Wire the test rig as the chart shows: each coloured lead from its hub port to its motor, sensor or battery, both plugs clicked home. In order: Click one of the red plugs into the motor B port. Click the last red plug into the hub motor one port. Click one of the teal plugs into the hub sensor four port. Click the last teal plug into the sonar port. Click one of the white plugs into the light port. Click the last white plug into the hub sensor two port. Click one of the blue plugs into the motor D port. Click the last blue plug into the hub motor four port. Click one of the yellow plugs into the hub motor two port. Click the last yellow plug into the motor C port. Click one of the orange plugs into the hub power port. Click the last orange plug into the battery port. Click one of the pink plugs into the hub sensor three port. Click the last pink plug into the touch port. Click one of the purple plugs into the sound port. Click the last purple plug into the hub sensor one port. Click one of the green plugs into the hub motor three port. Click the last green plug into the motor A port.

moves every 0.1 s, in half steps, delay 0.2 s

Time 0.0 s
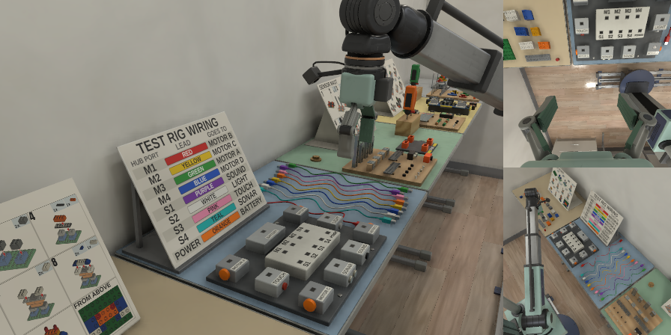C520 R547558439500600500552500585096e568510450

hold
R500496500
R500486500e500486500
R500472500e500472500
R500458500e500458500
R500444500e500444500
R500438500e500438500
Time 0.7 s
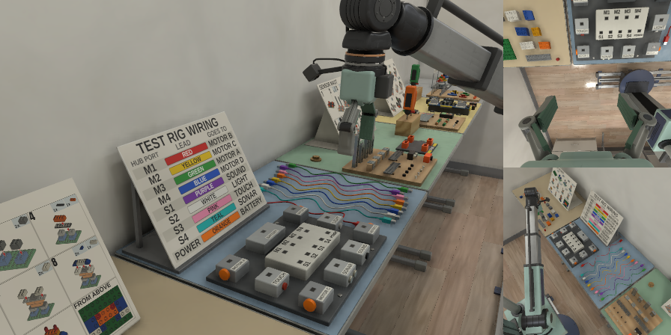C520 R547556439500600500552500585096e568508450

R500436500e499436499
R500440500e500440500
R500444500e500444500
R500446500e500446500
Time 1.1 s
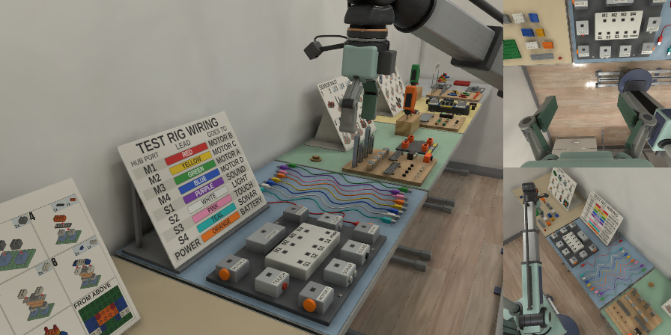C520 R547546439500600500552500585096e567498450

R500446500e500446500
R500444500e500444500
R500444500e500444500
R500444500e500444500
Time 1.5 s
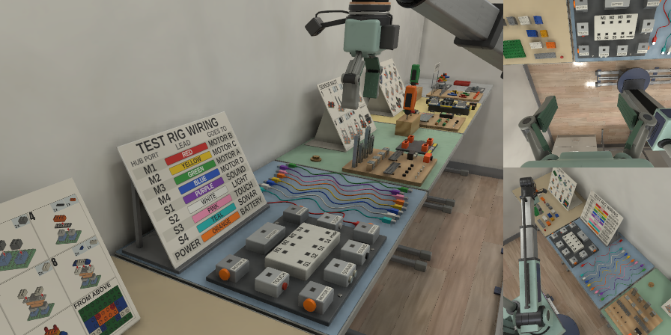C520 R547536439500600500552500585096e567488450

R500444500e500444500
R500446500e500446500
R500452500e500452500
R500466500e500464500
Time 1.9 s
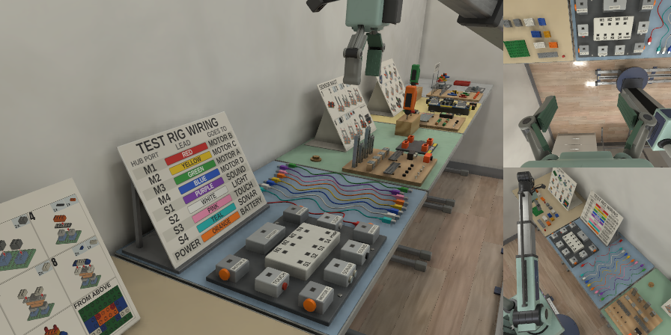C520 R547526439500600500552500585096e567479450

hold
hold
hold
hold
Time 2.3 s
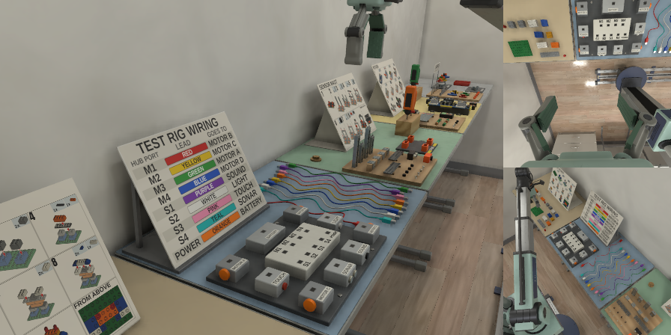C520 R547520439500600500552500585096e568472450

hold
hold
hold
B500499504
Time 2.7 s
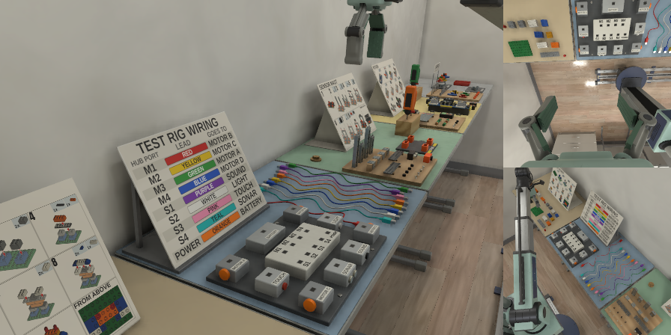C520 R547520439500600500552500585096e568472450

B500495514
B500489530
B500483546
B499478559
B498475569
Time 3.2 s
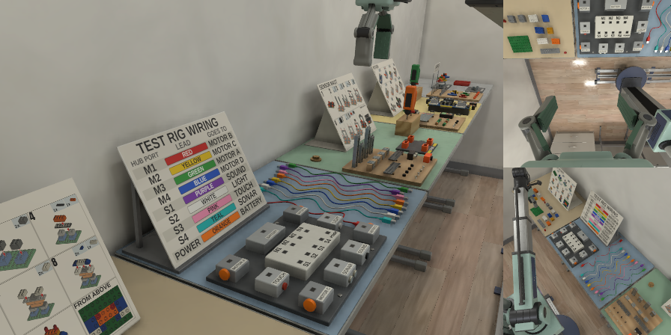C520 R551520434500600500549500587096e571472446

B497474574
B496474575
B494475572
B493477565
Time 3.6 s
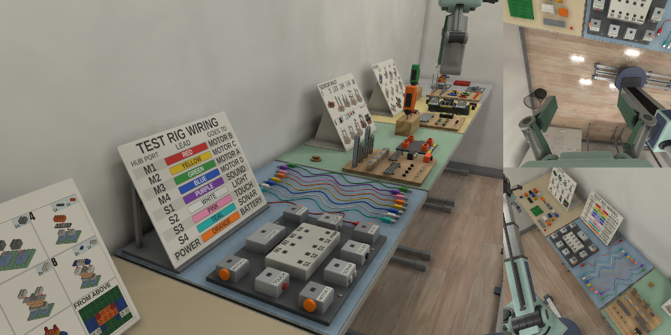C520 R575520412500600500531500595096e592472427

B493481554
B495487541
R497500500 B497492525
B499497510
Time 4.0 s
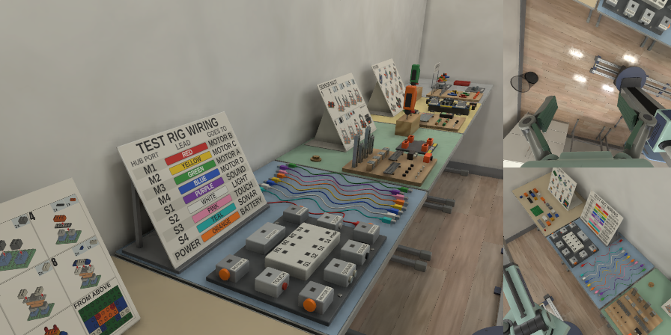C520 R604520394500600500513500599096e619472412

hold
hold
hold
hold
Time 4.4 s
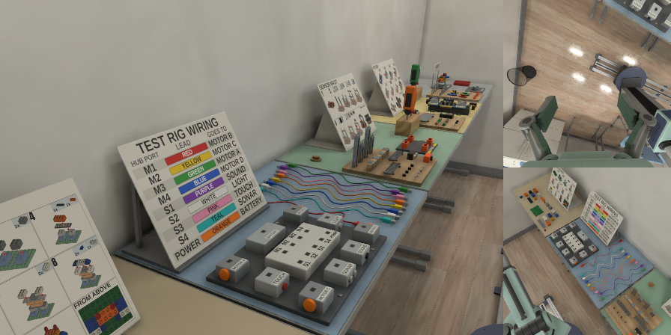C520 R611520390500600500508500600096e625472409

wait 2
R495506511500502500460
R488514527500502497460
R476528557500506494460
R466540586498508493460
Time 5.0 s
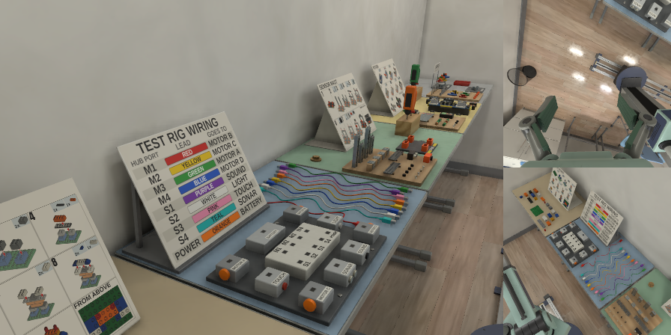C520 R611520391500600500509500600096e625472409

R457554613498510490473
R449562630498512490500
R444566639498512487500
R441568642500512489500
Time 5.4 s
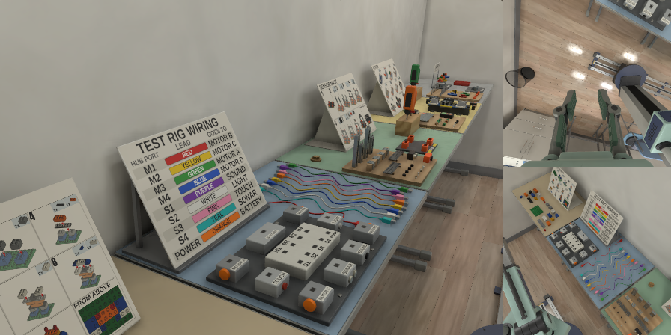C520 R606526403504600499513500599032e619478421

R442568643498512487500
R442568643500514489500
R444568642497514489500
R444568642497514489500
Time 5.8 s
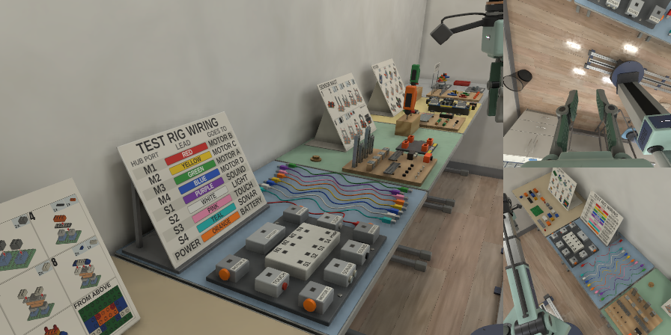C520 R596537427511599498520500598032e608488443

R444568642497512489500
R444568642498512490500
R444568642498512490500
R444568642497514489500
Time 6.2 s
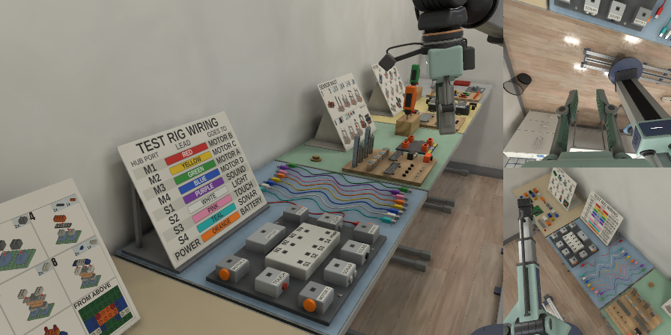C520 R586549451518598494528501596032e597499466

R441568642497514489500
R441568642497514489500
R442568641497512489500
R444568642497512489500
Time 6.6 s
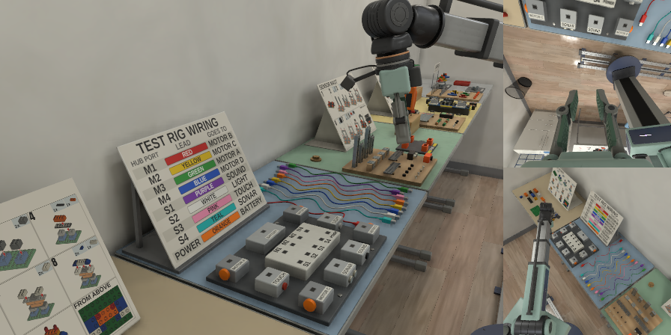C520 R576561475524597491535500594032e586510488

R444568642495512490500
R444568642497512492500
R445566638497512492500
R448562632497512492500
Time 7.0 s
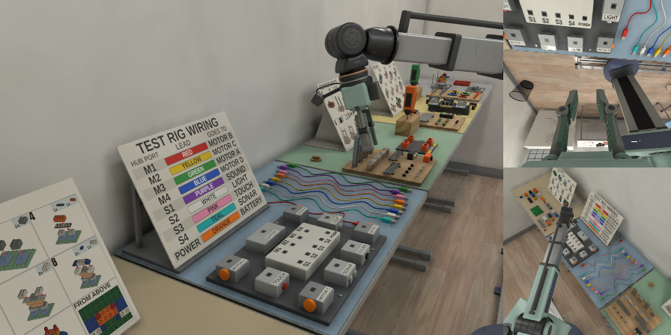C520 R566572499530595486542500591032e574521511

R454556616497512492500
R461546597497510494500
R471534569498506496500
R482520546500504497500
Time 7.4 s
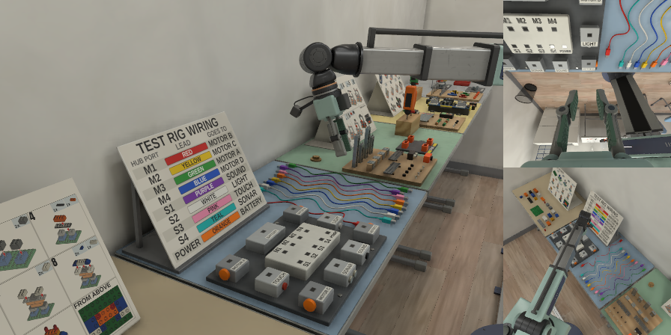C520 R557583521533592481548500587032e563531532

R492512523
hold
hold
hold
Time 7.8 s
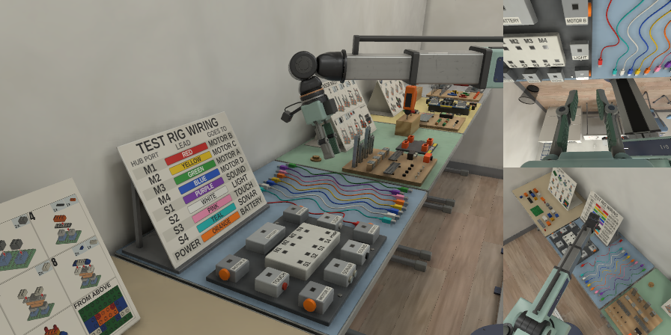C520 R553588531535591479551500586032e558536542

hold
R507512504496500496500
R517528511491502492500
R535560522482504484500
R551588531478504477500
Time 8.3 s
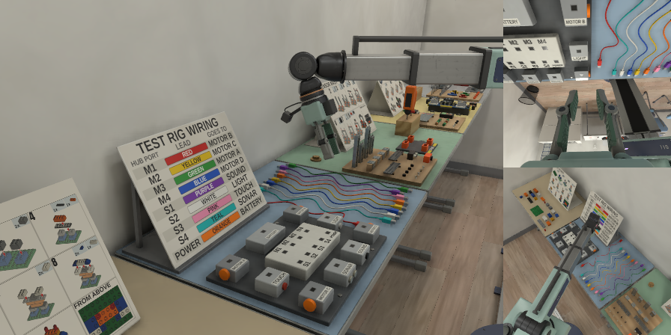C520 R553588531535591479551500586032e558536542

R561618535475506471500
R562632531475504471500
R552628518481502474500
R540612504487500479500
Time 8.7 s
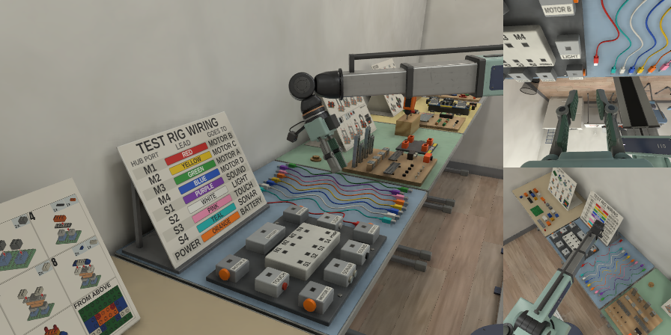C520 R561601535545583468553503584032e560551551

R524582495494498486500
R515554492498498490500
R507528496
hold
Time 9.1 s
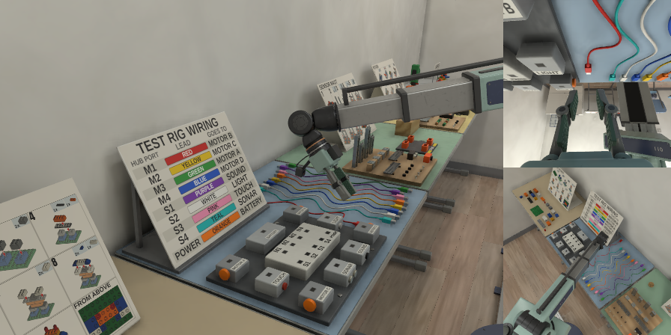C520 R568621537556573460555504584032e561574557

hold
R500500500
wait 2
R506510497499498499496
R511524491498498496500
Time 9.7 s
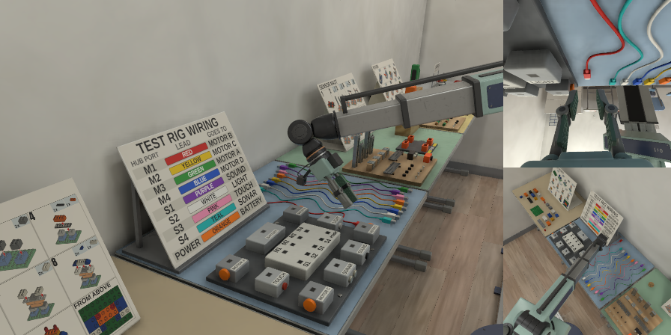C520 R569625537557572461554502584032e560577556

R519542485498498493500
R524552484498498490500
R522552485497498492500
R518544490498498493500
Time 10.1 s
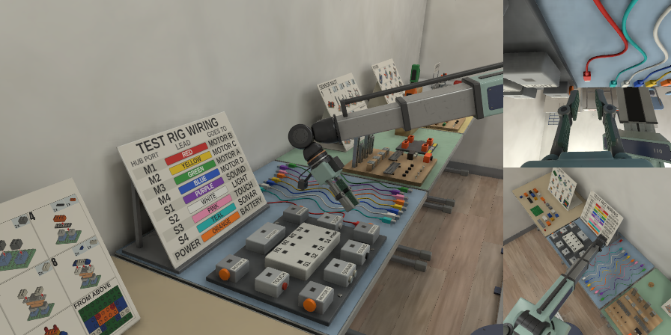C520 R571628536559571461553502584028e561581555

R512534493
R508526494500500497500
R504516496
R503510497
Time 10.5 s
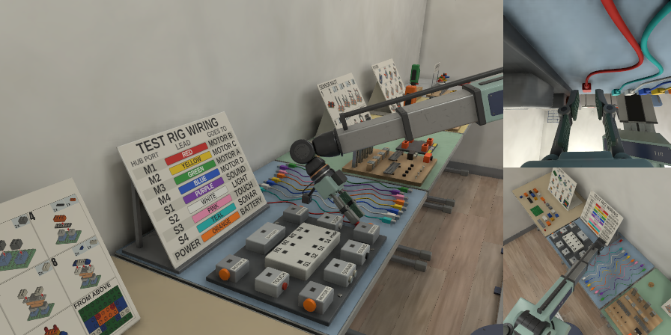C520 R574636533563567461553500585028e562589553

hold
R500500500500500500472
R500500500
hold
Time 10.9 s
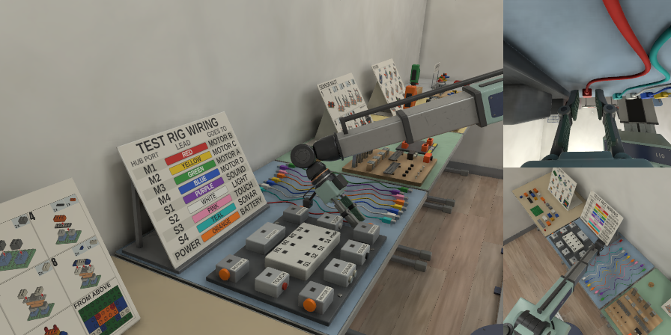C520 R575638533563567461553500585028e562592553

hold
hold
hold
hold
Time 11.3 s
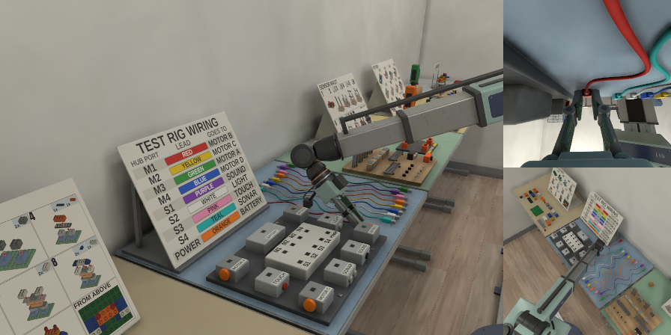C520 R575638533563567461553500585015e562592553

hold
R500484500500500503500
R506466500502500504500
R527442492506502514500
R556428481512502522500
R599440467518502533500
R634462453524500539500
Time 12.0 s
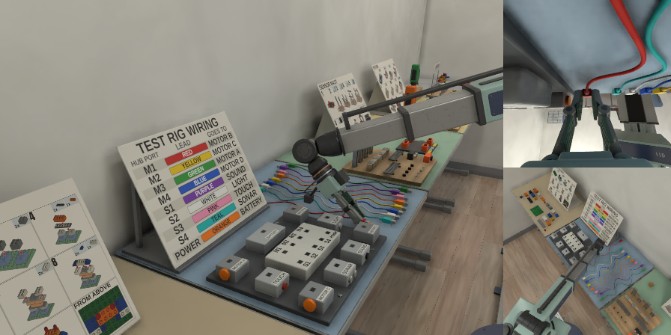C520 R576634533561569461553501585015e565587552

R655482448525500543500
R661488445528500543500
R661488448530498539500
R650482448534496531500
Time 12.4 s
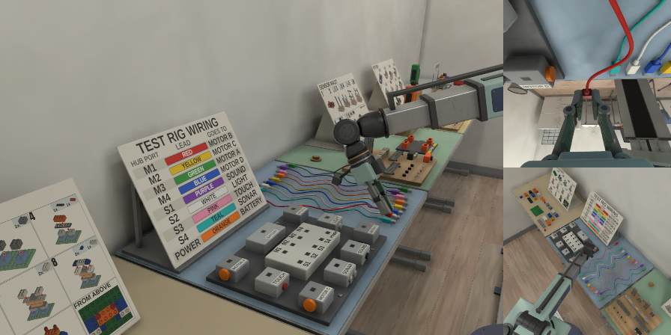C520 R595626526545584470553502585015e594571542

R603464460542494523500
R540442475550494517500
R453432500545496531500
R387434521533498550500
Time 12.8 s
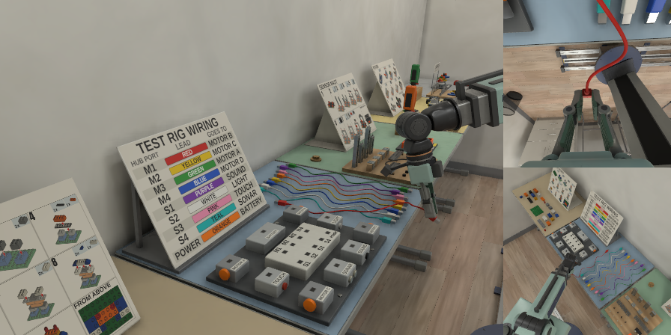C520 R621623518527596489551496586015e629561527

R348448536521496569500
R330462541515496577500
R326476542515494569500
R323486543517496557500
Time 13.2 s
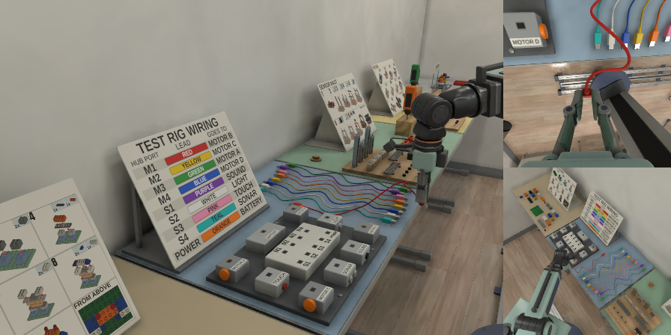C520 R608612519503599510552490585015e631551518

R322494544520498543500
R320500543521500539500
R320502543521500536500
R324504541521500533500
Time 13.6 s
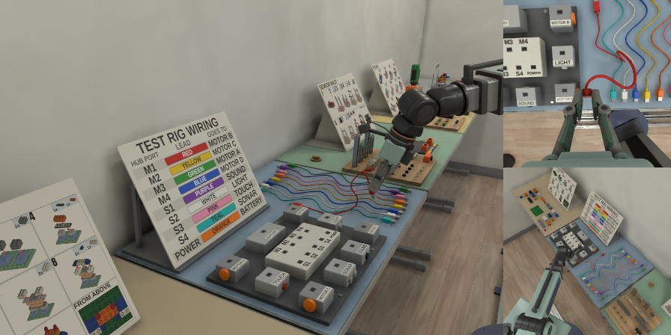C520 R579609526468593519552500586015e621552519

R339510538521500530500
R358522534518500528500
R395542527513500521500
R430558519509500514500
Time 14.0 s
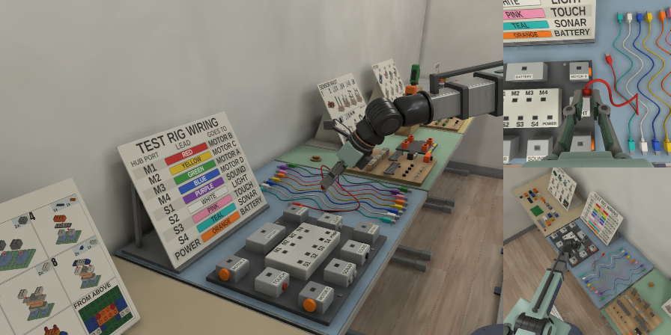C520 R550609532451582529552500586015e602557519

R464560513504500507500
R483548506
R494528503
hold
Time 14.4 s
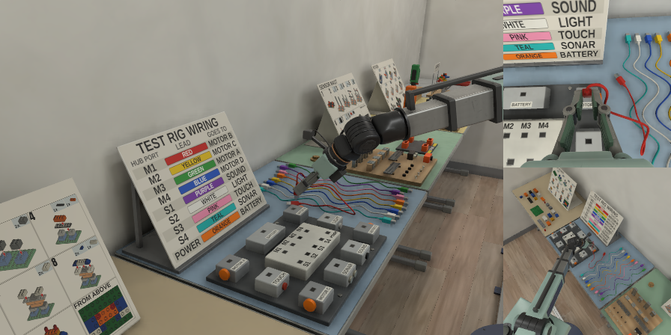C520 R535617535443575534552500586015e592568519

R499504501
hold
hold
hold
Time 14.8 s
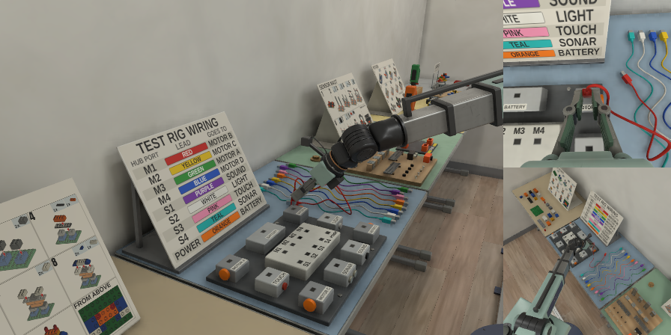C520 R535620536443574534552500586015e591571519

hold
R500506500501500501500
R500510500
R499514501
R499514501503500500500
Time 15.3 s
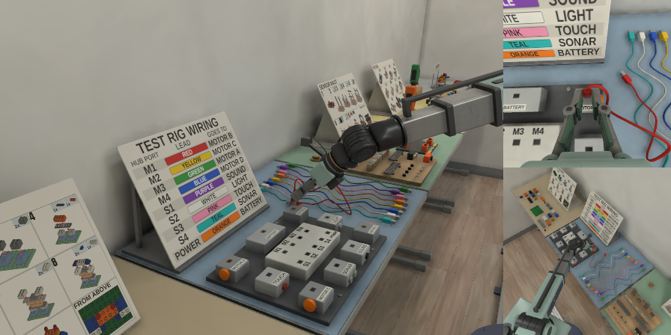C520 R534621536442574534552500586015e591571520

R499514501
R500514500
R500514500
R500514500
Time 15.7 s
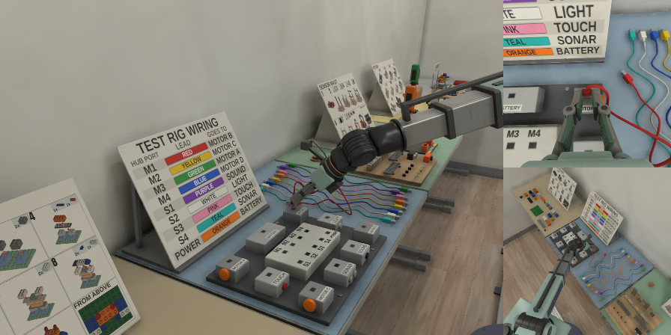C520 R534623536442574535551499586015e591574519

R500514500
R500516500
R500518500
R500518500
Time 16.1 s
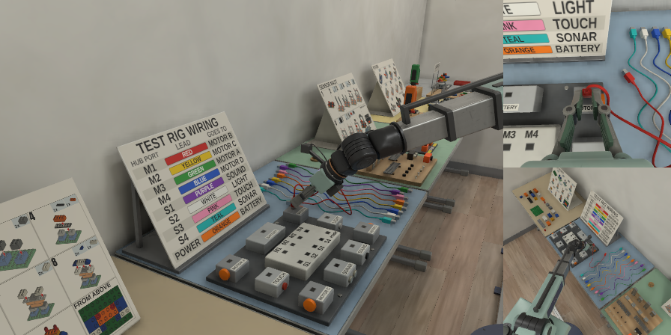C520 R534625536442573536551499586015e591576519

R500522500499500499500
R499522501
R501512501
R500500500499500499500
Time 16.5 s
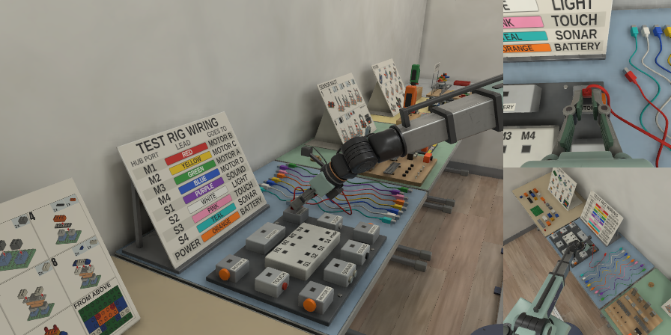C520 R534627536441573536551499586015e591578519

hold
hold
hold
hold
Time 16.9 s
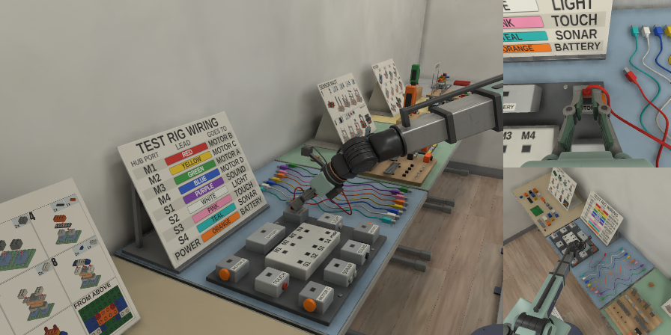C520 R534627536441573535551500586015e591577519

hold
R500500500500500500510
hold
hold
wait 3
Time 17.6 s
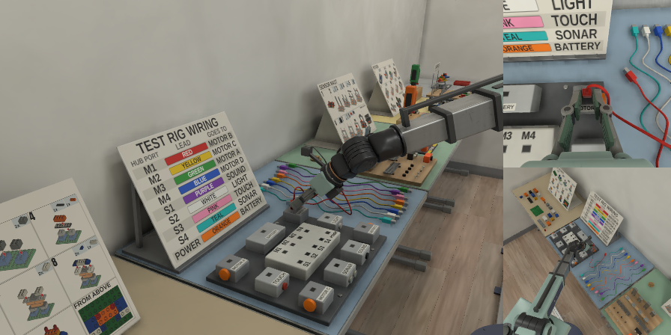C520 R534627536442573535551500586025e591577519

R504496498
R512484493
R531462482
R550436470
R557406474500500497500
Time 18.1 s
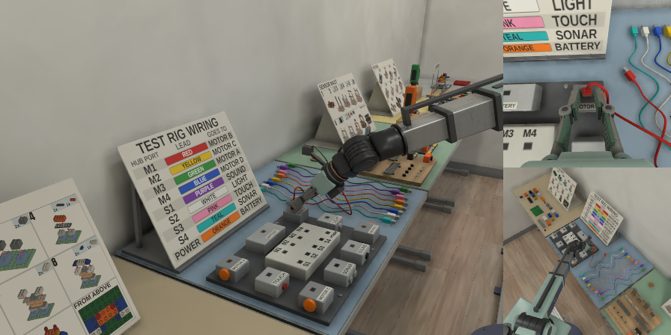C520 R536625535442573535551500586025e592577519

R544380494497500494500
R517386529487500479507
R485420566472500460500
R463458589458500442500
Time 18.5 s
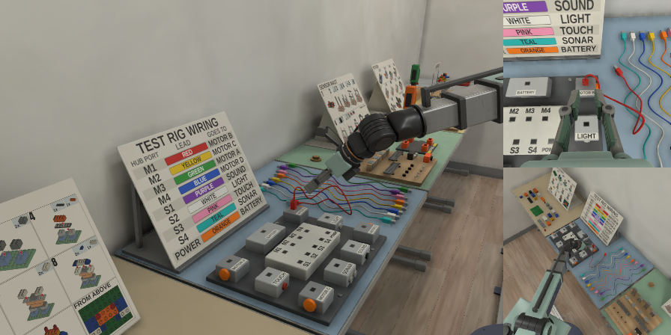C520 R544609532443575535551499586025e600564516

R452484598451498432500
R451496596448498430500
R452502595447498428500
R452508595447500428500
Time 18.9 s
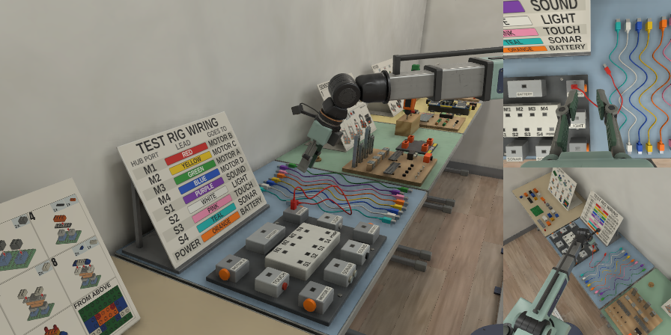C520 R539601546471594516552502586032e584547534

R452516595448502427500
R452528592448502427500
R453540588450502428500
R464556571457502438500
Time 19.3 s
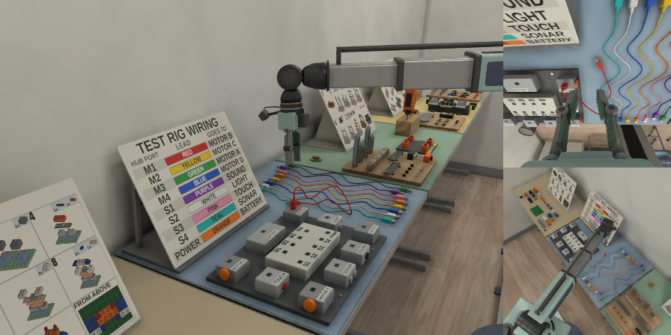C520 R531603562512598486553506584032e553544562

R480574545469502451500
R496578519482500469500
R503566503492498482500
R504542498497498492500
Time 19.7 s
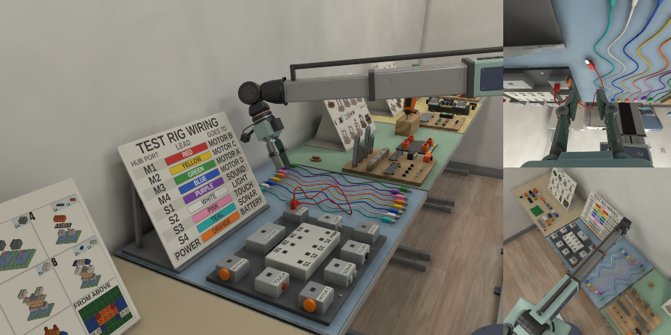C520 R525612572543583464556506582032e526560586

hold
hold
hold
hold
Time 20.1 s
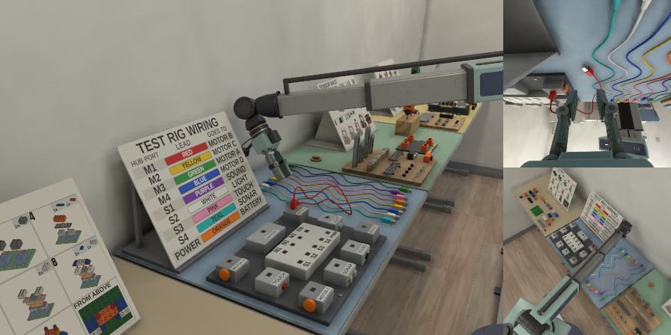C520 R526620572548579462556505583032e522570588

R500490500500506500493
R503478500500516500500
R507460498499532499500
R513450498498548496500
R517454497497564494500
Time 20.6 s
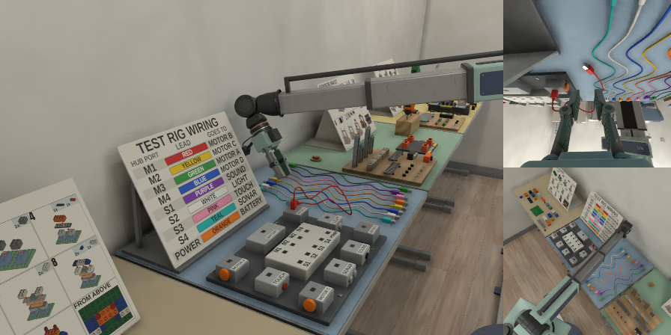C520 R526618572546579460560505580025e523569588

R520466497497574494500
R521482495496580496500
R523494496494584497500
R523500496494584497500
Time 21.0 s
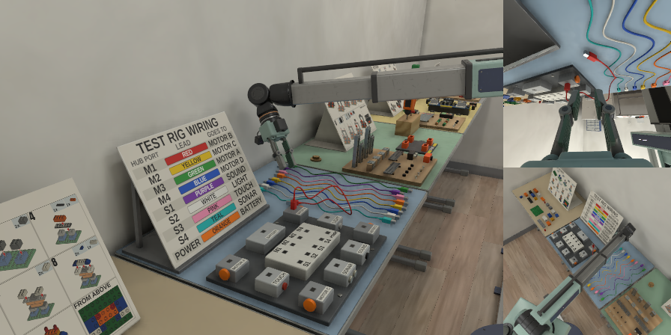C520 R529610572531577445585504553025e533563595

R523502496494584497500
R522502494494584497500
R522504494493584499500
R524504495494584500500
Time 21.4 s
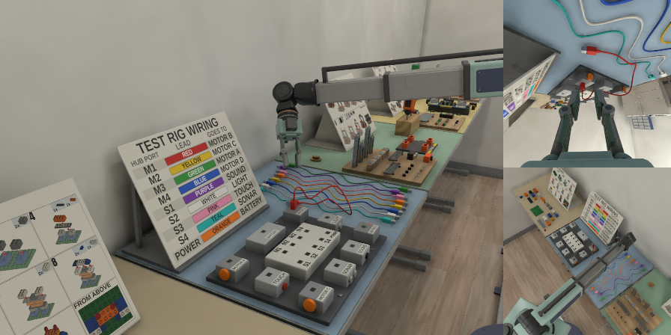C520 R533610571502575434600503507025e552563600

R522502494493584502500
R524502492493584502500
R524502492493584502500
R522504494494584503500
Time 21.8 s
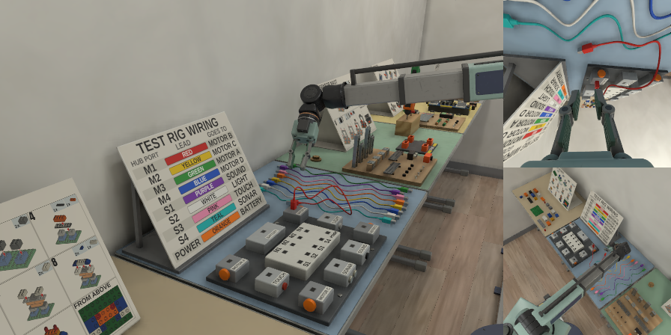C520 R537611570470573438591502459025e573564597

R521504492496584504500
R522506491496584504500
R522510491496584504500
R522526491497584506500
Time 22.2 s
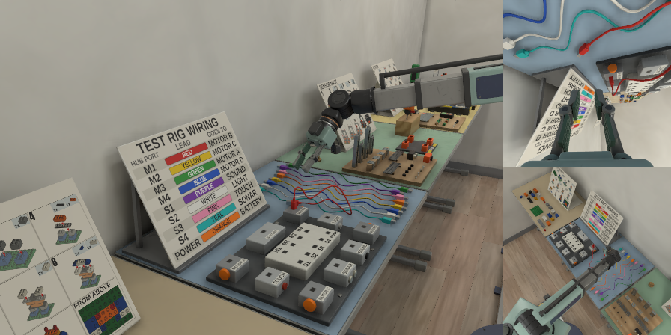C520 R540612569443570457560501420025e593566586

R520546491499580504500
R511572491500566506500
R500590494499548504500
R484592496500528503500
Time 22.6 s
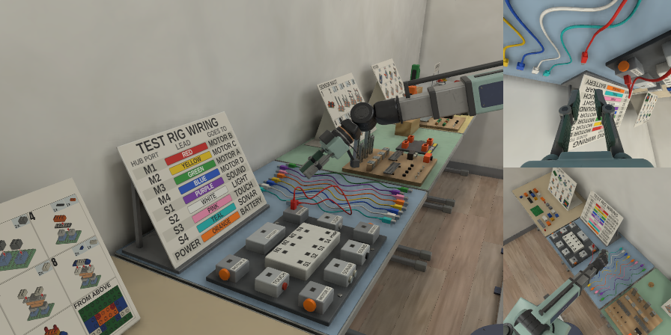C520 R544617567428568488517500401025e607569570

R476584499
R473564499
R479550499
R484536499
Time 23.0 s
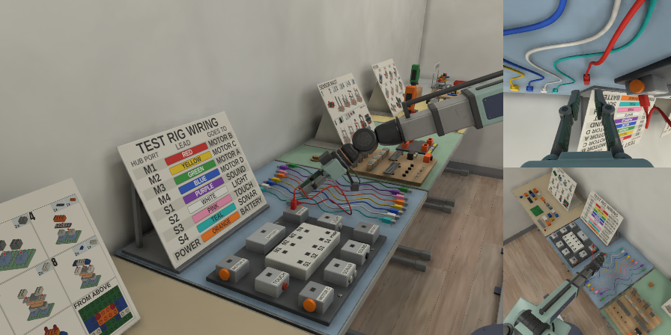C520 R542631567426567500500500400025e607582562

R489528500500500500475
R493516502
R497508500
hold
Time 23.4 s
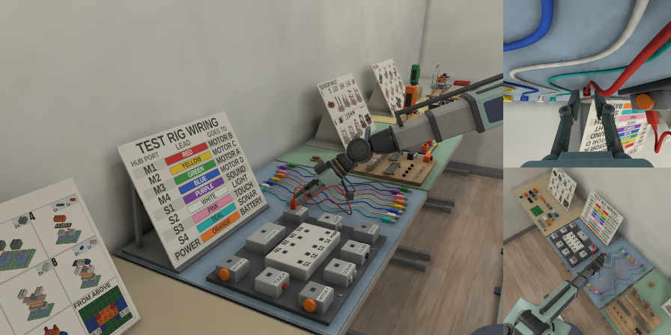C520 R539638567426567500500500400025e604589562

hold
hold
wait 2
R500486500
R500468500500498497500
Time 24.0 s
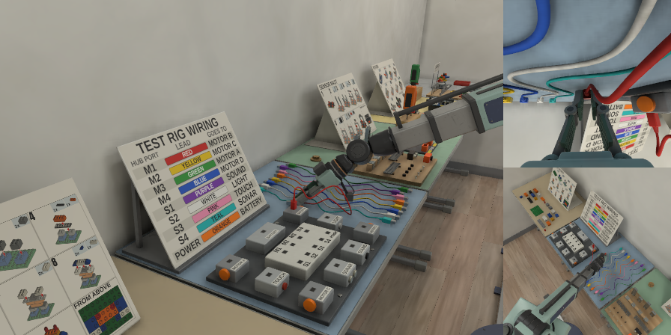C520 R539638567425567500500500400012e603590562

R498440493500486494500
R495422487501472490500
R494428478504450481500
R491444469505434474500
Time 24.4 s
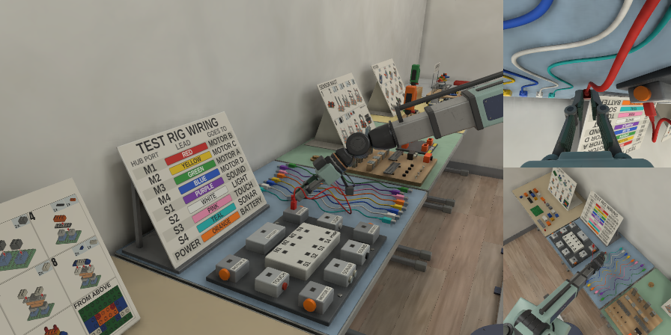C520 R539632566427568497504500400012e603585562

R490462464508424471500
R489468462510420471500
R489470459515418473500
R489472459519418474500
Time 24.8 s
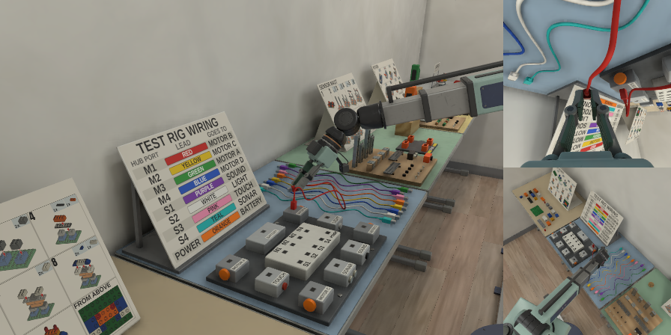C520 R537623561442578476539501408012e595572568

R489472459520418475500
R489472459523418478500
R489470459526418481500
R489472457529418483500
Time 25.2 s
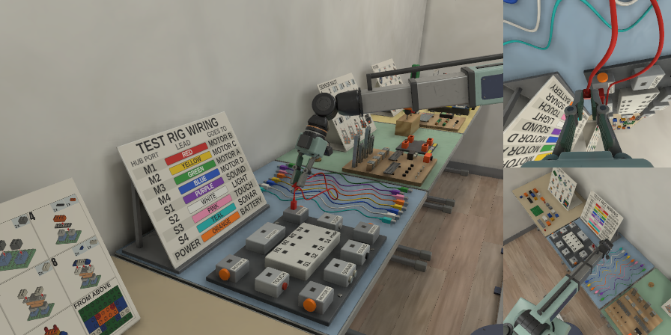C520 R536618554470588464577501437012e579564570

R489472457531418488500
R489474457531420493500
R490476455531420496500
R491478451533420500500
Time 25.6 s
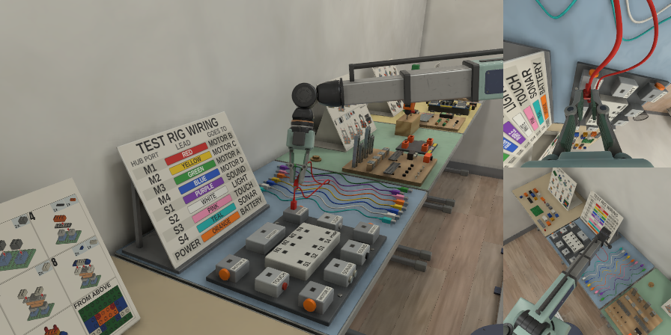C520 R534613547494596471598500480012e563556561

R490482444533420503500
R488486440531420507500
R489494435530420512500
R489498432527420515500
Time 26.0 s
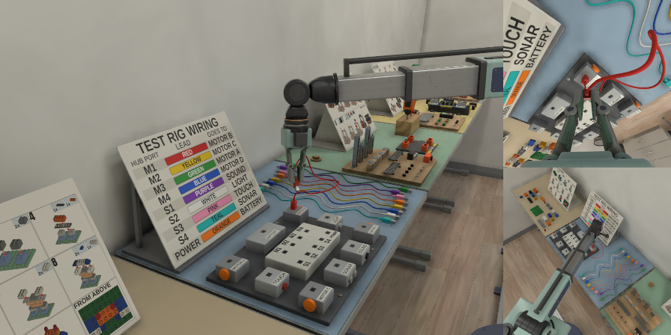C520 R532609538503599490596500527012e556551546

R489500430526420519500
R489500430523420522500
R489500430521420525500
R489500430518418528500
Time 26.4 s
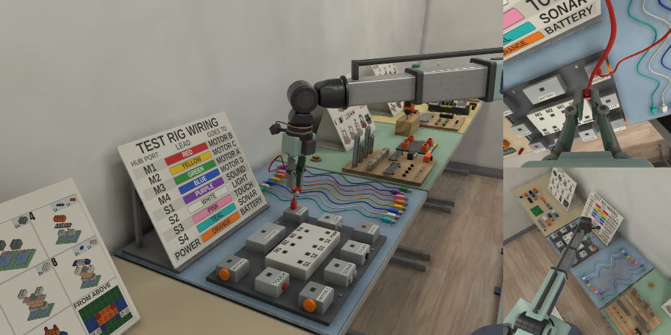C520 R530609527495600506574500568012e557549528

R489500430515418528500
R489500430511418529500
R488500431507420531500
R489500432502420532500
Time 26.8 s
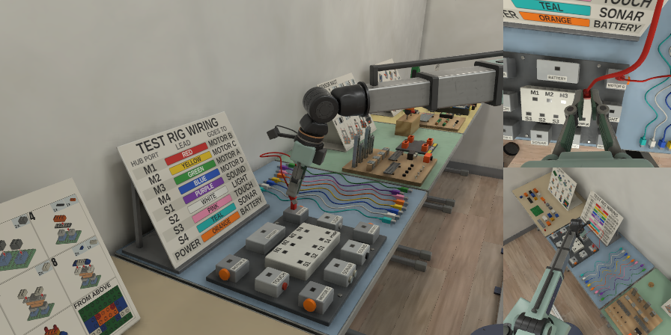C520 R529609515475597509534500594012e566551515

R489500432500420533500
R489500432497420533500
R489500432491420533500
R488500434487418532500
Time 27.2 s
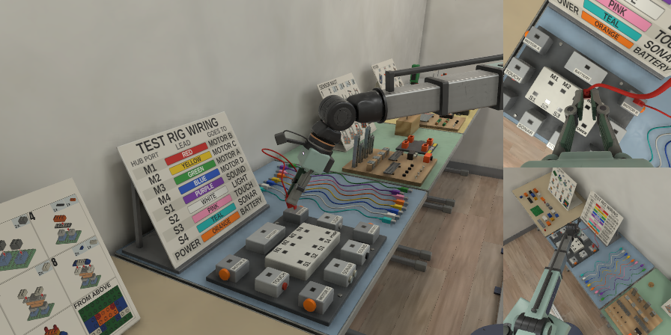C520 R527609503457590495487500599012e575554511

R487500435484418529500
R485502437481420526500
R485506440481426523500
R488514445479434519500
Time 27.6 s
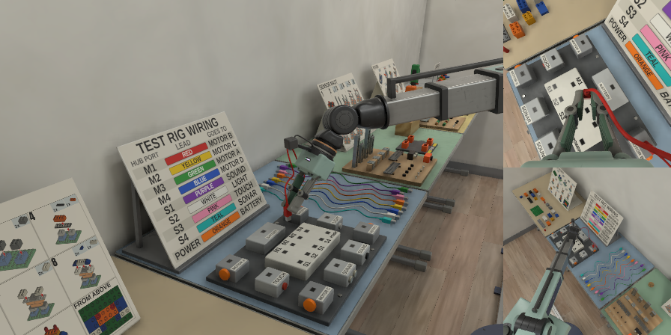C520 R525609492451581467443500582012e578558514

R492536459482448513500
R495556473488464507500
R497560486
R498548496
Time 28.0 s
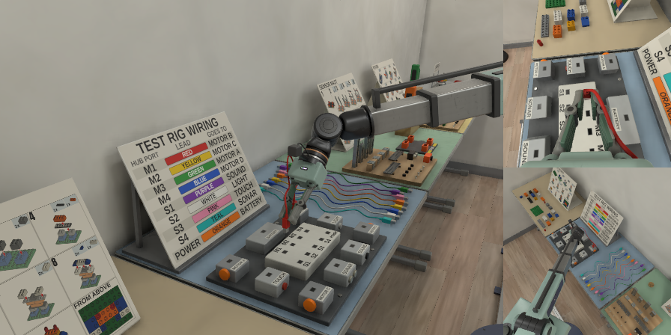C520 R523613483460571442417500556012e571565519

R500528500499498501500
R500512500
hold
hold
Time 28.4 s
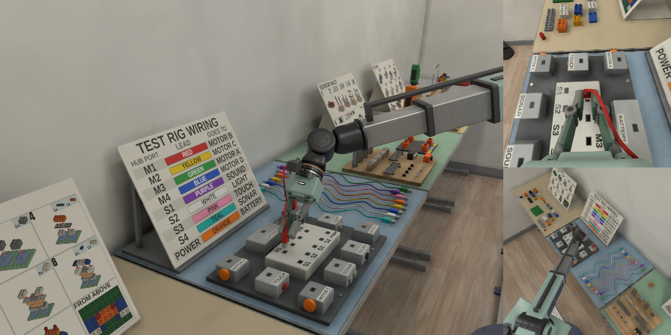C520 R523620482462569438415500552012e568574520

R500500500
R501504501501500501500
R501508501502500504500
R501512501
R500512500
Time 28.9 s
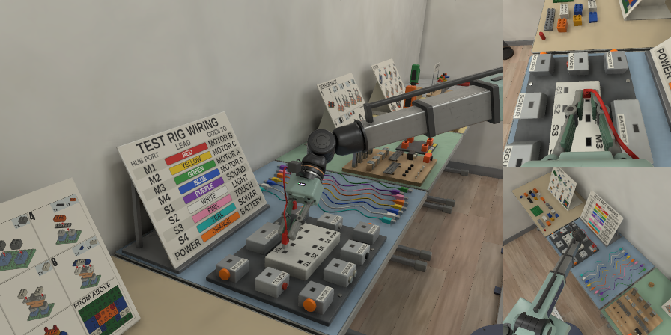C520 R523621482462569438414499552012e568575520

R500512500
R500512500
R500514500
R500514500
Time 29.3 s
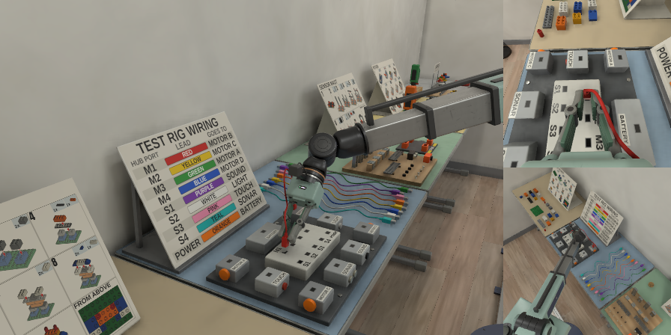C520 R523623482461569439415498552012e569577520

R500516500
R499520499
R499520499
R499518499
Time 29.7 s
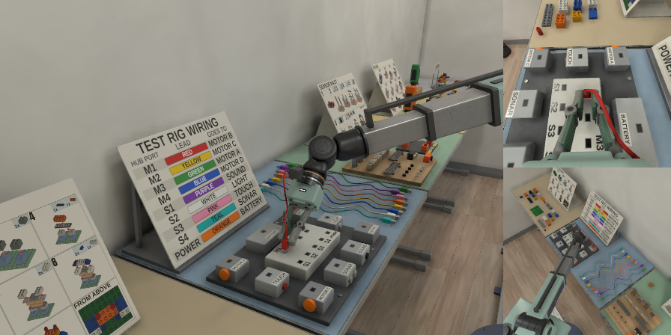C520 R523625483461569439415498552012e569578520

R499522499
R499524499
R499502499501500499500
hold
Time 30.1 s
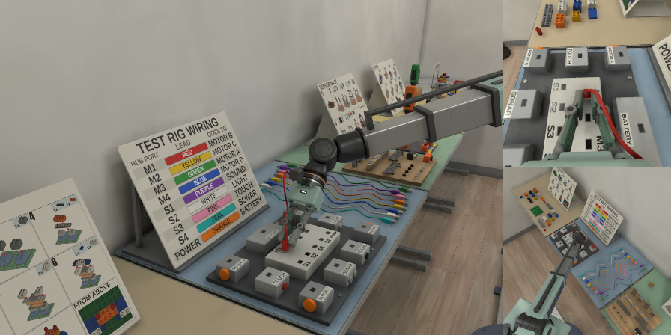C520 R523625483460567438415498552012e569580520

hold
hold
hold
hold
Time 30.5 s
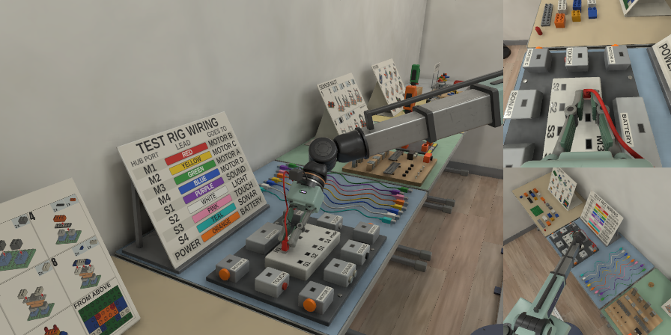C520 R523625483460568438415498552012e570579520

R497504497500498503500
R497504497499496504500
R497508500495498506500
R497512500490498507500
R497516500490500507500
R497520500
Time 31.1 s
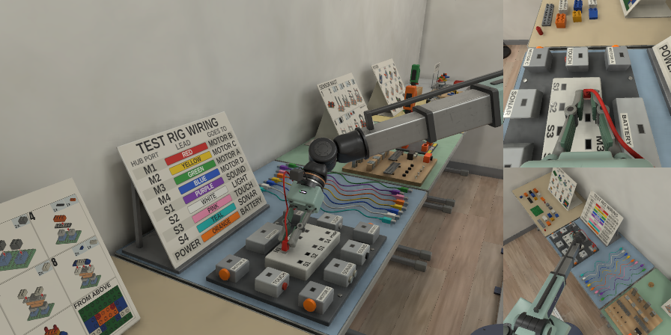C520 R523625483460567438414497551012e570580521

hold
R497522497
R497522497507498496500
R496520496512498493500
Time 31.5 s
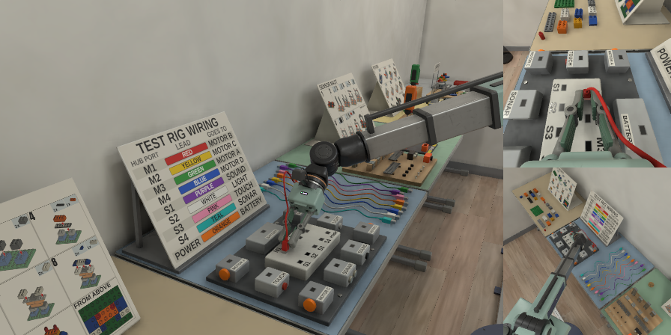C520 R523626483458562434414497552012e571583522

R494520495518498490500
R494520495521500487500
R494516495521500487500
R496510496518500490500
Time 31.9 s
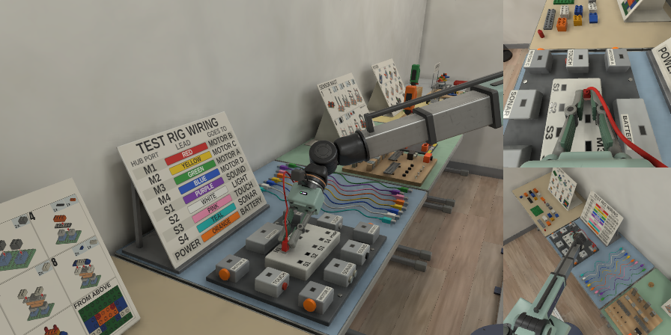C520 R523626482459566436414497551012e570581521

R497512497512500493500
hold
R497516500503500500500
R499516501497500503500
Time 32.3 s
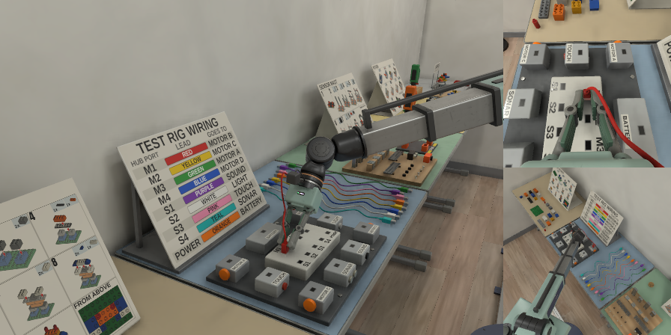C520 R523626482464573442414497551012e567578517

R499518501493500504500
R499516501492500506500
R499510501
R497502500
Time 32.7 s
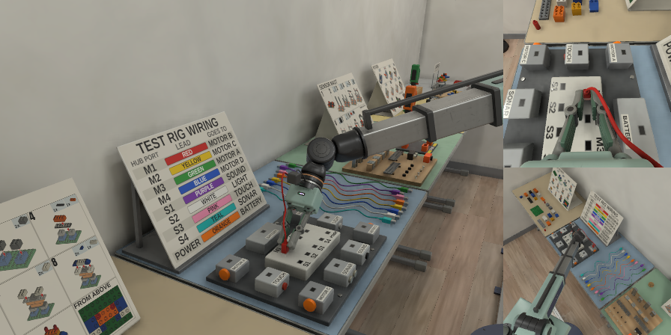C520 R523626482462571441414497551012e568579519

hold
hold
hold
R500500500500500500500
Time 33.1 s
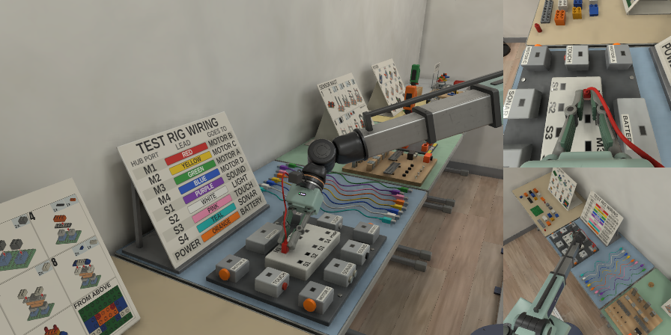C520 R523627482461569439414497551012e569580520

hold
hold
hold
R500500500500500500510
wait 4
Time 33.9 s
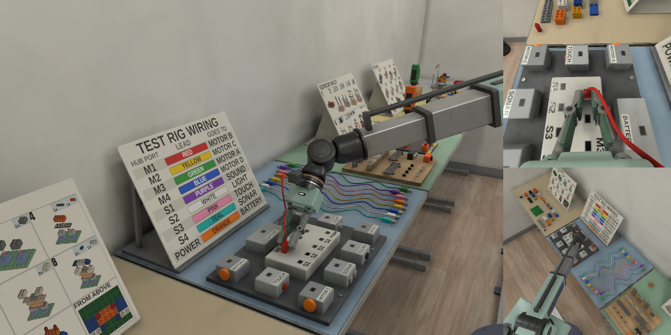C520 R523627482462569439414497551021e569580519

hold
R502498504
R506488511499500501500
R516470526
R531444549
R540416565
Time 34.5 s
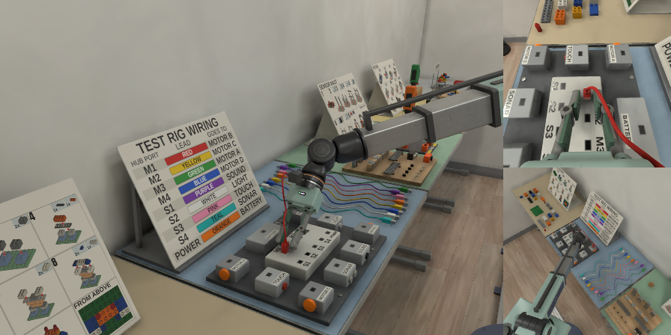C520 R523626483462569439414497551022e569580520

R539386569
R528362567503498500510
R512350563506494497500
R498360572515484492500
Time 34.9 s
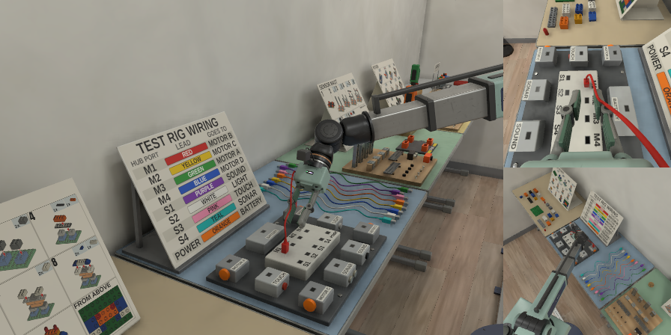C520 R529614492461569439414497551022e575569528

R487396592531470485500
R481436614548456481500
R477470627557448480500
R476488634563444482500
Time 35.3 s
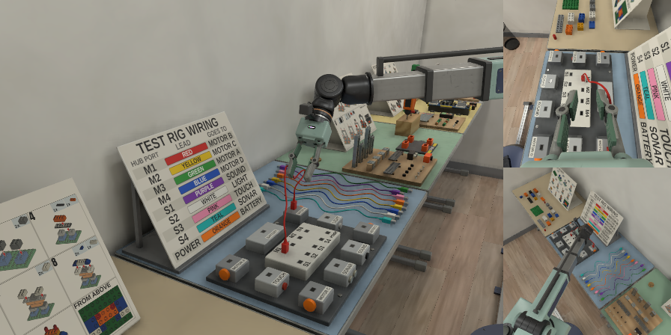C520 R530590504468575442410496544032e573546537

R476496634566444485500
R477500632568444489500
R479502634569444496500
R480502632569442502500
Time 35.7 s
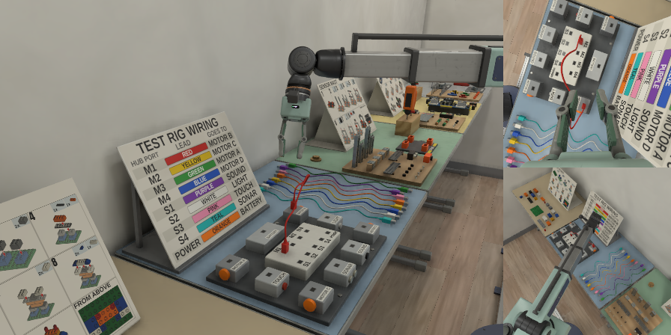C520 R526586526491593465401495513032e556533545

R480500632568442509500
R482504631567442513500
R483512626567444519500
R487526619564444525500
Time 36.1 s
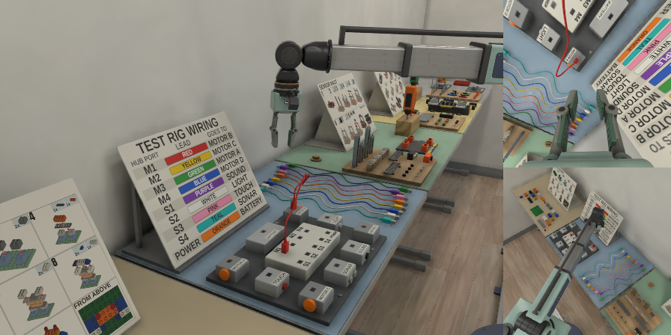C520 R523586548496600502402496479032e550530546

R494546606563444532500
R500570591559442536500
R508594576557442542500
R509612563552444544500
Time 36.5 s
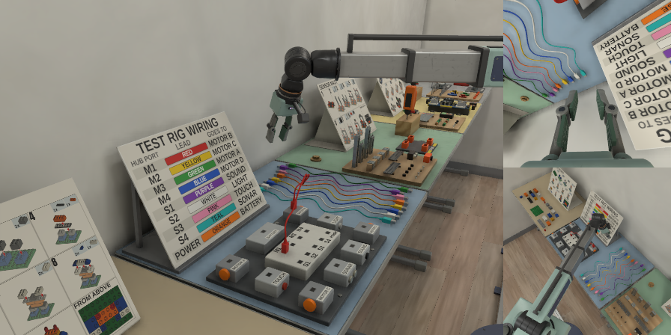C520 R520589569477592533415498448032e558537548

R509624555547448547500
R501626545538454541500
R488616536524466530500
R480598525512480517500
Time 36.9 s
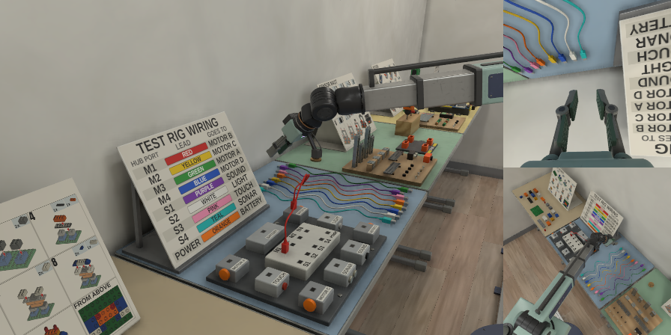C520 R521606581445569546435499424032e577562553

R476572516
R482546510
R490522505
hold
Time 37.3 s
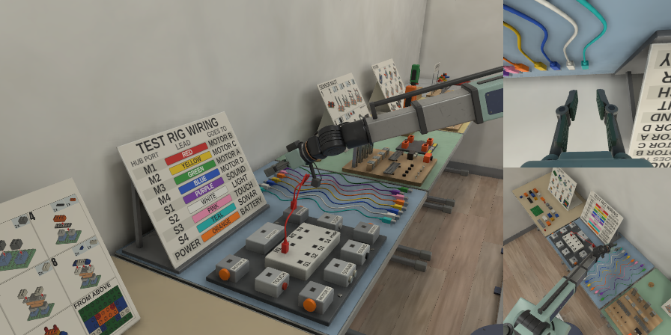C520 R519623587429556543448500415032e582583559

hold
hold
R494510503500498500493
R488522507
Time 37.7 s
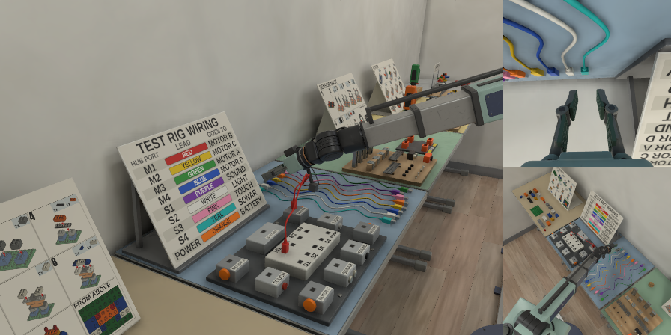C520 R517626587429556543448500415032e581586559

R479538513
R475548518
R476546516
R482542513
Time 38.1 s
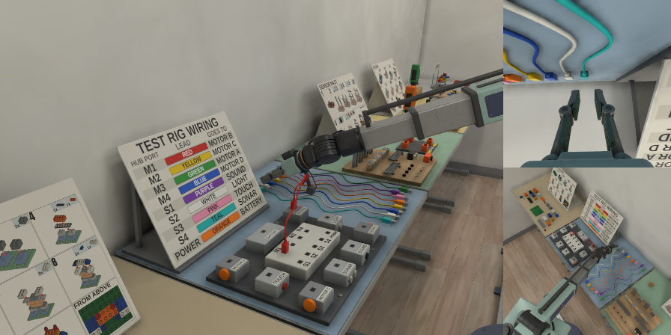C520 R515630589429556543449500414025e579589560

R486532509
R489524506
R493514504
hold
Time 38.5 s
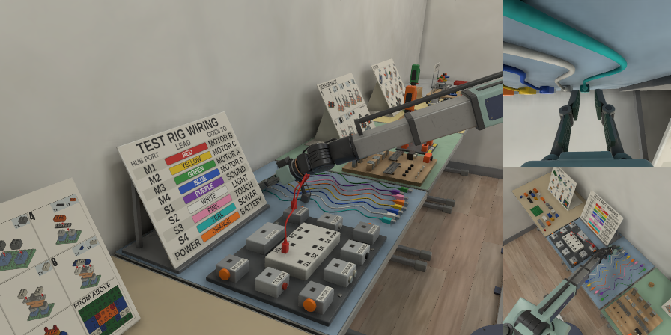C520 R512637591429556543449500414025e576595563

hold
R500502500500498500475
hold
hold
hold
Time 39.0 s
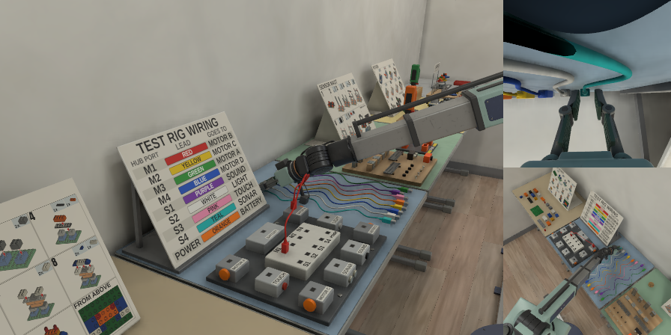C520 R511638591429556542449500414025e575597563

hold
hold
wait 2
R500484500
R500466497500500497500
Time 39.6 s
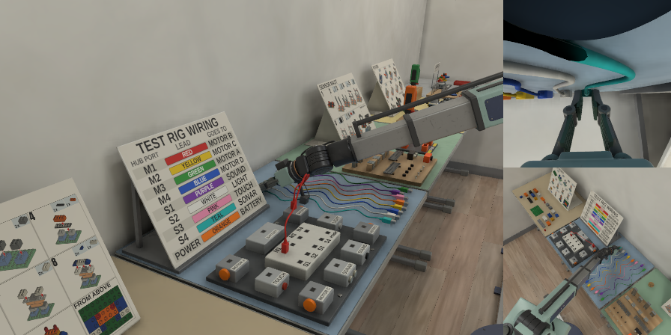C520 R511638591428556542449500414015e575597563

R504432490496500493500
R506402479492502485500
R516380457483502471500
R522368433473500456500
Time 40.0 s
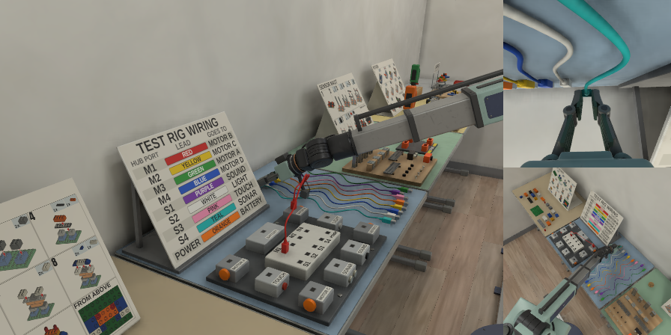C520 R512632590430558541449500414015e575592563

R528366411464500445500
R529364399461498439500
R532372390461498436500
R534382381460498435500
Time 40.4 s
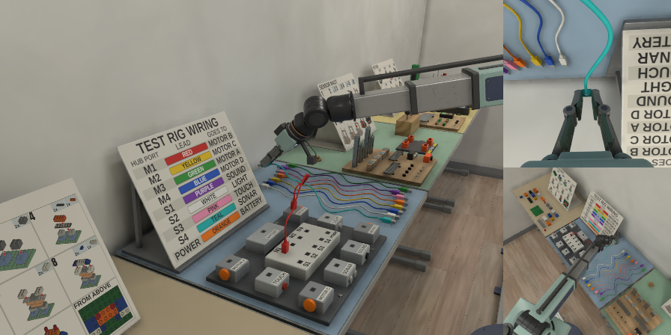C520 R515610580447579532448500415015e571565559

R540404367461500436500
R543426354463500438500
R546454343464500442500
R547476336467502444500
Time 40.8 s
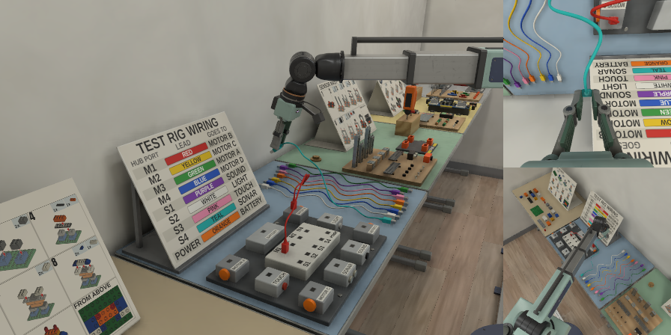C520 R522591559480597512449500414015e560537552

R548492334470502447500
R550502333471502449500
R548512334470500450500
R547524339470502450500
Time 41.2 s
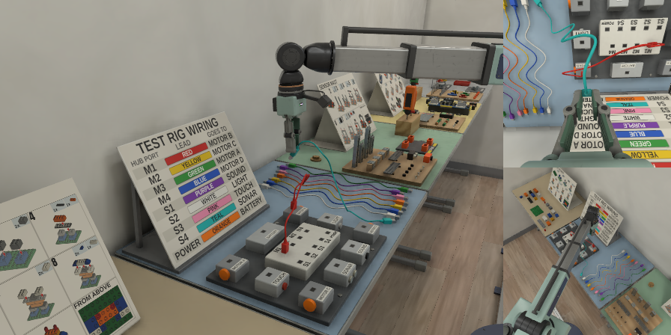C520 R530586532511599493449500414015e550530538

R546548357472502454500
R541570383476502458500
R531586420482502469500
R520592450489502479500
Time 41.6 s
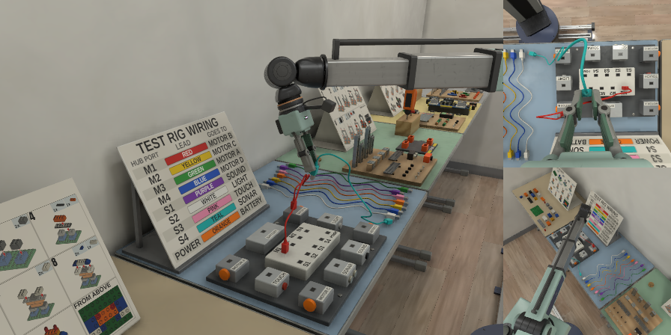C520 R539590505537590478449500414015e543536522

R509592476494502489500
R504588490
R501586496
R501582499
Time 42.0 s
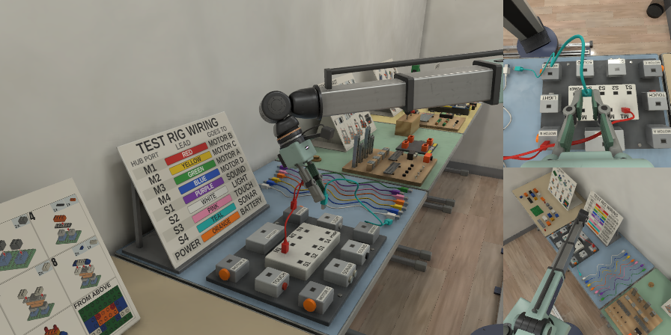C520 R542605497548583471449500414015e540553516

R500568500
R499550501
R499526501
R500512500
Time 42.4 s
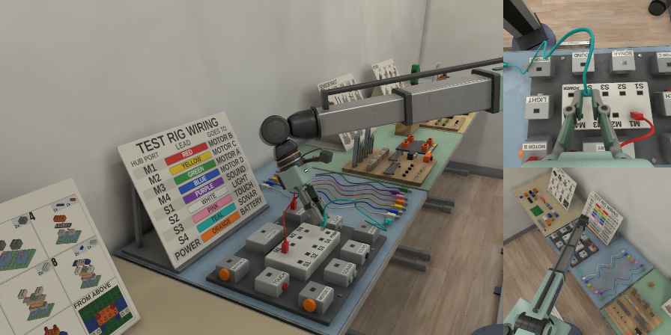C520 R542618496548583471448500414015e540566516

hold
hold
R500500500
hold
hold
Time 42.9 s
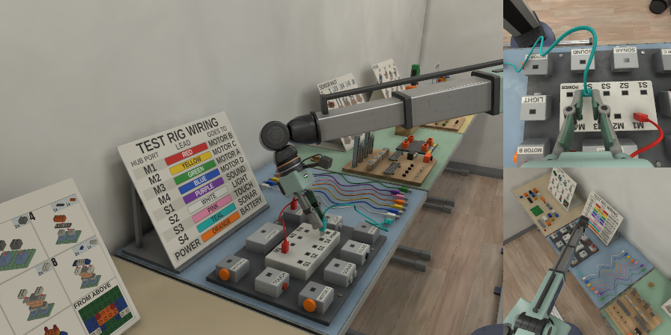C520 R542621496548583471448500414015e539569516

R500502500
R497506500500500497500
R497510500
R496512499
R499514499
R500514500
R500514500
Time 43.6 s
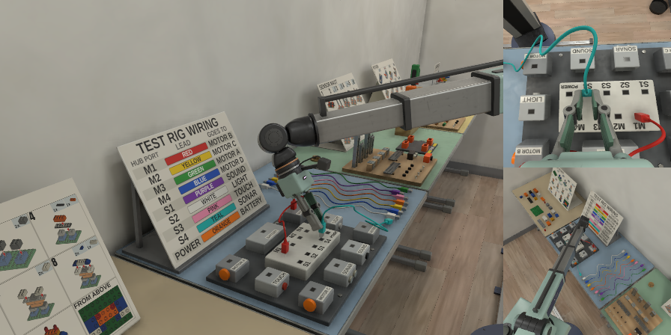C520 R542622496549582471448501414015e538570516

R500512500
R500512500
R499514501
R499518501
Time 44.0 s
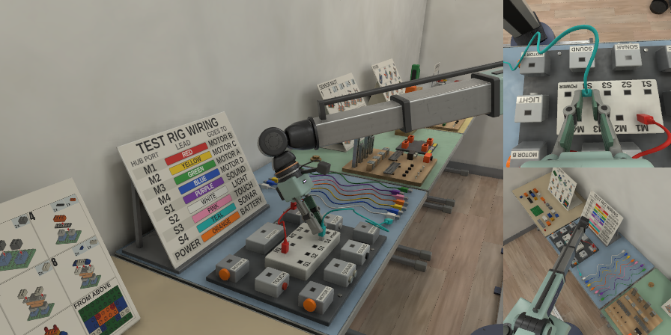C520 R542624496549582471448501414015e538572516

R499518501
R499520501
R499522501
hold
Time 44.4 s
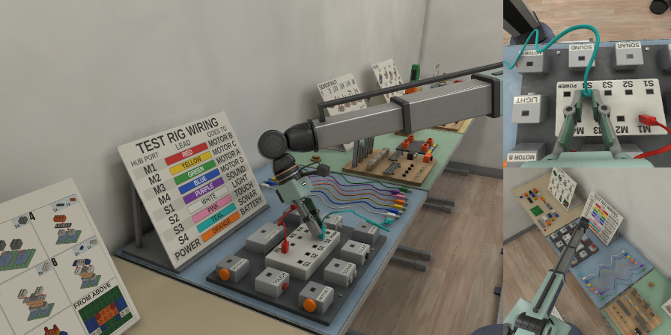C520 R542626496549582471448500414015e538574516

R499508501
R500504500
R500500500
R499498501
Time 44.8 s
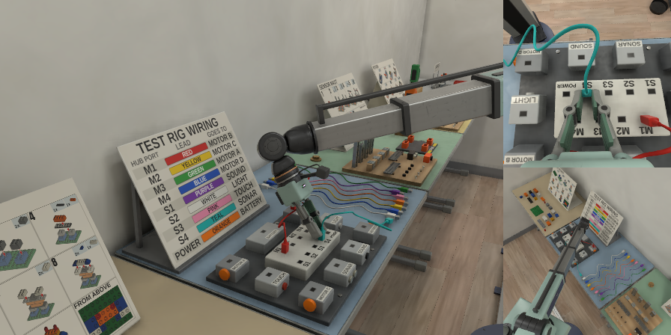C520 R542627496549582470448500414015e538575516

hold
hold
hold
hold
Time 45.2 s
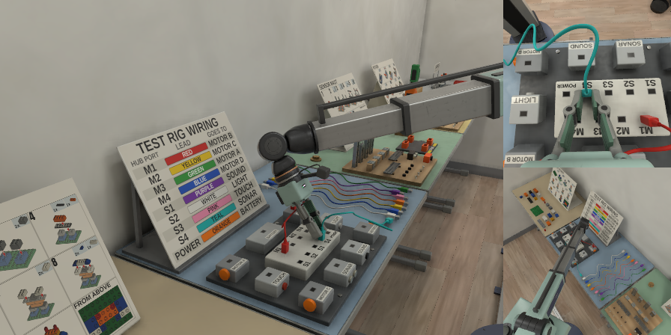C520 R542627496549582471448501414015e538575516

R499498501500500500510
hold
hold
hold
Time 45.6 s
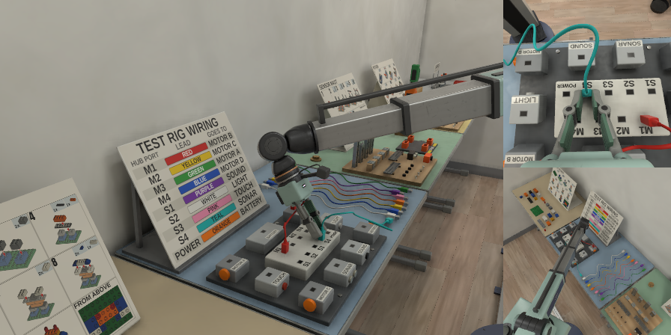C520 R542627496549582471448501414021e538574516

R499496501
R492484506
R479464513
R460432523
R451400531
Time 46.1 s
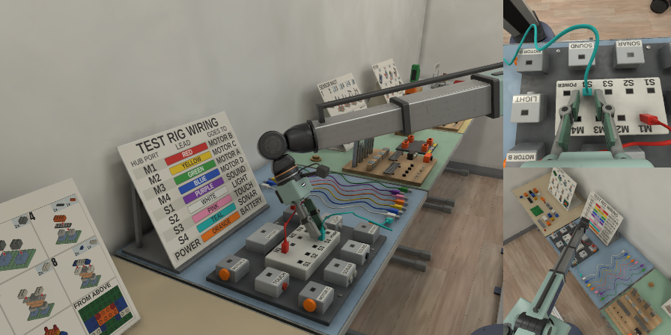C520 R541626497549582471448501414025e538574516

R459368535500500503500
R483350536502506507507
R515344536505518513500
R544364538509536517500
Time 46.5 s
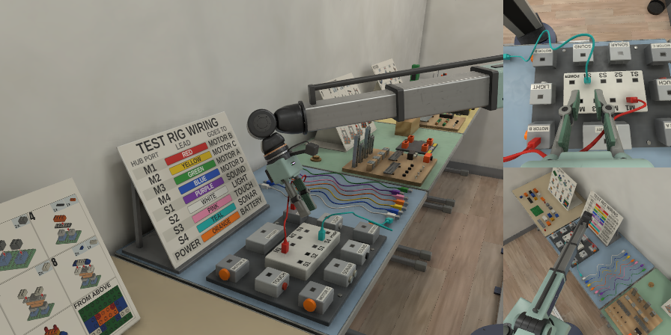C520 R534611501548582471448500414025e531561520

R562410542516554521500
R571454542521570522500
R572486543526578522500
R571496544529582519500
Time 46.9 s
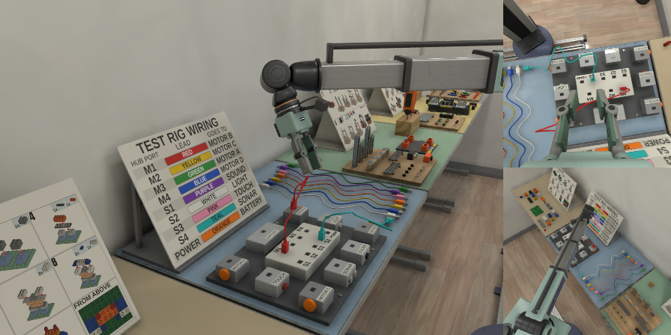C520 R539588508536588468435499424032e543537527

R569500543533582514500
R568500542534582510500
R568500542536580506500
R568498542535580503500
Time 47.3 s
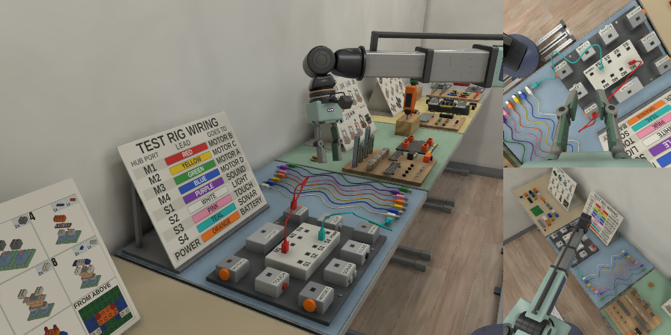C520 R551586515511596472408499462032e570532532

R566500543535580497500
R566500543535582495500
R565502542534582490500
R564506540532582486500
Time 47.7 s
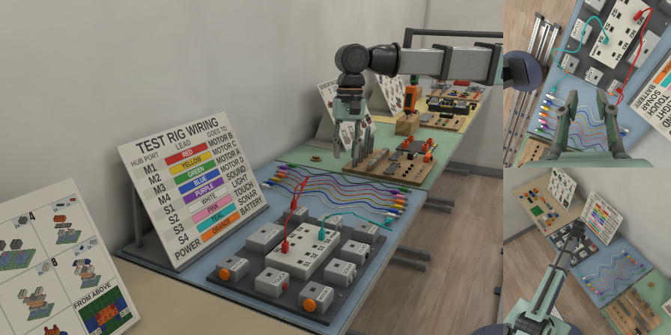C520 R562586522499600491400500508032e588530529

R556514539531582482500
R551526537529582478500
R542538534526582475500
R535548530522582471500
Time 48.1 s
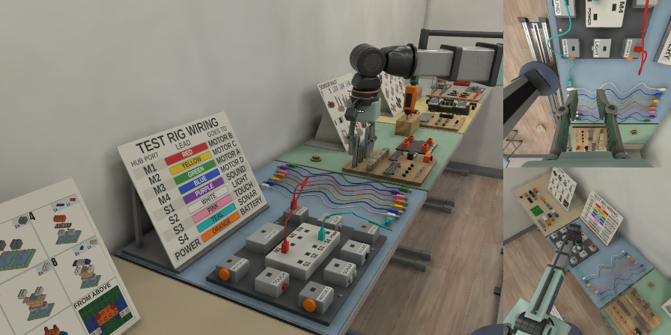C520 R573586530506599509415500553032e595531527

R529560527517582470500
R525566526514580467500
R523570525512580467500
R523572525507580466500
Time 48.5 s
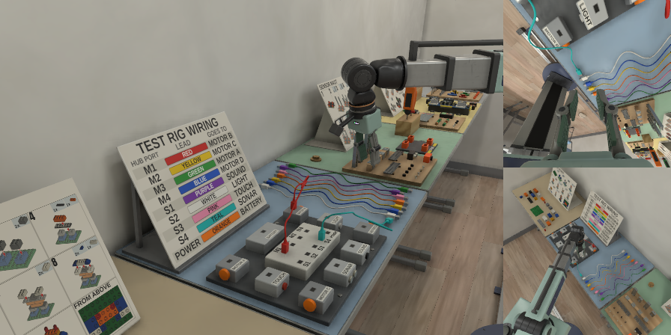C520 R579594535527595514450501587032e589539529

R525578526503578465500
R526584522500570465500
R527590515499548469500
R524588506499528475500
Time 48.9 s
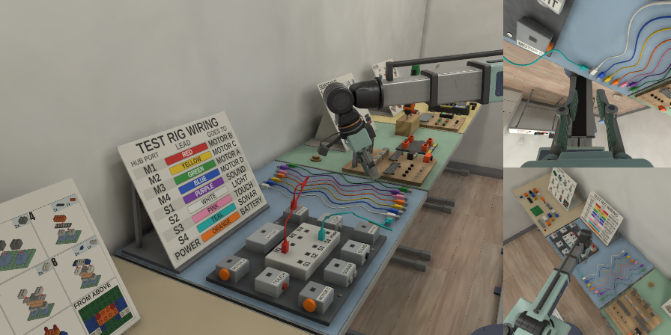C520 R584606539549587501495501600032e580554538

R517570502499510483500
R511546500
R506522500498500496500
hold
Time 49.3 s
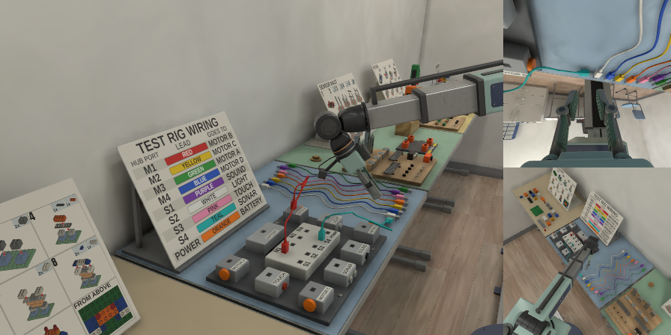C520 R588621541562578489518500598032e577571546

hold
hold
R500488497502494504496
R501474496502484507500
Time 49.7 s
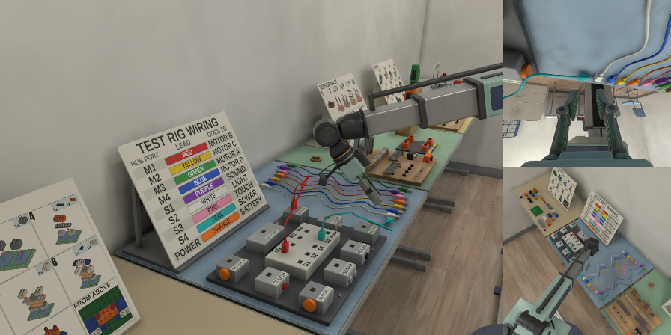C520 R588624541563577488518501598032e577574546

R505452489502468510500
R509440484502450513500
R512442478503434508500
R513454474503422503500
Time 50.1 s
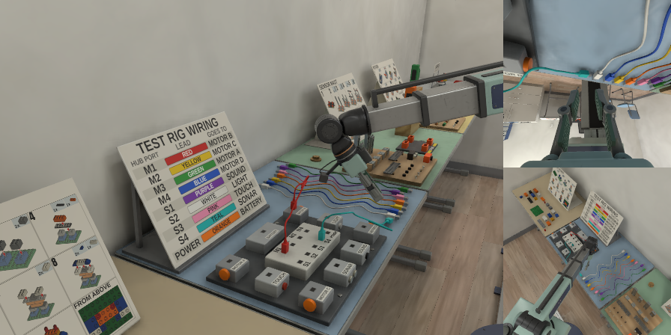C520 R589620541561579493510500599028e578570543

R515472473504418493500
R515488473505416489500
R515510473507416487500
R515534473504418490500
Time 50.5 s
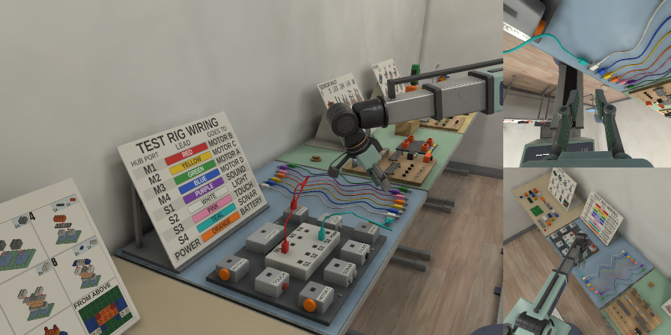C520 R591612537556580519469499595028e583561527

R515566481503432494500
R517590491501448496500
R516596504501468499500
R515588514500484500500
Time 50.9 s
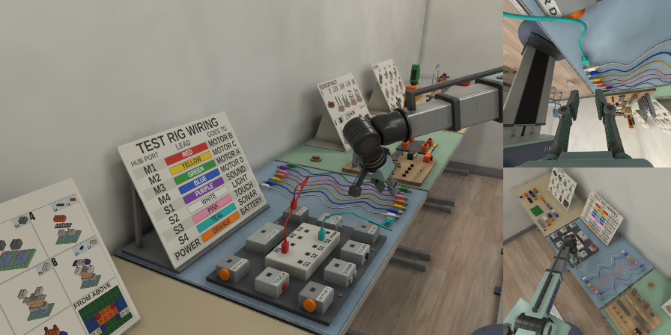C520 R593616532545576546429500570028e591567511

R515568517
R512552517
R509538511
R506530508499500501472
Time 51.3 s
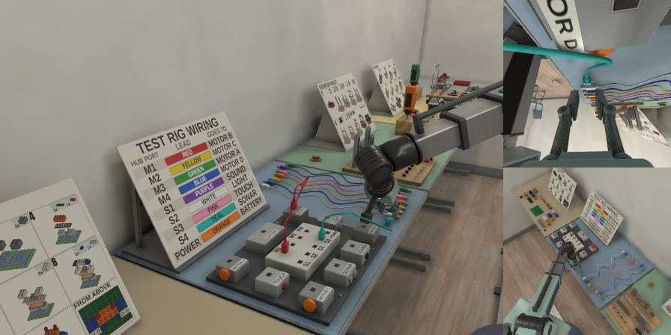C520 R596631534539575553420500560028e597580509

hold
R503508503500500500500
R501502501
hold
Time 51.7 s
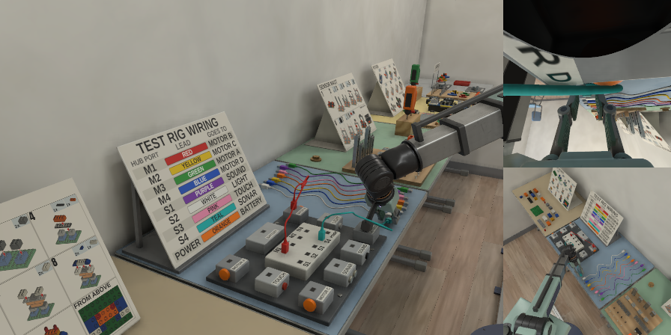C520 R597637535539576553420500559028e598585511

hold
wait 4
R500486500
R499466499499502501500
R496430493495508506500
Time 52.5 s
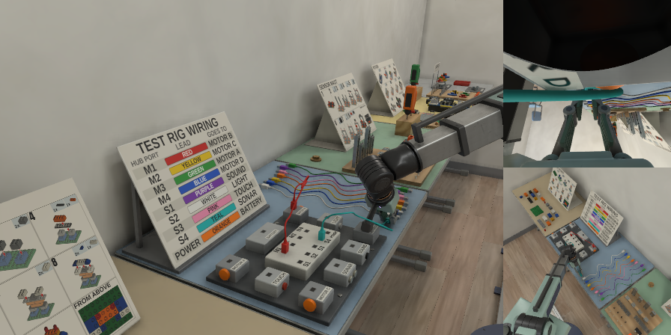C520 R597637536539576553420500560015e598585511

R490402485488516510500
R478384468477532522500
R467380456467546532500
R460380446463556542500
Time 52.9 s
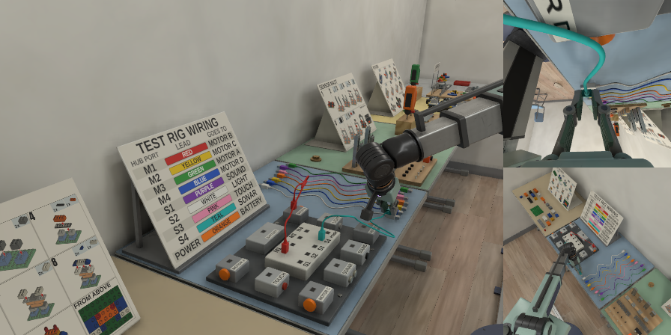C520 R597628535539578549422499563015e598576512

R458382442463560548500
R457384438468562552500
R455390434471564555500
R449404422476564557500
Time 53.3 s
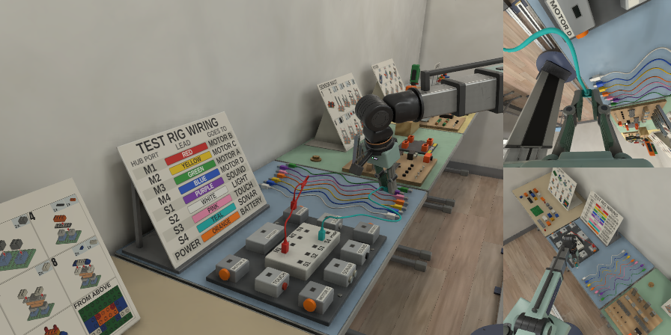C520 R591608526530593522443499582015e598551518

R442420407482562560500
R430446388489562561500
R421466371492562561500
R415484360498560561500
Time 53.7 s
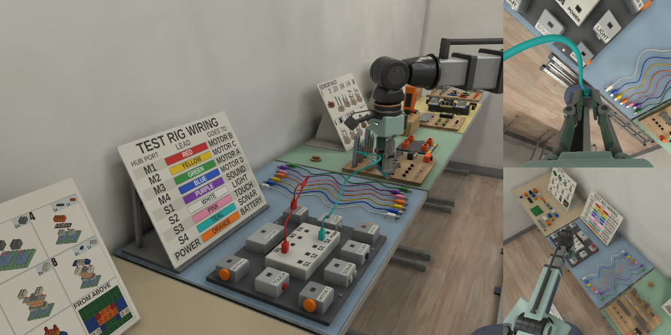C520 R583590514503600502477499597015e606534517

R410494353502558559500
R413504350509556558500
R415514351512554555500
R425542369514550552500
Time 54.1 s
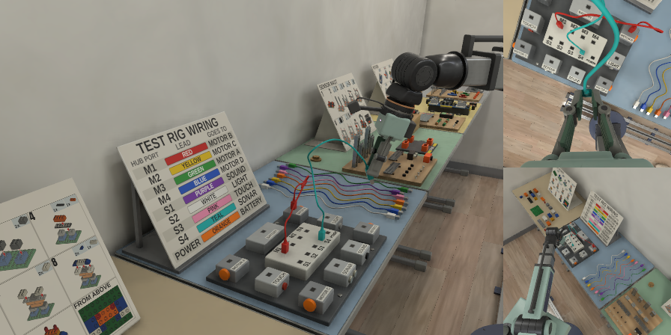C520 R569586492470595506513498599015e610532497

R433570393516544545500
R451588429514532532500
R466592457509522520500
R484588479505512510500
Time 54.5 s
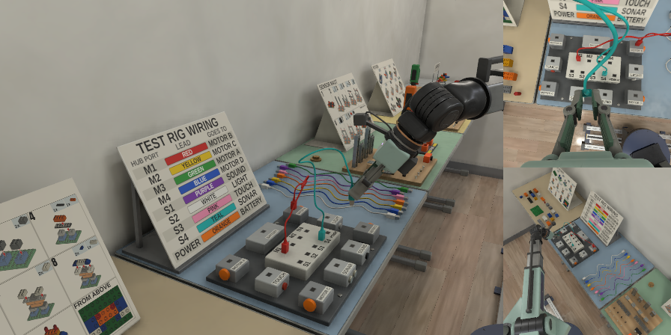C520 R556592470447581525542499591015e608544468

R493586490
R498586496500502503500
R499582499
R500568500
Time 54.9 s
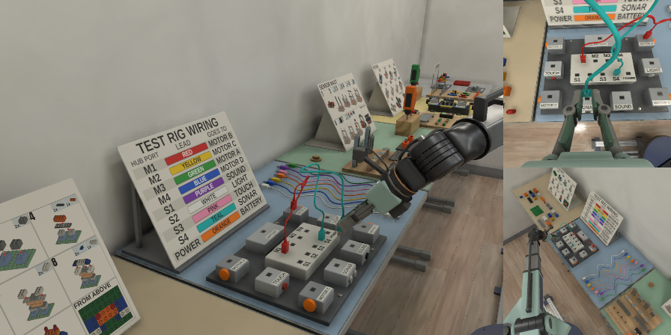C520 R552607464443575534551500586015e605560458

R500548500
R500526500
hold
hold
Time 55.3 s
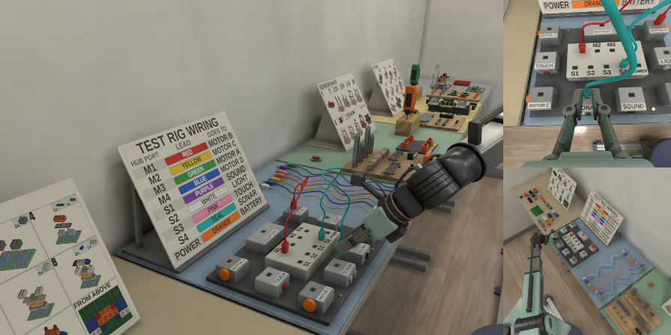C520 R552619464443574535552500586015e604571458

hold
hold
hold
R500502500
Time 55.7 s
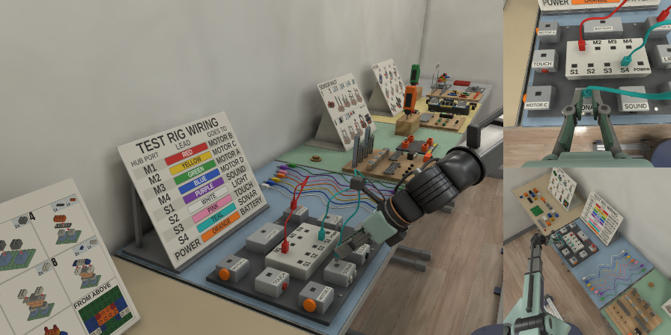C520 R552621464443574534552500586015e604572458

R500506500
R500510500501500501500
R500512500
R500514500
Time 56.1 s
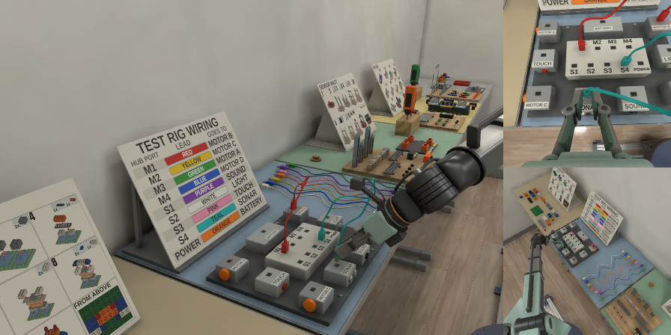C520 R552621464443574534552500586015e604572458

R500514500
R500514500
R500514500
R500514500
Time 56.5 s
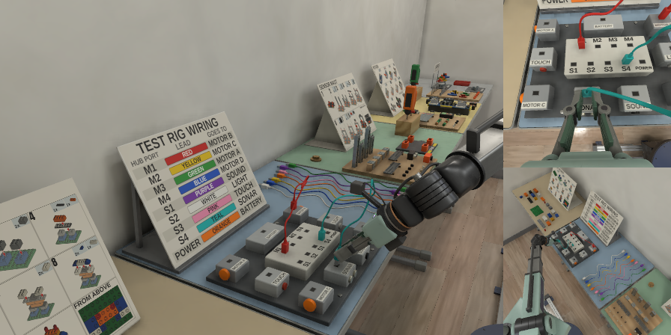C520 R552623464442574535552500586015e604574458

R500516500
R500516500
R500518500
R499522501
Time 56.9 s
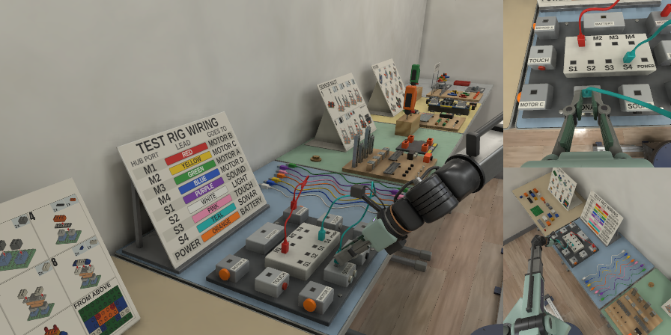C520 R552625464442573535552500586015e605576457

R499526501
R499502499500500497500
hold
R497500500
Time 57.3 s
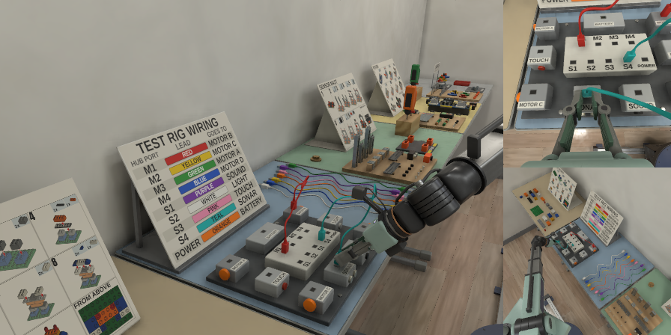C520 R552625464441572535552501586015e605577457

hold
hold
hold
R500502500
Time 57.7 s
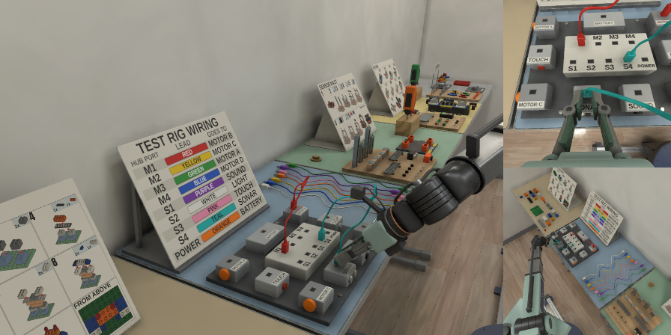C520 R552625464442573535552500586015e605576457

R500504500500500503500
R500508500503500508500
R501514499505500510500
R501518499505500510500
R500520500503500506500
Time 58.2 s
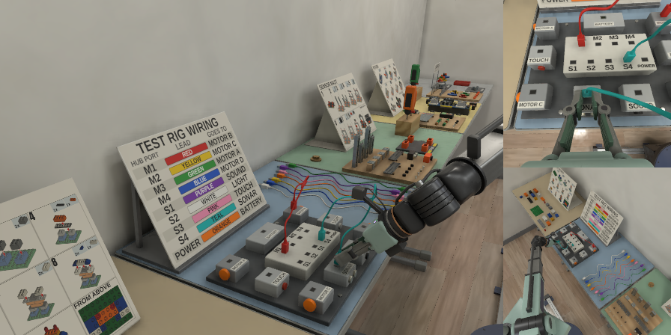C520 R552625464440571536552500586015e605577457

R499522501
R497522500498500496500
R496522502495502490500
R496520502492502485500
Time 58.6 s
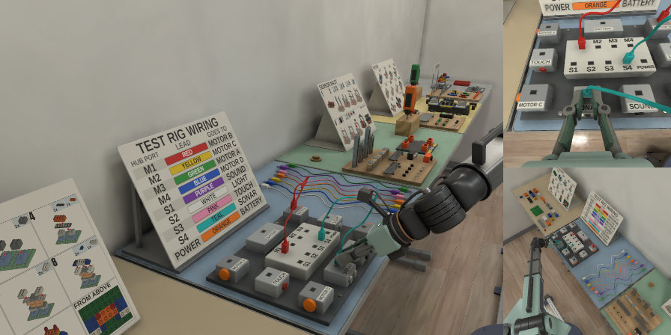C520 R552626464436567538551501586015e608580456

R494520503488502481500
R494520503488500478500
R494518503488500478500
R496516502488500481500
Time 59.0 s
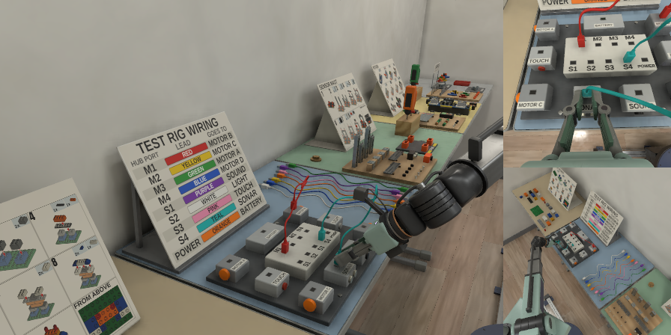C520 R552626464440572536552501586015e606578457

hold
R499510501496500493500
R500512500500500500500
R501514499504500504500
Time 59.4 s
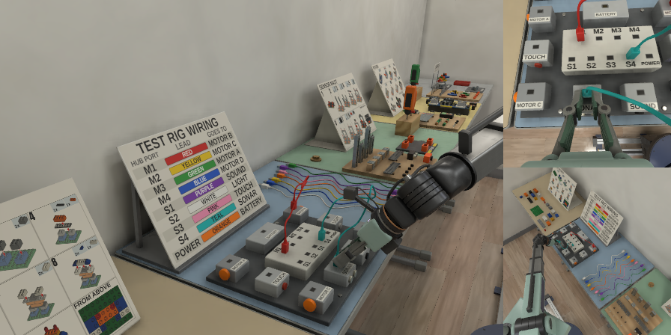C520 R551627464447579532552501586015e601575459

R503514497506500508500
R503514497506500508500
R501508499503500506500
R500500500
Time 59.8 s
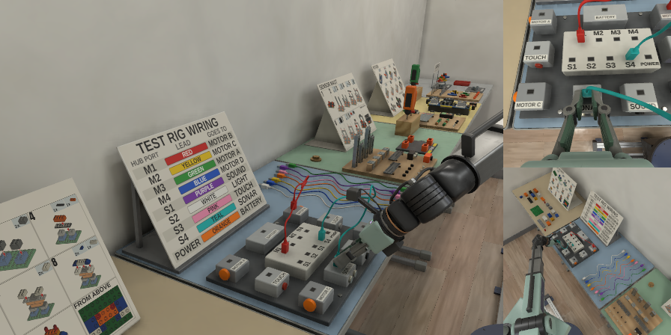C520 R552627464444576534552500586015e603577458

hold
hold
hold
R500500500500500500510
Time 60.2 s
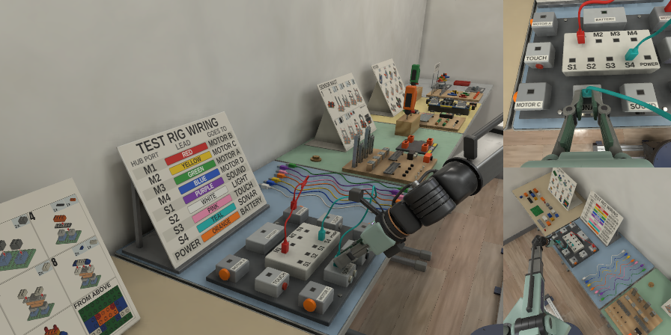C520 R552627464443575534552500586015e604577458

hold
hold
hold
R506494497
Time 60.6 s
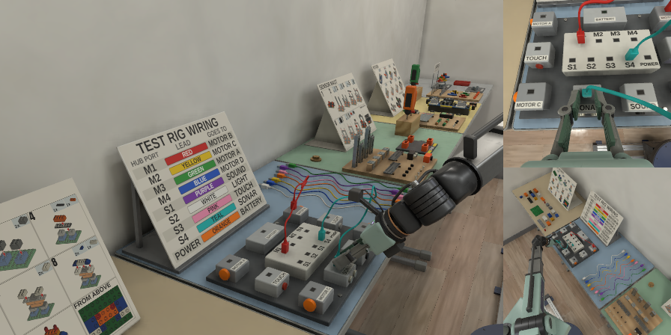C520 R552627464443575534552500586025e604577458

R512482493
R531460482
R551432469
R561400467
R560368477
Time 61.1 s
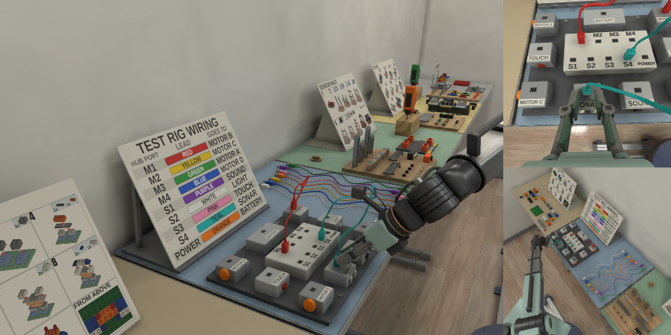C520 R553624463443575534552500586025e606575457

R550352505497500497507
R538348538494500492500
R537372578488500481500
R541412618479500467500
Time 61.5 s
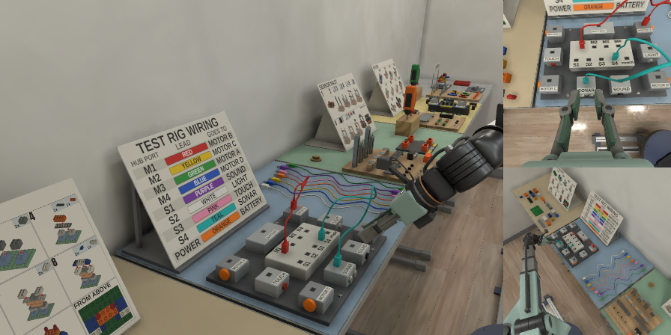C520 R563604459443575534552500586025e615557455

R549454647470500456500
R553480662466500449500
R556492665464500447500
R556496665464500447500
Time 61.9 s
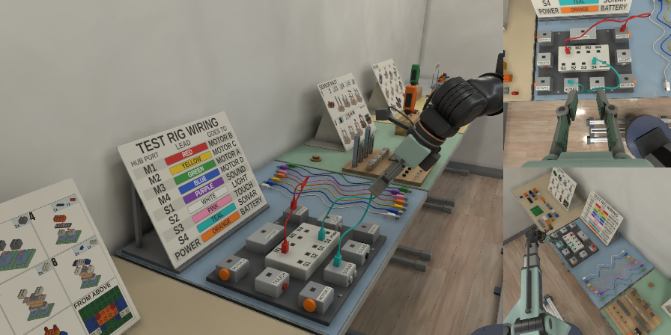C520 R570587475456586526552501586032e616537474

R556500665463500446500
R555504664464500445500
R552516661463500443500
R548534660461500442500
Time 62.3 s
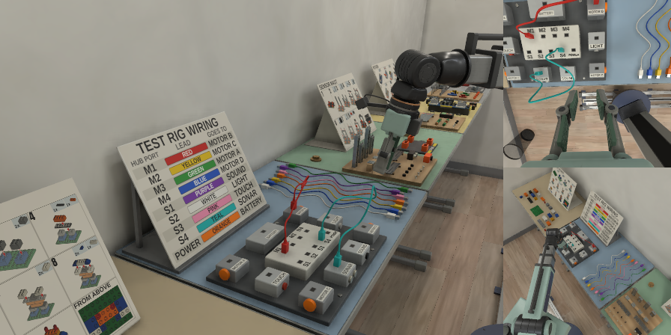C520 R580586504485599506552503585032e612530507

R542560651461500442500
R533586640463502440500
R525610622466502443500
R520628607469500446500
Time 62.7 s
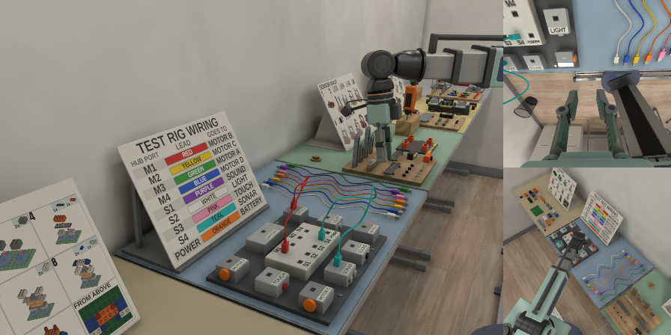C520 R588590531518597483553505585032e602535540

R520630579473498453500
R520622546480498462500
R519598518489498473500
R516570501495496485500
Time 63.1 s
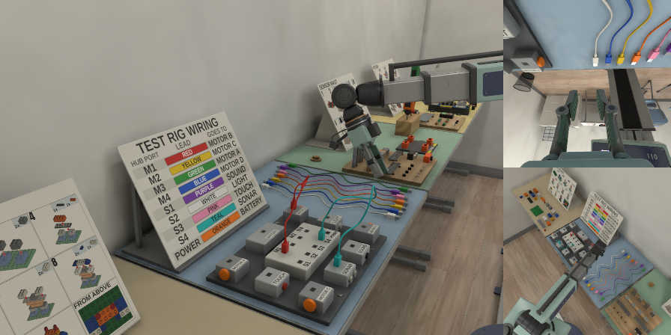C520 R592610549547581465555505584032e589559564

R511542497498498490500
hold
R501508499
hold
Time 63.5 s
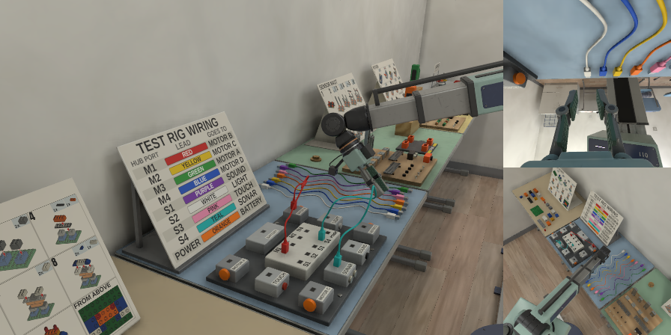C520 R595624551557573461554503584032e586575568

hold
R506512497501498499496
R510524493498498496500
R517542488498496493500
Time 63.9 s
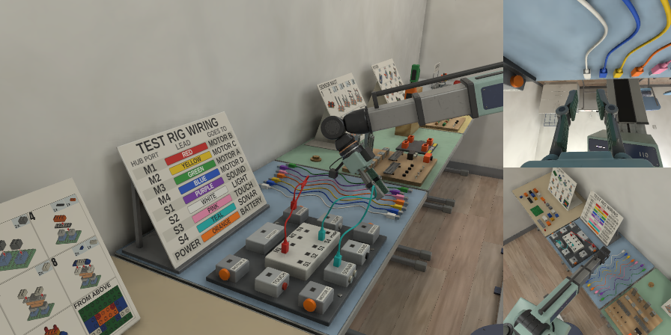C520 R595625551558572461554502584032e585577568

R521552484497496492500
R522552485498496493500
R518544490498496493500
R512536493
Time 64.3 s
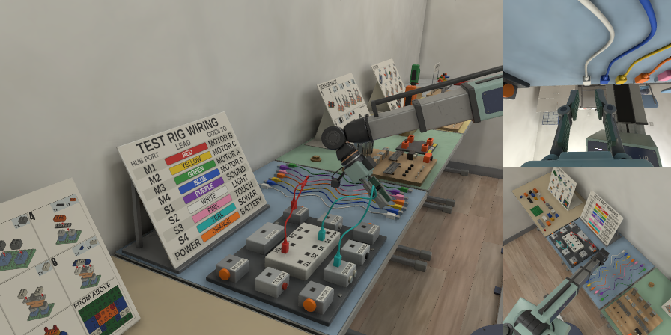C520 R598632549561569462552501585028e586583566

R508528494
R506518497
hold
hold
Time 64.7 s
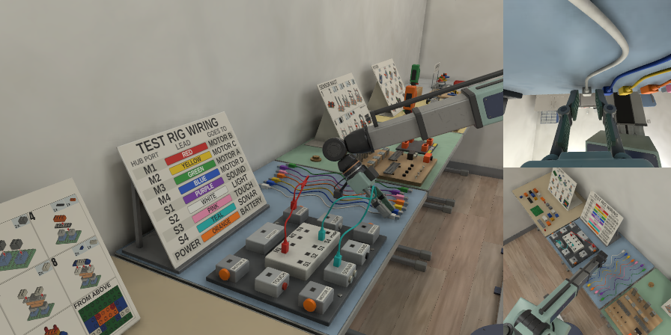C520 R600638548564567462551500586028e586590565

R500500500500500500472
hold
hold
hold
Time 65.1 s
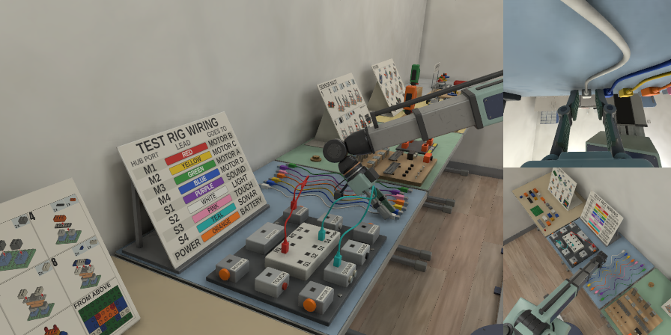C520 R600638548563567462551500586027e587590565

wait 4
R500486500
R500468500502502504500
R494434497505502513500
R488406492512502522500
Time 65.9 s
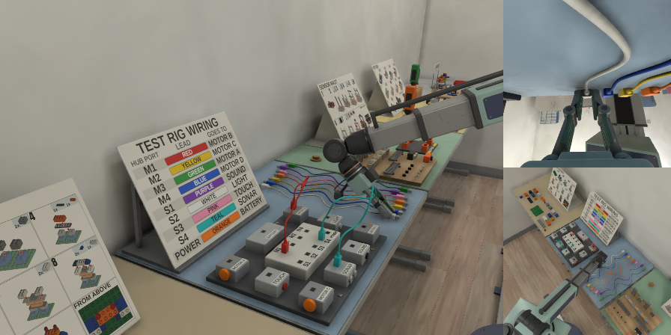C520 R600638548564567462551500586015e587590565

R474386484523502540500
R460378476534500557500
R448376471540500568500
R442376468545500572500
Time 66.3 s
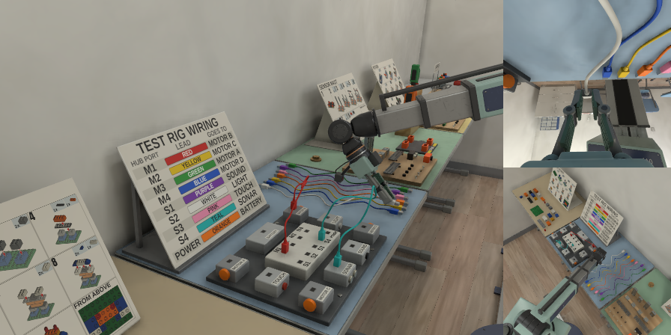C520 R598624547555576466552501585015e591574562

R438380467545500572500
R437384465545500572500
R429396458545500572500
R419414449545500572500
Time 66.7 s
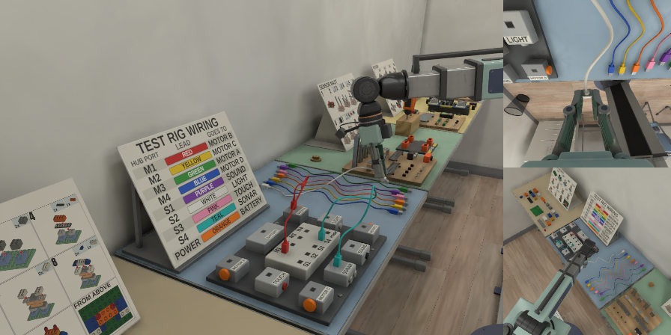C520 R589603542519597488552500586015e603546547

R397450434546500573500
R382490425545500572500
R383536432539500567500
R398570448534498557500
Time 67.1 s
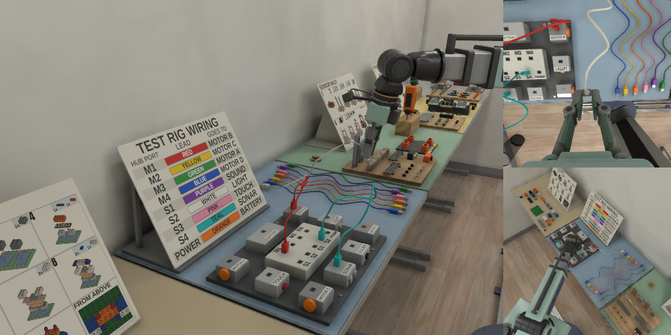C520 R576588534478597514552499585015e613533528

R430586467524498542500
R455590480515498528500
R477588489
R487586496504498507500
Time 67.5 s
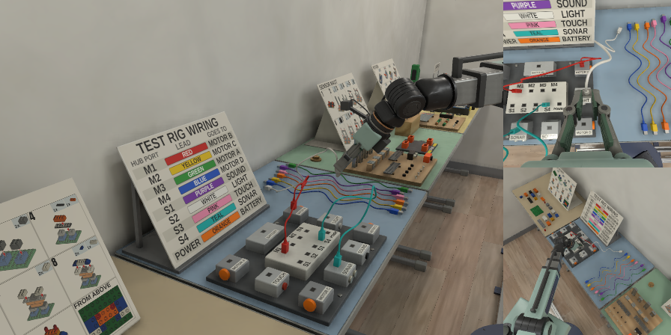C520 R559596524448579533552499585015e613548512

R494584497
R499580499
R500566500
R500548500
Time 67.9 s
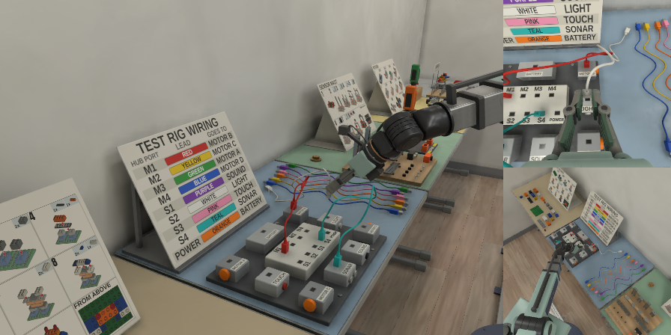C520 R556611523442574535551500586015e612563509

R500526500
hold
hold
hold
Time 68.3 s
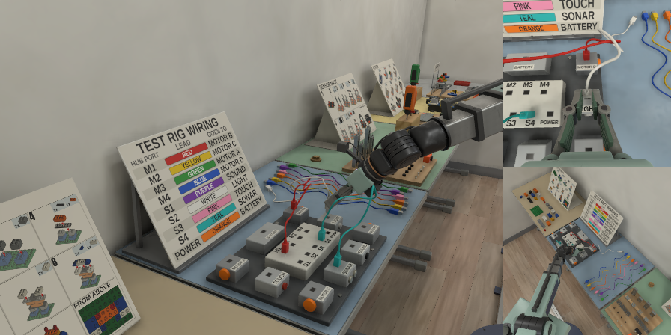C520 R555620523442574535551500586015e611570509

hold
R500504500500502500500
R501510499
R501514499499502501500
R501514499
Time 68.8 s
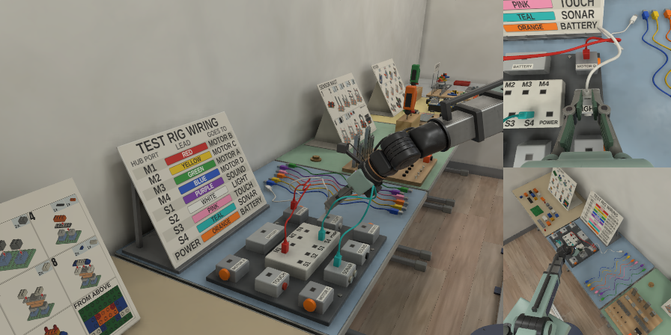C520 R556621523442574535552500586015e611571509

R500514500
R500514500
R500514500
R500514500
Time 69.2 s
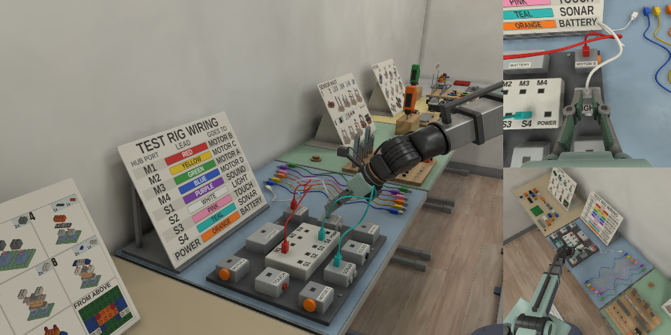C520 R556623523442574535552500585015e612573509

R501514499
R501516499
R501518499
R501518499
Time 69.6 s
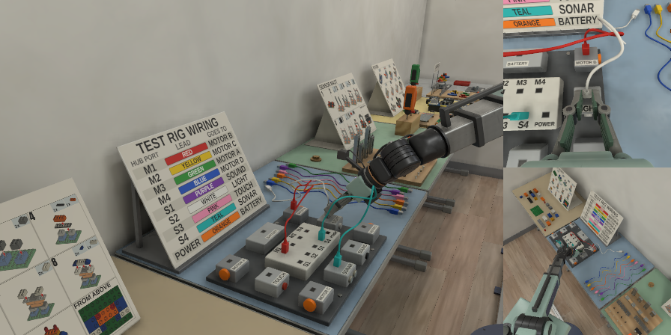C520 R556625523442573535552500585015e612575509

R500522500
R500520500
R500512500
R499502499500500500500
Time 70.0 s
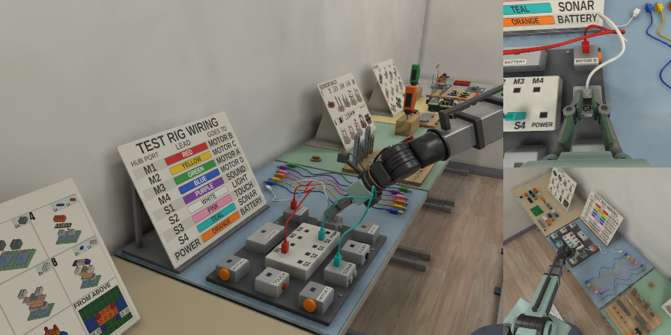C520 R556627523441573536552500585015e612576509

R500502500500500497500
hold
hold
R500502500
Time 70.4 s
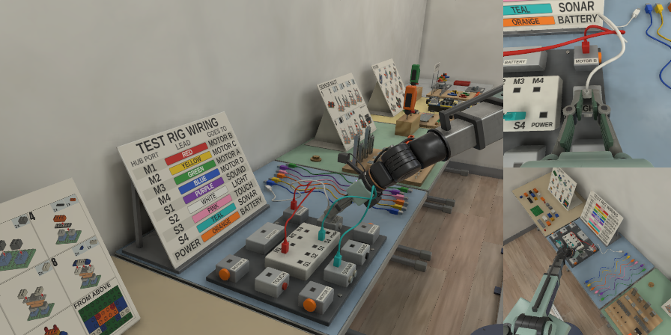C520 R556627523441573536552500586015e612577508

hold
R500500500500500500500
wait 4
R500500500500500500510
hold
hold
hold
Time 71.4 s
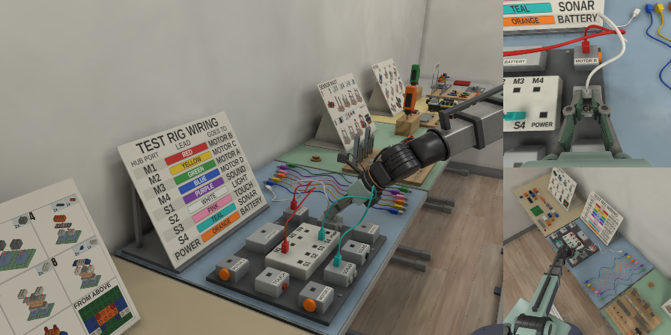C520 R556627523441573536552500586021e612576509

R506494497499500499500
R514486491
R531464482499502499500
R550436470
R558402467
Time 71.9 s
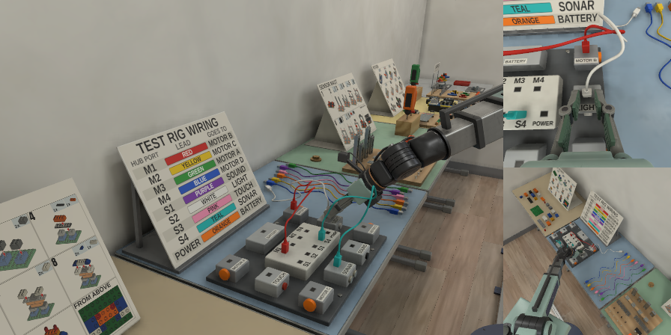C520 R556626522442573535552500586025e612575508

R550370476
R527352498498494496507
R497344524494488492500
R473368549491472483500
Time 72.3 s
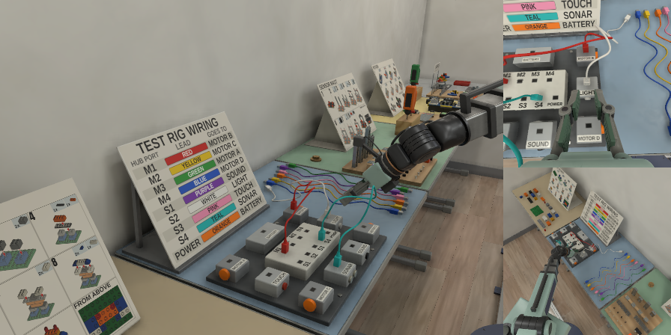C520 R565611518442573536552500585025e621563505

R457412569486454471500
R447456580486436462500
R442482583486428457500
R442492583490426455500
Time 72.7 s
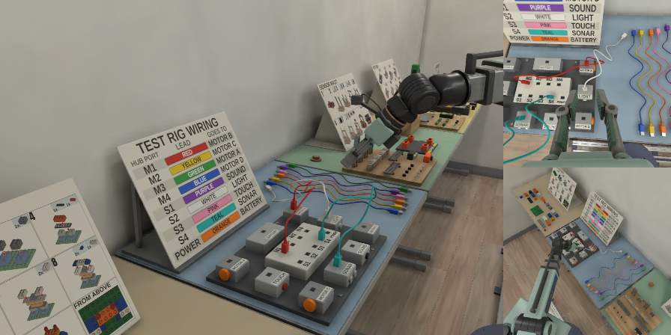C520 R563589523445580525541500591032e618542515

R445498580496426452500
R446500581501426452500
R446500578507426452500
R446500578511426453500
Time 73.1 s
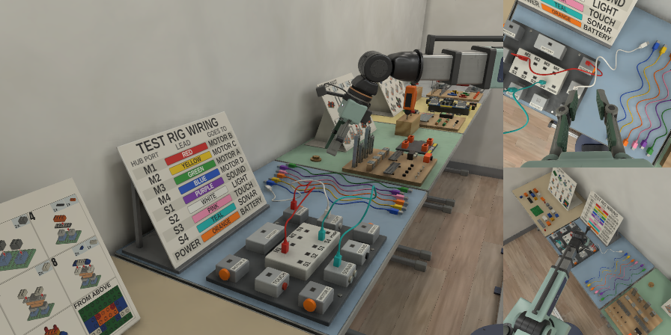C520 R553586537464593500500500600032e599534537

R447500577517426453500
R447502577523428455500
R449506575527428460500
R451512570531428461500
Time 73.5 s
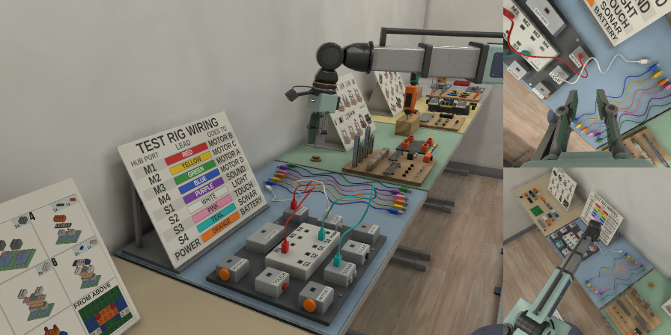C520 R544587551493600496458501591032e573531551

R454522567536426465500
R457534558540426469500
R461548554543426475500
R463560548545426479500
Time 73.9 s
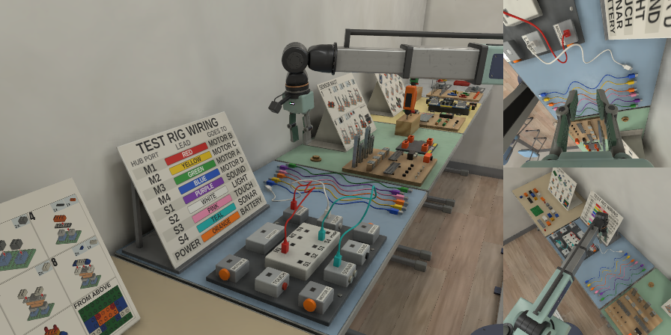C520 R536588563514598514424501566032e553533552

R466568545548426484500
R469574542548426490500
R470576541551426496500
R470578543550428500500
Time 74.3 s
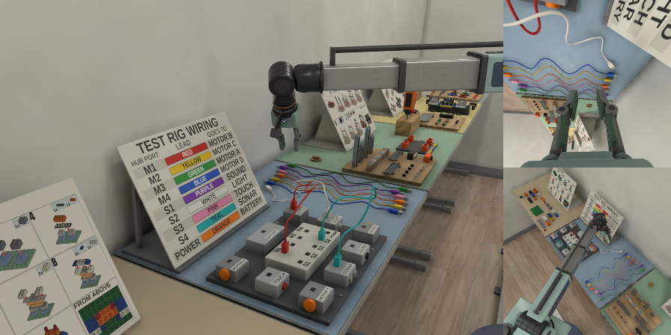C520 R529597572514589544404502528032e546545545

R470582543548430507500
R472588545538440509500
R479590543526458508500
R483580536514476505500
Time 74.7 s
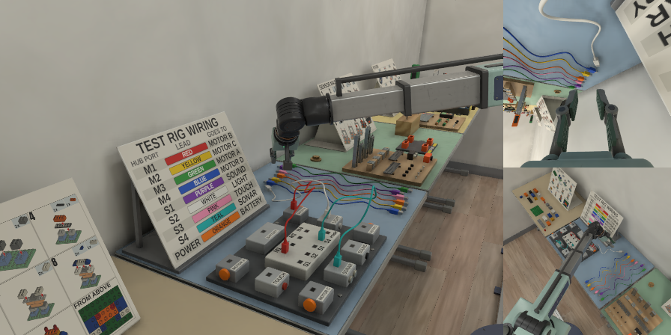C520 R524611579492572569401502487032e553565540

R490562526
R493538516
hold
hold
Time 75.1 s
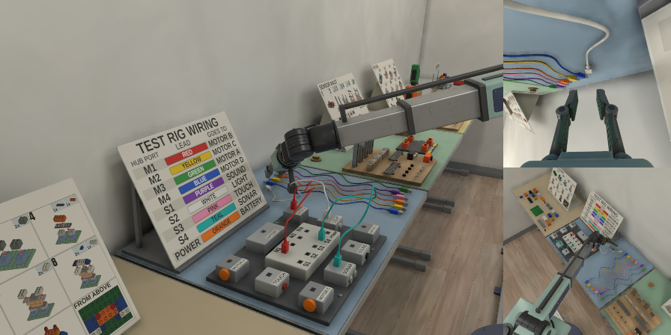C520 R520624586477563574405501469032e558582543

R500502500
hold
hold
R497510506501498501496
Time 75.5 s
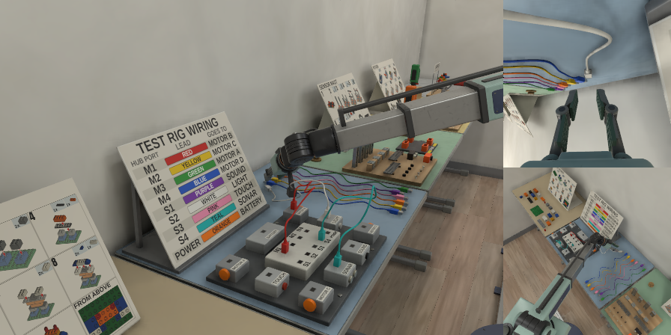C520 R520627587476563574405501469032e558584544

R495520511501494501500
R492534520501492501500
R490544526501490501500
R491544524501492501500
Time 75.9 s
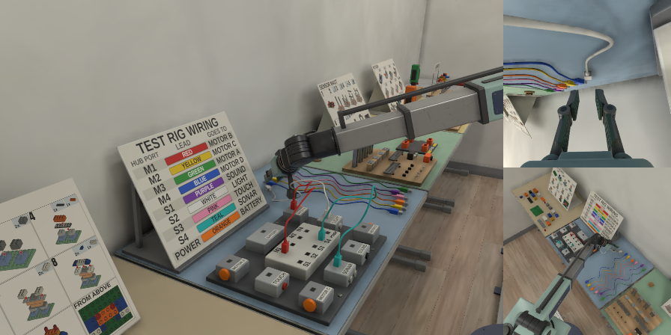C520 R520629588474562574406500467028e558585544

R491540519
R493530513
R496524510
R499516507
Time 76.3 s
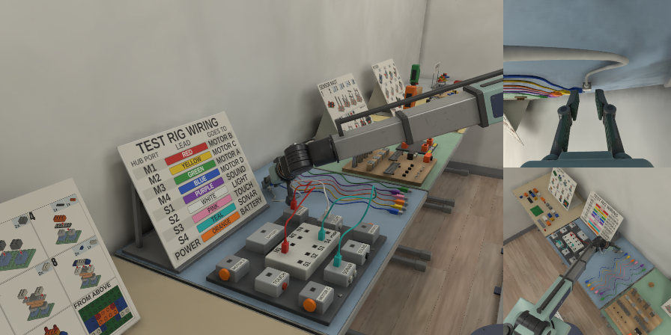C520 R518636591471561573407500463028e558592548

hold
hold
R500500500500500500472
hold
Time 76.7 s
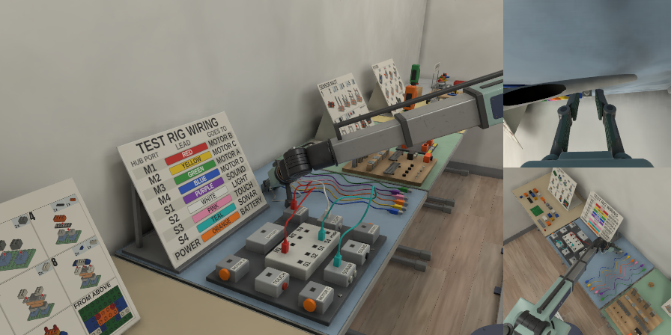C520 R518638593471561573407500463028e558595549

hold
hold
hold
hold
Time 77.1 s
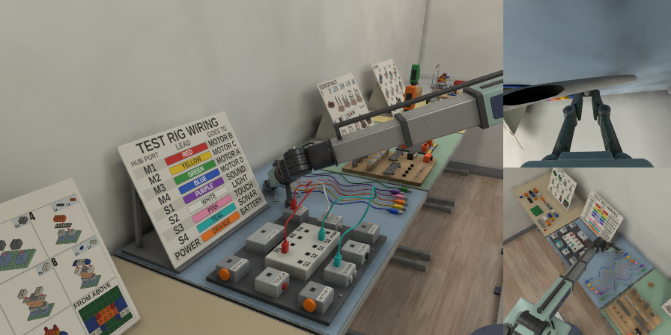C520 R518638593471561573407500463015e558595549

R500486500
R500468497
R501434490496508499500
R502406477489518498500
R503390456477538495500
R506390435466554493500
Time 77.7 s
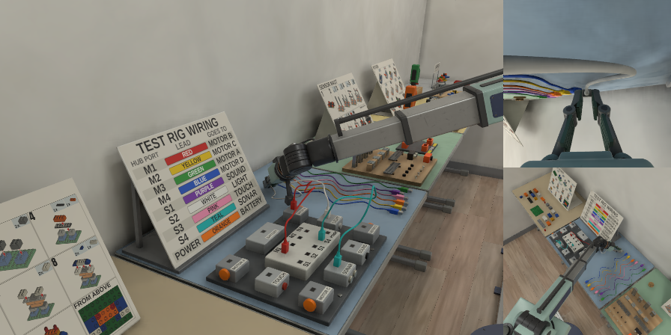C520 R518634592471562573407500464015e558591549

R507394419459566494500
R508396412455570496500
R510396413453572500500
R511398412453574506500
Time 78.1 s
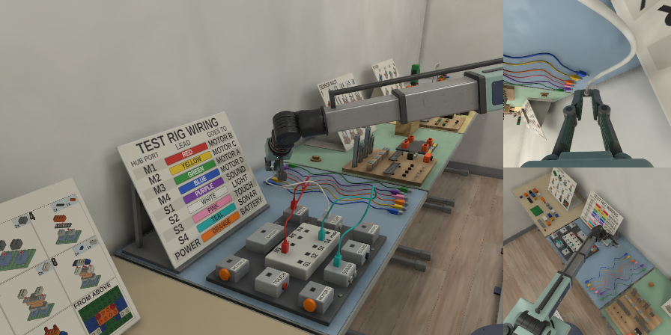C520 R519615583492574567401499489015e548568544

R517402412454574511500
R527410407455574516500
R545424402458572521500
R562442396461572524500
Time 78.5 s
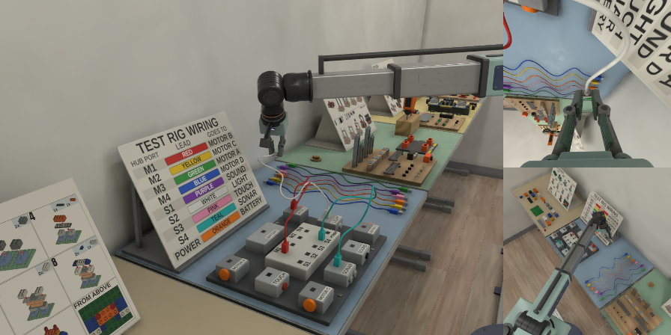C520 R521598568513589543405499531015e538546543

R586462388466572528500
R604480383467572529500
R616492382471570533500
R619498382474568536500
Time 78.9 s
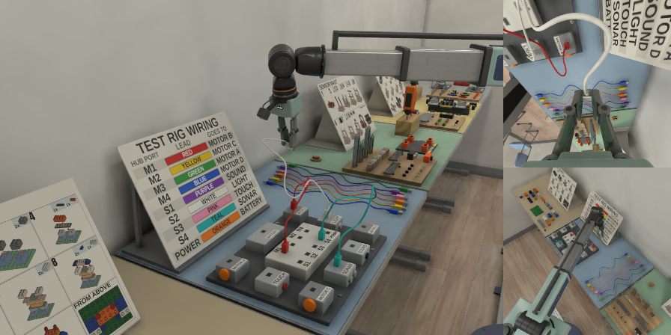C520 R530587551513598516426499567015e548532542

R609502378479568540500
R592502372483570542500
R552502365487570543500
R510500361492570544500
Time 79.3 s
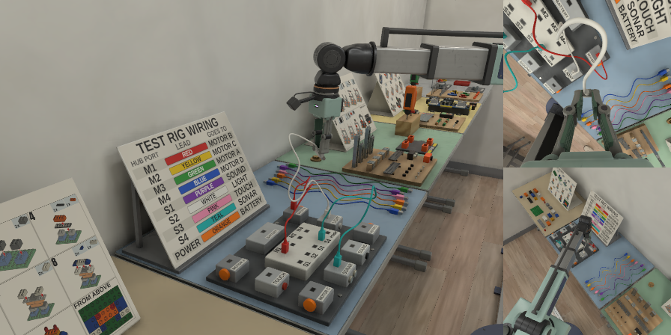C520 R549586532494600499459499591015e577530533

R460502361494568544500
R426502362499566542500
R408508364503564541500
R408520367507562539500
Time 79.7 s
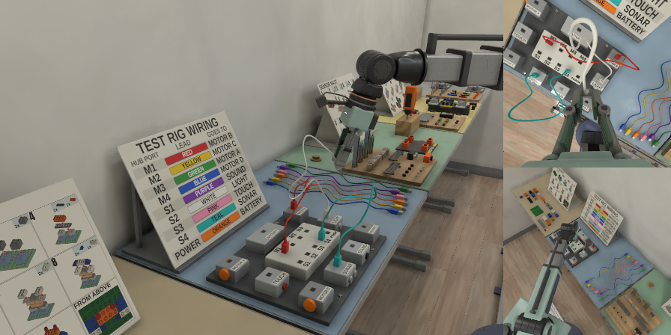C520 R554586509469595501499498600015e596533513

R428546381510558536500
R453568398511550532500
R479584429509536522500
R493588455506522514500
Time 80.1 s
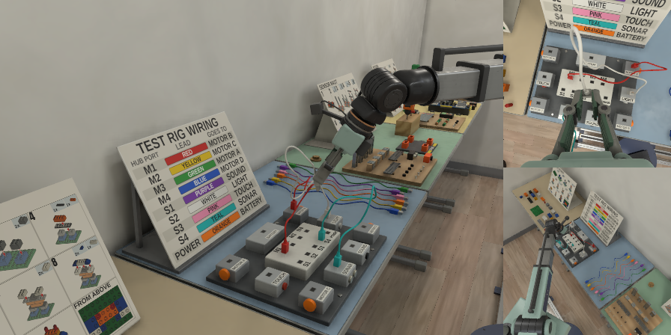C520 R540589486452586519535499594015e590540485

R499586477503512506500
R500584492500506503500
R501582496
R501580499
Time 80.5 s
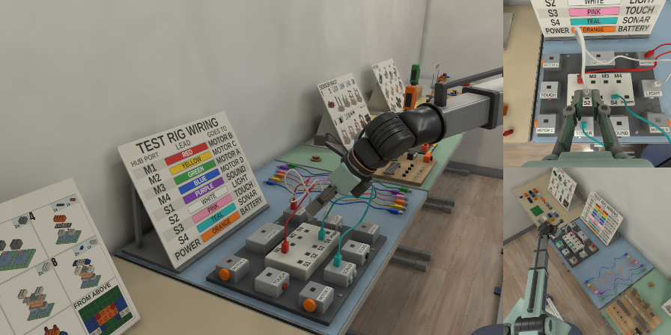C520 R537604476447579531551500586015e589555470

R500564500500500500500
R500548500
R500526500
hold
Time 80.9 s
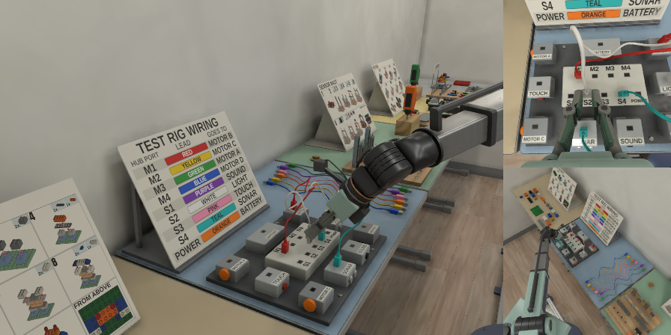C520 R537617476447579532552500585015e589567469

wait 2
R500500500
R500504500
R500508500501500501500
R500510500
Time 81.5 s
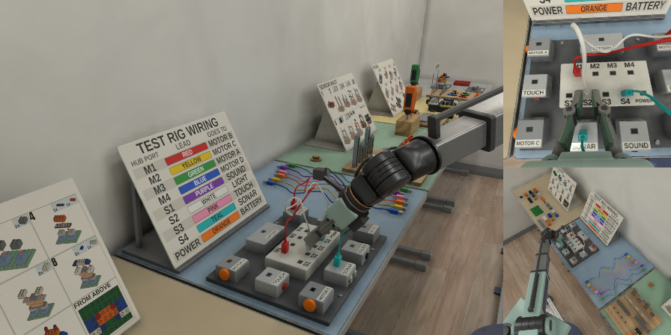C520 R537621476447579532552500586015e589570469

R499512499
R500512500
R500514500
R500514500
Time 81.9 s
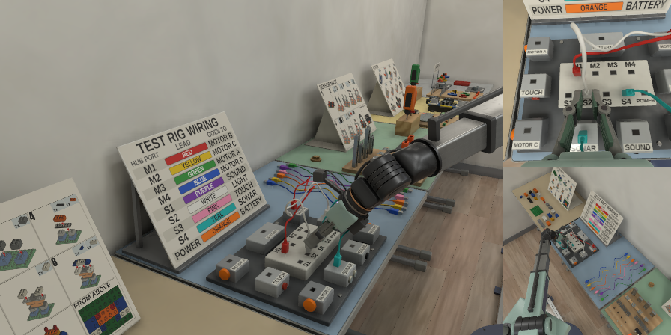C520 R537622476447578532552500585015e589572469

R500514500
R501516499
R501516499
R501518499
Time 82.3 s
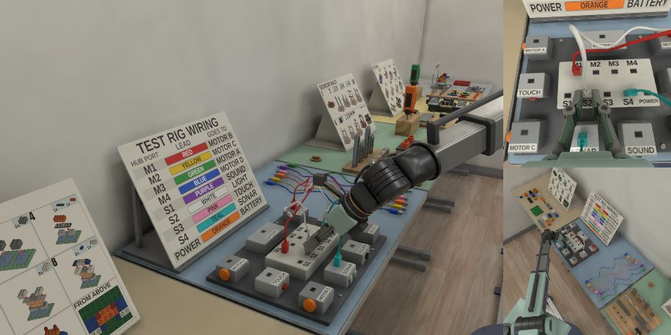C520 R537624476446578533552500586015e589573468

R501518499
R500520500
R500522500
R500512500
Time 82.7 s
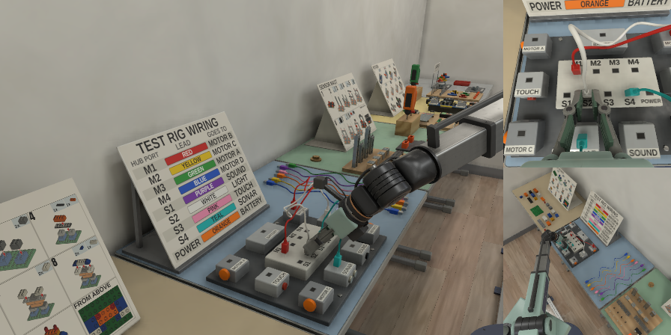C520 R537626476446577533552500586015e589575468

R500506500
R500502500
R500500500
hold
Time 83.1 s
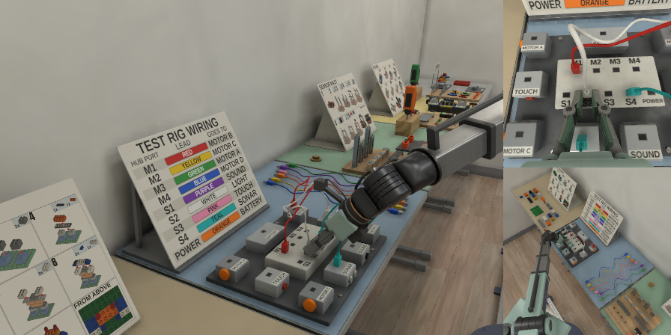C520 R537627476445577533552500586015e589576468

hold
hold
R501500499499500499510
hold
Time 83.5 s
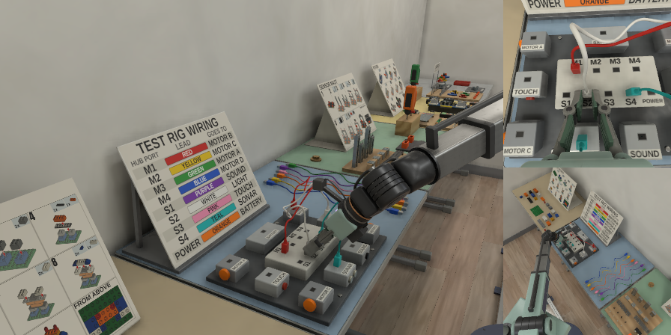C520 R537626476446578533552500586015e589576468

hold
hold
R503494500
R510484495
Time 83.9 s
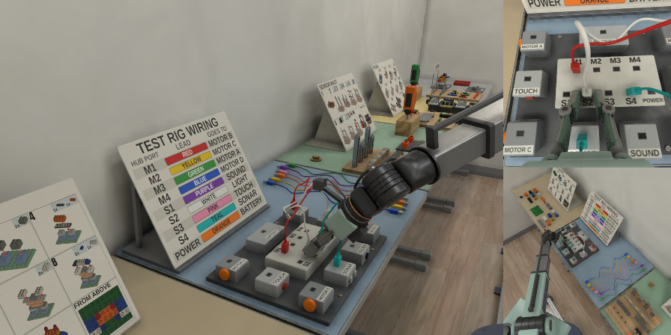C520 R537627476447578532552500586025e589575468

R524464486
R543436472
R557404468
R559372475
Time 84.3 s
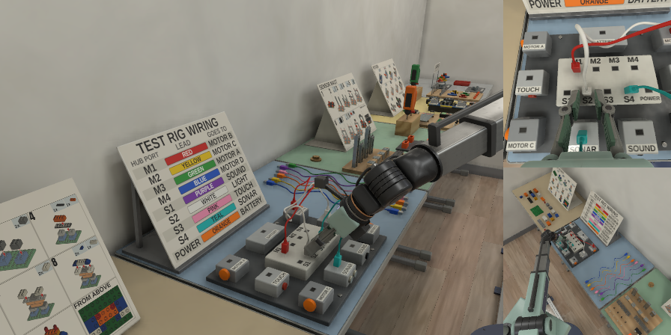C520 R538624475447578532552500586025e590573468

R554352498499500499507
R548348531496500493500
R550368566490500482500
R561408604482500469500
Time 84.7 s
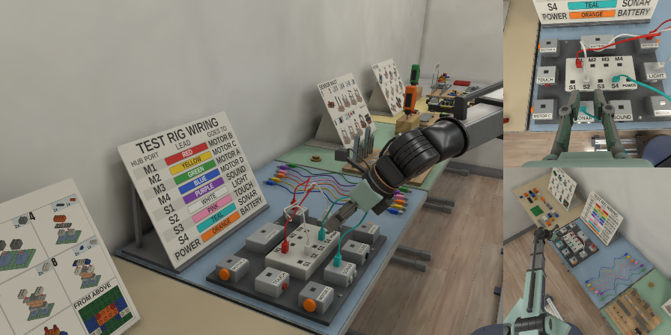C520 R548605471447579532552500586026e599556465

R574448632473500458500
R584478647467500453500
R588492651466500449500
R588498651466500449500
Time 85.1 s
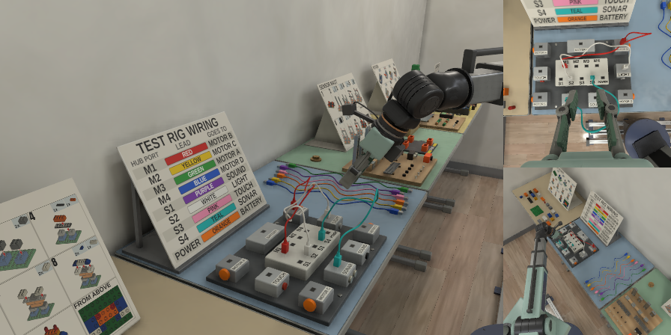C520 R558587486459588524552500586032e603536482

R587502650464500447500
R586508651464500447500
R584522650464500445500
R578540647464500445500
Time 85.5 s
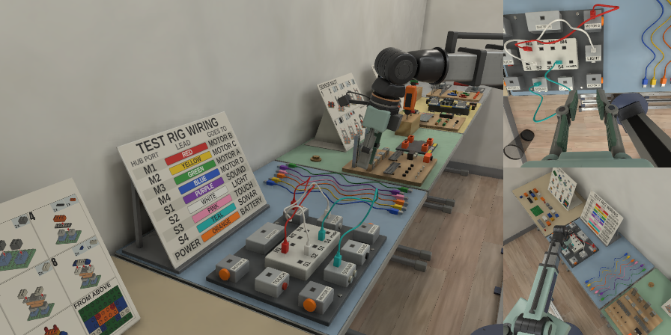C520 R572586511487599505552502585032e604530513

R573562642464502445500
R562584635464502445500
R555604626466502446500
R550616613467500447500
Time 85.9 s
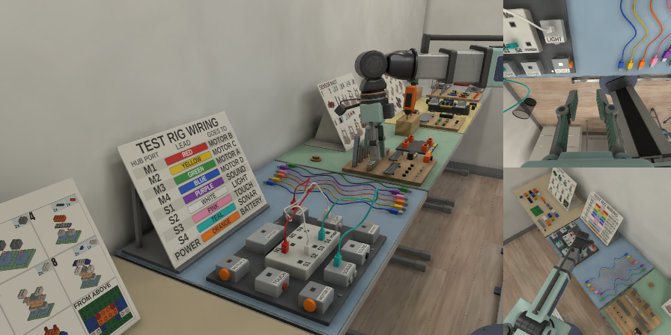C520 R586591536518597484553504585032e600536544

R545620592473500453500
R539614558479498461500
R531600526488498472500
R520576505494496480500
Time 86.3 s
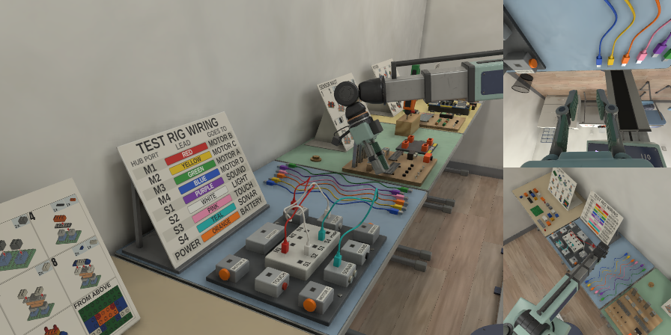C520 R595609556546582466555504584032e593558569

R513550498
hold
hold
hold
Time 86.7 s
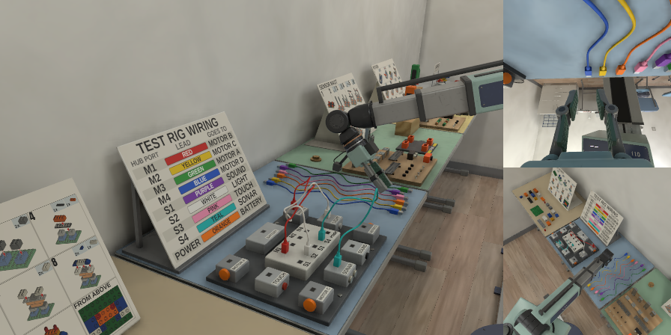C520 R599623559557573461554502584032e590575574

R504512496500500497493
R510524493498498496500
R517544488498498493500
R521554484497496492500
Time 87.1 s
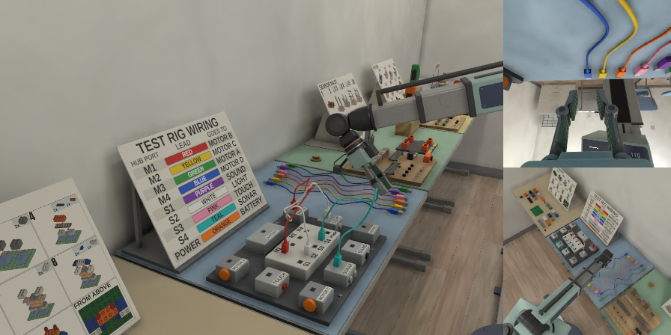C520 R599625559557572462554502584032e590576574

R521554484497496492500
R517546488497498492500
R512534493
R510526495498500496500
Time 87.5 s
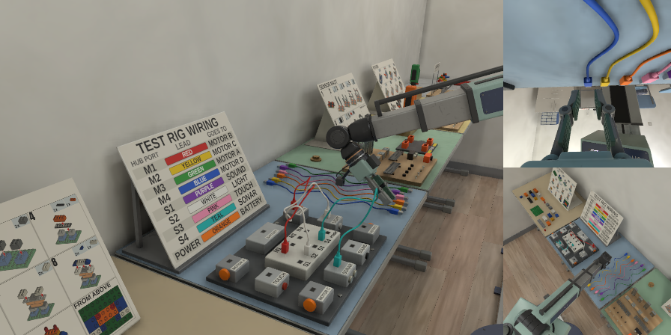C520 R603633556562569462552501585025e590585572

R507516496
hold
hold
R500500500500498500475
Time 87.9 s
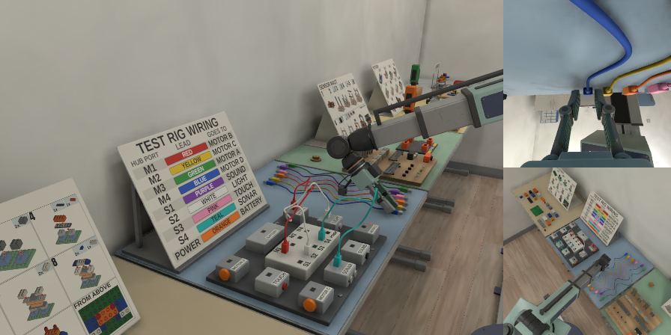C520 R605638555564567461552500585025e591590571

hold
hold
hold
hold
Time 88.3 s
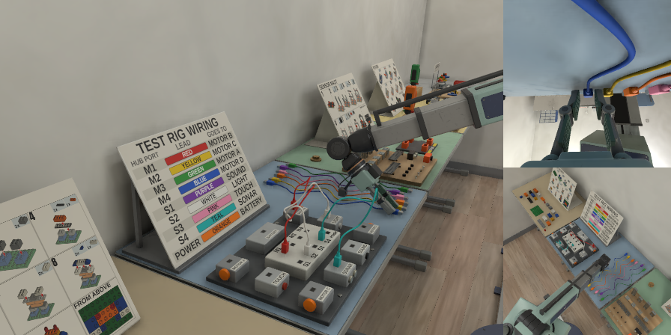C520 R605638555564567462551500586021e591591571

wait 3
R500488500501502501500
R499470499503502506500
R496436493508502515500
R491406486514502526500
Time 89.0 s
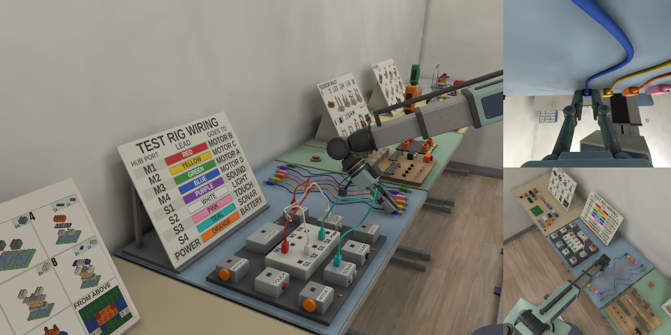C520 R605638555564567462551500586015e591590571

R481386468524502542500
R469380451534500557500
R461382439542500567500
R458382433543500571500
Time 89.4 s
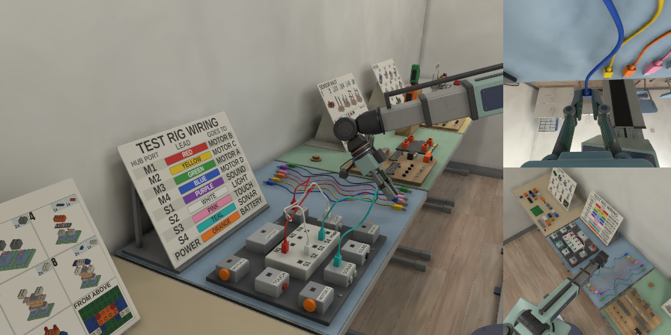C520 R603624553554577466552501585015e596573566

R457384432543500574500
R455386431543500574500
R454396424545500572500
R452410414545500572500
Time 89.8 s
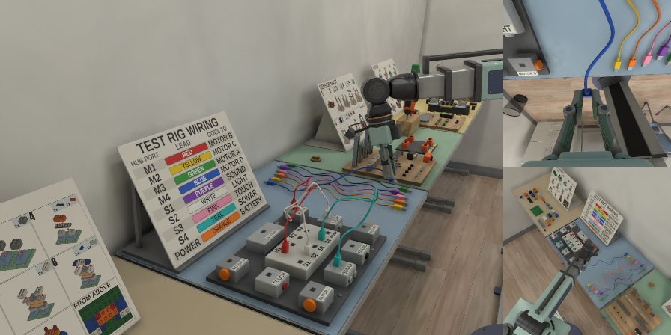C520 R596604542519598488552500586015e610546547

R444446396545500572500
R440484383543500571500
R438532390539500564500
R442568410531500554500
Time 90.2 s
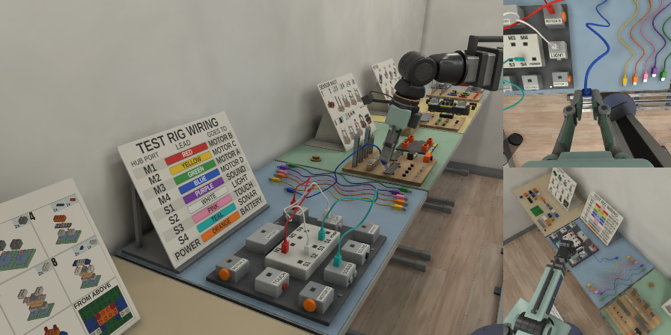C520 R588588528478596514552499585015e626534524

R457586441523498540500
R471590464514498526500
R485588481507498512500
R493586490503500506500
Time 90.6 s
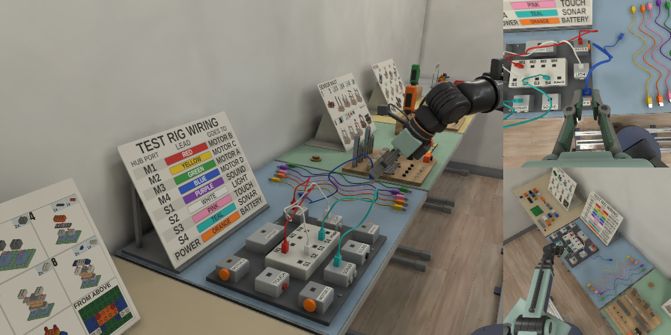C520 R579596512448579533553500585015e632548503

R496584496501500501500
R499580499
R500564500
R501546501
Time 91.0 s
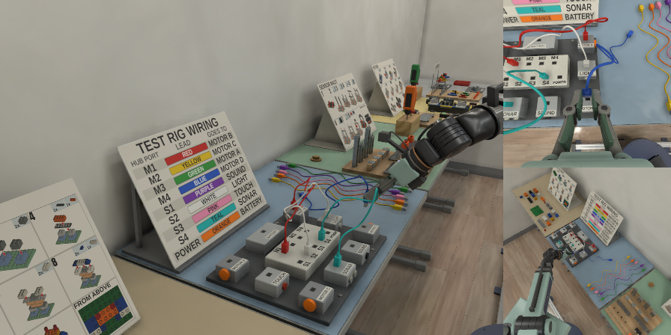C520 R577611510443574535552500585015e632562499

R501526501
hold
R500504500
hold
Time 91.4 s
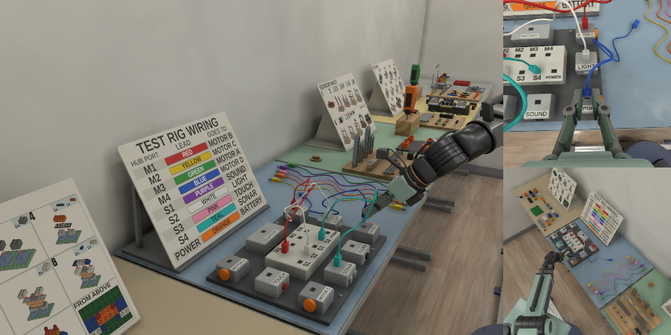C520 R577620510443574535552500585015e631569499

hold
R501502499
R501506499501500501500
R501510499
R500512497
R500514497501500501500
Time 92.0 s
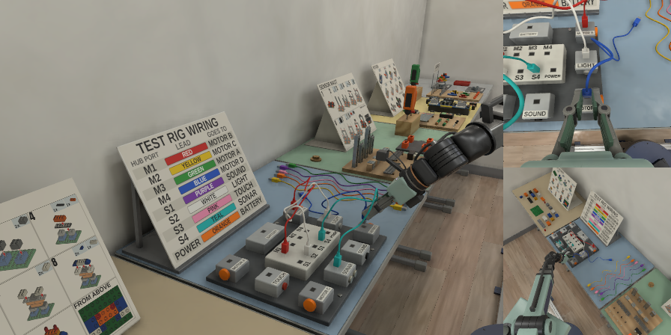C520 R577621510443574535552500585015e631570499

R501514499
R500514500
R500514500
R500514500
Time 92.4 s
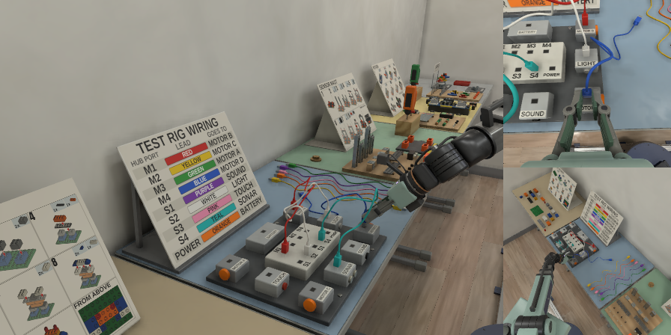C520 R577623510442573536552499585015e631572499

R500516500
R500516500
R500516500
R500520500
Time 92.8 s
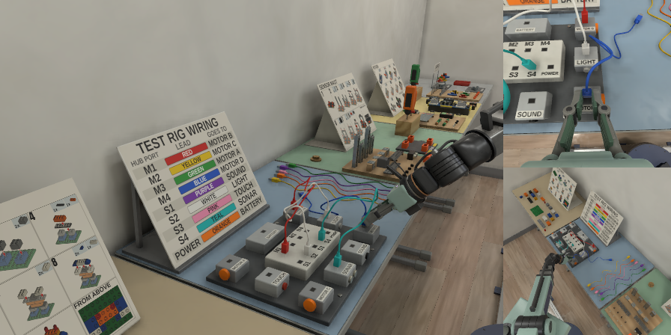C520 R577625510442573536552499585015e631574498

R500522500
hold
R500510500
R499502499499500499500
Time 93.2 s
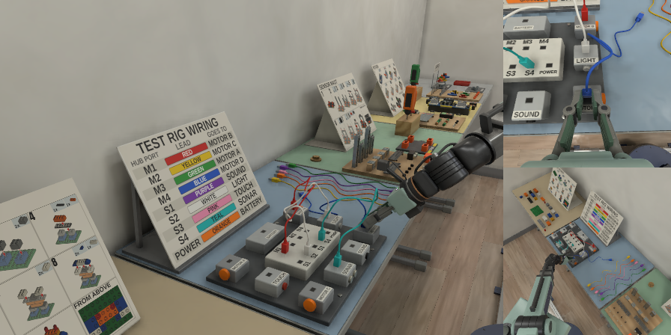C520 R577627510441572536552499585015e632576498

hold
hold
R500502500
hold
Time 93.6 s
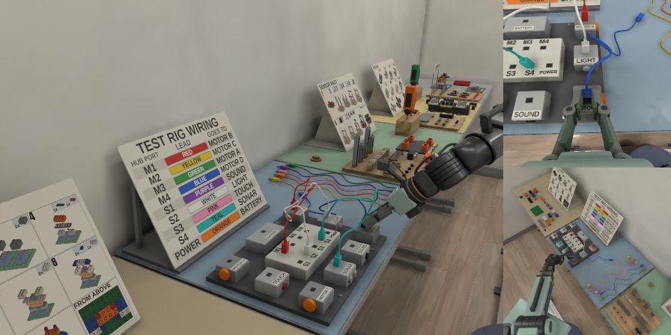C520 R577627510441572536552499585015e632576498

hold
R500502500500500497510
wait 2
R500502500499500499500
hold
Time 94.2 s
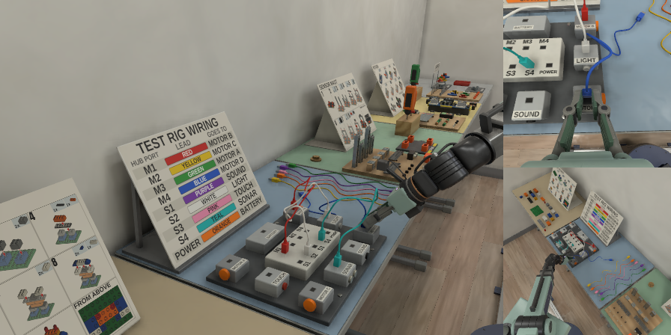C520 R577627510442573536552499586017e631575498

hold
R503496497
R511484491
R526466484
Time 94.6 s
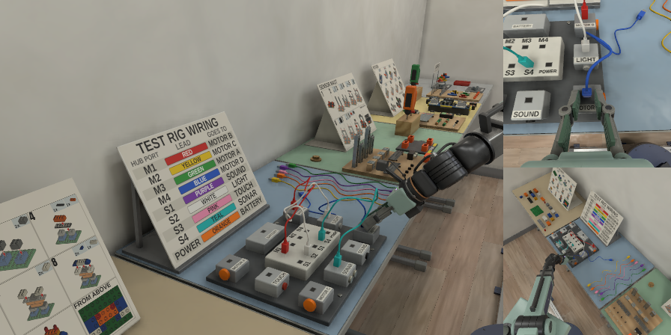C520 R577627510442574536552499586025e631575499

R544438473
R551406471501502499500
R539372482504504496500
R517350502504504490507
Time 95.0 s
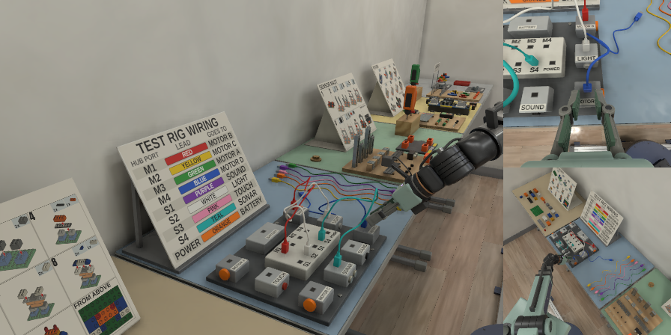C520 R581622507442574535552499586025e635571497

R491344527502496483500
R475362548496482475500
R462406563490460466500
R457450572485442461500
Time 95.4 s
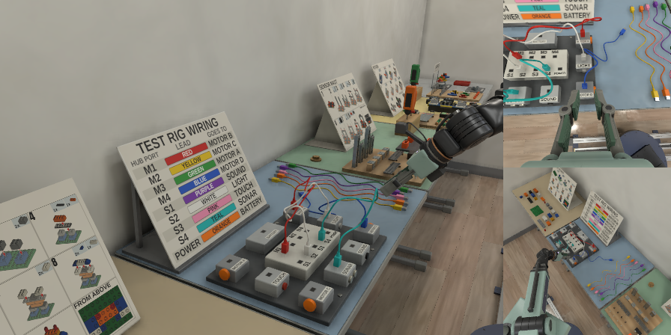C520 R585599506447576537553495585030e638551496

R453480577484430458500
R453492577486428457500
R453496577491426454500
R454498575497426453500
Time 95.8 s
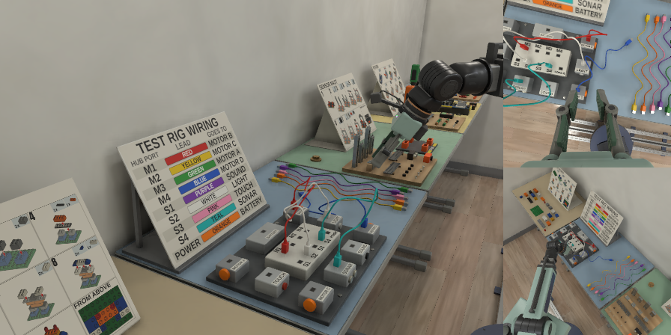C520 R579587517457589518526493596032e628536513

R454500575503426450500
R454500575508428450500
R453500574515428451500
R454504572520428453500
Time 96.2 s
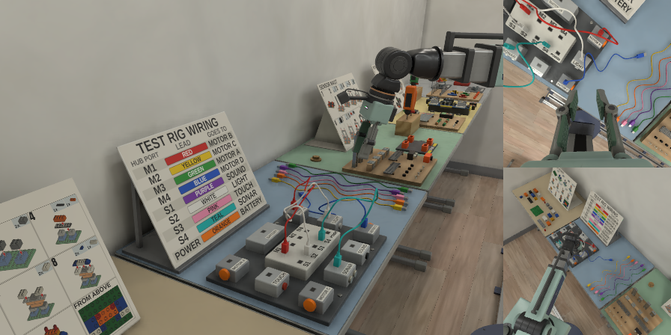C520 R571586530479598501482495598032e608531531

R457508569524426457500
R460516566528428458500
R462526561533428462500
R465538555538428465500
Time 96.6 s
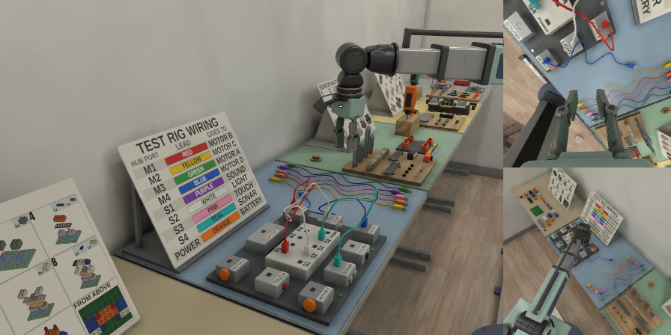C520 R563587542505600508442497581032e585531538

R468552549541428470500
R470562543546426474500
R473568540548426481500
R474570539549426486500
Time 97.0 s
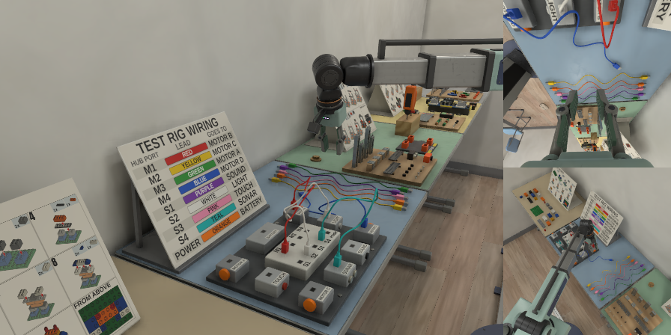C520 R557593552517593533413499549032e572539534

R476570540551428493500
R474572542551428496500
R476578543550430503500
R476582546544438506500
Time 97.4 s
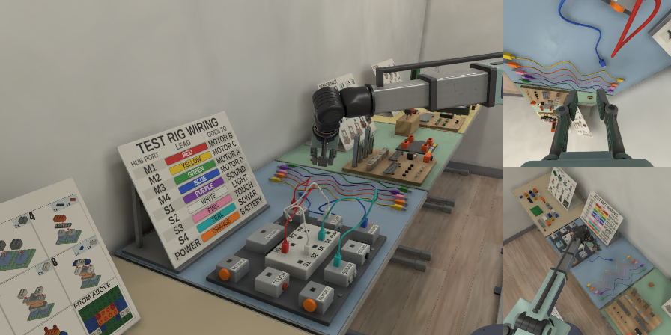C520 R553604560506578562400500509032e574556526

R479586546530454506500
R482580540517472505500
R487564532
R494542521
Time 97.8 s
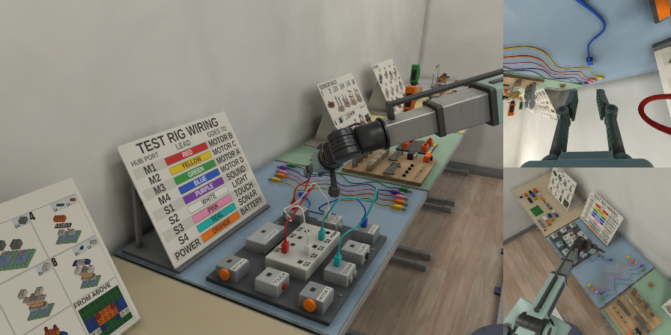C520 R548618567479559578404502473032e584577525

R498522511
hold
hold
hold
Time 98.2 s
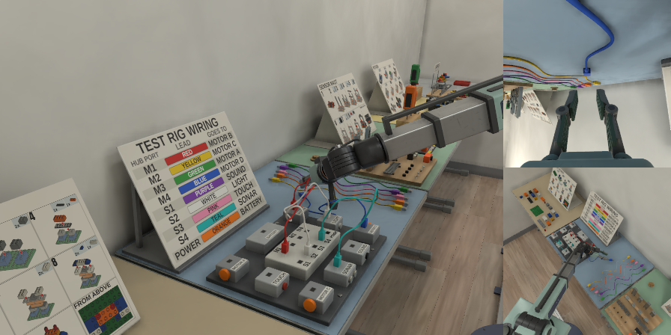C520 R547627572474557578405501468032e585586529

R497508506500500500496
R495520514501498501500
R491534524
R490544531500496503500
R491544530
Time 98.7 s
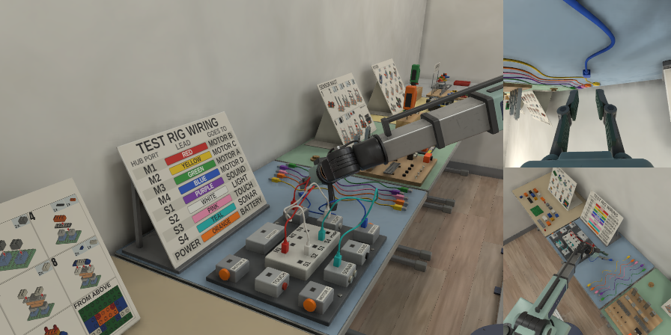C520 R546628573474557578405501468028e584587530

R494538524
R493530516
R496524513
R497516509
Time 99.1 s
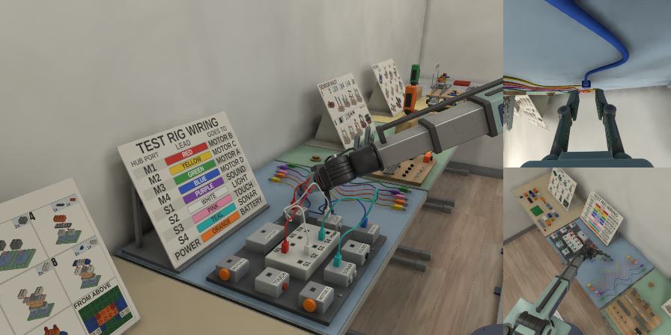C520 R545635578472556578406500466028e584593534

hold
hold
R500500500500500500472
hold
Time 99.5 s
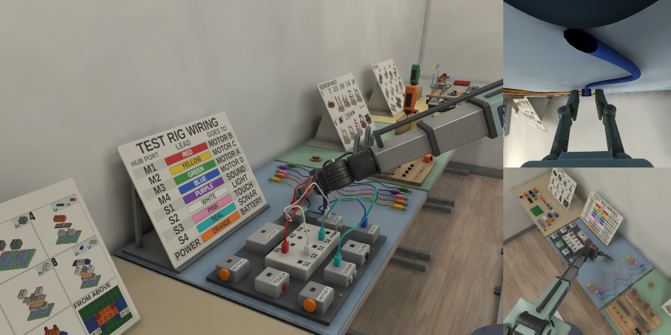C520 R544638579472556578406500466028e583596535

hold
hold
hold
hold
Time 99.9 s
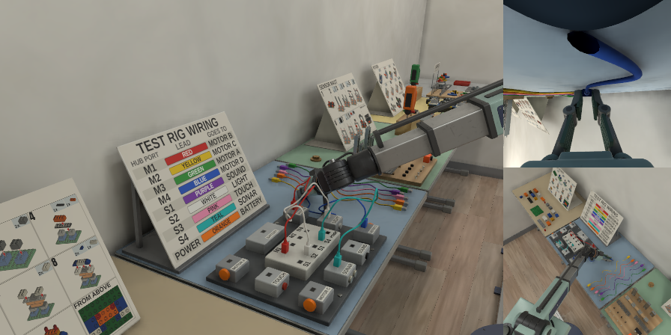C520 R544638579472556578406500466015e583596535

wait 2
R499486499
R499466499
R498432493494496497500
R499402483484492493500
R497378465464484486500
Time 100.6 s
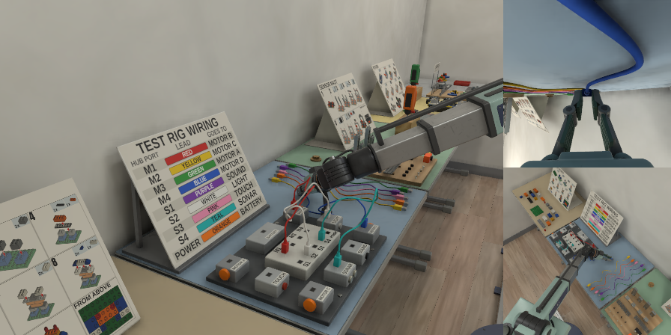C520 R544635579472556578406500466015e583594535

R497366448447476478500
R492364435435468470500
R491364428431466465500
R488370423431466460500
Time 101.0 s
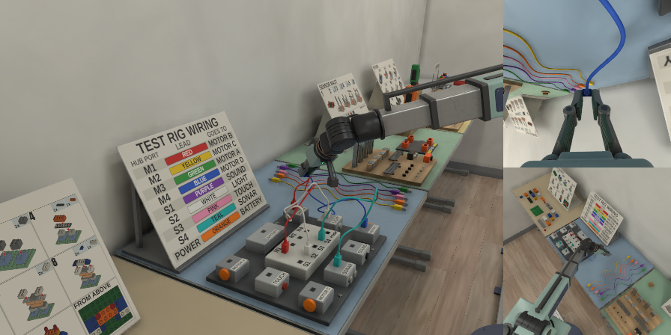C520 R544615573472574561410501457015e584571537

R486378413432466456500
R482400393435464453500
R479426373438466450500
R474458352443466449500
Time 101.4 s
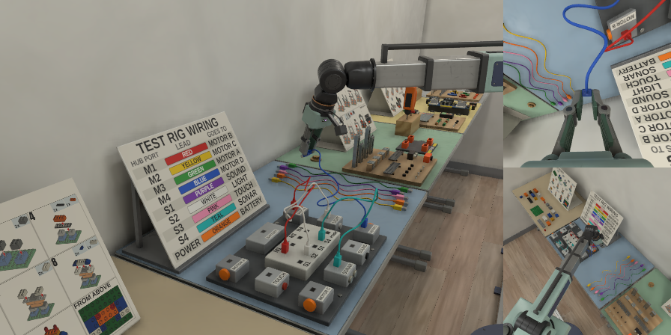C520 R542593560484596523420501440015e578541545

R469482340447470448500
R466502334450470448500
R465520336456472448500
R474548355462474450500
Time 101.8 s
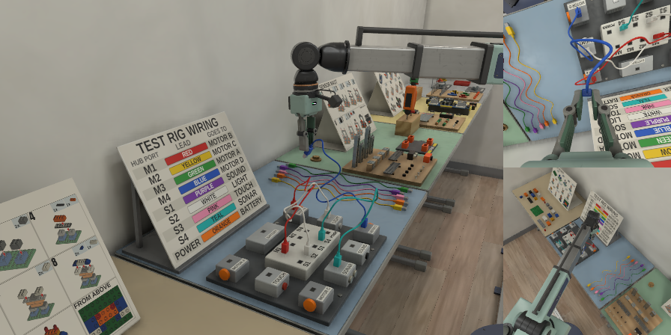C520 R538586535511599491433500426015e560530542

R483574380467478456500
R493590417476484467500
R497592448485490478500
R499590475493496488500
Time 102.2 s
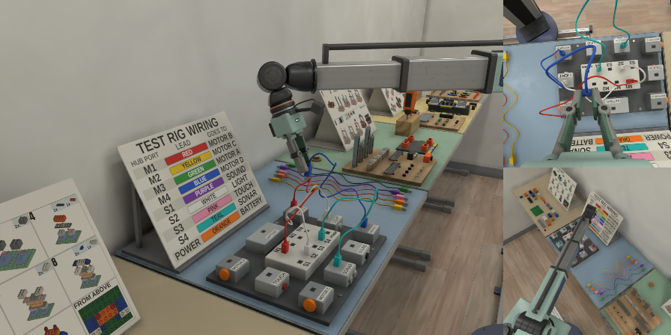C520 R534594512540588474445500416015e538540529

R500588489
R500586494
R500580497
R500566500500500500500
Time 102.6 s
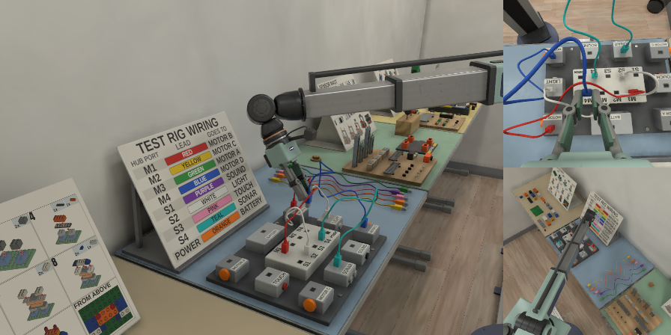C520 R534609507547583471448500415015e532557525

R500548500
R499528501
R500512500
hold
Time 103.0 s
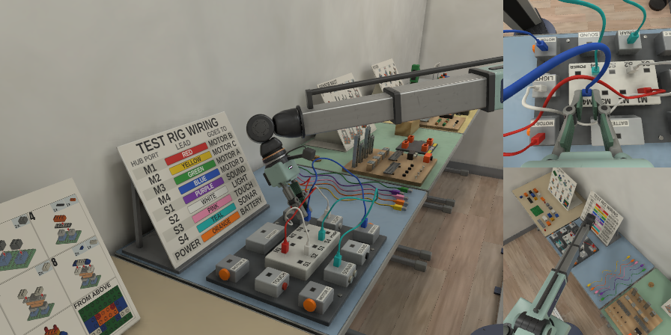C520 R534620507548583471448500415015e532567525

hold
hold
R500504500499498499500
R500508500
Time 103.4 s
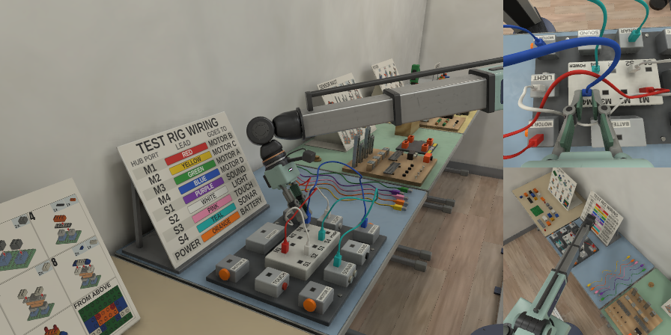C520 R534620507547583471448500415015e532569525

R501512501497498497500
R501512501
R501514501
R500514500
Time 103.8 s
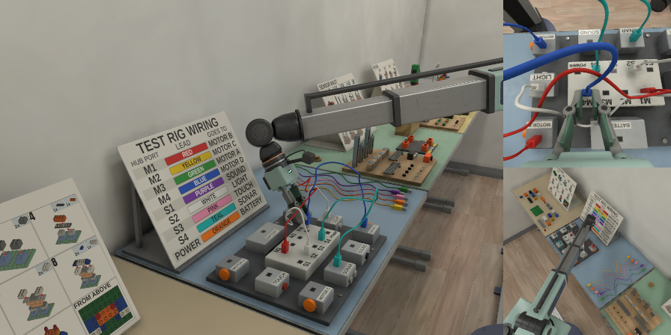C520 R534622507548582470448500414015e531570525

R500514500
R500514500
R500514500
R500516500
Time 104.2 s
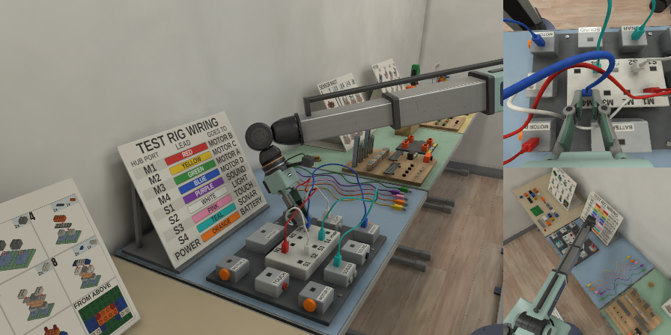C520 R534624507549582470448499414015e531572525

R500518500
R500516500
R500520500
R500522500
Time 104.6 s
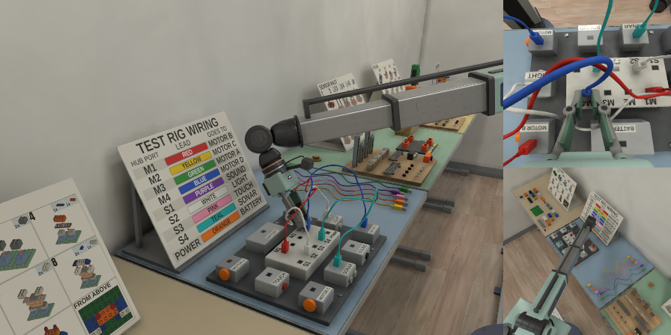C520 R534625507549582470449499414015e531574525

R500512500
R500504500
R500500500
R500498500
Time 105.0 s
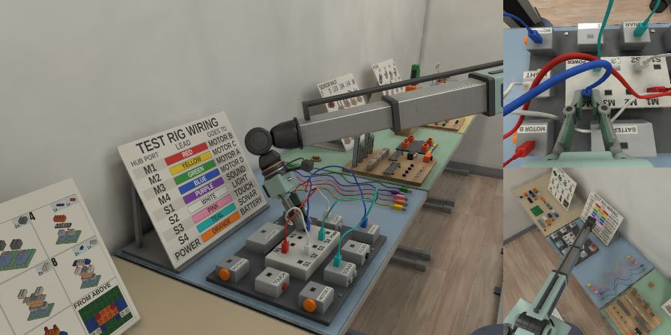C520 R534627507549582470449499414015e530575525

hold
hold
hold
R500498500500500500510
hold
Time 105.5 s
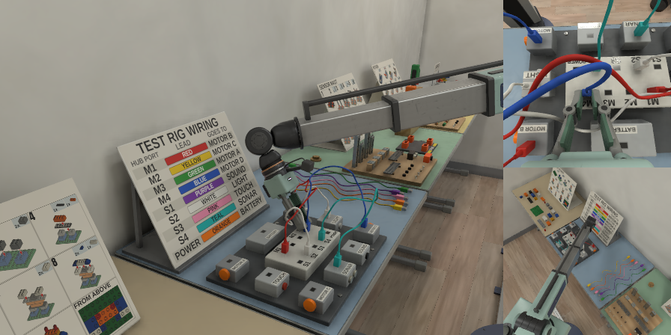C520 R534627507549582470449499414015e531575525

hold
hold
hold
R494494503
R490482507
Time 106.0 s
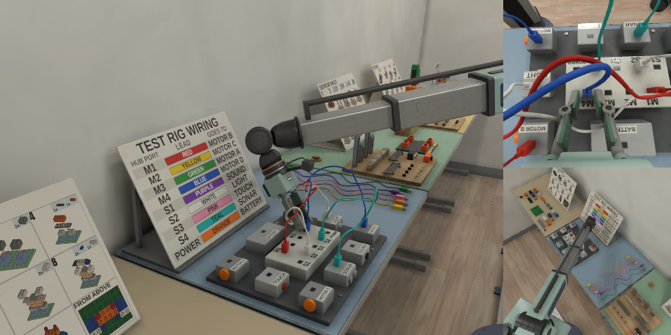C520 R534626507549582470449499414025e531574525

R475458515
R460432525
R452400534
R453376541500502503507
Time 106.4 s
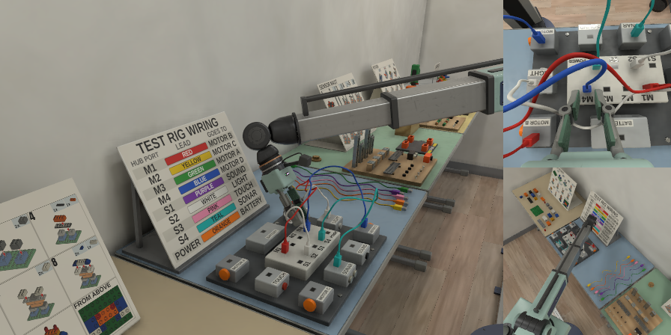C520 R532622508549582470449499414025e529572526

R466358548502502510500
R485352554503504517500
R501374581512502528500
R511408611521502542500
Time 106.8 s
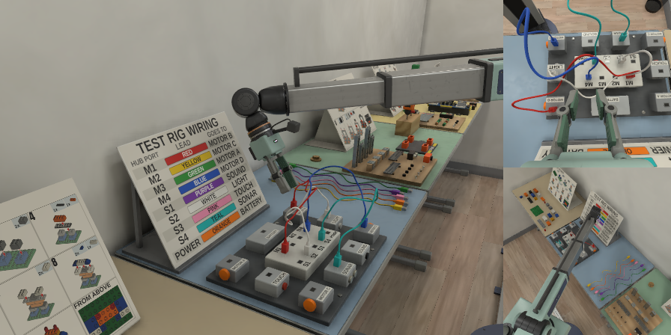C520 R524601515546584470448498415032e523555532

R515448642533500553500
R516476658537500560500
R518496665540500562500
R518506668543500565500
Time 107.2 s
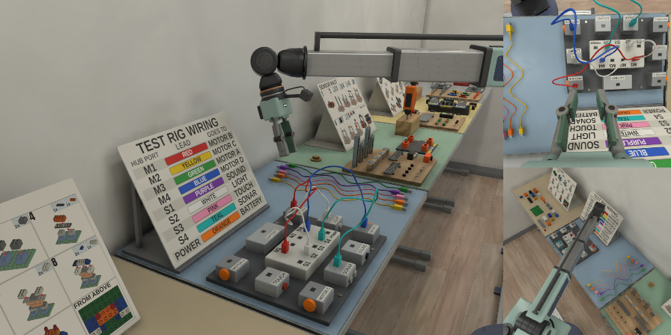C520 R525586534524595481448496415032e534534542

R522520666545500566500
R524536662545502566500
R528558655546502565500
R527574646545502564500
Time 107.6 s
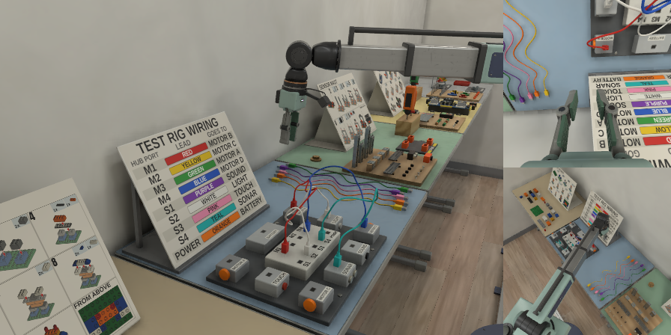C520 R528587562487599504449497414032e557531555

R531588639545502564500
R531596633542502564500
R528600622540500560500
R521602613537500554500
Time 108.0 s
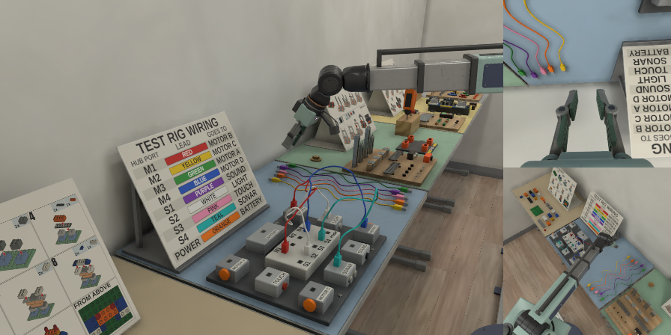C520 R533600587453584528448499414032e581546565

R507600589527500542500
R491594563516500526500
R480578536509500514500
R479558522
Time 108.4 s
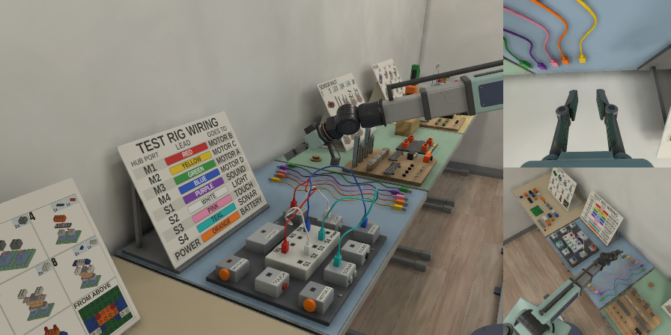C520 R535616605431560542448500415032e597572574

R488534510
R493516504
hold
hold
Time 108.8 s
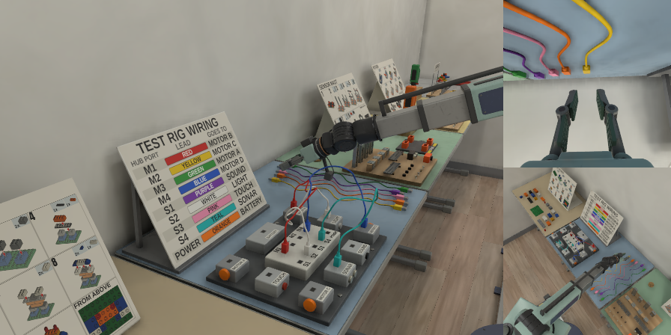C520 R532625609429556543448500415032e595585577

hold
R494510503497500494496
R488522507493500490500
R478538515490500485500
R472548518488500481500
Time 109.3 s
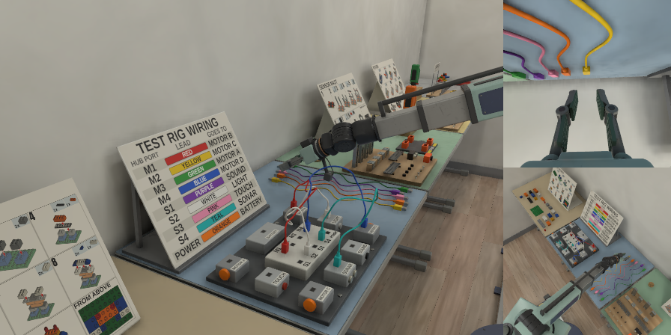C520 R532626609429556543448500415030e594585578

R475548515490498485500
R479542511494498489500
R488532507497500494500
R492524506
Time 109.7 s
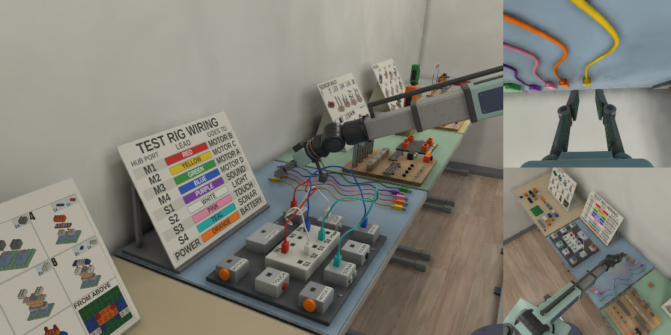C520 R528633612435565539448500415028e587587582

R494516503
hold
hold
R500500500500500500472
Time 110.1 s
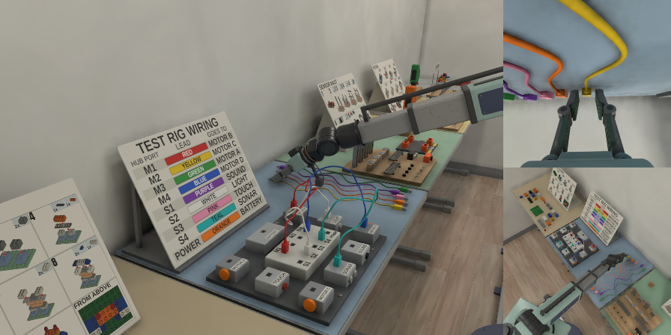C520 R526638613437567538448500415028e584591583

hold
hold
hold
hold
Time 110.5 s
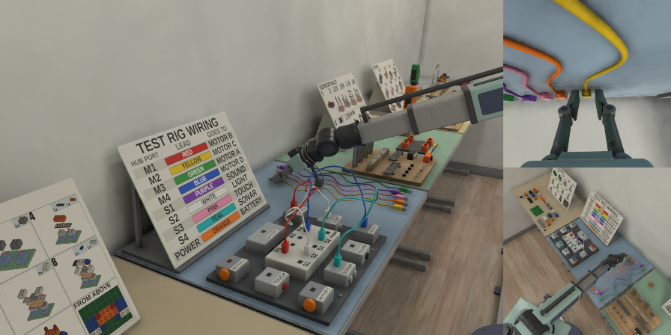C520 R526638613437567539448500415021e584591583

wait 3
R500486500
R500466497499500499500
R500430486496500493500
R499400469491500486500
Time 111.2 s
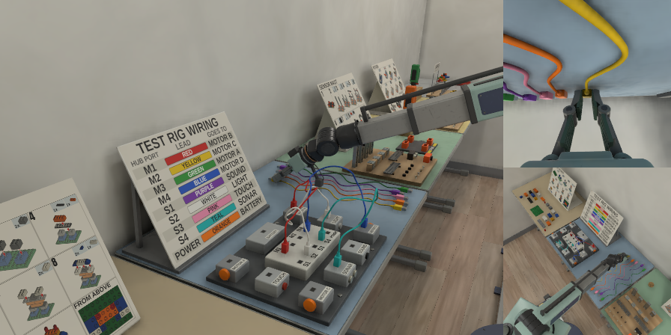C520 R526637613437567539448500415015e584591583

R499382436482498472500
R498378405473498461500
R498378383469498451500
R497380374466498449500
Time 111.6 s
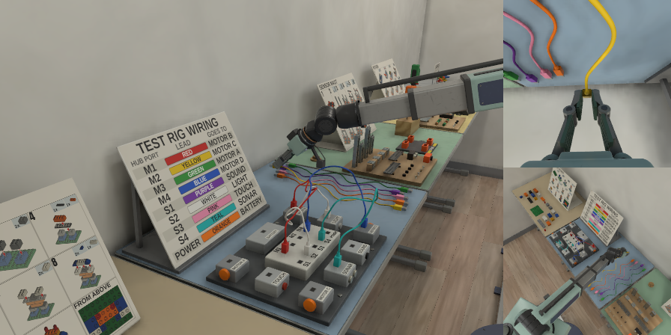C520 R526621607444576534448500415015e582575581

R496382370466498446500
R496388364463500446500
R494402354464500445500
R493418343464500447500
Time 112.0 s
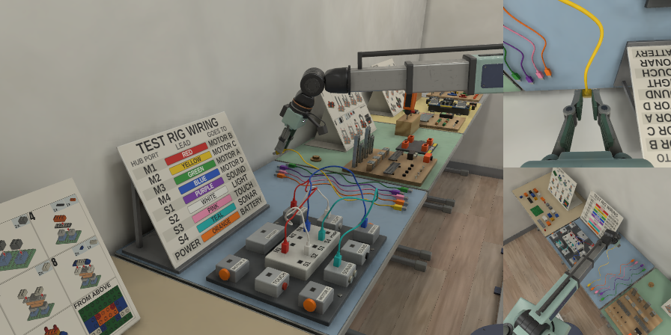C520 R526601586469593518449499414015e570549572

R493442335467500450500
R492462328469500451500
R491482325470500456500
R489492322472500457500
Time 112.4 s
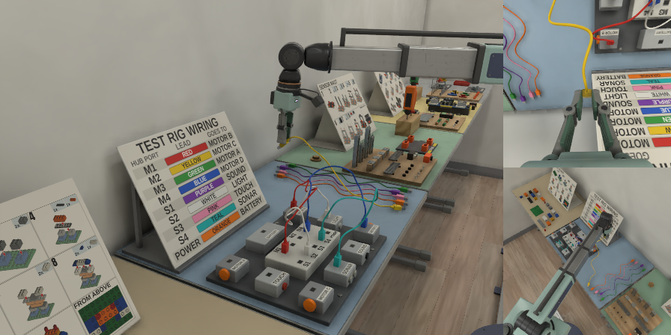C520 R525587559498600499448498415015e553532559

R490500321472500457500
R490502321473500458500
R491510322473502458500
R493520326473502458500
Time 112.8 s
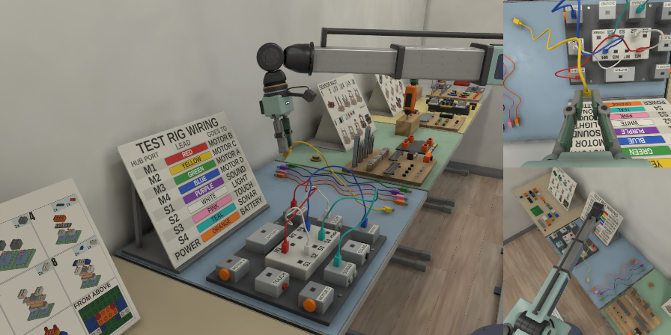C520 R524586530523596483448497415015e538531541

R496542340475502460500
R500566363476500464500
R501582400481500471500
R504592438487500479500
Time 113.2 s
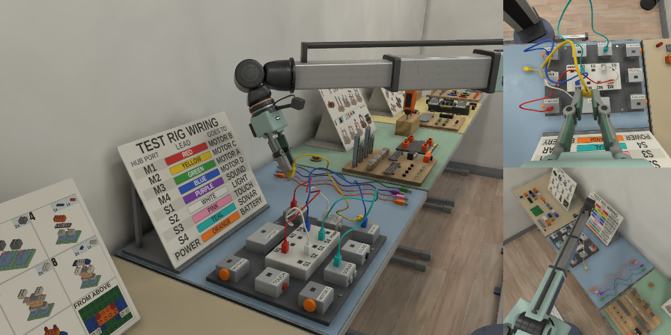C520 R523589501544585470447497415015e525539523

R502592466494500486500
R501590484498500490500
R500588492498498493500
R500584497500498494500
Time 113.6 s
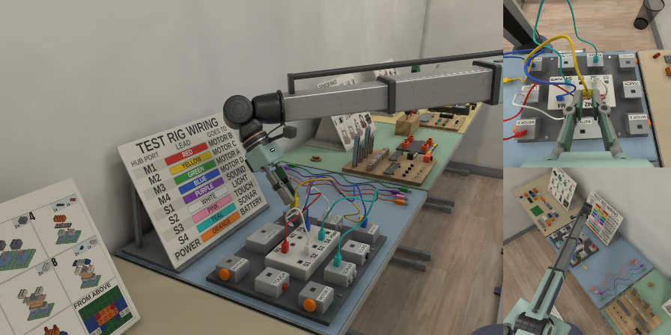C520 R524604490554576464447498415015e518556514

R500570500
R500550500501498499500
R500528500
hold
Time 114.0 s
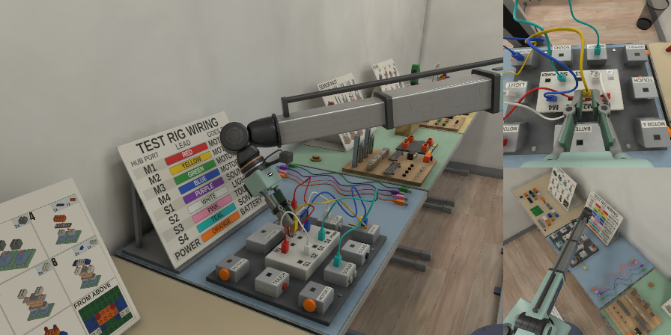C520 R524617490557574465448499415015e516570513

hold
R500502500
hold
hold
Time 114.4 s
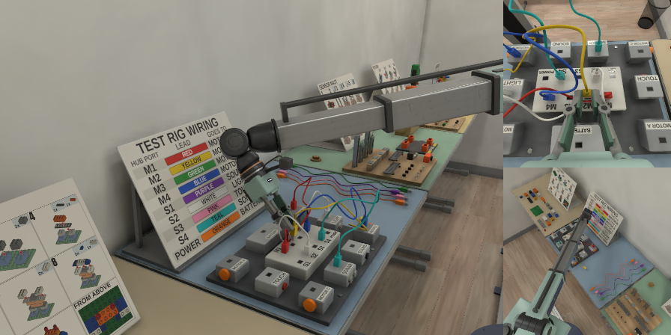C520 R524620490557574465448499414015e516573513

hold
R490502505500500497500
R482504510
R476512514
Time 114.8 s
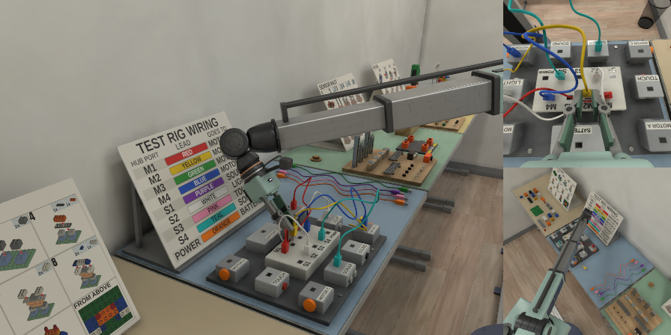C520 R524620490557574465448500414015e516573513

R483518512499500499500
R504516498
R521510487
R530502479
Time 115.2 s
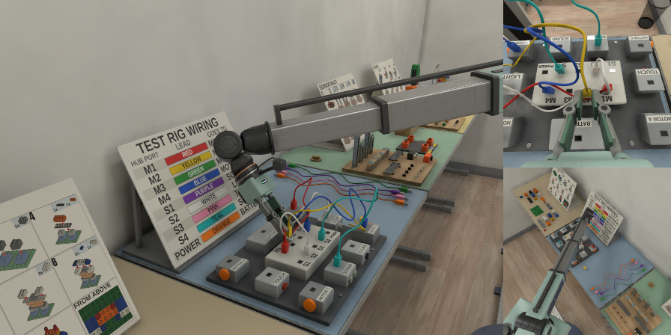C520 R521622492558573465448500414015e512575514

R526500484
R512498493
R499498501
R490496505
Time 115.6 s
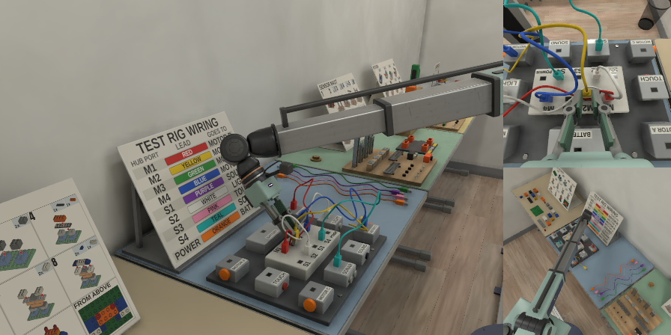C520 R525623489558573465448500414015e516576512

R489498506
R492498503
hold
hold
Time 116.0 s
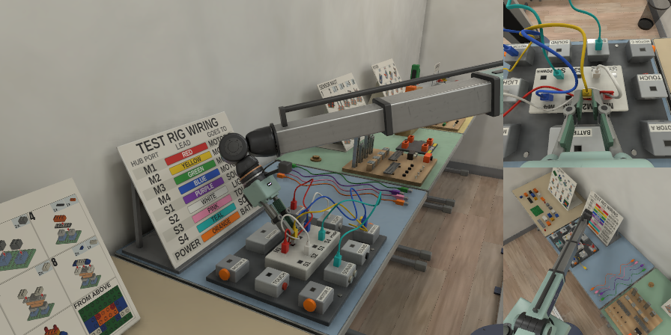C520 R524622490558573465448500414015e515576513

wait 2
R500502500
R501504501
R501508501
R500510500
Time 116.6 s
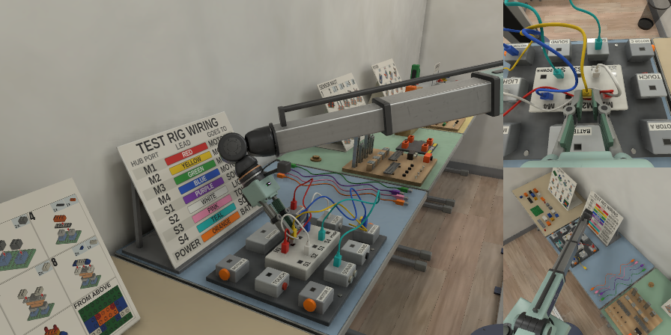C520 R524622490558573465448500414015e515576513

R500514500
R500514500
R500514500
R500516500
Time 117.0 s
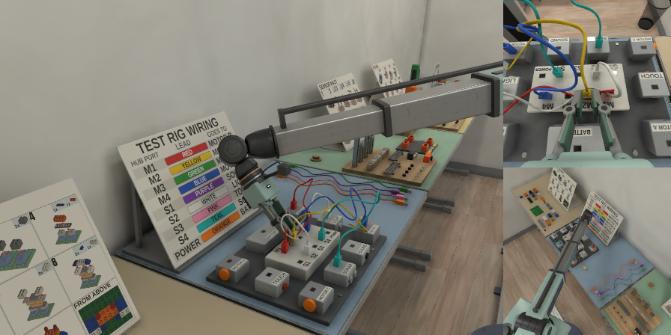C520 R524624490558573465448500414015e515577513

R500520500
R500520500
R500522500
R500524500
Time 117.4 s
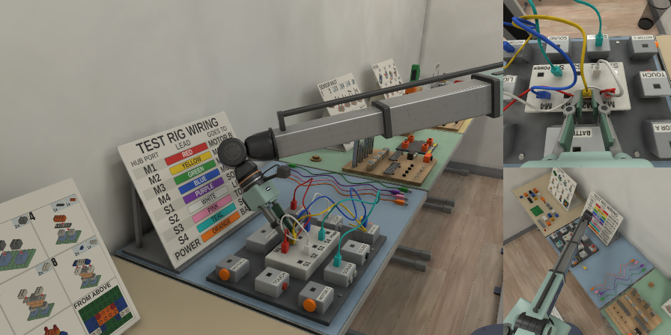C520 R524625490558573464448499414015e515579513

R500516500
R500510500
R499500499500500500500
hold
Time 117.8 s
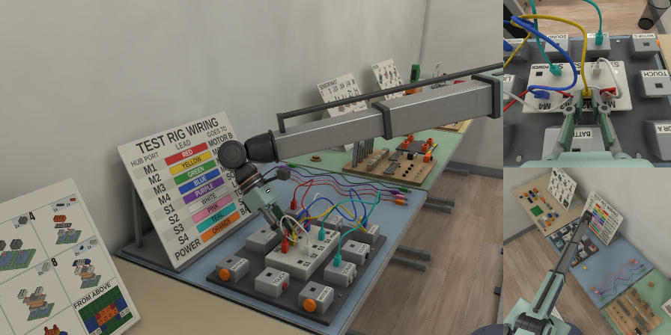C520 R524627490559573464448500414015e514580513

hold
R499500501
hold
hold
R499500501500500503510
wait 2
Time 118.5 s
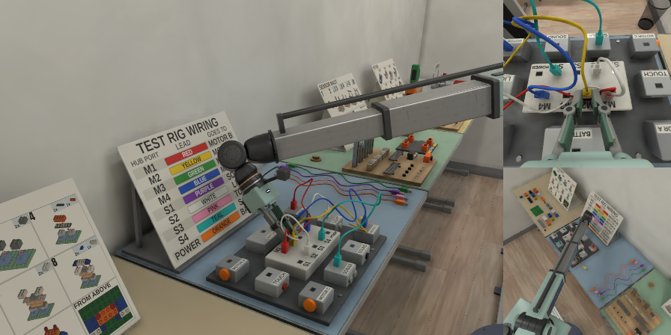C520 R524627490559573464448499414015e514580513

hold
hold
hold
R499496501
R492488506
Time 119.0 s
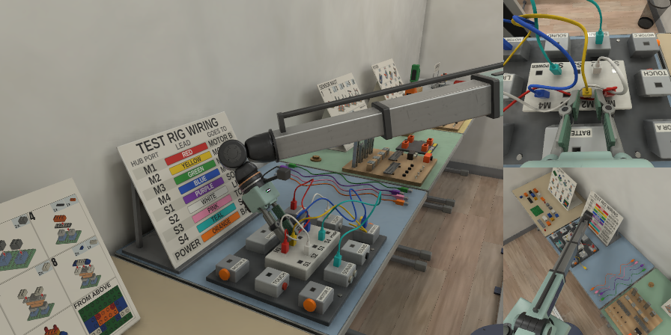C520 R523626490558573464448499414025e515579513

R482470513
R472438521500502503500
R474404525500504506500
R489370523500506511500
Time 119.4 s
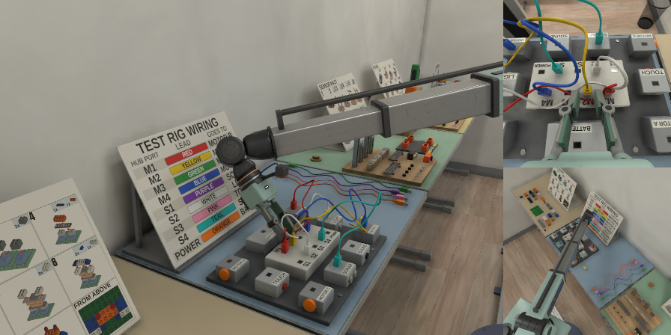C520 R522624491558573464448499414025e514578514

R513352521502510516507
R536346523505520521500
R555360532509530528500
R574402544519546532500
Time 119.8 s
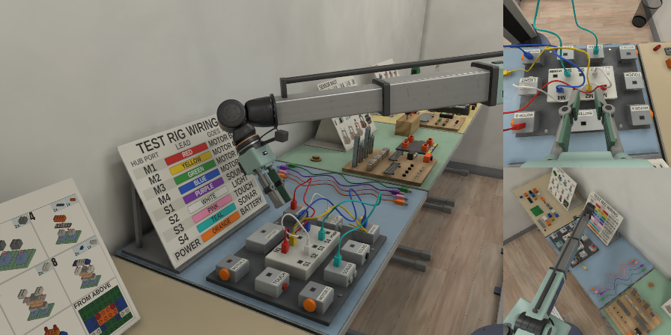C520 R520602495551577462445496417025e514559518

R588448555528558534500
R597482558535566533500
R598494559541568530500
R597498558545568525500
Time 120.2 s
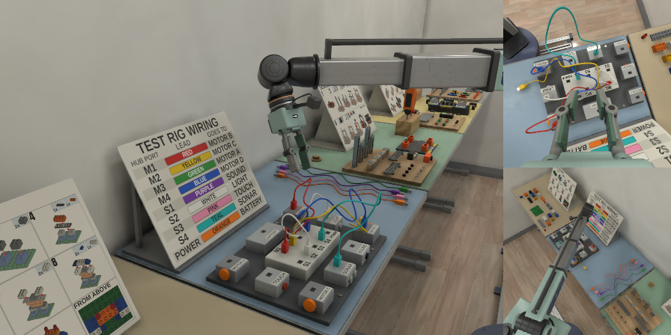C520 R533586503525589462426493434032e539537525

R595500559549568521500
R595500559550568517500
R595500559550568511500
R594502558550568505500
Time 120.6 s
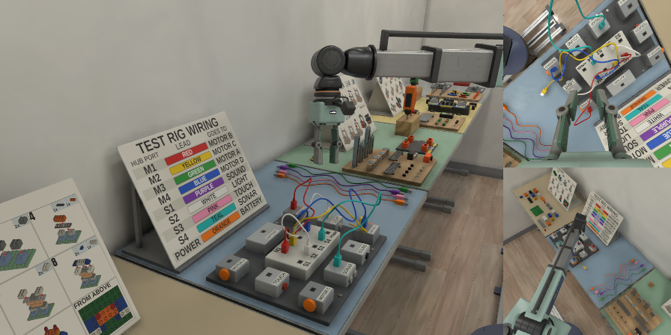C520 R549586513499598482406493466032e571531526

R588508555550568500500
R584518551552570494500
R575532546552570488500
R565548539549570483500
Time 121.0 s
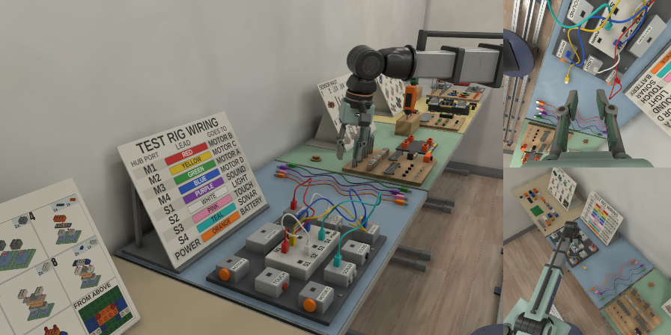C520 R565587523494599512400494504032e591530520

R553566534547570479500
R545582528544570473500
R538596524541570470500
R535606522536566468500
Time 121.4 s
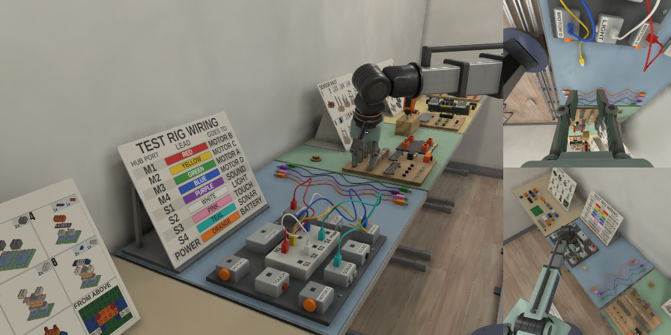C520 R576595530513591539409496542032e593539513

R530610523530558468500
R529606522522542474500
R523594519512524481500
R517570514504512490500
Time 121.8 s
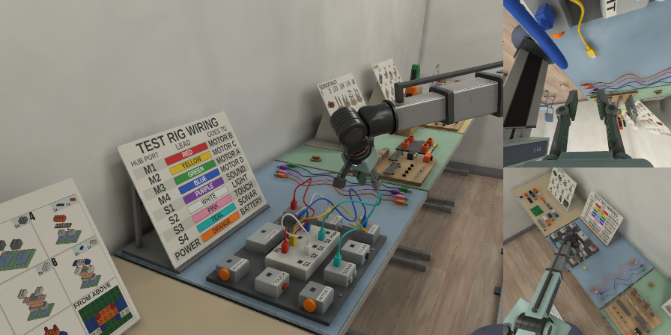C520 R581612534544577546430497572032e582561512

R510546510
R504524504
R501510501500500500500
hold
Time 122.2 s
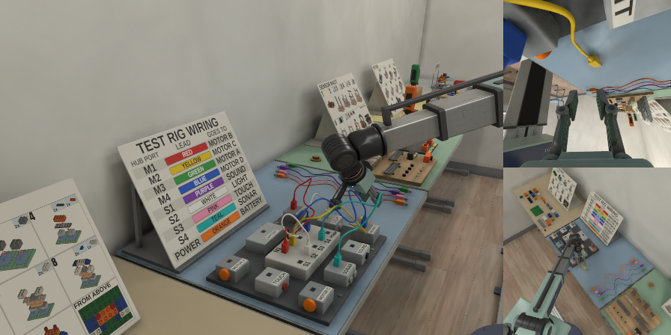C520 R584624536552573545436499577032e578575515

R500500500
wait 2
R499488499500498500500
R496474496500496500500
R490448493499490501500
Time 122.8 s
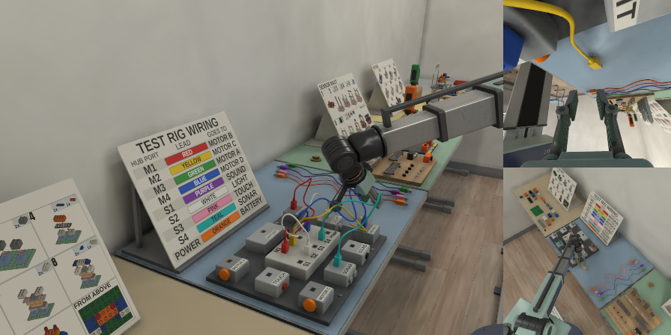C520 R584625536552572545436499577032e578577515

R484428488496482502500
R472414477494468503500
R462422467493456504500
R459476470493452504500
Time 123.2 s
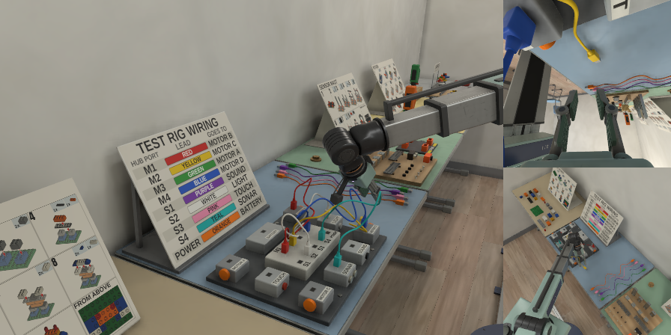C520 R583618535550573547432499574032e579570513

R467536477494458503500
R481576494496472502500
R493580502
R500560508499494501500
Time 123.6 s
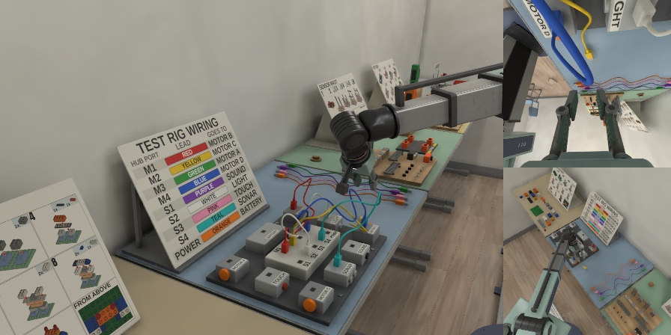C520 R577611531535576554416500554032e581563505

R502542507
R502522504
R501510501500500500500
hold
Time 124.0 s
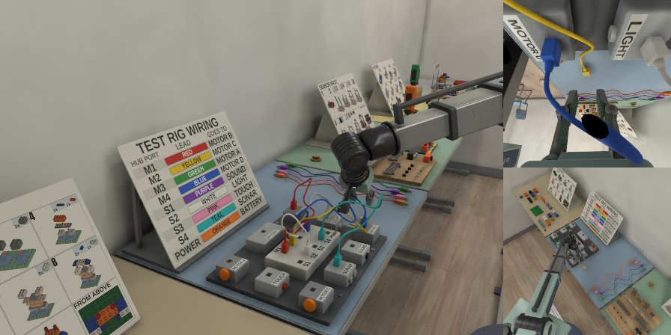C520 R576623531532577556413500549032e582572505

hold
hold
hold
R501498499499494501496
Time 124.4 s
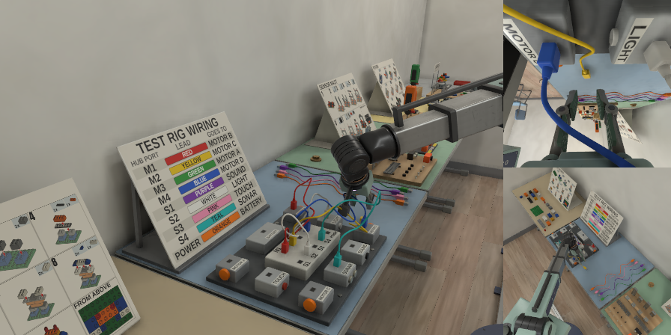C520 R576624531532577556413500549032e582574505

R504498501494486503500
R510504504490474505500
R515518511487468505500
R515538517490474505500
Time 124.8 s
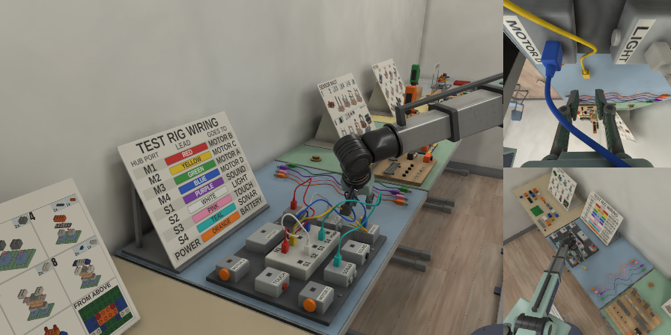C520 R577624531528578556411500545028e583573505

R512554519
R508556518
R505548515
R505536513
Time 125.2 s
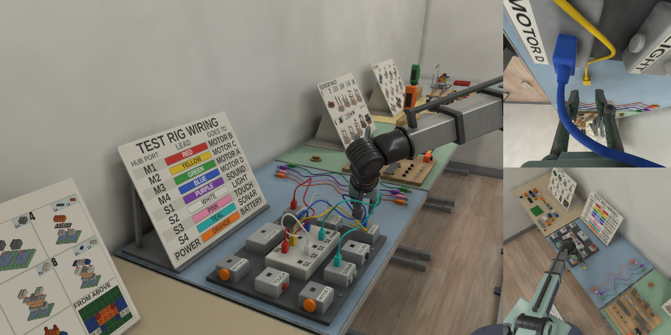C520 R579630534519581555405500532028e591575508

R503528508
R503520506500498500500
hold
hold
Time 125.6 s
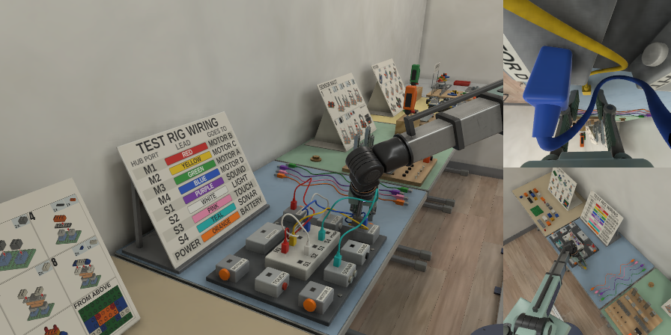C520 R580636536519582554405500532028e592581510

R501506501504500498472
hold
hold
hold
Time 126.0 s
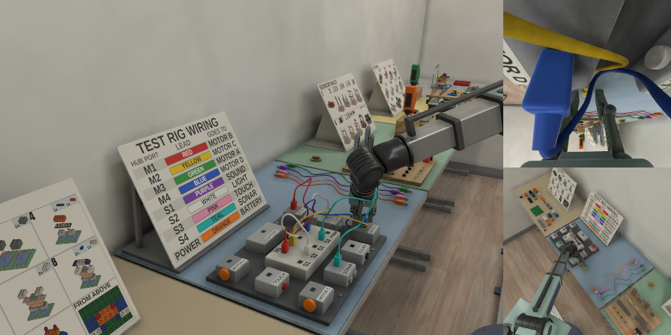C520 R580636536518582554405500531028e592581511

hold
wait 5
R500490500
R499470499501502499500
R494434492496508502500
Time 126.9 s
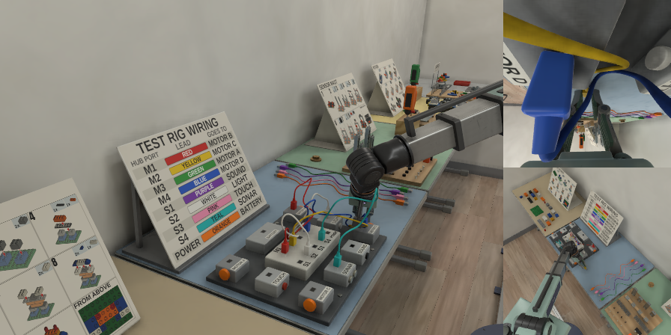C520 R580636536518582554405500532015e592581510

R488402481489518506500
R479384461474538514500
R470382442462554520500
R462386429456564527500
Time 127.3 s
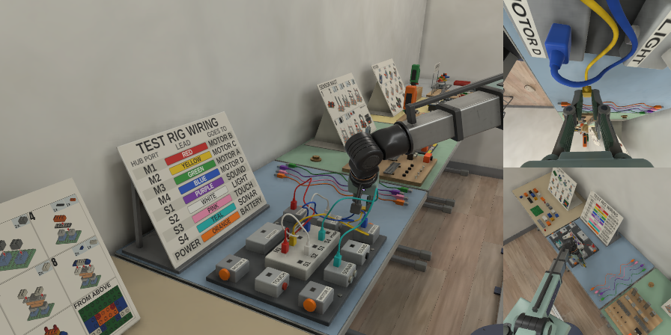C520 R578625534520584550407500537015e591573510

R461388425456566533500
R459388424459568538500
R461392419462568541500
R456404409466568545500
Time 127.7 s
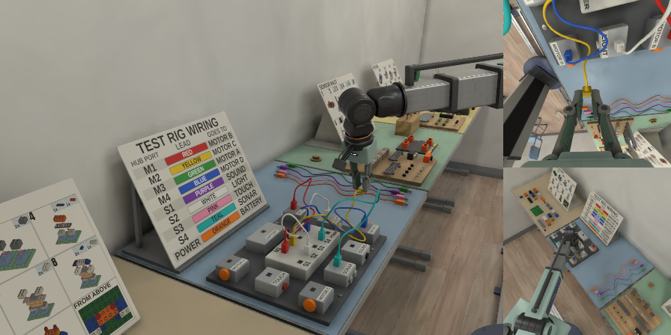C520 R573606523518596521426499568015e587551515

R453418395470568549500
R444442379476568552500
R437460362481568553500
R433480349486566553500
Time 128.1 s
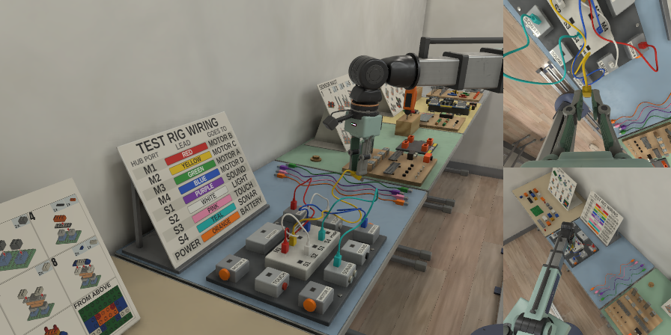C520 R565590507495600499458499591015e591534514

R431492342490564554500
R431500340497562552500
R432502338503560552500
R432508338507560551500
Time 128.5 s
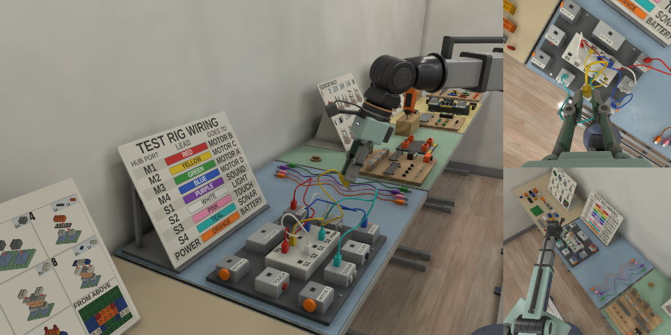C520 R554586483465594500496499600015e597532495

R434516342510558548500
R437540359513554545500
R444566384513548539500
R458584419511536529500
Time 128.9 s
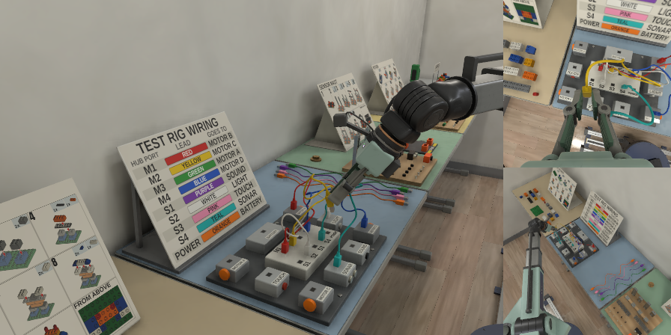C520 R543588456443580520531499595015e597540462

R472590451508524521500
R486588476505514510500
R494588489
R498586496501504501500
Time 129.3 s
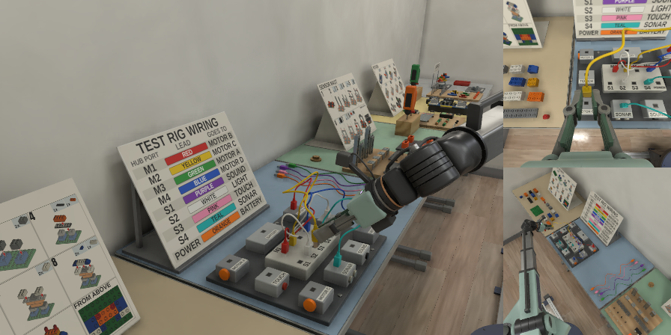C520 R536601442437568537550500586015e592557437

R500582497
R500568500500500500500
R500550500
R500528500
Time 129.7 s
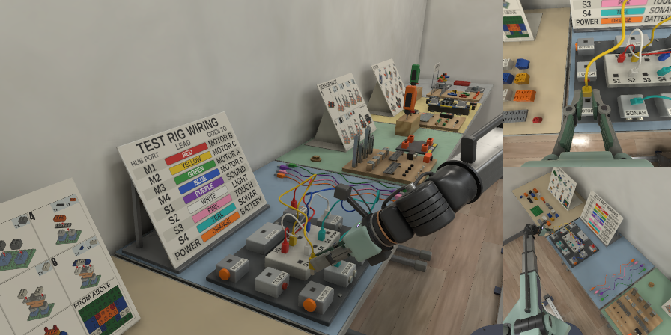C520 R536616441437567539552500585015e591571434

hold
hold
hold
hold
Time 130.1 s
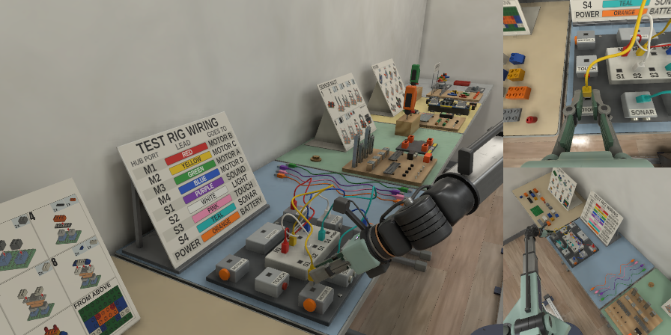C520 R536621441437567539552500585015e591576434

hold
R501502501
R501506501501500501500
R501510501
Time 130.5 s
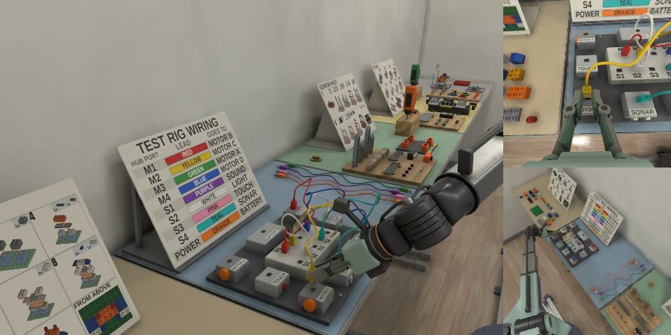C520 R536621441437567539552500585015e591576434

R500512500
R500512500
R500512500
R500514500
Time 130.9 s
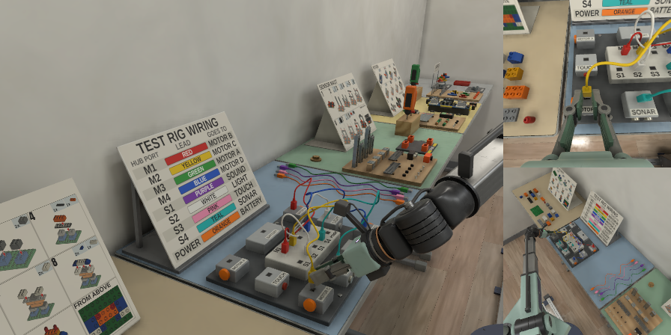C520 R536622441436566539552500585015e591578434

R499514499
R500516500
R500516500500500500500
R499518501
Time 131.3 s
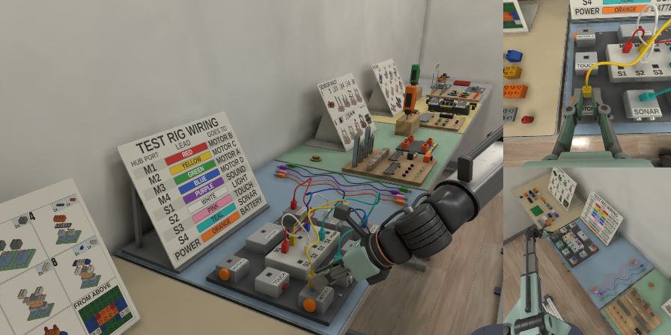C520 R536624441436566539552500585015e591580434

R499518501
R499522501
R499528501
hold
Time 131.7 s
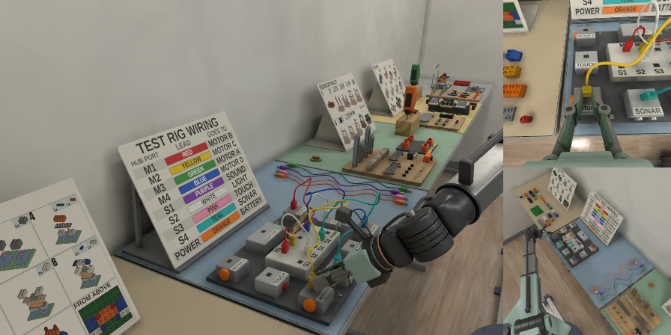C520 R536625441435565539552500586015e592581434

R496518502
R497502500499500499500
hold
hold
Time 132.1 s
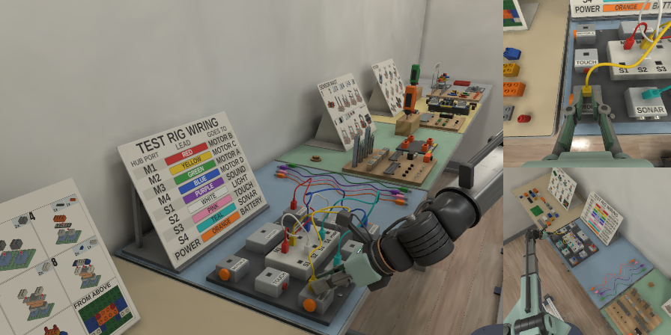C520 R537627441435565539552500586015e592583434

hold
hold
hold
hold
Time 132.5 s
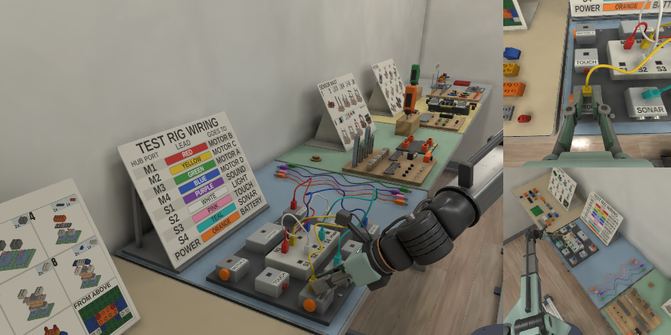C520 R536627441435565539552500586015e592583434

hold
hold
R496502502499500499510
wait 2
R497502503
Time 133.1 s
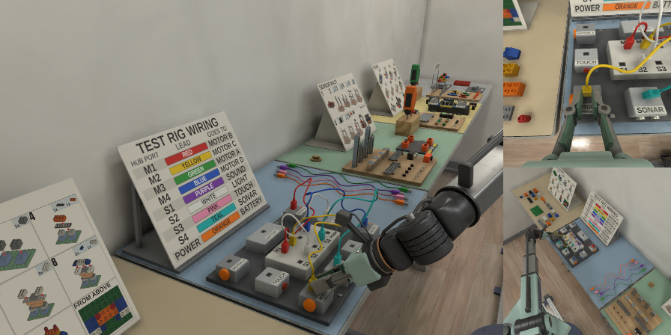C520 R536627441435566539552500586015e592583434

R503498500
R510490495
R524476486
R544454473
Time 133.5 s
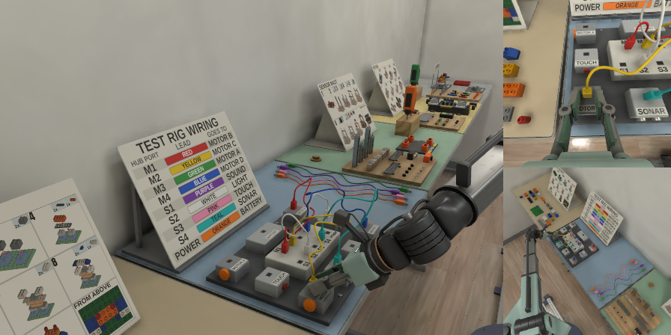C520 R536627441436566539552500586025e591582434

R561428464
R568396465
R563370480
R548354510498500496500
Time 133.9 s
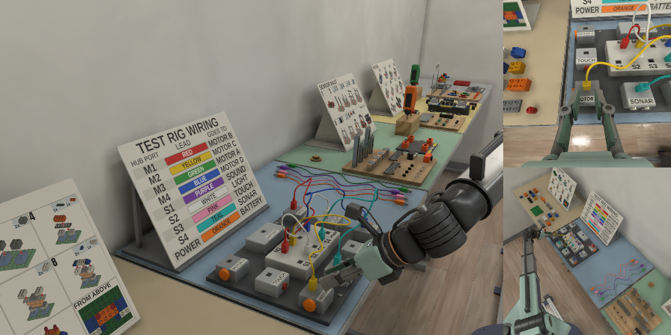C520 R542621438436566539552500586025e597577431

R538356541497500492507
R538382582491500483500
R546416615485500475500
R557454638481500468500
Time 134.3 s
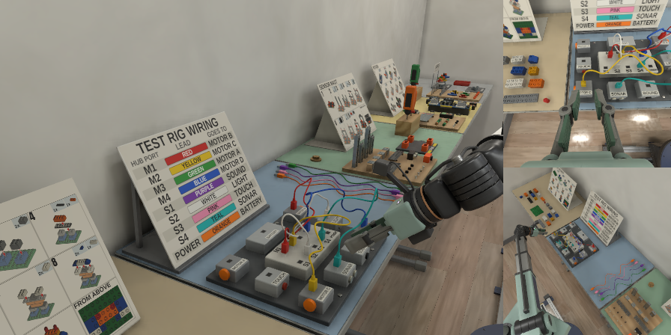C520 R551597437437568538552500586025e606556432

R561478648476500464500
R564494654475500463500
R564496654475500463500
R566498655476500461500
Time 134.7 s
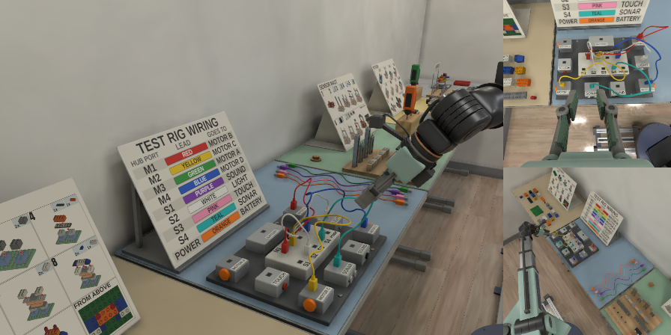C520 R560587458449581530551500586032e609540456

R564498654476500461500
R564500654475500460500
R564500654475500460500
R564500654475500460500
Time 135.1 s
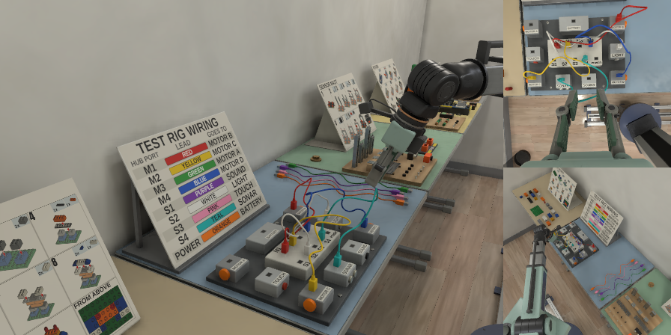C520 R571586485469593518551501586032e611533486

R564504654476500461500
R563512652476500461500
R560522652475502460500
R559534651476502458500
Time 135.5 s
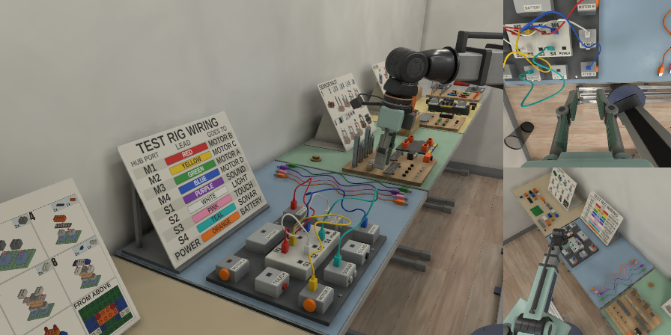C520 R581586511492600503552502586032e610530515

R554546650476500458500
R553558645476500458500
R550568643476500461500
R548576641476500461500
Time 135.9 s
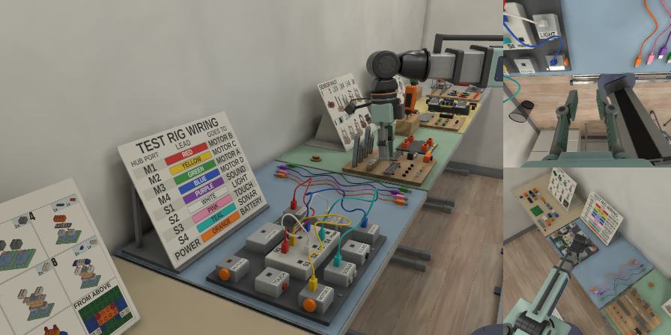C520 R591591537515598488552503585032e608535543

R547580637477500460500
R545588627477500460500
R542592610480500462500
R536596575485498467500
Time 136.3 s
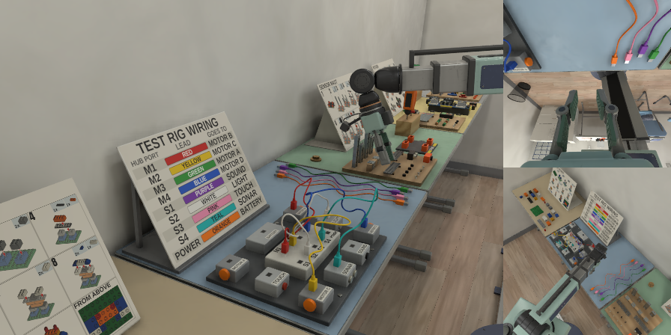C520 R600603561536589473553504585032e603549569

R530590539489498473500
R520572511494498480500
R513550501497498489500
hold
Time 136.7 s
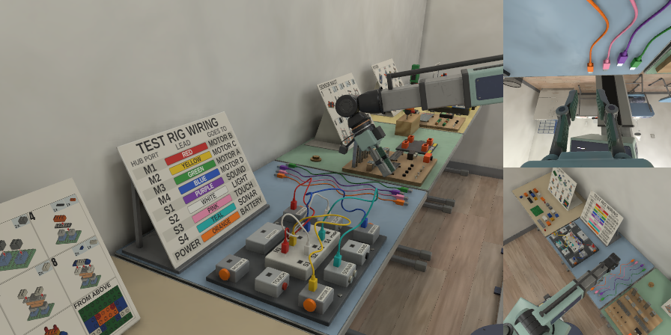C520 R606618575553577464554503584032e598568587

R501512499
hold
hold
R500500500
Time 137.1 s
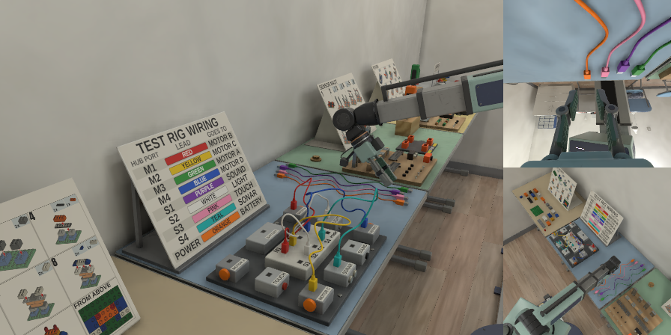C520 R608625575557573463553502585032e597575587

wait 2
R506510497500500497496
R512522493
R522540488497502492500
R528552485495502490500
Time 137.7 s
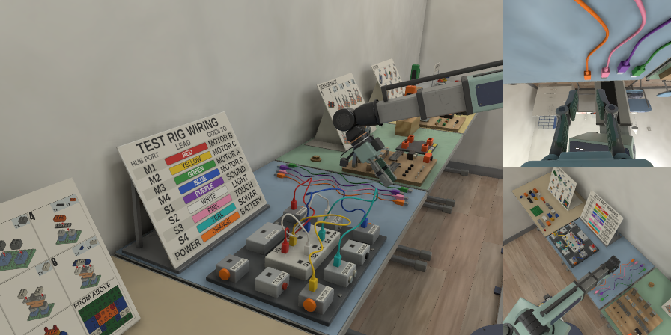C520 R608625575557573463553501585032e597576587

R528552485494500489500
R521546487
R514534491497500494500
R510528493498500496500
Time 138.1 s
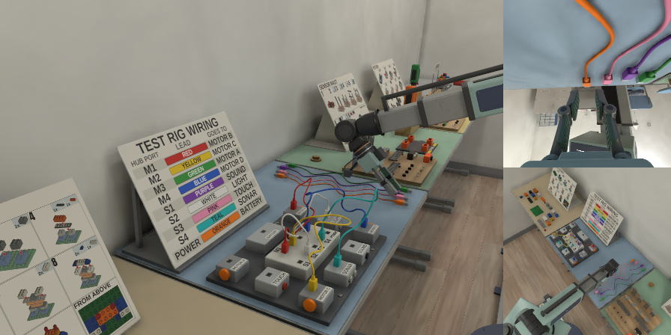C520 R612633573561570461554500584028e599584586

R506518497
hold
hold
R500500500500500500472
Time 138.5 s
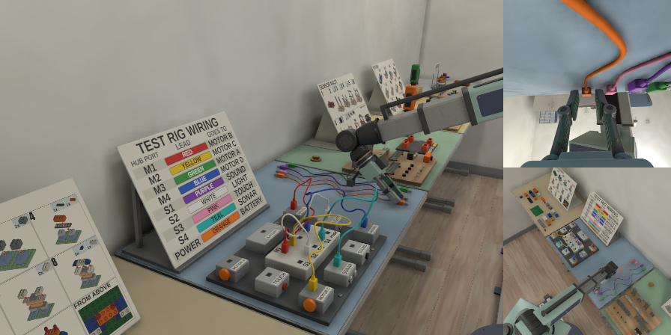C520 R614638572563567461553500585028e600590585

hold
hold
hold
hold
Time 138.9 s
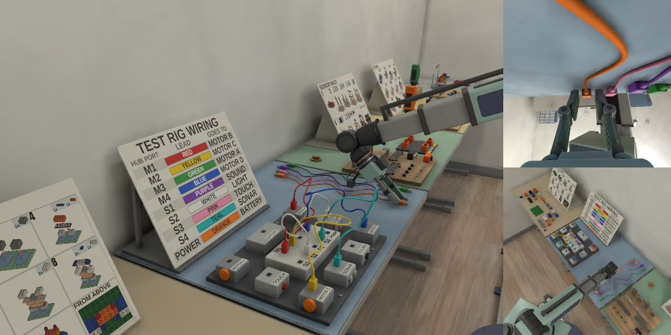C520 R614638572563567461553500585022e600590585

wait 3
R500486500500500503500
R499466499503500506500
R491430489508502515500
R478402474515502525500
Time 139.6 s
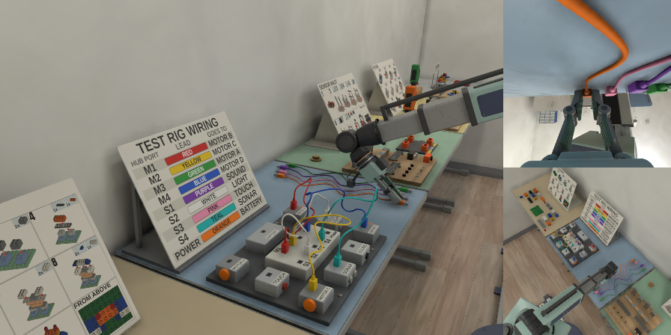C520 R614638572563567461553500585015e600590585

R454388449525500540500
R432384426531500551500
R418386409537500560500
R412388404539500561500
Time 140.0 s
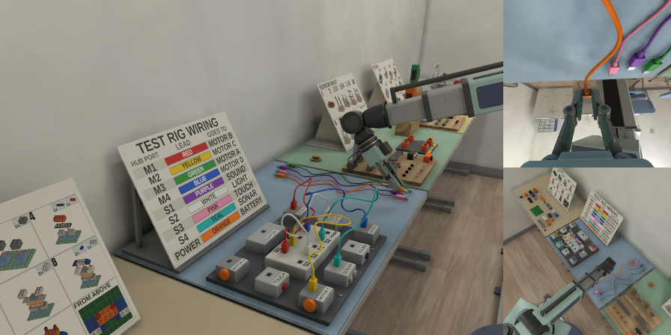C520 R611624568553578466554500584015e603572579

R410390400540500562500
R408392400539498564500
R403400393539498564500
R400412387539498564500
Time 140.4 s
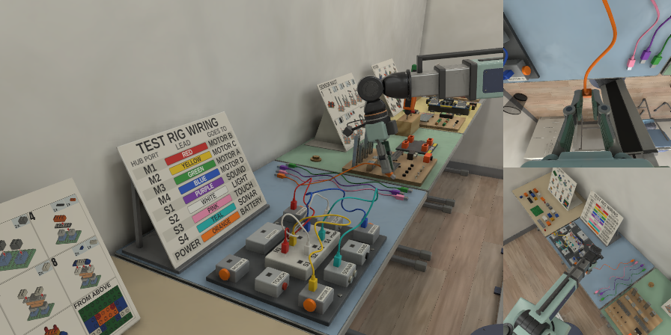C520 R597604553523596486553499585015e608547556

R395436375536500561500
R392458369536500558500
R389484364533500556500
R390506366533498553500
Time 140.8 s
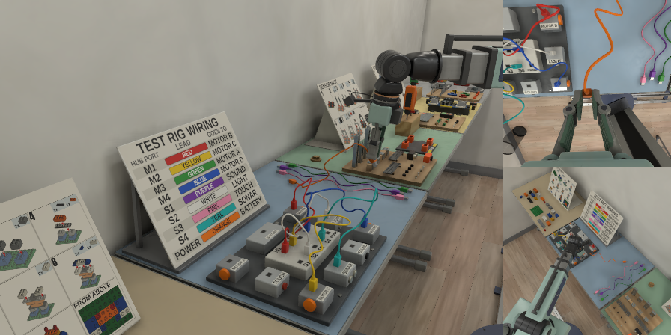C520 R581589534487599509553499585015e613533530

R396536377530498550500
R406564398527498544500
R430584429520498535500
R453592456514498524500
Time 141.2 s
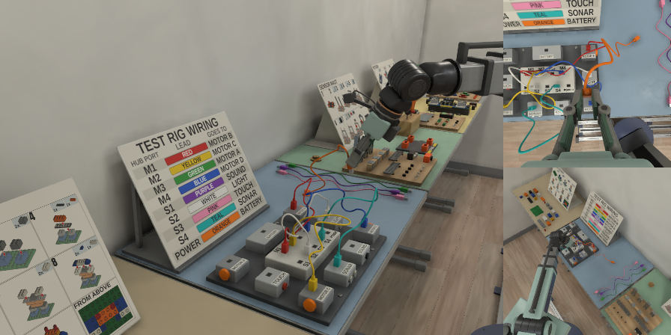C520 R563588512458587527553499585015e610538504

R475592477
R488590489503500506500
R494588495
R499584499
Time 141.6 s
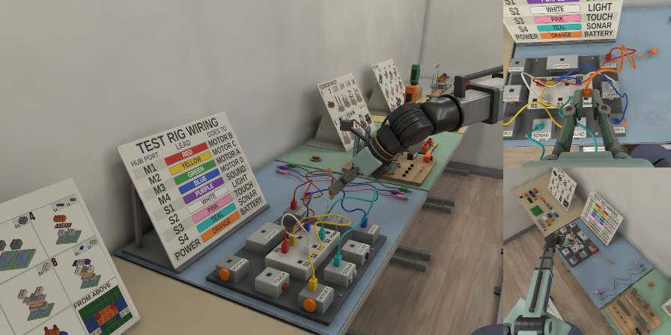C520 R553603502444576534552500585015e608555492

R500570500500500500500
R500552500
R500530500
hold
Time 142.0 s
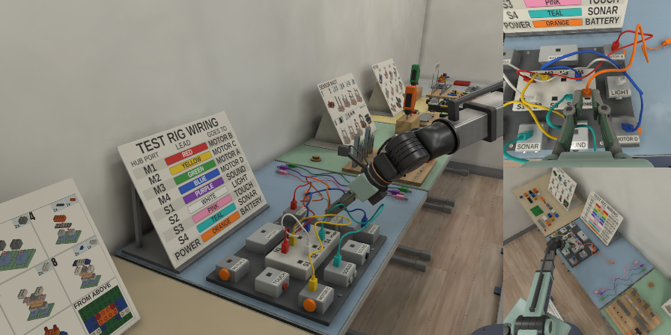C520 R552617501444575535552500585015e607568491

hold
hold
hold
hold
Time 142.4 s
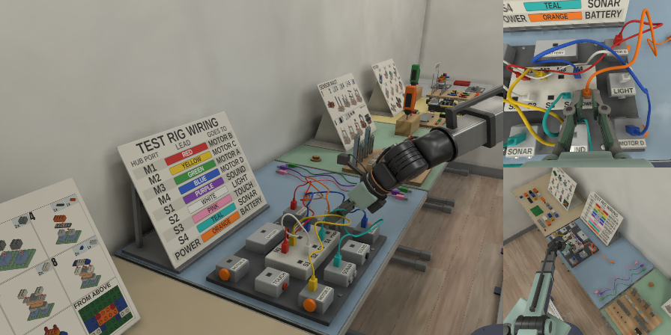C520 R552621501444575535552500585015e607571491

R501502499
R501506499500498503500
R501508499
R503510500
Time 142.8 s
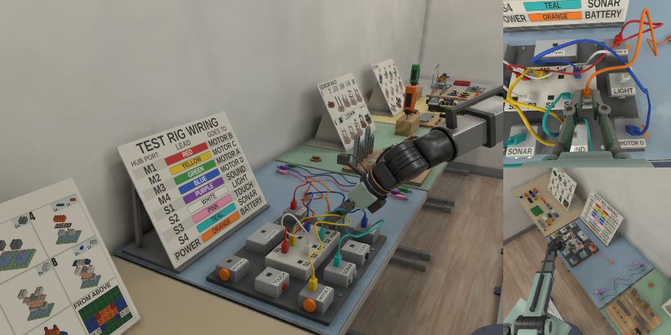C520 R552621501444575535552500585015e607571491

R501512501
R500512500
R500514500
R500514500
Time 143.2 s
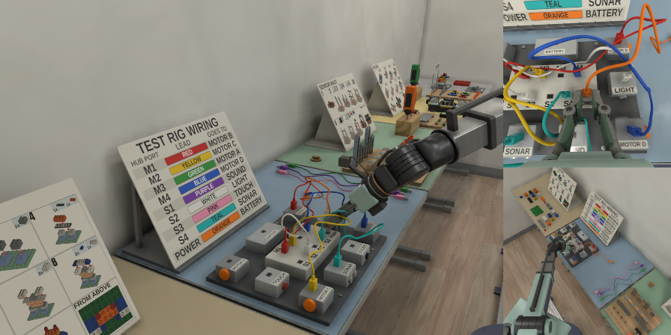C520 R553622501443574534552500586015e608572491

R500514500
R500516500
R500518500
R500518500
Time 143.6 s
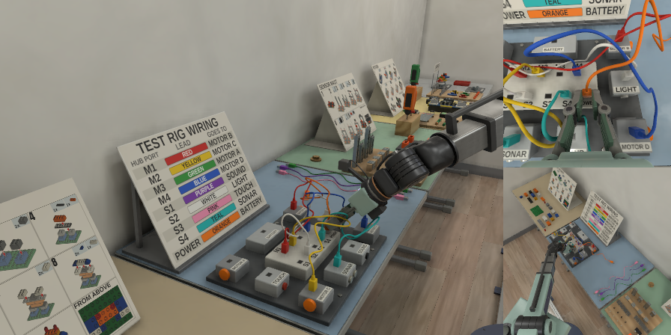C520 R553624501442574534551500586015e608574491

R500518500
R500522500
hold
R500510500
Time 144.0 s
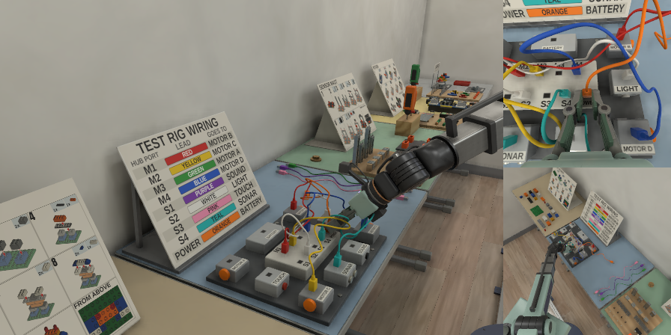C520 R553626501442573535551500586015e608576491

R500504500
R500500500
hold
hold
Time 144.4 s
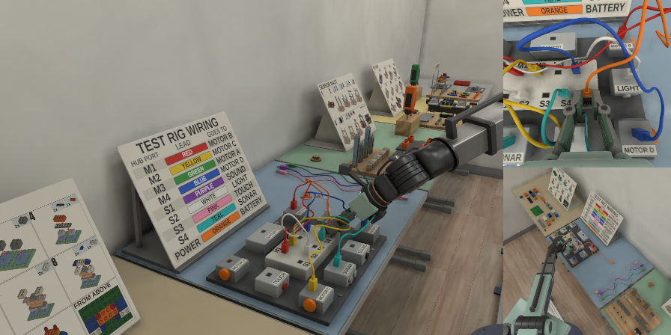C520 R553627501442573535551500586015e608577491

R500500500500500500510
hold
hold
hold
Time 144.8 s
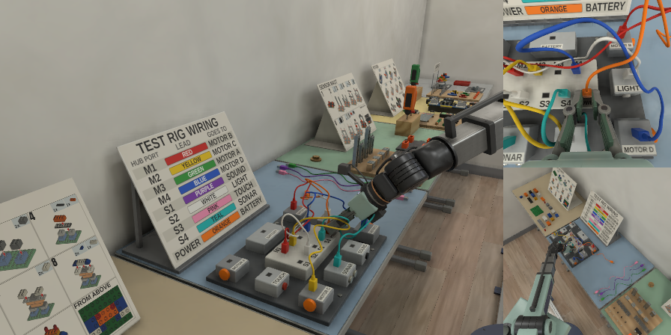C520 R553627501442574534551500586016e607576491

R501498499
R508488494
R519474488
R539448476
R556420467
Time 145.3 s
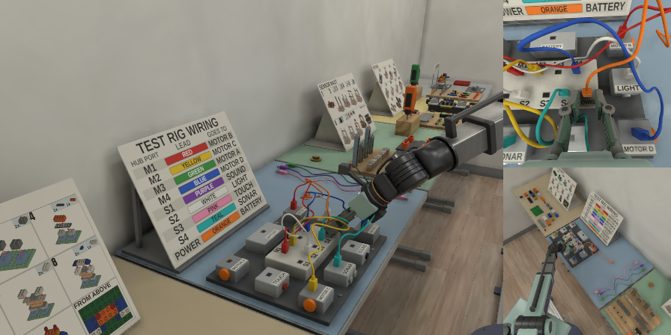C520 R553626501442574534551500586025e608576490

R557386471
R548360487499500499507
R525348515497494494500
R504352542494484489500
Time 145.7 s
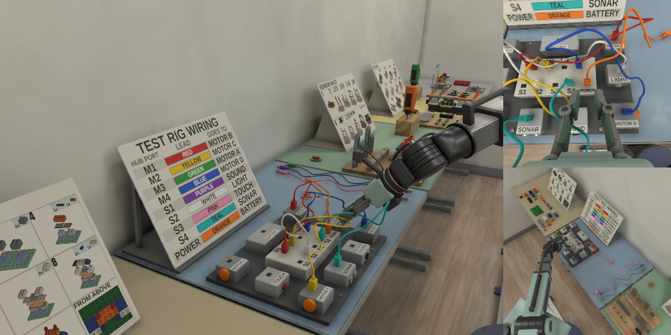C520 R561614497442574534551500586025e616566487

R487390573489466473500
R479432593485448464500
R477470604483436454500
R475486606486432451500
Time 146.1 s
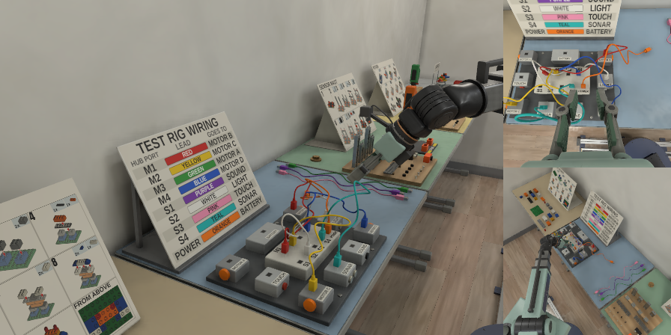C520 R564590502445579528545500589032e618543495

R475494603491430448500
R475498600498430446500
R475500600504430446500
R476500598508430447500
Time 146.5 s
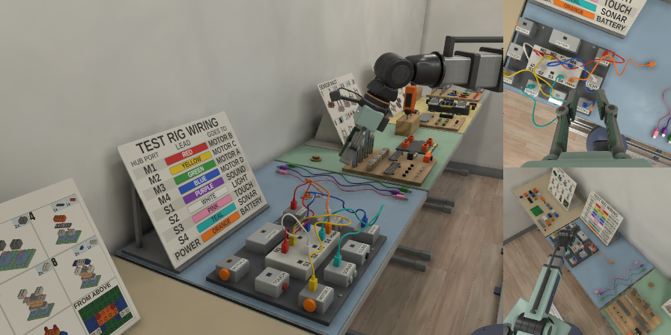C520 R560586519464593503509500600032e605533521

R476500598514432447500
R476502598518432448500
R479506595525432450500
R480516591531432452500
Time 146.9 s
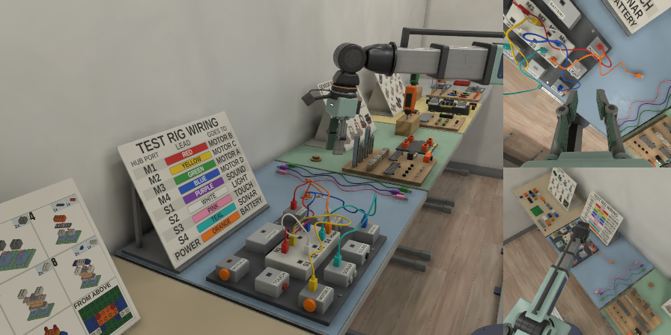C520 R555586536495600498468500595032e583530537

R481530581535430456500
R481542573540430461500
R482558563544430465500
R485572557549432469500
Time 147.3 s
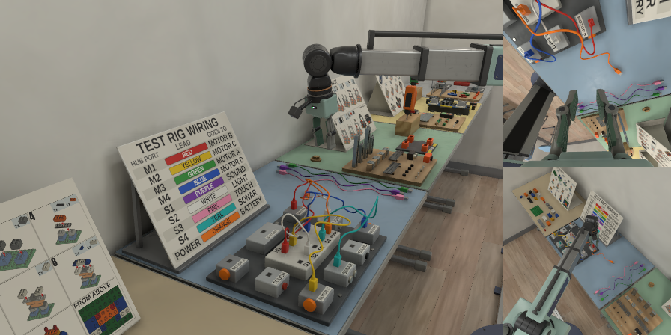C520 R552588551520597516434501575032e566533541

R486582553552430474500
R487588549552430480500
R489592550552432486500
R490596551549438491500
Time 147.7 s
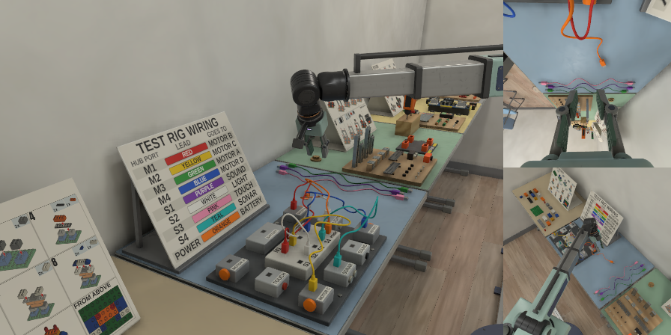C520 R549599562524584549410501543032e560549535

R493596548537454496500
R496592543524470498500
R497572533
R498550523
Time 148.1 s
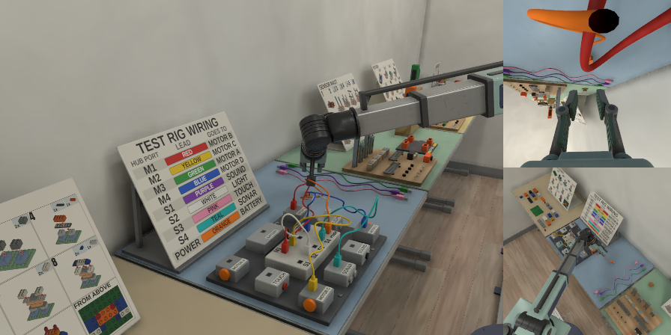C520 R547615571508566575400501509032e567572529

R499526513
hold
hold
hold
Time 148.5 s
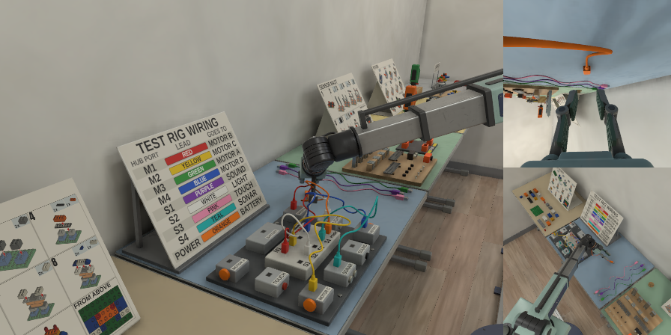C520 R547625575503562579400501503032e569582532

R502512504503498500496
R500524511504500501500
R501542520510500501500
R499550527510500501500
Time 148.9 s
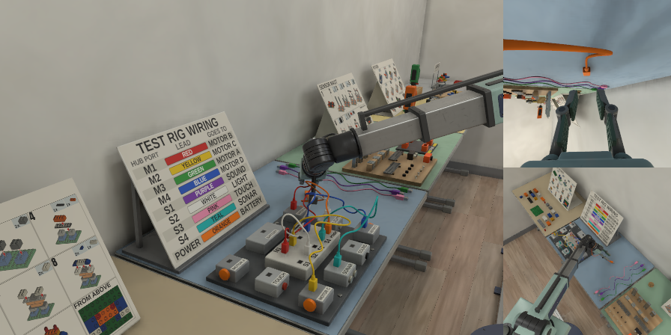C520 R547626576503561579400501503032e569583532

R501550525510500501500
R501544523
R501534517
R502526513
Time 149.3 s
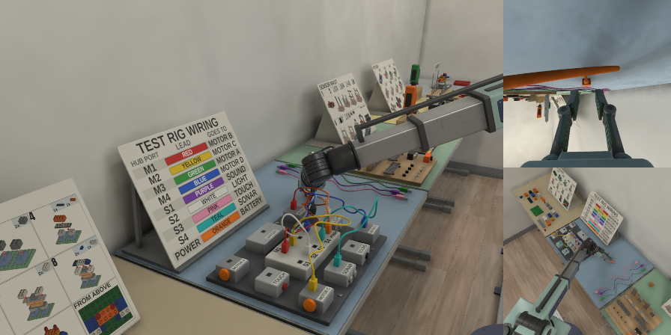C520 R547634580502557582400500503028e569592533

R500516508
hold
hold
R500500500500500500472
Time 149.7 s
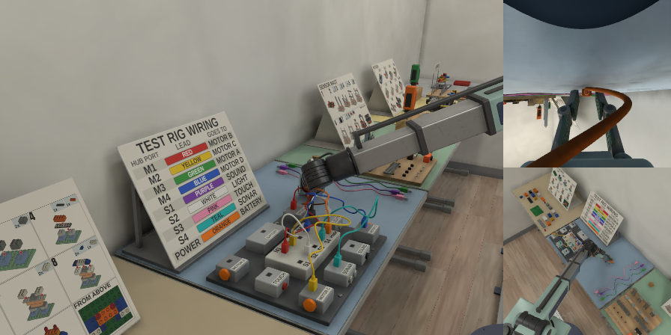C520 R547638582502556583400500503028e569597535

hold
hold
hold
hold
hold
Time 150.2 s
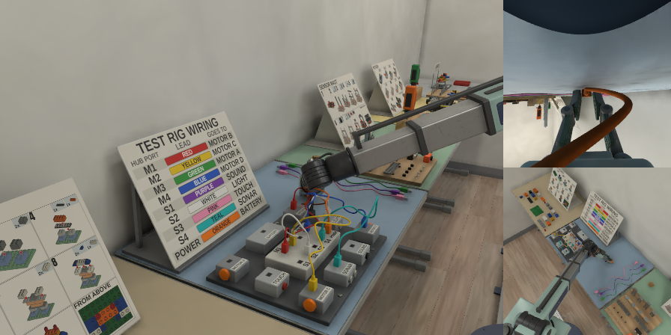C520 R547638582502556583400500503015e569597535

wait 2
R500486500
R499466499500502500500
R497430492494508500500
R491402480489516500500
R480378462475534504500
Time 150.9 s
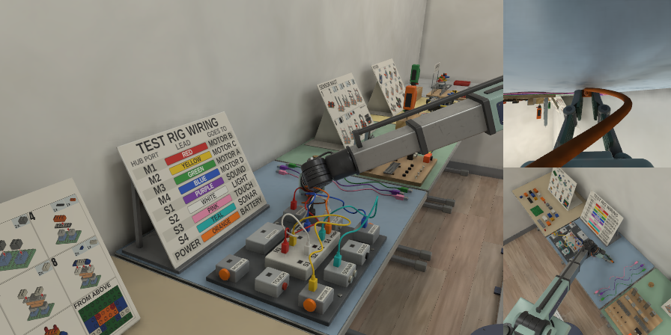C520 R547636582502556583400500503015e569595535

R470370444462552508500
R462366432455564513500
R462366426451568517500
R469372419453568521500
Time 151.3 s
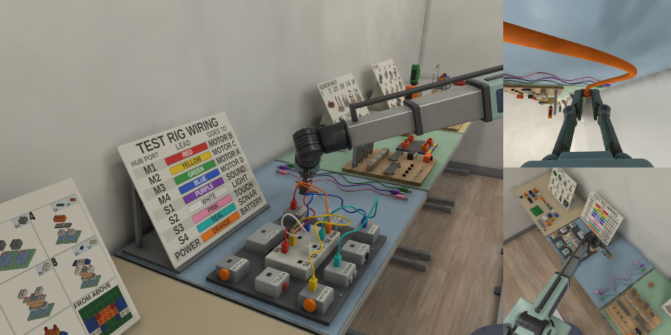C520 R544618577514566574402499519015e561575535

R477382410454570526500
R496402390457570531500
R514424371460570534500
R536454353466566536500
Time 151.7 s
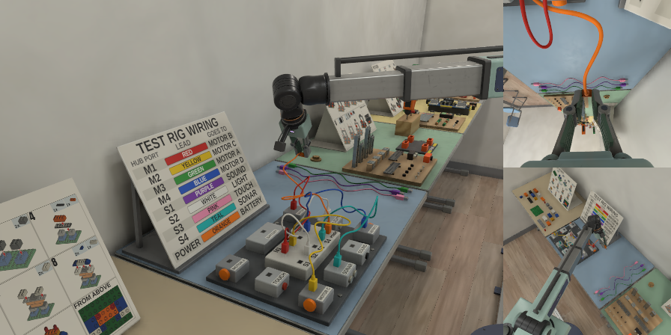C520 R539596564528585544417498556015e548546538

R550476344470562538500
R560492340476558538500
R564498338477558539500
R561500338482558540500
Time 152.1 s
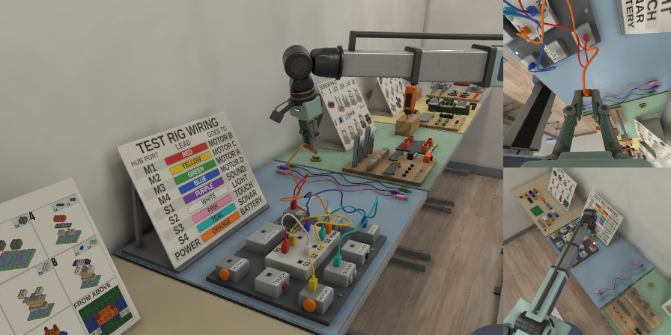C520 R543586541520597515444498583015e556532533

R549502343484560543500
R511502371489564547500
R466502408493566551500
R410502462497564550500
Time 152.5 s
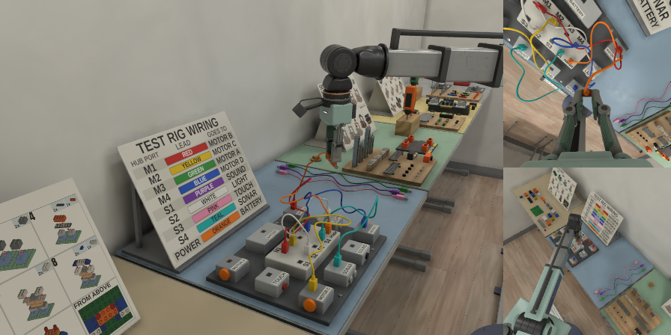C520 R553586514500600501475499597015e578530517

R367504504502560548500
R341508529507558545500
R337518534510556542500
R357542512513552539500
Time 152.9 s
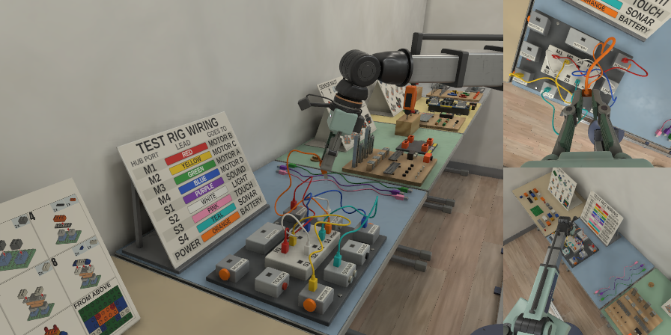C520 R543586503473596504513499599015e583532507

R388568488514546535500
R427586473512532525500
R460590473509520517500
R484590482504510507500
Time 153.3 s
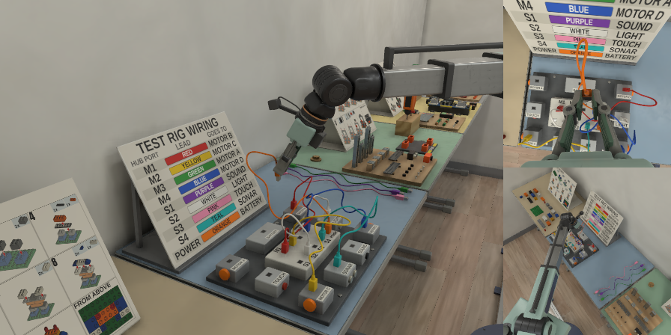C520 R518592506456587521543500590015e568541500

R495586490
R498584496501502501500
R500582500
R500568500
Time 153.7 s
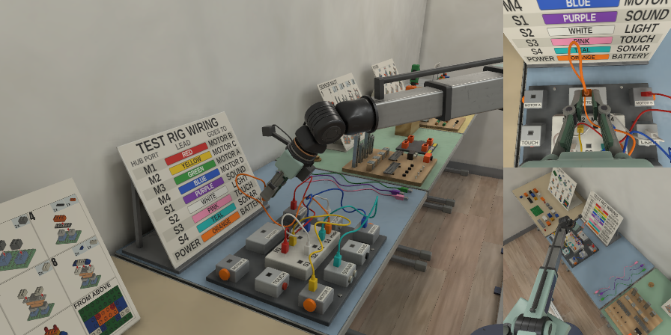C520 R513607502452583528551500586015e564556493

R500550500
R500528500
hold
R500502500
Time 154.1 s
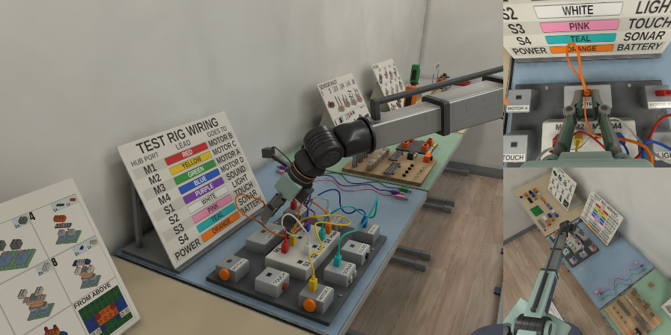C520 R513619502451582529551500586015e564567492

hold
hold
hold
hold
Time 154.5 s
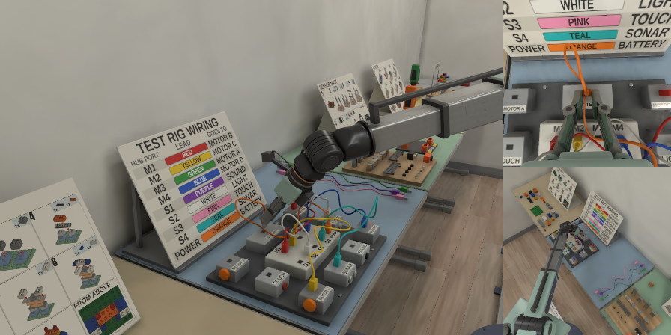C520 R513620502452583529551500586015e564568492

R499504501
R499508501500502500500
R497512500
R497512500
R500512500
R500514500
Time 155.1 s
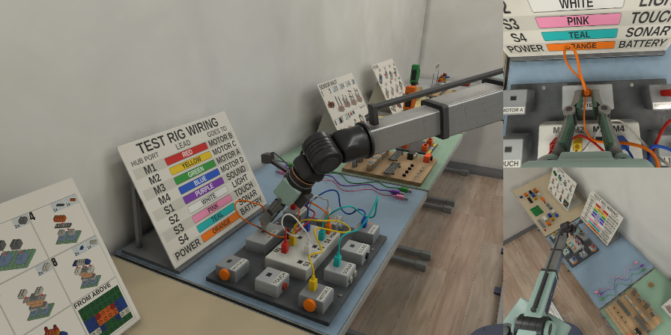C520 R512622502452583529552500585015e563569492

R500514500
R500516500
R499520499
R500524497
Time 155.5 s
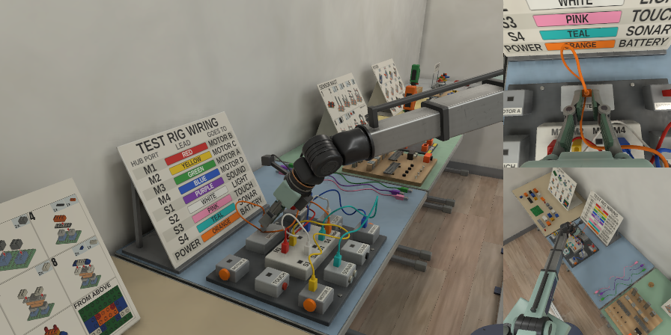C520 R512623503451582530552500585015e563571492

R497526497
R497504500500500500500
R497502497497500497500
R496502499497500497500
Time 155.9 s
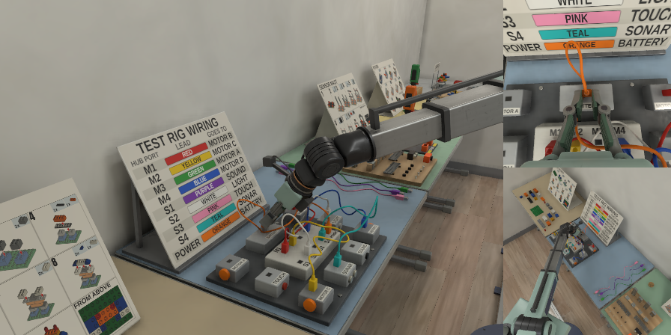C520 R513623503450581531552500585015e564572492

hold
hold
hold
R497504497
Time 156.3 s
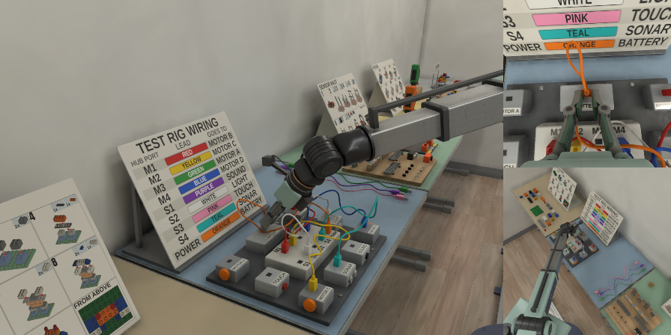C520 R513623503451582530552500585015e564571492

R498498496
R498490496
R497490497
hold
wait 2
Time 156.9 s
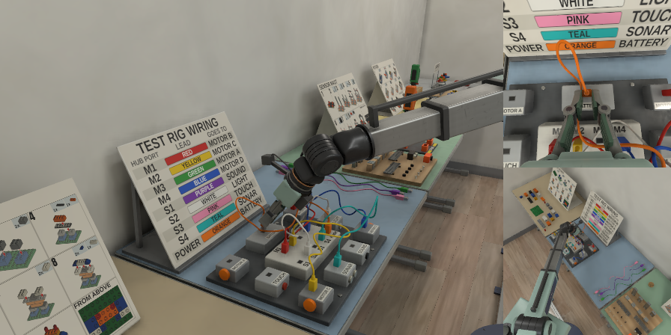C520 R512622502451582530552500585015e564570492

hold
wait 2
R497504503
R497508503499498499500
R497512503
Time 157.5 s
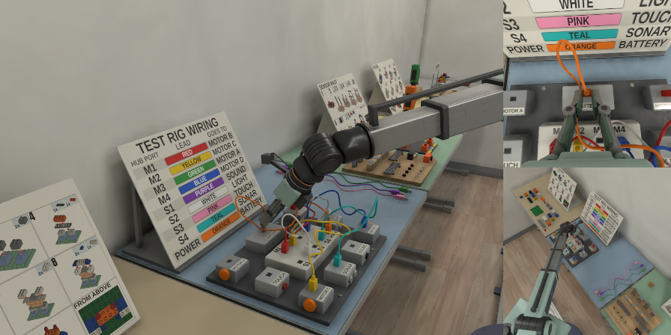C520 R512622502451582530552500585015e563570492

R499514501
R499514501
R500514500
R500516500
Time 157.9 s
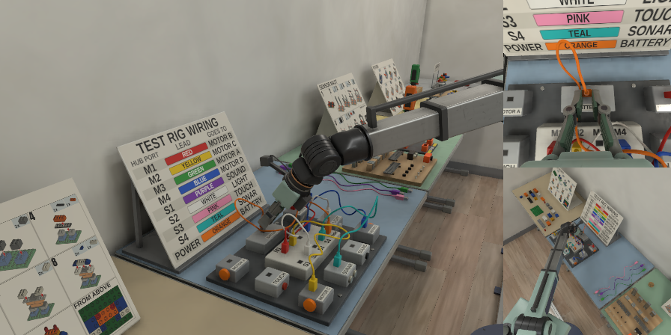C520 R512624503452583529551500586015e563571493

R500522500
R499520501
R499518501
R499522501
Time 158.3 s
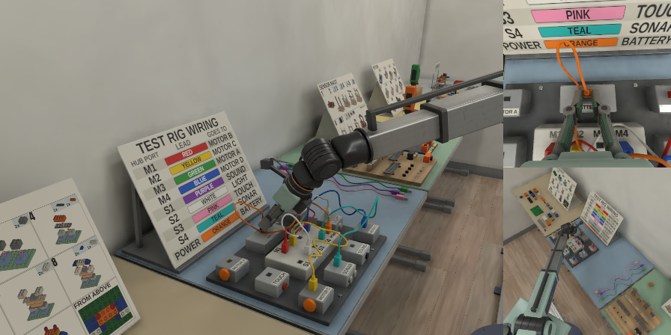C520 R512625503451582529551500586015e563573493

hold
R499510501
R499500501
hold
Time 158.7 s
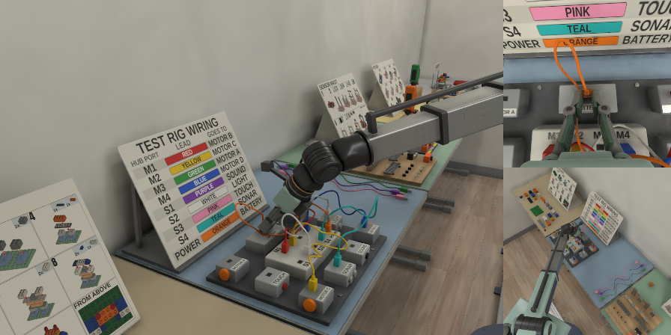C520 R512627503451582529551501586015e563574493

hold
R499502501500500500500
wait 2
R499502501500502500510
hold
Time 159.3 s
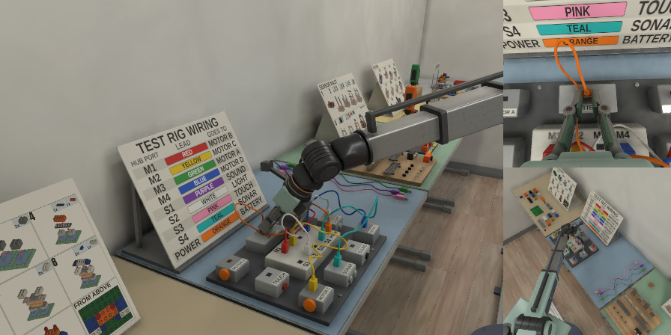C520 R512627503451582529551501586015e563574493

hold
hold
R503494497
R508484494
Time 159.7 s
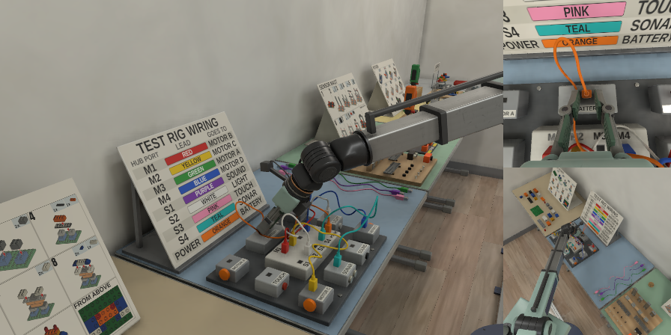C520 R512627503451582529552501585025e563574493

R521464487
R537436478
R549406474
R550376479
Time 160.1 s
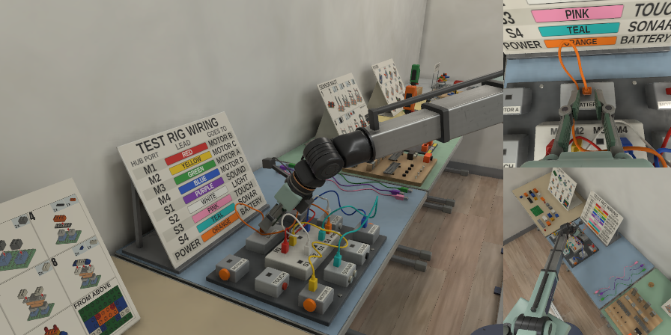C520 R514623502451582529552501585025e564572492

R541358497500498497507
R525352526498494496500
R512370563494484489500
R506404605491470480500
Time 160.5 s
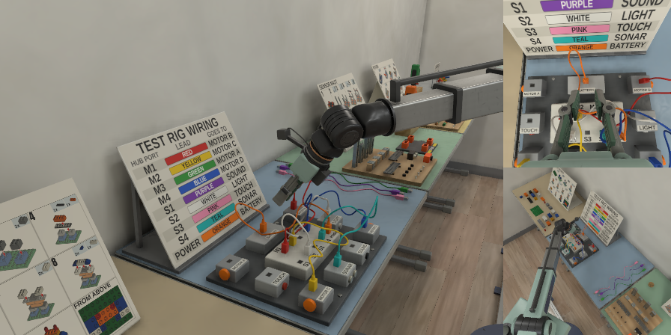C520 R522603499452583529552500586031e572556490

R504442636488458469500
R505472653487450464500
R505488661487446461500
R507496663490442458500
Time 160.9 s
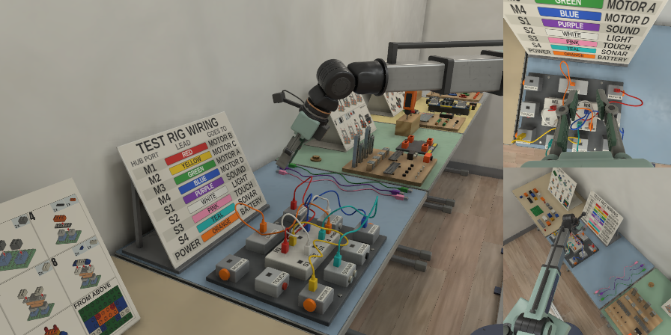C520 R523587516459590516536500593032e572537507

R505500664494442456500
R505500664499442455500
R505504664501442455500
R505508664507440454500
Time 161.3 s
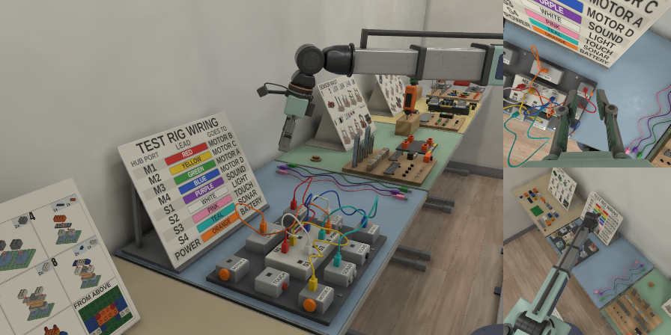C520 R524586544479598501504500600032e562531539

R504518665510440454500
R505530664514440456500
R504540663518440457500
R505550661523440458500
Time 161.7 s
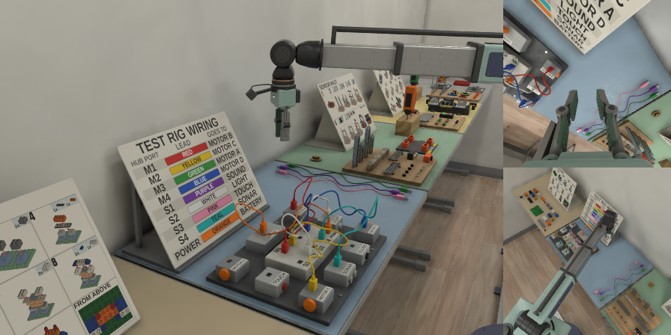C520 R524588572505600502469500595032e548531564

R504556660528440461500
R505560658533440462500
R505562653534440466500
R506568643533444471500
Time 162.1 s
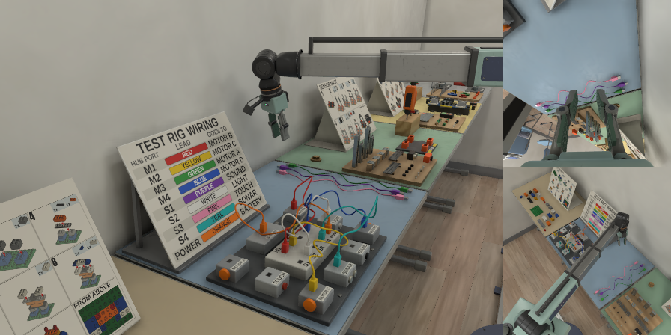C520 R525596599525595519438500579032e536539581

R507576619529454478500
R506582585521470487500
R504578548514482494500
R502562521507492498500
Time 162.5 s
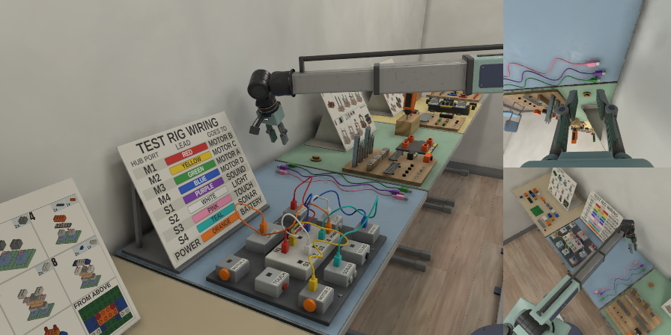C520 R526608622530585543418501557032e532554590

R500540508
R500520503
R500508500
hold
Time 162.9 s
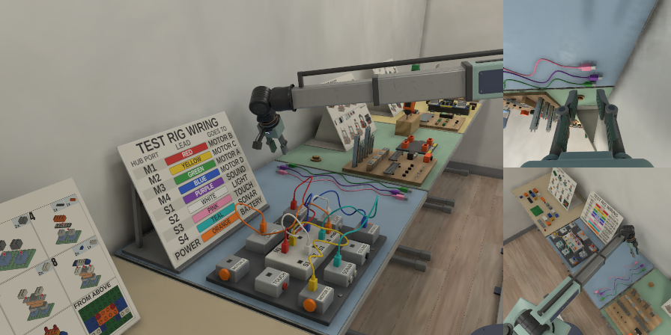C520 R526617627529583548415500552032e533566593

hold
hold
R500500500496506502496
R503502500492514506500
R506504503481528515500
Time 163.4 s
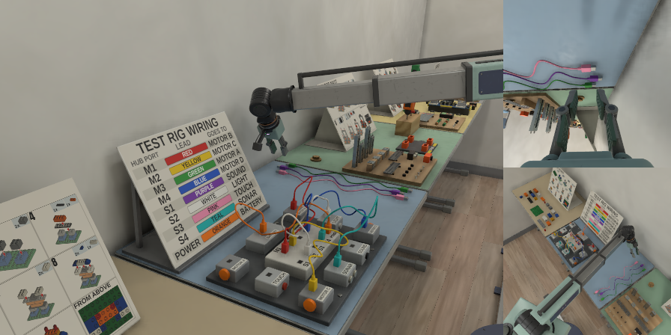C520 R526618627529583548415500552032e533567592

R510504504474540522500
R514506505466552531500
R516506504464560538500
R517506505466564545500
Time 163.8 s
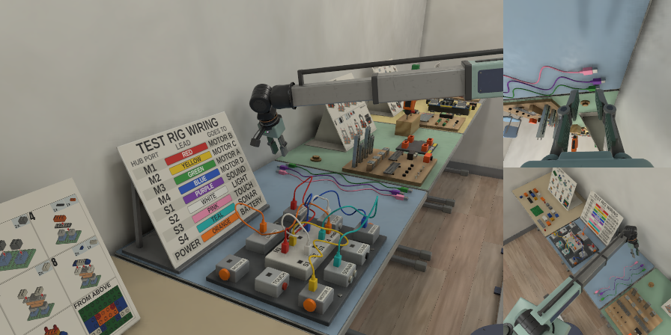C520 R527618627529588537423499563028e534564598

R517506505469566548500
R519508504473566552500
R519508504478568553500
R520508505483566556500
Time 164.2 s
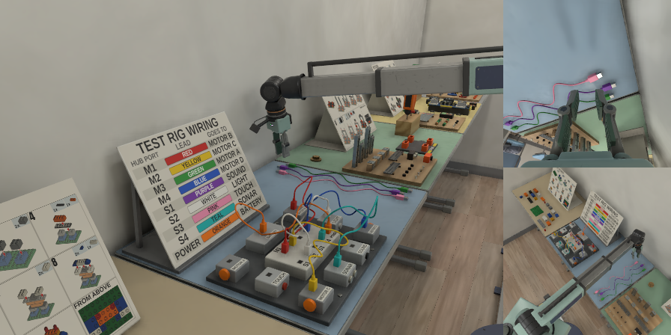C520 R530620628515598510450499587028e544560612

R519508504489566558500
R520510502496566560500
R520510499502566559500
R520510499507566556500
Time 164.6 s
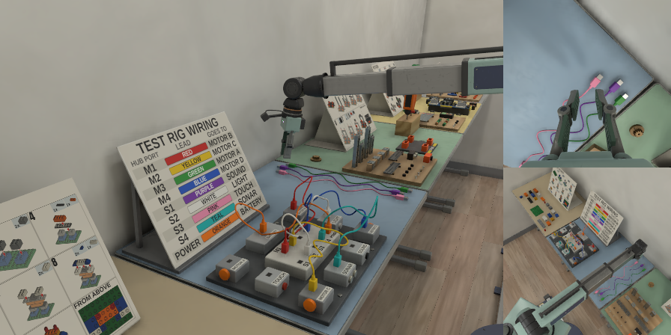C520 R533621629484599499488499599028e564561618

R518510501513566556500
R516516501516562550500
R509524503518554545500
R496542507515538531500
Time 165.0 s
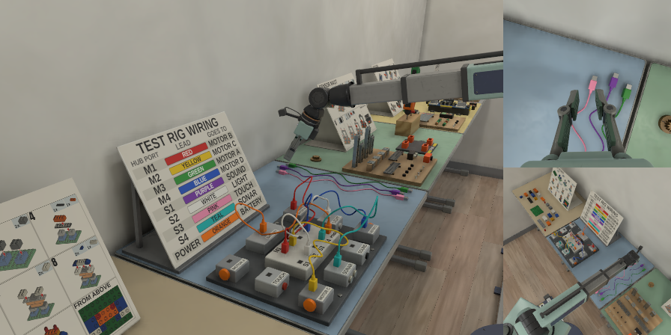C520 R536623629454588513527500596028e584568610

R482560510510520518500
R479562513
R481554512
R488540507
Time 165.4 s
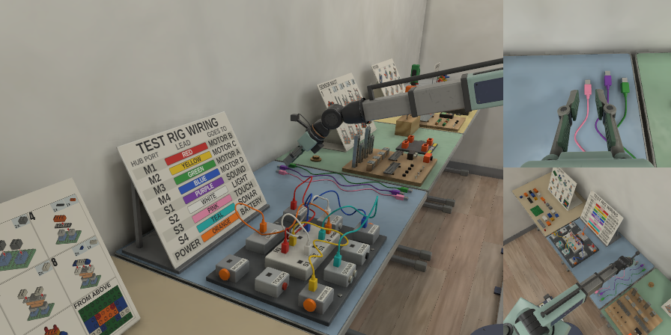C520 R536629630443575533551500586028e590579600

R492530506500500500472
R494518503
hold
hold
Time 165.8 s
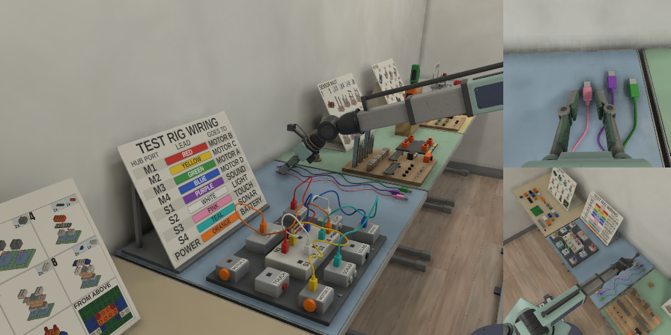C520 R533637631442574534551500586028e587586602

hold
hold
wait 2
R500486500
R500468497499498499500
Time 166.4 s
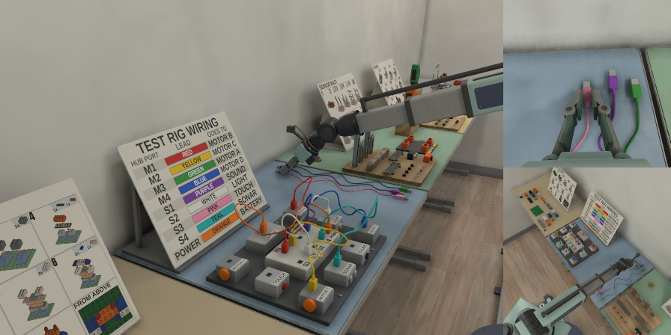C520 R533638631442574534551500586015e587587602

R501436484497490494500
R502412469494476489500
R502408442492456479500
R503416418491436472500
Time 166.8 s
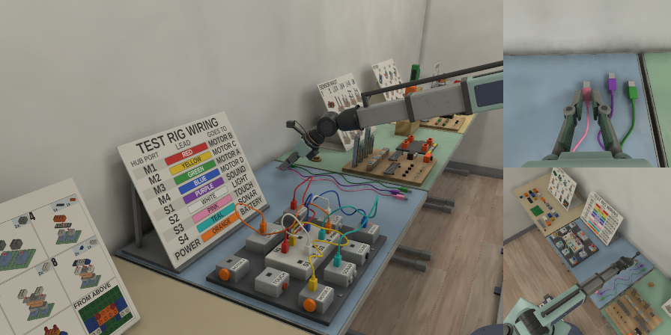C520 R533632630443576532549500587015e587583602

R501428402490424466500
R502434395492420465500
R501436394496420463500
R502436392500420462500
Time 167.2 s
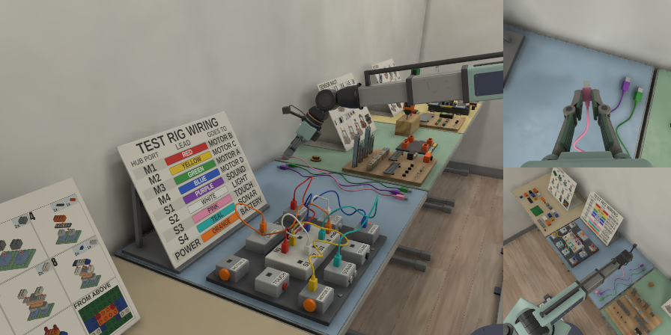C520 R534618617449586509515499599015e586566602

R499436392506420462500
R501436394510420463500
R502436392514420464500
R502436392519420465500
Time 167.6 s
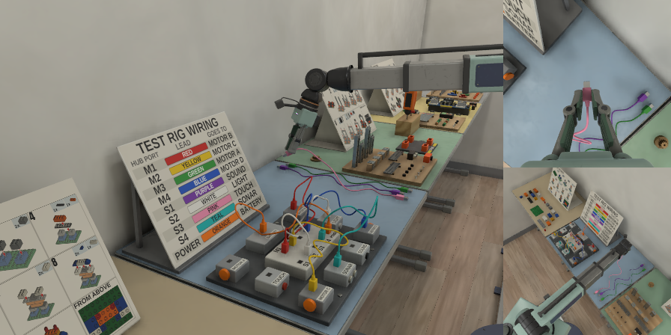C520 R534607599469595491469499595015e577552596

R501436391522420468500
R502440390527420471500
R503444385529422475500
R506450380532422478500
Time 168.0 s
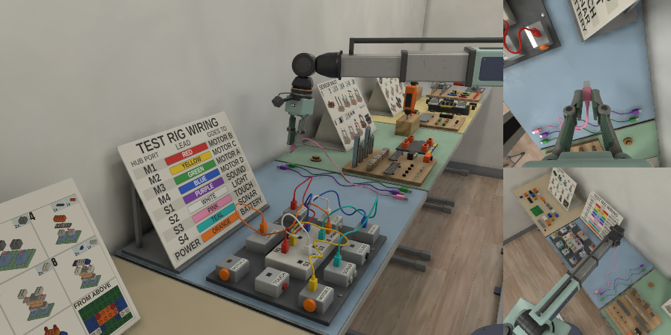C520 R535596581492599493429499571015e565540581

R507460370533422482500
R510472358536420487500
R512484347537422493500
R515492338537422496500
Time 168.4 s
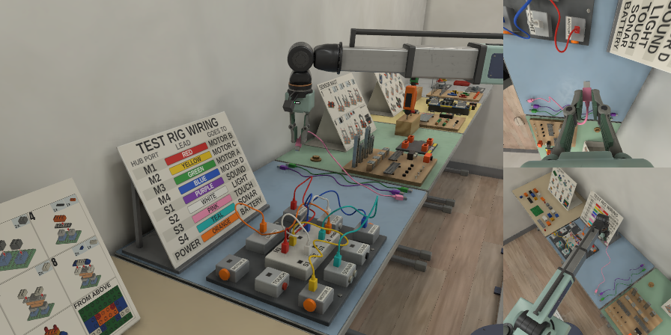C520 R536588560504599512405500531015e559532555

R514498335537422502500
R514500333537422504500
R517502332536422509500
R517504332534422513500
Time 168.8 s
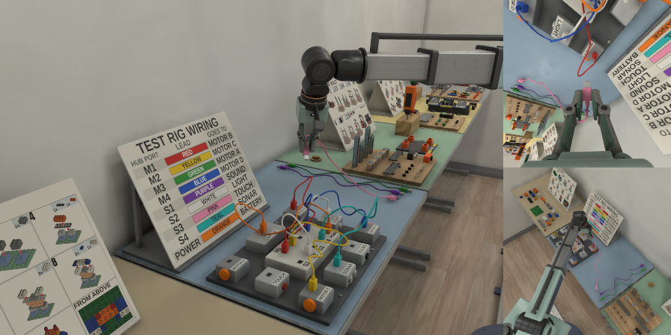C520 R538586533495594533401500485015e565532521

R516510337533420517500
R515520344529422522500
R510542361525426523500
R505568384521434522500
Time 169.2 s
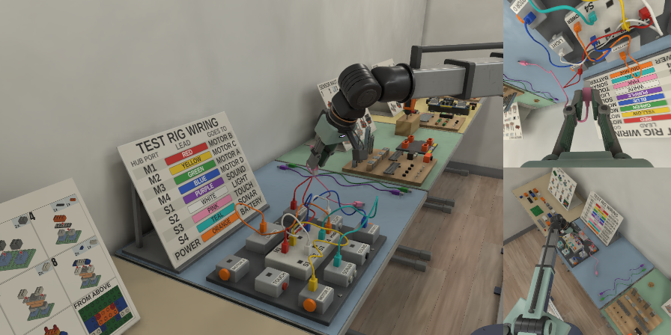C520 R541587505469584544418500443015e580537491

R500584421513450518500
R498590452507468512500
R499590477502484507500
R498588490502492504500
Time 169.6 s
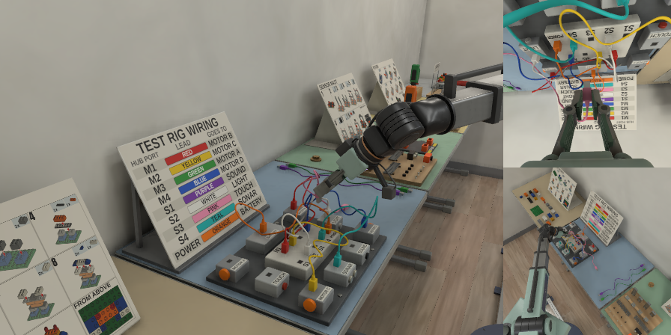C520 R542598486445574538444501417015e595550476

R500588497
R500582500
R500568500
R500548500
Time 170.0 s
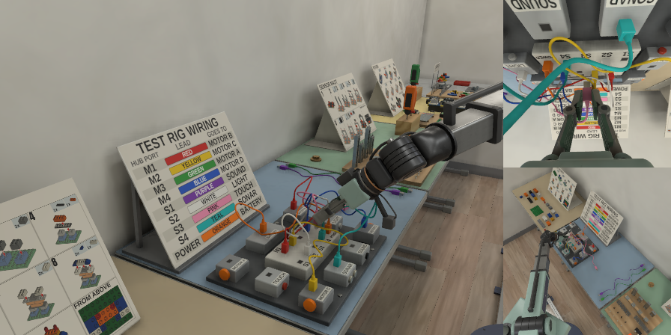C520 R542613484441572536448500414015e598565475

R500528500
hold
hold
hold
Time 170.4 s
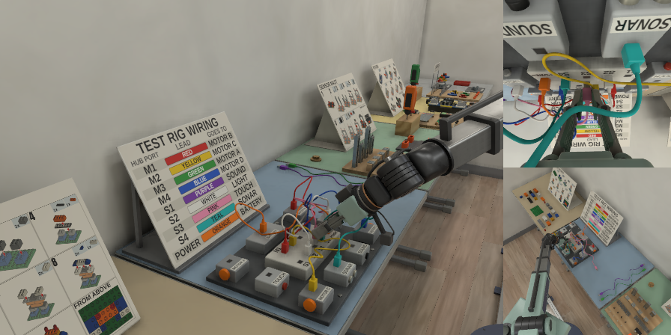C520 R542621484441572536448500414015e598573475

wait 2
R500502500
R500506500
R500510500
R500512500
R500514500
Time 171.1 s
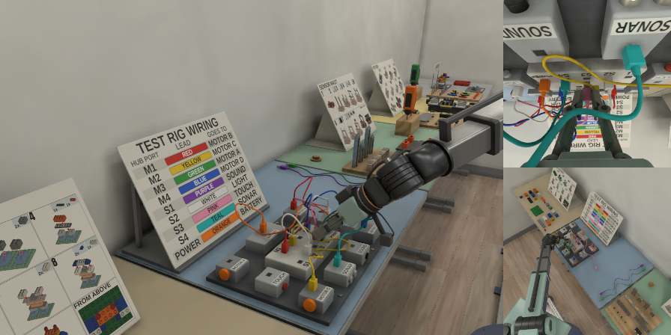C520 R542622484441572536448500415015e597573475

R500514500
R500514500
R500514500
R500518500
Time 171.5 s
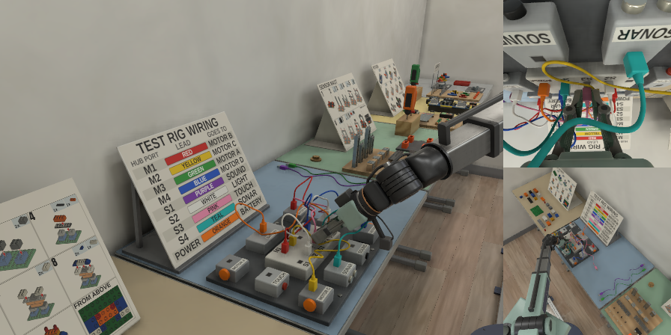C520 R542623484441572536448500414015e597575475

R500520500
R501518499
R500522500498500496500
R500524500
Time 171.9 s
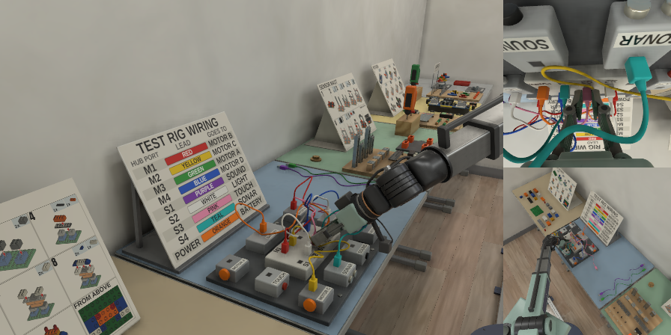C520 R542625484440571536448500414015e597577475

R500524500
hold
R499502499500500500500
R500502500498500496500
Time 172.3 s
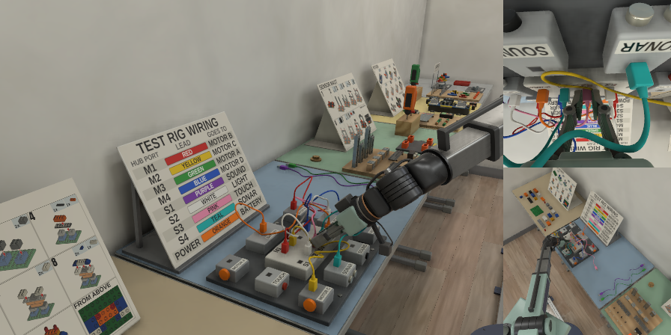C520 R542626484440571536448500414015e597579474

hold
hold
hold
R500502500
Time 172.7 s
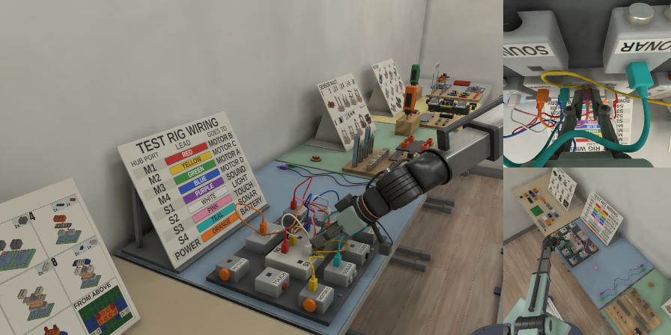C520 R542626484440572536449500414015e597578475

R500500500500500500500
hold
hold
hold
R500500500500500500510
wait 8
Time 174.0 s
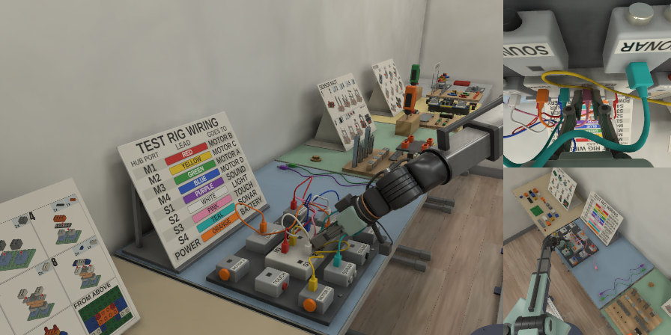C520 R542626484440571536448500414023e597578475

R506496497499500499500
R514486491
R531464482
R549438469499500499500
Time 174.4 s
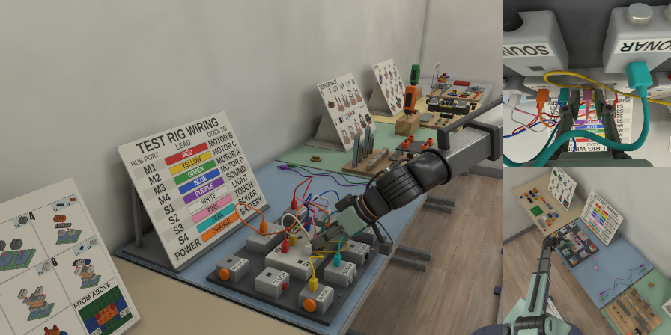C520 R542626484440572536448500414025e598578475

R558406467
R560378474499502499507
R545358499500504500500
R529350527501510499500
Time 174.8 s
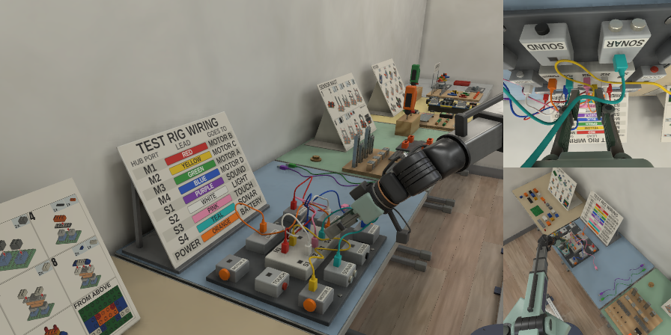C520 R550615480441572535449500414025e604570472

R519370567503528500500
R517406601503550500500
R520448628503570503500
R520478639503580503500
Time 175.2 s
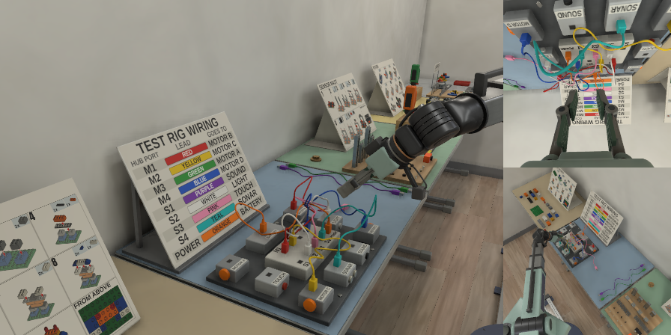C520 R556591485445573541441500419032e609549473

R520494645506584503500
R520500645506586500500
R520504642506588500500
R519508641506588500500
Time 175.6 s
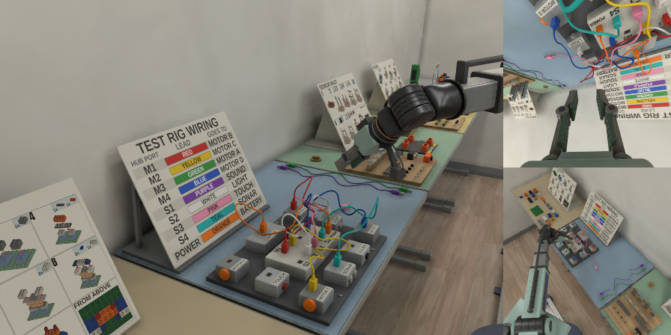C520 R559587508467571562412500453032e602544482

R517524631506588500500
R514542620507586498500
R508570603506586497500
R503596588506586497500
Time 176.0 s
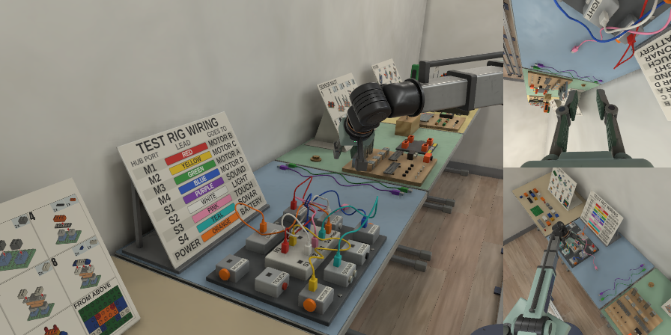C520 R563589531502570571400501501032e588546495

R501616572504582498500
R502628562504576498500
R507622551504558498500
R511610541501538499500
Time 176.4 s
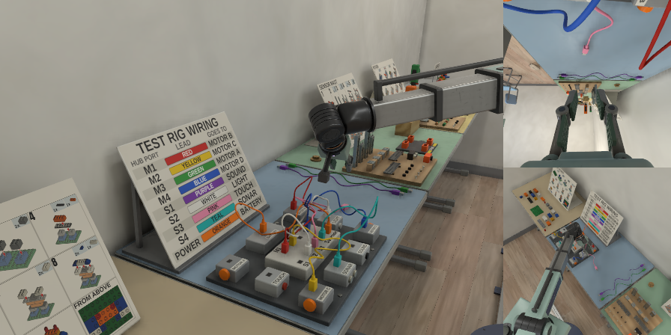C520 R563605546536568564412501548032e569559511

R515584528
R513558518
R509534511
R503516506500500500500
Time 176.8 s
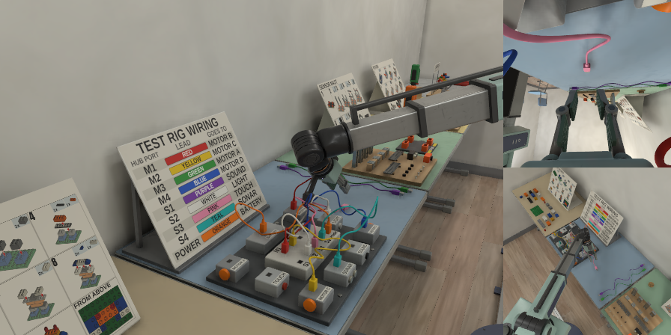C520 R565622552550567555425502566032e560577523

hold
hold
hold
R504510504500500500496
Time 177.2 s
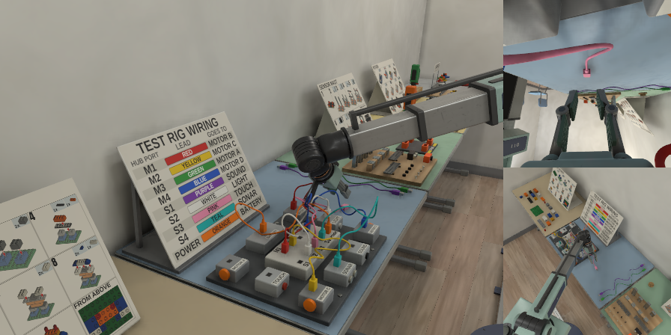C520 R566625553550567555425502566032e561581524

R509524508501500501500
R515540517
R518550519500500503500
R516548518
R513542515
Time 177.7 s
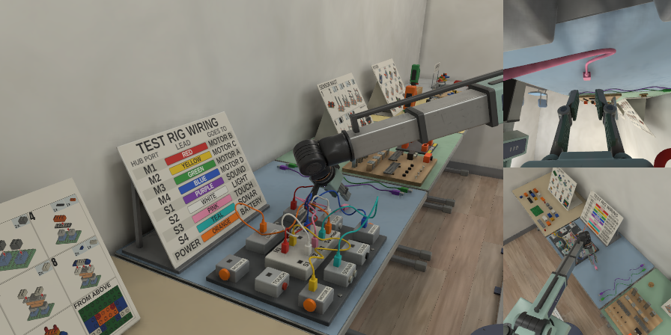C520 R567629554550567555425501566028e562583525

R509532511
R506524508
R504516504
hold
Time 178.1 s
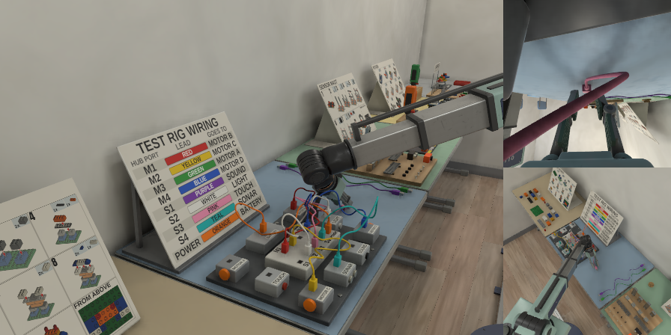C520 R569636557549567555425500566028e565590527

hold
R500500500501500501472
hold
hold
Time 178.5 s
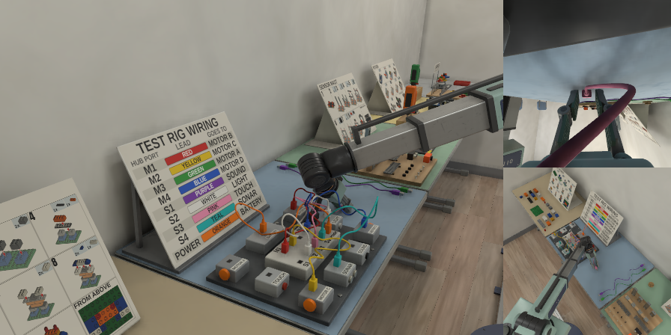C520 R570638558549567555425500566028e565591528

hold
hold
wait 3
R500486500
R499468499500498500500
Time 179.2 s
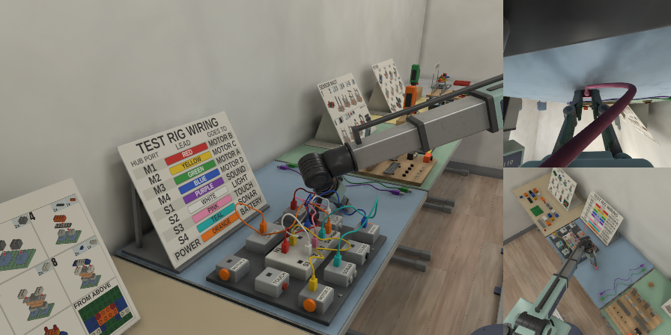C520 R570638558549567556425499566015e566591528

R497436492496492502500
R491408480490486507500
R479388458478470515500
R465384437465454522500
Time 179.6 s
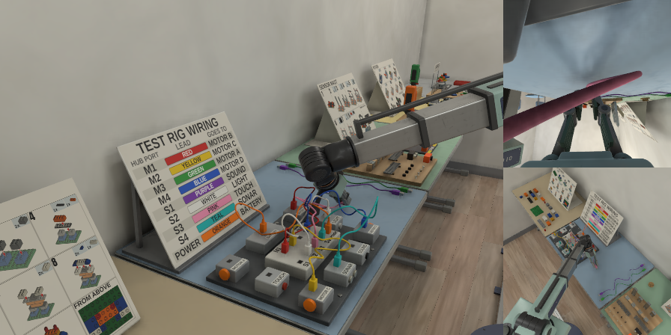C520 R569632557547568556424500565016e566587527

R456384424457442525500
R453386418451436526500
R453388418448436520500
R452390417447436516500
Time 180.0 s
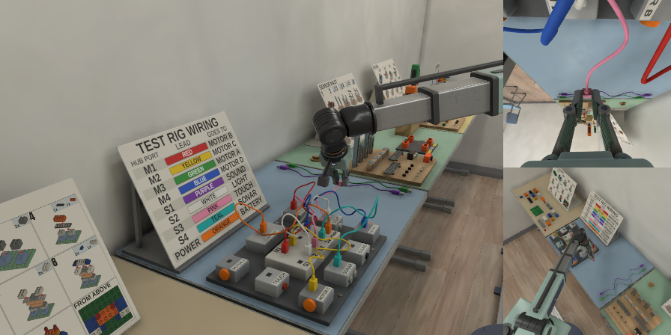C520 R564612547524583550410501543015e573564522

R443400411445436509500
R436412402444436505500
R423434389443436499500
R413454377445438495500
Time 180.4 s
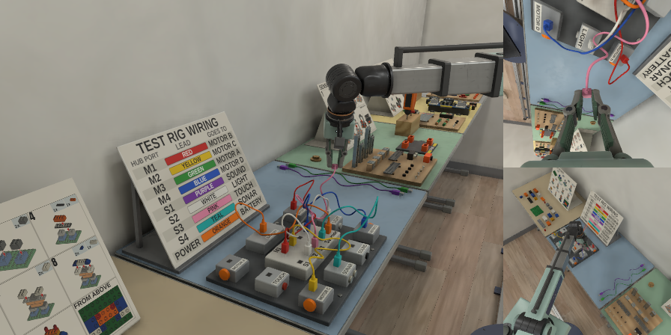C520 R556594532502596527400501506015e580541520

R405474367446440490500
R401488363450442486500
R401498360453444483500
R401502360455446480500
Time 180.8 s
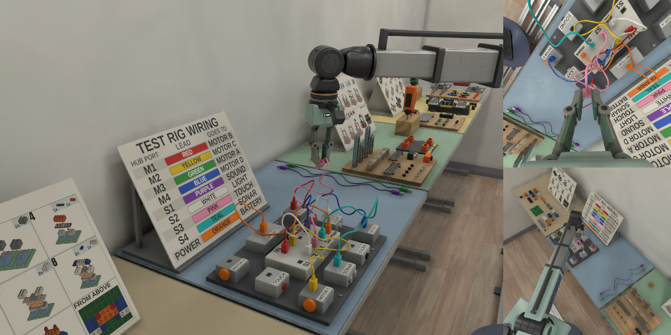C520 R542586512502600496405501470015e568530518

R401504360458448477500
R403504360461450474500
R408512359464450471500
R414524364468450470500
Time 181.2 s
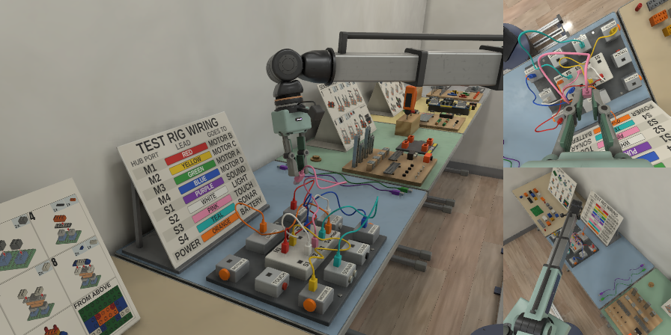C520 R526586488518595475419500442015e544531508

R430548379471454470500
R446570400476460472500
R465584432484472479500
R480588457490482488500
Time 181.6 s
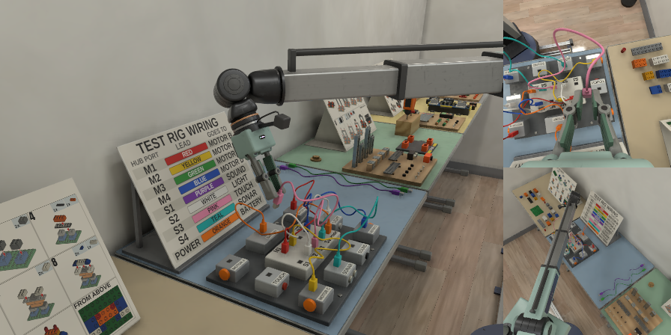C520 R512591466542584467439500421015e515540492

R492586479496492493500
R497582492497496497500
R498582496
R499578499
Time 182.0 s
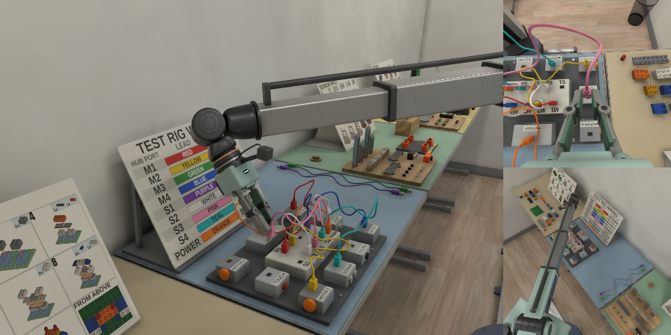C520 R509605458553578467447500415015e503556483

R500564500
R500546500
R499526501
hold
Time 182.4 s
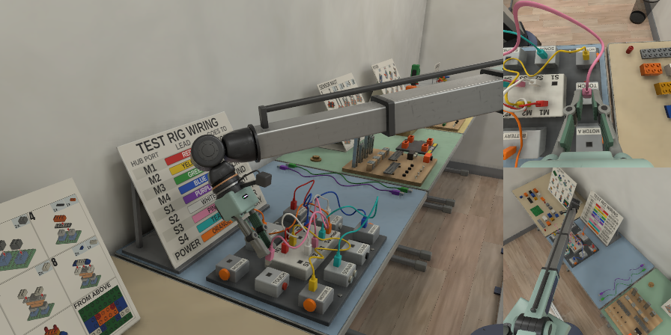C520 R509618458553578467448500415015e502569482

hold
hold
hold
hold
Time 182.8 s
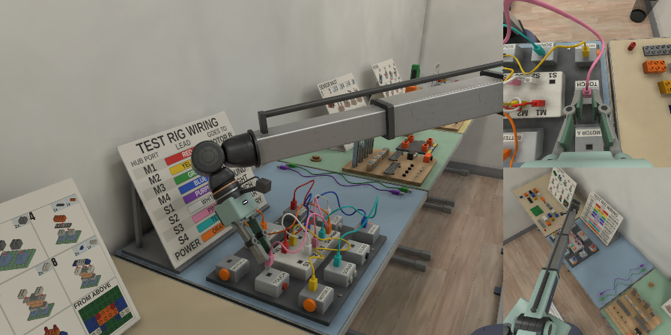C520 R508620458553578467448500415015e502572483

R500502500
R501508499500500497500
R501512499
R500514500
R500514500
R500514500
R500514500
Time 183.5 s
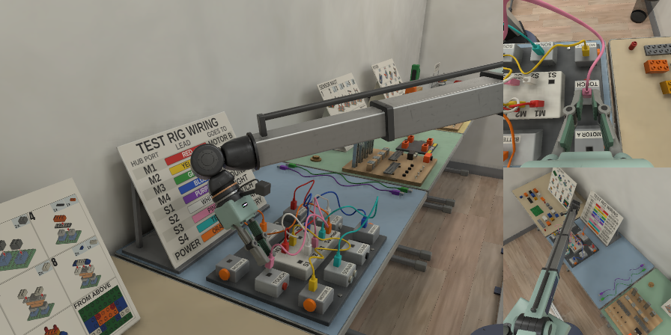C520 R509622458554578467448500415015e502573482

R500514500
R500514500
R499518501
R499518501
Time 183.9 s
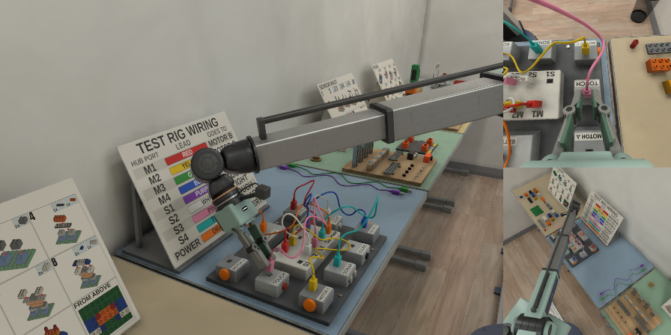C520 R509624458554577467448500415015e502575482

R499520501
R499524501
R499528501
R497502500500500500500
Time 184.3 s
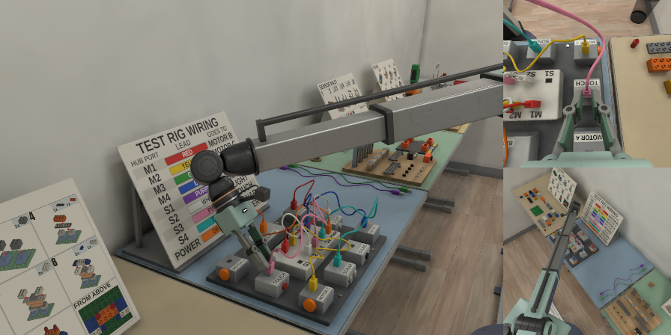C520 R509625458554577467448500415015e501577483

R499502499501500501500
hold
hold
hold
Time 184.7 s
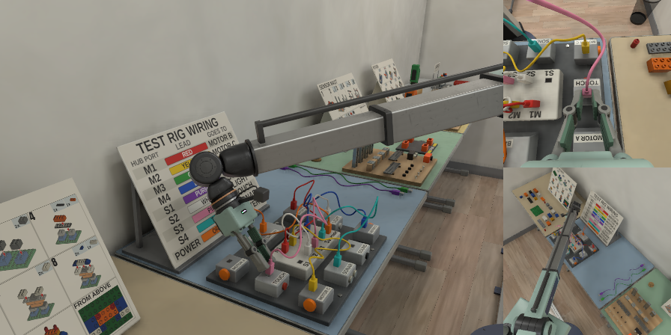C520 R509625458555576466448500415015e501577483

hold
R499502501
hold
R497504503499498499500
R496508504497498494500
R494512503496498493500
R496516504496500493500
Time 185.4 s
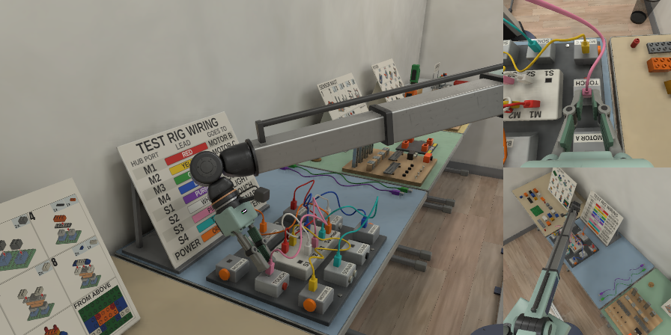C520 R509625458555577467448500415015e501577483

R497520503497500494500
R499520501
R499518501503500503500
R500512500506500508500
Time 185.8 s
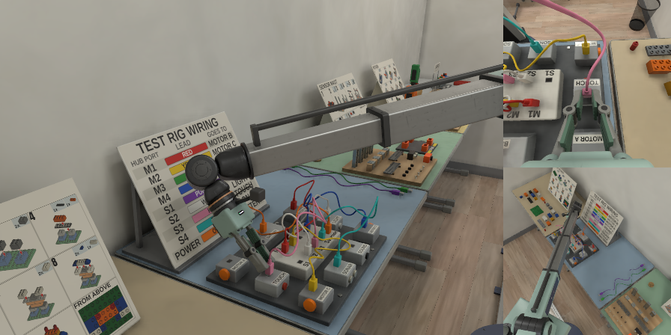C520 R508626458559573464448499414015e498580484

R500510500509500514500
R501510499512500517500
R503510500513500518500
R504510498513500518500
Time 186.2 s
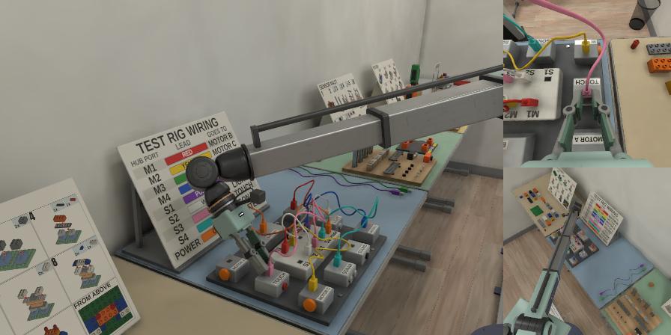C520 R508626458557574465448499414015e499580484

R504510498512500517500
R504512498509500514500
hold
R500514500500500500500
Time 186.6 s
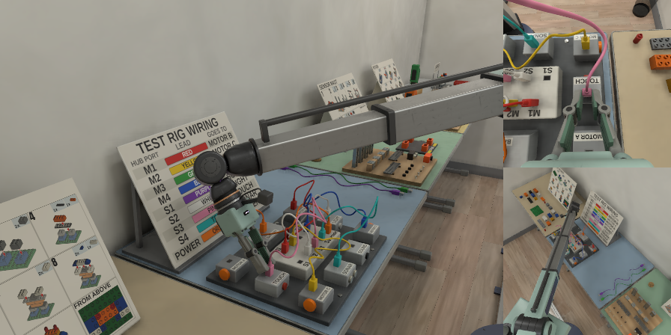C520 R509626458550581469448500414015e504576481

R500516500497500494500
R499516501495500490500
R499516501495500490500
R500510500
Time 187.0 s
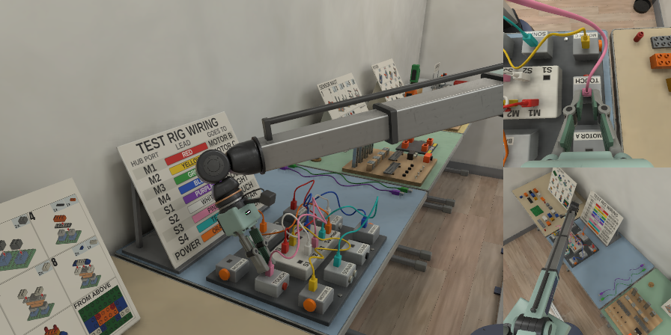C520 R509626458549582470448499414015e504576481

R501502499498500496500
hold
hold
hold
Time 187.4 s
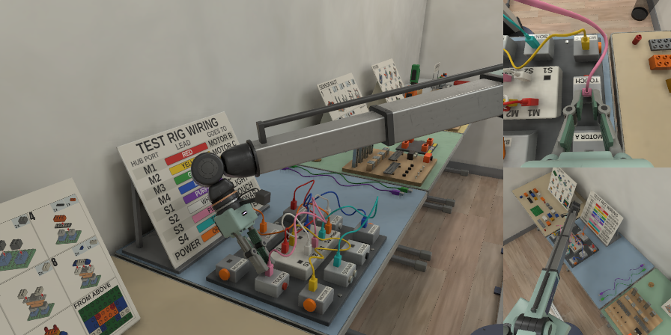C520 R508626458553578468448500414015e502577483

R503500500500500500510
hold
hold
R500500500
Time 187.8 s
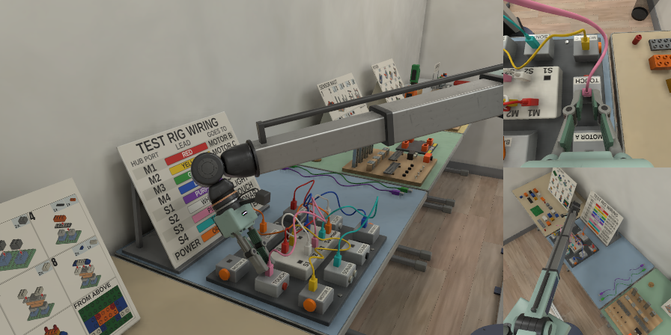C520 R508626458553578468448500414021e502577482

R494494503
R488482507
R472458518
R454428528
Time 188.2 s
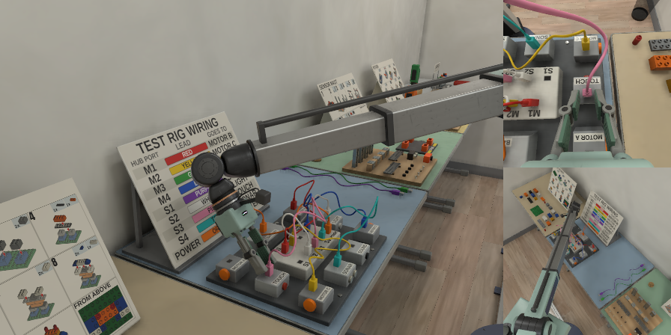C520 R508626458553578468448500414025e502577482

R452392537
R462362541500500503500
R486348550502502507507
R505350568505506513500
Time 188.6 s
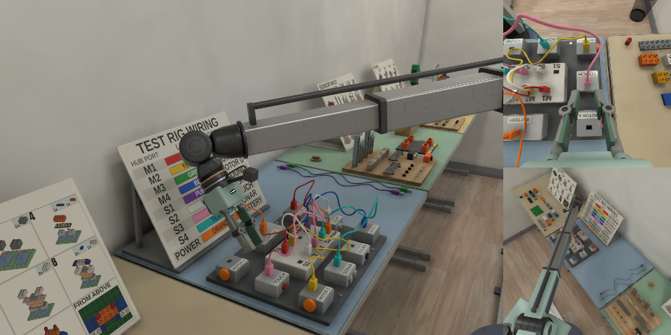C520 R501613463553578468448500415025e496568486

R520378601510508518500
R530420632516512526500
R536460654521512530500
R539484669524514533500
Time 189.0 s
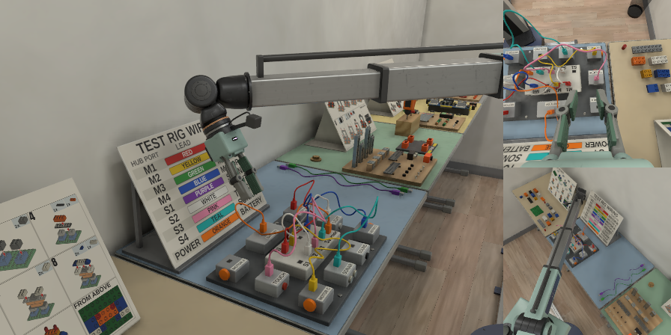C520 R502589476545583469445499416032e499543496

R540494671525514535500
R541498673528516534500
R541500673529516533500
R540500674531516534500
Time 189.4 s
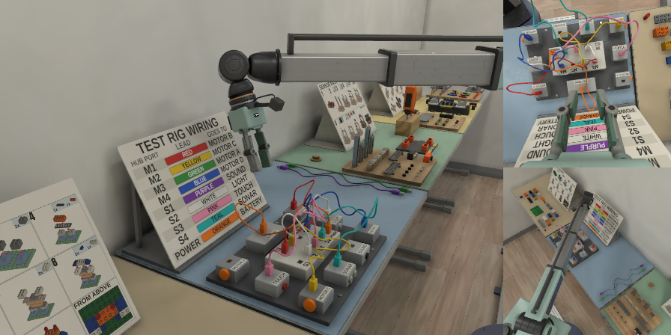C520 R508586504526594478439498421032e516533516

R538500673532514533500
R540500674532514533500
R540502674534514531500
R540506674534516531500
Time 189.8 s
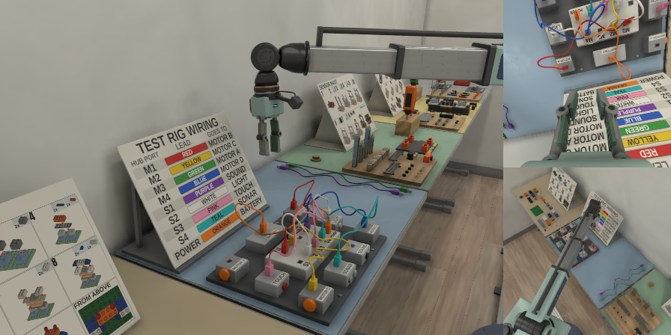C520 R514586533505600493432498427032e534530535

R541512673535516530500
R540518671535516530500
R542528671536516529500
R542536668538516527500
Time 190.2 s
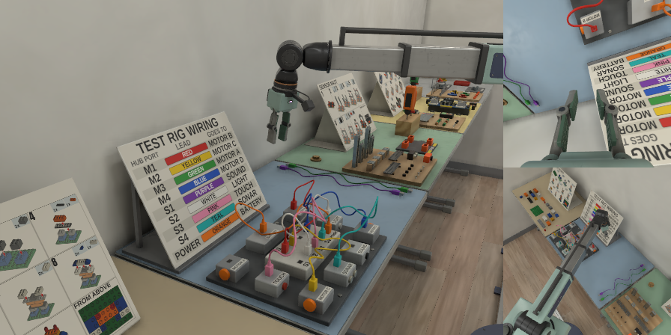C520 R521587563487598512426499433032e551531552

R545546666538516527500
R544552664538516527500
R545558663539516526500
R545560663538516524500
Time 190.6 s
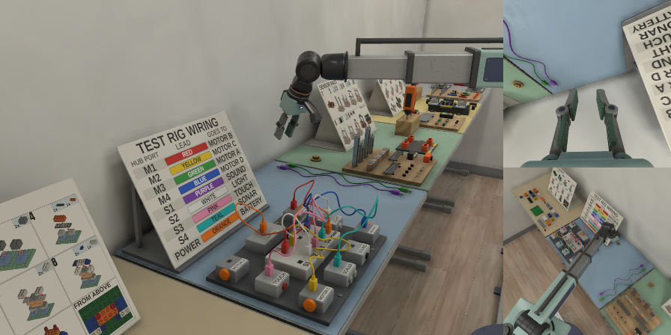C520 R528593591474590534420499440032e566539566

R542564657537516521500
R538568653536516520500
R525576631530512517500
R510584600522508512500
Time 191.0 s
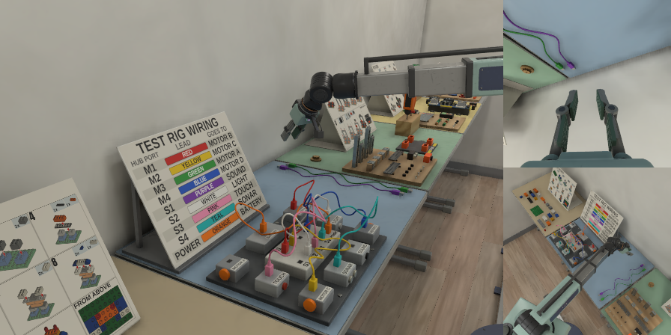C520 R535603619466577554415500447032e577553579

R499578565513504507500
R493564537
R494542519501502501500
hold
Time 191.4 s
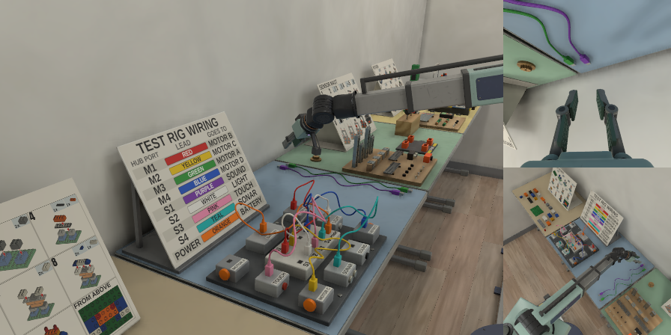C520 R537616635464567565413500451032e581570589

hold
hold
hold
R499500501497506497496
R499500501493516496500
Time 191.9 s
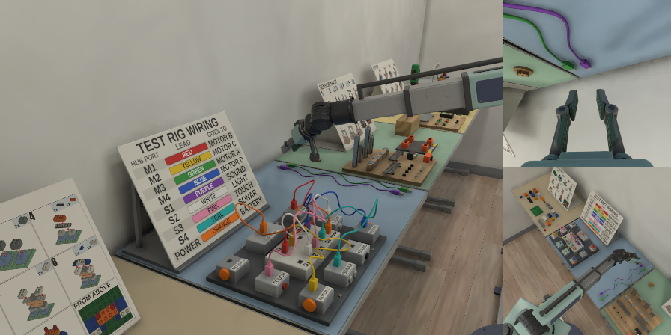C520 R537619637464567565412500452032e580575591

R499502501484532493500
R499502501474546492500
R499504504464560491500
R499502504459568491500
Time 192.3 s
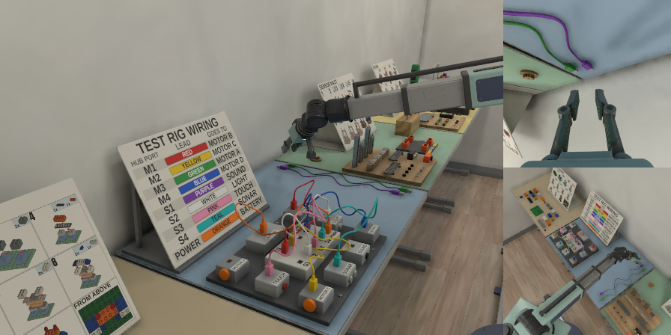C520 R537620637473571565408500462028e576574592

R500504506456574494500
R500502506455576499500
R500502506455576504500
R500504506455576510500
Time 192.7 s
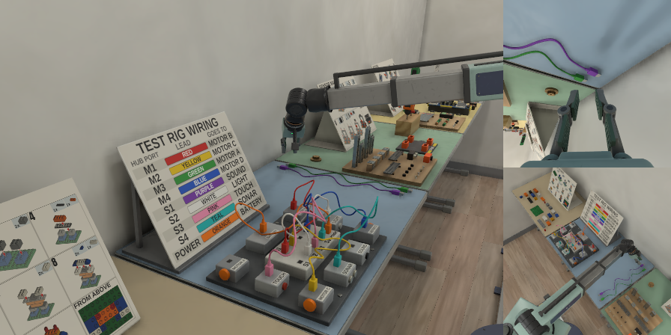C520 R536620638499586552400499500028e561567598

R502504507457576514500
R502504507458576518500
R504504507461576524500
R503504506464574529500
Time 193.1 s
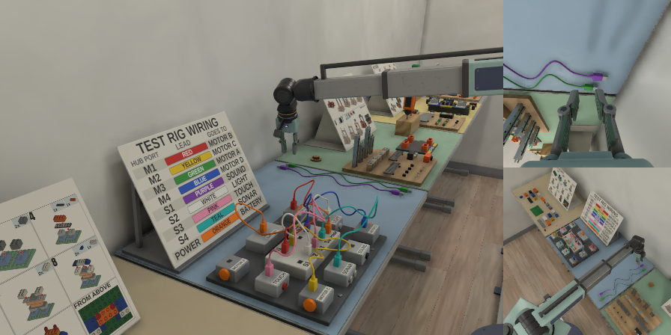C520 R537621639511596525410499544028e553563612

R506504505469574534500
R503504506471574536500
R506504505476576538500
R504504504479576540500
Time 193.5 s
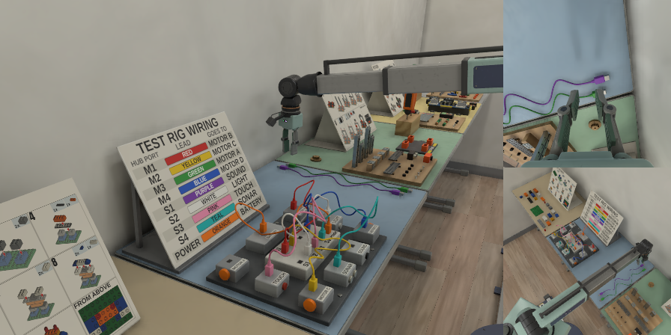C520 R537622640500600501438499578028e557561626

R506504503484576543500
R506504503489574544500
R506506503496574545500
R506506503501576545500
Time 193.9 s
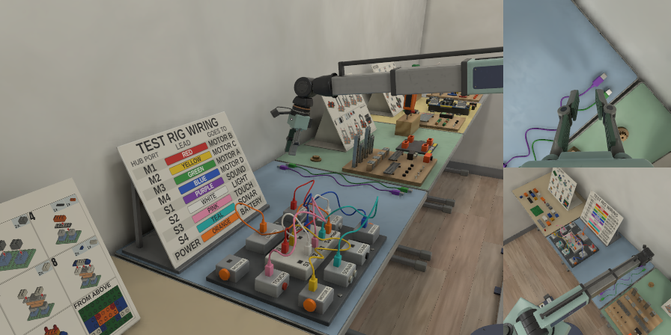C520 R538622641475597495478500598028e571563631

R504506501507576545500
R504506501510574545500
R501510501514570541500
R497520503514562535500
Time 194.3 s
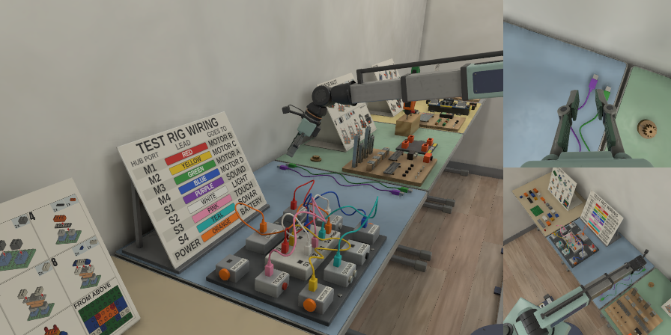C520 R539623641452587512523499597028e585568623

R488540507514544524500
R479558511509524514500
R478560515
R482552513
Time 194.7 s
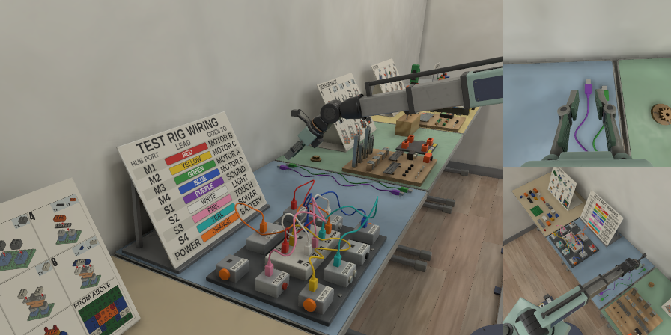C520 R538628642444575535553500585028e591576611

R488538510
R492532506500500500472
R494520503
hold
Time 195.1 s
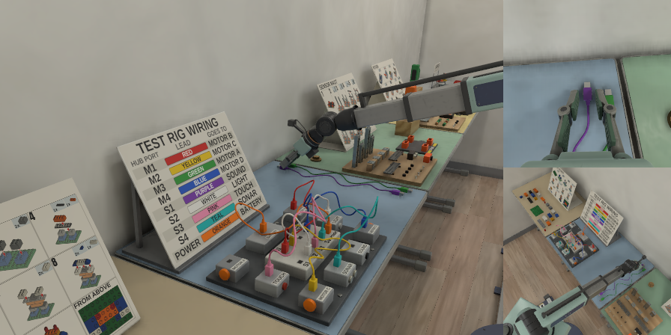C520 R535636644444574537555500583028e588585611

hold
hold
hold
hold
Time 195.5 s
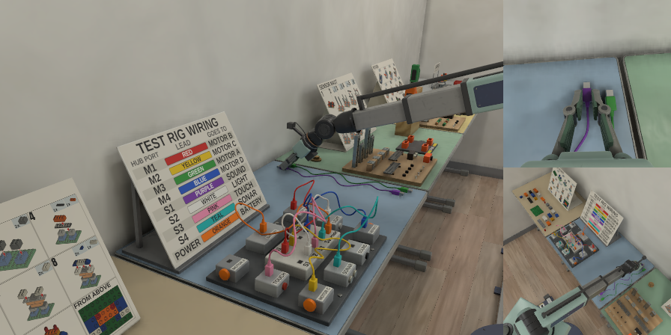C520 R534638644444574537555500583015e587588611

hold
R500484500
R500466497499498499500
R504434481497488494500
R509414462493474488500
R513412430489454479500
R517424403486436471500
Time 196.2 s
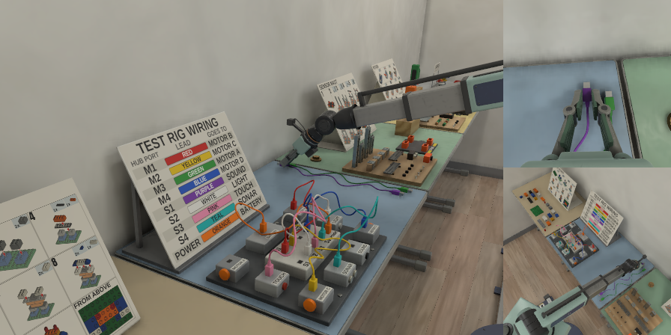C520 R534633644444575536554500584015e587583611

R516436386489424465500
R516442378492420462500
R517444376496418461500
R517444376499418460500
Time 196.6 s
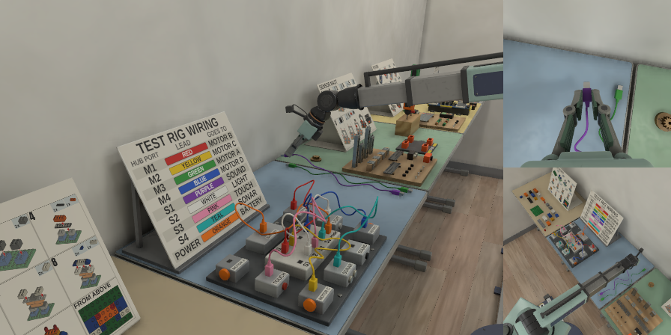C520 R537620630449585514525499597015e588566610

R519444378503418459500
R519444375509418459500
R519444375514420461500
R519444375520420464500
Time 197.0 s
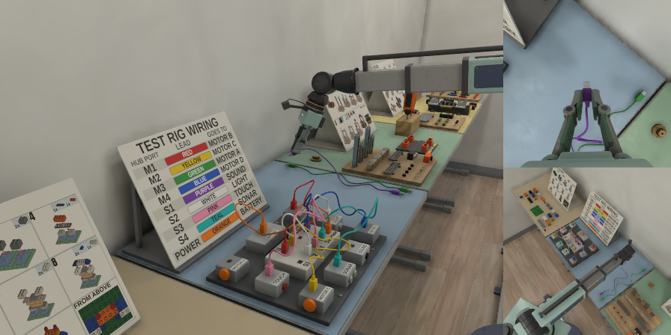C520 R540610609467594494478499598015e581553602

R519444375523420467500
R519444375526420469500
R519446375529420472500
R520446373533420476500
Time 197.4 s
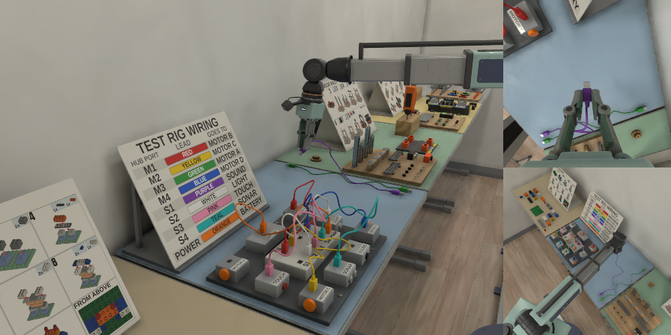C520 R544600588491599495436499577015e572542584

R521450369535420480500
R524456363536420485500
R526466355539422490500
R532478346539422496500
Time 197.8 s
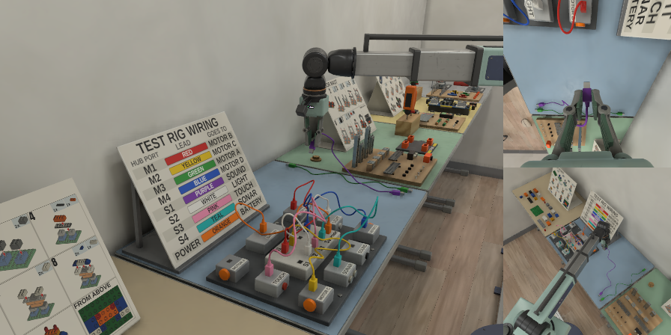C520 R547591567504599513408499539015e569535556

R534488338538422500500
R537494335537424504500
R538500333536424509500
R540502332536424512500
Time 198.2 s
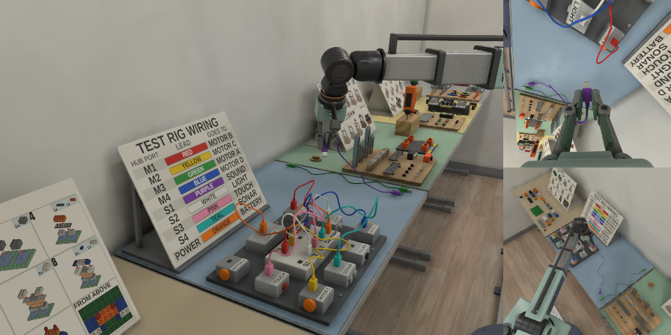C520 R552586541497593536400499493015e579534523

R540506332534424516500
R537514335530424520500
R530538348528424523500
R523560368522430523500
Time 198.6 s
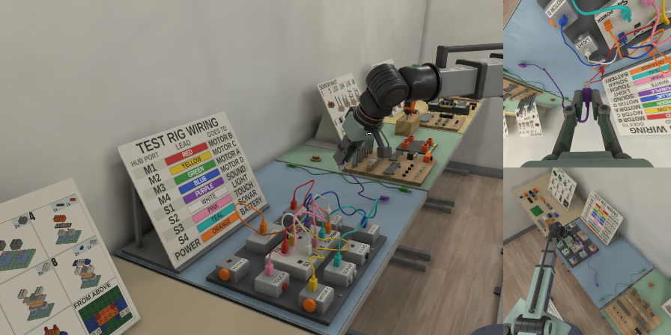C520 R559586513472583549413500450015e599539493

R515582405518446519500
R508590442509464514500
R502592472504480507500
R501590487500490503500
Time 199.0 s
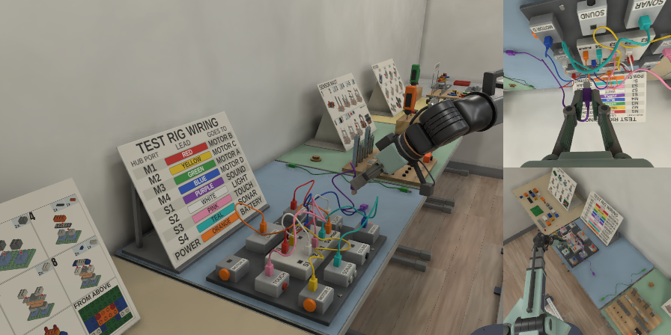C520 R564595489443570543440501420015e618551477

R500588494
R500584497
R500570500
R500552500
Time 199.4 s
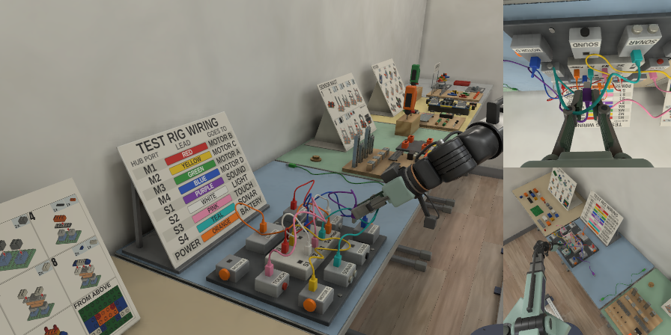C520 R564610485437567539448500415015e621566476

R501528501500500500500
hold
R500504500
hold
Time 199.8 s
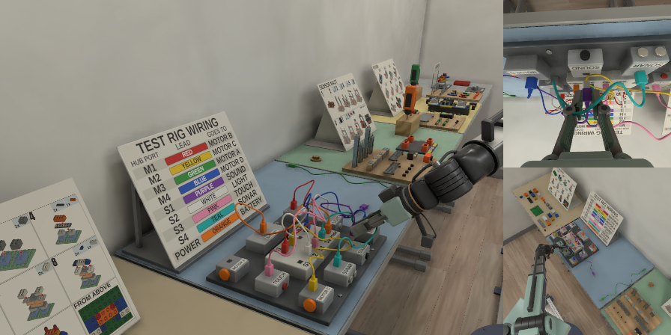C520 R564620485437567539448500415015e621574476

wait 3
R500502500
R500506500
R500510500
R500512500
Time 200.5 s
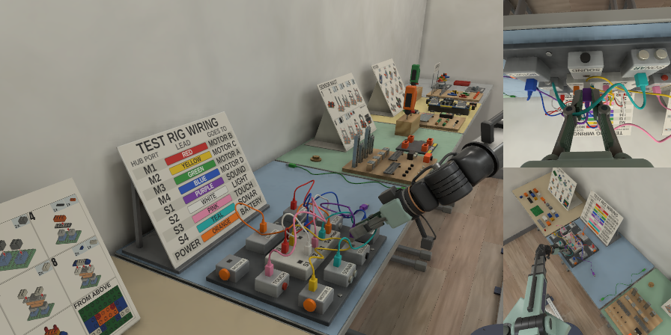C520 R564621485437567539448500415015e621575476

R500514500
R500514500
R500514500
R500514500
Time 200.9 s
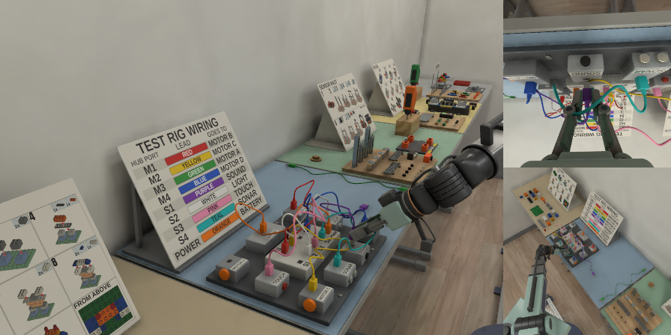C520 R564622485436567539448500415015e621576476

R499516499
R500516500
R499518499
R499516499
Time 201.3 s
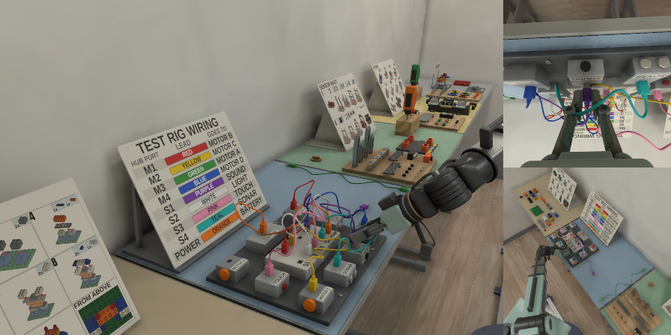C520 R564625485436567539448500415015e621578475

R497518500
R497520500
R497514500
R499504501
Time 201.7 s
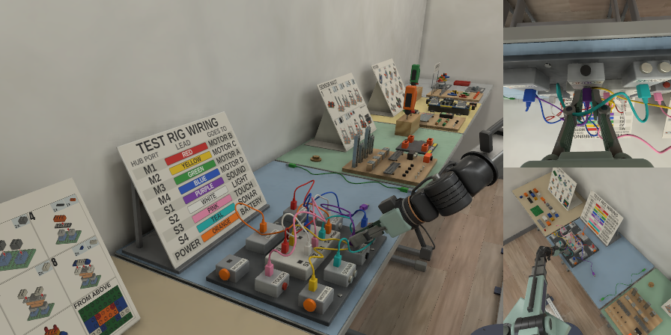C520 R565626485436566539448500415015e621580475

R497498500
R499496501
hold
hold
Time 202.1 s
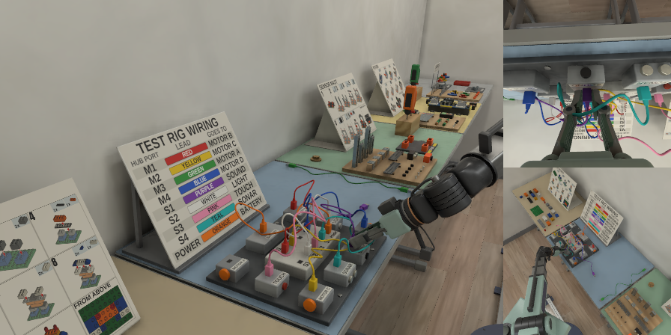C520 R565627485436566539448500415015e621580475

R500496500500498500510
hold
hold
hold
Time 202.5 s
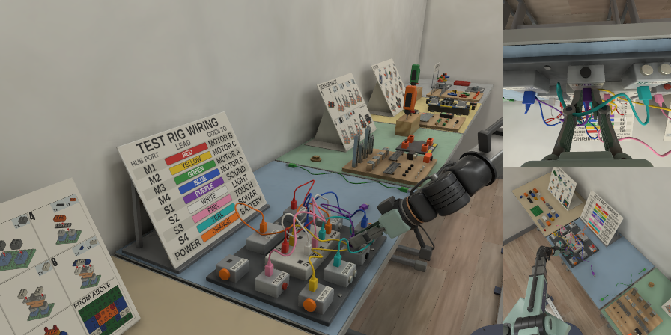C520 R564627485437567539448500415015e620579476

R501500499
R510492493
R522478485
R543454472
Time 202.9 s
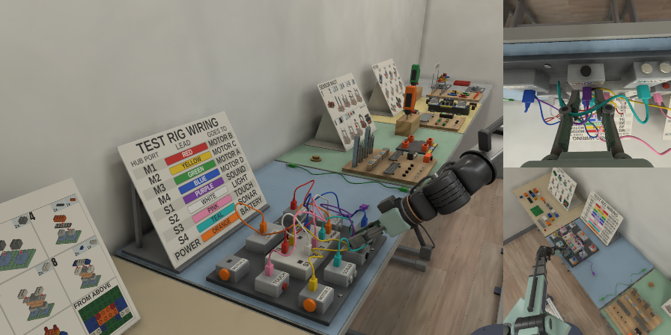C520 R564626485437567538449500414025e620579476

R560428466
R565394468
R557368483500502500500
R537352510500506500500
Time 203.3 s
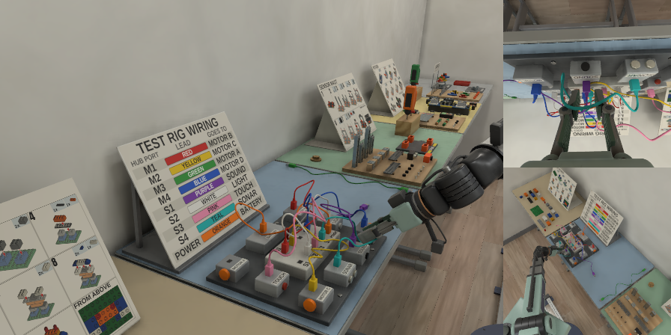C520 R570620481436567538449500414025e626574473

R520356540500516500507
R508382579500536500500
R504420610500558500500
R503458631501574501500
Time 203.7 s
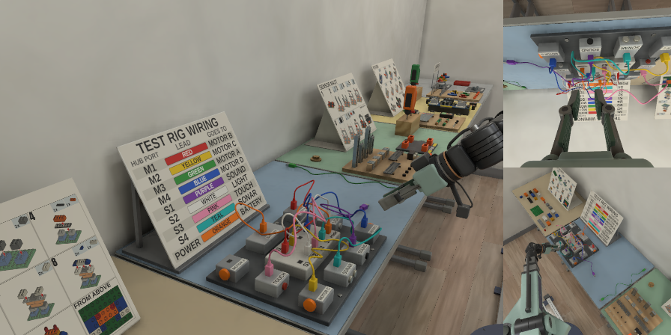C520 R578597481438567540446500416025e633554473

R503484640501582501500
R503496643503586500500
R503500643503588500500
R502506641503588500500
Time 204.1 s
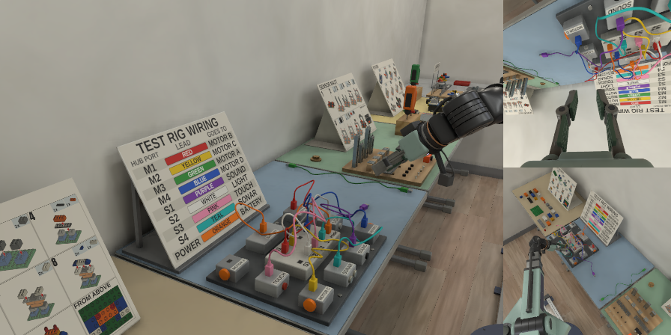C520 R579586501456568559419499441032e625545480

R502516636503588500500
R498536625500588500500
R495558611500588500500
R492582594501588499500
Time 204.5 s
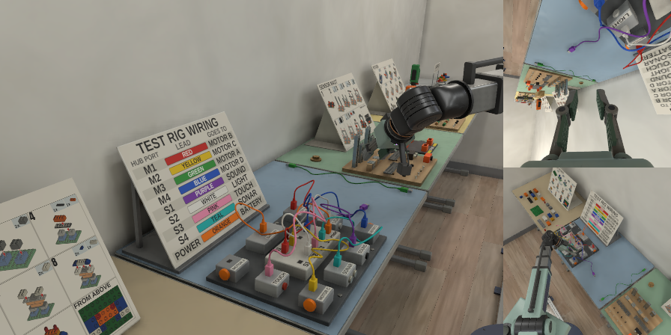C520 R579587525490567573401500487032e608546492

R490602581501586499500
R490620570501578499500
R495624561500568500500
R503616549500548500500
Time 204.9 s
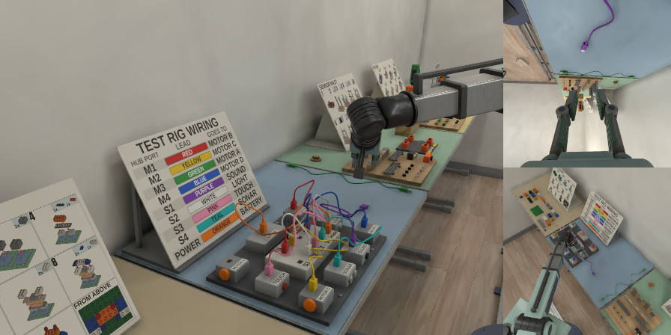C520 R578599542527567569407500537032e587556508

R511598538500528500500
R512570525
R510546515
R504524507
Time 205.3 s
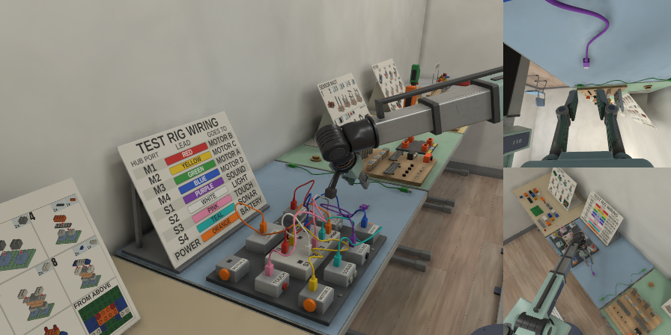C520 R578619551548567557424500565032e575574521

R503510503
hold
hold
hold
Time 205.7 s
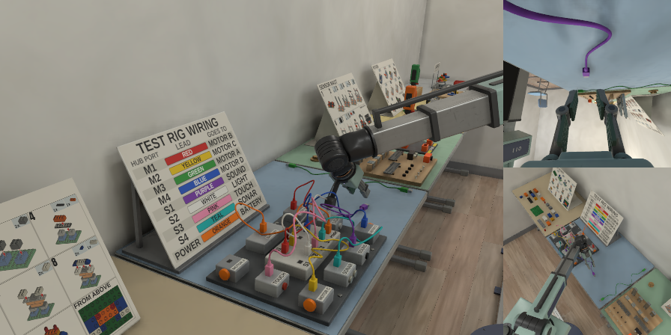C520 R579625553549567556425500566032e575579523

R504510504499500501496
R510524510496502504500
R516542518493502507500
R521552522493504507500
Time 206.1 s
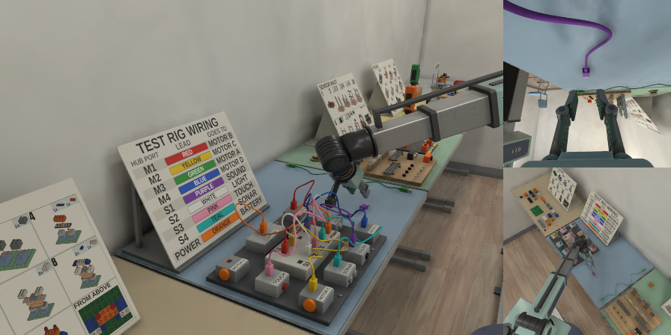C520 R580625553549567556425500566032e576579523

R521552522495502506500
R515544517494502503500
R512534511
R507528507
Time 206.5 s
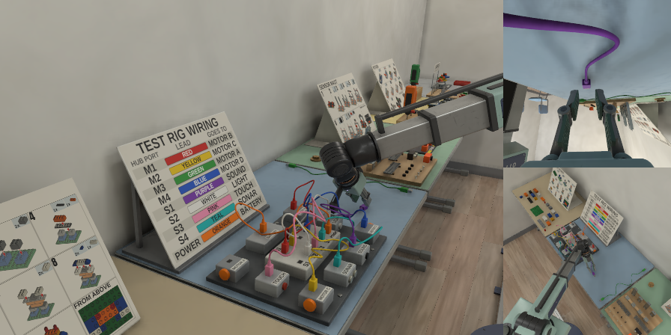C520 R583634557547571552426500567028e579584528

hold
R502508504
hold
R501500501500500500472
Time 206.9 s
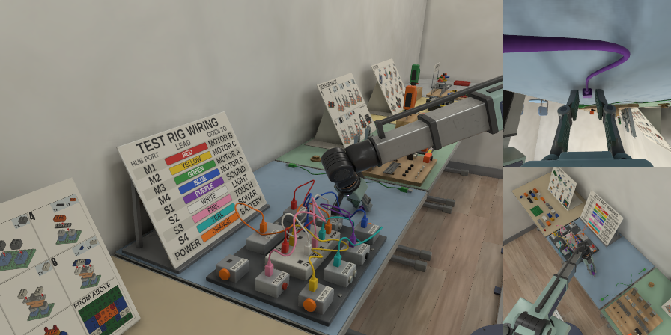C520 R584638558547572551426500567028e581588530

R500500500
hold
hold
hold
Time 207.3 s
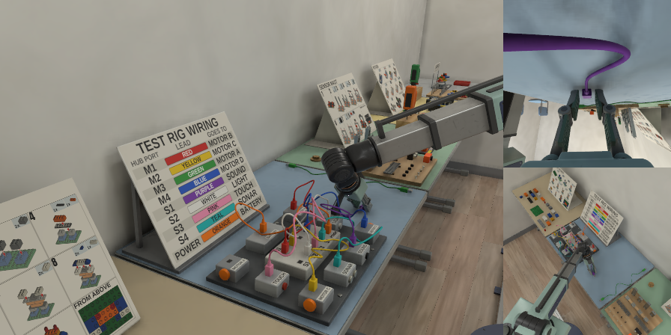C520 R584638558547572551426500567021e581588530

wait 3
R500484500
R499464499499502501500
R494428489495506506500
R487398479489514512500
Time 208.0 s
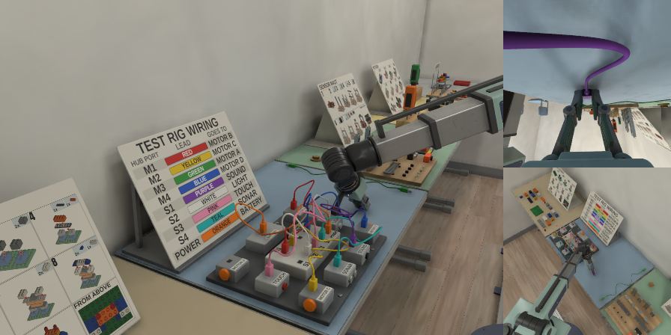C520 R584637558547572551426500567015e581588530

R472376454480528525500
R458364433471542536500
R448360418465552546500
R445360410465556552500
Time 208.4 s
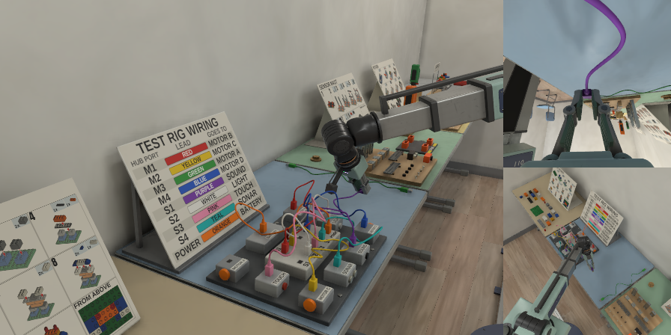C520 R581620553544580541433499574015e580572531

R450370398468558558500
R457382383474558560500
R471408361478556562500
R484434342484554559500
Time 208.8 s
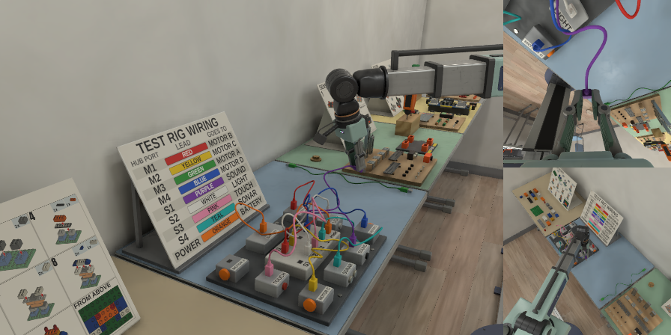C520 R572597538526596512460499592015e582544532

R497464330489550556500
R504484326492546553500
R499498326496546554500
R480502331499546554500
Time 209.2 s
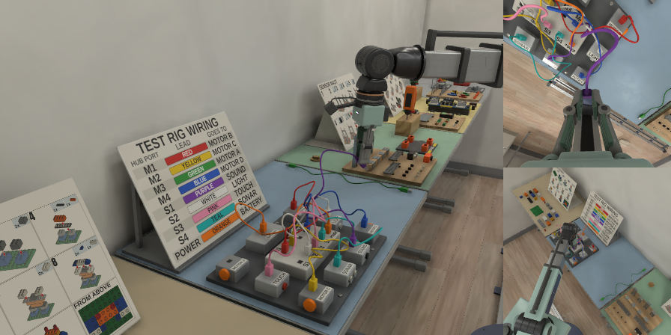C520 R570586512494600501490498600015e596530519

R440502351505548556500
R397502376509548555500
R358506411512546552500
R342516437513542548500
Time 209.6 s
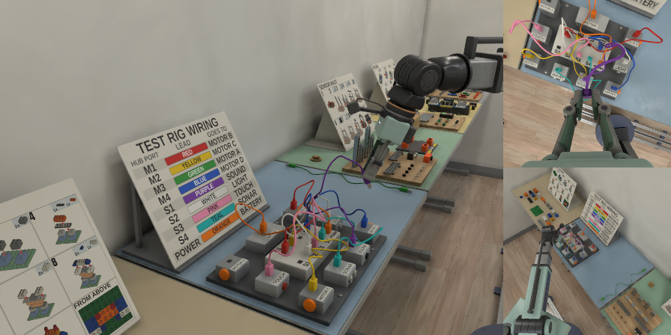C520 R565586485465593508518499598015e609532494

R353540447516538545500
R377564447515534539500
R418582450514526529500
R452590463510518518500
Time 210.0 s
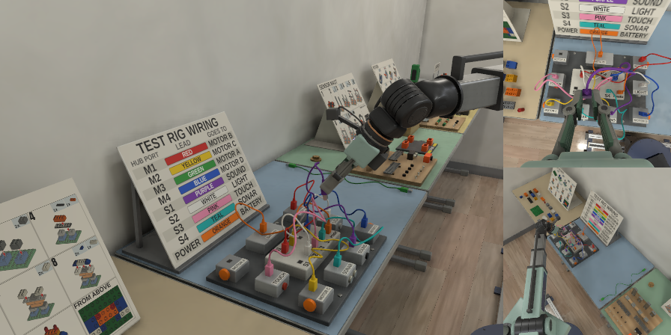C520 R541589474445579526542500591015e596541473

R478590479
R490590490503504506500
R496588496
R499584499
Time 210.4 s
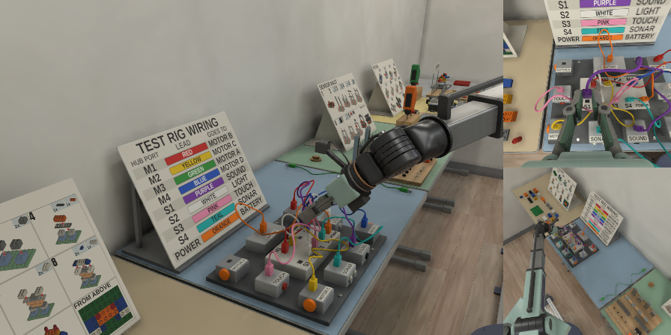C520 R532604467440571536551500586015e588558460

R501570499
R500550500
R500528500
R500512500
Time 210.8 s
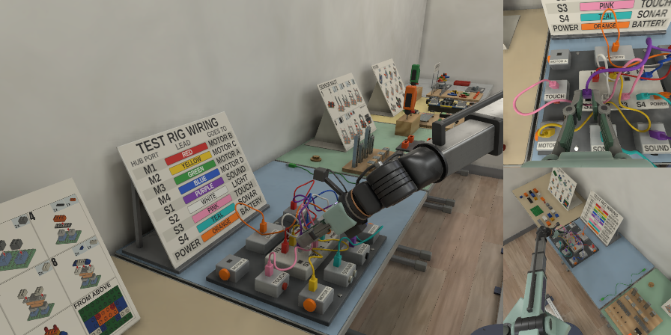C520 R532618467439570536552500586015e587571459

hold
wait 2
R500502500
R500504500
R503508500
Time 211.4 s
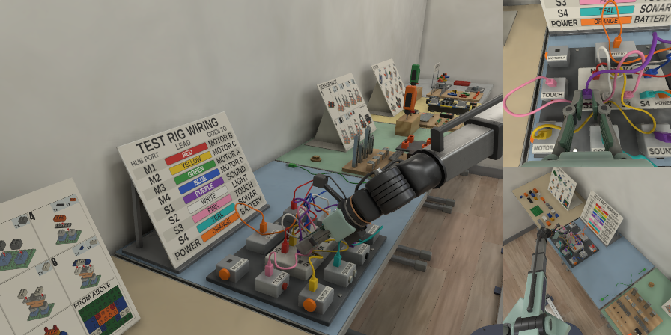C520 R532620467439571536552500586015e587574459

R503510500501502501500
R503510500
R500510500
R500512500
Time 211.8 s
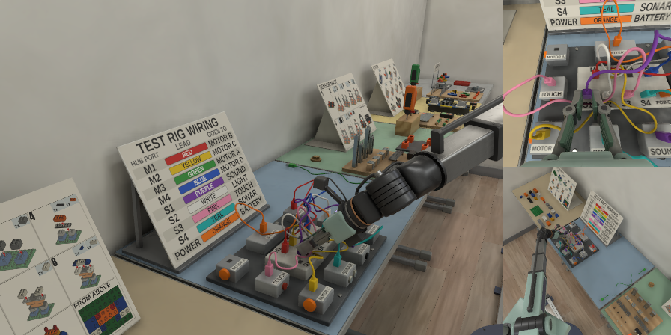C520 R532621467439570537552500585015e587575459

R500512500
R500514500
R499514499
R500514500
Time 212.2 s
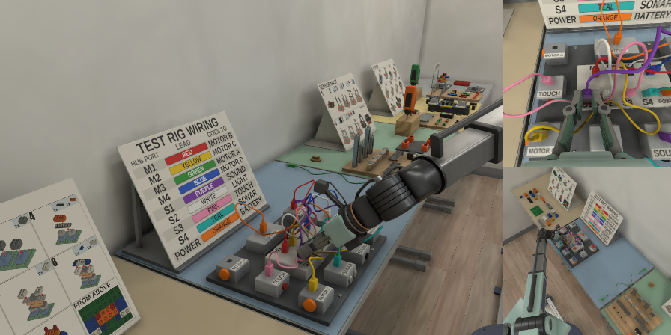C520 R532623467439570537552500585015e587577458

R500516500
R500518500
R500518500
R500520500
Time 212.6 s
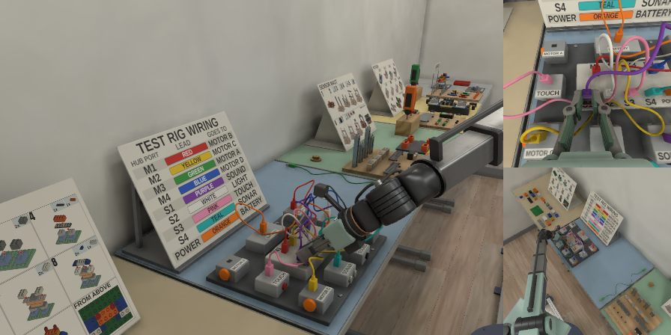C520 R532625467439570537552500585015e587579458

R500522500
hold
R500510500
R500504500
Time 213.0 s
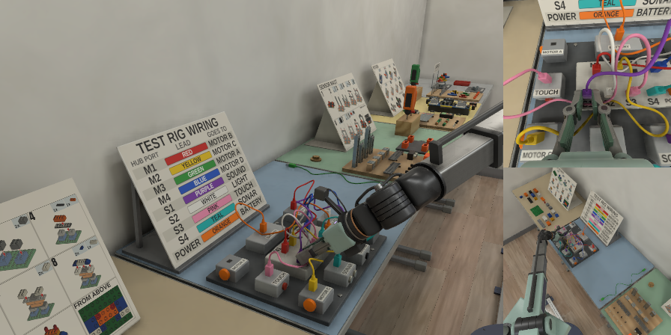C520 R532627467438569538552500585015e587580458

R500500500
hold
hold
hold
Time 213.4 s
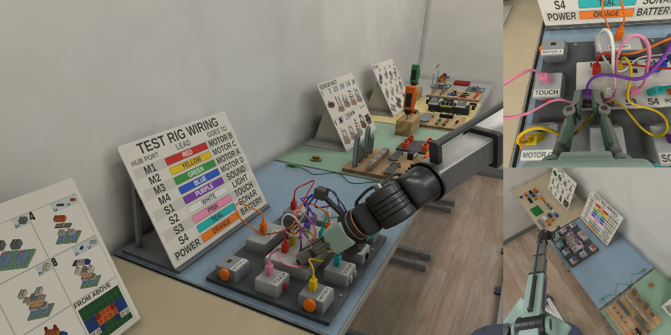C520 R532627467439570537552500585015e587580458

hold
hold
hold
hold
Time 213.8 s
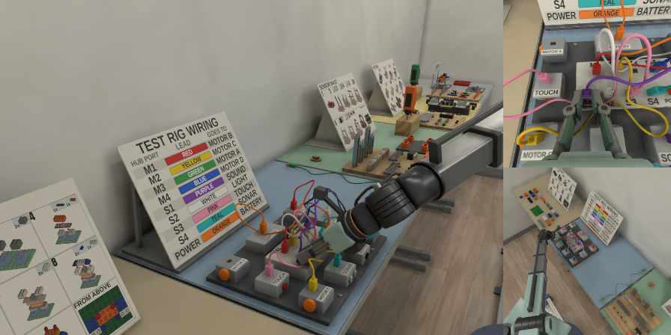C520 R532627467439570537552500585015e587580458

R500500500500500500510
hold
hold
hold
R504496498
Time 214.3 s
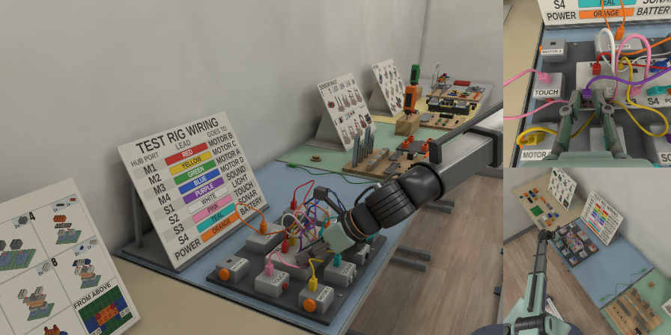C520 R532627467439570537552500585025e587580458

R512486493
R528468482
R550440470
R564410464
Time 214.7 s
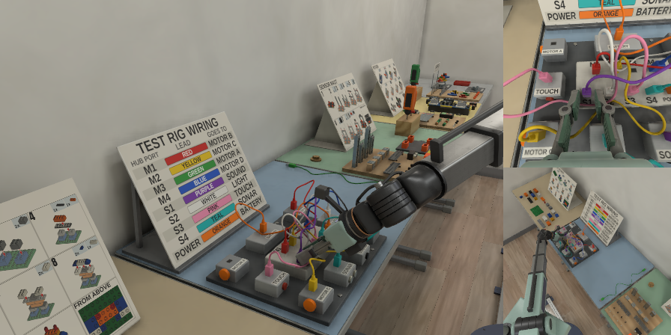C520 R533625467439570537552500585025e588579458

R561376473
R547354494499496499507
R525344532497490494500
R511360570494476489500
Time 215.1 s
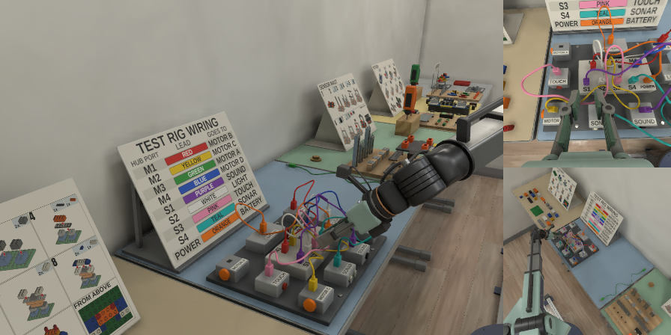C520 R543609461439570537552500585025e597568454

R505402612491458478500
R502446641489440468500
R501476660489428462500
R501490666492424459500
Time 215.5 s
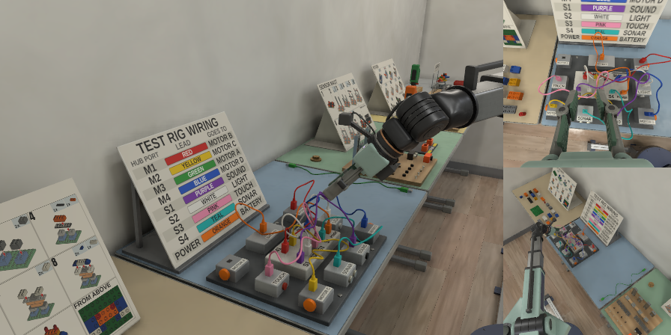C520 R545588474441576525538500592032e601545467

R501496666496422458500
R501498663501420458500
R501498663504420457500
R502498661510420457500
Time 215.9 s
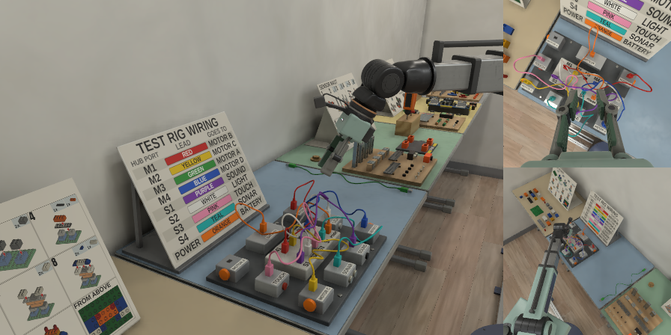C520 R545586502456590498496500600032e596536504

R502500661516422460500
R501500660521420463500
R502502661526422464500
R502506661531422466500
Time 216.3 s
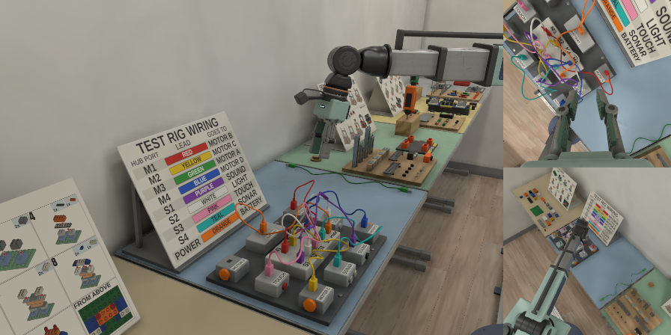C520 R545586529482598490451500587032e582531533

R505514658534422469500
R507524657539420473500
R509534654540420477500
R512542654543422483500
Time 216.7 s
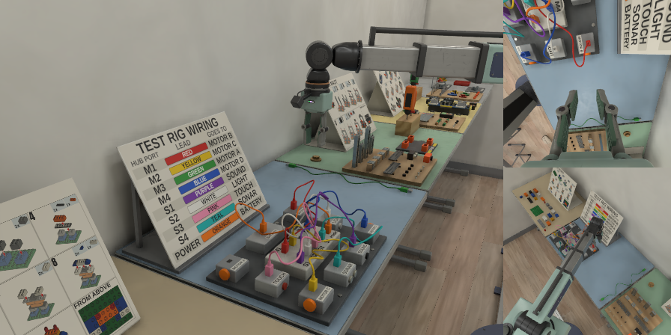C520 R545587556502600503418500557032e570530550

R513546652546422489500
R513550652548422493500
R512550651548420498500
R515550651548420504500
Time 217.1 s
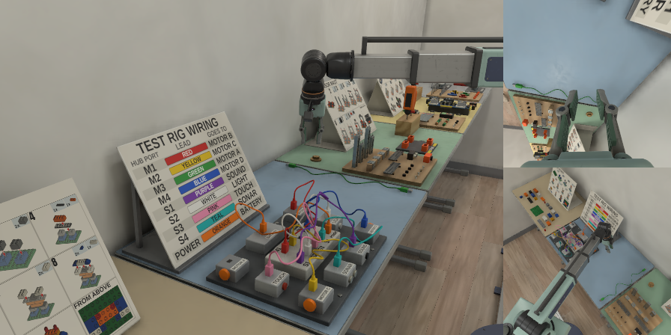C520 R547594582504596528401500515032e568537561

R515550651547420511500
R516550652546420515500
R515550651543420518500
R515552648539422523500
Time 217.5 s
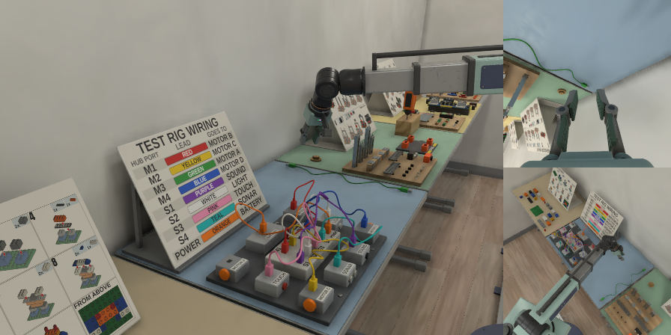C520 R549603608484585549405500469032e580550572

R512554640535426527500
R506558626529436527500
R493566598522454521500
R484572570515472514500
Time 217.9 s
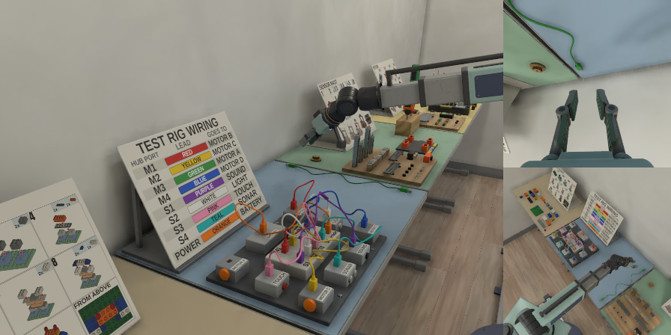C520 R551612633451570551427499431032e599564591

R479564540
R482548522
hold
R496510502
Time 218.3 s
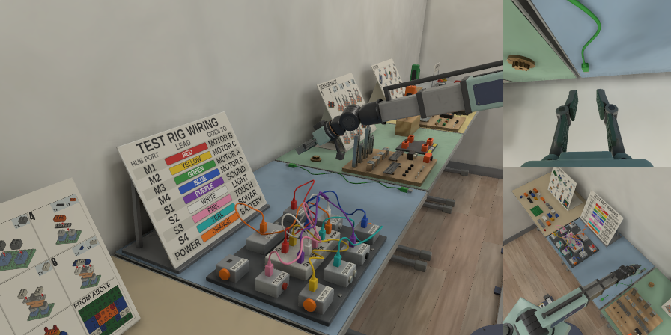C520 R549623645438562547440500420032e605579606

hold
hold
R499502499500500500497
R494510503
R490522507500502500500
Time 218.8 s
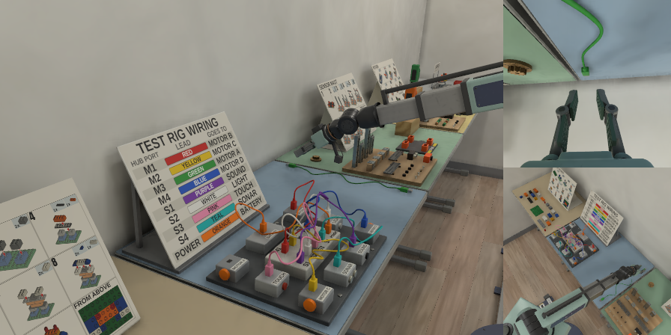C520 R548625646437562547440500420032e604582607

R483540515500504500500
R479550519500506500500
R479550516
R482542513501504501500
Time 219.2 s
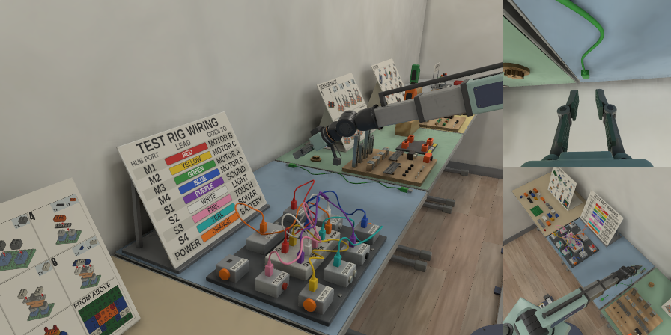C520 R547628647438562548439500421029e603585607

R489532509
R492526506
R496516504
R497508503
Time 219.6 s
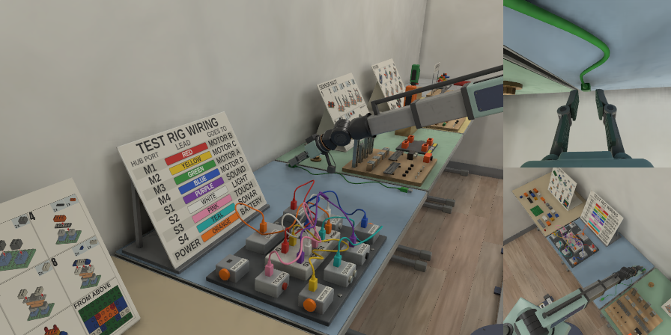C520 R544636649439561550437500422029e599592609

hold
R500500500500500500471
hold
hold
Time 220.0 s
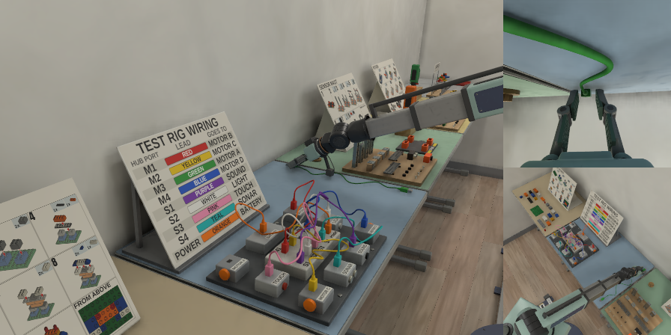C520 R543638650439561550437500422029e598594610

hold
hold
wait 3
R500486500
R498468496499500499500
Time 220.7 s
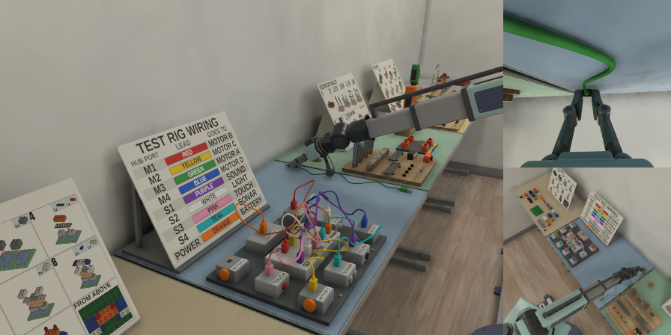C520 R543638650439561550437500422015e598594610

R498436482496500496500
R496414461491500489500
R493406420484498479500
R491412384476496470500
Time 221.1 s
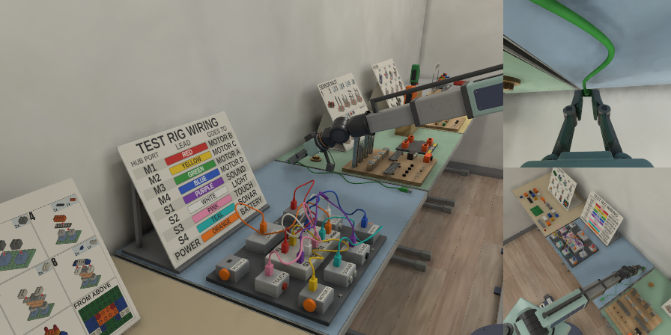C520 R543632648440563549437500422015e598589609

R487420359471494464500
R485426349468494461500
R485428346466494460500
R486428345468496459500
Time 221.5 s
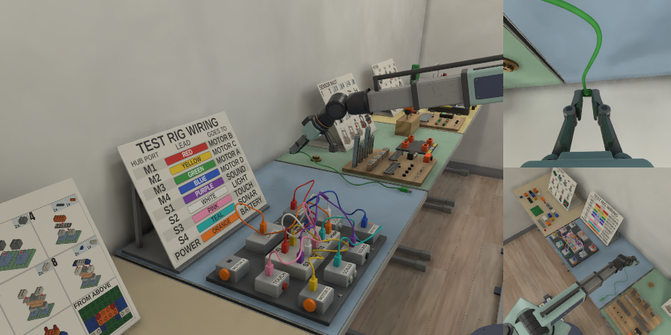C520 R541617629451578539439500421015e593569599

R486428345468496459500
R486428345468496459500
R484428345466494457500
R484430345466496457500
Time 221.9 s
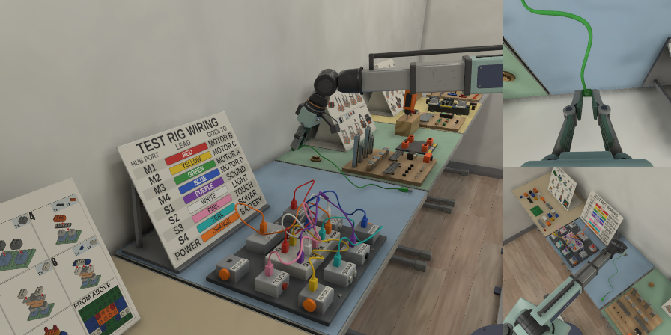C520 R539605603470593522441500420015e582551585

R482434344469496457500
R482442341470496459500
R481454336472496460500
R478464334472496460500
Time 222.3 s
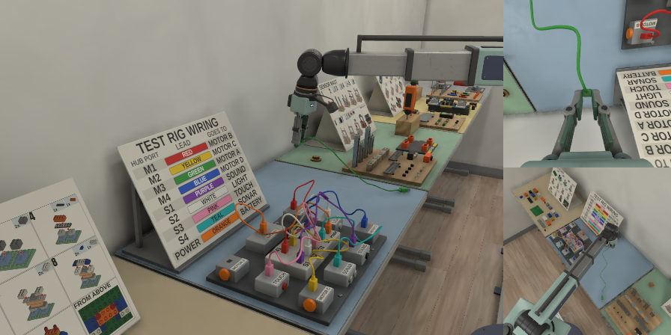C520 R537593577493600504443500418015e567537571

R476476332473496461500
R475486331473496464500
R475496331475498465500
R475504331476498467500
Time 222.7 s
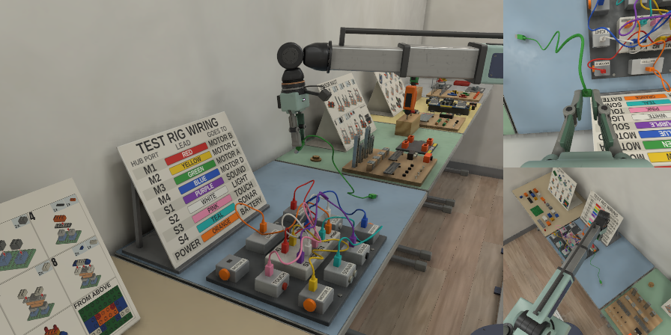C520 R534586549516598489445500416015e552531555

R475512331478498465500
R476524335478498465500
R481548353478498468500
R488570379481498471500
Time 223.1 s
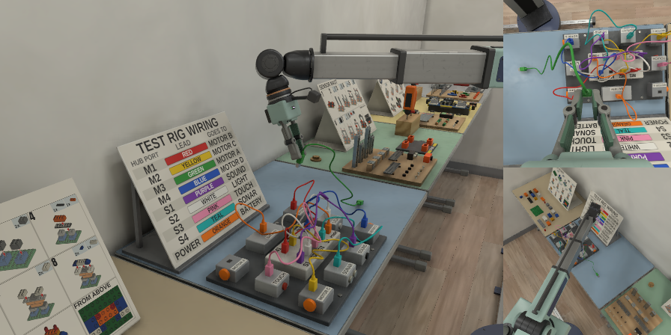C520 R530587520535591477446499416015e537534536

R494584415485498478500
R498590446491500486500
R499588475496500493500
R500586489498500496500
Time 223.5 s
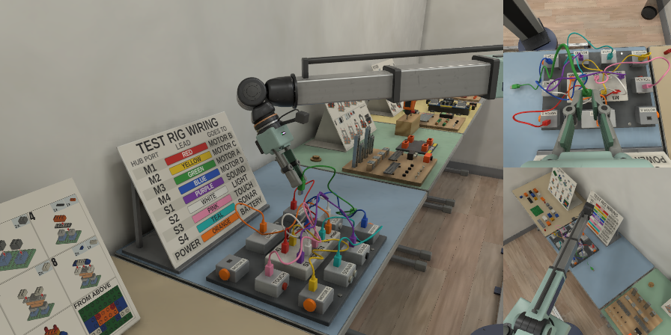C520 R529598500550581469448499415015e526548521

R500584494
R500582497500500497500
R500566500
R500548500
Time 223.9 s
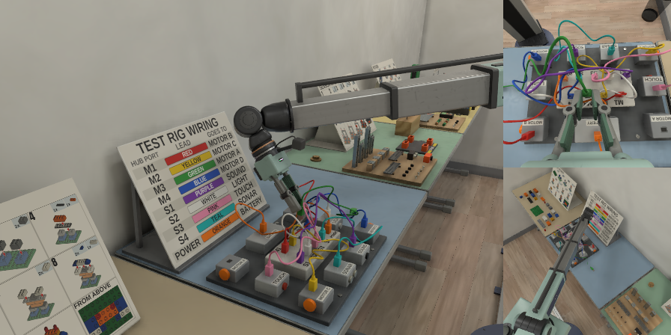C520 R529612498552579468448500415015e524562519

R500526500
hold
hold
hold
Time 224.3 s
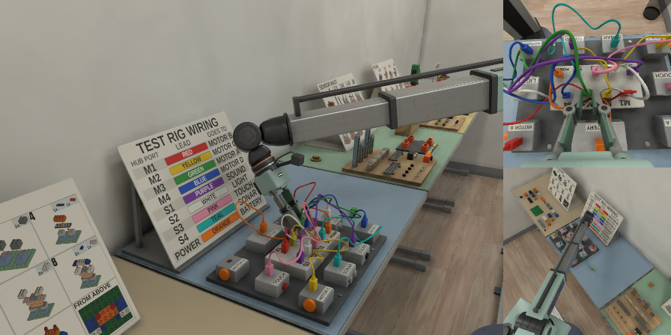C520 R529620498552579468448500415015e524571519

R490500507501498499500
R482500513501498496500
R478508515
R485516510501500496500
R504516498
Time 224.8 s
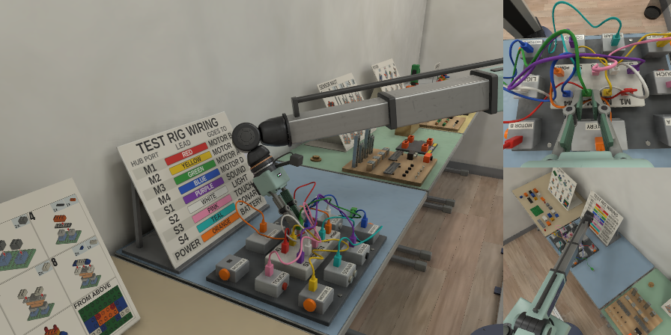C520 R528620499553579469448501414015e522571519

R522508488
R531502482
R528500485
R512500493
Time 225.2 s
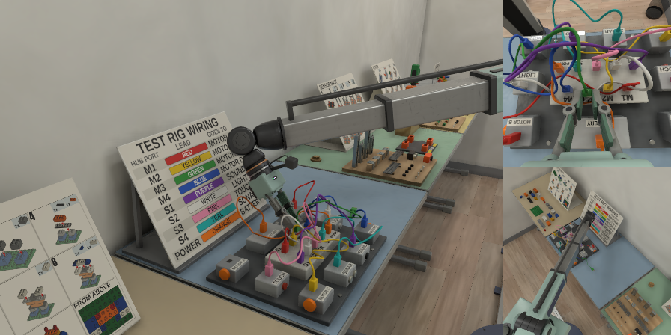C520 R527623499555578469448502414015e521574519

R499498501
R490498505
R489496506
R492498503
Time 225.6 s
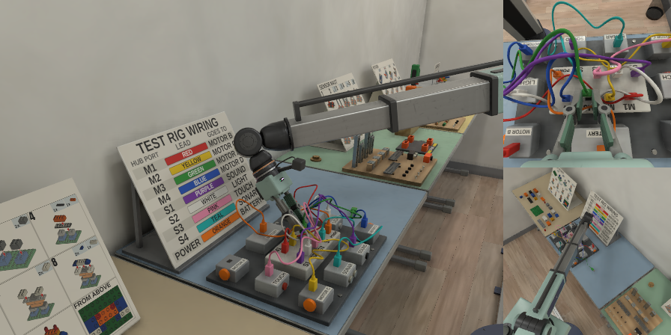C520 R530623498555578469448502414015e524573518

hold
R499500501
hold
hold
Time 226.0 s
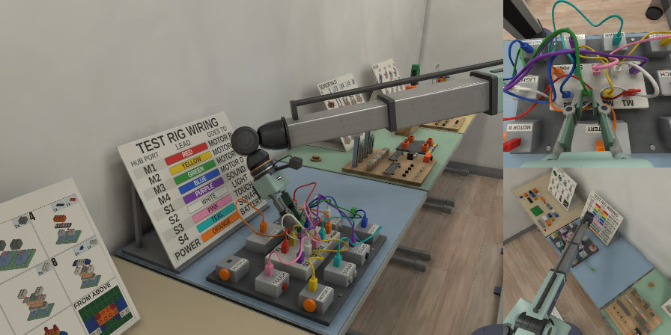C520 R529622498555578469448502414015e522573518

hold
R500502500
R500506500
R500510500
R500514500
R500514500
R500514500
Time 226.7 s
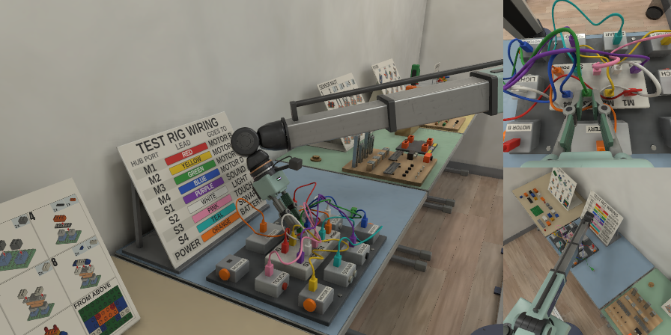C520 R529623498555578469448502414015e522574518

R500516500
R500518500
R500516500
R500520500503502500500
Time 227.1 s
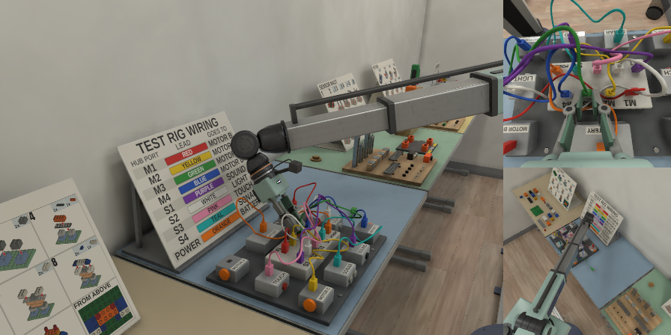C520 R529625498555578469448502414015e522576518

R500522500
hold
R500498500500500500500
hold
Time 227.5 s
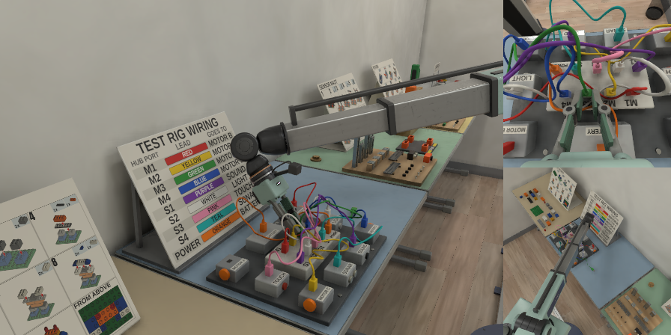C520 R529626498555577469448502415015e522577518

hold
R499494501
hold
R499494501500500500500
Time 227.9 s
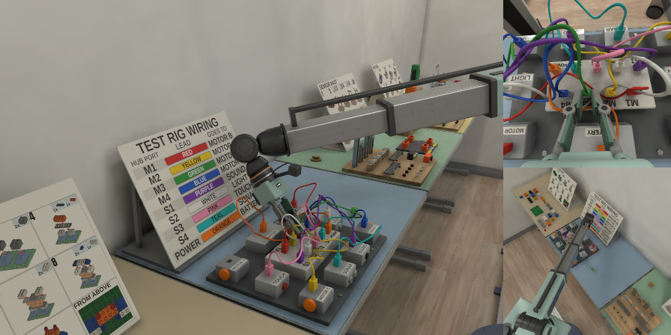C520 R529626498555578469448503415015e522577518

R500500500
hold
hold
hold
R500500500500500500510
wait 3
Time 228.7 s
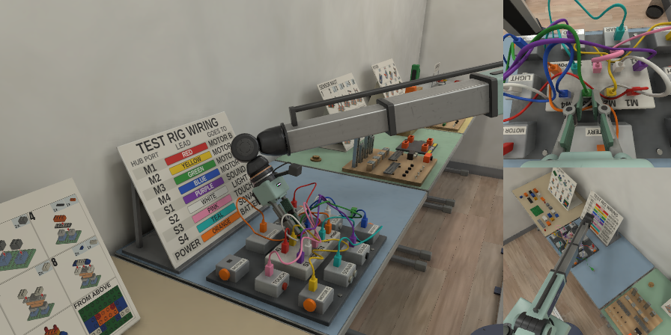C520 R529626498555578469448502415015e522577518

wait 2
R499498501
R489484506
R478466512501500501500
R458436524
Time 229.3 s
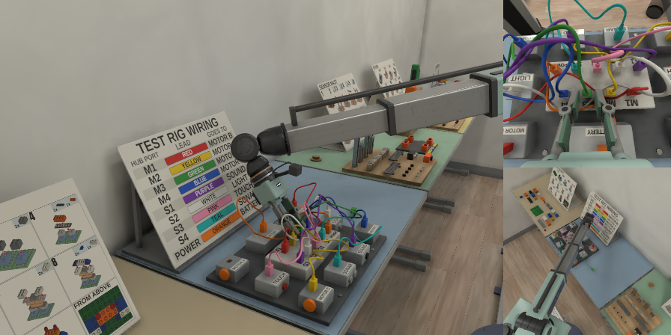C520 R529626498555578469448502415025e522577518

R453408533
R464376535500504506500
R488354533500508514507
R519344532504514523500
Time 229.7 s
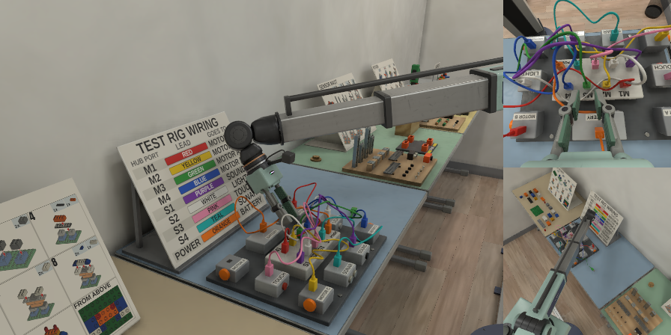C520 R523617501554578469448503415025e517569521

R547358538511524529500
R570400552521540536500
R587444562532552541500
R596478568541560541500
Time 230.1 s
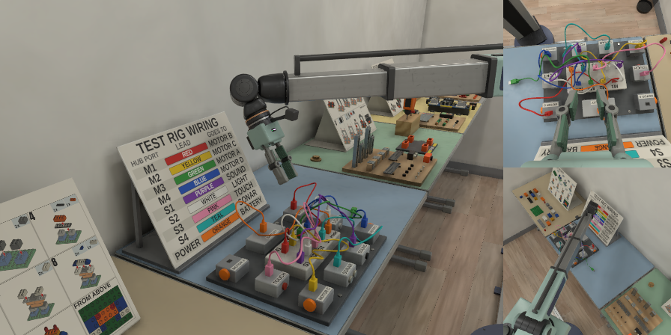C520 R524592507543584468442498419032e524543527

R596492568546562535500
R594498566551562531500
R593500568552562527500
R594502566556562522500
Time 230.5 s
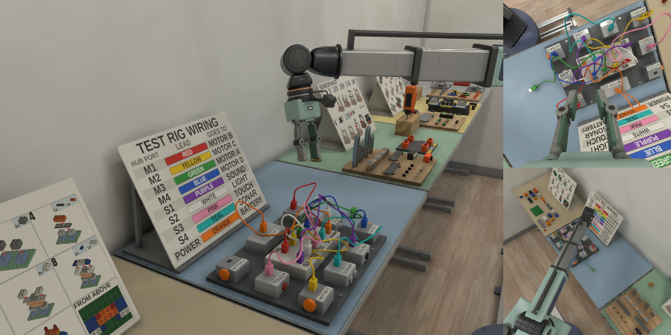C520 R539585518513597478419497441032e557531532

R590506565557562518500
R584514560558562511500
R577528553560564507500
R567548546561564499500
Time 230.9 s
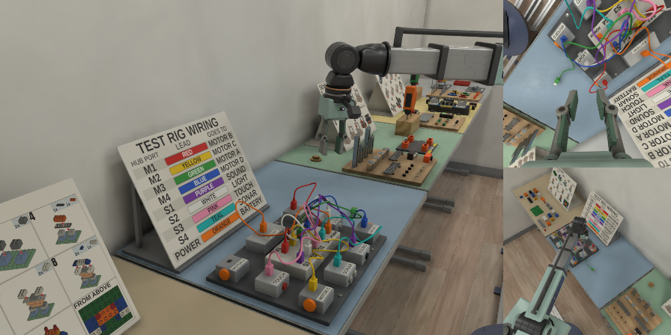C520 R555585530495600508404498473032e582530527

R556566536561564494500
R546584530559564487500
R539598523556564484500
R535610522552560480500
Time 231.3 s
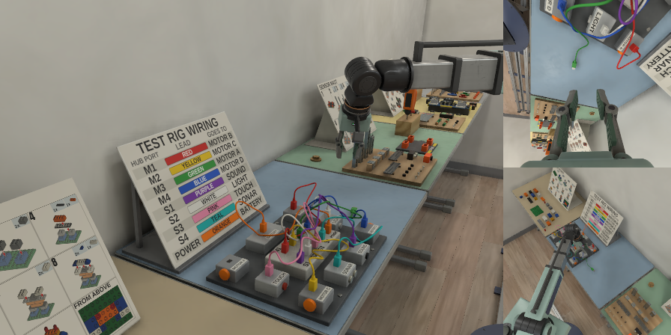C520 R567592538502591542400498510032e590539518

R532614522545552479500
R528610526531538482500
R522596526517522488500
R516570521507510496500
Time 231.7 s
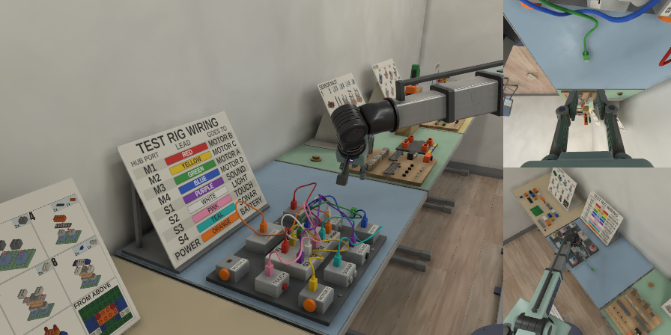C520 R573609543529573562410499543032e581563512

R510546515
R504524507
hold
hold
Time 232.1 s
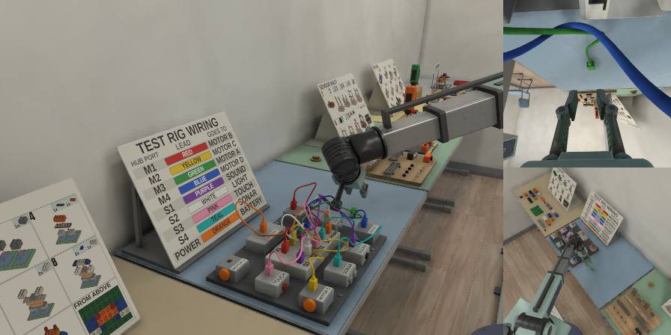C520 R576623546538567564415499552032e578578514

hold
R499500499497494500496
R496502499496486502500
R493512502494474503500
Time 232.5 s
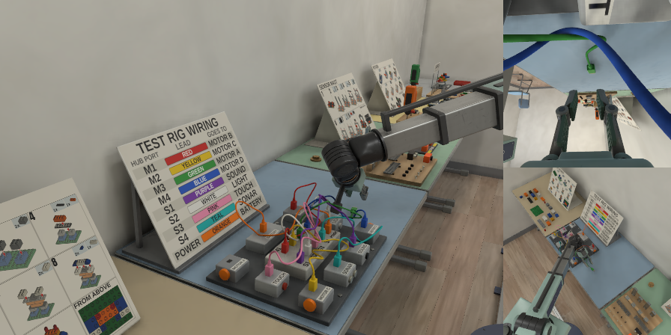C520 R576624547538567564414499552032e578579514

R493524504493468504500
R498542514493474504500
R505554521496484504500
R506554522499494501500
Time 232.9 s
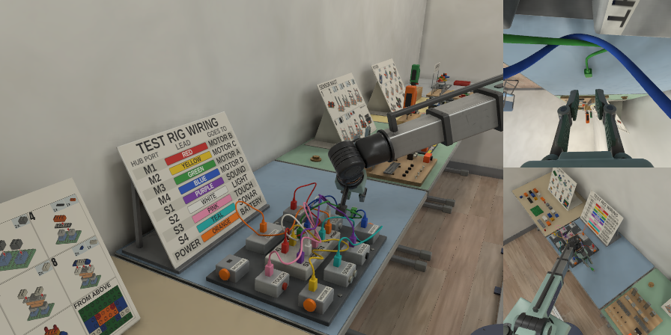C520 R575626547528569566408499539028e582579513

R506544520
R505534513
R505526510
R503516506
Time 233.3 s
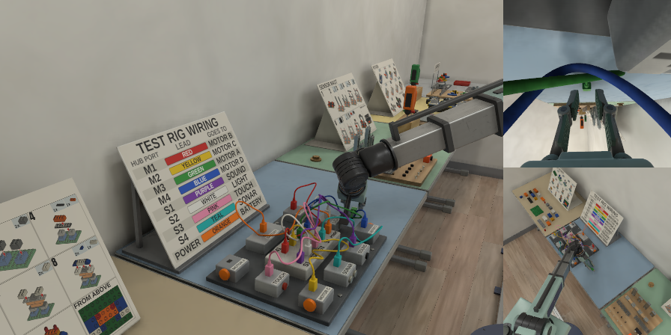C520 R576635551524570567406499535028e586585516

hold
hold
R500500500500500500472
hold
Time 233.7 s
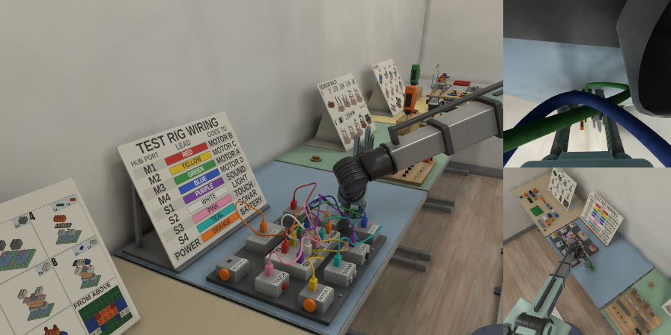C520 R577638552524570567406499535028e586588517

hold
hold
hold
hold
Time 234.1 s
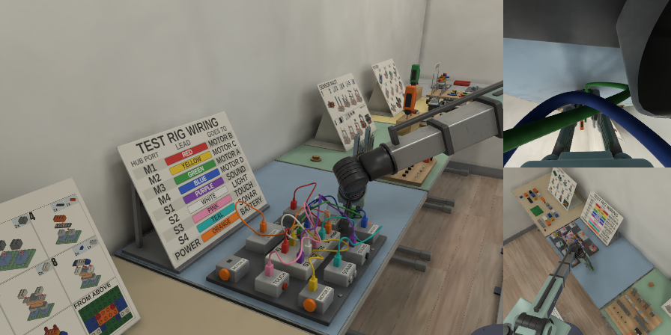C520 R577638552524570567406499535015e586588517

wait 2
R500486500
R499468499499502501500
R491434495494506503500
R481406485489514506500
R459386467475532512500
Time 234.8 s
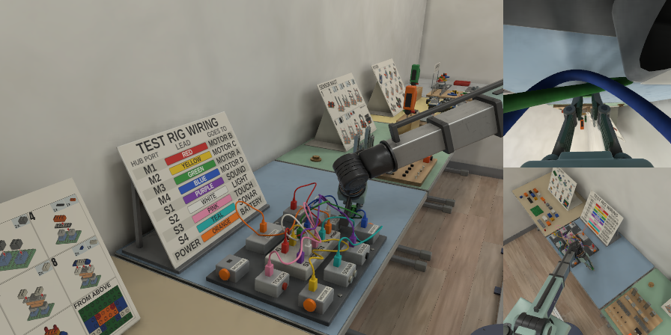C520 R577635551524571566407499536015e586587517

R442380448465548520500
R426378436458560527500
R421378429457564531500
R423380428459566538500
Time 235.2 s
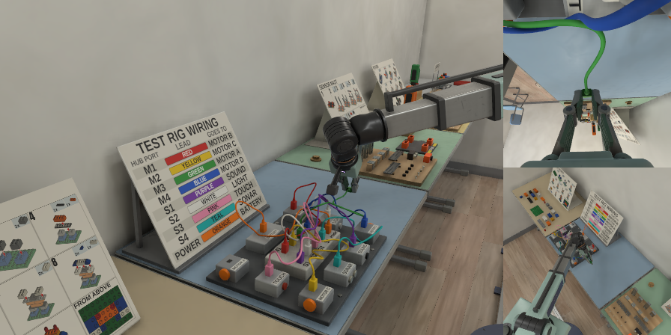C520 R570616546529581550415498553015e579568519

R424386423462566541500
R426400406466566545500
R430416388469566548500
R438442365476564549500
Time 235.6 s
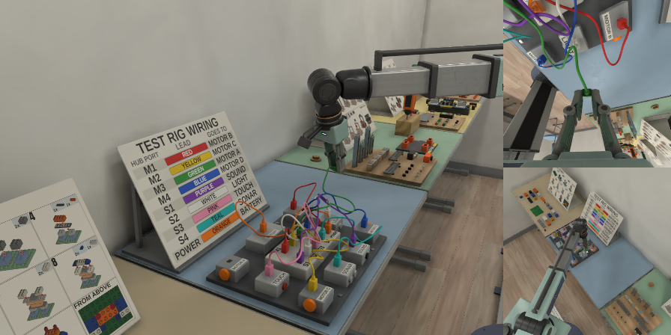C520 R557596533523595519441498581015e569543524

R444464349480560550500
R441484341486558550500
R430494344489558550500
R406500360493556548500
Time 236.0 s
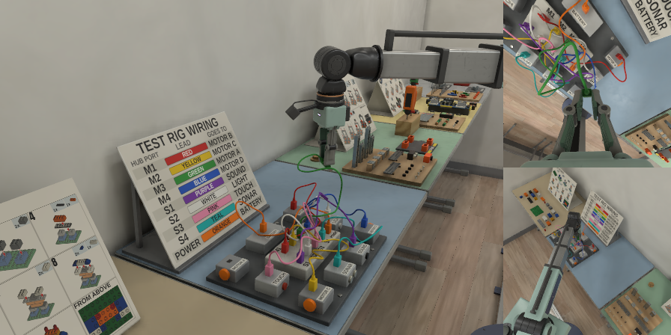C520 R547586511499600502475498597015e571530516

R383502376496556548500
R361504400502552548500
R349504416506550547500
R343512427508548544500
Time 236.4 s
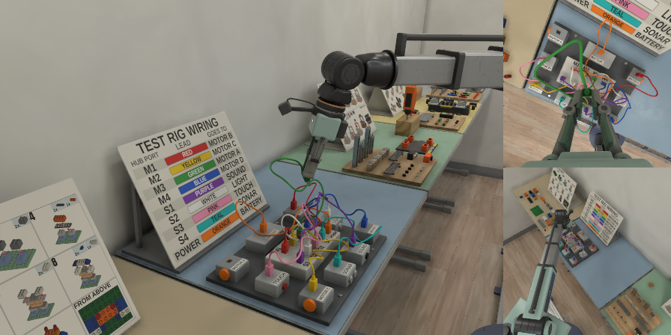C520 R531586488472596503508499600015e572531496

R346524433510548542500
R365548436513546539500
R391570441515540533500
R428586454512528525500
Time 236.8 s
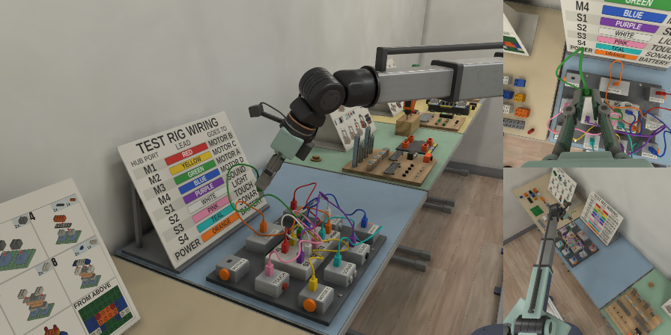C520 R506588476453586519536500593015e558537476

R457590470508518515500
R480588484503510508500
R491586492502504504500
R496584496
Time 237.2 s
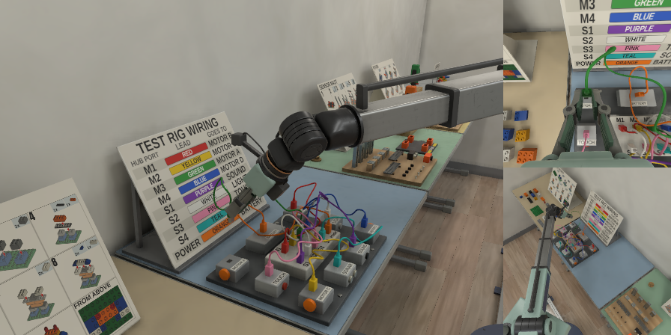C520 R493601468446577532551500586015e547553461

R499582499
R500566500
R500548500
R500526500
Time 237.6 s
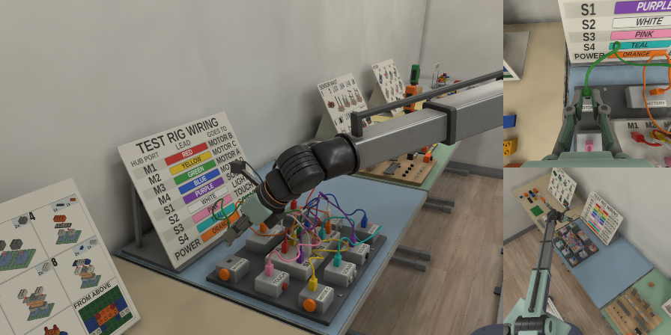C520 R493616468445576533552500585015e546566459

hold
hold
hold
hold
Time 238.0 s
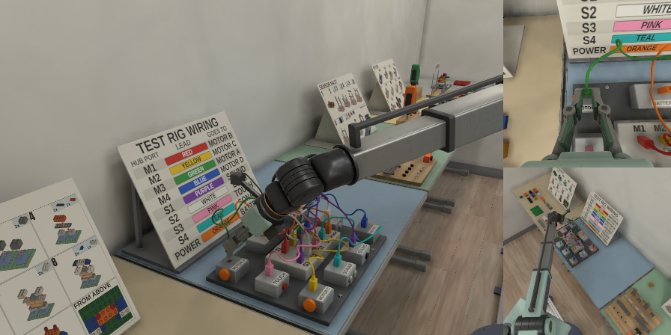C520 R493620468445577533552500586015e546572459

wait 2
R503504500501500501500
R503510500
R504514498
R501514499501502501500
R500514500
R500514500
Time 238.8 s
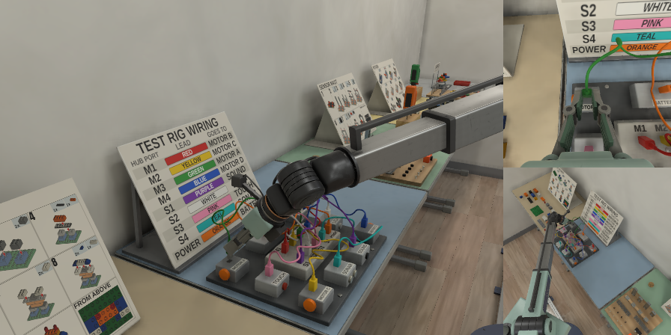C520 R493622468444576534552500586015e547573458

R500514500
R500514500
R501516499
R501520499
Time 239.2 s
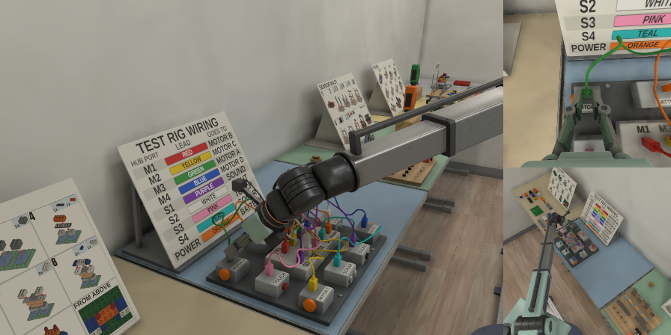C520 R493624467444575535553500585015e547576458

R503522500
R503520500
R503522500
R501524499
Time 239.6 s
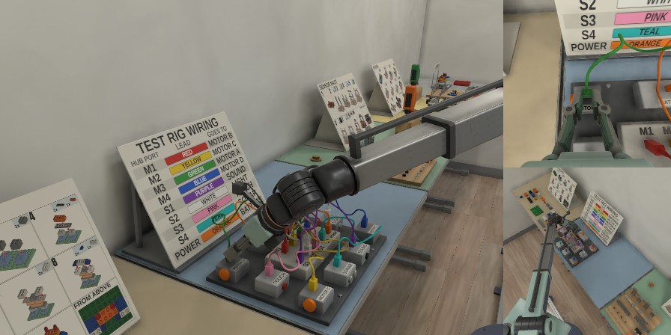C520 R493625468444575535553500585015e547577458

R501514499
R501506499
R501502499
R503500500
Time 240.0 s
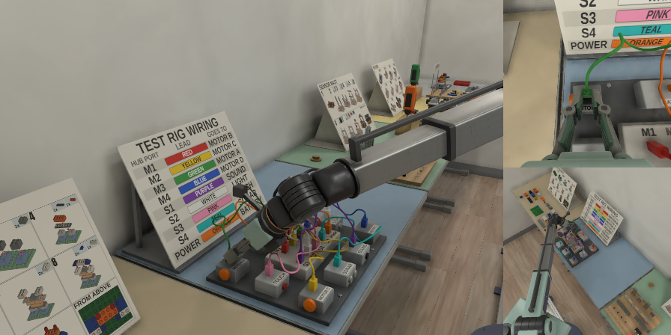C520 R493627468443574535552500585015e547579458

hold
hold
R500500500500500500500
hold
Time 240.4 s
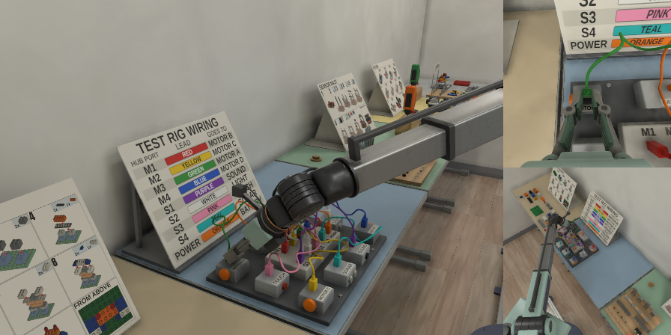C520 R493627468444575535553500585015e547578458

hold
hold
R500500500500500500510
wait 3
R501498499
R508490494
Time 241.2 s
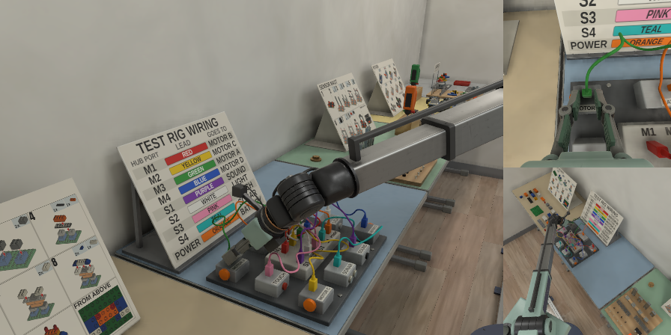C520 R493627468444575535553500585025e547578458

R518478490499500499500
R536456479
R551430469
R561400464
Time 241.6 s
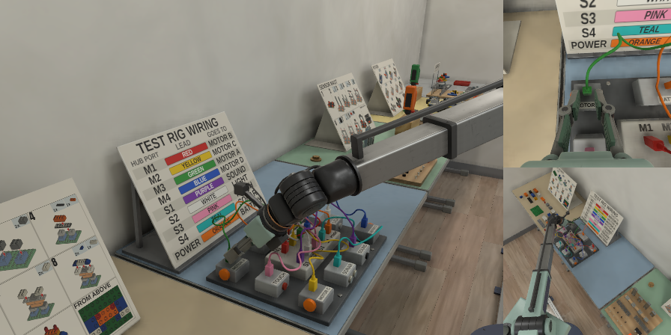C520 R494624466444575535553500585025e548577457

R565374465
R566360482501500501500
R569358494503500503515
R591380506504500504500
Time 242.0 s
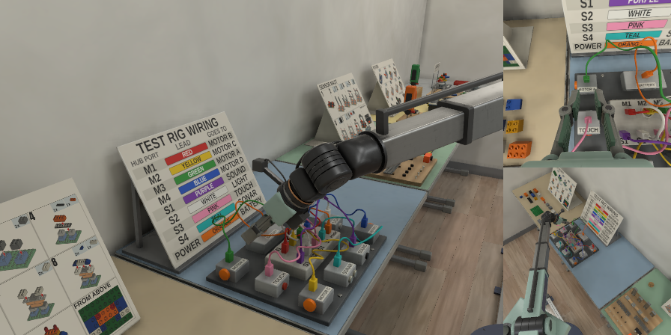C520 R505607461444576534553500585025e557564453

R618410512506500508500
R642452515507500512500
R656482515509500514500
R658512516510500515500
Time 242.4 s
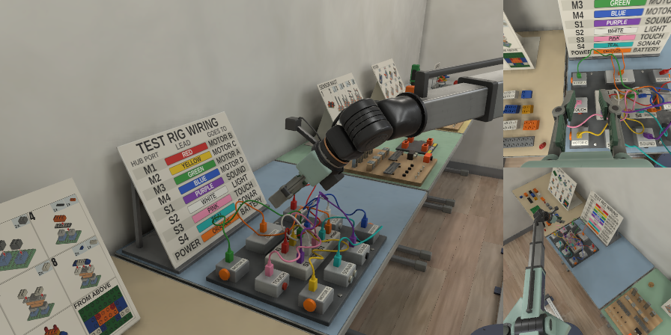C520 R521588462442573536552500585040e572546454

R656530515510500515500
R649546514510500515500
R638558514510500515500
R614564510509500514500
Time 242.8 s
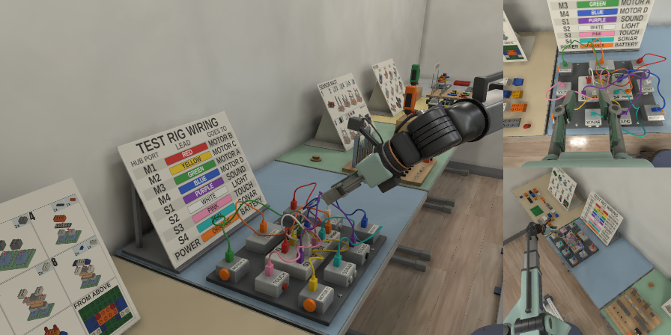C520 R547589465435565539552500585040e601548456

R589562507506500511500
R561550505504500507500
R538536503
R520520502
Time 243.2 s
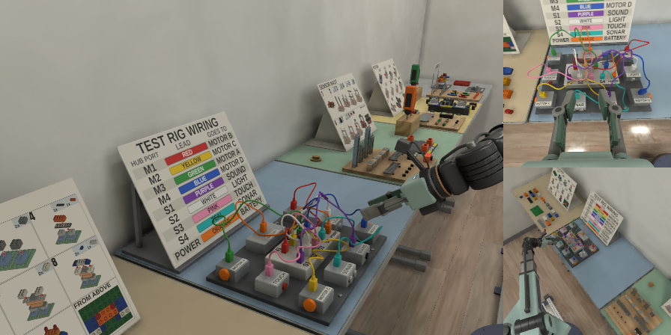C520 R566600466430558542552500586040e624560458

R508510500500500500500
hold
hold
hold
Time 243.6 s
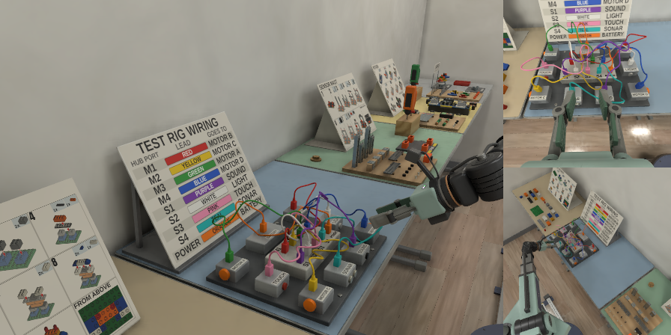C520 R570603467429556543552500586040e629565458

hold
hold
hold
hold
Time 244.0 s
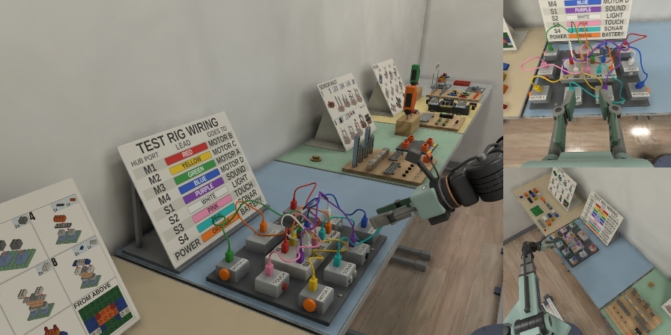C520 R570603467429557543552500586040e629565458

hold
hold
hold
hold
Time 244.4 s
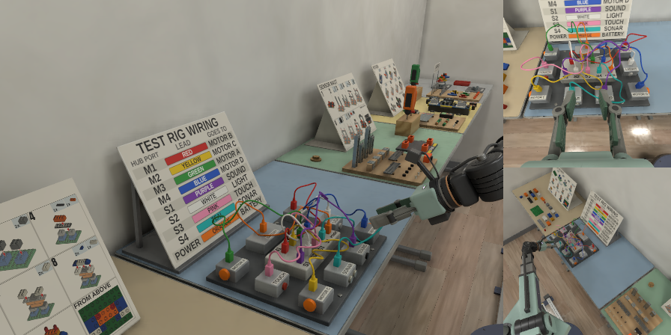C520 R570603467429557543552500586040e629565458

done
